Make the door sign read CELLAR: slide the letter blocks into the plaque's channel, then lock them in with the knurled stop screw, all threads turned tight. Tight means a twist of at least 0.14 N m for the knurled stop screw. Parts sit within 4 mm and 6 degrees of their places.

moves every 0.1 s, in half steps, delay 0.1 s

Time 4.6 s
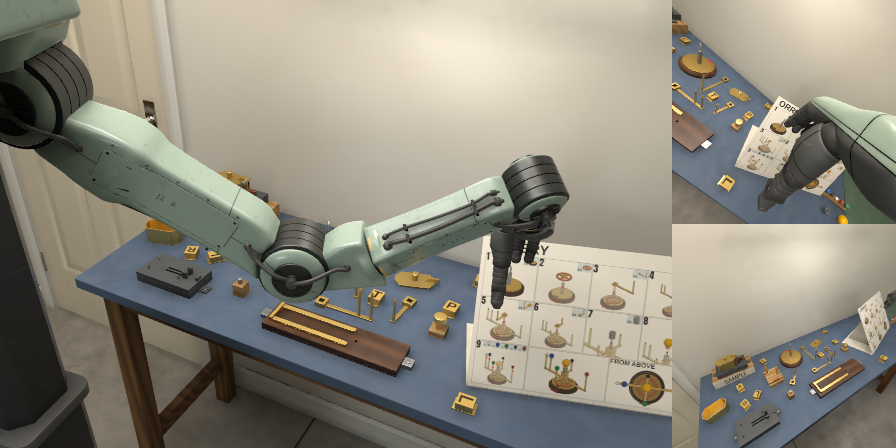C532 R571649457500600500535500594115t519487648i527625649m505626650r484626645e486626432

hold
Rm500498500
Ri497500500m500477498r500488501
Ri495500500m501448482r500451492
Ri493500499m502436455r502430465
Rm502455450r503442438
Rm502481465r503474446
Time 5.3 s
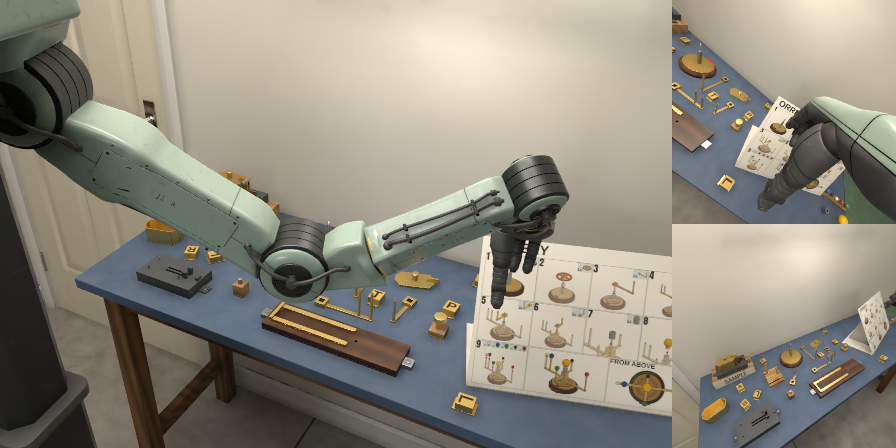C532 R571649457500600500535500594091t519487648i522623649m506571629r483575635e486626432

Rm501496487r501495471
Rm500498492
Ri500501500m500500494
R500488502t500503501i500497500m500500496r500500499
R501472504500502500500t500507501i500493500
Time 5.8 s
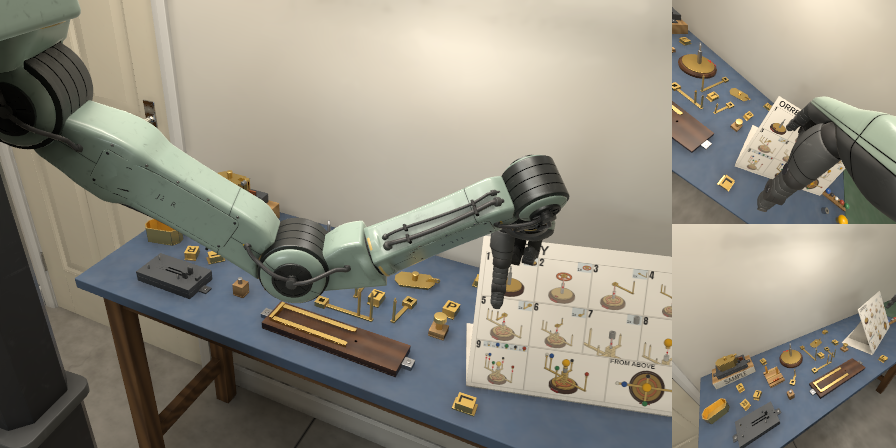C532 R571649457500600500535500594080t520487647i520621650m508552591r487548580e486626432

R505462521501512504500t500510501i500491500
R509464547504526509500t500511500i500491500
R516482578507542513500t500510500i500490500
R524508605510558516500t500510500i500490500
R524522618514566515500t500510500i500489500
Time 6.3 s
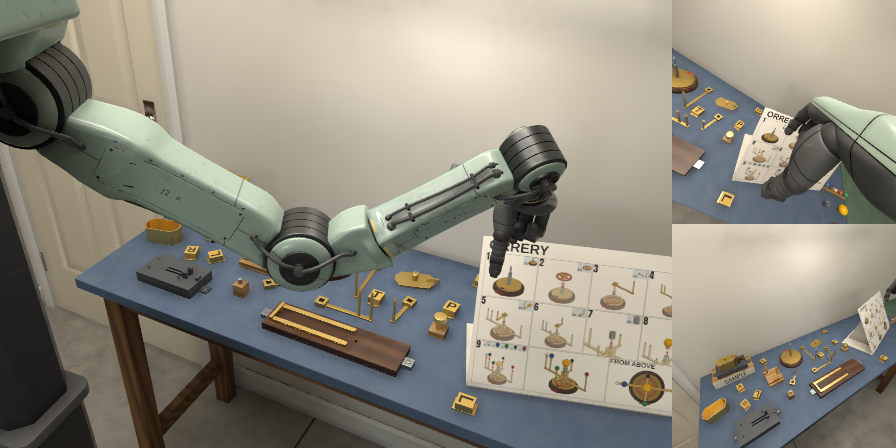C532 R573642467494600504553500585060t520501649i520607650m508553590r487548580e488623437

R522526616515566513500t500511500i500490500
R521524610517564511500t500511500i500489500
R520524606518562508500t500510500i500495500
R517524605519560504500t500510500i500495500
R517524601519556502500t500501500i500496500
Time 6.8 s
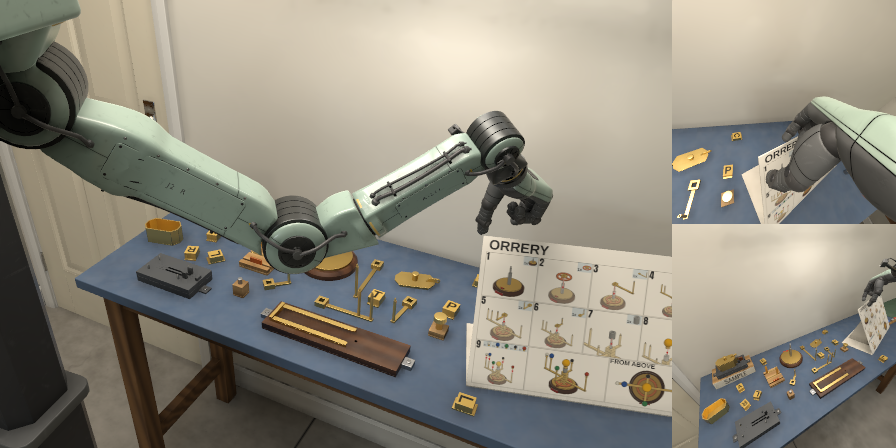C532 R580648499488596524592501539036t520517649i520592650m508553590r487548580e483628454

R516524597519556502500t500511498i501484497m500500497r500500497
R515522593516554500500t499500500i500498500m500500499r501500500
R512520590516552496500t500499500i499501500m500500501r500500501
R511518588515550495500t500499501i499506501
R508516574513540495500
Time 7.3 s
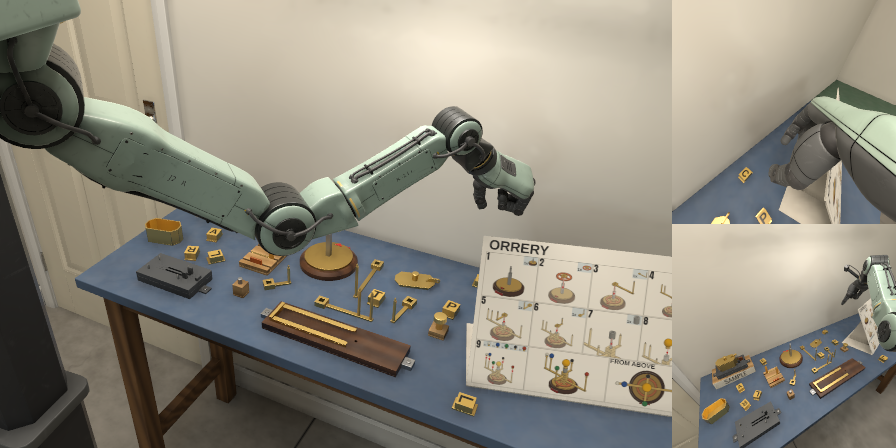C532 R585654527504590543599501488026t519523648i520585650m508552589r487548579e477630469

R506512554509530496500
R505508530505518497500
R500502510
hold
R500500498500500500500
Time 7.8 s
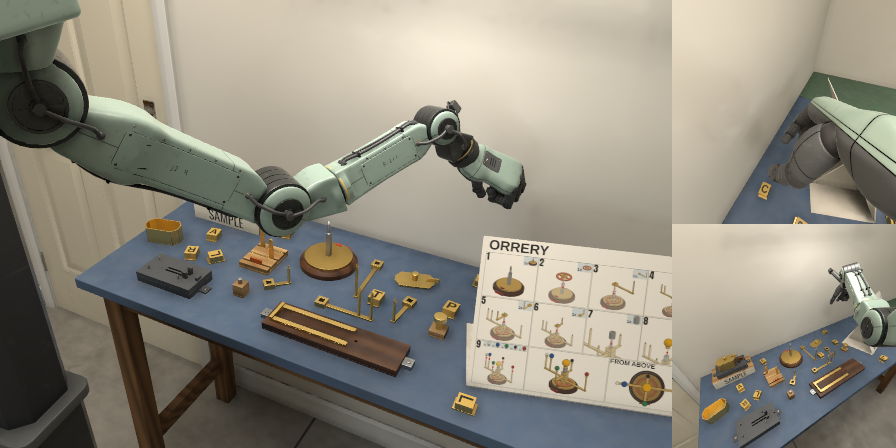C532 R587656539518587547594500465026t520525649i520587650m508552590r487548580e474628478

R500500500
R500504502
R500512500e500512500
R500522500e500526500
R500532500e500536500
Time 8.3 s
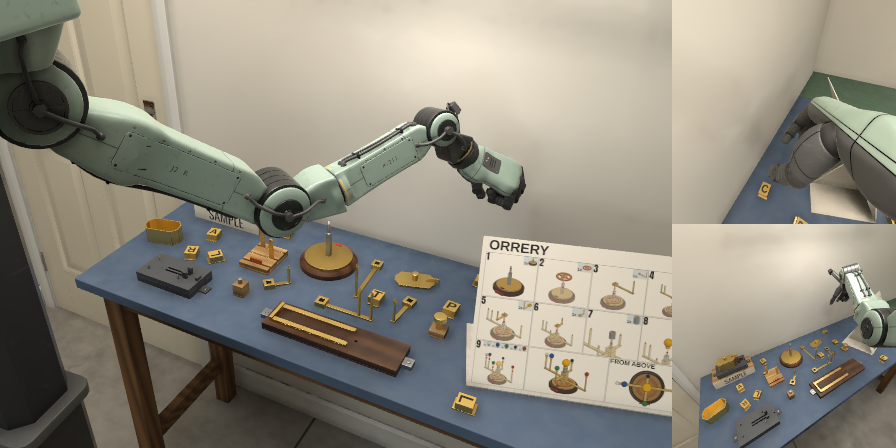C532 R587658539518587547594500465026t520525649i520587650m508552590r487548580e474629478

R500540500e500540500
R500550500e498544498
R500552500e498544498
R498544500e498542500
R498540500e500540500
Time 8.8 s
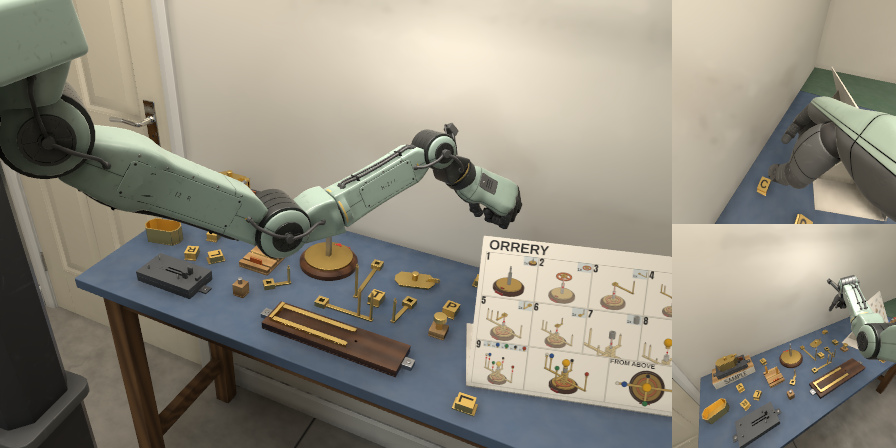C532 R587670539518587547594500465026t520525649i520587650m508552590r487548580e474640478

R500540500e500540500
R500540500e500542500
R500540500e500542500
R500542500e500542500
R500542500e500542500
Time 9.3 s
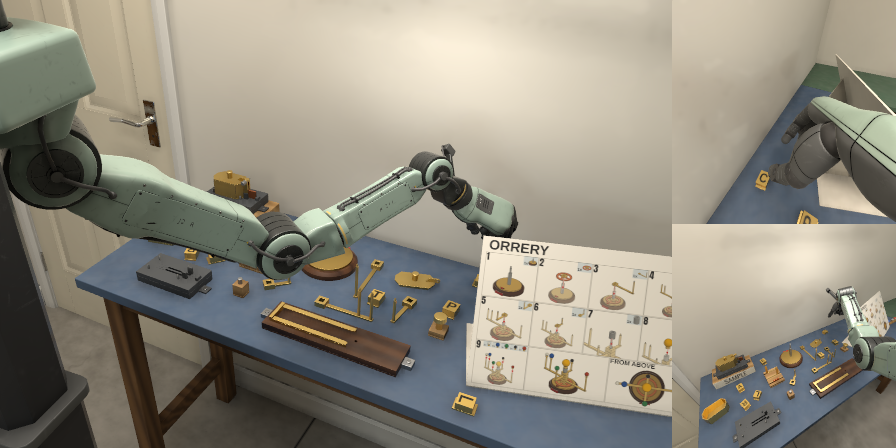C532 R587683539518587547594500465026t520525649i520587650m508552590r487548580e474654478

R500542500e500542500
R500540500e500542500
R500542500e500542500
R500538500e500542500
R498540500e500542500
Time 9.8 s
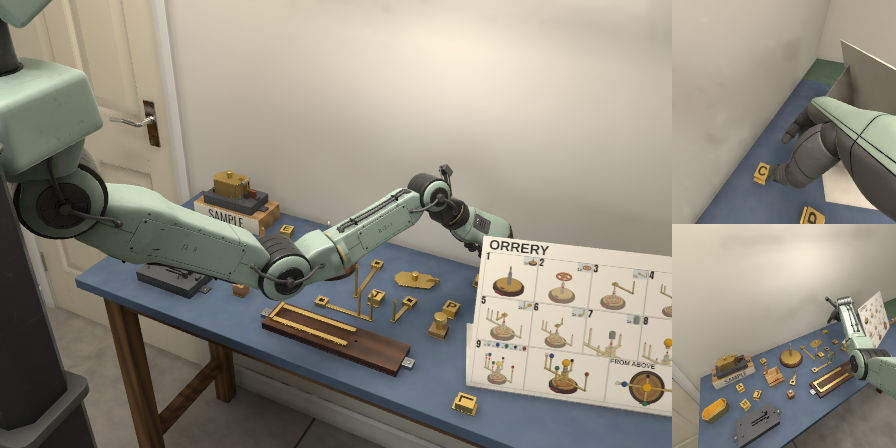C532 R587693539518587547594500465026t520525649i520587650m508552590r487548580e474663478

R498540500e498542500
R500540500e500540500
R500536500e500540500
R500530498e500538500
R500520500e500528502
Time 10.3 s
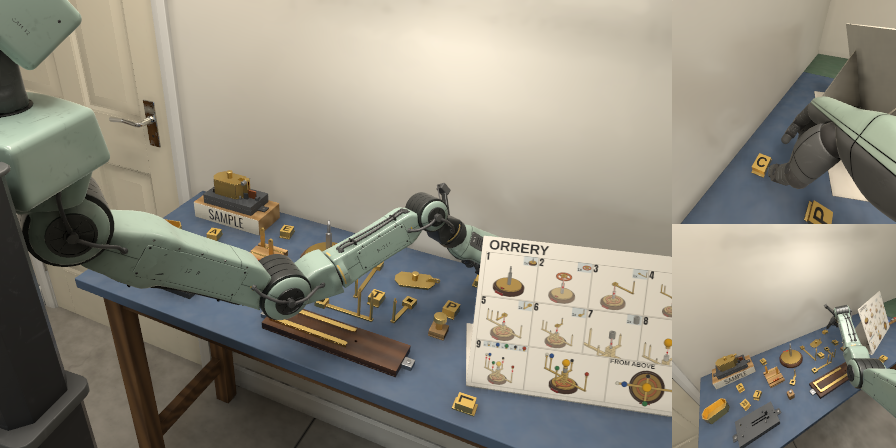C532 R587705539518587547594500465026t520525649i520587650m508552590r487548580e474677478

R500508500
hold
hold
hold
hold
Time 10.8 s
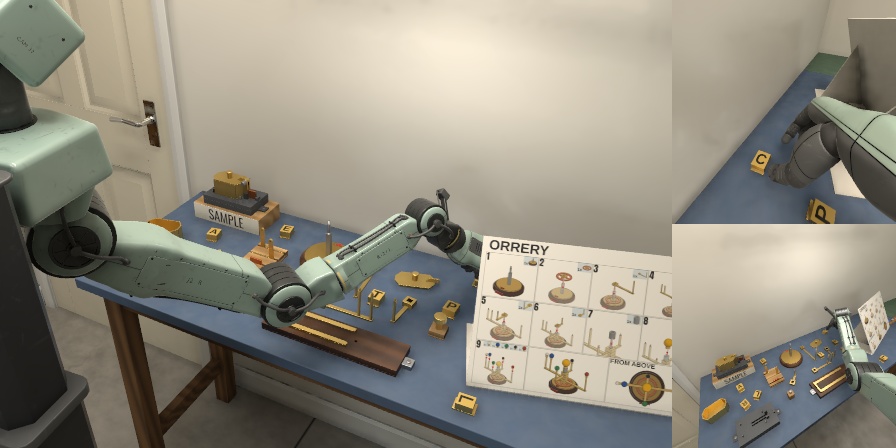C532 R587707539518587547594500465026t520525649i520587650m508552590r487548580e474678478

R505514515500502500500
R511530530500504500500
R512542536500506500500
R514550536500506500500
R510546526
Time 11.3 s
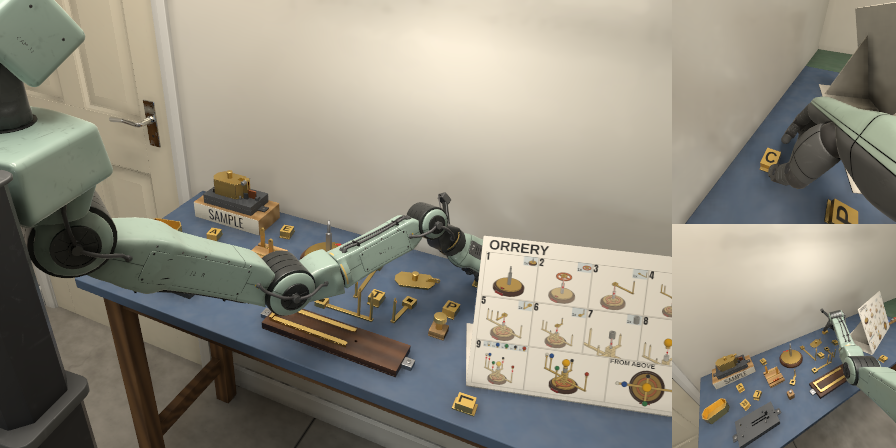C532 R590714546519587546593500462026t520525649i520587650m508552590r487548580e476674481

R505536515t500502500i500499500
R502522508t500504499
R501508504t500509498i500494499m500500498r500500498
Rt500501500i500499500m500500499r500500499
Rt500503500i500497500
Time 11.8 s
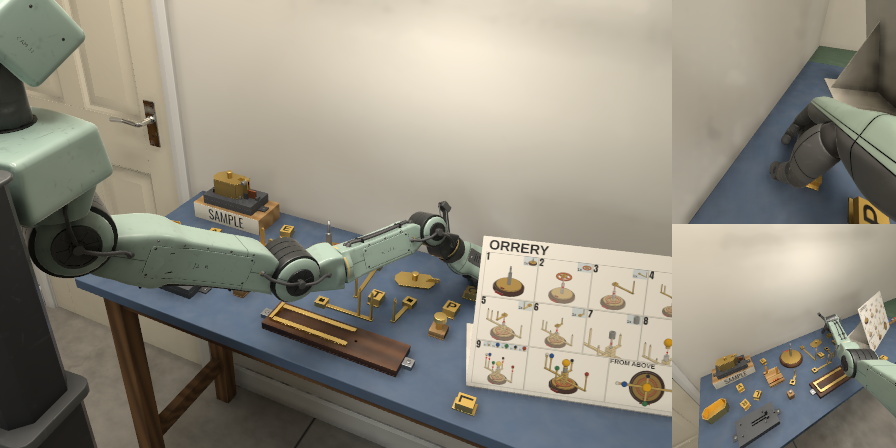C532 R591721549519587546592500461018t520531648i520584649m508552589r487548579e478668485

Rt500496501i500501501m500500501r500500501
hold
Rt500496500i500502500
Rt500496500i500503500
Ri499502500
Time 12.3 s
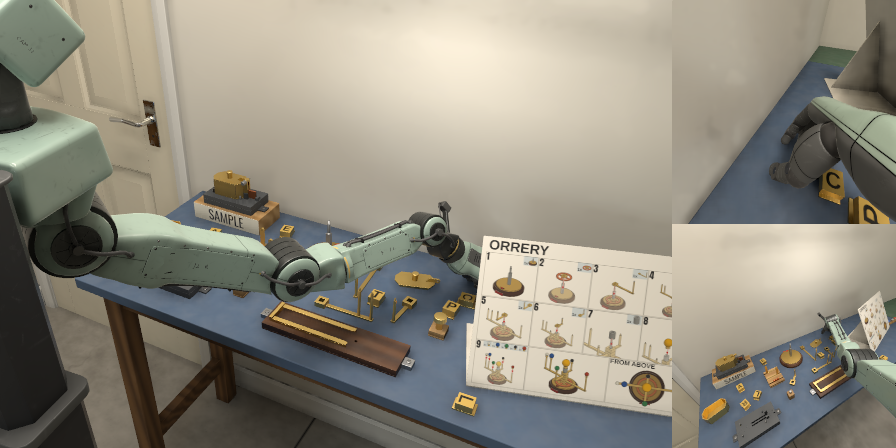C532 R591721549519587546592500461024t520526648i520586650m508552589r487548580e478668485

R500498500
R500494500
R500480498
R499466494
R491456479
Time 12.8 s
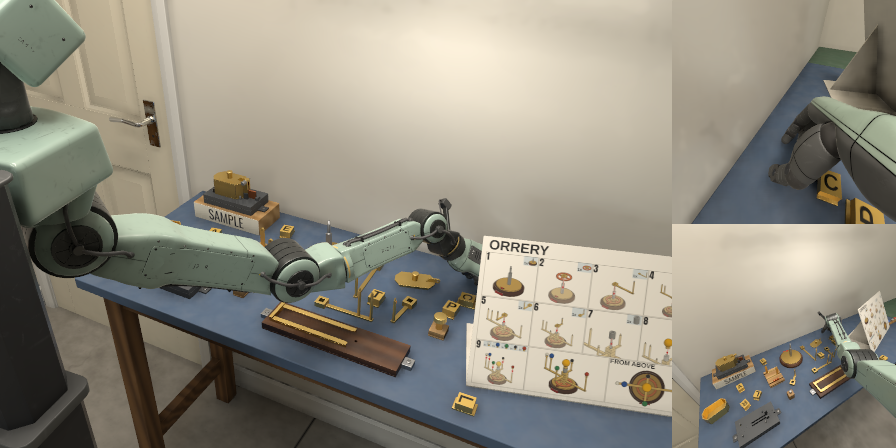C532 R591718549519587546592500461026t519525649i519587650m508552589r487548580e478669485

R486454464
R483460463
R485472469
R491486479
R495494489
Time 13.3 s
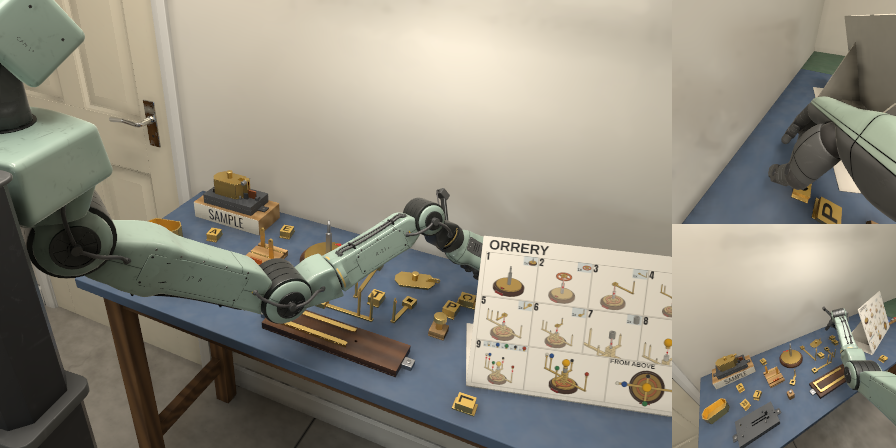C532 R587708540520586546592500461026t519524649i519587650m508552589r487548580e474677480

hold
hold
hold
R500498500
R500496498
hold
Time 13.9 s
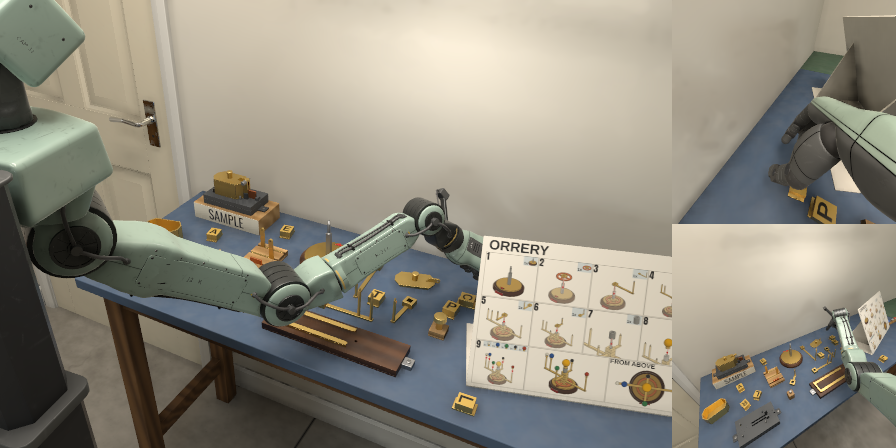C532 R587707539519587546592500461026t519524649i519587650m508552589r487548580e474678479

hold
hold
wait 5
R492496490490500502500
R481492480481500506500
R466488467470500513500
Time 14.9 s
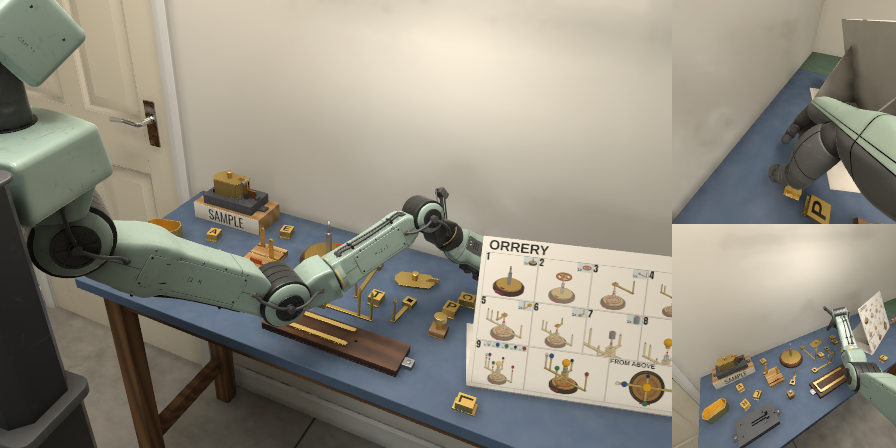C532 R586706537518589542592499461026t520524649i519587650m508552589r487548580e474678479

R457484456461500517500
R465486463466498514500
R478492476477498509500
R489500488487500507500
R495500495
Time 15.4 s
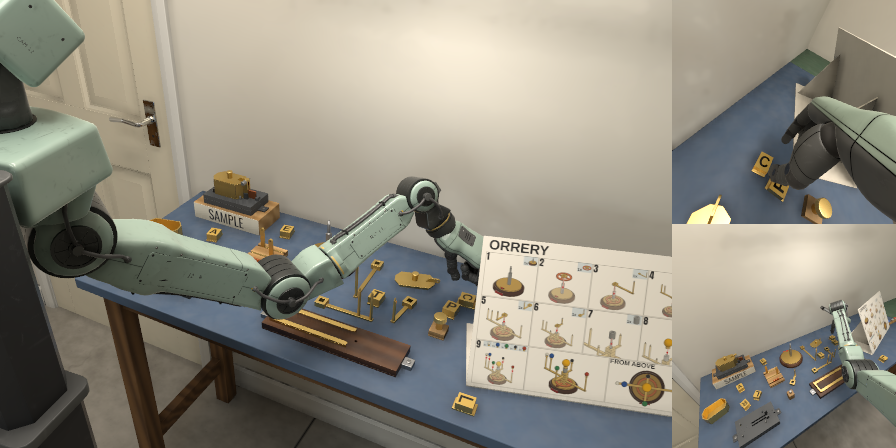C532 R577704528508598518592499462026t520524649i519587650m508552589r487548580e474677482

hold
R500498498498500500500
hold
hold
R504520507
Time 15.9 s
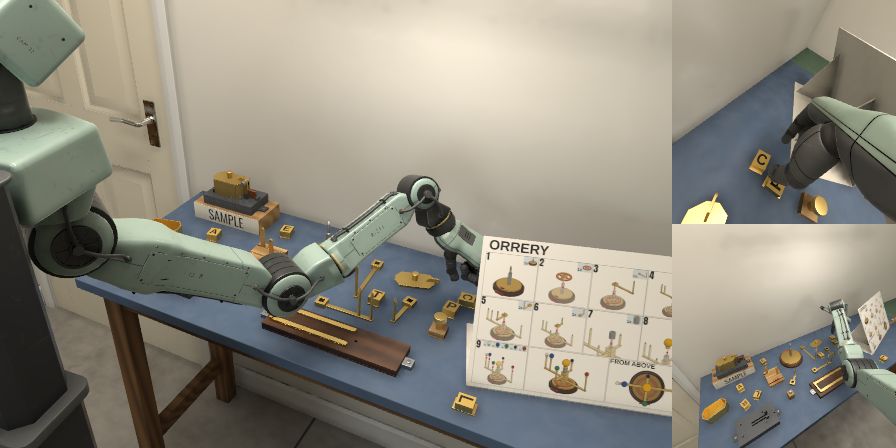C532 R577704527507599516592500462026t520524649i519587650m508552589r487548580e474676482

R507538515500502500500
R508552519
R508558517
R505552511
R501538506t500502500i500498500
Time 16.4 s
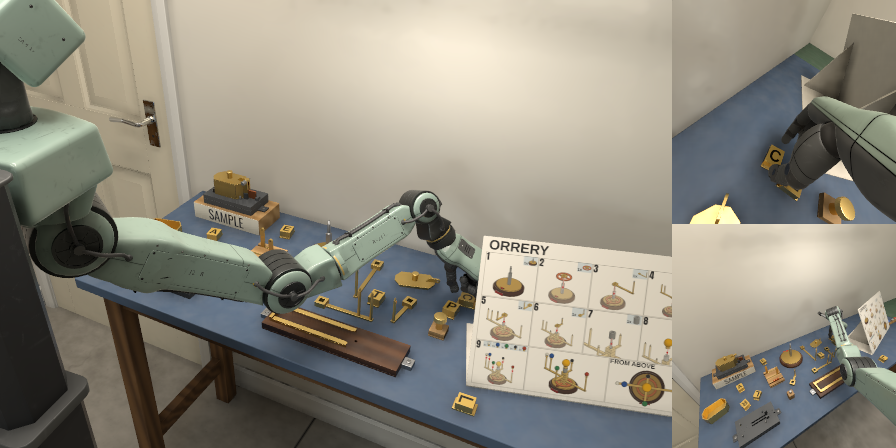C532 R579716531506599515592500461026t520524649i519587650m508552589r487548580e474675483

R500520502t500504500i500496500
R498508500t500508499i501491499m500500498r500500498
R500502500t500501500i500498500m500500501r500500501
Ri500502500m500500501r500500501
R500498500500502500500r500500501
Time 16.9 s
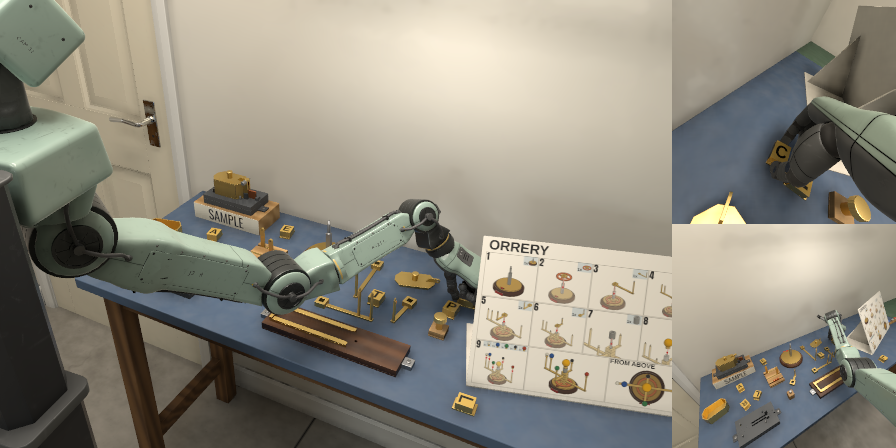C532 R579721531507599516592500461019t520529648i520583650m508552589r487548579e474675483

hold
hold
Rt500502500i500498500
Rt500505500i500495500
Rt500505500i500495500
Rt500504500i501494500
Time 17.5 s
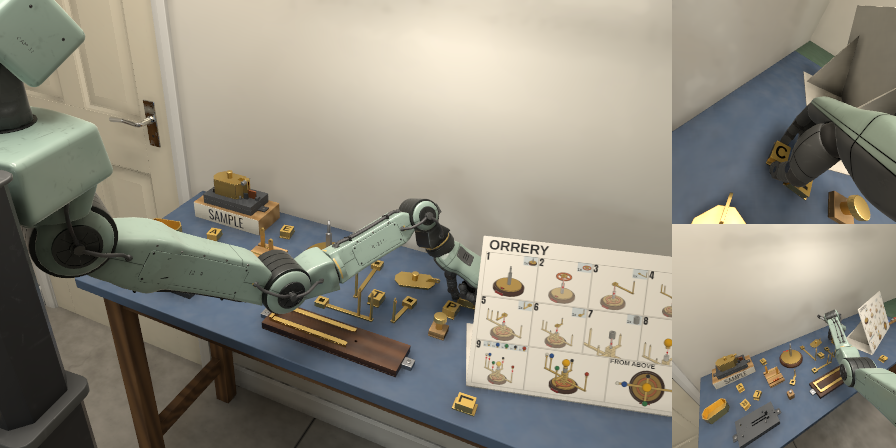C532 R579720531507599515592500460018t520530649i520582650m508552590r487548580e474675484

Rt500501500i500498500
Rt501505499i501494499m500500499r500500499
Rt501510498i501490497m500500496r500500496
Rt501513497i502487496
Rm500500496r500500496
Rt501513497i502487497m500500496r500500497
Rm500500496r500500497
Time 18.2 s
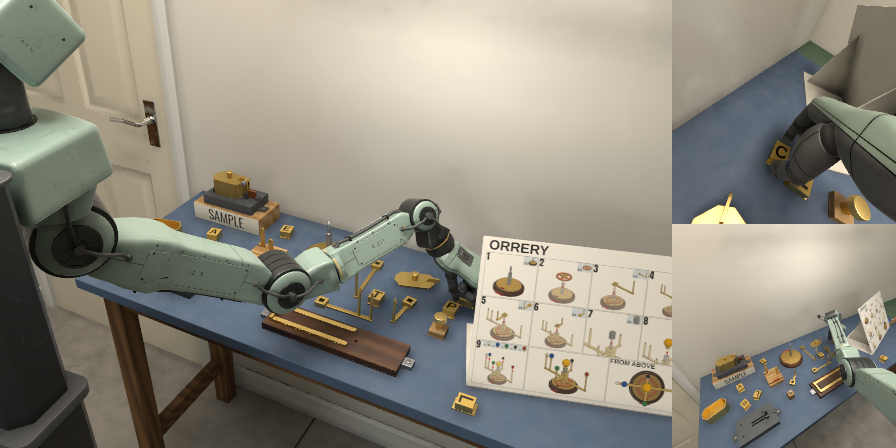C532 R579720531507599515592500460015t520532649i521580650m508552586r487548576e474675484

Rm500500496r500501497
hold
Rm500500496r500501497
R500496500
R500486500m500501497r500501497e500490498
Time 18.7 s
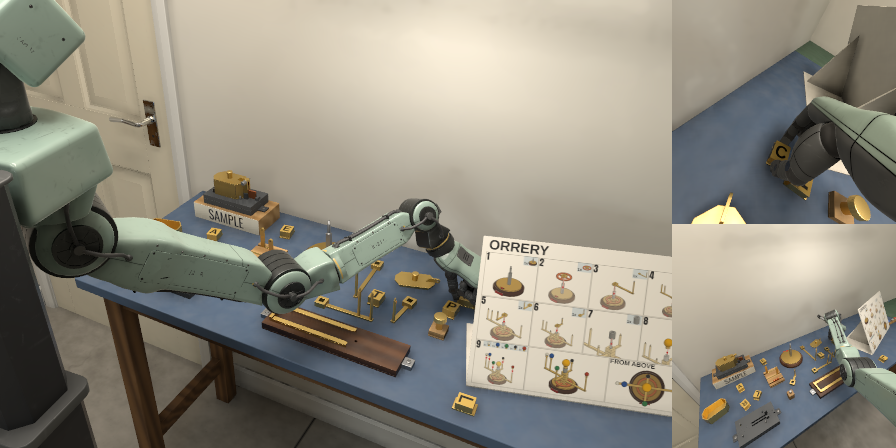C532 R579720531507599515592500460015t520532649i521580650m508553580r487550571e474675484

R500474500e500476498
R500464500e500466498
R498456500m500501499r500501499e500464500
R498452500e500464500
R500454500e500462500
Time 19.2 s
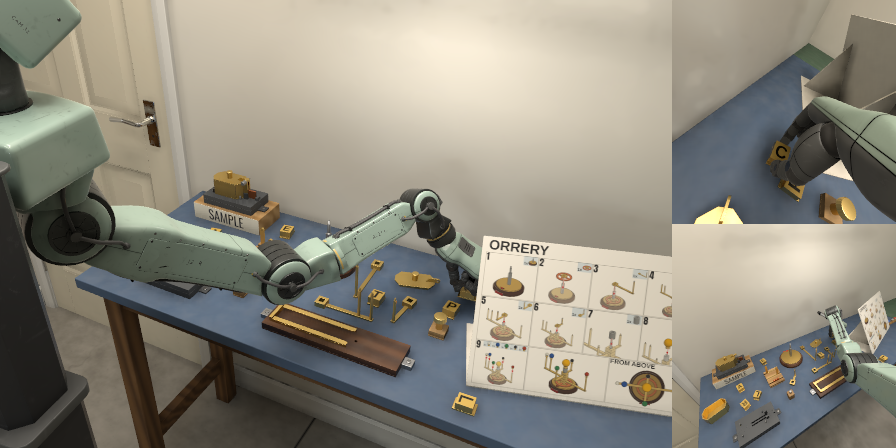C532 R579711531507599516592500460016t520532649i521580650m508554576r486551568e474666484

R500460500e500462498
R500464498e500464498
R500464498e500464498
R500462500e500464498
R500462500e500464500
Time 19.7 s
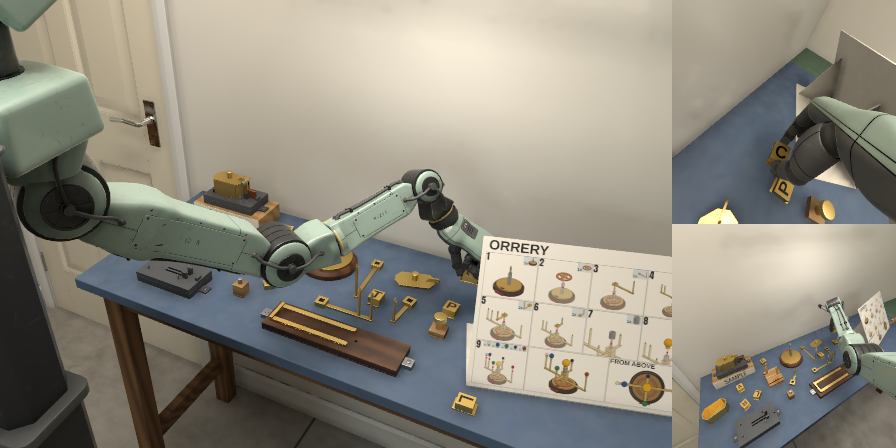C532 R579702531507599515592500460016t520532649i521580650m508554576r486551568e474658484

R498464500e500464498
R498464500e498464498
R500464500e500464498
R500462500e500464498
R500462500e500464498
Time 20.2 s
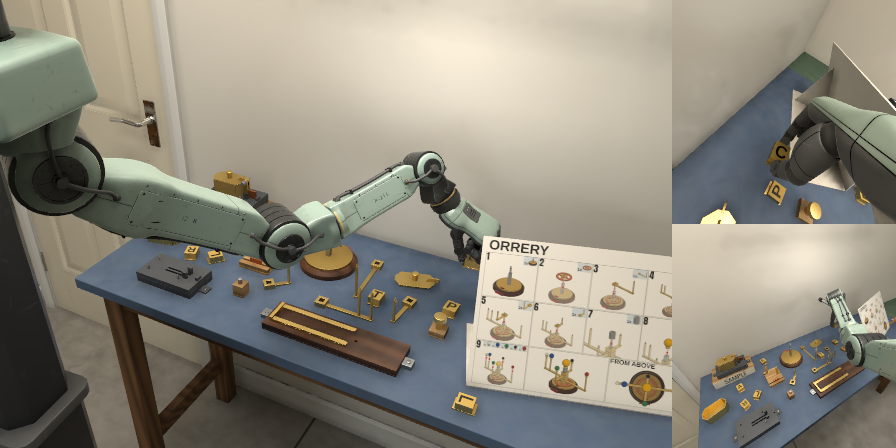C532 R579692531507599515592500460016t520532649i521580650m508554576r486551568e474648484

R500462500e500464498
R500462500e500464498
R500462500e500464498
R498464500e500466498
R498464500e498466498
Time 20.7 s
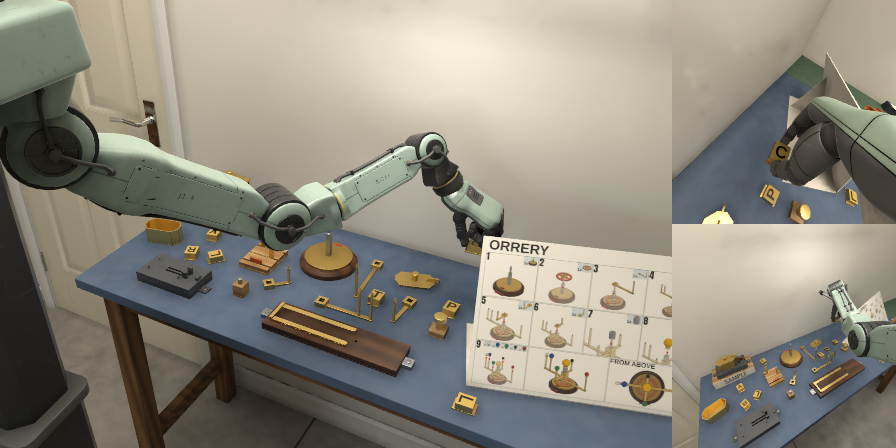C532 R579681531507599516592500460016t520532649i521580650m508554576r486551568e474636484

R500462500e500464498
R500462498e500464498
R500464498e500464498
R500462500e500464498
R500462500e500464500
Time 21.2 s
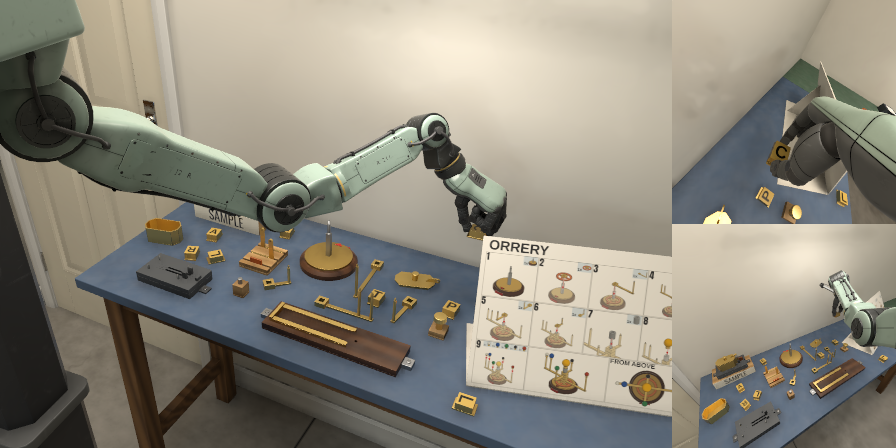C532 R579672531507599515592500460016t520532649i521580650m508554576r486551568e474628484

R498464500e500464498
R498464500e498464498
R500466500e498464498
R500476500e500468498
R500486500t502513497e498480498
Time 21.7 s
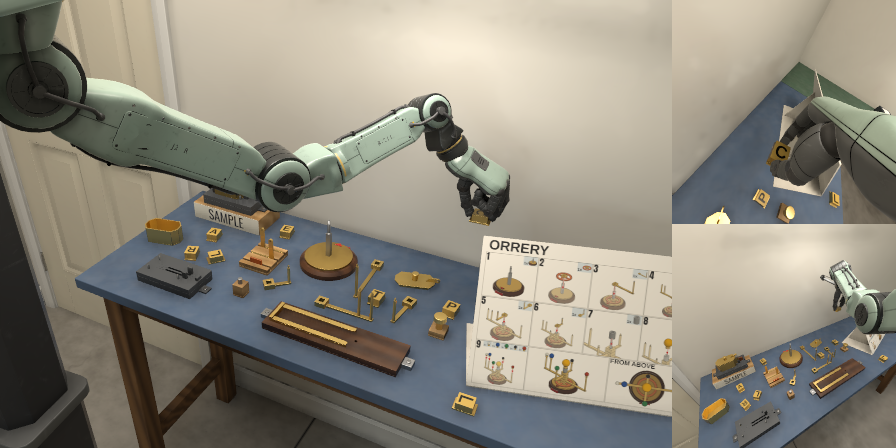C532 R579662531507599515592500460016t520532649i521580650m508554576r486551568e474618484

Re498494498
hold
hold
hold
R483506496502490500500
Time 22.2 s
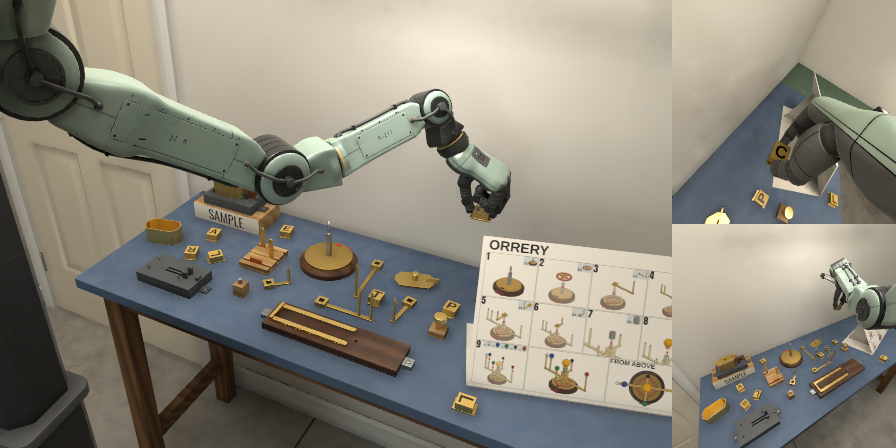C532 R579661531507599515592500460016t520532649i521580650m508554576r486551568e474615484

R465518489502480500500
R447530483500470500500
R434536482500462500500
R426546480500456500500
R417552476500448500500
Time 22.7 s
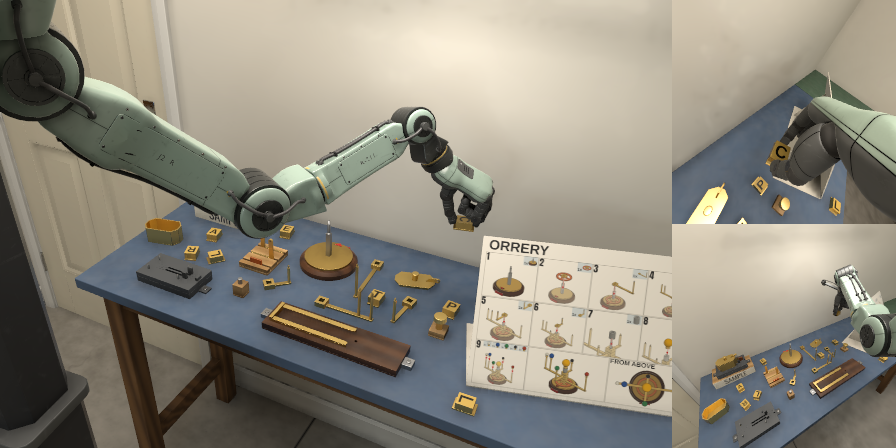C532 R566668528503599517599500486016t520532649i521580650m508554576r486551568e460635473

R409558469500444502500
R411562459500442502500
R417562449502440502500
R425560441502440502500
R436558434500442502500
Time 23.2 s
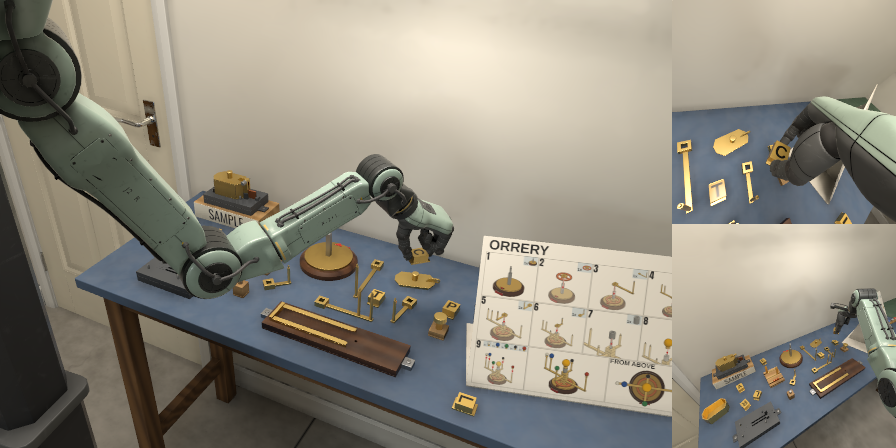C532 R543683519495599516594499534016t520532649i521580650m508554576r486551568e445648458

R443558431500444502500
R450558425500446502500
R454558422500448502500
R456560424500450502500
R460562431500454502500
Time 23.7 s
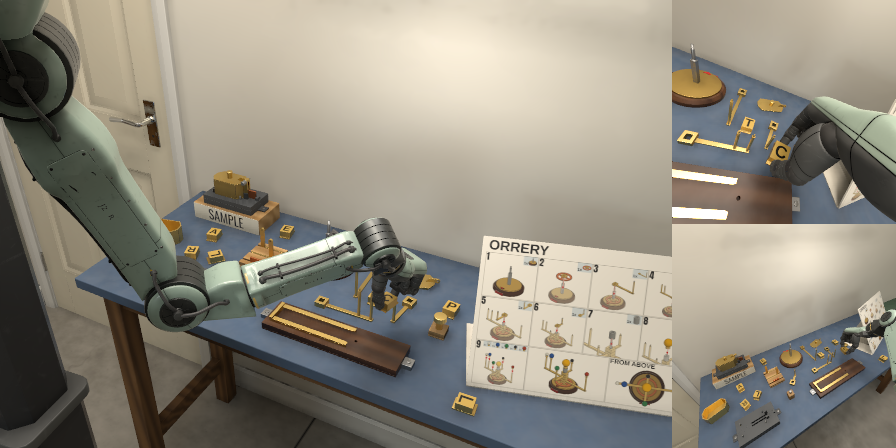C532 R527699499488599511564499577016t520532649i521580650m508554576r486551568e436654446

R476554456498470502500
R490540484498488502500
R499522496
R500508498
hold
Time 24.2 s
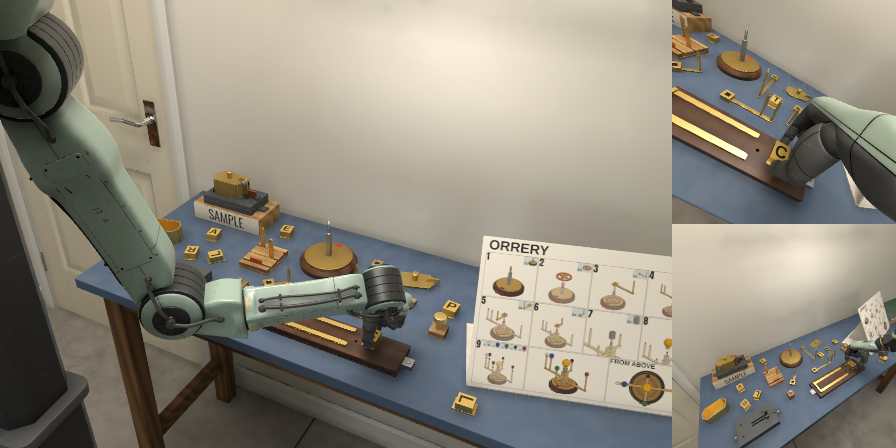C532 R521712489485598508544499590016t520532649i521579650m508554576r486551568e436654442

hold
hold
R500500502
hold
R498508500
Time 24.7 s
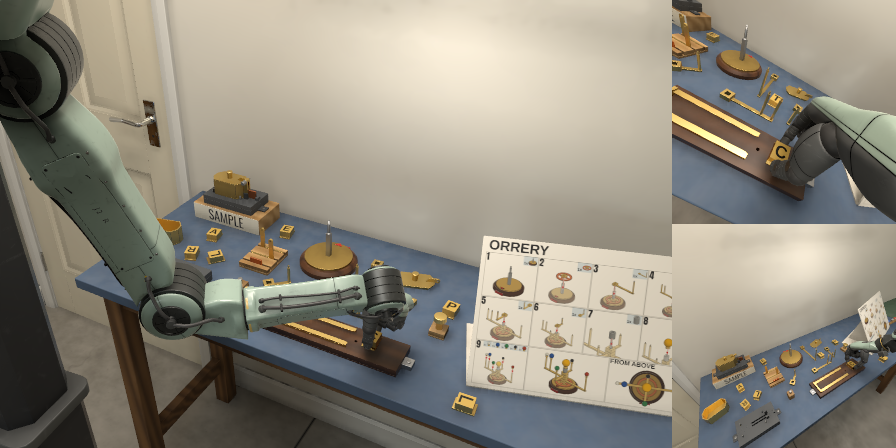C532 R521713489485598508545500590016t520532649i521579650m508554576r486551568e436654442

R494514501
R485514507
R476508512
R470504513
R469500515
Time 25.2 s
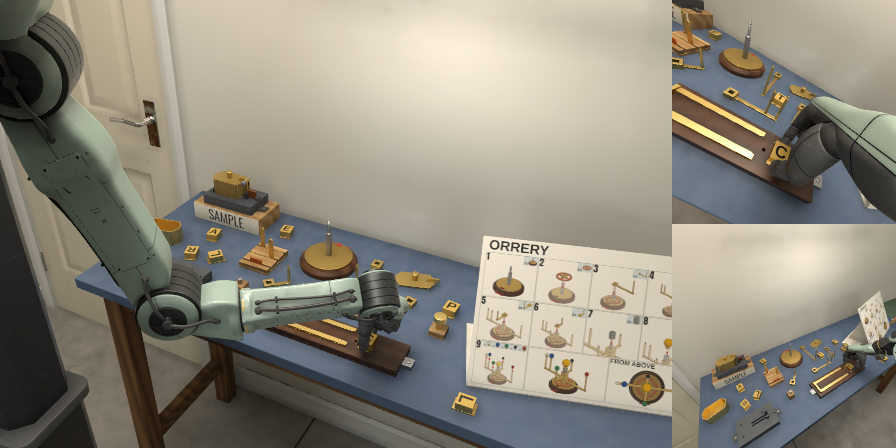C532 R518716491485598508545500590016t520532649i521580650m508554576r486551568e433655442

R472500514
R479500509t501510498i501491498
R489500505t500503499i500497499
R495500503t500499500i500501500
hold
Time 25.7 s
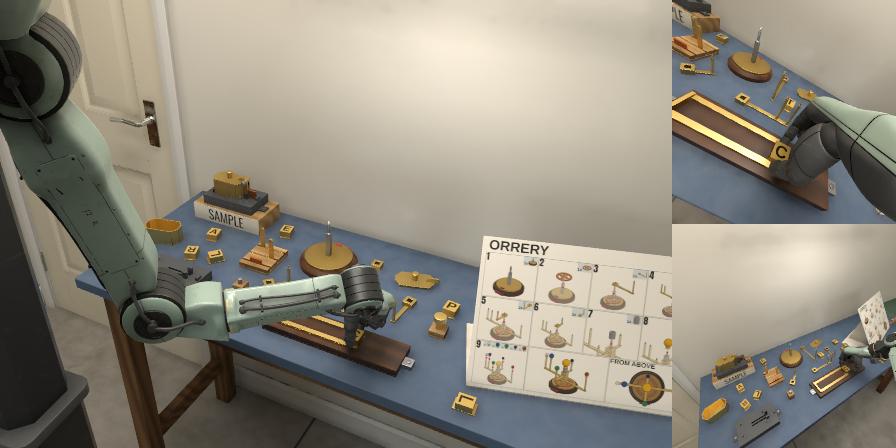C532 R512716494485599508545500590017t520531649i520580650m508554576r486551568e428656442

Rt500499500
Ri500501500
Rt501497500i500503500
Rt500493500i499507500m500499504r500499503
Rt500495500i499505500m500500507r500498507
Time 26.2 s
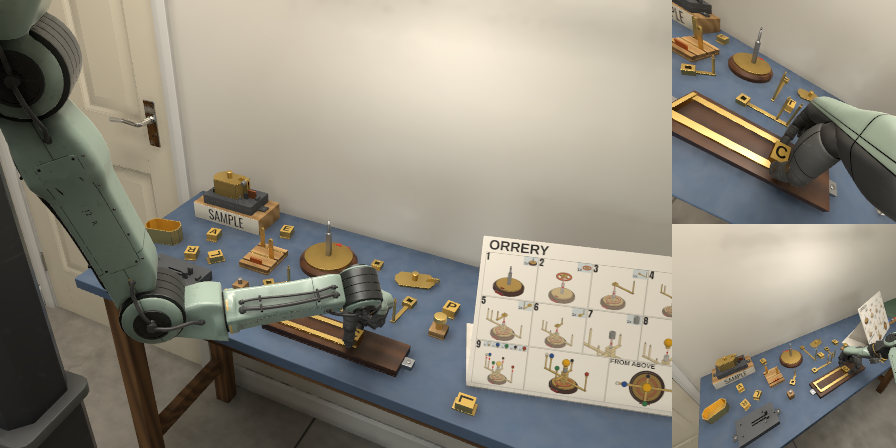C532 R512716494485598508545500590021t520528649i520583650m508554576r486551568e428656442

Rm500500507r500497508
Rm500500507r500499507
R498492500m500500503r500499505
R498474500m500500503r500500503
R494450508m500500502
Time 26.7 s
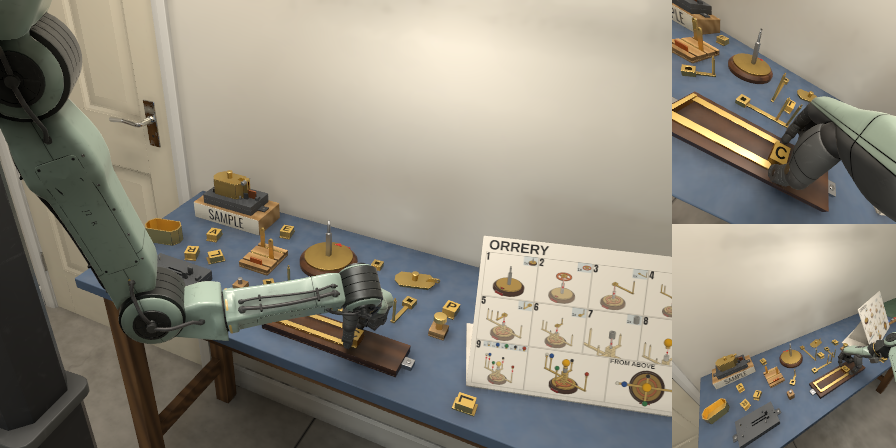C532 R512714494485598508545500590027t520524649i519588650m508554586r487548578e428656442

R484424522r500500501
R467420544500498498500m500500502
R450434569499496496500
R436458588497494497500m500499502
R428480598497494497500
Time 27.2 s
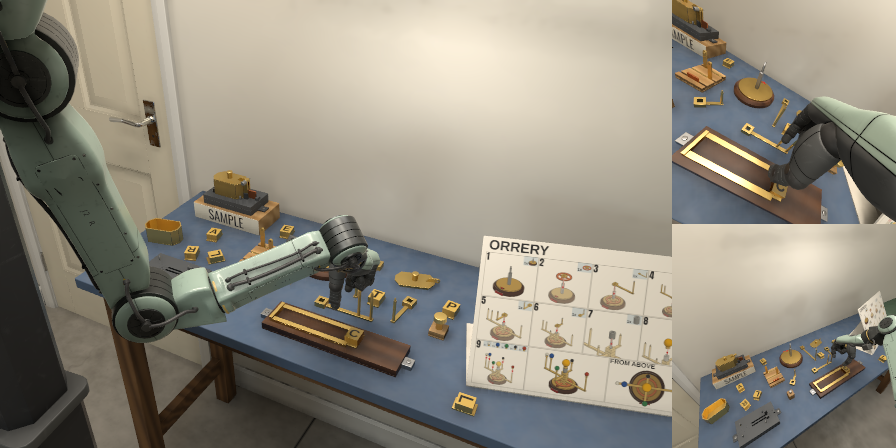C532 R503696506487599507543499590027t520524649i519588650m508553588r487548580e423657444

R427492603499494496500
R429494604500494498500
R436494607499496496500
R443494609501496496500
R448496614501494496500
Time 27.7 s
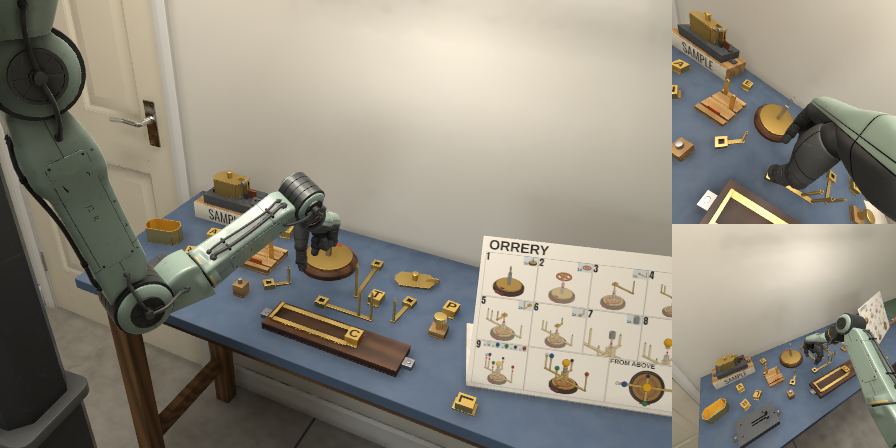C532 R484694535491600503538500592027t520524649i519588650m508552590r487548580e418658449

R455494617499494496500
R461494619499494496500
R470494622501494496500
R477494624501494494500
R481494625501494494500
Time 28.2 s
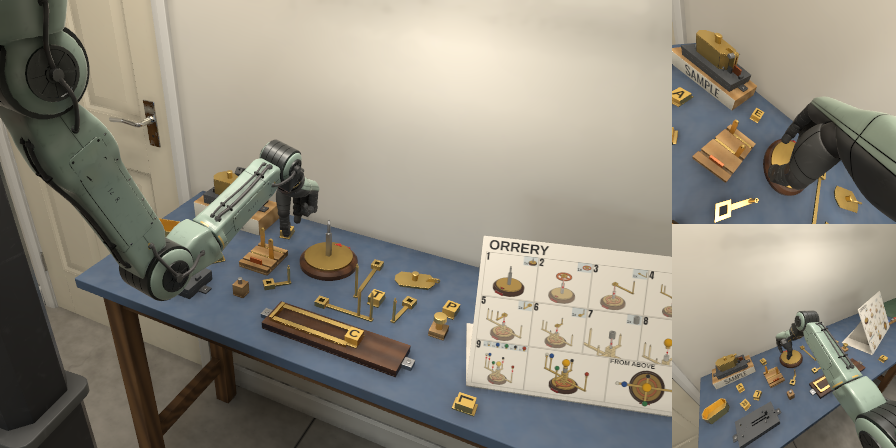C532 R473692571496600501532501595027t520524649i519588650m508552590r487548580e425652470

R485496624501496496500
R486500620501496496500
R488516601501496496500
R492540574501496496500
R496550546
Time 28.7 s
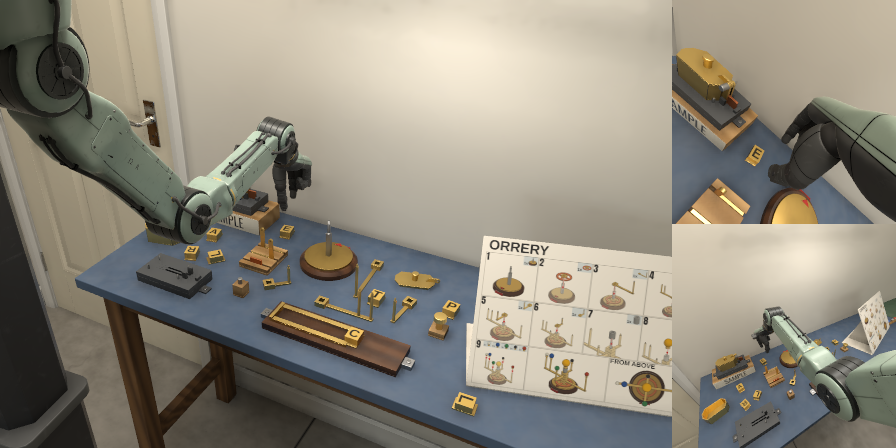C532 R469694599499600499529501596027t520524649i519588650m508552590r487548580e429641490

R500544520
R503530503
R504516499
R504506499
hold
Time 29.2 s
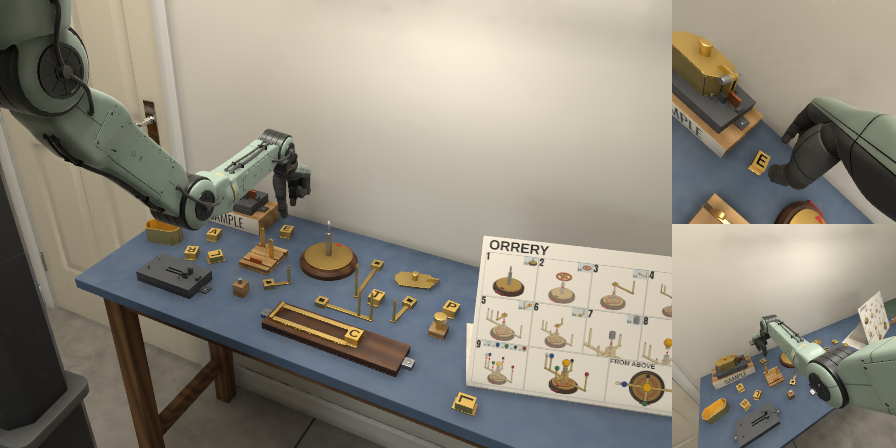C532 R469703604500600500528500596027t520524649i519588650m508552590r487548580e430637495

hold
hold
R496520499
R492542500
R490558502
R493560504
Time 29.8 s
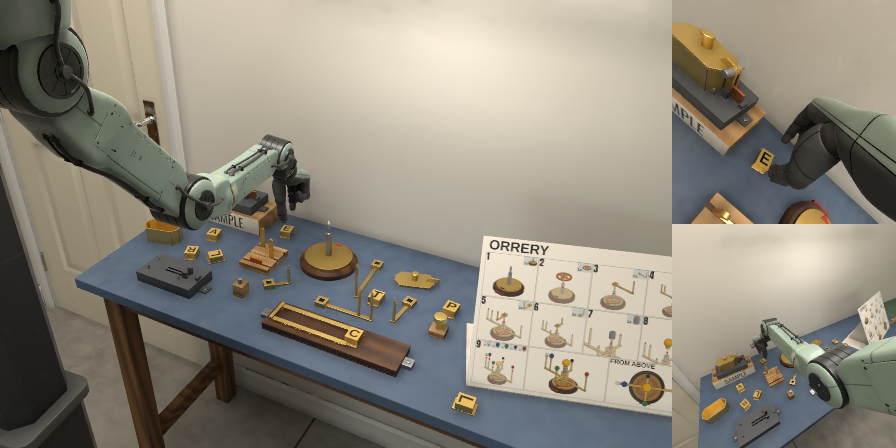C532 R468709604500600500528500596027t520524649i519588650m508552590r487548580e430636496

R496552501
R498540498t499502500i500497500
R500522500
R500508500t500506499i501493499m500500498r500500498
Rt500502500i500499500m499500500r500501500
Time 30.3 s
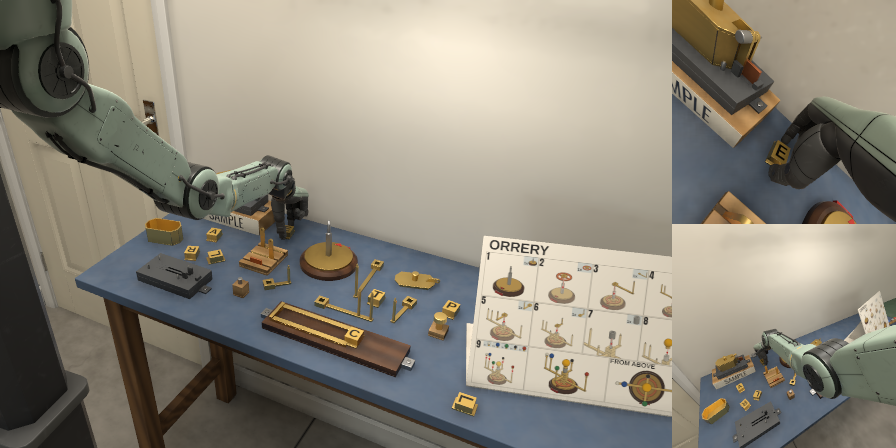C532 R467720604500600500528500596024t519525649i520586650m508552590r487548580e431634499

Rr500500501
Rr500500501
hold
Rt500501500i500497500
Rt500505500i500494500
hold
Rt500504500i500498500
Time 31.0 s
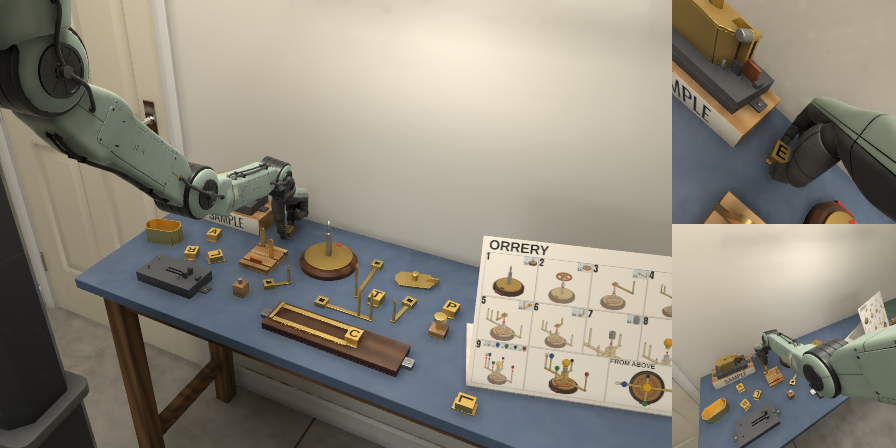C532 R467720604500600500528500596019t520529649i520582650m508552589r487548580e431634499

Rt500502500i501496499
Rt500507499i501491498m500500498r500500498
Rt501512497i502486496m501500496r500500496
Rt501513496i502485496
R500498500t501514496i502485496m500500496r500500496
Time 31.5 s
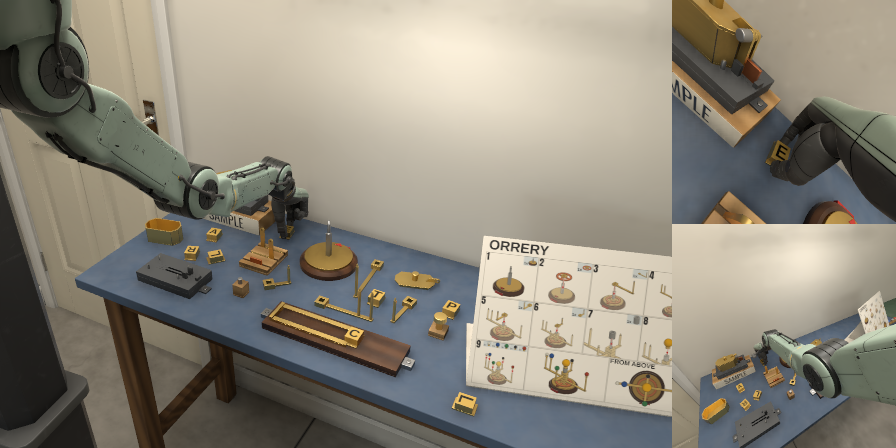C532 R467720604500600500528500596016t519531649i520580650m508552587r487549578e431634499

R500482498m500500496r500500497
R502462498500502500500m500500496r500500497
R502442491m500500496r500501497
R504428483
R506426472t502514497m500500496r500501497
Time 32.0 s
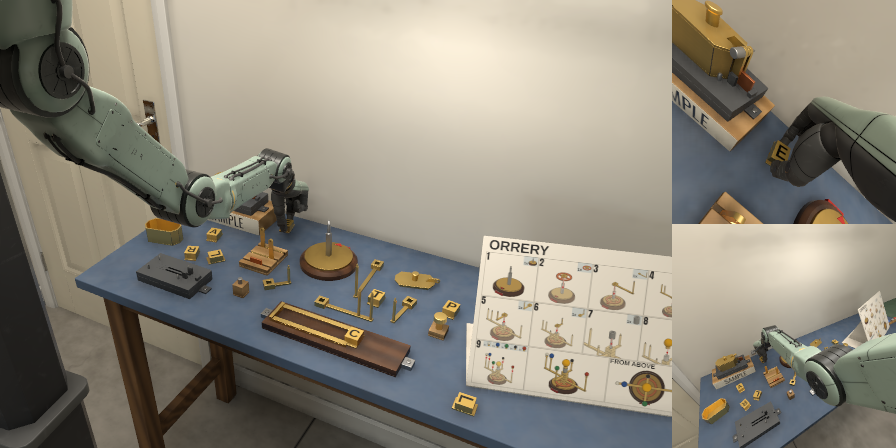C532 R468713603500600500529500596015t519531648i520579650m508552581r487549572e429637495

R509432457500502500500
R512442442m500501497r500501497
R516450427498502500500
R522464405498504500500
R526480386498504500500m500501499r500501499
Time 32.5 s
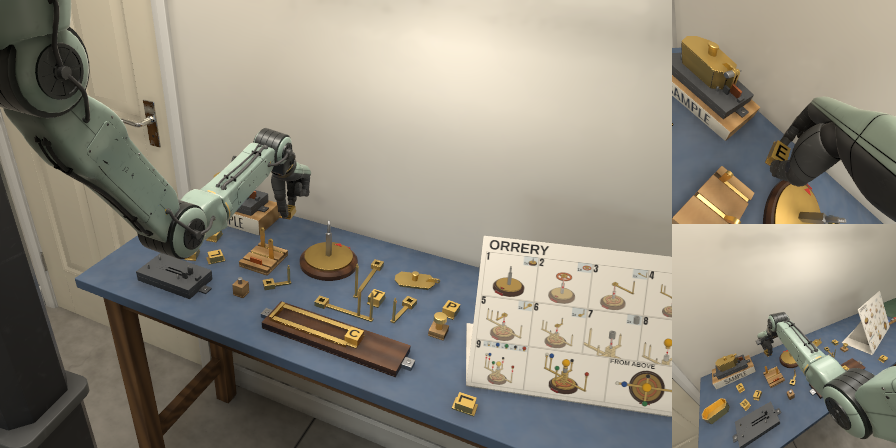C532 R470695589501600501531499595016t520531648i520579650m508553576r487551568e426646482

R528492377498504500500
R532498376498504500500
R536500377498504500500
R541500380498504500500
R547502383498506502500
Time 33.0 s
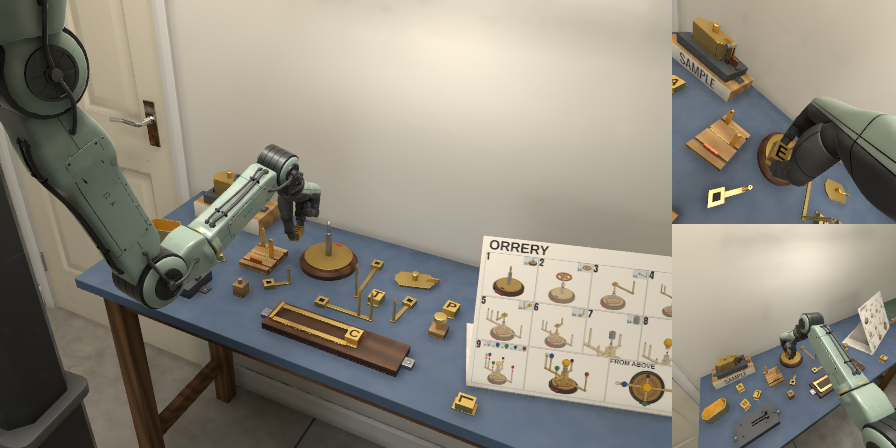C532 R479692553501600501535498594016t520531648i520579650m508554575r487551567e419656456

R554502385498506500500
R563502387498504500500
R568502391496504501500
R573500395498506500500
R578500399
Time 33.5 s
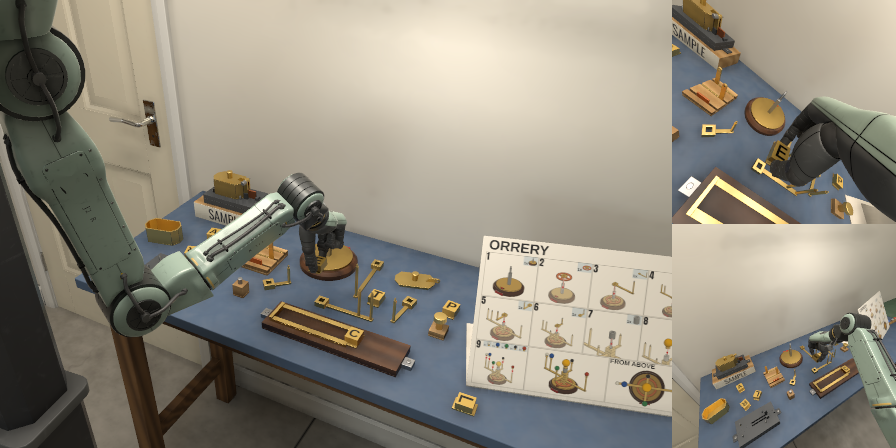C532 R493693525500600501539499592016t520531648i520579650m508554575r487551567e418658447

R582502400498504498500
R581508404498506498500
R574526410
R564546422498504500500
R547570444
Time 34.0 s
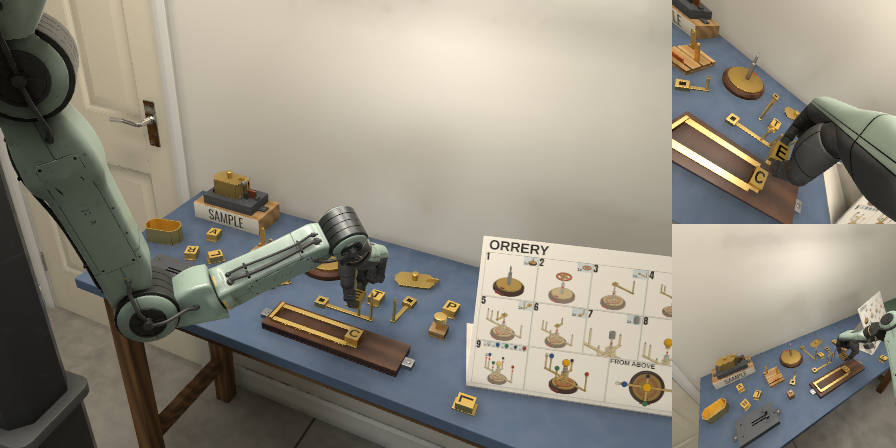C532 R514696498500600501543499590016t520531648i520579650m508554575r487551567e425657444

R527578467498502498500
R511560485
R501536496
R500518500
hold
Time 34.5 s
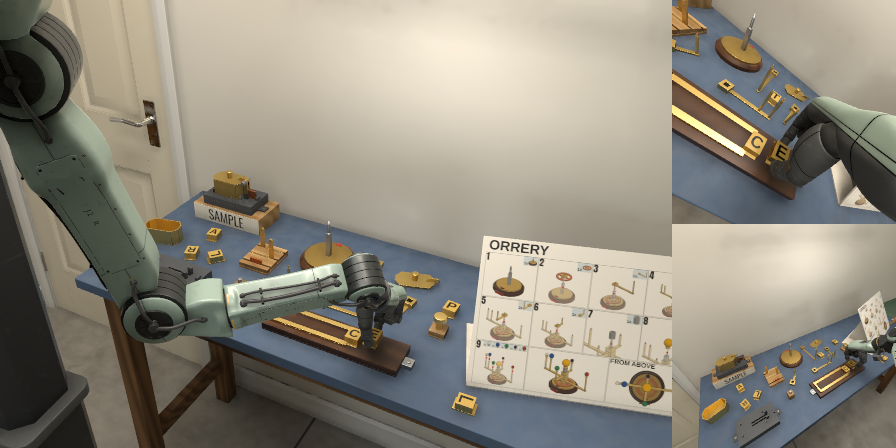C532 R521712489500600500544500590016t520531648i520579650m508554575r487551567e428656442

R500500500
hold
hold
hold
R496506501
R491514504
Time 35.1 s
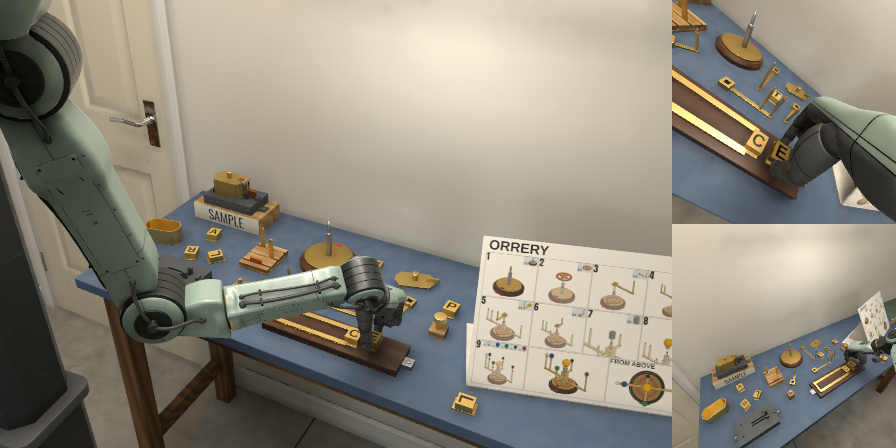C532 R521713489500600500544500590016t520531648i520579650m508554575r487551567e428656442

R484514510
R476510514
R471504515
R468500513500502500500
R472500512
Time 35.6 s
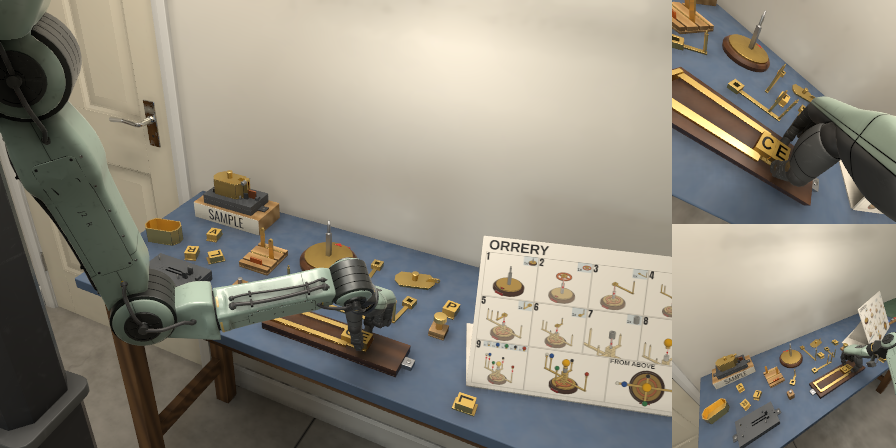C532 R515716492501600500545500589016t520531648i520579650m508554575r487551567e422658442

R478500511t501511498i501489498
R487502507t500504499i500496499
R495502503t500499500i500501500
hold
R498500500i500501500
Rt501499500
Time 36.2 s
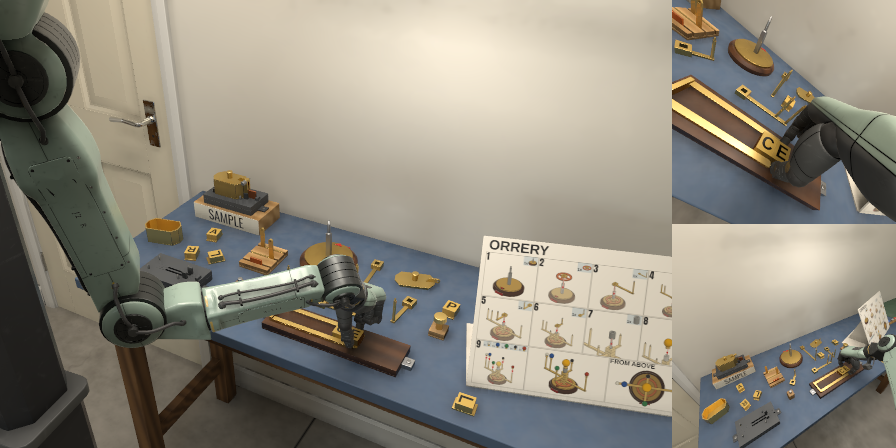C532 R512716494500600500545500589019t519530648i520581650m508554575r487551567e419658442

Rt501497500i500503500
Rt500493500i499507500m500499504r500499503
Rt500495500m500498508r500499506
Ri500503500m500498509r500499506
Rt500502500i500499500m500500510r500498509
R500488500t500505500i500495499
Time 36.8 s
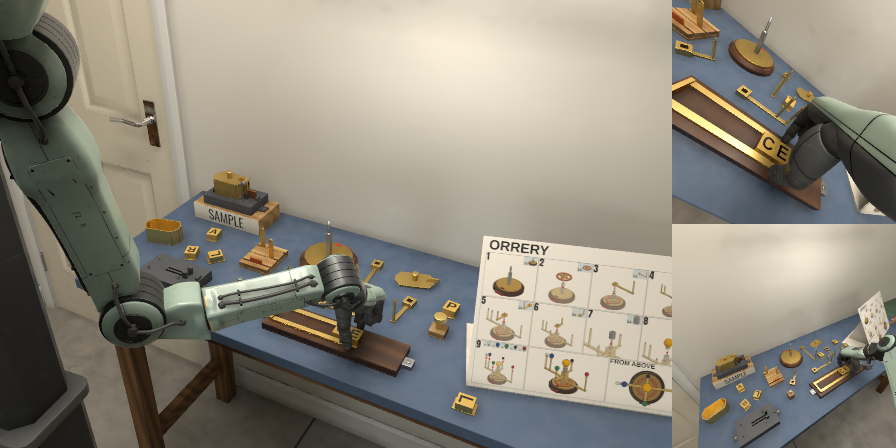C532 R511716494500600500545500589027t519524648i519588650m508552583r487550573e419658442

R498470500t500501500i500499500r500499505
R491442506500498502500t500501500
R483416516500494502500i500501500
R467412536501488504500
R445424555504482507500
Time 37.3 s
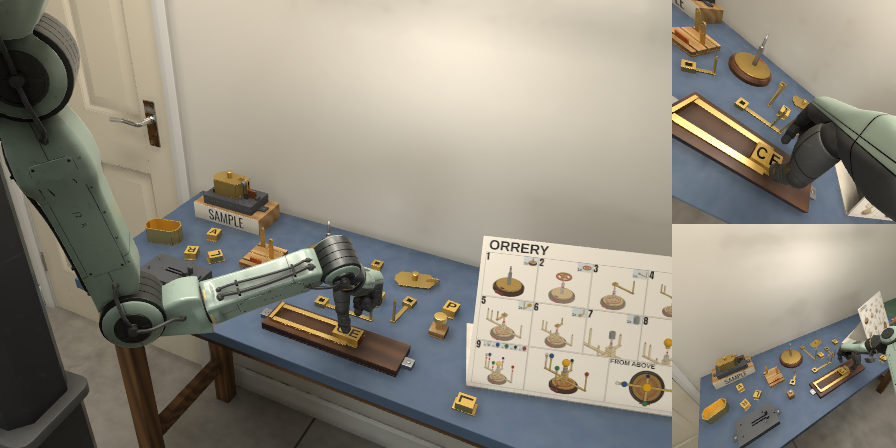C532 R510704496500600500543500590024t519527648i520586650m508553589r487549580e419658442

R428452573504478509500
R418482584503476512500
R415502589503474514500
R413514589503472514500
R413520589503472512500
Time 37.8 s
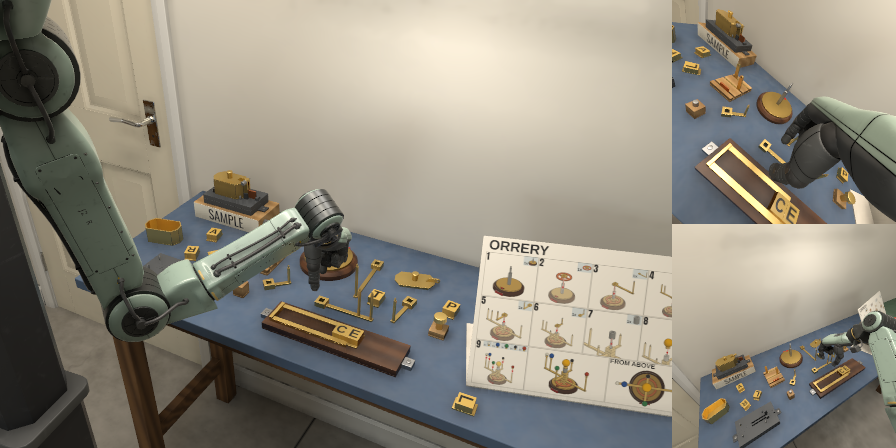C532 R490693516492600502524500597024t520527648i520586650m508553589r487549580e419658446

R413520589503474512500
R414518591503474512500
R412518592503474512500
R412518592503474514500
R413520589501474514500
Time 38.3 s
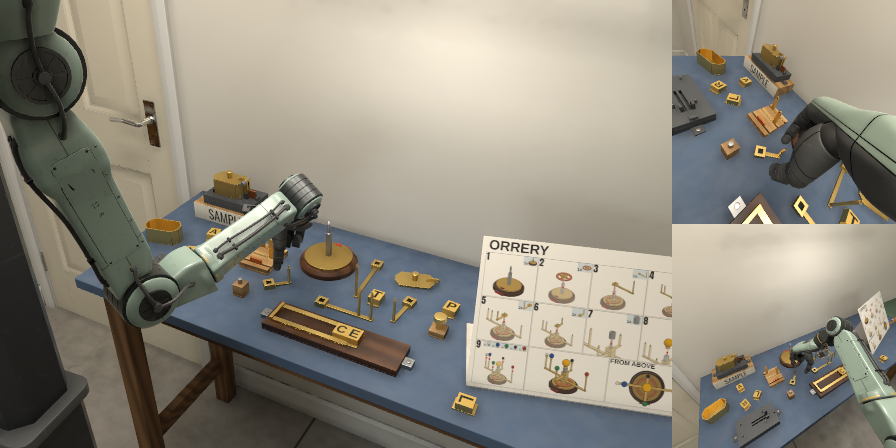C532 R466698541481598499498501600024t520527648i520586650m508553589r487549580e420657453

R414520591501474512500
R412518592500474510500
R413518589500474510500
R419518586500476510500
R437514567500482508500
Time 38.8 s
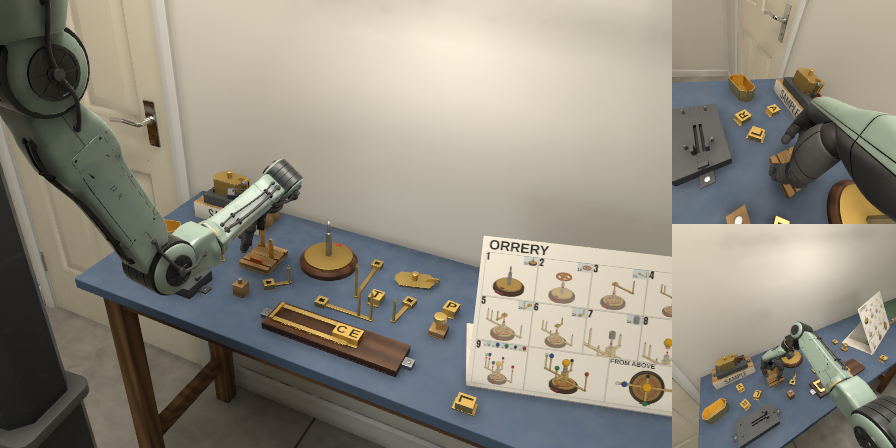C532 R439704567471595490471501596024t520527648i520586650m508553589r487549580e425650474

R459508544499488506500
R478504521501494504500
R490500508
hold
hold
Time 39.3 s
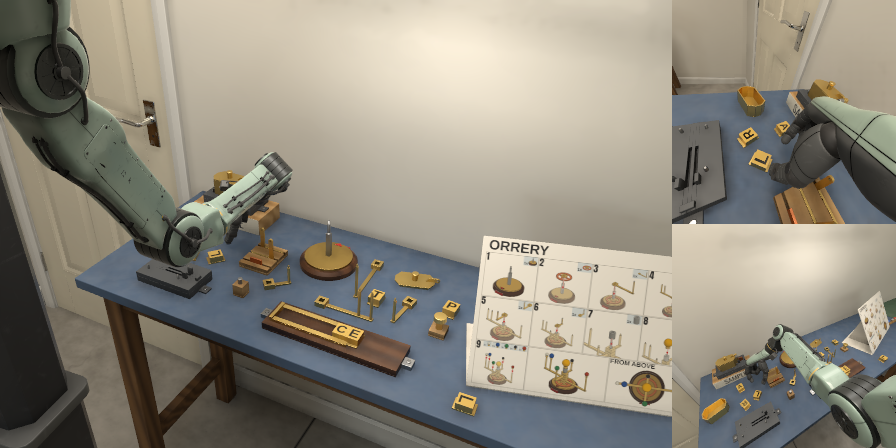C532 R431706576469594487463500593024t520527648i520586650m508553589r487549580e426647480

hold
R489516496
R477534491500498500500
R473548488
R473554490
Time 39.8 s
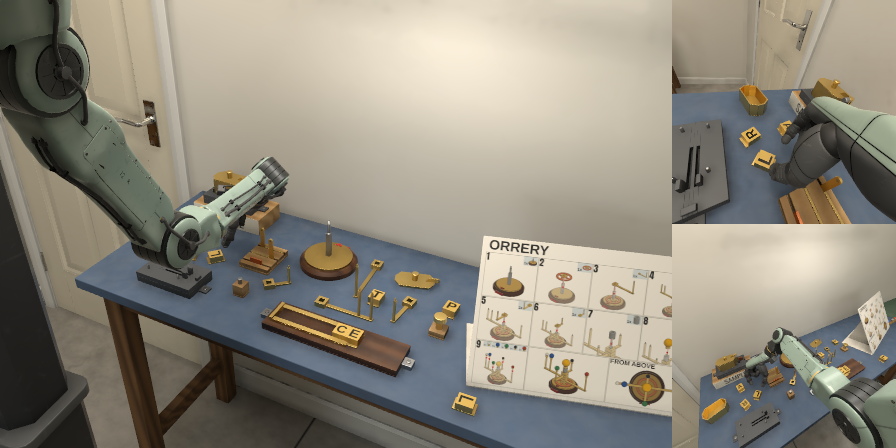C532 R429709575469594487462500593024t520527648i520586650m508553589r487549580e424648479

R480550492
R489536496t500501500i500499500
R496520499
R498508498t500506499i500495499m500500499r500500498
R500502498t500502500i500498500m499500500r500499500
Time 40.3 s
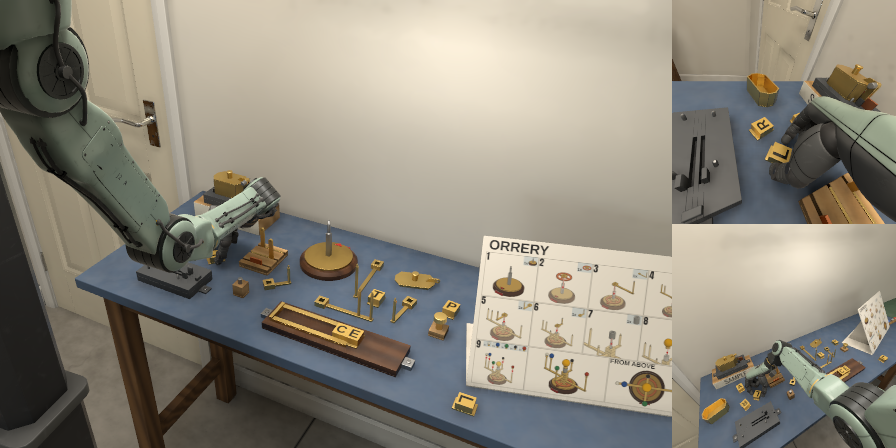C532 R424721573469594487462500593022t520528648i520585650m508553589r487549580e422649478

Rt500503500i500497500r500500499
Rt500498501i500501501r500500501
Rt500501500i500498500
Ri500499500
Rt500504500i500495500
Rt500504500
Rt500504500i501495500
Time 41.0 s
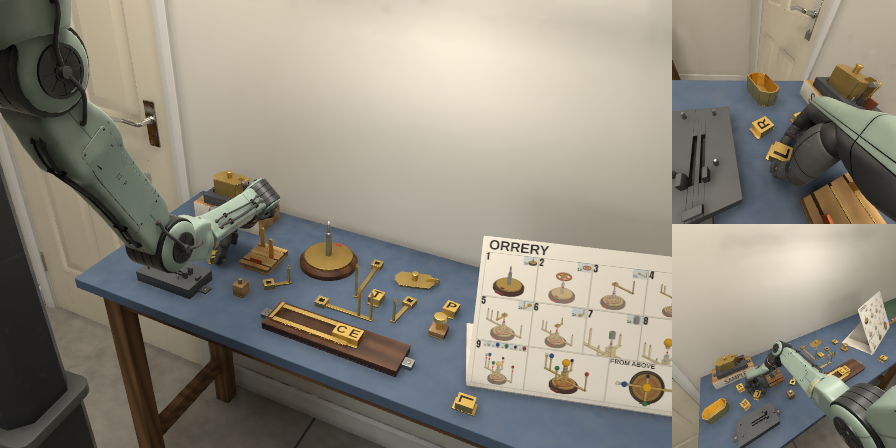C532 R424721573469594487462500593017t520531648i520582650m508553589r487548580e422649478

Rt500498500i501494500
Rt500504499i501494499r500500499
Rt501510498i501490497m500500497r500500497
R500500500t501517496i501487496m501500496r500500496
R500496500r500500496
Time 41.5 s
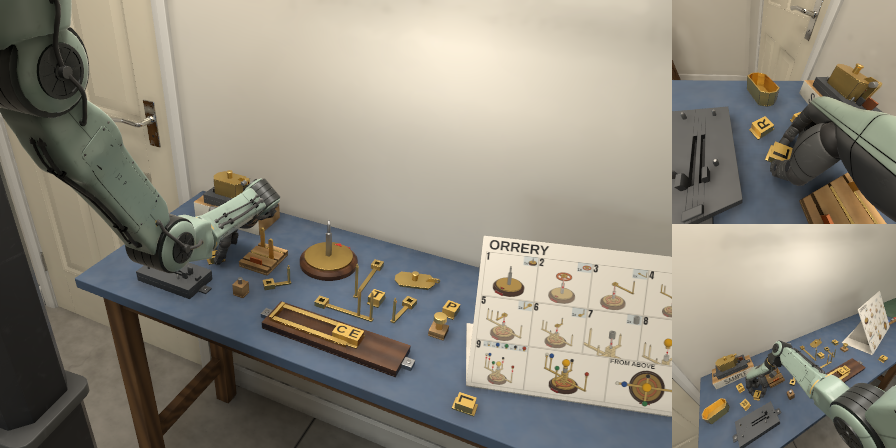C532 R424721573469594487462500593014t520532649i521577650m508553588r487548579e422649478

R500482500t501516496i502486496m500500496r500500497
R502462498500502500500m500500496r500500497
R510436492500506500500m500500496r500500497
R519416483500512502500
R534418470500524502500t502515496m500500496r500501497
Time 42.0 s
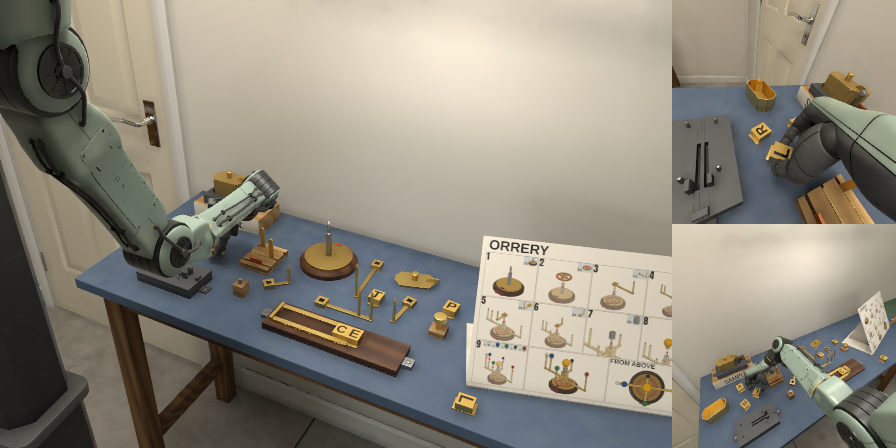C532 R426710572469594489466500594012t519534649i521577650m508553581r487548572e421651473

R551432454498534500500
R566450440498544500500m500500497r500501497
R582472428500554500500m500501497r500501498
R592492418500562502500
R594506415498564500500r500502499
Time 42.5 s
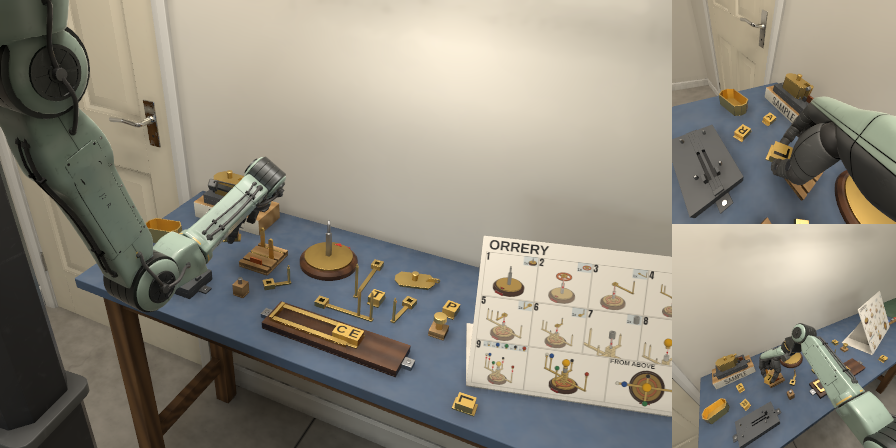C532 R441696559466594501500499600012t519534648i521577650m508553577r487550569e417656458

R594514415498564500500
R594516415500564500500
R594514417500566498500
R594514417498566498500
R594514415498566498500
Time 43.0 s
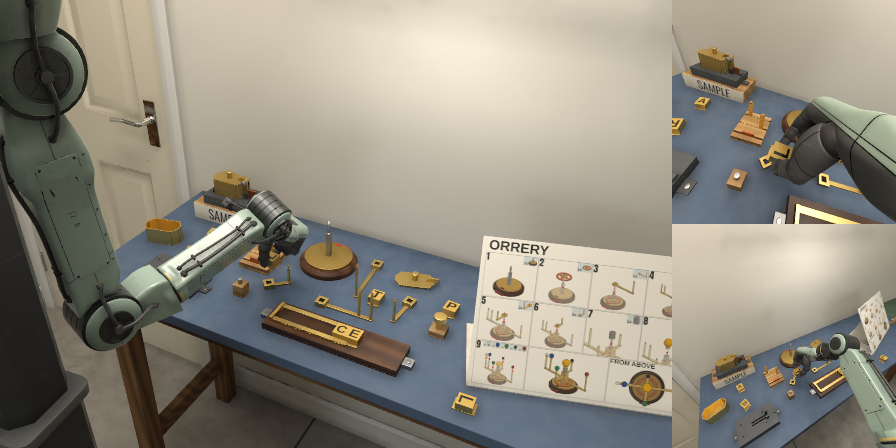C532 R467699537472594521559499581013t519534648i521577650m508554576r487552568e406659440

R594514415498566498500
R592514418498566498500
R593514420498566498500
R592516418498566498500t503515496
R592514418498564498500
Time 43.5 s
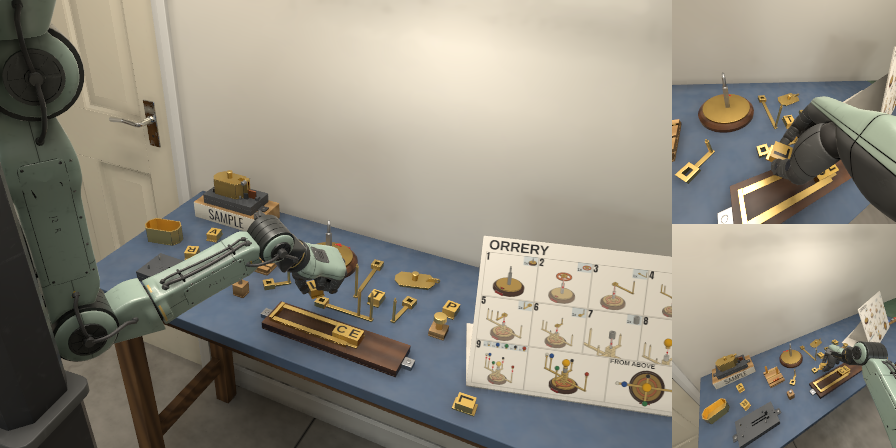C532 R493702514488594533595501531013t519534648i520577650m508554576r487552568e400659435

R593514420497564497500
R593514420498566498500
R584516428498562498500
R571522441498550498500
R550528460498534498500
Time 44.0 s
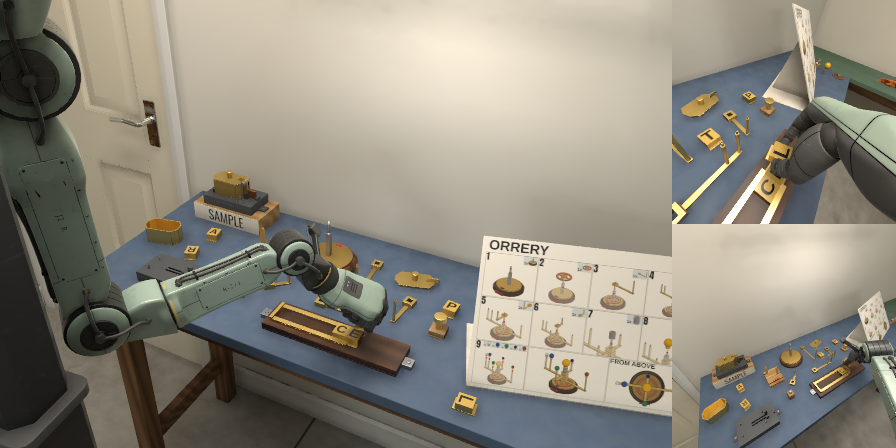C532 R518706492509594534596501472013t520534648i520577650m508554576r487552568e406659439

R526530478498518498500
R508526492498508498500
R502516498
hold
hold
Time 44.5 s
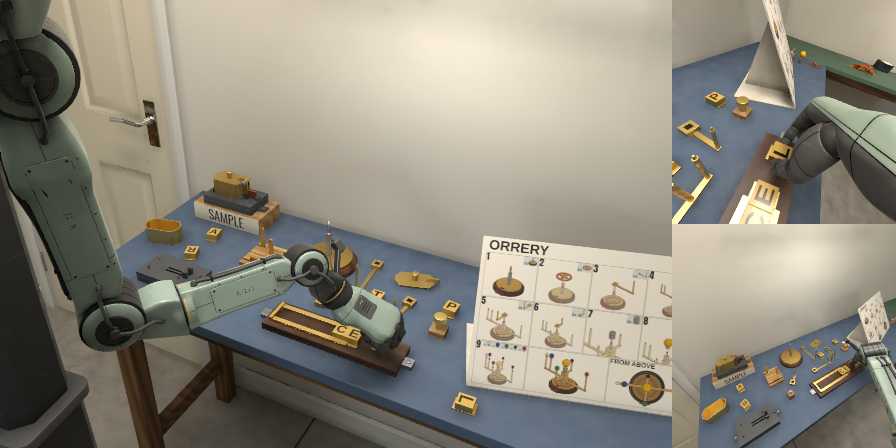C532 R525713486515594531590500456013t520534648i520577650m508554576r487552568e410659441

R498510502
R493520506
R482518510
R471510515
R461504519
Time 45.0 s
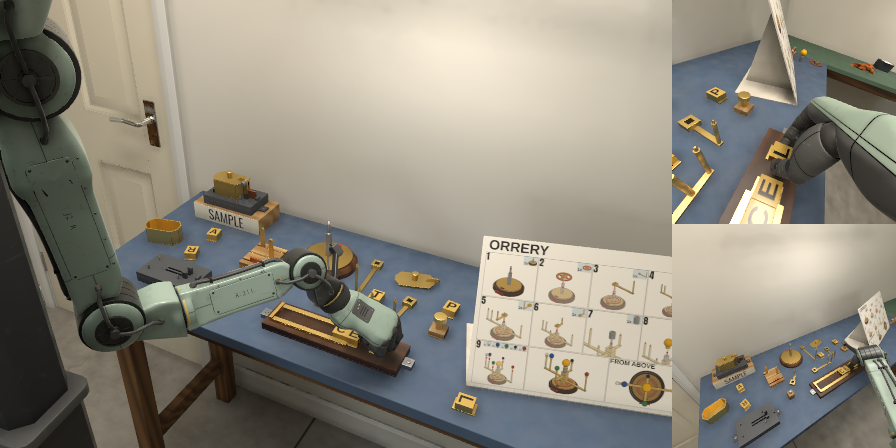C532 R523717488515594531590500456013t520534648i520578650m508554576r487552568e408659440

R455504520500500500500
R453504521
R453504521
R461504519
R471504515t501511498i502488497
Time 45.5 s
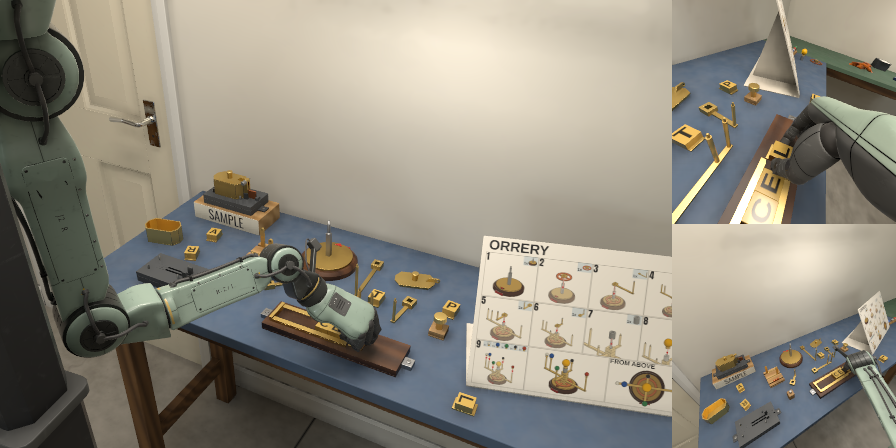C532 R512717493516594531590499455012t520535648i520578650m508554576r487552568e403659437

R483504508t500503499i500496499
R493504504t500499500i500499500
R497504503t500499500i500500499
Rt500499500i500501500
R498504500t500498500
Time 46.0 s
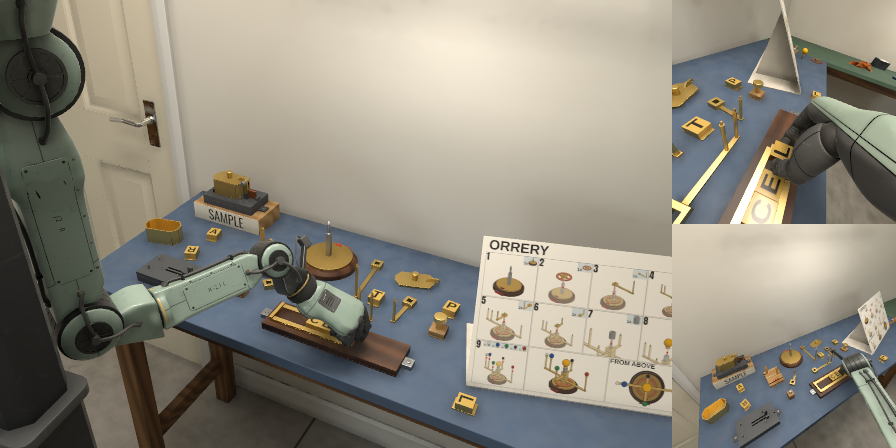C532 R508717495516594531590500456014t520534648i520581650m508554576r487552568e401659436

Rt500496500i500502500
Rt500491500i499506500m500499504r500499503
Rt499491500m500499507r500499506
Rt499491501i499506500m500500507r500499506
Rt499492501m499500507r500499506
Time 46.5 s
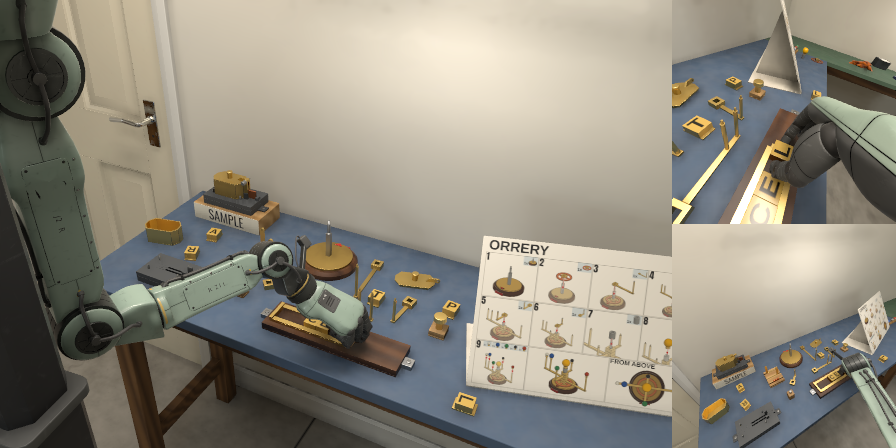C532 R508717495515594531590500456021t520529648i520584650m508553579r487551571e401659436

Rm499499506r500498505
Rr500498505
Rt499498501m500500504
R500496500t499497500
R502480498
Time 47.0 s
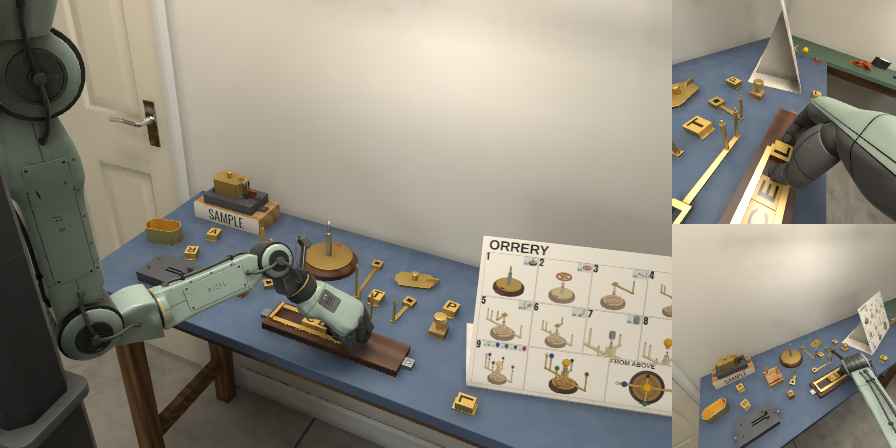C532 R508717495515594531590500456026t520525649i519589650m508552588r487548579e401659436

R514464491498500500500t499497500i500499500
R535458474495500503500t500501500
R560462456491498504500t500502500
R585474440487498505500
R599488429483500508500
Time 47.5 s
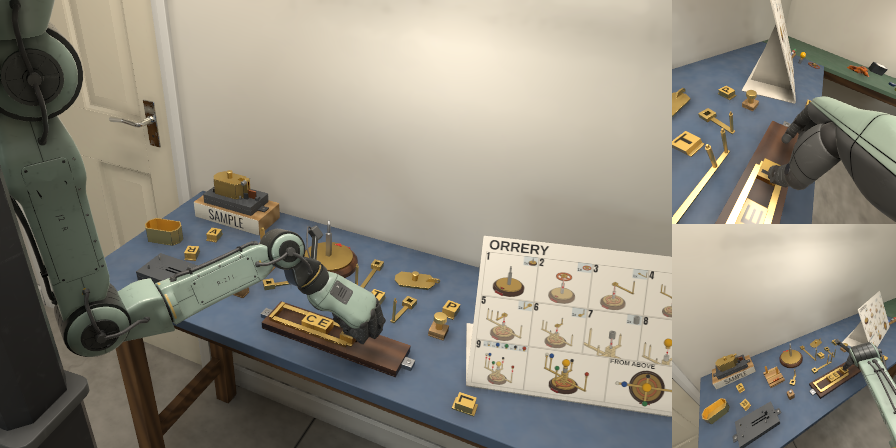C532 R516708489513595527590500456028t519523649i519588650m508552590r487548580e405659439

R602492424481500508500
R603490421481500508500
R603490421483500506500
R602490424483500506500
R598492427481500506500
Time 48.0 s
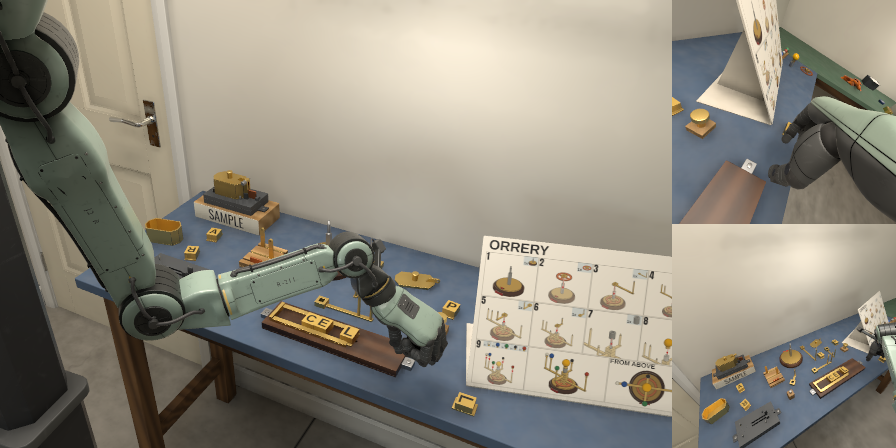C532 R543706467505599513590501457027t519524649i519588650m508552590r487548580e429656445

R586492438483500506500
R562494455488500503500
R535496474494500499500
R514498489
R504498499498500498500
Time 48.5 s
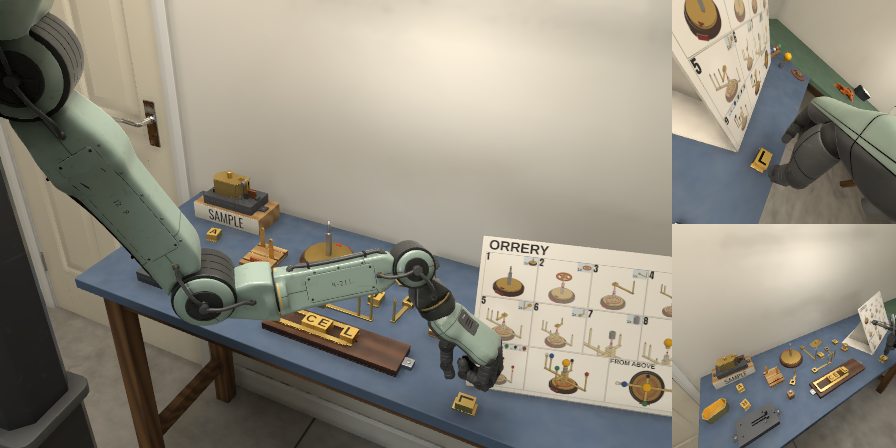C532 R563704452500600501590501457027t519524649i519588650m508552590r487548580e448649445

hold
hold
hold
hold
R501518504
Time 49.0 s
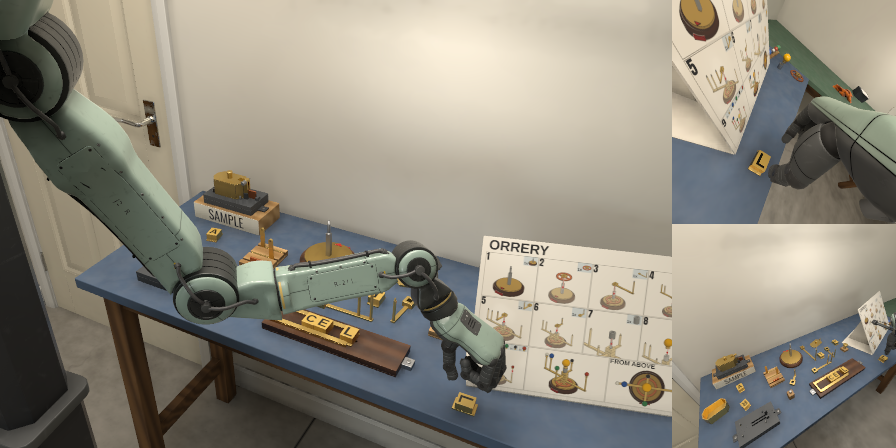C532 R563704451500600500590500457027t519524649i519588650m508552590r487548580e449648445

R502540508
R502554510500498500500
R504560509
R501552506
R500536502t500502500i500498500
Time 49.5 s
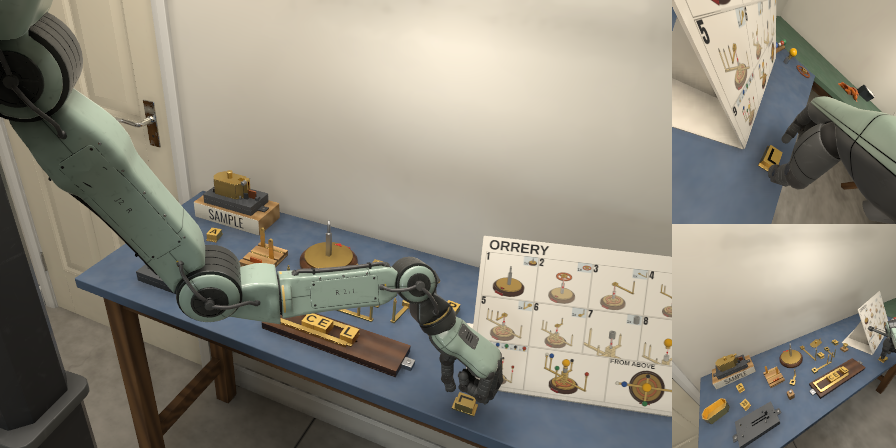C532 R564717453500600500591500458027t519524649i519588650m508552590r487548580e451647446

R500520498
R500508498t501507499i501493499m500500498r500500499
Rt500502500i500498500m500501500r500500501
Rt500504499i500495499m500500499r500500499
Rt499498500i499501500m500500501r500500501
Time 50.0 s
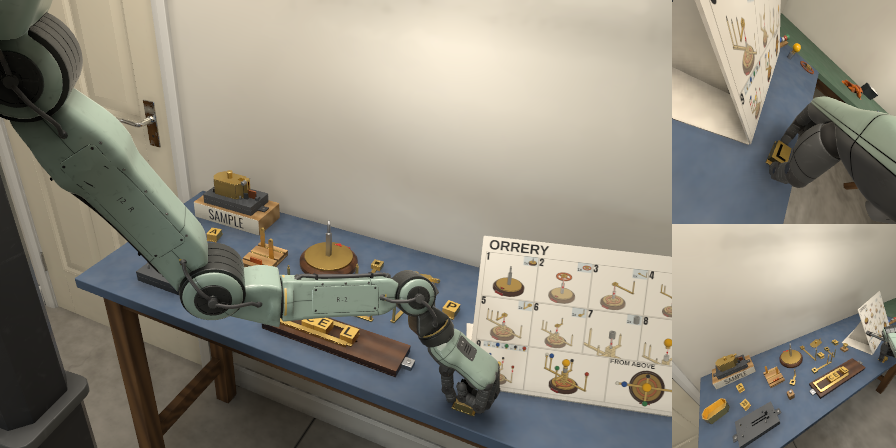C532 R564721453500600500591500458020t520529648i520583649m508552589r487548579e452647446

hold
Rt500499501i500500501
Rt500504500i500496500
Rt500505500
Rt500505500i501494500
Rt500499500
Rt500502499i500498499r500500499
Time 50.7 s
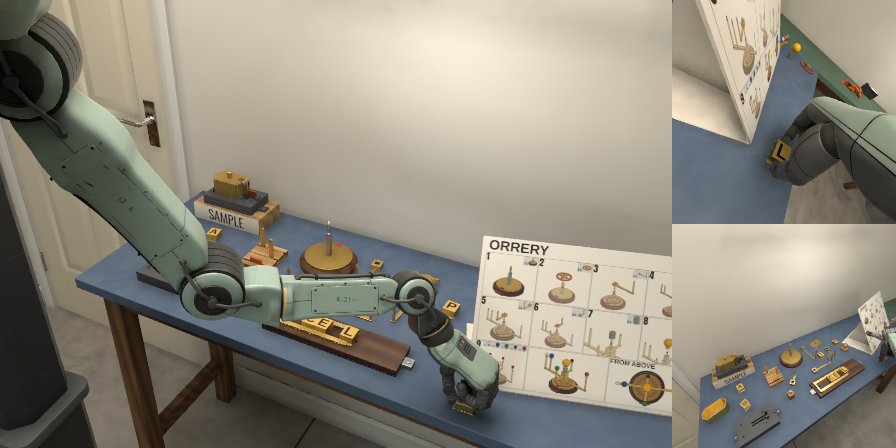C532 R564721453500600500591500458017t520531649i520581650m508552589r487548580e451647446

Rt501509498i501493498m500500498r500500497
Rt501516496i501488496m500500496r500500496
R498498500t502516496i502487496r500500496
R498482502i502486496m500500496r500500496
R495462505500494500500t501515497m500500496r500500497
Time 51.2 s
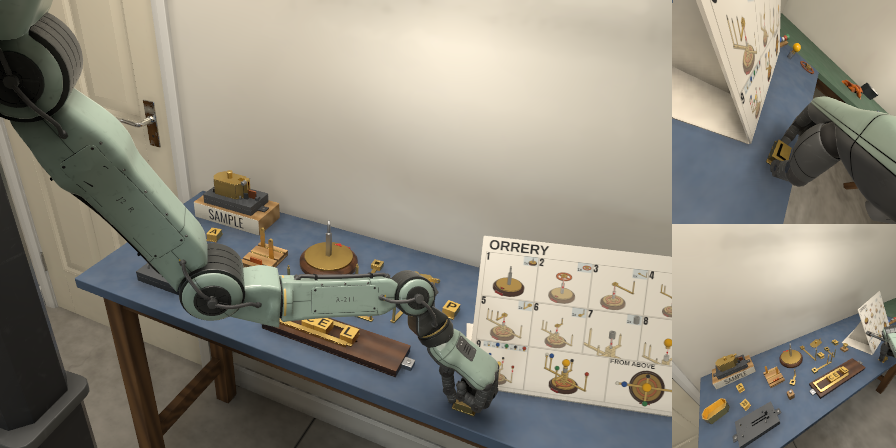C532 R564721453500600500591500458015t520532648i520580649m508552585r487548576e451647446

R479446517500478500500m500500496r500500497
R461442529500462500500m500500496r500501497
R450462542500450500500
R442486550500440500500m500500496r500501497
R436502553500434502500
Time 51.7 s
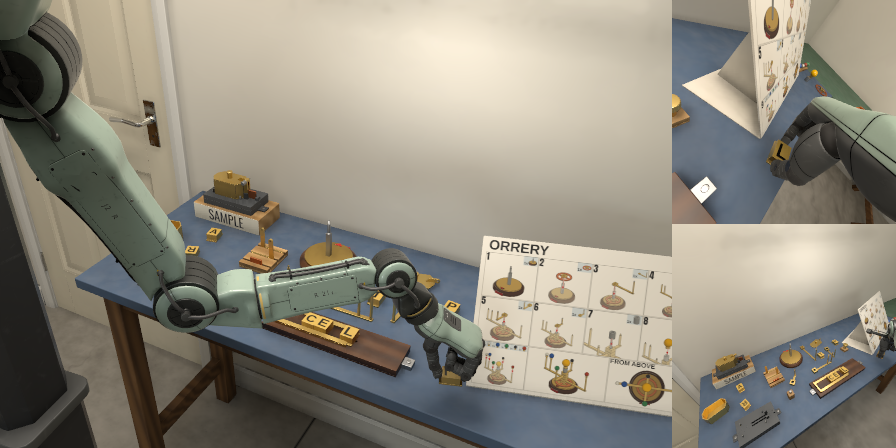C532 R555709461501600499599499489015t520532648i520580649m508553580r487549571e441652445

R436508553502432502500m500501497r500501497
R436508553502432502500
R435508556502432502500
R431510557502430502500i502486497r500502499
R431510557502428502500
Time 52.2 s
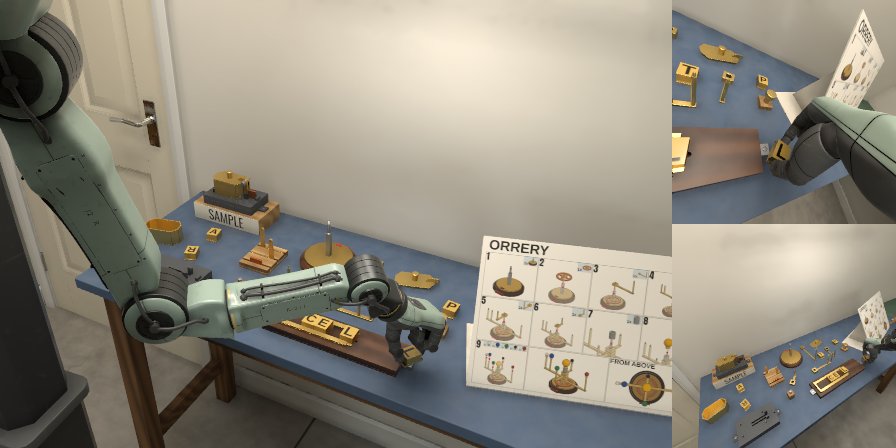C532 R537711476500600499586500551015t520532648i520580649m508554576r487550568e429656442

R431512559500428502500
R440510552500438502500
R459506536502458502500
R478502519502476502500
R492500508502488502500
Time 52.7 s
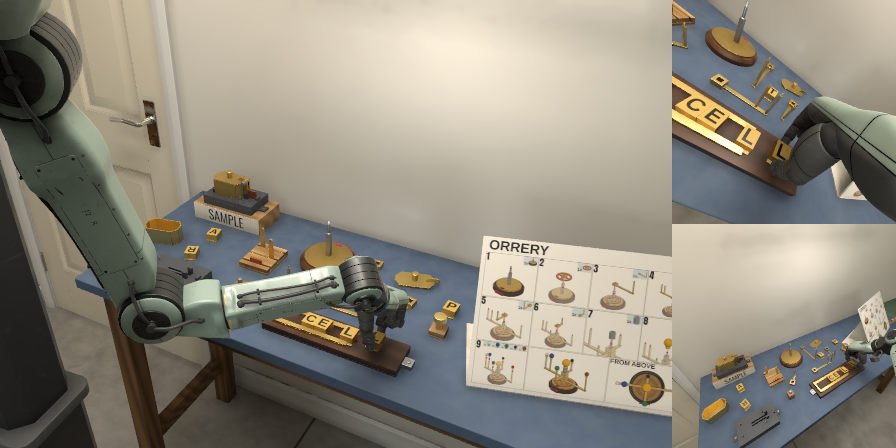C532 R522713489501600500547500588015t520533648i520580650m508554576r487552567e427656442

R497500503
R498500500500500502500
hold
hold
R496506501
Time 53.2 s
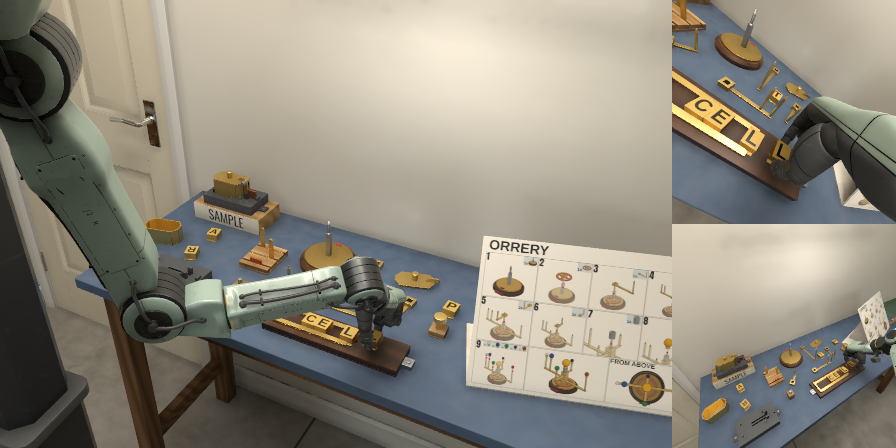C532 R521713490500600500545500590015t520533648i520580650m508554576r487552567e428656443

R490514500
R480514504
R474508510
R471502515
R471500515
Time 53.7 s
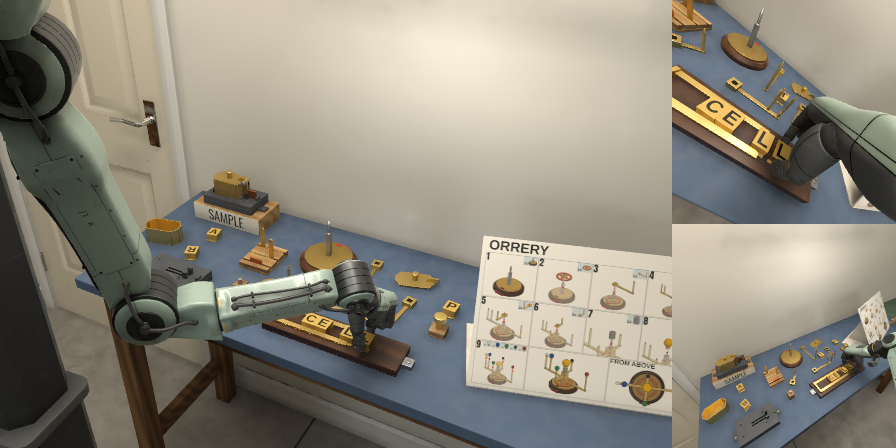C532 R517716491500600500545500589015t519533648i520580650m508554576r487552567e425657442

R474500512
R477500509t502511497i502489497
R487500507t501504499i501496499
R495500503t500499500i500501500
hold
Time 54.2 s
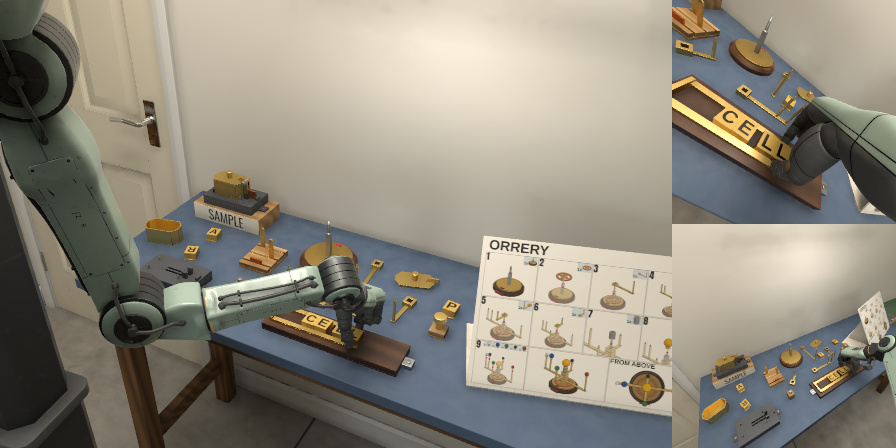C532 R511716494500600500545500589016t519532648i520581650m508554576r487552567e419658442

R498500500t500499500i500501500
Ri500501500
Rt500497500i499503500
Rt500493500i499506500m500499504r500498504
Rt501492500i500507500m500499508r500498506
Ri500506500m500498509r500499506
R500494500t501501500i500501500m500500510r500498509
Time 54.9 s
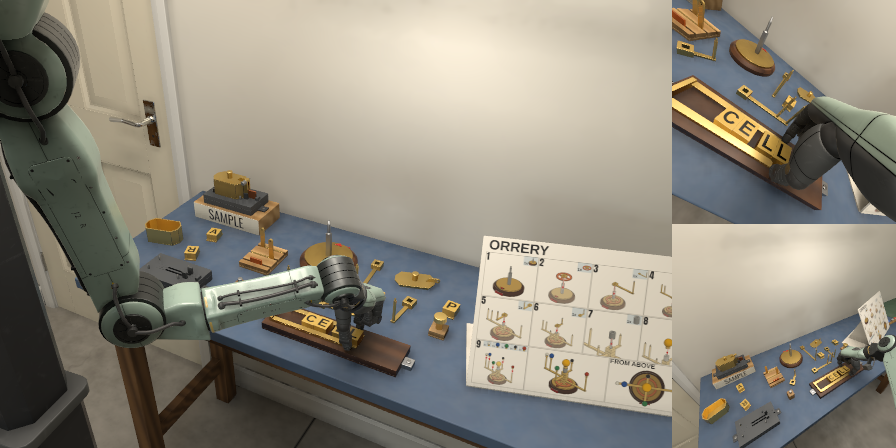C532 R511716494500600500545500589028t519524648i520589650m508552582r487550572e419658442

R498476500t500504500i500497500m500501506
R489458507500496498500t500510499i501491499m500501501r500499503
R470442521500488498500t499500500i500499500m500500501r500500502
R447444537497478497500t500499500i500501500r500500501
R422464554497466495500i500501501
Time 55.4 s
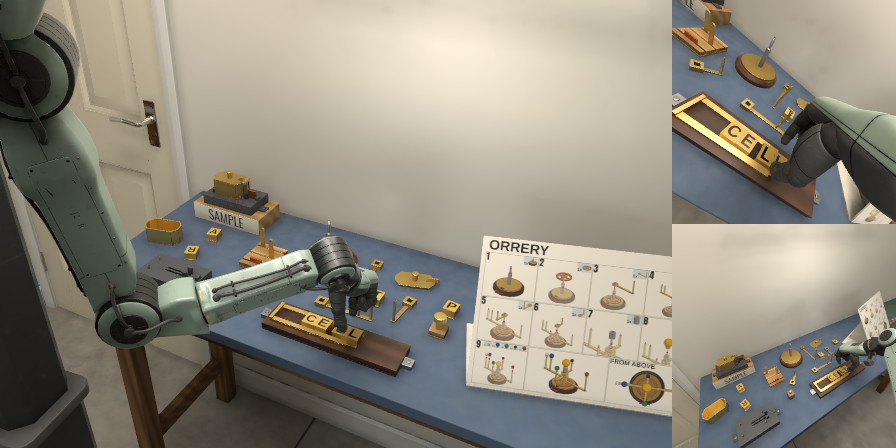C532 R507706497502600500539499592022t519528648i520585650m508552589r487548579e417658442

R403486569498458492500i500499500
R392498576498454492500
R390502576500452492500
R392502576501452494500
R392504577503452493500
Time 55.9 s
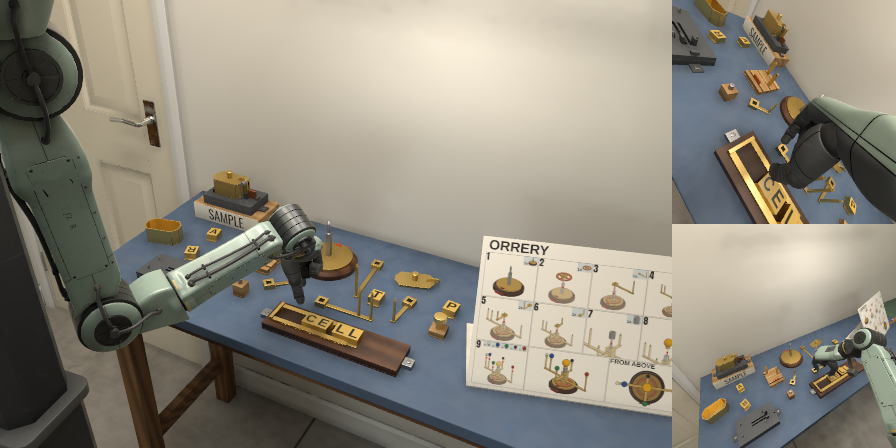C532 R479703517511599500498501600023t520527648i520585650m508552590r487548580e408659440

R398504582505452493500
R400504586505452493500
R406502591505452493500
R411502598505452493500
R417502603507452494500
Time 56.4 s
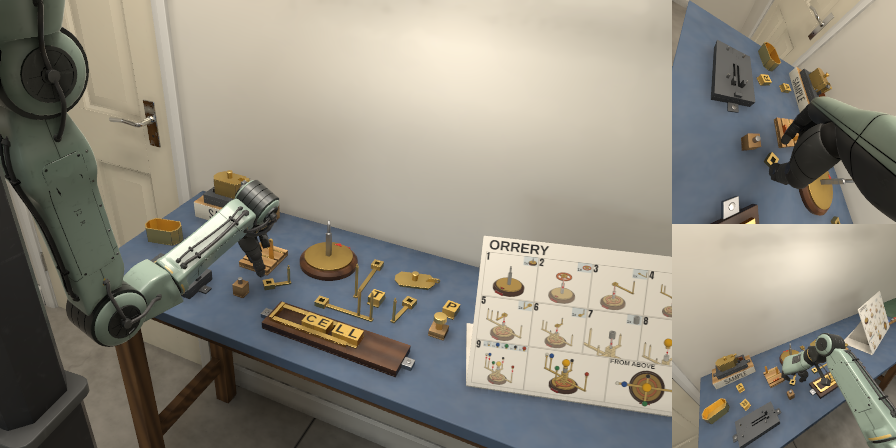C532 R452704541518598508455501589023t520527648i520585650m508552590r487548580e408659443

R423502605507452496500
R428502608507452496500
R432502609509452496500
R433500611509452496500
R437500611509454496500
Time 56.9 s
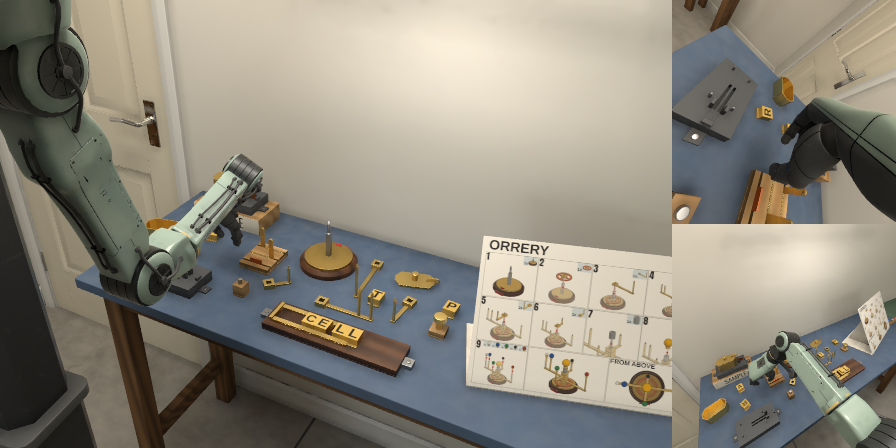C532 R432704571517596521420501560023t520527648i520585650m508552590r487548580e415655463

R439500604510456498500
R446500590508462500500
R462500566506472501500
R477498542506482501500
R488498521504490499500
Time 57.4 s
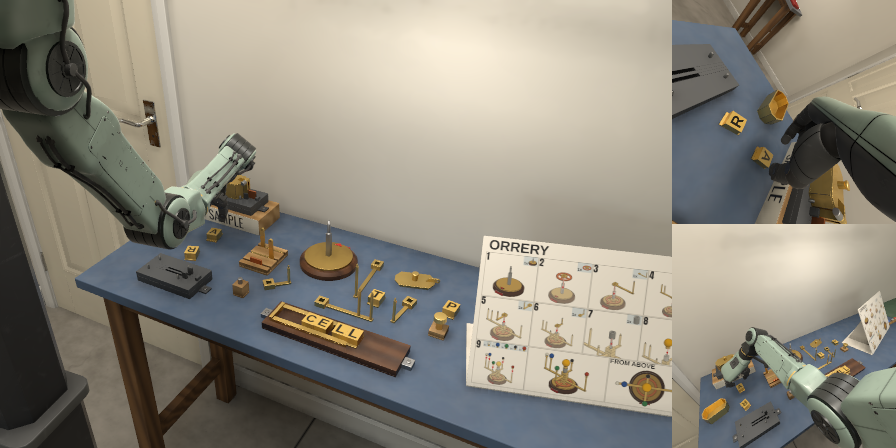C532 R418705595510594531404501529023t520527648i520585650m508552590r487548580e419644489

R496498509
hold
hold
R500504500
R500520502
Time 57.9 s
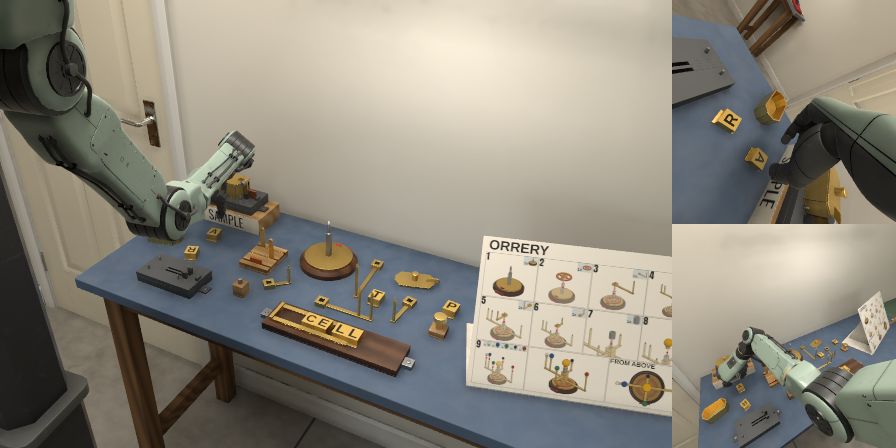C532 R417704597510594533404501527023t520527648i520585650m508552590r487548580e419642492

R501538504
R504554507
R504562509
R502550508
R500536502t500501500i500499500
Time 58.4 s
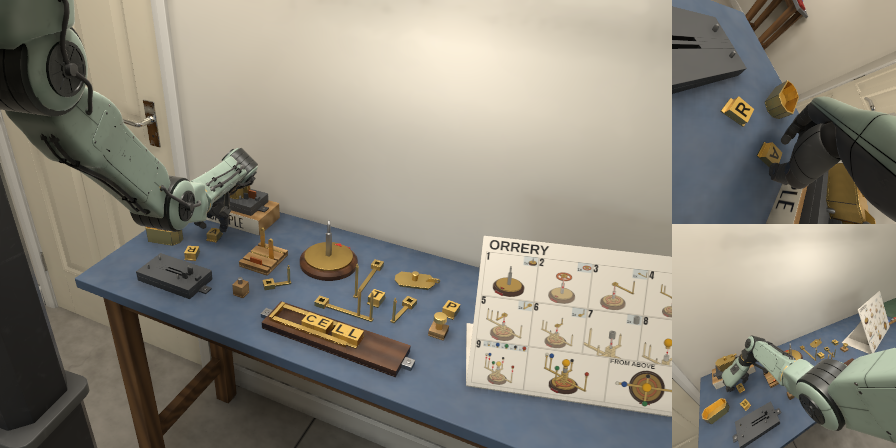C532 R417717598509594532404501527023t520527648i520585650m508552590r487548580e420639496

R500520502
R500508500t500506499i500494499m500500498r500500499
Rt500502500i500498500m500501500r499500500
Rt500504500i500496500m500501500r500500499
R500500500t501508499i501492499m500500497r500500497
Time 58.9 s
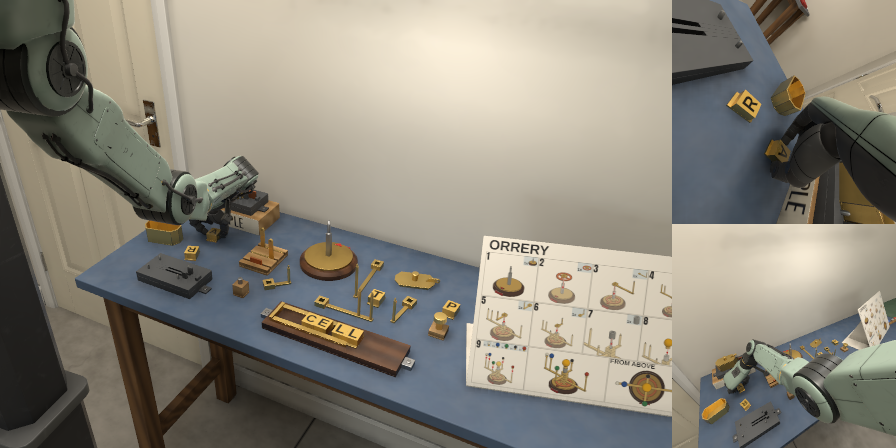C532 R417721599510594533404501527018t520530648i520582650m508552589r486548579e421637499

Rt501513497i502487497r500500496
Rt499497501i499504501m500500501r500500502
Rt499495501i499506501r500500503
R500500500t499494501i499506501
Rt500500501i500499500
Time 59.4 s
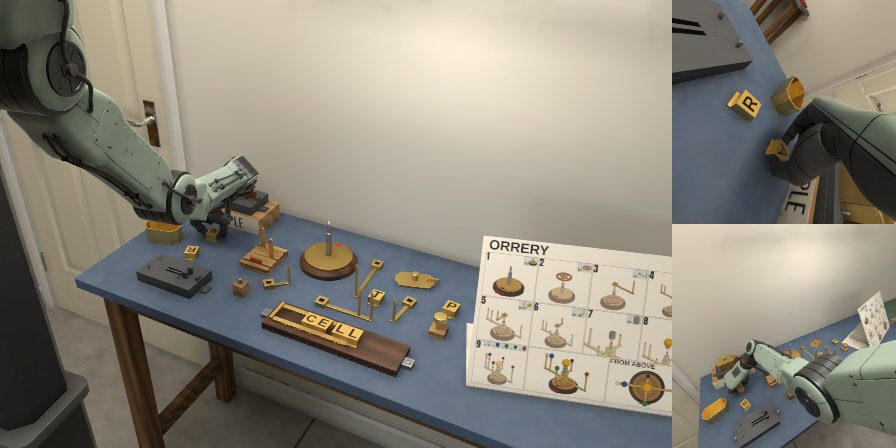C532 R417721599510594533404501527020t519529649i520583650m508553589r486548579e421637499

Rt500506500i500495500
Rt500507500
Rt500507500i501494500
Rt500501500i500498500
Rt500506498i501492498m500500499r500500499
Rt501513496i502486496m500500496r500500496
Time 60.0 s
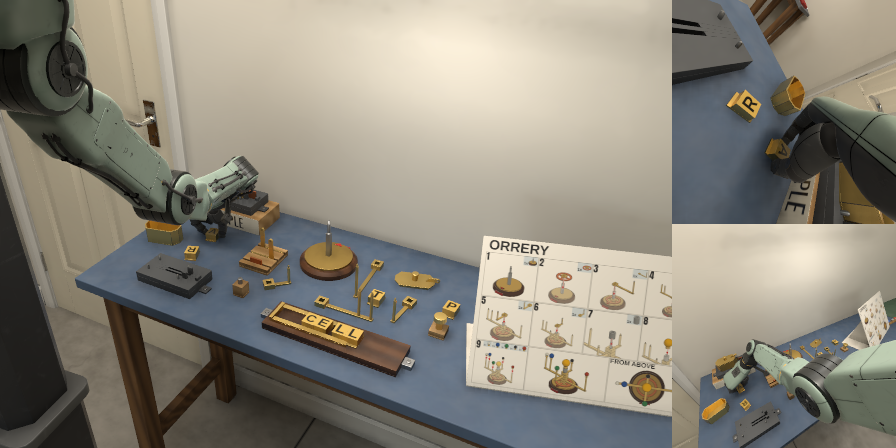C532 R417721599509594533404500527014t519533649i520580651m508553589r486549579e421637499

Rt502518495i503482495
R500498500m500500496r500500496
R502484498t501512497i502487497m500500496r500500497
R503464497t501508498i501492498m500500496r500500497
R508444488500502500500m500500496r500501497
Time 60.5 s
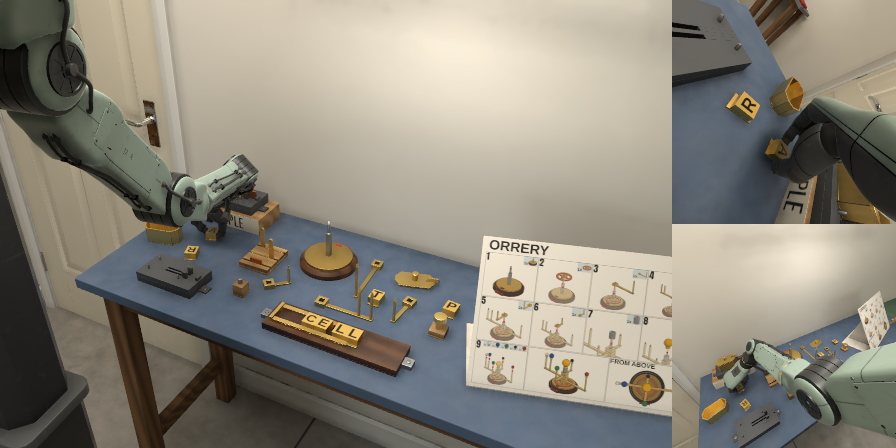C532 R418719599510594533404501527012t519534649i521578650m508553583r486549574e421638498

R515430476t501509498i501491498m500500496r500501497
R524432462t501512497i502489497r500501497
R540446440500502500500t501513497i502487497m500500497r500501497
R555462418500504502500t501515496i502485496m500501497
R566480401500504502500t501517495i502483495r500501498
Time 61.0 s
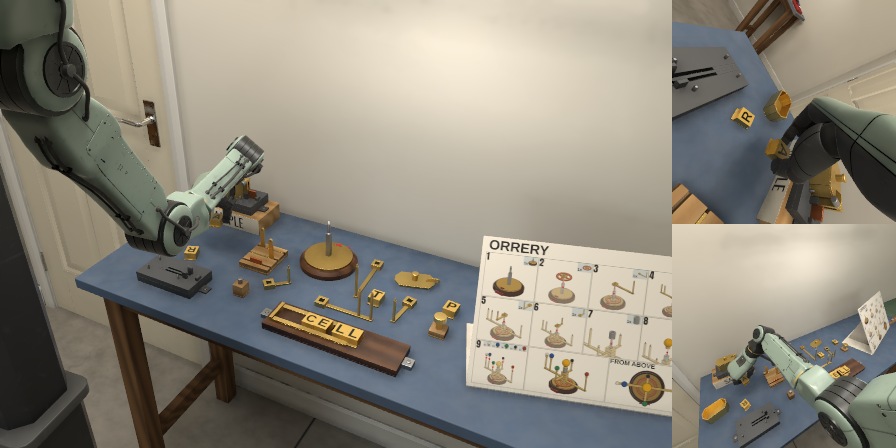C532 R425703587510594533404500528012t520534649i521578650m509553577r486550569e420646486

R572494392498504500500t501518495r500501499
R572500390498504500500r500501499
R572502390498504498500
R574502391498504498500
R577502395498506500500
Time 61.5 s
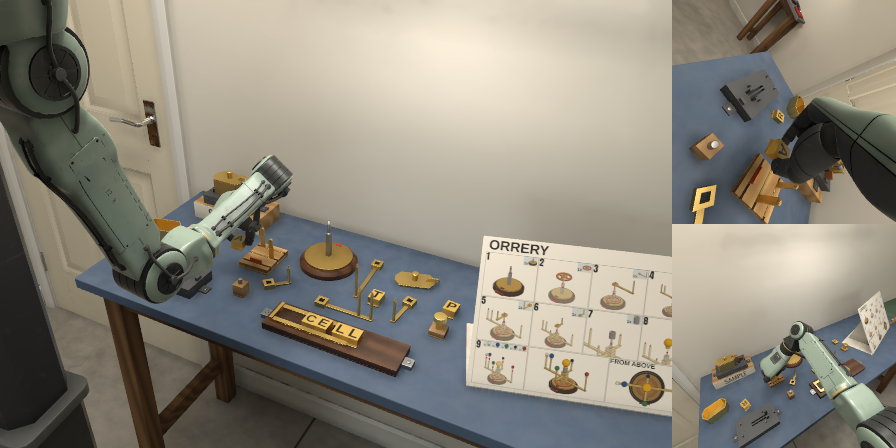C532 R444701557511594533405500532012t519535649i520578650m509554576r486552567e421654464

R582502398498506500500
R586502399498504498500
R591502404498504498500
R596500409498504498500
R602500414498504498500
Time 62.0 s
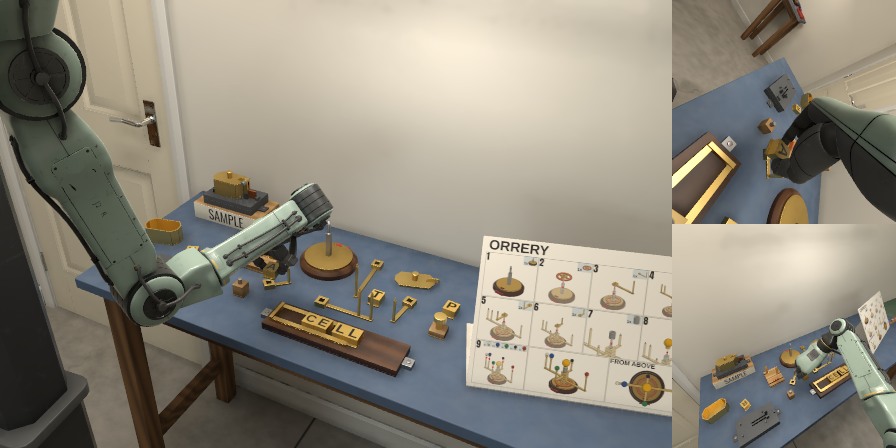C532 R468701529512594533407499537012t519535649i520578650m509554576r486552567e422657453

R605500419498506500500
R606500423
R608500424498504498500
R610500424497506497500
R610500424497506497500
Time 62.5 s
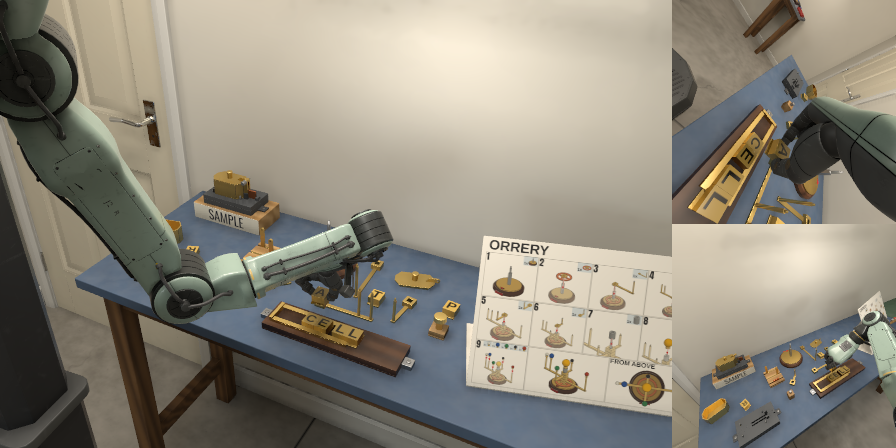C532 R496701507514594532409499541012t519535649i520578650m509554576r486552567e437653451

R609500426498506498500
R603506430
R583528442498502500500
R559548460
R532550478500502498500
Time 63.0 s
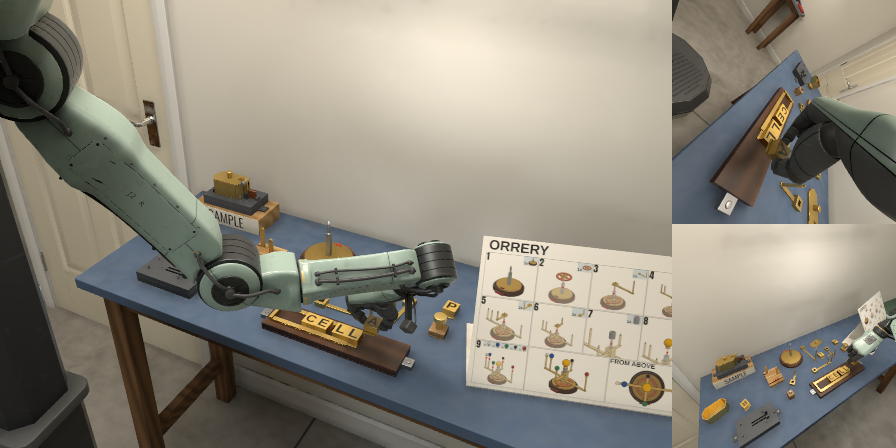C532 R522706489514594531410499544012t519535649i520578650m509554576r486552567e458643447

R512540491
R502524498
R500508500
R502502500
hold
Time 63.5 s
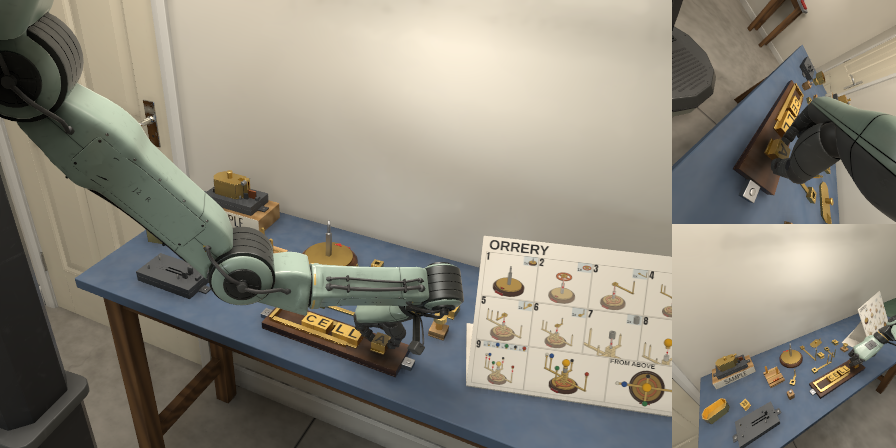C532 R525714487515594531410500544012t519535649i520578650m509554576r486552567e464639447

R500498500
hold
hold
R497506503500502500500
R493516504
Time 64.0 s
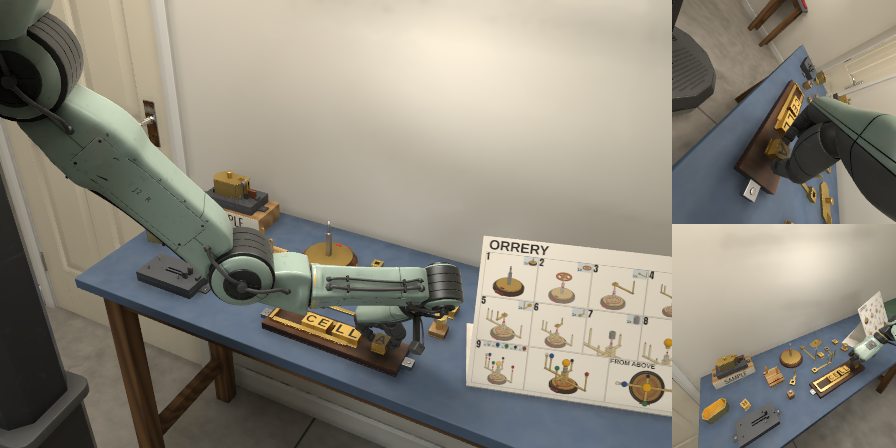C532 R525714487515594531411500545012t519535649i520578650m509554576r486552567e464639447

R482514510500502500500
R471508515
R463502517
R455502520
R452502523t503517495
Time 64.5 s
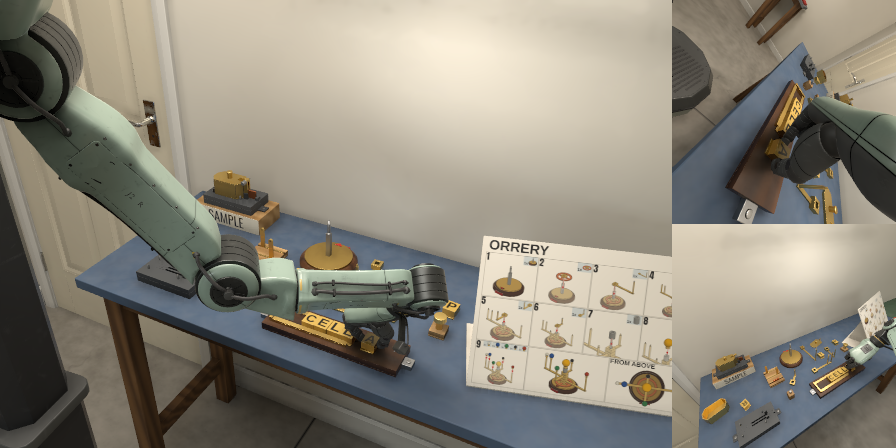C532 R519716490516594531411500546012t519534649i520577650m509554576r486552567e458643447

R454502523
R461504519
R470504513t502515496i502487496
R474504510t500510499i500499500
R477506509t500507499i499507501
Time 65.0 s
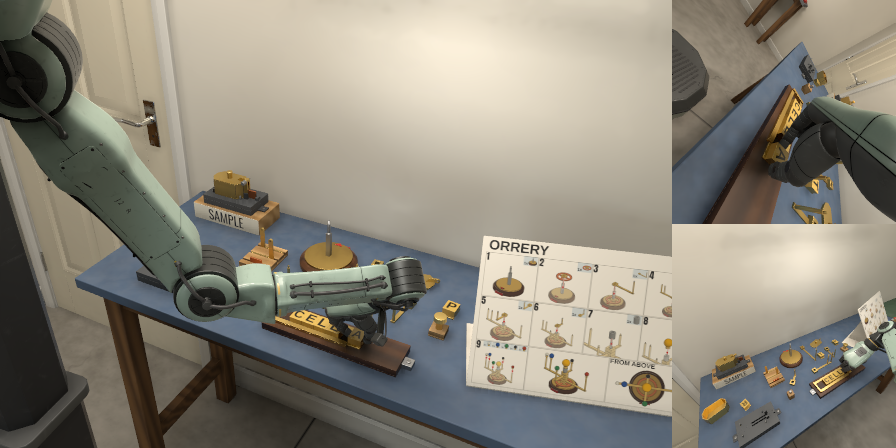C532 R511716494517594531411501546017t520526650i522570648m509554576r486552567e448649448

Rt499507499i499508502
R495504503498500500500t500504499i499505501
Rt500503499i499505501
Rt500500499i499506500
Rt500497499i499510500m500500502r500499503
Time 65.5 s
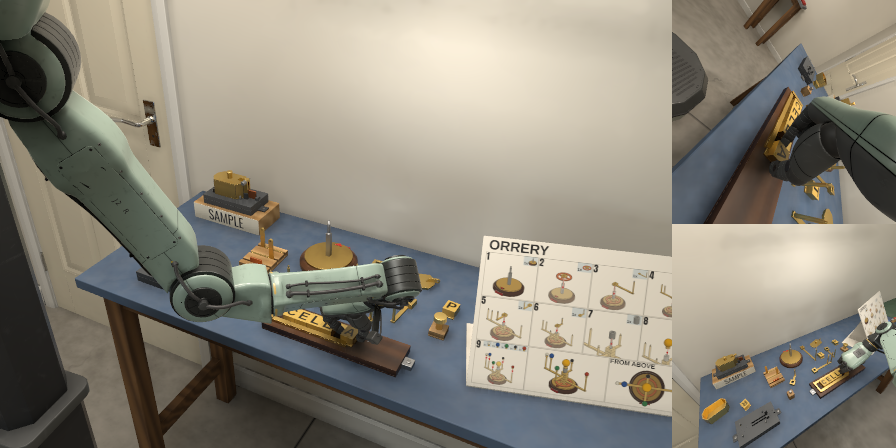C532 R509716495515594530411500546016t520530649i521577650m509554576r486552567e447649448

Rt499495500i498512500m500496505r500497507
Rt499497500i498513500m500498509r500497508
Ri499511500m499499509r500498507
Rm499501507r500500505
Ri499506501m500501505r500500504
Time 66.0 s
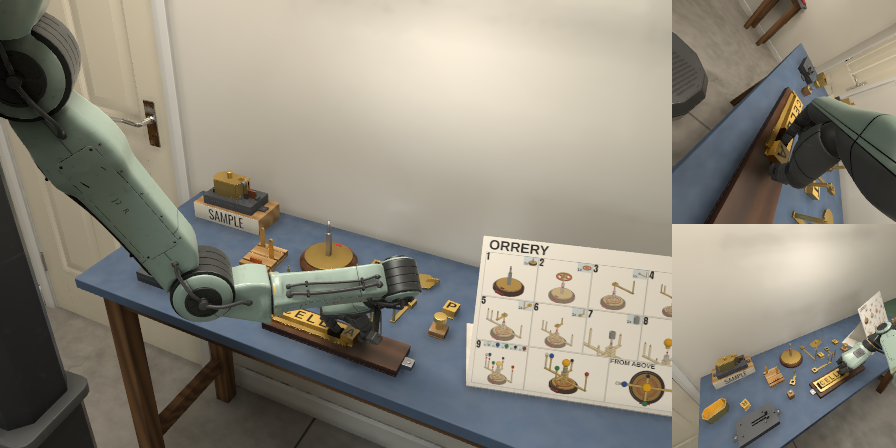C532 R509716495515594530411500546024t519526649i519588649m508551586r486548577e447649448

hold
Ri499502501m500501502
R498492500i500500501
R498474502i500498500
R492450508i500496500
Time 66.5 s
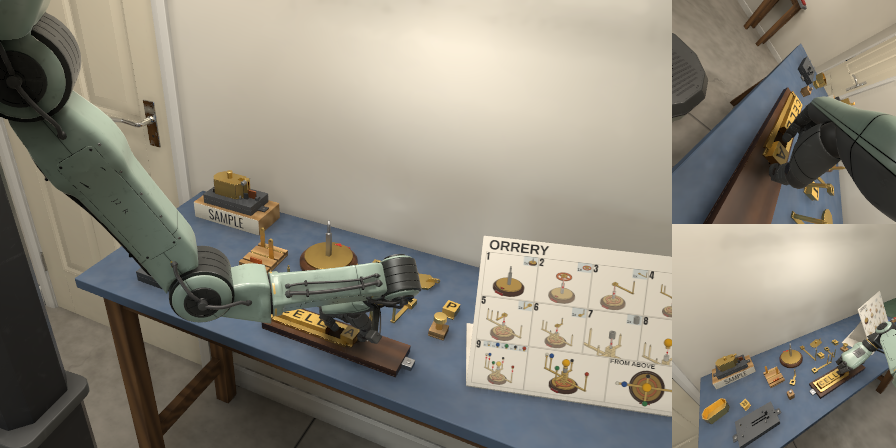C532 R508715495516594530411500546027t519526649i519592651m508552589r486548580e446649448

R479426517500498500500i500495499
R456426534500496498500
R432444554i500497500
R415470568498494500500
R406492576495488503500i500499500
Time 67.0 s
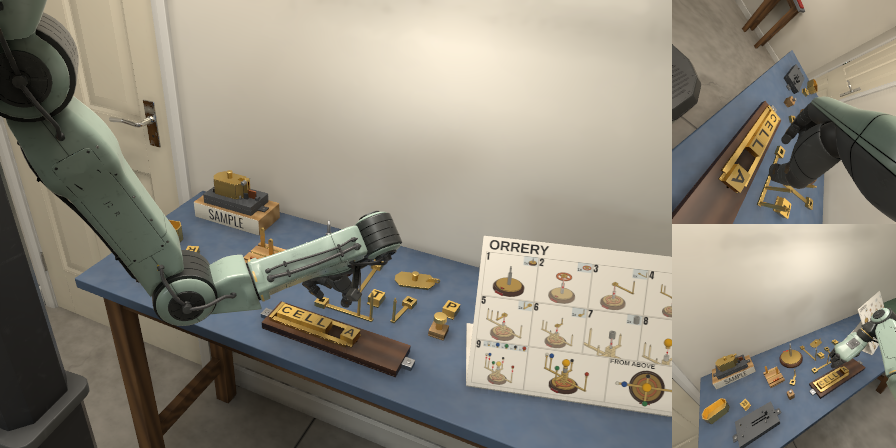C532 R497699505517594530410502544024t519526649i519587650m508553589r486548580e438653449

R405504579495486505500
R405506579495486507500
R403506579497488505500
R403508579497488505500
R403508577497488503500
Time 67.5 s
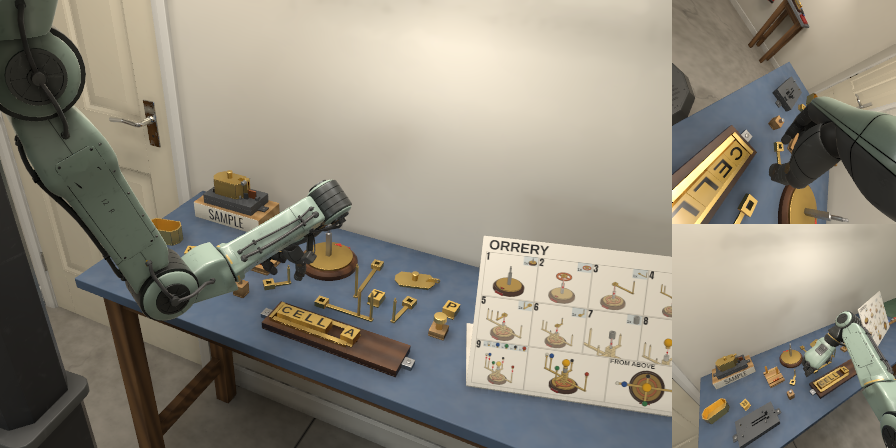C532 R470699526510596526406501533024t519526649i520586650m508553590r486548580e428655455

R403506579497490503500
R403508579497490503500
R403508579498488502500
R403506579498488502500
R403506579497490503500
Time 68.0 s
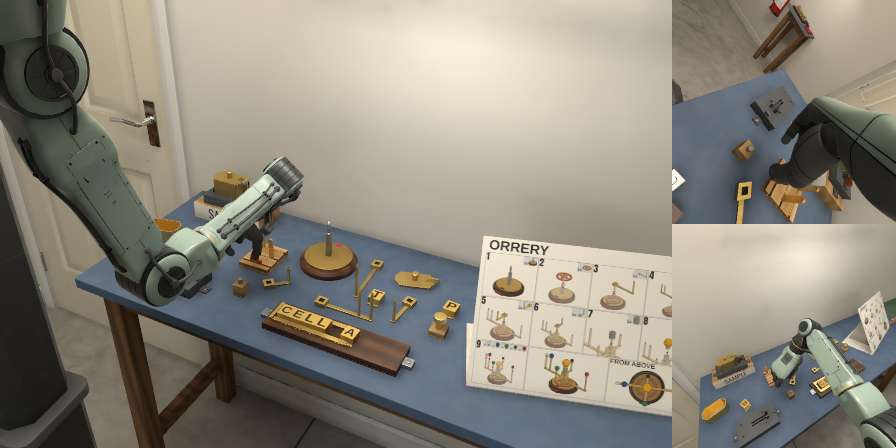C532 R443701548506597522403501523024t519526649i520586650m508553590r486548580e422655463

R403506581497490503500
R403506581498490502500
R405506579498490502500
R408506574497490503500
R427504559498492502500
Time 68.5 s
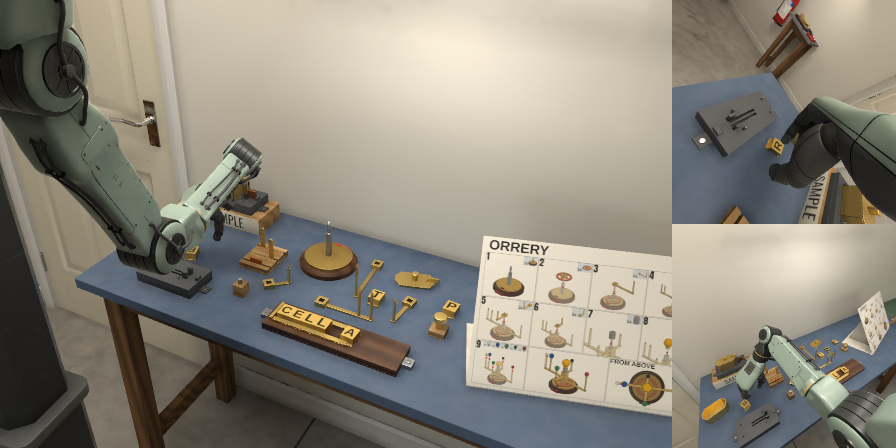C532 R417703570503598518401501513024t519526649i520586650m508553590r486548580e418650478

R452502540500494502500
R476502520
R490500508
hold
hold
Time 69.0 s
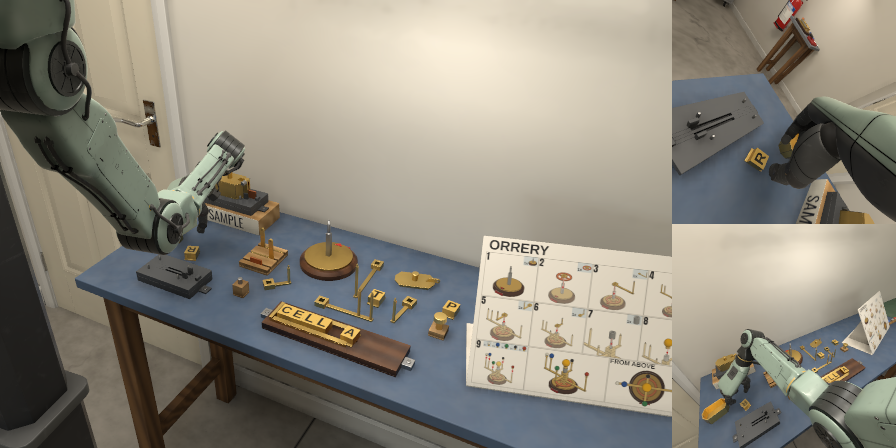C532 R407704578502599517400500509024t519526649i520586650m508553590r486548580e416646487

R500504500
R500520498
R499538496500498500500
R499554496
R500562498
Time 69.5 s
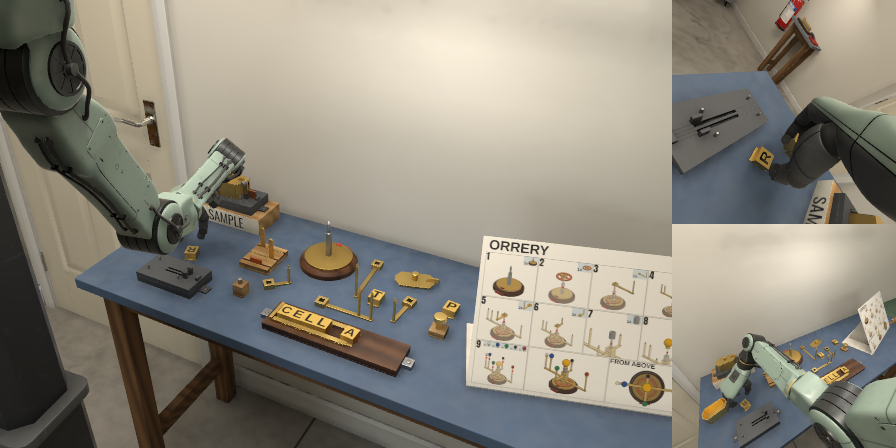C532 R407710577502598517400500509024t519526649i520586650m508553590r486548580e416646487

R500554500
R500538502t500501500i500498500
R500520500
R500508498t501507499i501493499m500500498r500500499
Rt500502500i500498500m500499500r500501500
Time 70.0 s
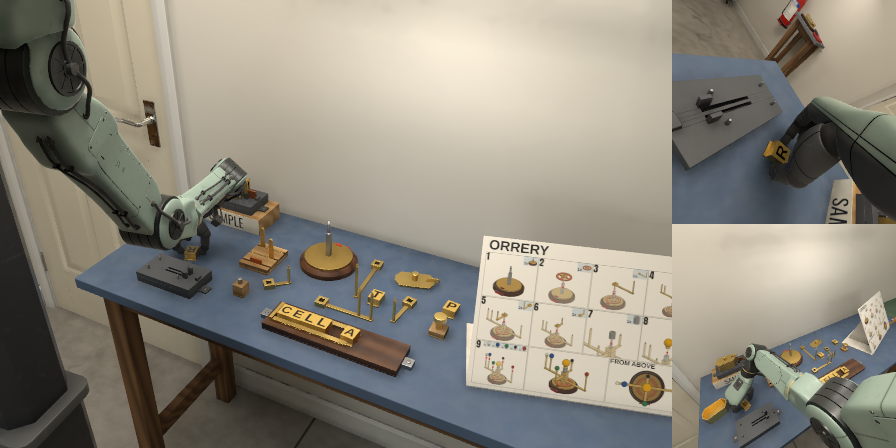C532 R407721577502598517400500509023t519527649i520585650m508553590r486548580e416645489

Rt500504499i500496499m500499500
Rt500508498i501492498m500500497r500500497
Rt500499500i500502500m500501501r500499500
hold
Rt500499501i500502501m500500502r500500502
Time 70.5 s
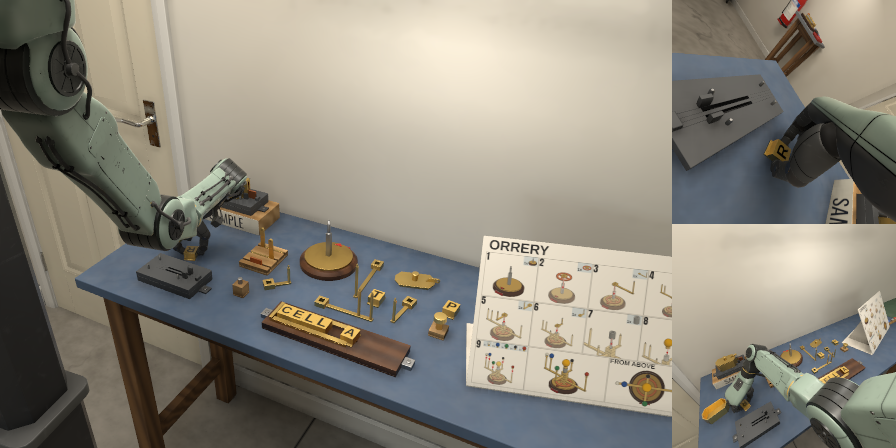C532 R407721577502598517400500509016t520531648i520581649m508552588r486548578e416645488

Rt501507499i501492499m500500498r500501499
Rt501515497i502485497m500499496r500500496
Rt499499501i499501501m500500501r500500501
Rt500502500i500498500m500500502r500500501
Rt501509498i501492498m500501499r500501499
Rt501517495i502484495m500500496r500500496
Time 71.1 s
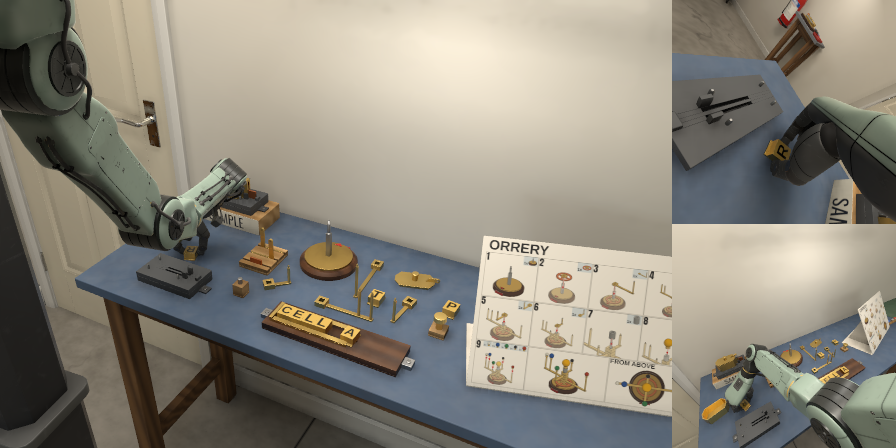C532 R407721577502598517400500509014t520533648i521579650m508552589r486548579e416645488

hold
R500498500t501516496i502484496m500500496r500500497
R500482500m500500496r500500497
R503464497500502500500m500500496r500501497
R512442491500510500500m500500496r500501497
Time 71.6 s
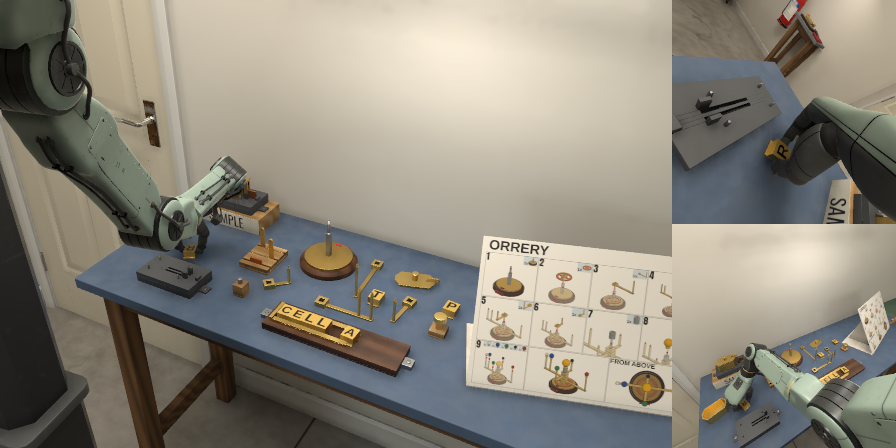C532 R407719577502598517400500509012t520534648i520578650m508552582r486549573e416645488

R521428483500518500500
R533430474500530500500m500500496r500501497
R549448462500542500500
R559462454498552500500
R572474447498562500500m500502499r500501498
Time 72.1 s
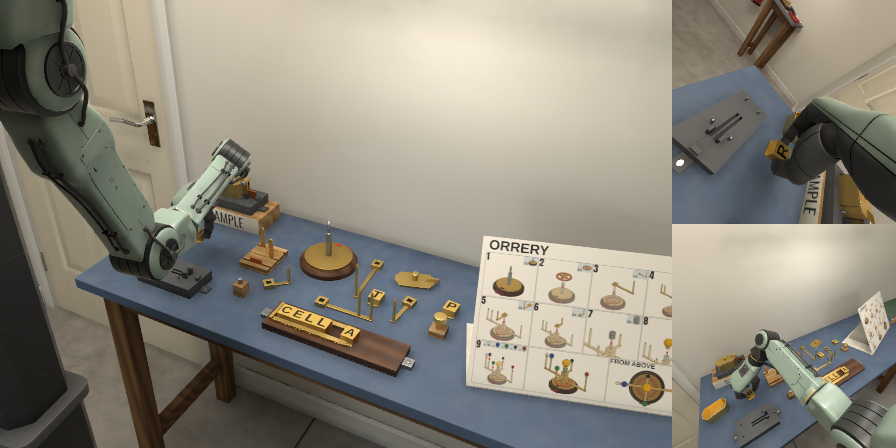C532 R417702570507598516407500536012t520534648i520578650m508552577r486550569e416651475

R583486438500572500500
R589494433500578500500
R591494432500578498500
R591494432500578498500
R592496434500578498500
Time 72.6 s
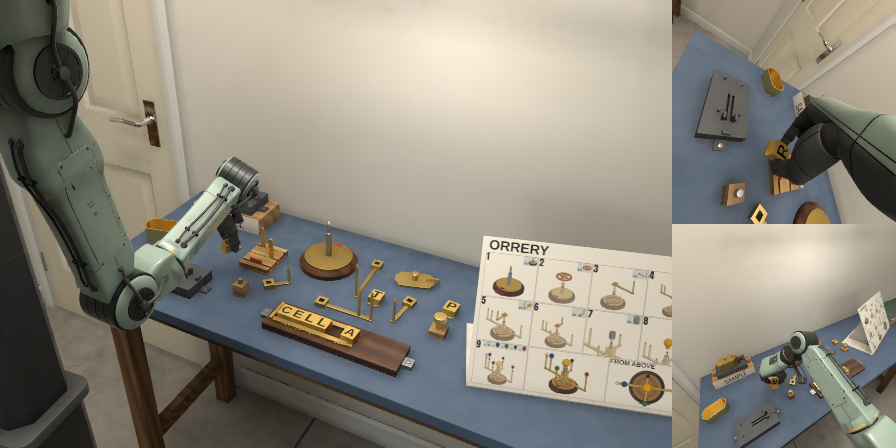C532 R440699552515599508453500588013t520534648i520578650m508554576r486551567e411658451

R592496434500578498500
R594494434500580498500
R594494434499580496500
R594496434497578497500
R594496434498578498500
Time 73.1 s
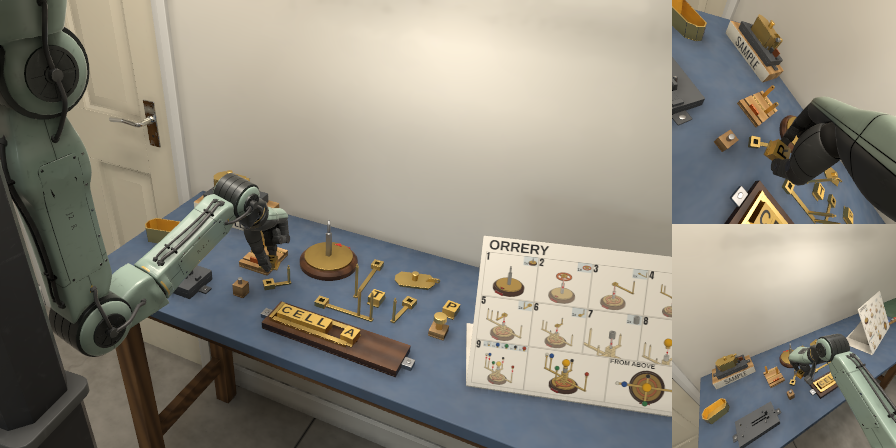C532 R466697532516599496527500596013t520534648i520578650m508554576r486551567e404659437

R596494433498580498500
R596494433497580497500
R596494433497578497500
R596494433497578497500
R596494435498578498500
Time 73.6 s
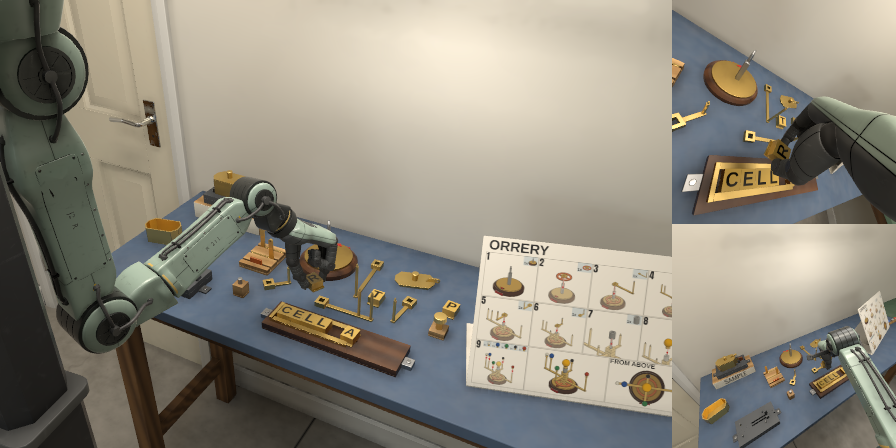C532 R492696513508599486586500552013t520534648i520578650m508554576r486551567e405659439

R598494433498580498500
R598496433496580499500
R594510436496576499500
R588528437498572498500
R571554449498556498500
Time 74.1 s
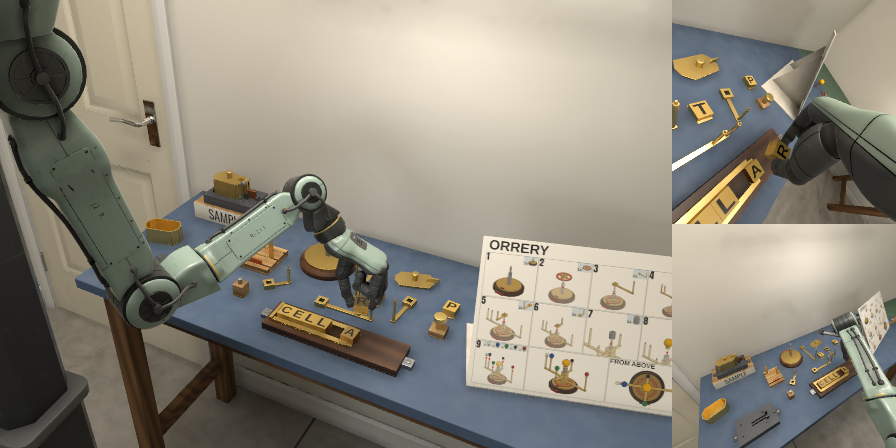C532 R517697494496599484598501480013t520534648i520578650m508554576r486551567e421657451

R548576467496538499500
R525570482498520498500
R509546494
R500526500498500498500
R498510502
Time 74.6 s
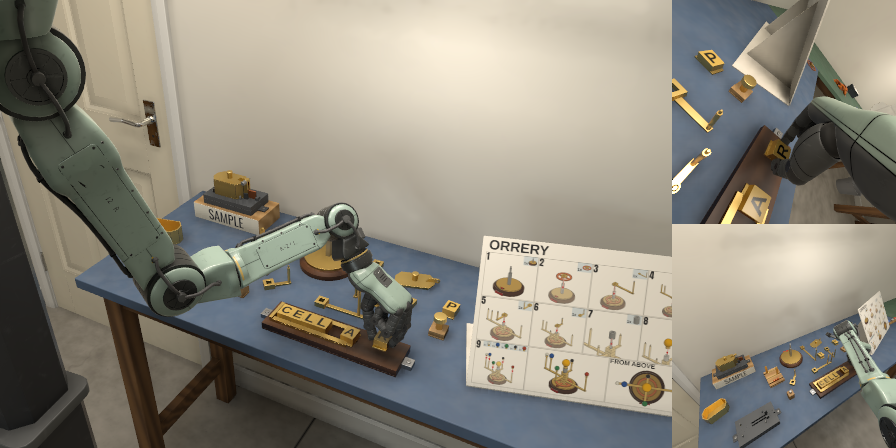C532 R526713487492598485590501456013t520534648i520578650m508554576r486551567e430654456

R500502502
hold
hold
hold
R496508501
R491516504500502500500
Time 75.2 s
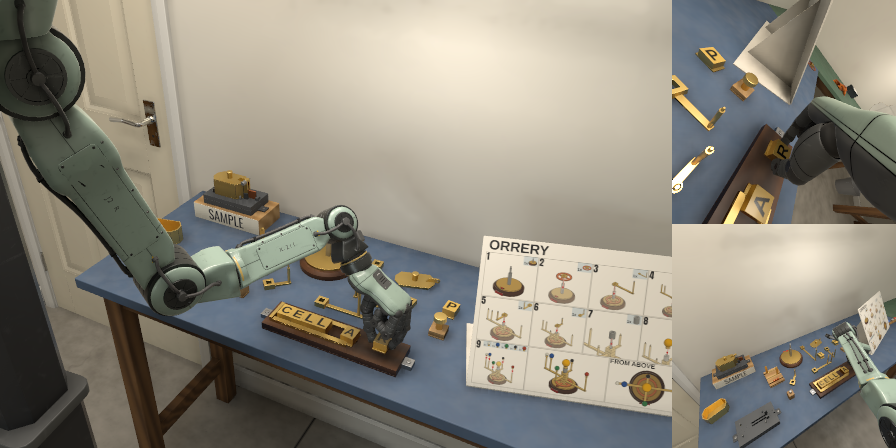C532 R526714487492598484590500456013t520534648i520578650m508554576r486551567e431654456

R479514509
R469508515
R461502517
R459500519
R467500516
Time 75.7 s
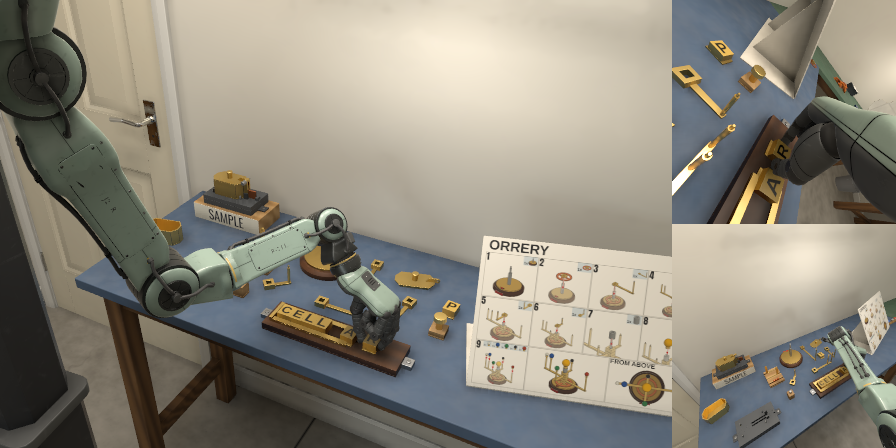C532 R520716490492598484589500455012t520535648i520578650m508554576r486551567e427655456

R476500512t501511497i502487496
R485500507t500504499i500496499
Rt500499500i500501500
R498500500
Rt500499500
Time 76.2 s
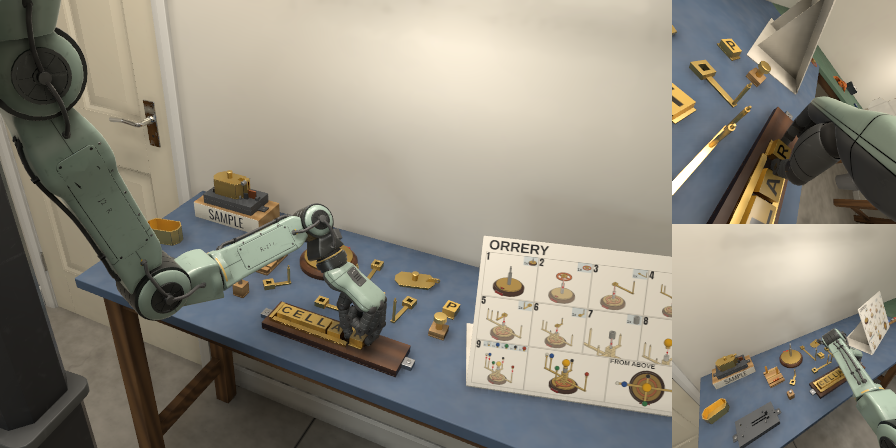C532 R514716493492598484589500455014t520533648i520579650m508554576r486551567e424656455

Rt500499500i500501500
Rt500497500i500503500
Rt500494500i499506500m500499504r500499504
Rt500493500m500498508r500497507
Rt500493501m500498509r500497508
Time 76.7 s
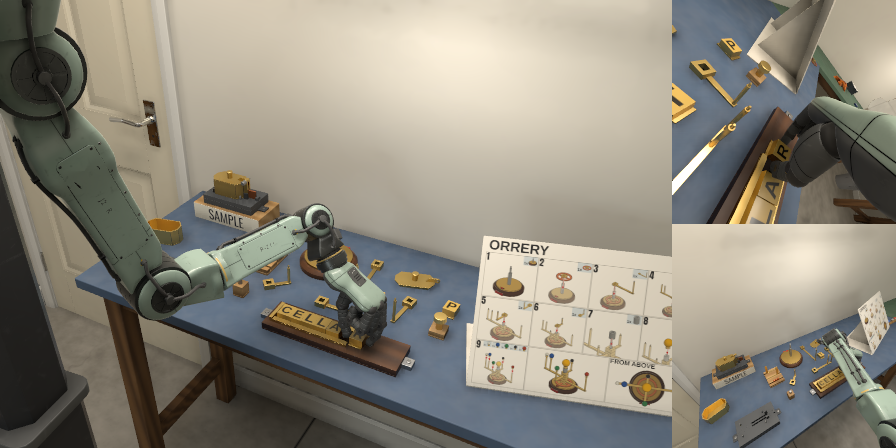C532 R514717493492598484589500455020t519529648i520584650m508554578r486550569e424656456

R498498500t500494501m499499508r500499507
R498486500t500494501m500500503r500500505
R500474500m500500503
R513474495t500496500m500501503r500500502
R530482487t500499500
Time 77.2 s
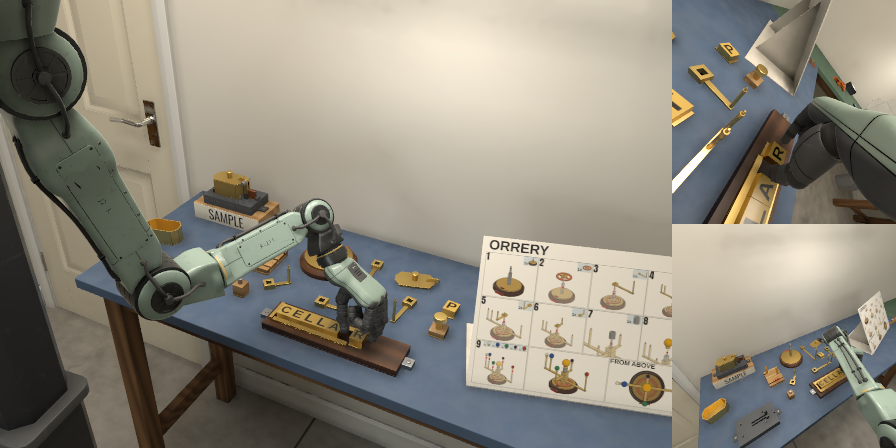C532 R514713493492598484589500455027t519523649i519586650m508552587r486548579e424656455

R545490480t500503500
R552498476t500504500
R552502476
R545508480
R524520490
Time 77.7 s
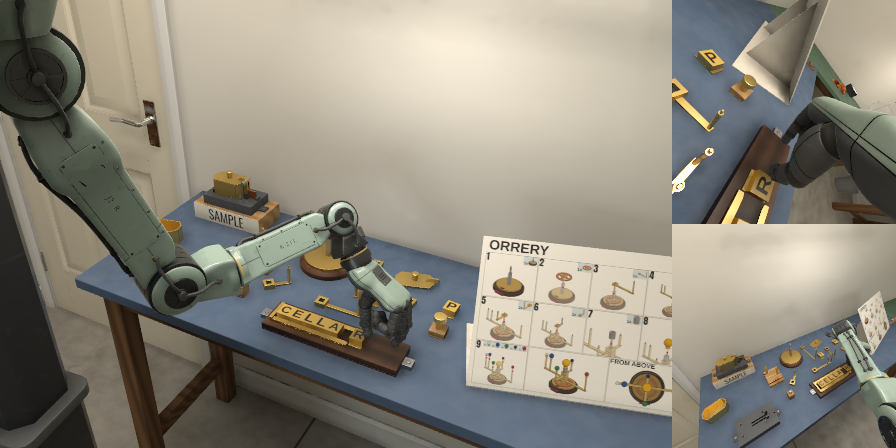C532 R527712487492598484589500455024t519526649i519586650m508553589r486548579e431654457

R502532498
R483524508
R472508514
R467500516
R465502516
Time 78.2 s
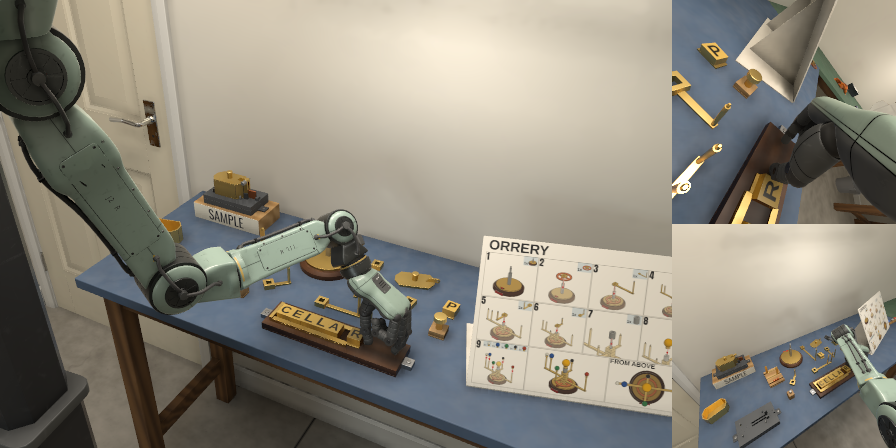C532 R525717488492598484589500455023t519527649i519586650m508553589r486548579e431654457

R471500515
R474500512
R485502507
R495500503t500495501
R505496497t500494501
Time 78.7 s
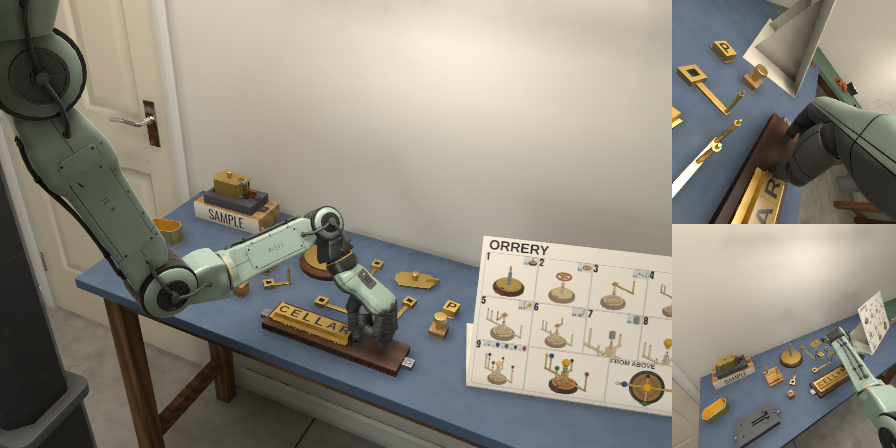C532 R519716491492598484589500455019t519531648i519586650m508553589r486548579e427655456

R513488493t500493501
R513468495t500495500
R509452496t500500499
R505454497
R503466497t500502500
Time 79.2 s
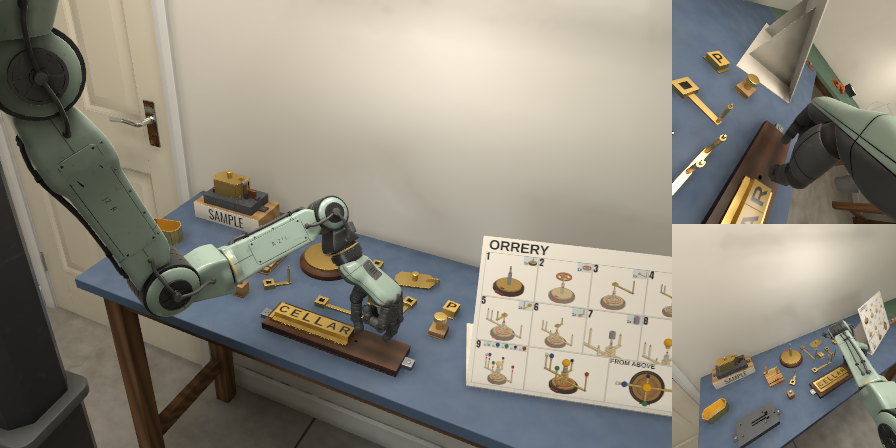C532 R521709490492598484589500455025t519525649i519586650m508553589r486548579e428655456

R502482500500500500500
R500494500
hold
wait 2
Rt500496501i501505501m499500505
Rt500484502i500518502m498506526
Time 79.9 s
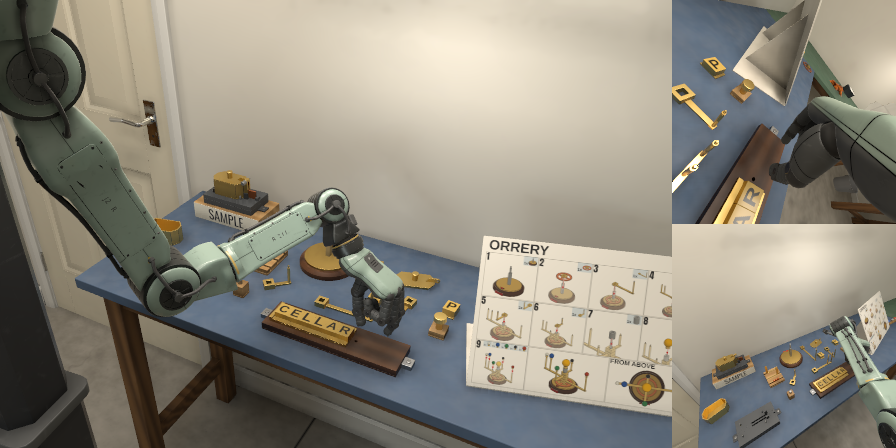C532 R522705490492598484589500455025t519526649i520588650m508552591r486548579e428654456

Rt500471501i507529501m497533551
Rt500467498i507529498m501563551
Rt500476497i508519497m502558531
Rm502536507
Rm501518500
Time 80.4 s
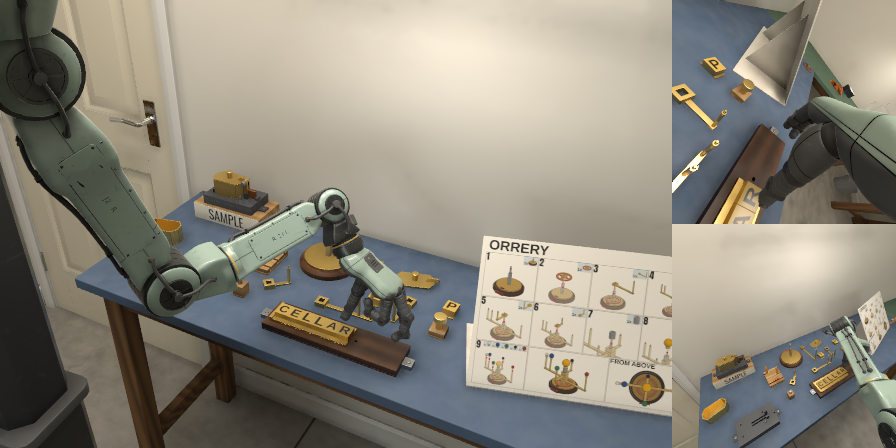C532 R522705490492598484589500455111t519488648i529624650m508613650r486548579e428654456

Ri501501500
R500498500t500502500i501498500m500496500
R500482500t500505501i501495501m500488500
R500458500t500508501i500493500m500488500
R500422500t500510501i500494499m500490500
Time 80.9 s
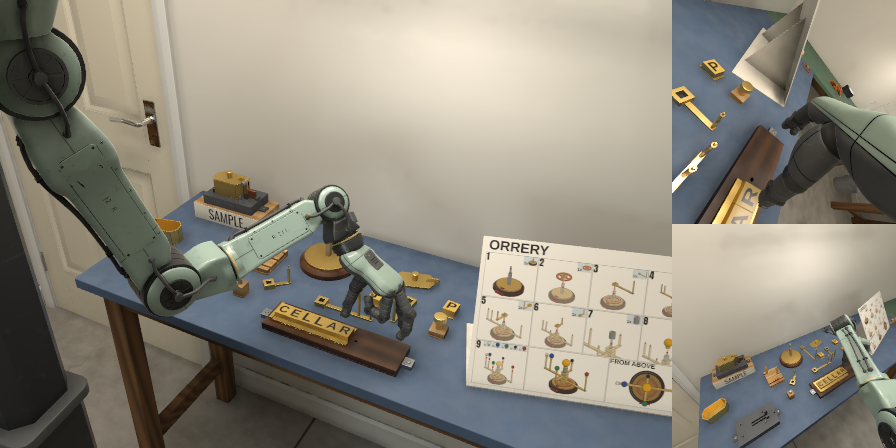C532 R522702490492598484589500455106t519491648i531617652m508615650r486548579e429654457

R500394500t500511500i500494498m500491500
R500378502t500511500i500494499m500490500
R501376506t500511500i500492500m500489500
R502392518t500511500i500491500m500489500
R504414536502502500500t500511500i500490500m500489500
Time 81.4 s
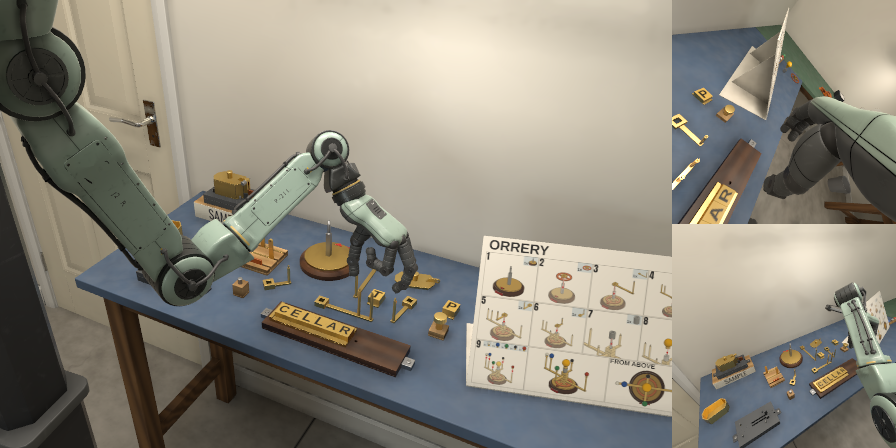C532 R522670491493599485589500455072t519510649i530605650m508597650r486548579e436651463

R508452564504504499500t500511500i500489500m500489500
R511494586504506499500t500510500i500489500m500489500
R516532597505506497500t500509500i500489500m500495500
R524558597507506496500t500509500i500489500m500496500
R541572571509508496500t501500500i500499500
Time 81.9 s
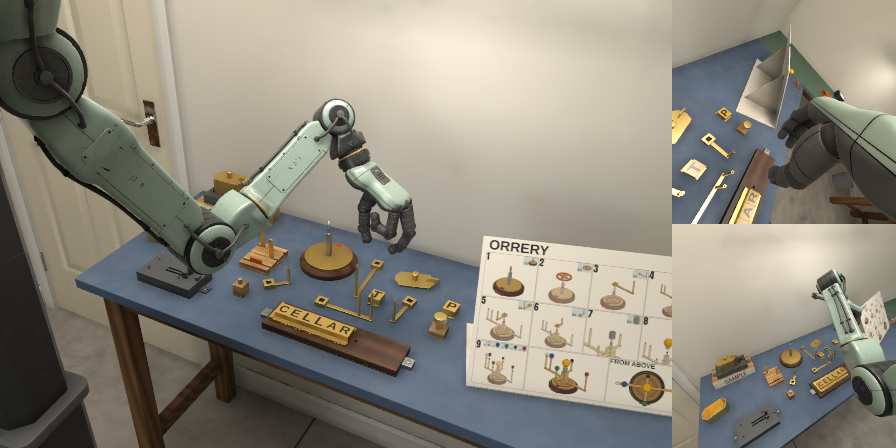C532 R525669512494599489587500451044t519524649i530589650m508584650r486548579e442645473

R560576538511508493500t501505499i500497499m500495499r500500498
R577576495511508493500t500501500i500497500m500499500r500500501
R587572460509508494500t500504500m500501500r500500501
R591566441509506494500t500504500i500499500m500499500r500500501
R583558438509506494500t499500500i500499500m500501500
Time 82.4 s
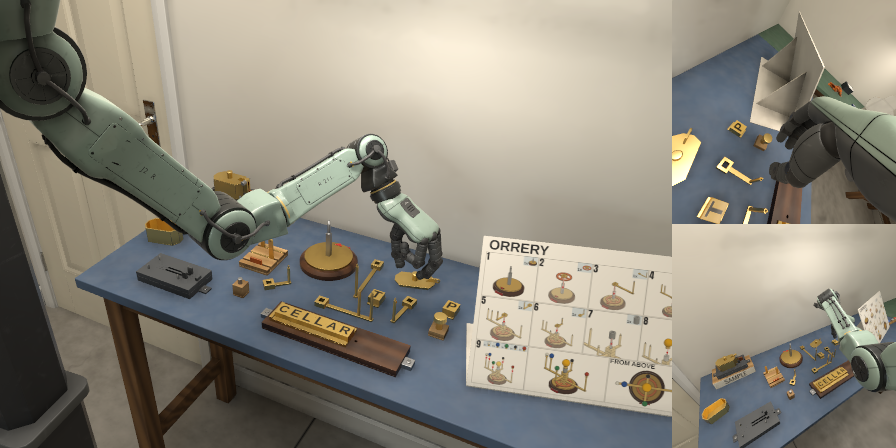C532 R544689514497600496583500444035t520529648i530583650m508582650r486548580e450639476

R561540451t500501500i500498500m500499500
R538526469503502495500i500499500m500502500
R519512483
R507504494
hold
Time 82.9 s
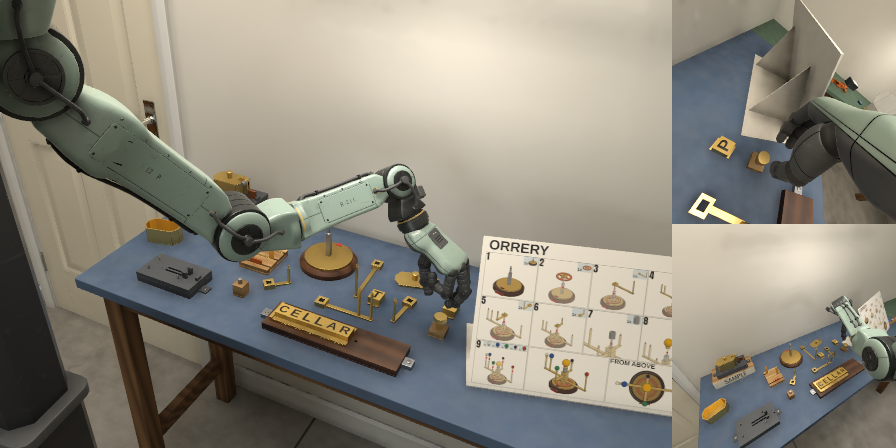C532 R557697505500600500582500442033t520530648i530582650m508583649r486548580e457637472

hold
R504518501
R507536505
R508550506
R507556505
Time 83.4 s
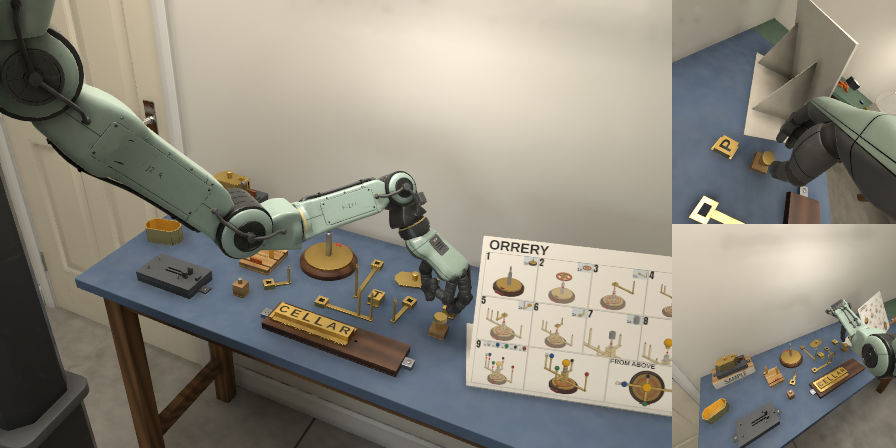C532 R558703505500600500582500442034t520530648i530582650m508583649r486548580e458636473

R505548503
R500534500
R498520500t500499500
R500508500
hold
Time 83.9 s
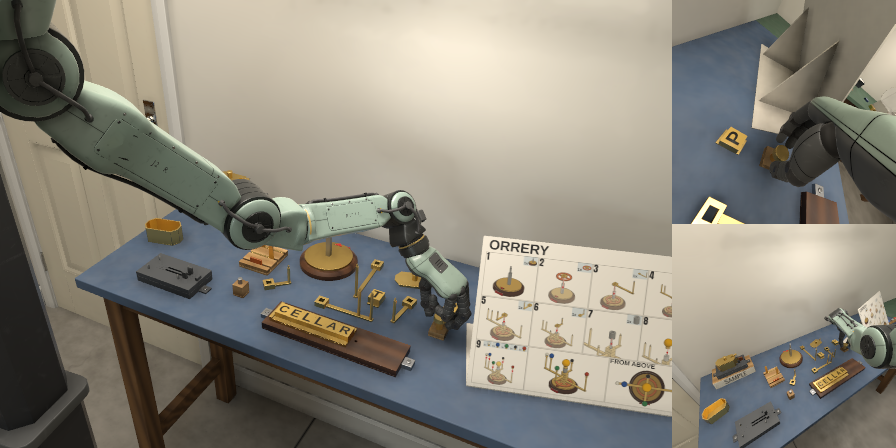C532 R559713506500600500582500442034t520530648i530582650m508583649r486548580e461633475

hold
Rt500501500i500499500m500499500
Rt500504500i500496500m500496500
hold
Rt500504500i500495500m500496500
Rt500504500i500495500m500496500
Ri500495500m500496500
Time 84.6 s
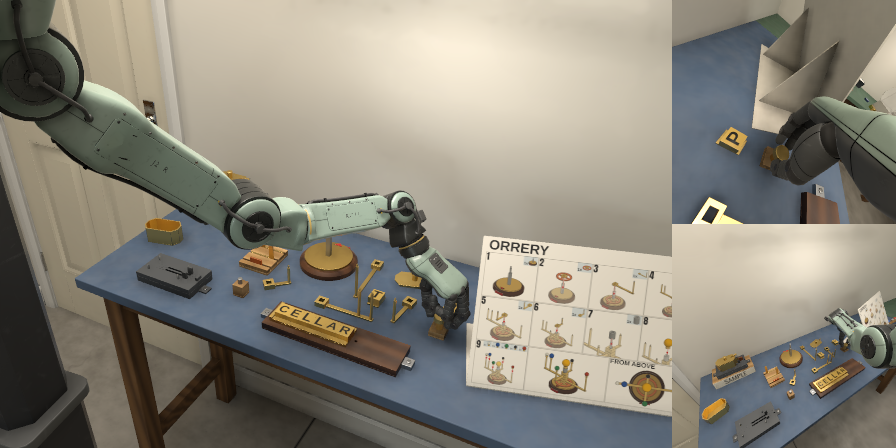C532 R559713506500600500582500442026t520533648i530578650m508579649r486548580e462632475

Rt500499500i500495500m500496500
Rt499500500i500499500m500501500
Rt500505499i500499499m500499499r500500499
Rt501511498i500498499m500497499r500500497
R500498500t501509498m500497499r500500496
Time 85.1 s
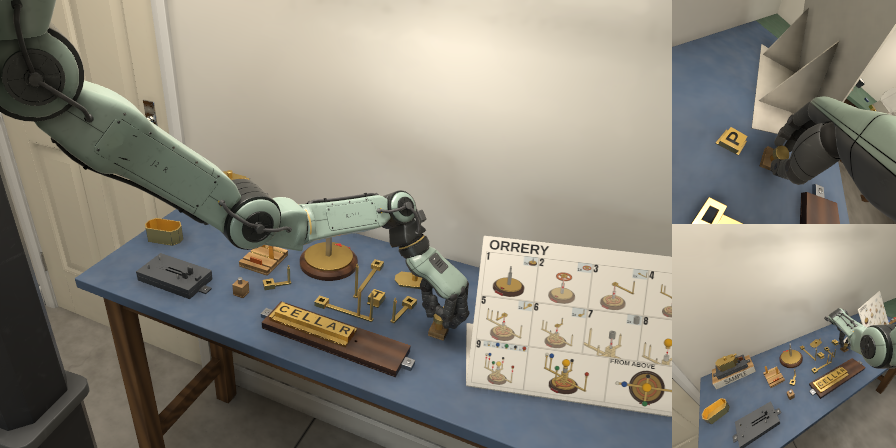C532 R559713506500600500582500442022t519534649i531574650m508576649r486548580e462632475

R498482500500498500500i499496499m500496499
R497466503500494500500i499495499r500500497
R488454511502482500500r500500497
R479450517500470500500t501508498m500495498r500500497
R475448518500464500500t501510497i499495498r500501497
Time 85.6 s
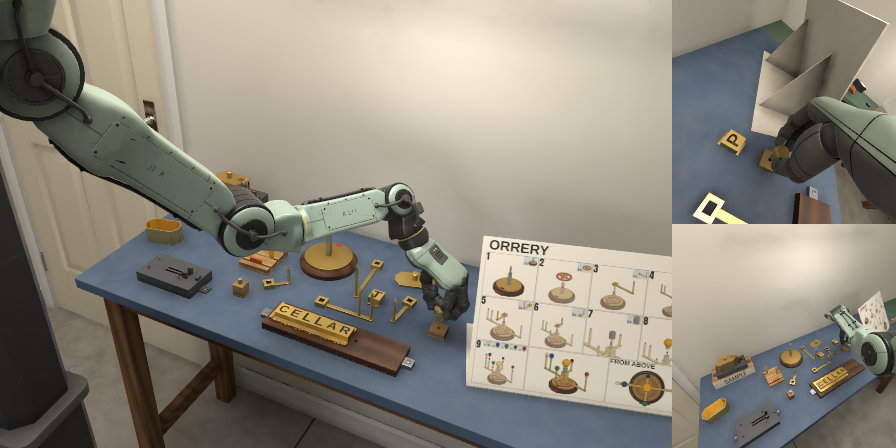C532 R558707507500600500585500448020t520536648i531574650m508576650r486548574e458637473

R470456523500452500500t501511497m499494498r500501497
R462466531500438500500r500501497
R457474536500432502500r500501497
R455480537500430502500m500495498
R456486534500430500500
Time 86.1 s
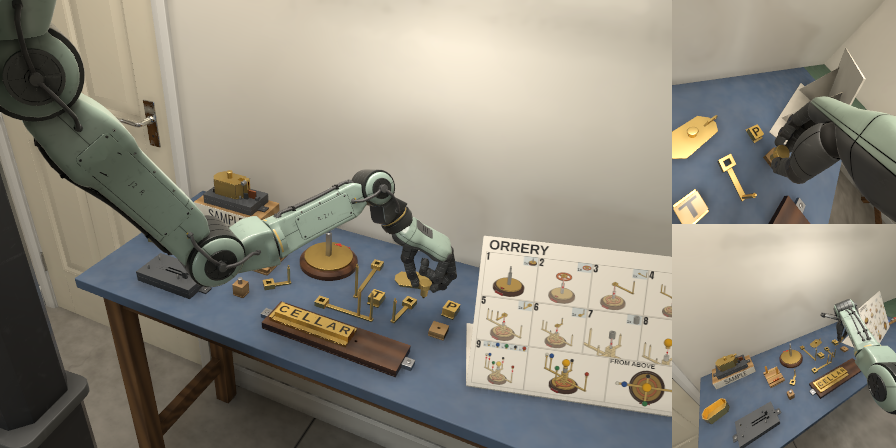C532 R548695515500600500600500496019t520536648i531574650m507575649r486550569e446646465

R460488530502432500500r500502499
R463486525502432502500
R465484518500432502500
R466486512500434502500
R468486503500434502500
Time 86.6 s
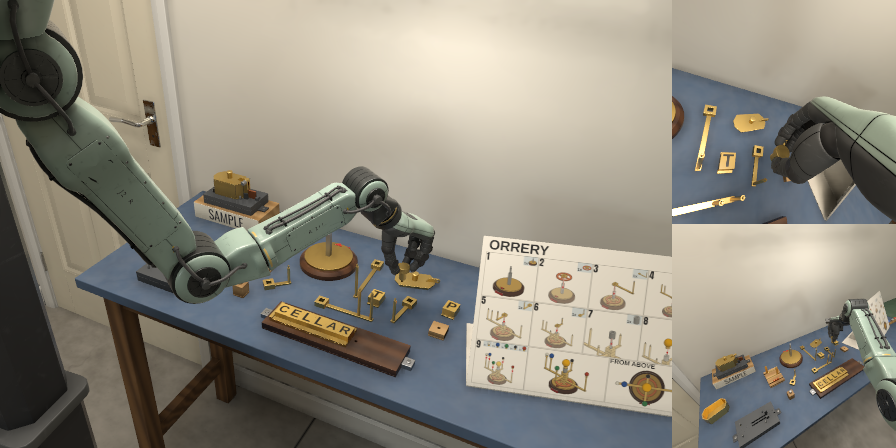C532 R537691522501600499581500559019t520536648i531574650m508575649r486552568e441650459

R470486496501432504500
R473484490501430504500
R475484481500428502500
R475484473500426502500
R477484462501422504500
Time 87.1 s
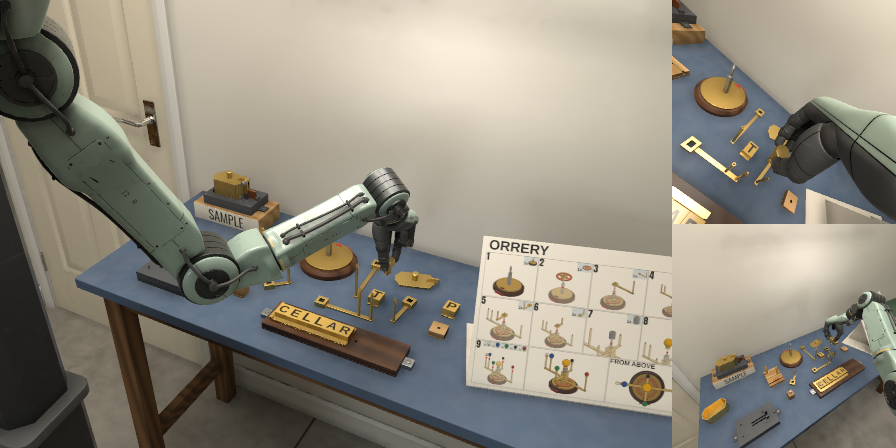C532 R528687521502600500527500596019t520536648i531574650m508575649r486552568e447648457

R479484453499422504500
R483484444498422502500
R482486438500424498500
R479494435502436483500
R477512435504446470500
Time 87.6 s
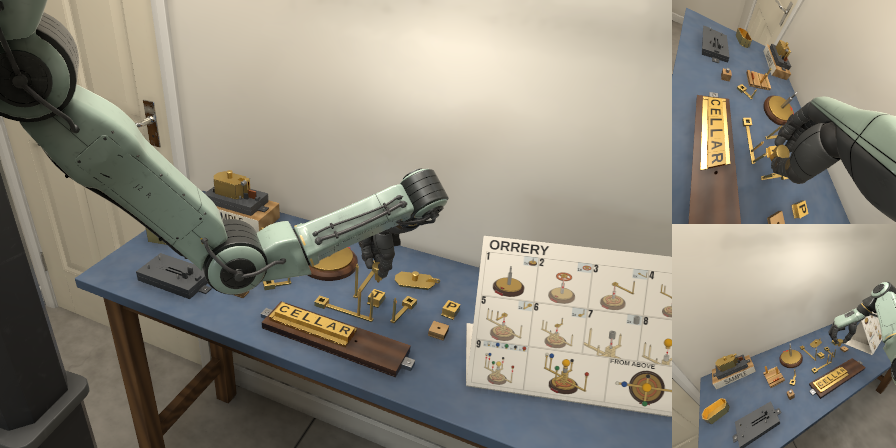C532 R523683508503600501455500589019t520536648i531574650m508575649r486552568e459641456

R476540438499448467500
R480558449494452473500
R493560471490466494500
R504556489489478513500
R505552497488482521500
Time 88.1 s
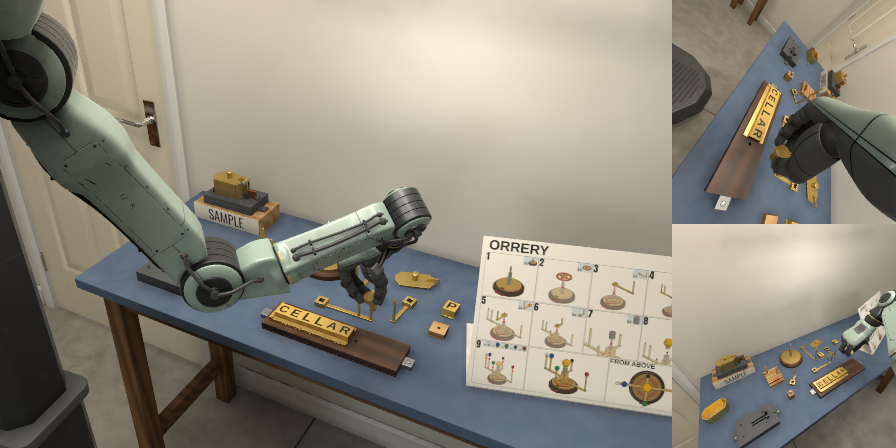C532 R519694494522597507420514559019t520536648i531574650m508575649r486552568e453645453

R503550497490484521500
R502540498492486518500
R502530500494490518500
R502524502493492516500
R502516502496494509500
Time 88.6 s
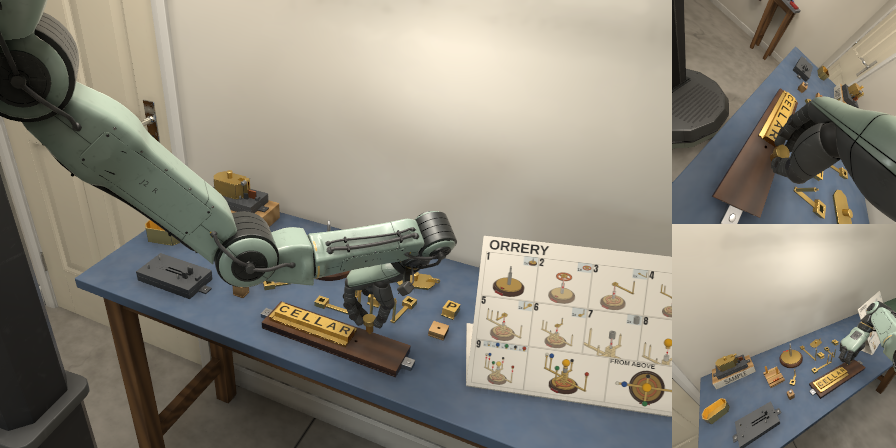C532 R519706493504600502412503547019t520536648i531574650m508575649r486552568e465637457

R500506500
hold
hold
hold
hold
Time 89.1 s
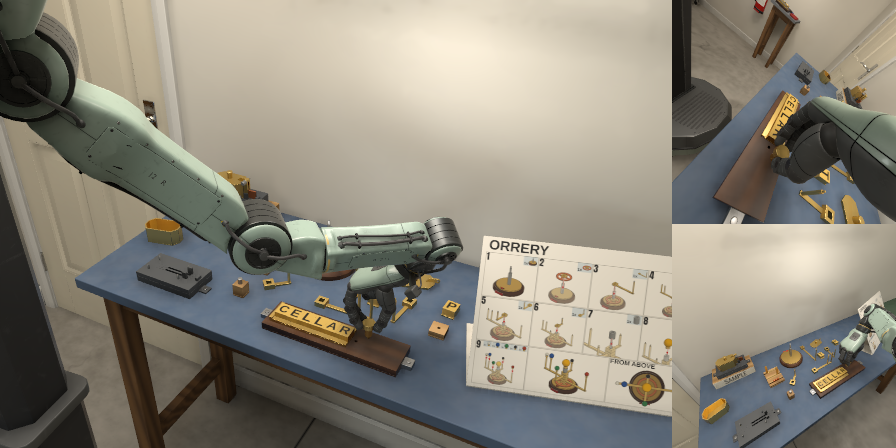C532 R519708493500600500410500545019t520536648i531574650m508575649r486552568e469633458

R488500501
R471500500
R467502497
R473504498
R484506500
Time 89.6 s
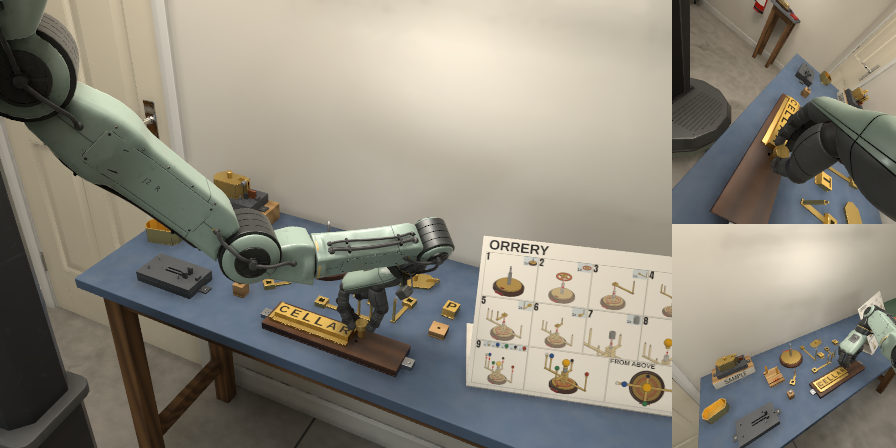C532 R513708493501600500411501545019t520536648i531574650m508575649r486552568e462639457

R496506501
R502506502
R500504500
R500504500
R500506500
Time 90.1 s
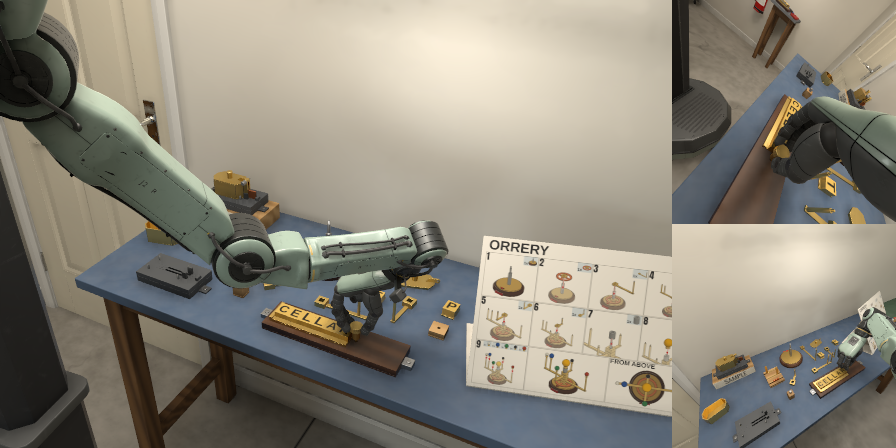C532 R512710493500600500411500545019t520536648i531574650m508575649r486552568e461639457

R500504500
R500502500
hold
hold
R500500500500538500500t500512497i499494498m500493497
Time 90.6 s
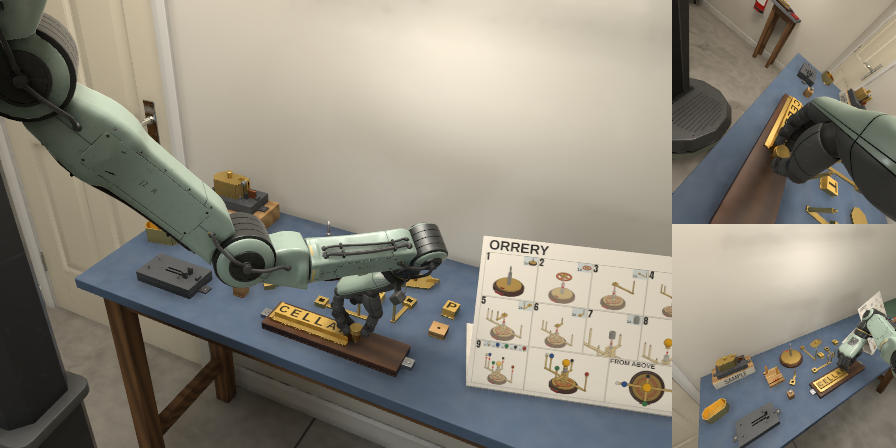C532 R512711493500600500411500545019t520536648i531574650m508575649r486552568e462639457

R500504500500576500500t501514496i499493498
R498504498502590500500m500493497
R498502500502592500500
R498502502500592500500
R498502502500592500500
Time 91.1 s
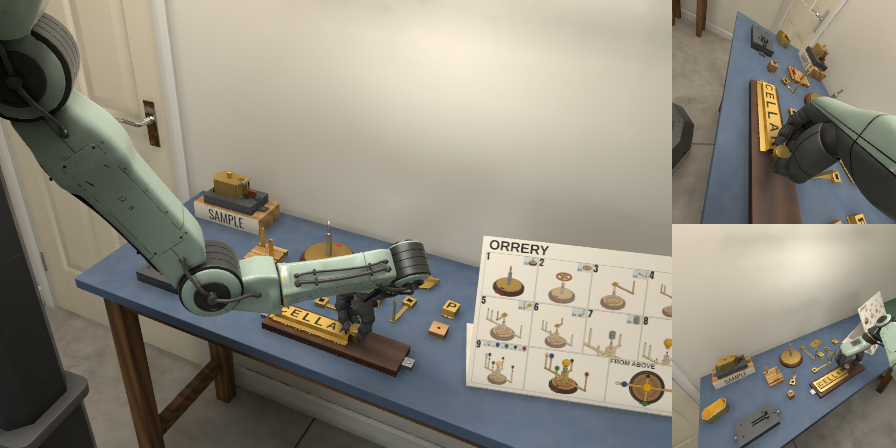C532 R512711493500600500455500589018t520536648i531573649m508575649r486552568e448649448

R498502500502586498500
R498502500502580498500
R498502500500576500500
R500500500500570500500
R500502500500564498500
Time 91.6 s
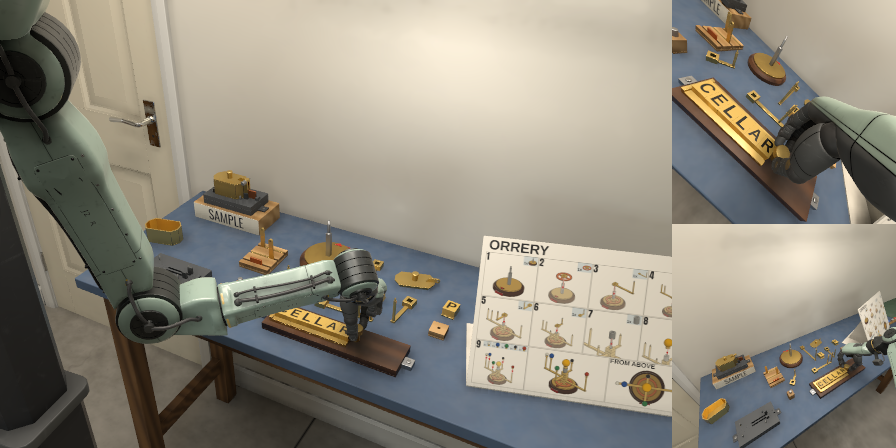C532 R512712494499600500533500595018t519536648i531573649m508574649r486552568e424657443

R498502500500562498500
R498500500500560498500
R500500500500556498500
R500500500500552498500
R500500500500552498500
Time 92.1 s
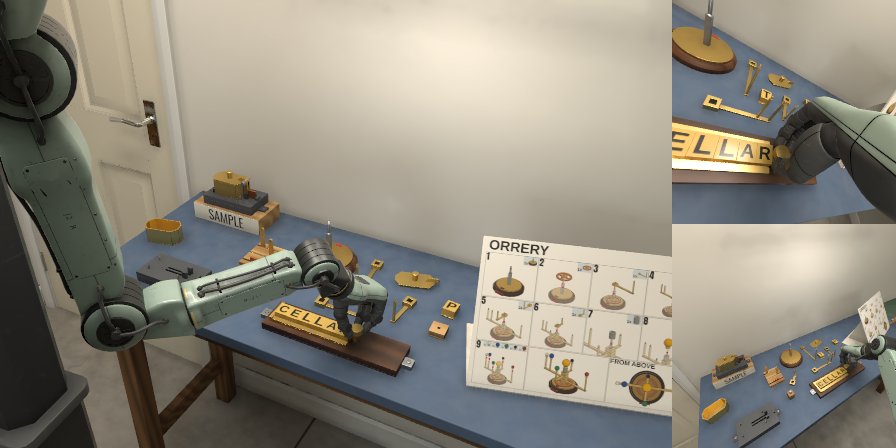C532 R512712494500600500580500561018t519536648i531573649m508575649r486552568e411659440

R500500500500552500500
R500500500500552500500
R500500500500552500500
R500500500500554500500
R500500500498556500500
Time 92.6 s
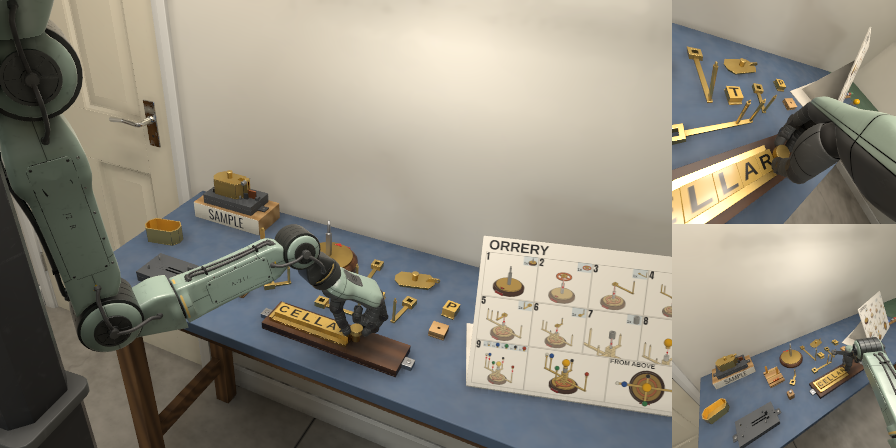C532 R512712494500600500599500515018t519536648i531573650m508575649r486552568e409659441

R500500500498558500500
R500500500500560500500
R500500500500566500500
R500500500500572502500
R500500500500576502500
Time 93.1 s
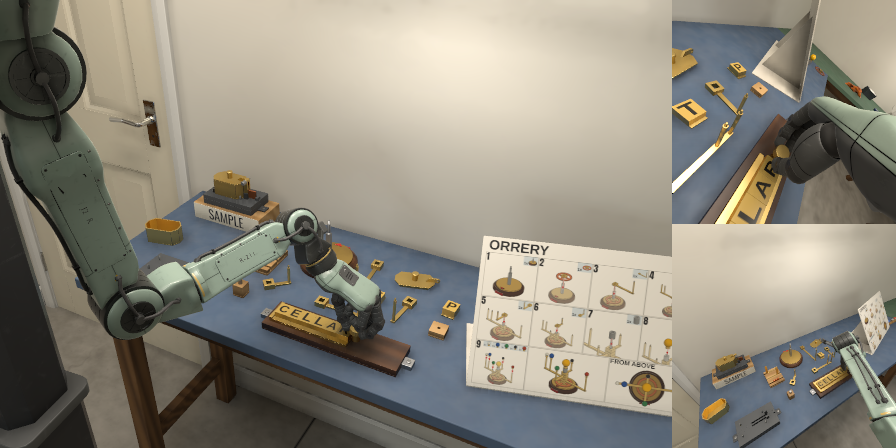C532 R512712494501600500591499458018t520536648i531573650m508575649r486552568e416658448

R500500500498580500500
R500500500498584500500
R500500500500584502500
R500500500500580502500t502512497m500494498
R498500500500554502500t501505499i499497499m500498499
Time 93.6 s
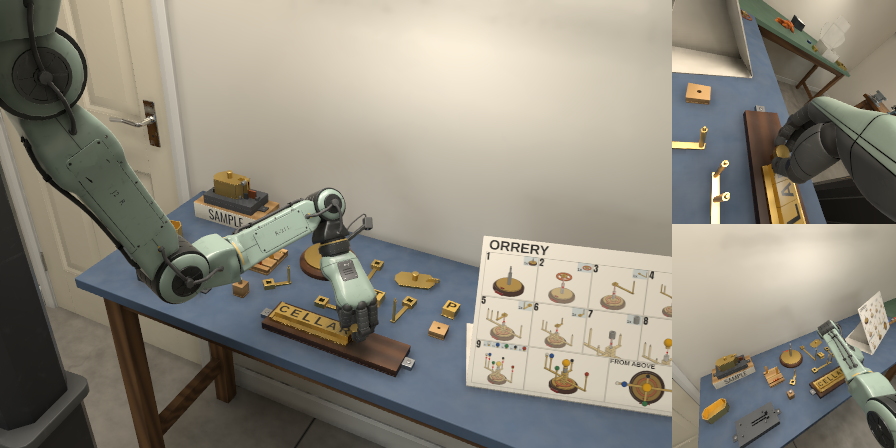C532 R513712494501600500535500406018t520537648i531573650m508575649r486552568e433651464

Rt500499500i500501500m500501500
R497498503500500502500
R497498503500492500500t500499500i500501500
R498500500500466500500m500501500
R500500500500434500500t500498500i500501500m500502500
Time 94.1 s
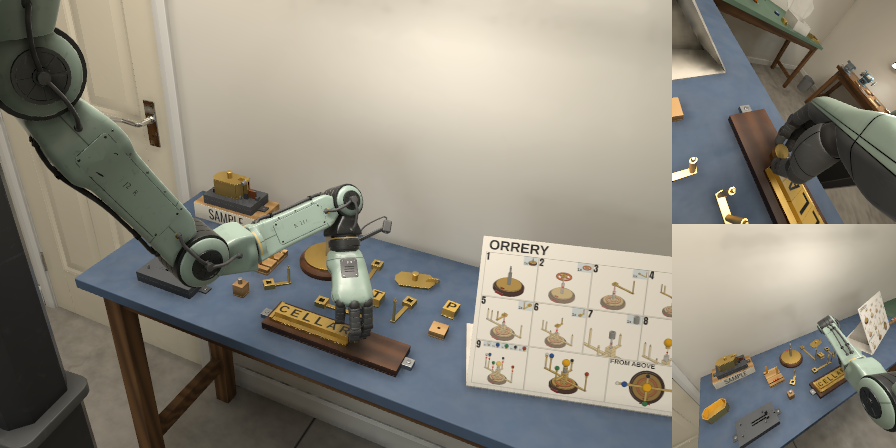C532 R512711494500600500514500401022t520535648i531576650m508576649r486552568e439648468

R500500500502418500500
R498500500502414500500t500499500i499500499
R498498500502414498500
R500498498502420498500
R500500498502424498500i500498500
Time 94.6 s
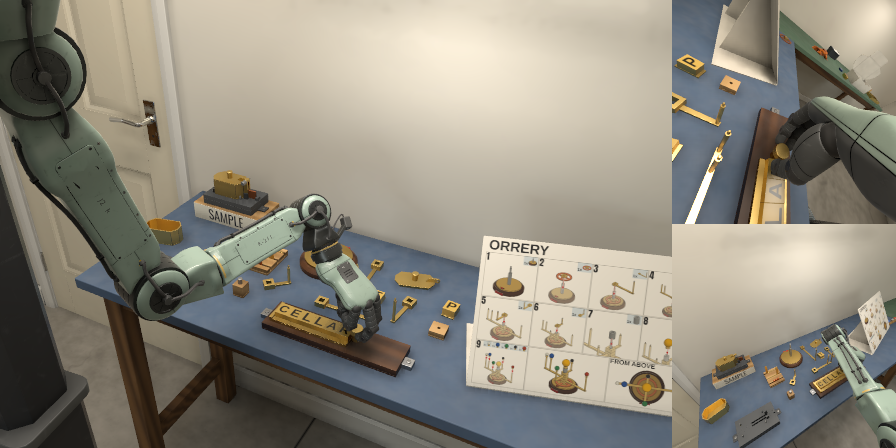C532 R512712494499600500576501435026t520533648i531578650m508578649r486552568e422656454

R500500500502428498500
R500498500502434498500i500498500
R500498500502440498500i500498499
R500498498502442498500i500498499m500499500
R500498498502444498500
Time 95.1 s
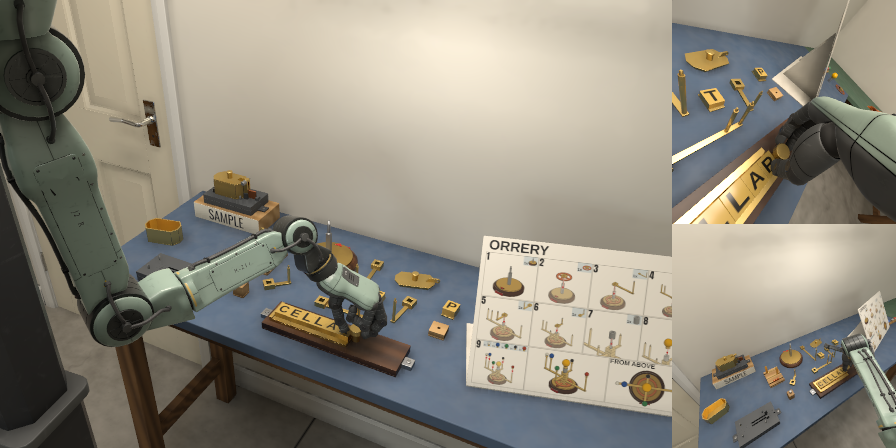C532 R512712494499600500600501495025t520533648i531577650m508579649r486552568e411659443

R500498500502446498500i500498500
R500500500500446498500
R502500498500448500500
R502498498502448500500m500499499
R500498498502448500500
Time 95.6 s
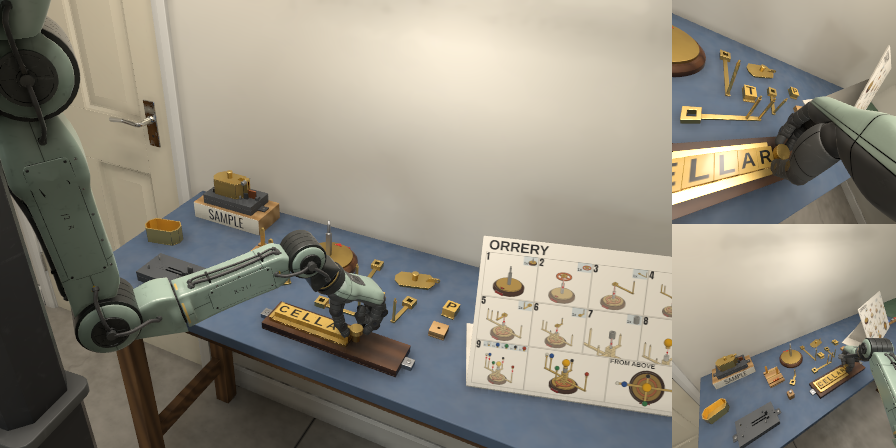C532 R512712494500600499589500546025t520533648i531576650m508578649r486552568e409659440

R500500498500448500500
R502500500500444500500
R502500500500442500500m500500501
R502500500500440500500
R502500498500434502500
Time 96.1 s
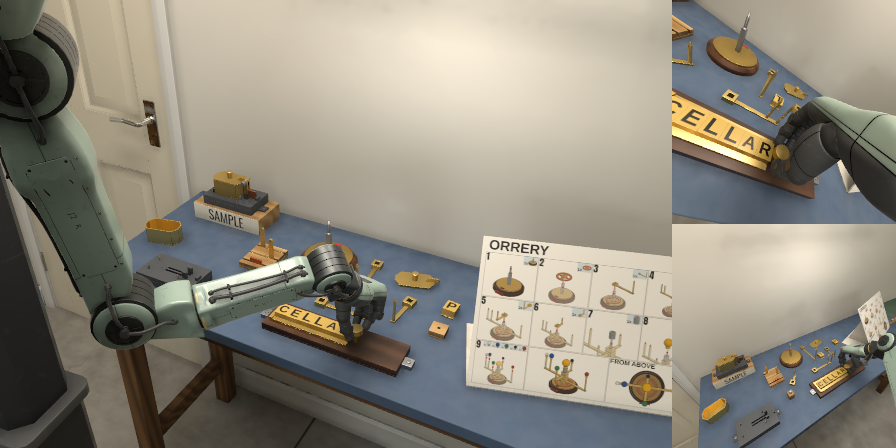C532 R512712493501600500554500584024t520533648i531576650m508577649r486552568e417658441

R502500498498428502500i500501500
R502500500498422500500m500500499
R502500500500418500500
R502498500500414502500i500502500m500501500r500499502
R502498500498410502500r500497507
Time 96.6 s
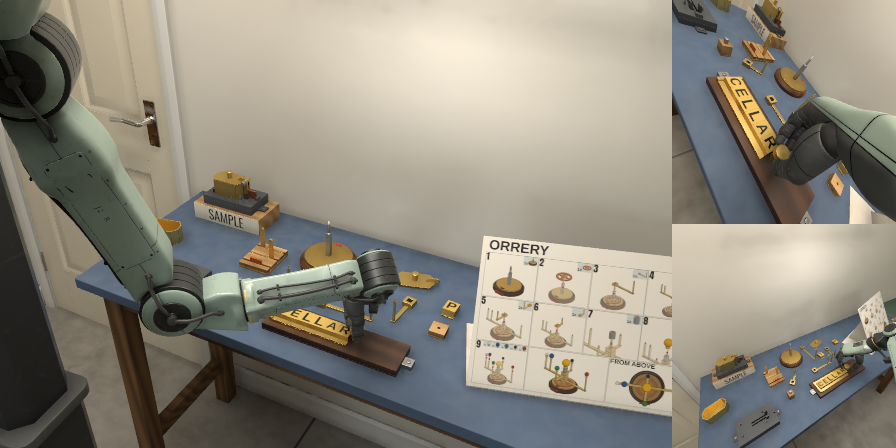C532 R512712493501600501485500599025t520533648i531577649m508578649r486552568e437653445

R502500502498408500500i500500501m500501501r500497512
R500500502498410500500t500504501i500496501m500497501
R500498502496412501500t500504500m500496500
R500498502496438501500t500505500i500493499m500495500
R500498500498474500500t500502500i499497499m500499500
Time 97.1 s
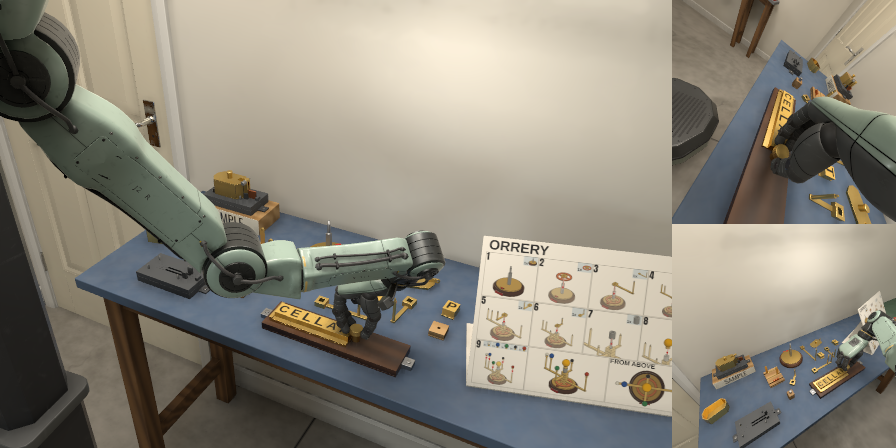C532 R513712493500600501415500553022t520535649i531576651m508576650r486549580e460640455

Rt500507498i499495498m500498499r500500499
Rt500512497i498493498m500496498r500500496
R500500500498502500500
R500500500498528500500t501512497i499492498m500495498r500500496
R498500500500564500500r500500497
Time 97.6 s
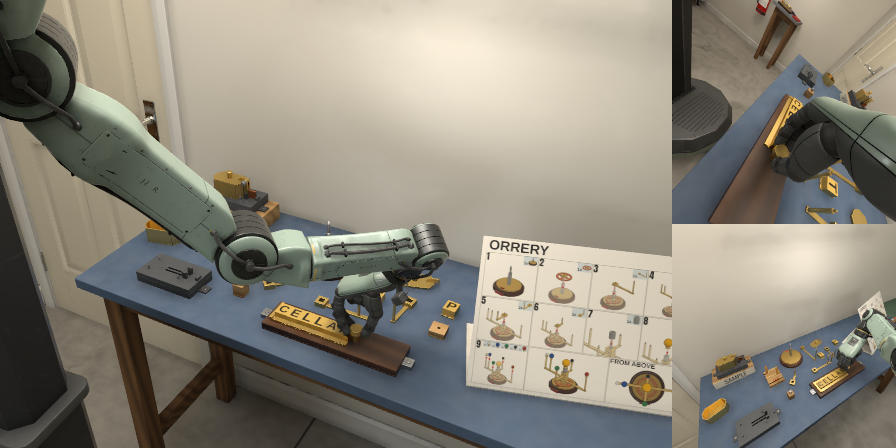C532 R513711493500600500410500543019t520537649i531575650m508575650r486549577e463638458

R498500498502584498500t501513497r500500497
R498500498500590498500t502515496i498492498m500494498r500501497
R498500500500590500500t503516495i498491497r500501497
R498500500502590500500m499493497r500501497
R498500498502588500500r500501497
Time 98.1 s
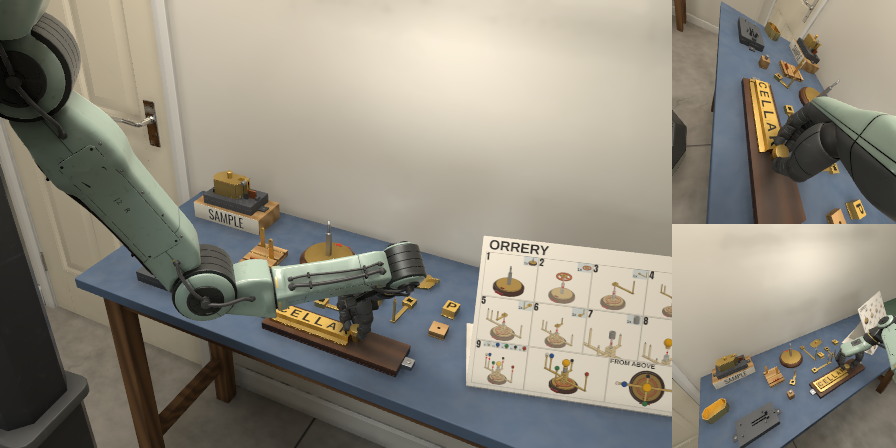C532 R512711493500600499464501593018t518537649i531574650m508575650r486550572e445650447

R498500498500582498500
R498500500500578498500r500501498
R498500500502574498500
R498500500502566498500
R498500500500562498500
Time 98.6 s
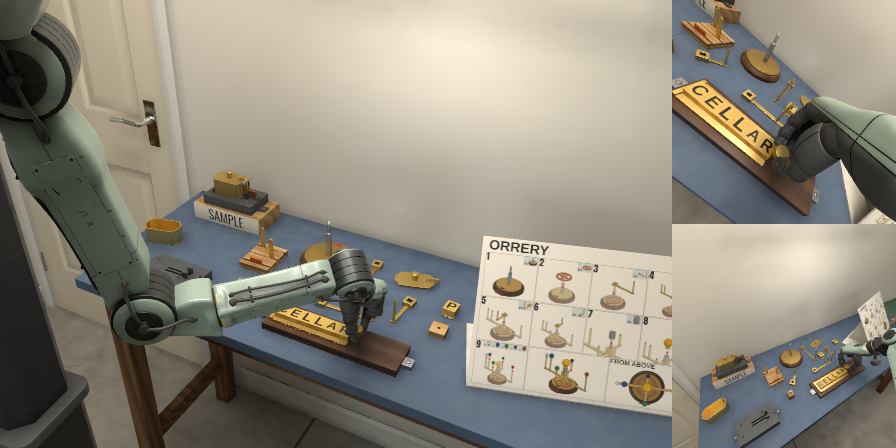C532 R512712493500600500539500592018t519537648i531574650m507574649r486551568e422658442

R498500500500560500500
R498498500500558500500
R498498500498554498500
R498500500498552498500
R498498500500552498500
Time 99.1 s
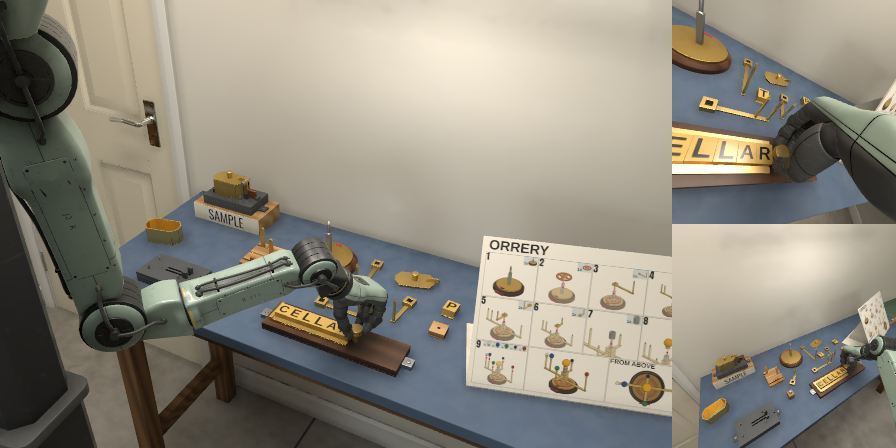C532 R512712493499600500582500557018t518537648i531574650m507575649r486551568e410659440

R498498500500552498500t505515496
R498500500500552500500
R498500500500552500500
R498498502498556500500
R498498502498558500500
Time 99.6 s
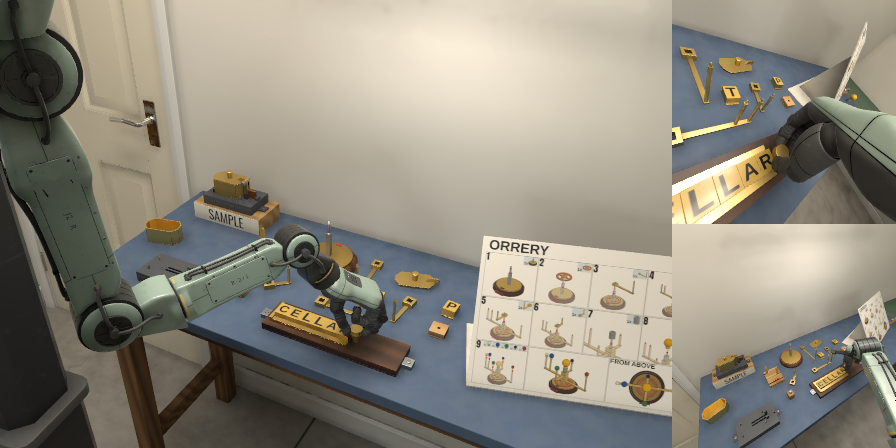C532 R512712494500600501599500511018t520537648i531574650m507575649r486551568e409659441

R498500502498558500500
R498500502498564500500
R498498502498570500500
R500498502498574500500
R500500502498580500500
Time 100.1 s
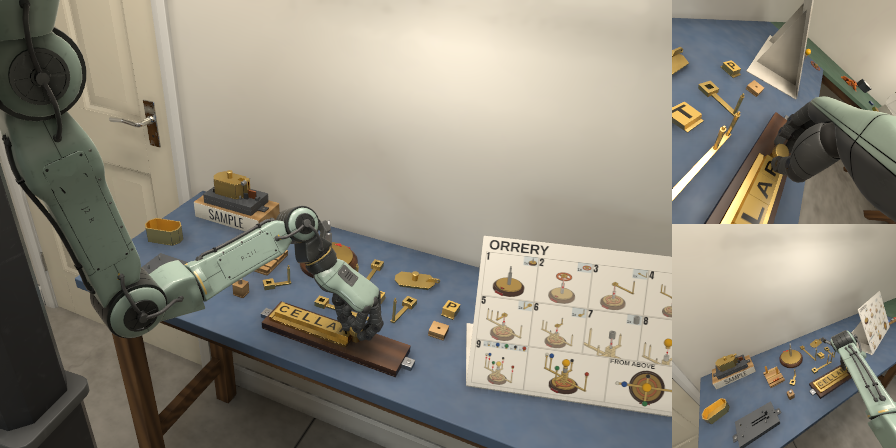C532 R512712494500600501588500452018t520538648i531575650m507575649r486551568e417658449

R500498502498584502500
R500498502498586502500
R500500502498586502500
R500498502498570500500t501509498i499494499m500496499
R500498502498536500500t500501500i500499500m500499500
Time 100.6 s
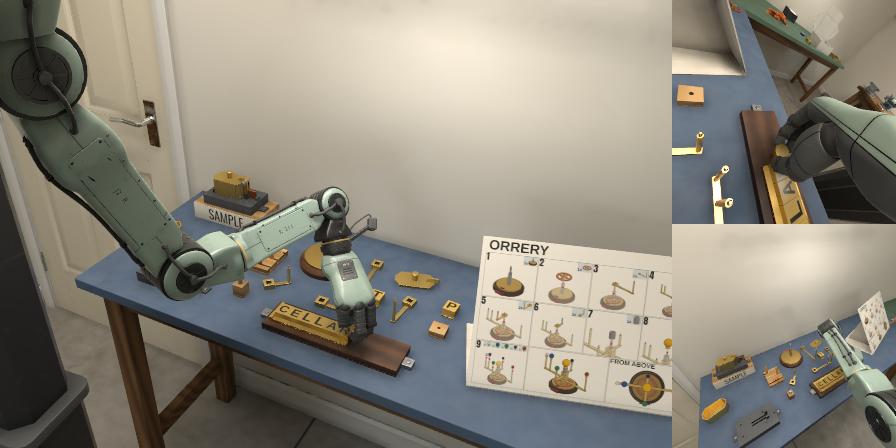C532 R512712494501600501528500404018t521538649i531575650m507574649r486551568e435651465

R500498502500508502500t500499500i500501500m500501500
R500500500500496502500
R500500500500482500500t501499500i500501500m500501500
R498500500500450500500m500501500
R498500500500426500500t500497500i500503500m500504500
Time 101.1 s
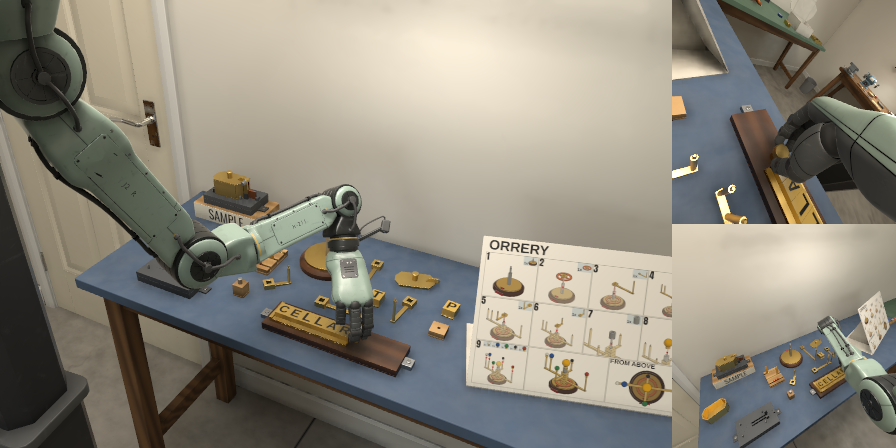C532 R512712494500600500523500403022t520535649i532577651m507577650r486551568e434651465

R498500498500418500500i499504499m500503499
R498500498500416498500i500503499
R500500498500418498500i500502500r500498504
R500500498502422500500i499500500m501500501r500497507
R500500498502426500500i499499500r500497508
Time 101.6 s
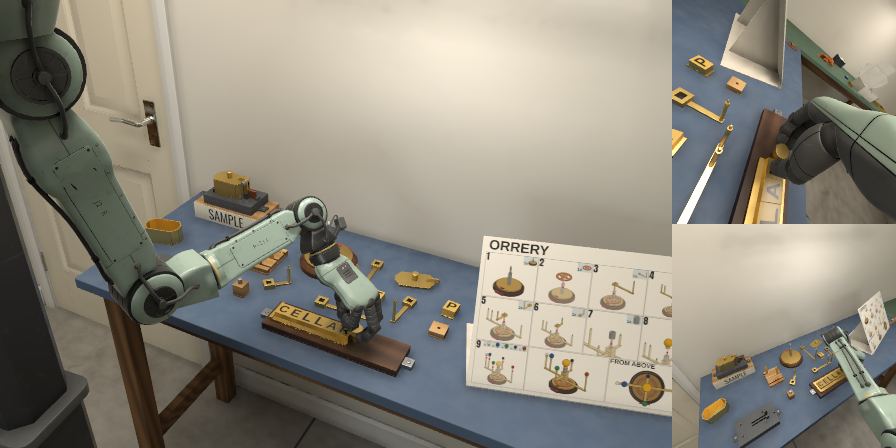C532 R512712494499600499581500441028t520533649i531581650m507580649r486551569e420657452

R500500498502432498500t499500500r500499507
R500500500502438498500
R500500500502442500500r500501503
R500500498502444500500
R500500498502446500500r500500501
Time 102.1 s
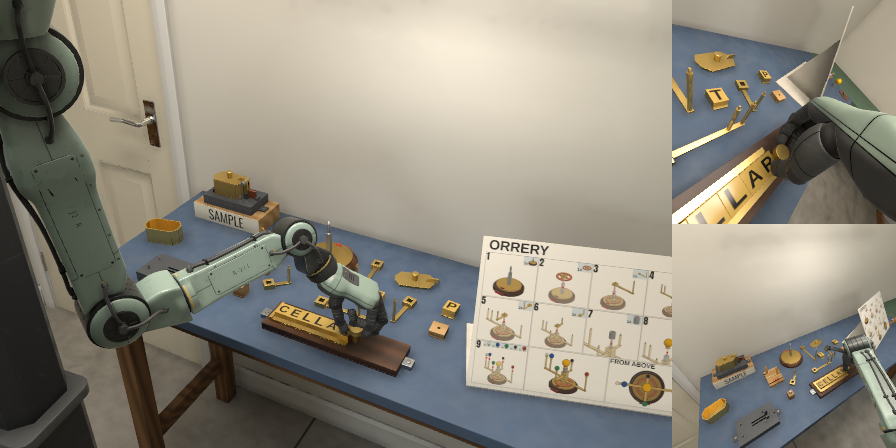C532 R512711494500600500600500502028t519533649i530580650m508580650r486548579e410659442

R500500500500448500500
R502500500500448500500
R502500498502448500500
R500500498502448500500
R500500500500448500500
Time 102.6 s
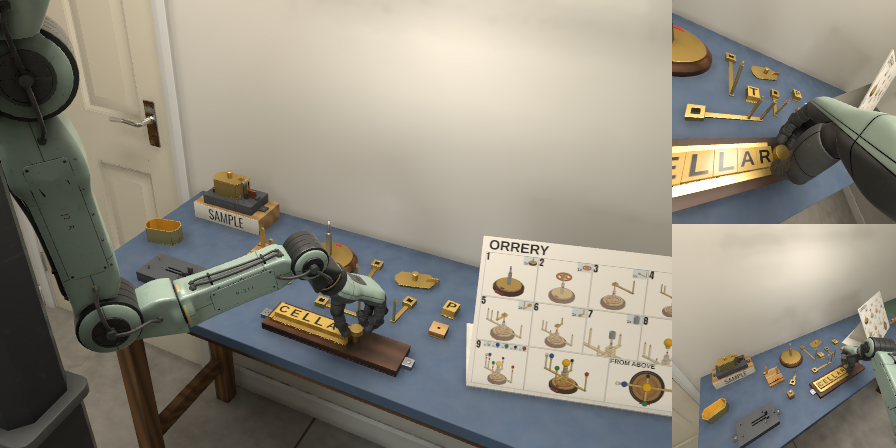C532 R512711494500600500586500551028t519533649i530580650m508580650r486548580e409659440

R502500500500448500500
R502500500500444500500
R500502498500440500500
R502500498500438500500
R502500500500432502500
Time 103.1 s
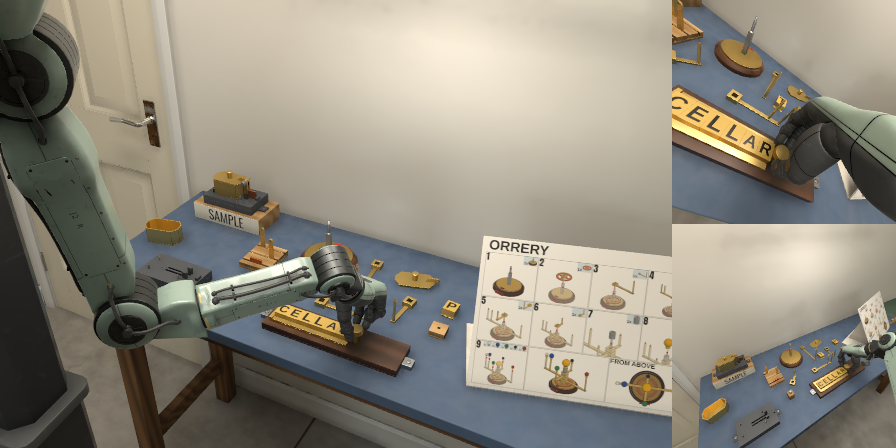C532 R512712493501600500548500588028t519533649i530580650m508580650r486548580e418658442

R502500500498424502500
R502500500498418500500
R502500500498416500500
R502500500498412502500
R502500500498408502500
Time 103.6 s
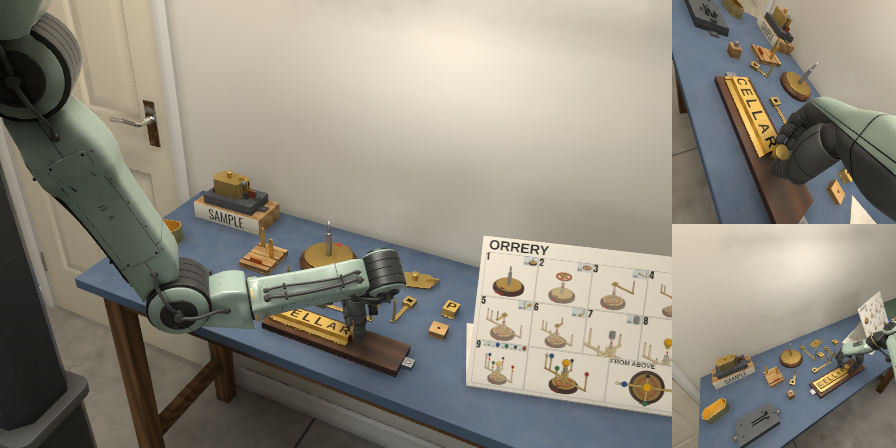C532 R512712493501600500477500597028t519533649i530580650m508580650r486548580e440652446

R500498502498408500500t500503500i500497500m500497500
R500498502498410500500t500505500i500495500m500495500
R500498502498424500500t500505500i500495500m500495500
R498498500496458501500t500502500i500495500m500495500
R498500498496486501500t500504499i500497499m500499499
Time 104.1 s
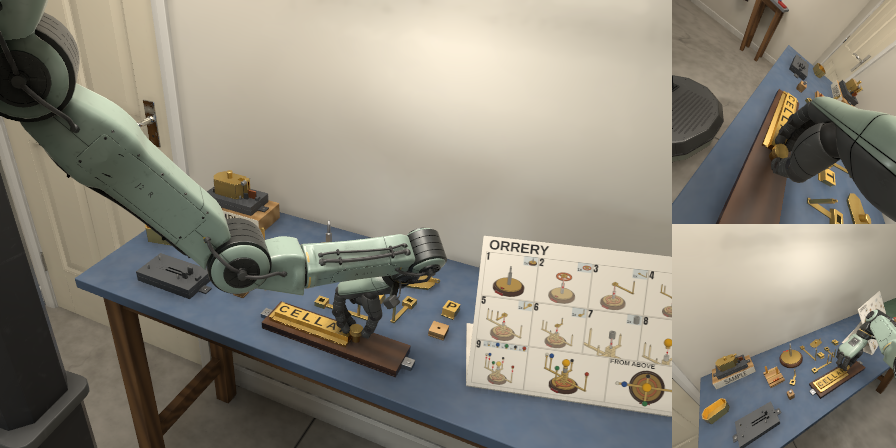C532 R513712494501600501413500549021t520536649i531577650m508576650r486548580e461639456

R500500498t501510497i499496498m500497498r500500497
Rt501516495i499494497m500495497r500500496
R500500500500512500500t501511497i499495499m500496499
R498500498500546500500t501512497i499494499m500495498r500500497
R498498498500576500500t501510498i499495499m499496499r500500497
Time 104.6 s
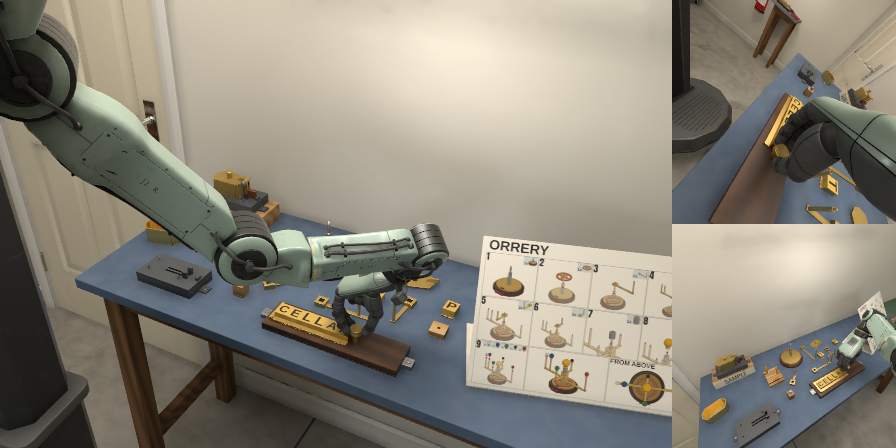C532 R513712494500600500411500546019t519537648i531576650m508575650r486548576e462639457

R498500498500588500500t502511497i499494498m499495498r500500497
R498500498500590500500t503514496i499493498m500494498r500501497
R498500500502590500500t503515496r500501497
R498500500502590500500m500493497r500501497
R496500499500586498500r500501497
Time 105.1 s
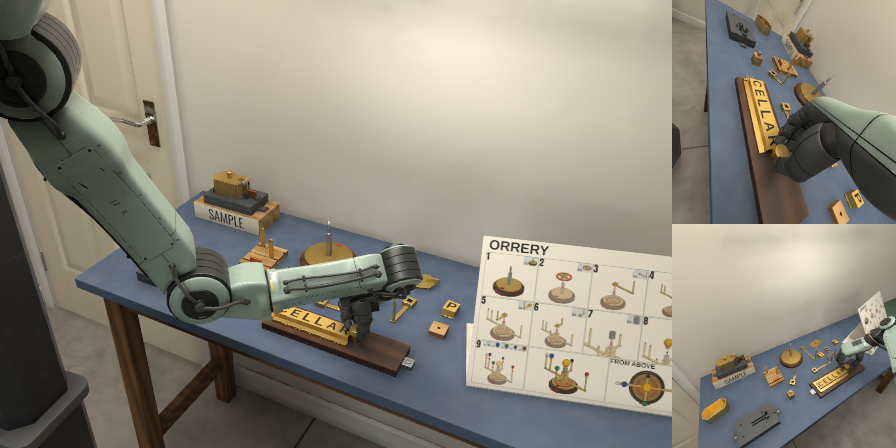C532 R513712493500600500471500596019t519537649i531575650m508575650r486549571e443651446

R496500501500580498500
R496500501502576498500
R498498500502570498500r500502499
R498498500500564500500
R498500502500562500500
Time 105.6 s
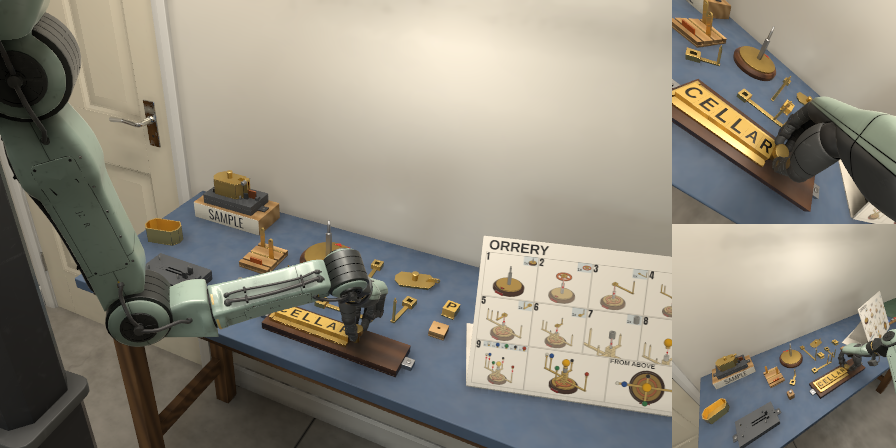C532 R512712493500600500545500589018t518538649i531575650m508575650r486551568e420658442

R498498502500560498500
R497498503500556498500
R498498502500552498500
R498498502500552498500
R498498502500552498500t504514496
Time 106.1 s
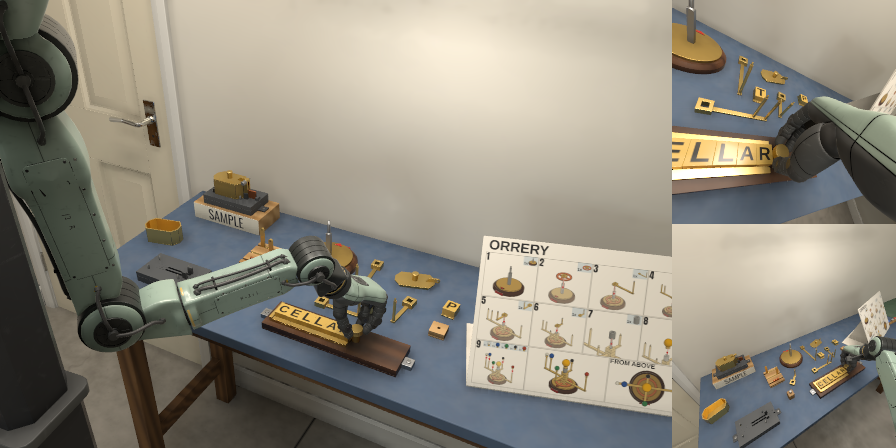C532 R512712493499600500585500553018t518538649i531575650m508575649r486552568e410659440

R498498502500552498500
R498498502500552500500
R498498502500554500500
R498498502498556500500
R498498502498558500500
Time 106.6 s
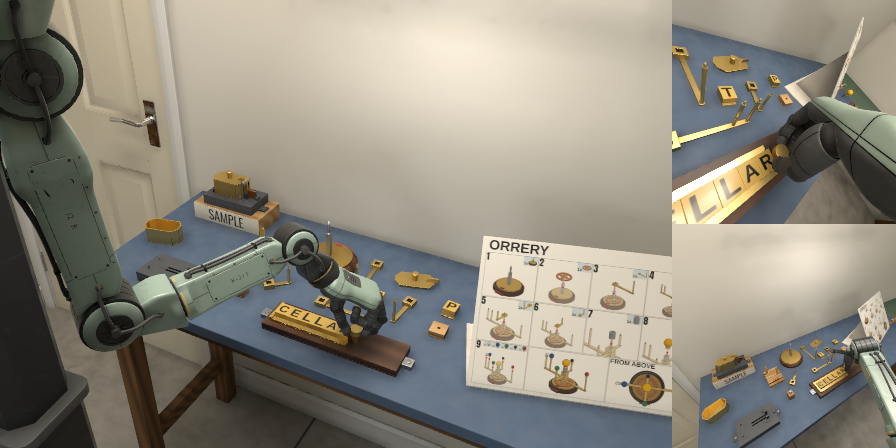C532 R512712493500600501600500505018t519538648i531575650m508575649r486552568e409659441

R500498502498560498500
R500498502498566500500
R501498504500574500500
R501498504500578500500
R501498504498582500500
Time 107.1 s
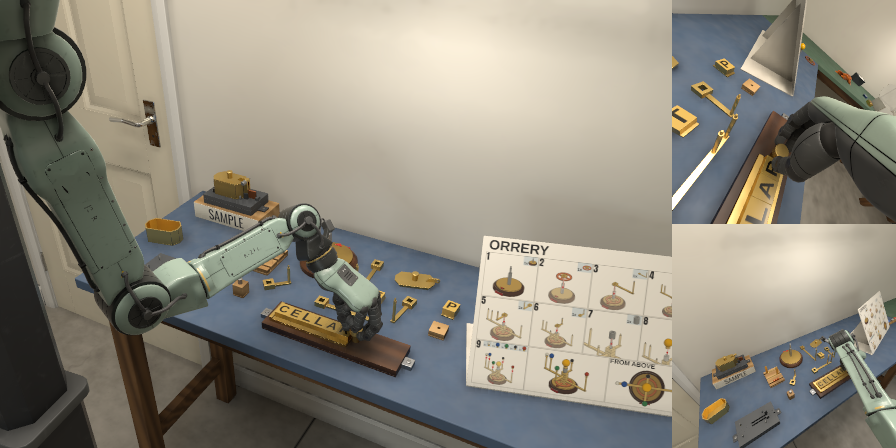C532 R512712494500600501584500446018t520538648i531576650m508575649r486552568e418658450

R502498502498584502500t503514496i498492497m500494498
R502498502498584502500
R502498502498582502500t503512497i499493498m500495498
R500498502498556500500t501505499i500497500m500498500
Rt500499500i500500501m499500500
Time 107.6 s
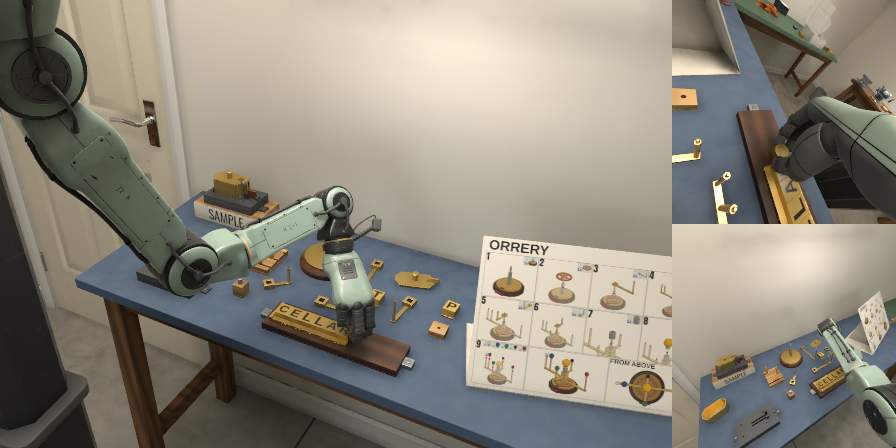C532 R512712494500600500521500402019t520538649i531576650m508575649r486552568e436649466

R500498500500500502500i500501500m500501500
R500500500500492502500t500499500
R500500500500466500500i500501500m500501500
R500500500500434500500t500498500i500502500m500502500
R498500500500420500500t500497500i500503500m500503500
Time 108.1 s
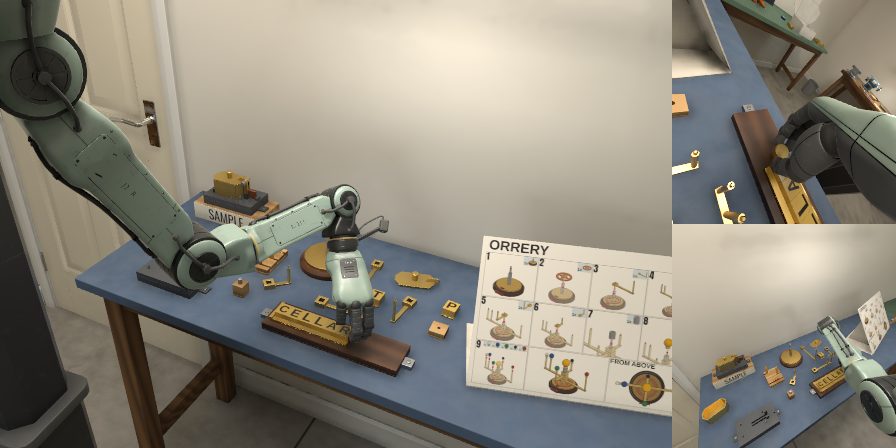C532 R512712494500600500524500403022t519536649i531577650m508577650r486552568e436650466

R498500498502416498500m500503499
R498500498502416498500m500501500r500500501
R500500498500420498500r500498505
R500500498500424498500i500499500r500499506
R500500498502430500500r500499506
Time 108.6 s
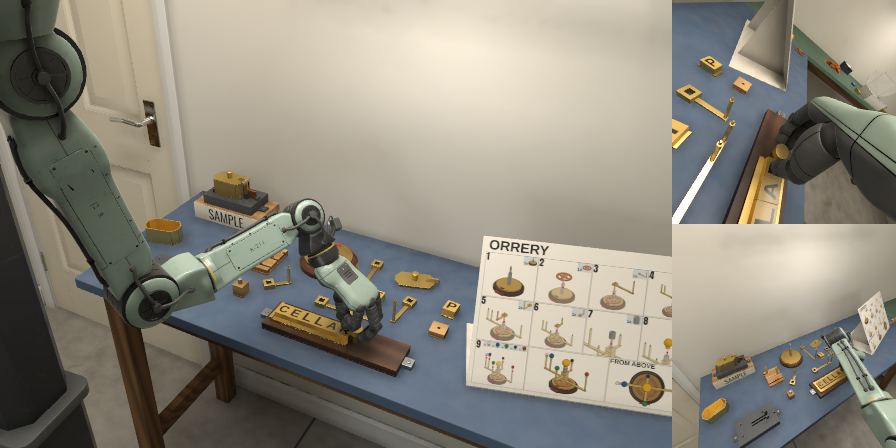C532 R512712494500600499585500448028t519533649i531580650m508580650r486551569e419657451

R500500498502436500500r500499506
R500498500502440498500r500498505
R500500500502442498500r500498504
R500502498502446500500
R502500500502448500500
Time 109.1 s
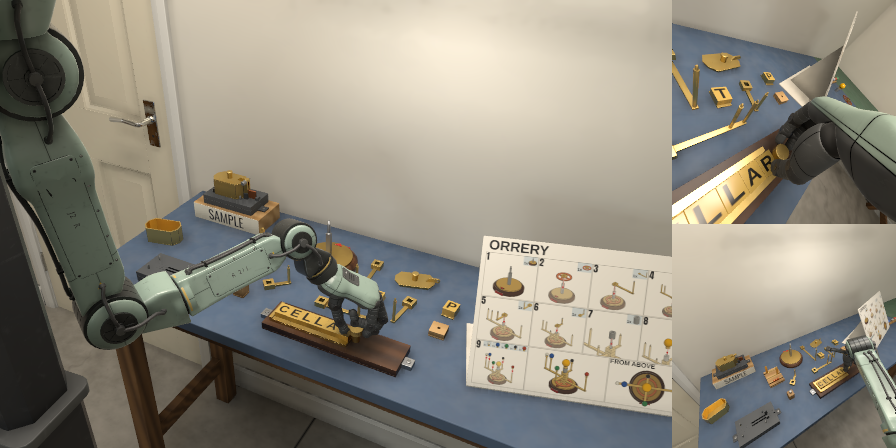C532 R512712494500600499600500507027t519533649i531579650m508580650r486549579e409659441

R500500500500448500500
R500500498500448500500
R502500498502448500500
R502500498500448500500
R502500500500448500500
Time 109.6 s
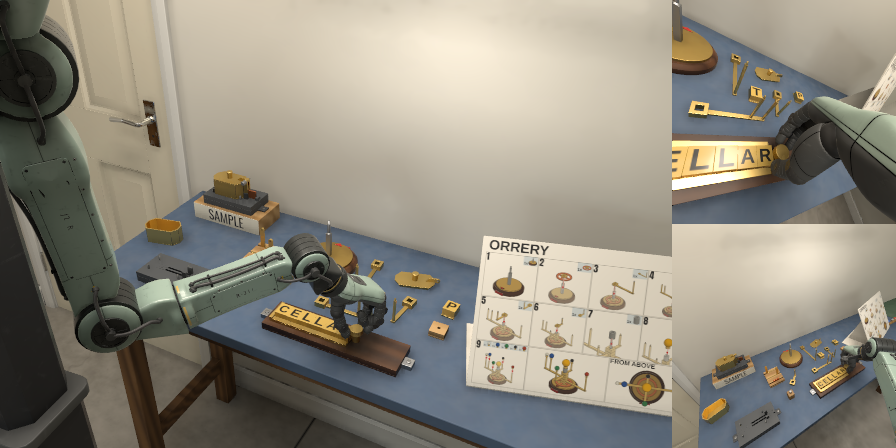C532 R512712494500600500584500555027t519533649i531579650m508580650r486548579e410659440

R502500500500444502500
R500500500500442502500
R500500500500440500500
R502500498500434500500
R502500498498428500500
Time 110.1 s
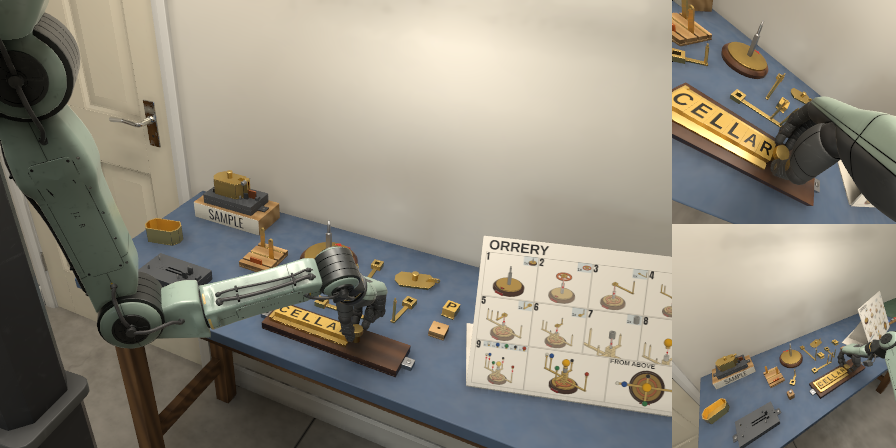C532 R512712494501600500543500590027t519533649i531579650m508580650r486548579e420658442

R502500500498422500500
R502500500498416502500
R502500500498414502500
R502500500498410502500
R502500500498408502500t500502500i499497500m500498500
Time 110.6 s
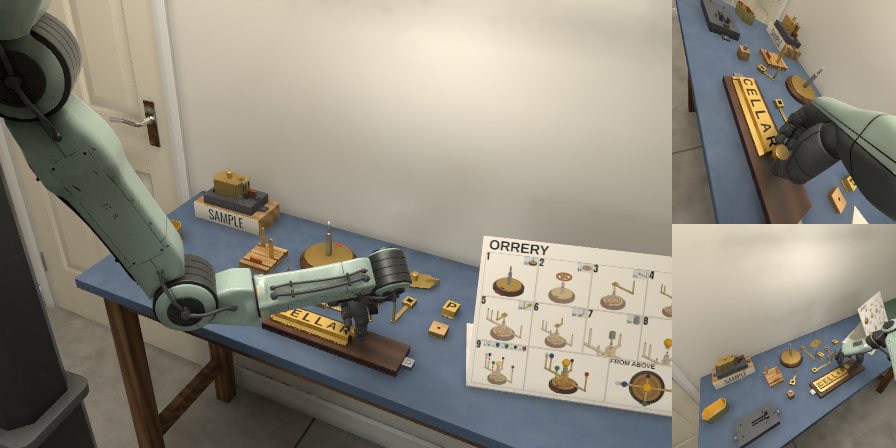C532 R512712493501600500461500592027t519533649i531579650m508580650r486548579e448649448

R500498502498410500500t500505500i499494500m500495500
R500498502498412500500t500505500i500493500m500495500
R500498502498438500500t500505500i500498500m500495500
R498498500496474501500t500501500i500496499m500499500
Rt500507498i499493498m500498499r500500499
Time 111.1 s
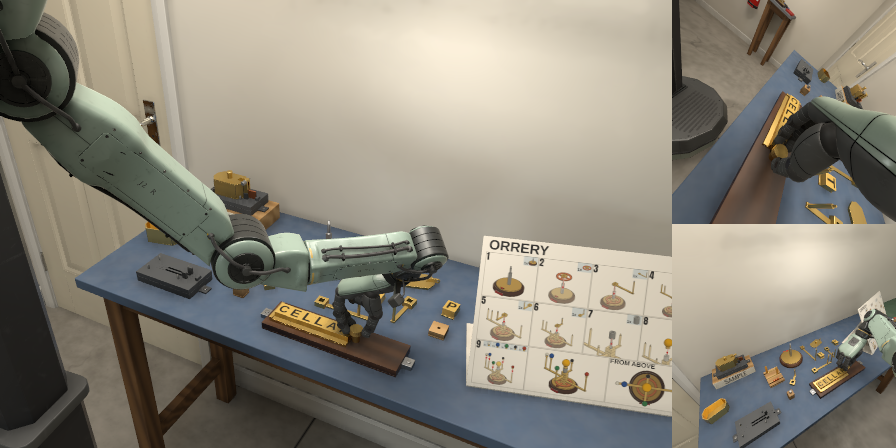C532 R513712494500600501411500545021t520536649i531576651m508575650r486548580e462639457

Rt501513496i499491497m500496497r500500496
R500500500500502500500i499493498m500496498
R500500500500528500500t501512497r500500496
R500500498500564500500r500500497
R498500498500584500500t502512497i498493498r500500497
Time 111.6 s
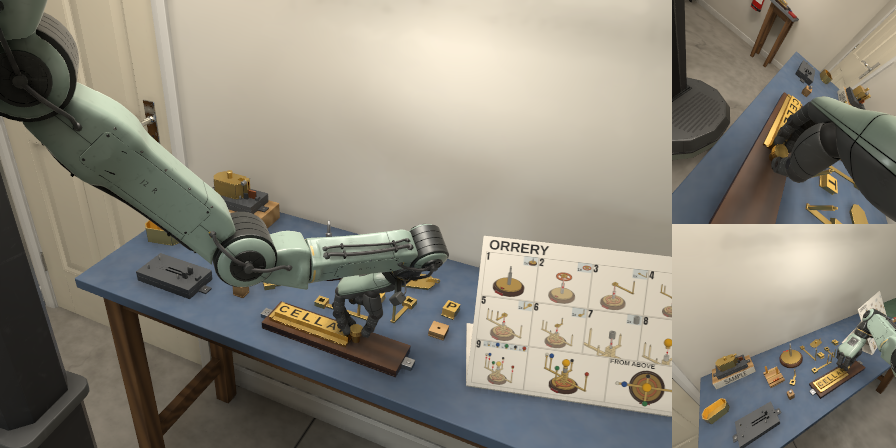C532 R513712494500600500418500557018t519537649i532574650m508574649r486548575e458642454

R498500498500590500500t503513496i498492497m500495498r500501497
R498500498500590500500t503515495i498491497m500494497r500501497
R498500498500590498500r500501497
R498500498502588498500t504515496m500494498r500501497
R498500498502582498500
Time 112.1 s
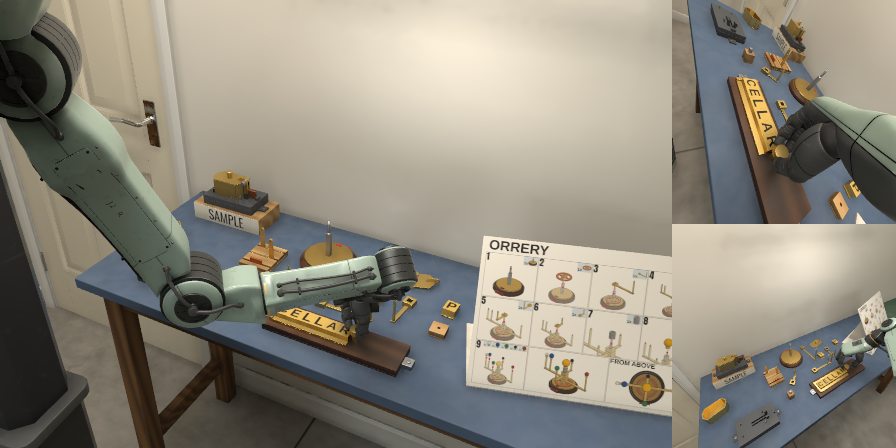C532 R512712493500600499488501599018t518537648i531574650m508574649r486550570e435654444

R498500500500578500500
R496500501500572500500r500502499
R496500501500566498500
R496500501500564498500
R496500501500560498500
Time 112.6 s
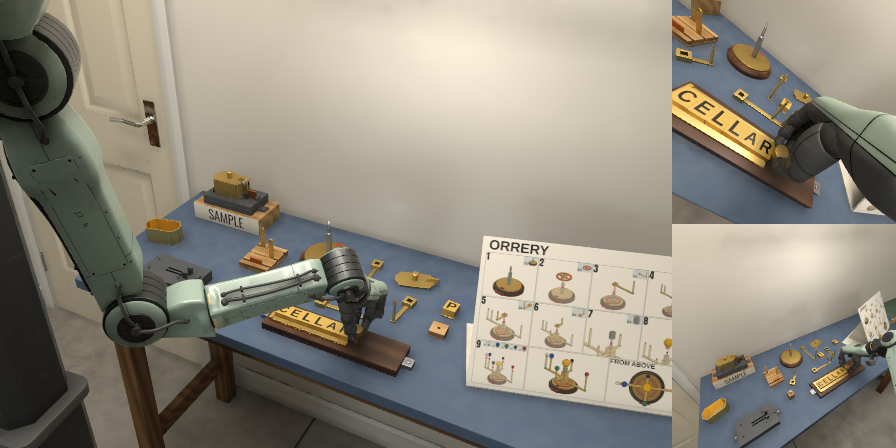C532 R512712493499600500550500587018t519537648i531574650m508574649r486552568e419658442

R498500500500556498500
R498500500500552498500
R498500500500552500500
R498498502498552500500
R498500502498552498500
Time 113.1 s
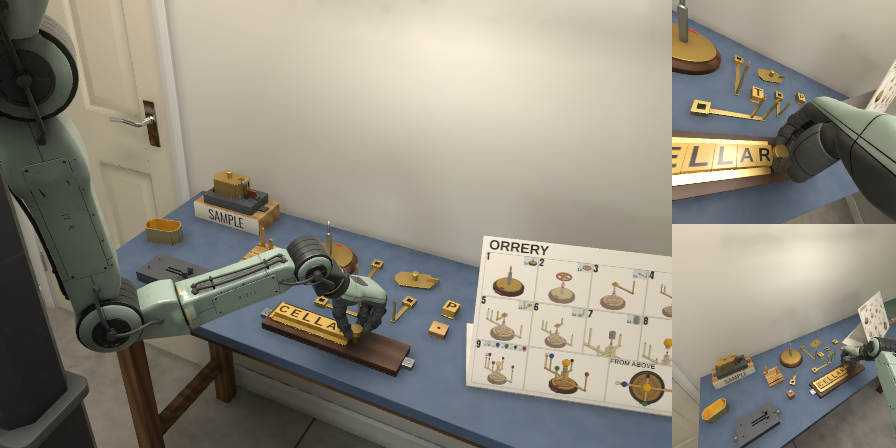C532 R512712493500600501590500544018t519537648i531574650m508574649r486552568e409659440

R498500502500552498500
R498498502500552500500
R498500502498554500500
R498500502498556500500t505515496
R498498502500558500500
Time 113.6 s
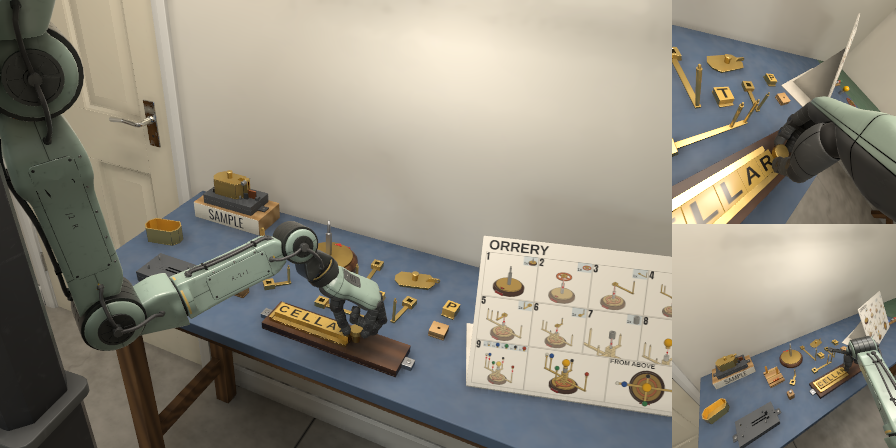C532 R512712493500600500600500500018t519537648i531574650m508574649r486552568e410659442

R498500502498562500500
R498500502498570500500
R501500504498574500500
R501500504498578502500
R501498504500582502500
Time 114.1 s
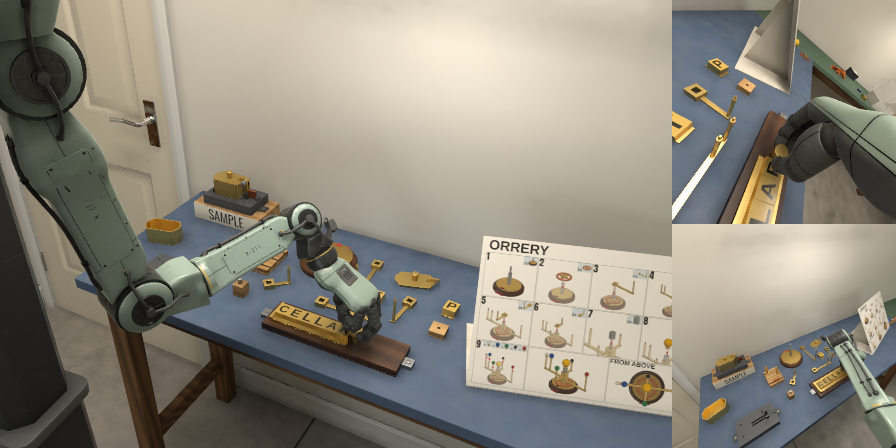C532 R512712494501600501581500441018t520537648i531575650m508574649r486552568e419657451

R501500504498586500500
R501500504498586502500
R502498502498574502500t502510497i499493498m500496498
R502498502498540502500t500502500i500498500m500499500
Rt500499500i500501500m500501500
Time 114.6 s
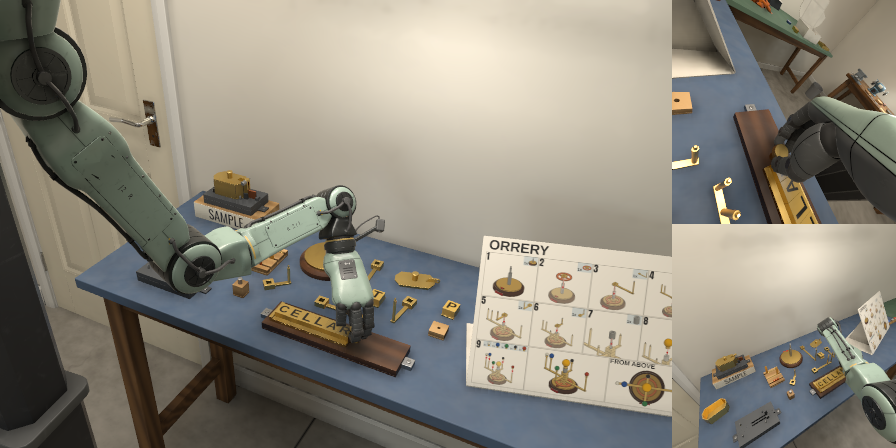C532 R512712494501600500517500401018t520537648i531575650m508574649r486552568e437649467

R500498500500498500500
R500500500500484500500t501499500i499501500m500501500
R500500502500454500500i500501500m500501500
R498500500500426500500t500497500i500504500m500504500
R498500498500416500500
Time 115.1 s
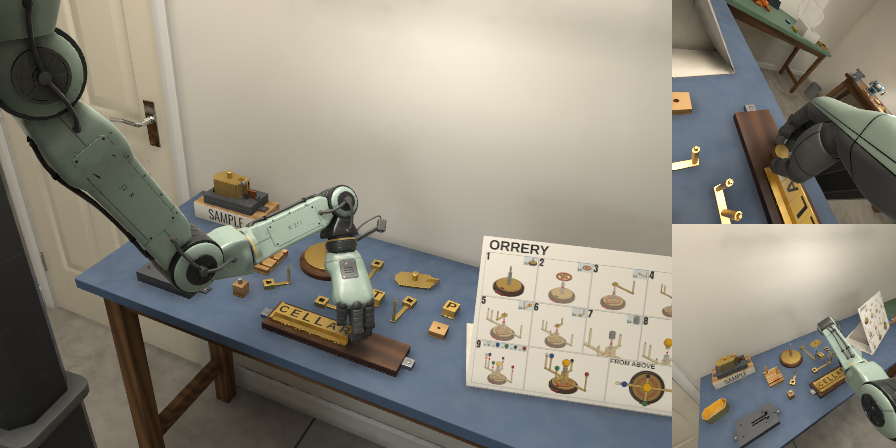C532 R512712494500600500529500404023t520535649i531577651m508577650r486552568e435650465

R498500498500416498500
R498500498500418498500r500498504
R500500498502422500500r500499506
R500500500502426500500i499500499r500499506
R500500500502434498500i499499499r500499506
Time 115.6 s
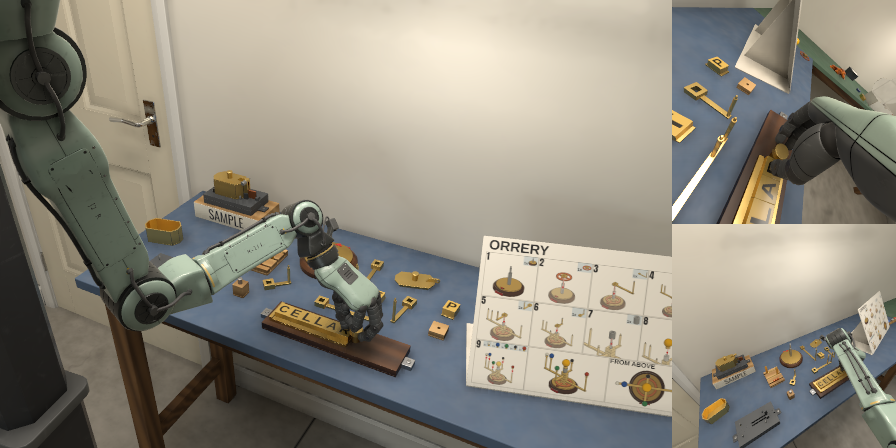C532 R512712494499600500588501453028t520533649i531580651m508580650r486550571e418658449

R500500498502440498500r500498505
R500502498502440500500r500498505
R500502498502444500500
R502500498502448500500
R502500500500448500500
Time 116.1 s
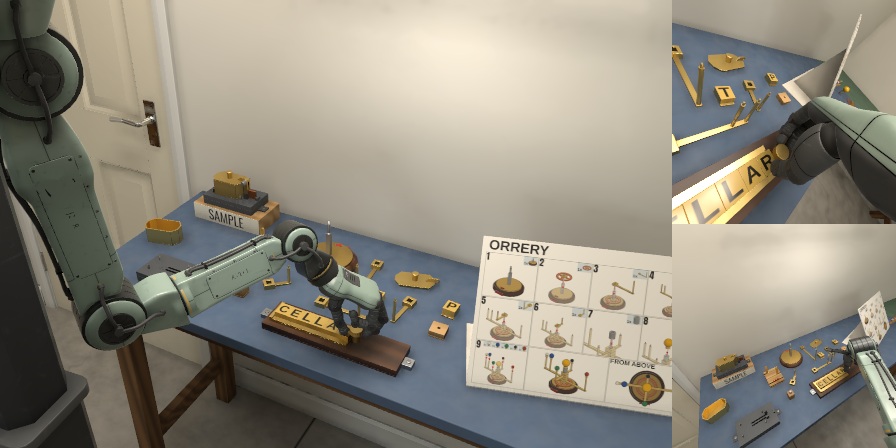C532 R512712494500600500599500511028t520532649i531580650m508580650r487548579e409659441

R500502500500448500500
R500500498502448500500
R500500498502448500500
R500500500500448500500
R502500500500446500500
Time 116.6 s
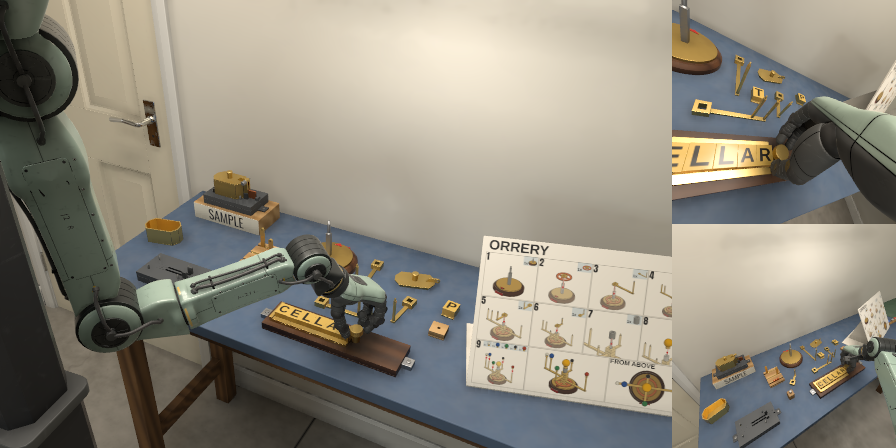C532 R512712493500600500582500558028t520532649i531580650m508580650r487548580e410659440

R502500500500444500500
R500500498500440500500
R502500500500438500500
R502500500498432502500
R502500500498426502500
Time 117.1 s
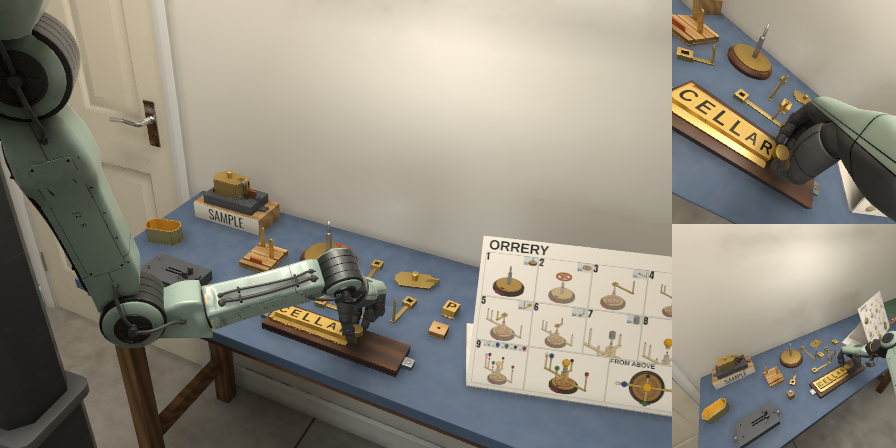C532 R512712493501600500539499592028t520532649i531580650m508580650r487548580e421658442

R502500500500420500500
R502500500498414500500
R502500500498412502500
R502500500498410502500
R500500500498408500500t500503500i500498500m500498500
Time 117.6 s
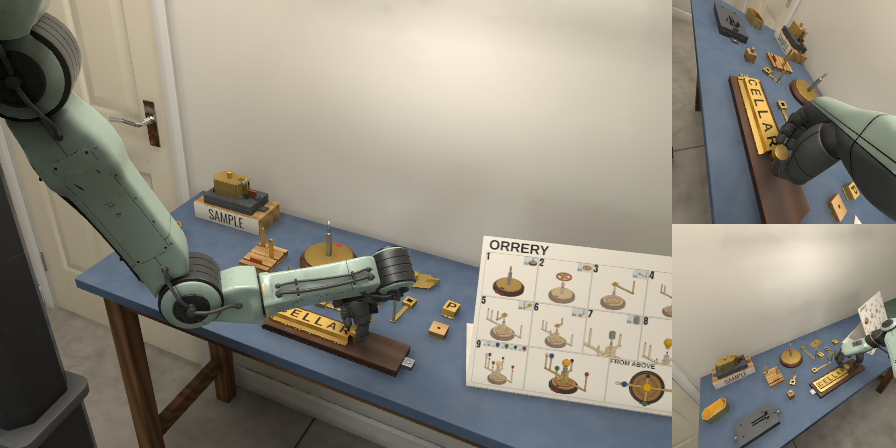C532 R512712493501600501454500589028t520532649i531580650m508580650r487548580e450648449

R500498502498410500500t500505500i500496500m500495500
R500498502496420501500t500505500
R500498500496454501500t500501500i500496500m500495500
R498498500498486500500i500501500m501500500
Rt500507498i500498499m500498499r500500499
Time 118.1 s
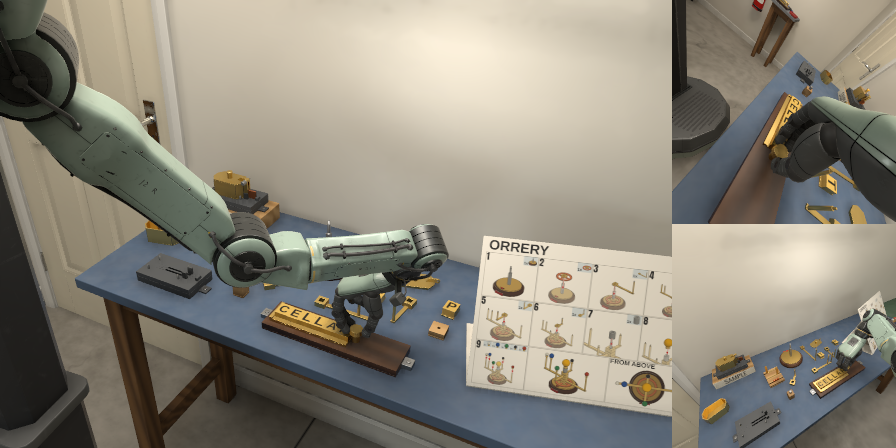C532 R513712494500600501410500544021t520535649i531576650m508575650r487548580e462638457

Rt501513497i499495499m500496498r500500496
R500502500498508500500t501510497i499496499m499497498
R500502500498542500500t501510497m500496498r500500496
R498500498500574500500t501511497i499496499m500495498r500500497
R498500498502586500500t501512497i499495499r500500497
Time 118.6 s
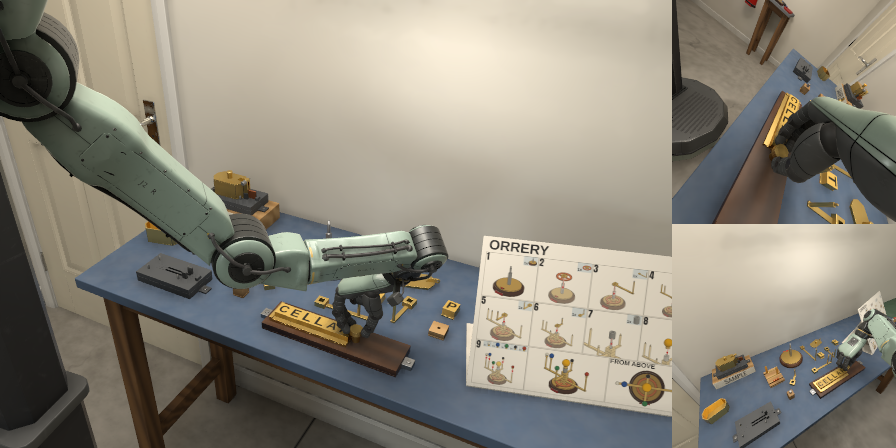C532 R513712493500600499422500562019t520537648i531576650m508575649r487548575e457643453

R498500498502590500500t502514496i499494498m500494498r500501497
R496500499500590500500r500501497
R496500501500590500500r500501497
R496500501500588498500t503514496r500501497
R496500501502582498500
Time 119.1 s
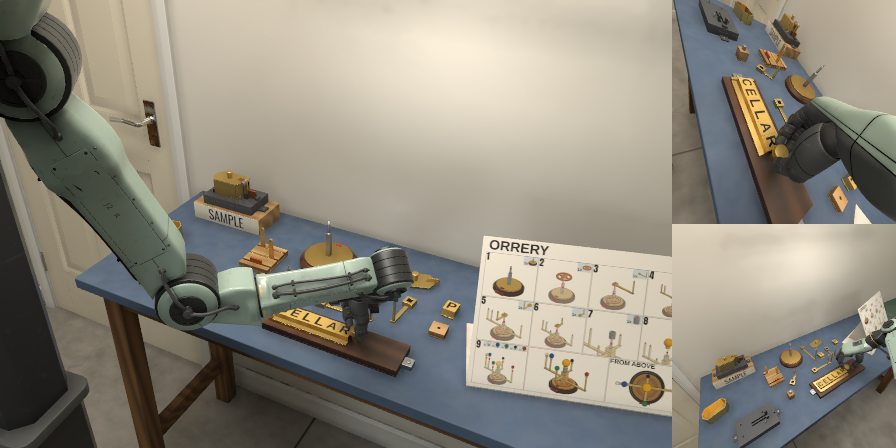C532 R513712493499600499486500599019t519537648i530575649m508575649r487549571e438653445

R496500501502576498500
R498500500500570500500r500502499
R498500500500566500500
R496500501500562498500
R497500503500558498500
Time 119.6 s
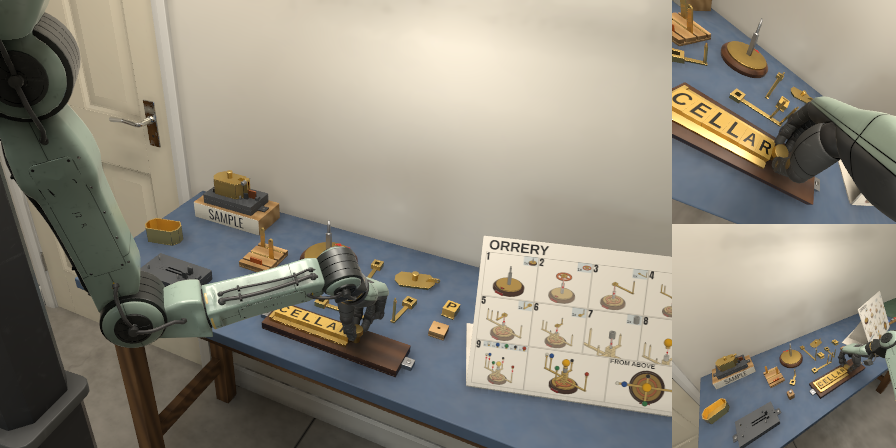C532 R512712493499600500554501584018t519537648i530575649m508575649r486552568e418658442

R497500503500554498500
R498498502500552498500
R498500502500552498500
R498500502500552498500
R498498502500552500500
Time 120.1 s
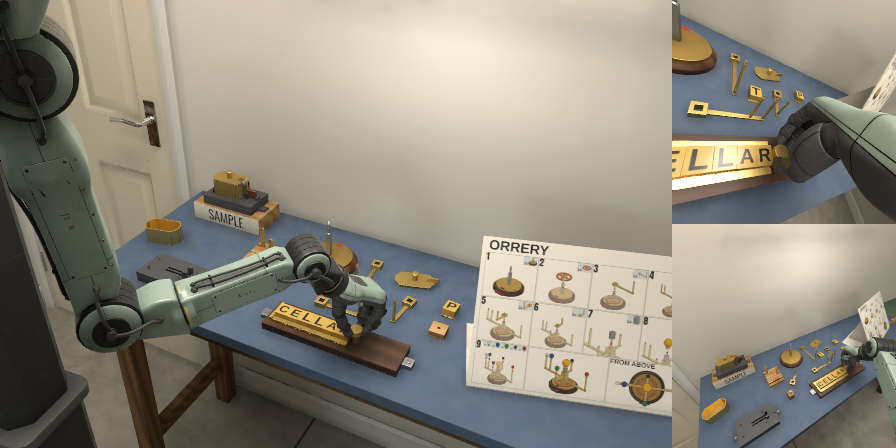C532 R512712493500600500591500541018t519538648i530575649m508575649r486552568e408659440

R498498502500552500500
R498500502500554500500
R498500502500556500500
R498498502500558500500
R500498502498560500500
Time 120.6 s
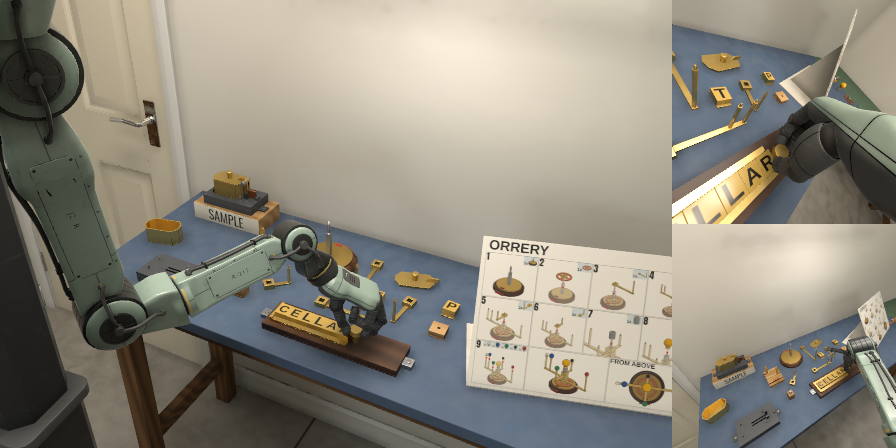C532 R512712493500600501600500496018t519538648i531576649m508575649r486552568e410659442

R501500504498566500500
R501500504498572500500
R500498502498576500500t504513496i499493498r500500499
R500498502500580500500
R503500503500584500500
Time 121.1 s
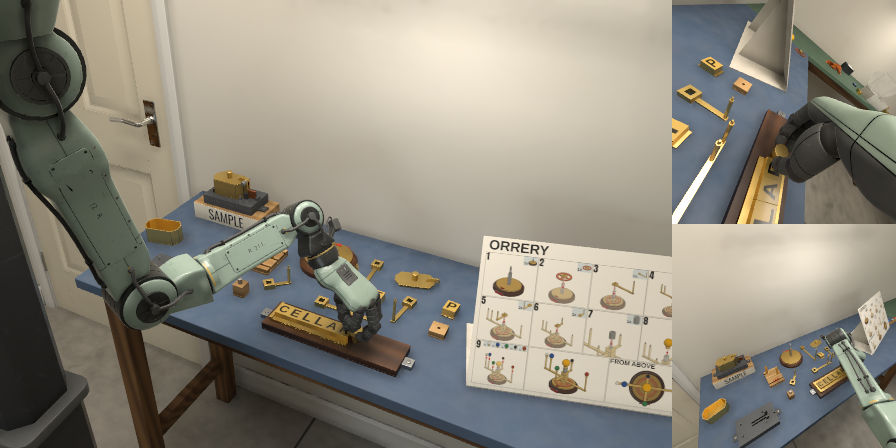C532 R512712494500600500577500436018t520538648i531576649m508575649r486552568e421657453

R503498503498586502500
R502498502498586502500t502513497m499494498
R502498502498562500500t501506499i499497499m500497499
Rt499500500i499500500m501500500
Rt500499500i500501500m500501500
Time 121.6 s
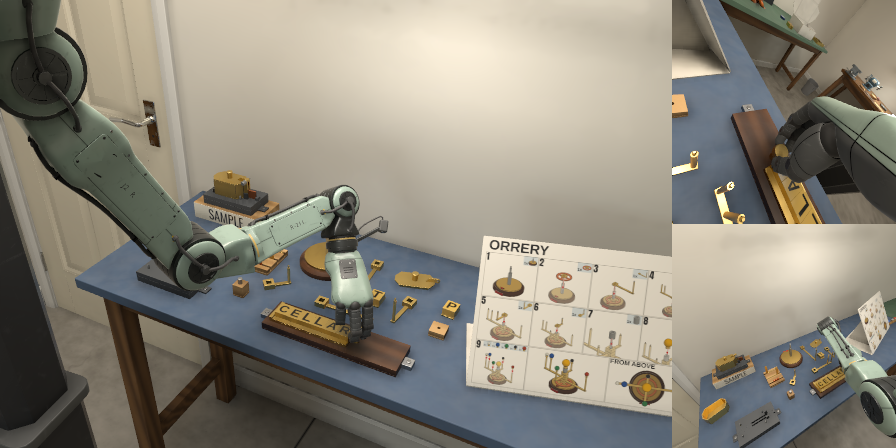C532 R512712494501600500514500401019t520538648i531576649m508575649r486552567e438648468

R500500500500496502500m500501500
R500500500500472502500t501500500i500501500
R500500500500440500500t501499500i500501500m500502500
R498500500502422498500i500502500
R498500498502416498500i500501500
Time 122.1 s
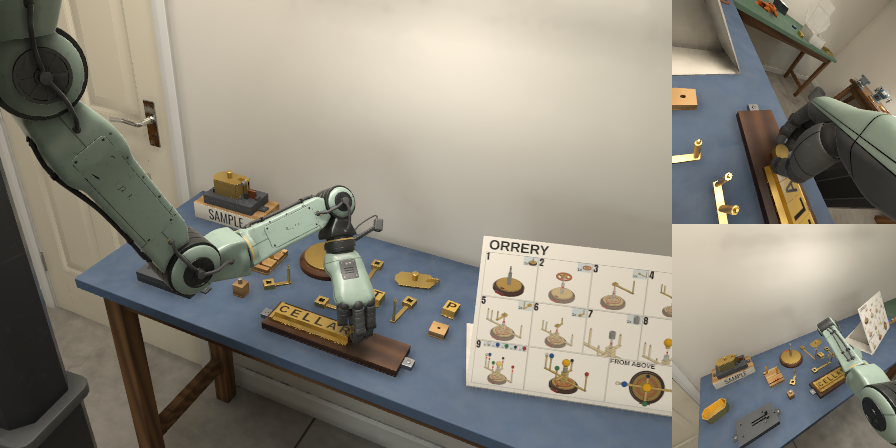C532 R512712494499600500542500409024t521535649i531578650m508578650r486552567e429653461

R498500498500416498500i500499500
R500500498500420498500
R500500500502424500500
R500500500502428500500
R500500498502434498500
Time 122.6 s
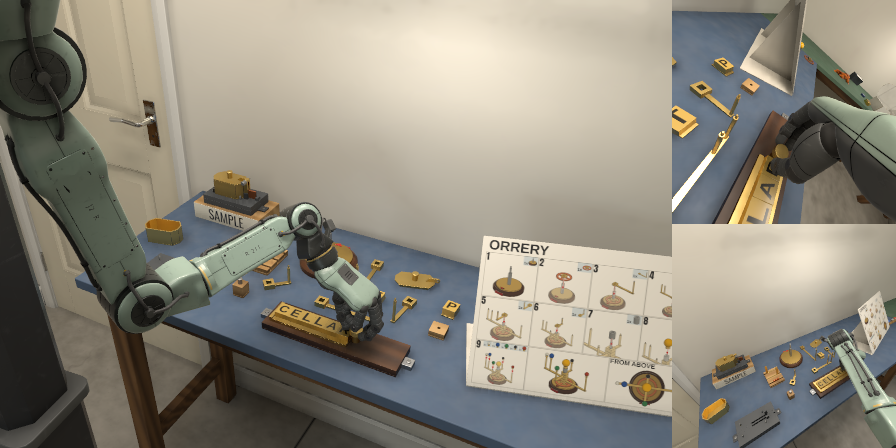C532 R512712494499600500593501464024t521535648i531578650m508578650r486552567e414659446

R500500498502440498500t500499500r500500501
R500500498502442500500
R500502500500444500500r500499501
R500500500502448500500r500499502
R500500498502448500500m500501500r500499503
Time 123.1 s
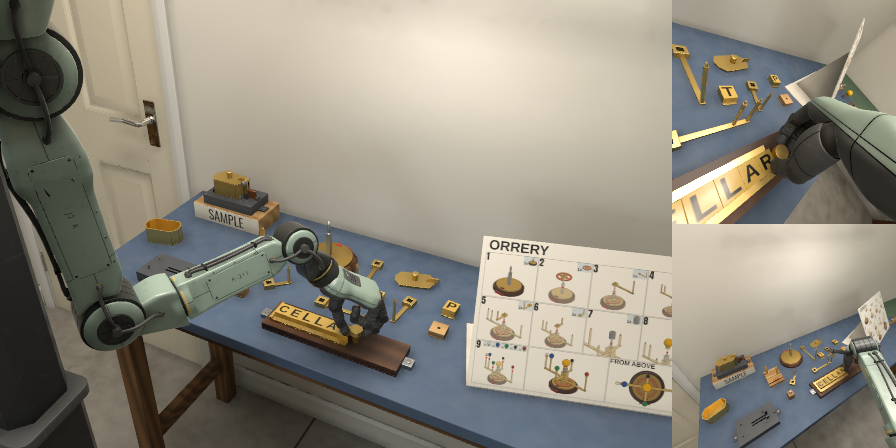C532 R512712494500600499599500516025t520534649i531578650m508578650r487552568e409659441

R500500498500448500500t499499500i500501500r500499505
R500500500500448500500
R502500500500448500500r500499503
R502502498500448500500r500499504
R502500498500446500500t500499500i500501500r500499505
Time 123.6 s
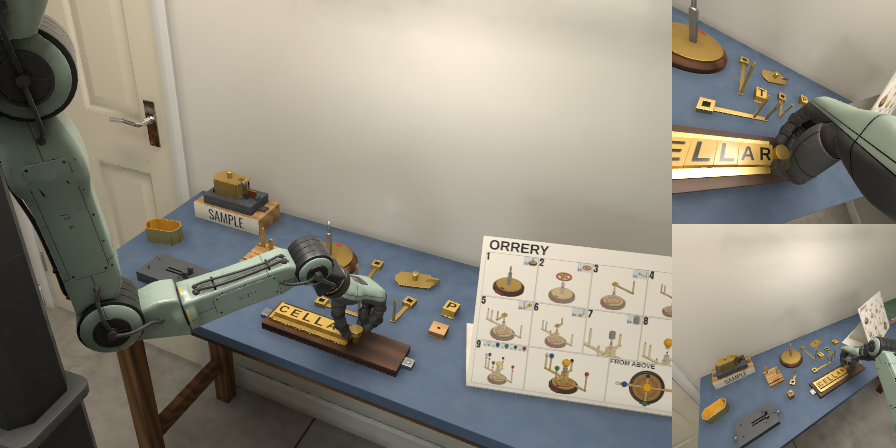C532 R512712494500600500579500561026t520533649i531579650m508579650r487550573e411659440

R500500500500442502500
R500500500500440502500r500500503
R502500500500436500500
R502500500500430500500
R502500500500424502500
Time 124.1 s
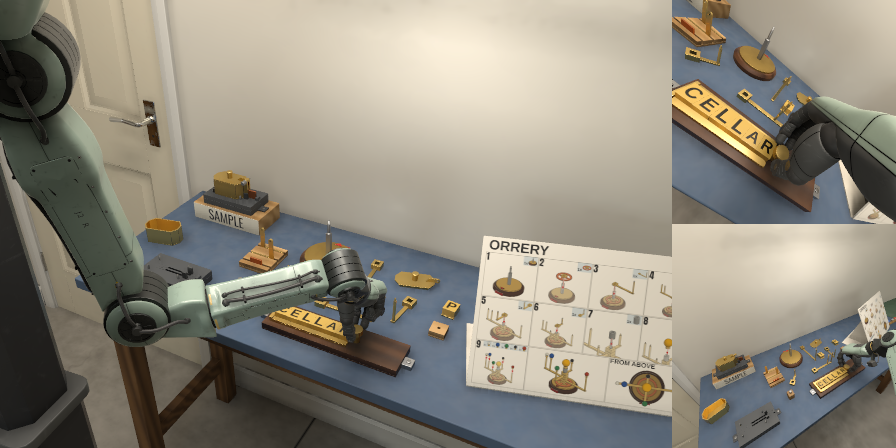C532 R512712493501600500527500596028t520533649i531580650m508579650r487549579e427657443

R502500500498418502500
R502500500498414500500
R502500500498410500500
R500500500498408502500
R500498500498408502500t500504500i500497500m500496500
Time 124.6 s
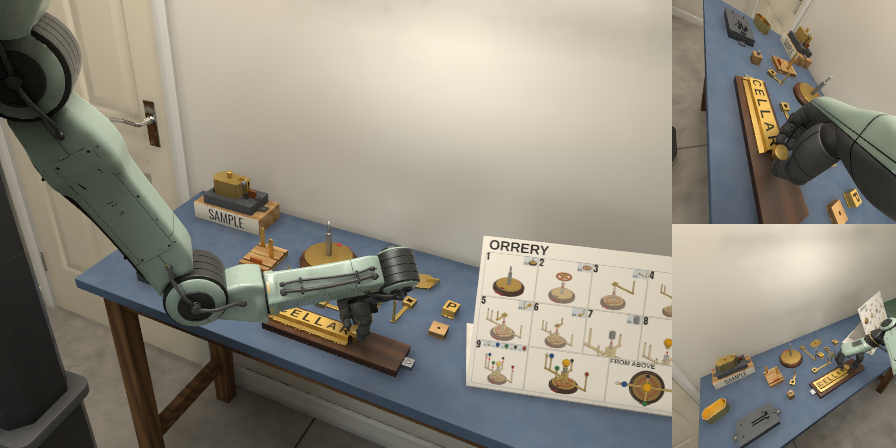C532 R513712493501600501456500590028t520533649i531580650m508579650r487549579e447649448

R500498502498410500500t500505500i500496500m500495500
R500498502496432501500
R498498500496468501500t500499500i500496500m500495500
Rt500502500i500499500m500499500
Rt500509498i499497499m500497499r500500498
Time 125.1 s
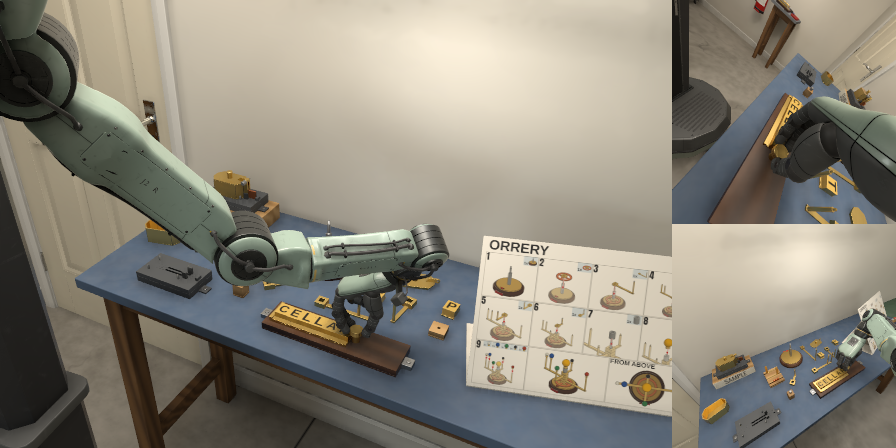C532 R513712494500600501410500543021t520535649i531576650m508574650r487549579e463638457

Rt501513497i499497499m500497498r500500496
R500502498500520500500t501511497
R500502498500556500500t501512497i499496499m500495498r500500497
R498500498500582500500i499495499r500500497
R498500498500590500500t501513496i499494498m499493497r500500497
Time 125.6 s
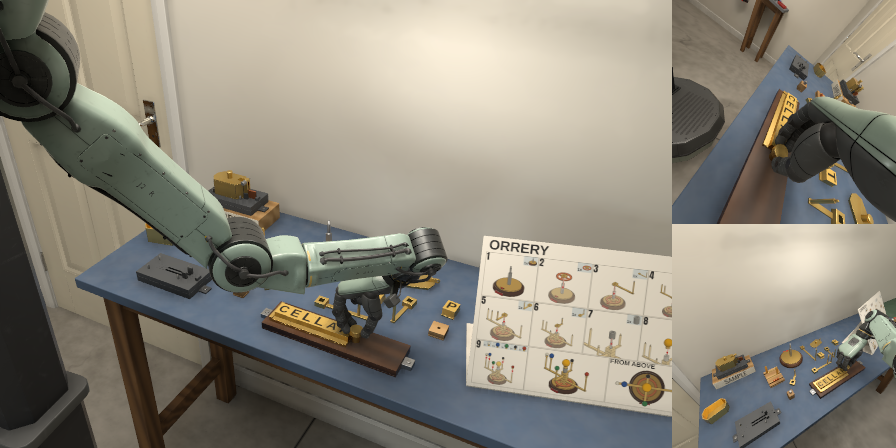C532 R513712493500600500425500567019t519537648i530576650m508575650r487549575e455644452

R498500498500590500500t502514496r500501497
R498500498500590500500r500501497
R496500501502590498500r500501497
R496500501502586498500
R498500500500580500500r500501497
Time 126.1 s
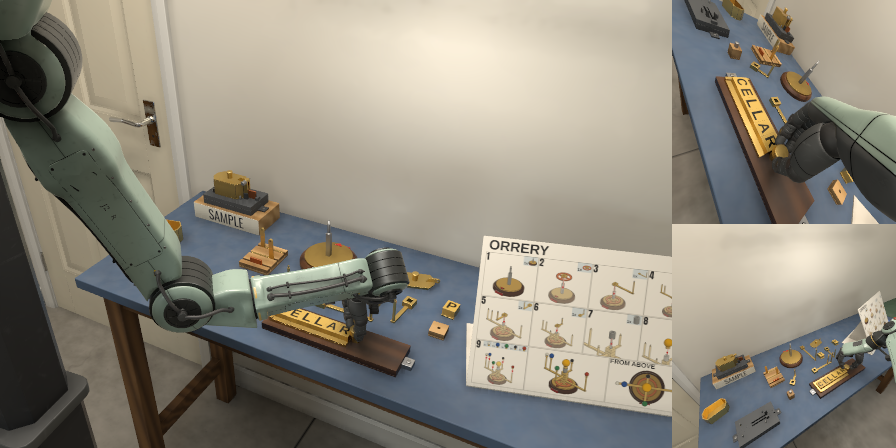C532 R512712493500600500493500600018t519537648i530575649m507574649r487550570e436654445

R498500500500574500500
R496500501500568498500
R496500501500564498500
R498500500502560498500
R498500502500556498500
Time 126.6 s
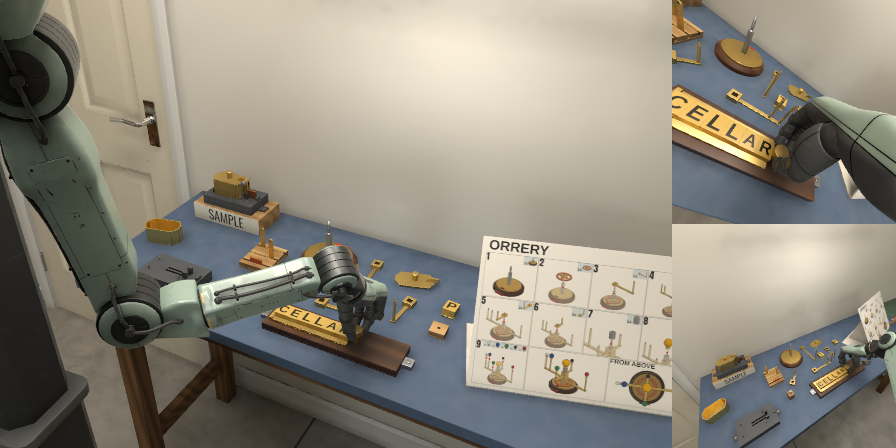C532 R512712493499600500558501581018t518538648i530575649m507575649r487551568e417658441

R498500502500554498500
R498500502500552498500
R498498502500552498500
R498498502500552500500
R498500502500552500500
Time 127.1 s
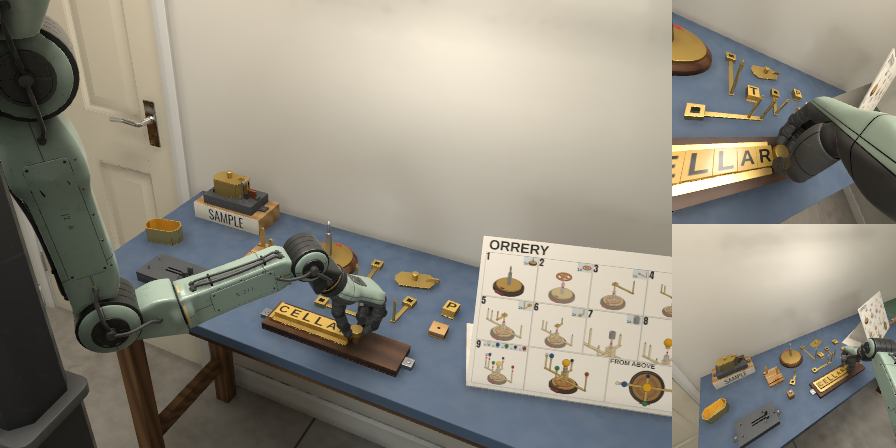C532 R512712493500600500591500542018t519538648i530576649m507575649r487551568e409659440

R498500502500552498500
R498498502500554498500t504513496r500501500
R500498502500556500500
R500500502498558500500
R500498502498562500500
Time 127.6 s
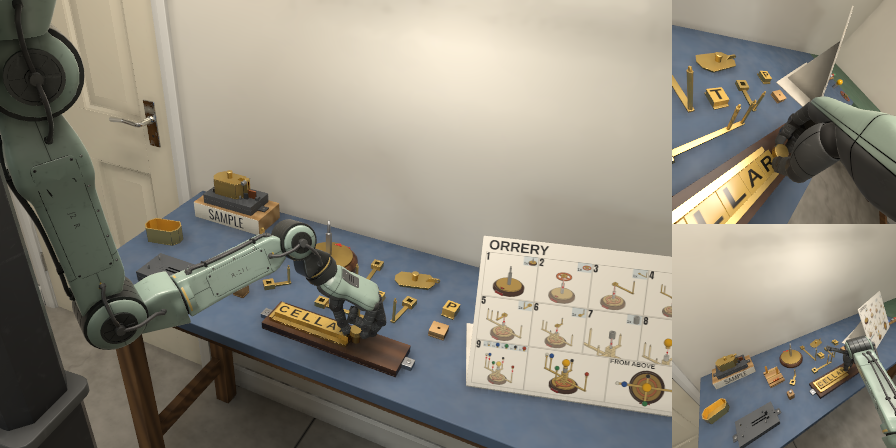C532 R512712493500600501600500492018t520538648i530576649m507575649r487552567e410659442

R500498502500568500500
R501500504500574500500
R501498504498578500500
R501498504498582502500
R502498502500586502500
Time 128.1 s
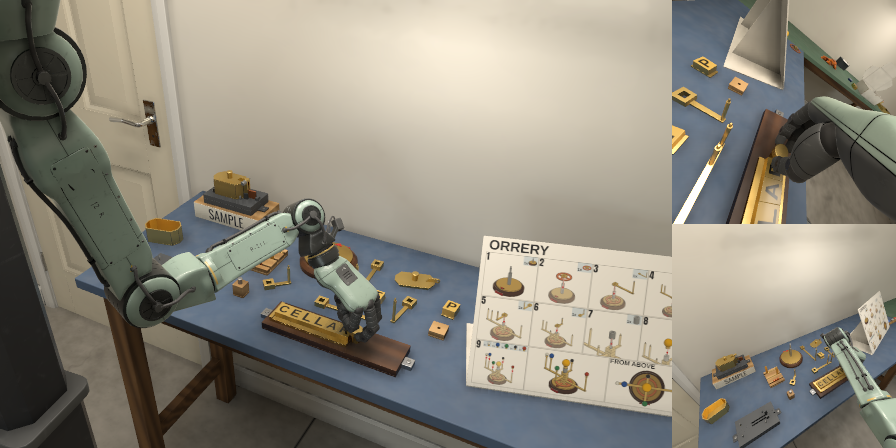C532 R512712494501600501573500432018t520538648i531576649m507574649r487552567e422656454

R502498502498586500500
R502498502498580500500t501510498i499495499m500495499
R502498502498548502500t500503499i500498499m500499499
Rt501500500i500501500m500501500
R500498500500500500500t501500500
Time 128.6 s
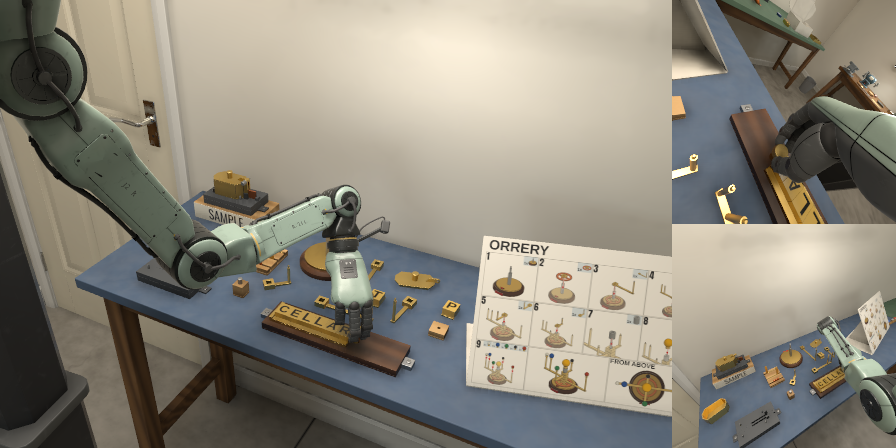C532 R512712494500600500513500401019t519537648i531576650m507575650r487552567e439648468

R500498500500490500500t501500500i500501500m500501500
R500500500500458500500t500499500i500501500
R500500500500428500500t500498500i500502500m500502500
R498500498500416500500
R498498498502414500500i500501500
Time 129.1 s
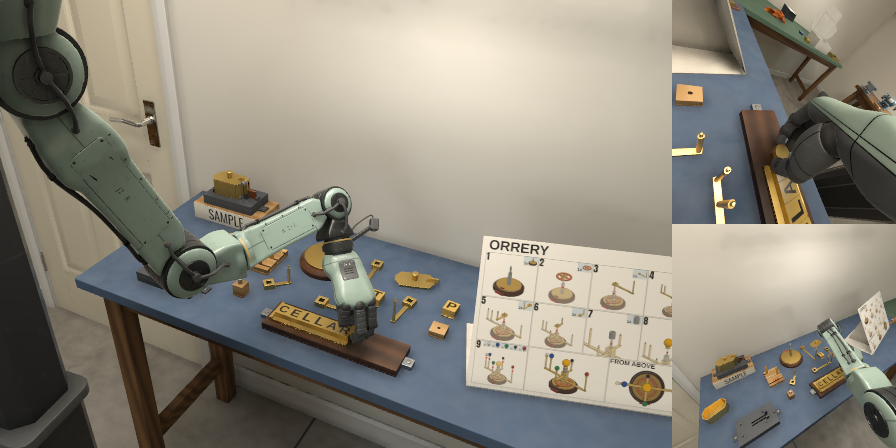C532 R512712494499600500548500413024t520535648i531579650m507578650r487552567e428654460

R498500498502416498500i500499500m500501500r500499501
R500500498502420498500t500501500i500500501m501500500r500496512
R500500500502424498500t500504500i500497500m501496500
R500500500502432498500i500495500
R498500498502442498500t499504500i500494500m500499500
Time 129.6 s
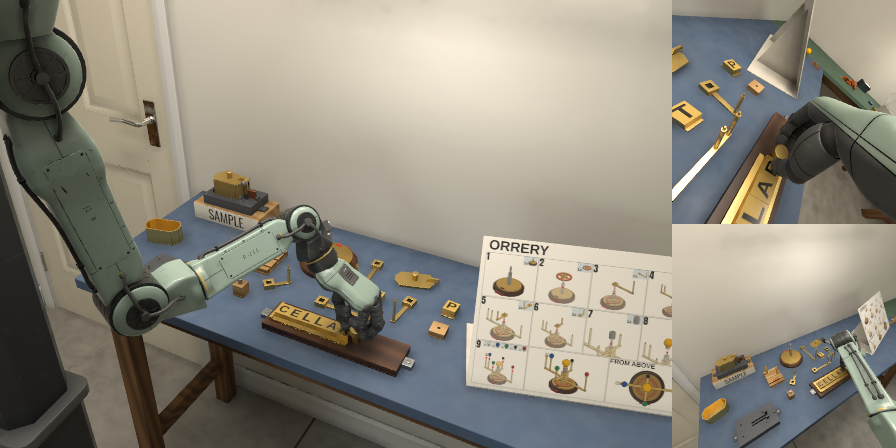C532 R512712494499600500594500465024t520535649i531579650m508577650r487548577e415658447

R500500498502466498500t499499500i500495500m500501500
R500500500t500504499i499498499m500497499
Rt500510497i499497498m500494498r500501497
R498502500500500500500t501512497i499496498r500500496
R500500500
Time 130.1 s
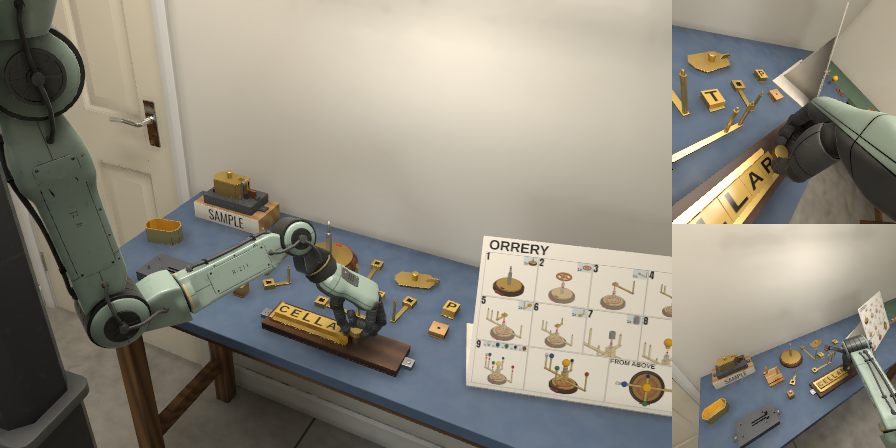C532 R512712494501600500600499492020t520537649i531576650m508576650r487548579e410659442

Ri499495498r500500497
R500500500500506500500m499494498r500500497
R500500502500530502500t501511497r500500497
R500500502500556502500r500501497
R500500502500568500500t502512497i499494499m500494498r500501497
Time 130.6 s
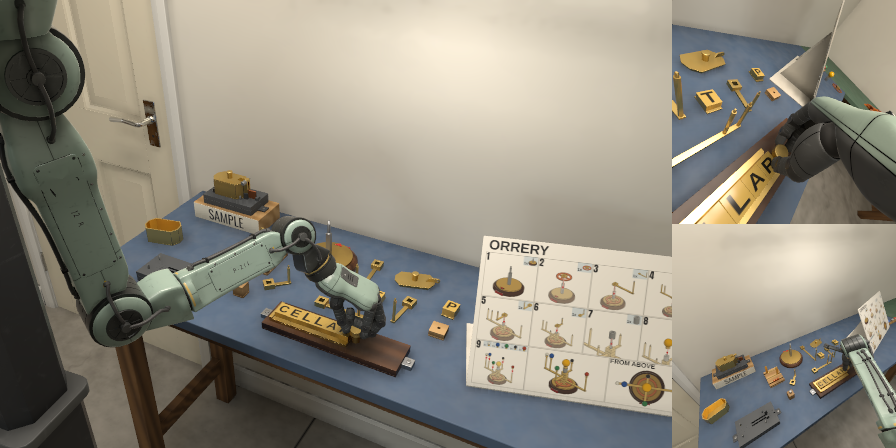C532 R512712494500600500598500482019t520538648i531576649m508575650r487548573e412659444

R500500502498572500500t502513497i499493499m500493498r500501497
R500500500498568500500t502514496r500501497
R500500500500542500500i499493498m500492497
Rt505514496r500502498
hold
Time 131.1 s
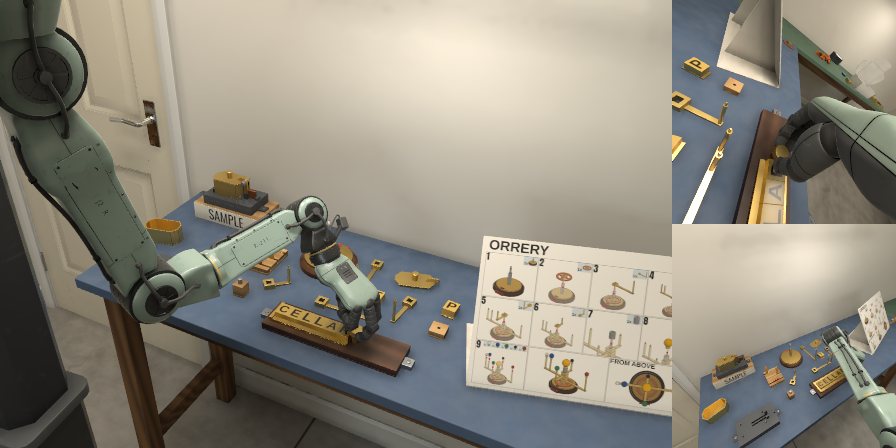C532 R512712494501600500573500431018t517538648i531574650m508576650r487550568e422656454

hold
R498500500498502500500t506518495i498493498m499490496
R498500500498508500500t507526491i498488496m499486494r500500501
R500500498500524502500t508527490m499485494
R500500498500542502500t508527490i497487496
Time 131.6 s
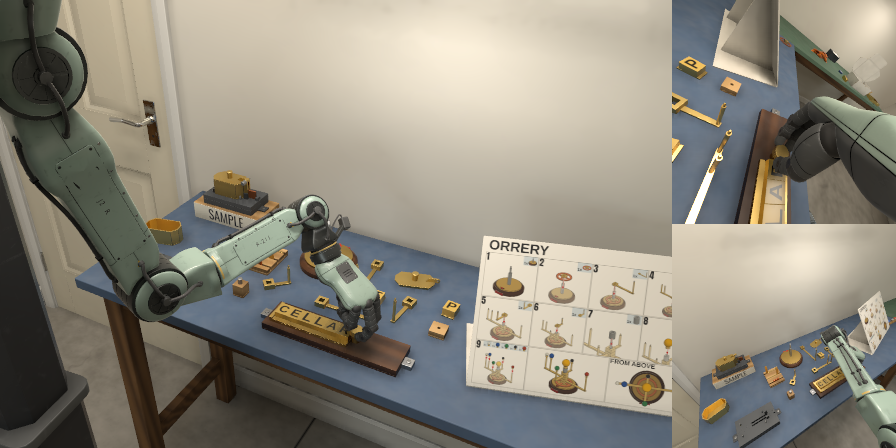C532 R512712494501600500571499429017t517539648i531574650m508576650r486552567e423656455

R500500500500552500500r500500499
R500500500500554500500
R500500500500554502500
R500500500500552502500t511527490i497487495
R500500498500532500500
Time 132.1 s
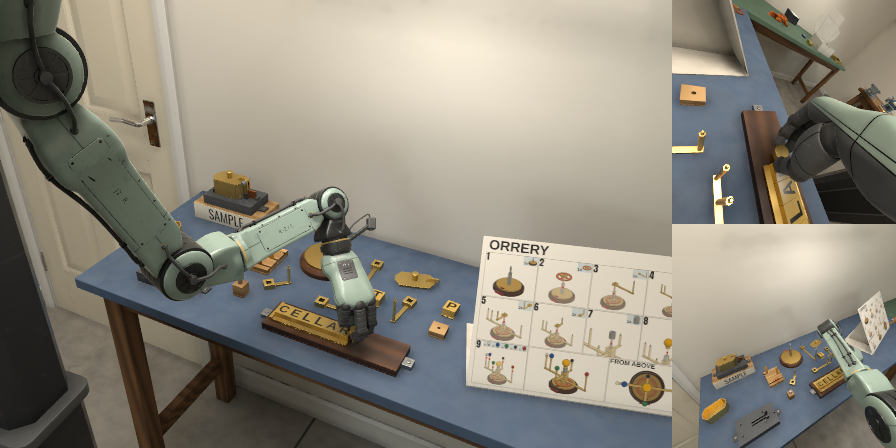C532 R512712494500600500532500405016t515539648i531574650m507575650r486552567e434651465

R498500498
R498498498500504502500t514528490
R498500498500502502500
hold
R500500500t515528489m500486493
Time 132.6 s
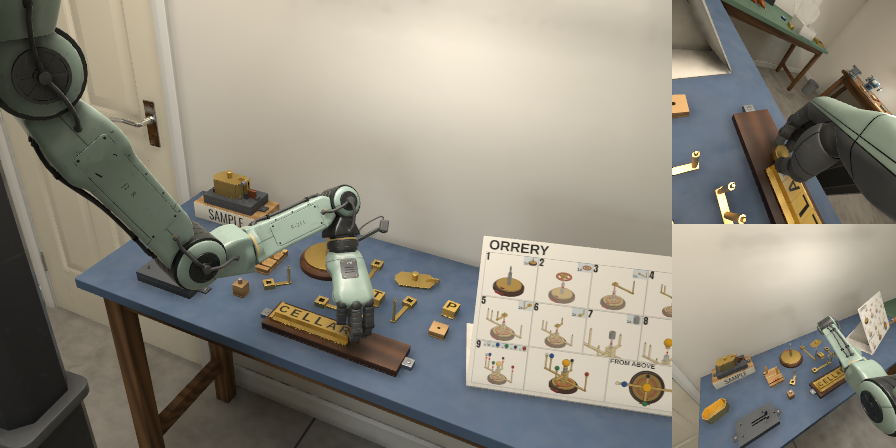C532 R512712494500600500518500402016t514539648i531573649m507575650r487552567e438649467

hold
Rt516528489
hold
Rt514524492i498489496m499487495
R498498498500500500500t506510498i499495499m500494498
R498498498500498500500t499500500i499500500m501500500
R498498500500498500500t499500500i499501500m500501500
R498496500500498500500i499499500m500499500
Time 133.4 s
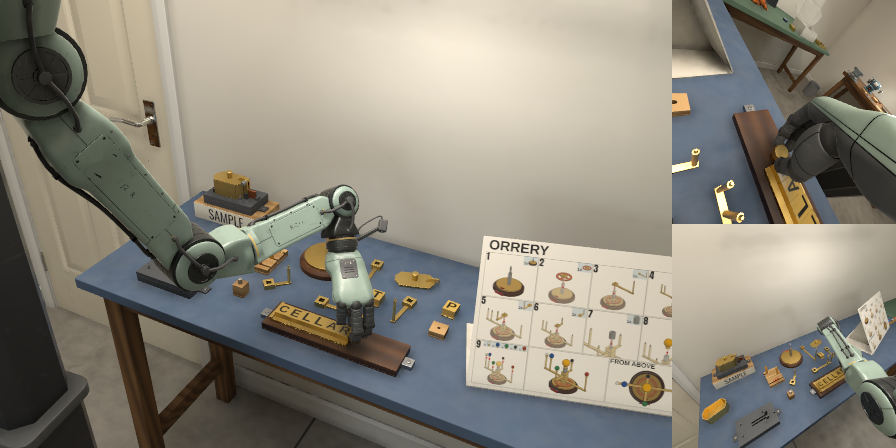C532 R512712494500600500520500402018t515538648i531574650m508576650r487552567e437649467

R498486500i500499499m500499499
R500474500500498500500t500500499i500500499m500501499
R500454500503492495500t501496499i500504499m500505499
R498434498508484490500t503491500i500509500m500509500r500498505
R498422498506472490500t504488501i500511501m500510501r500498506
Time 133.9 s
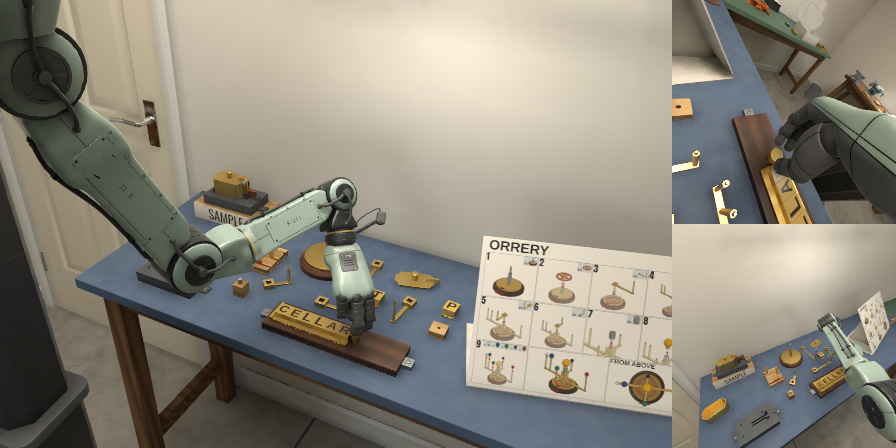C532 R512704494503600502526501403024t515535647i531578649m508579649r487551567e433651464

R498418498501462494500t503488501i500511501m500511501r500500508
R498436498497468497500t502488501i500511501m500511501r500499507
R500462500498480498500t501491500i500509500m500508500r500499506
R500480502498490500500t501494500i500505500
R500490502498496500500
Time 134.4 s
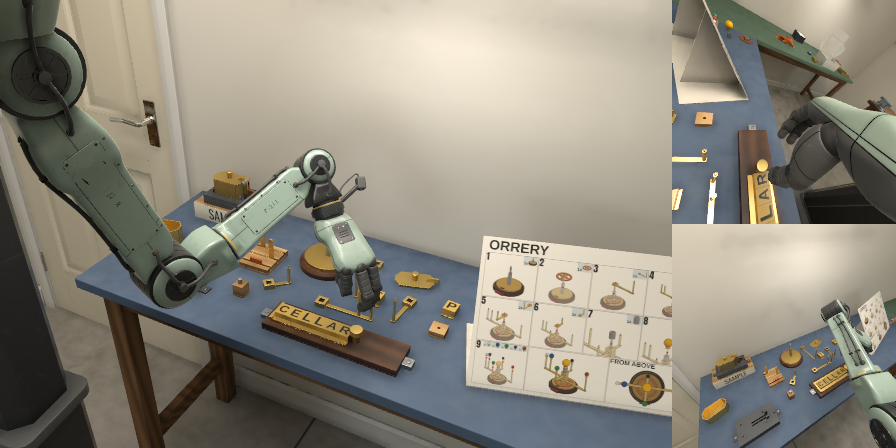C532 R512687494506600504548501412056t519519649i531594650m508595650r487549578e429654461

hold
hold
hold
hold
hold
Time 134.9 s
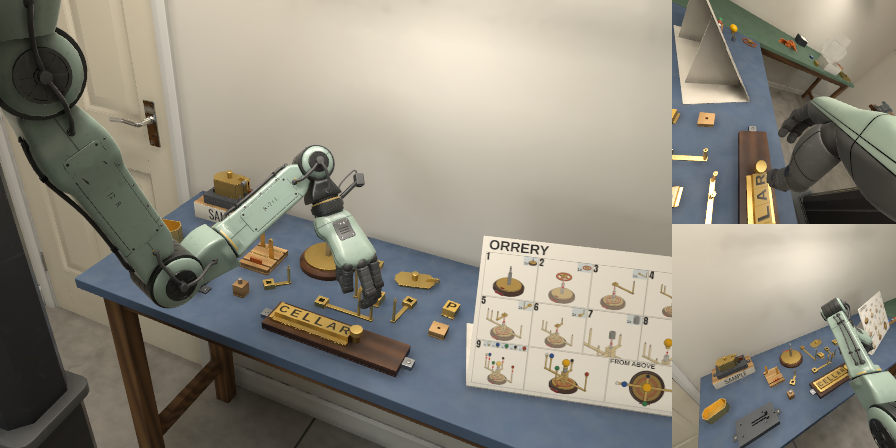C532 R512686494506600503550500413060t519517649i531596650m508596650r487549579e429653461

hold
hold
hold
hold
hold
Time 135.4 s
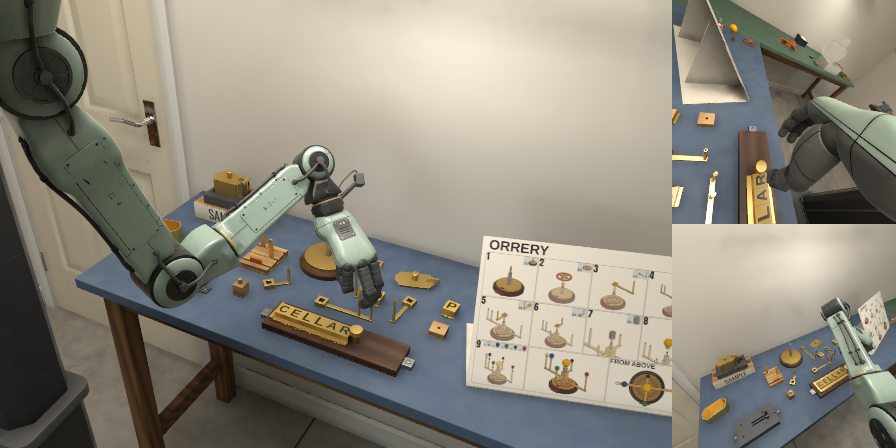C532 R512686494506600503550500413060t519517649i531596650m508596650r487549579e429653461

done
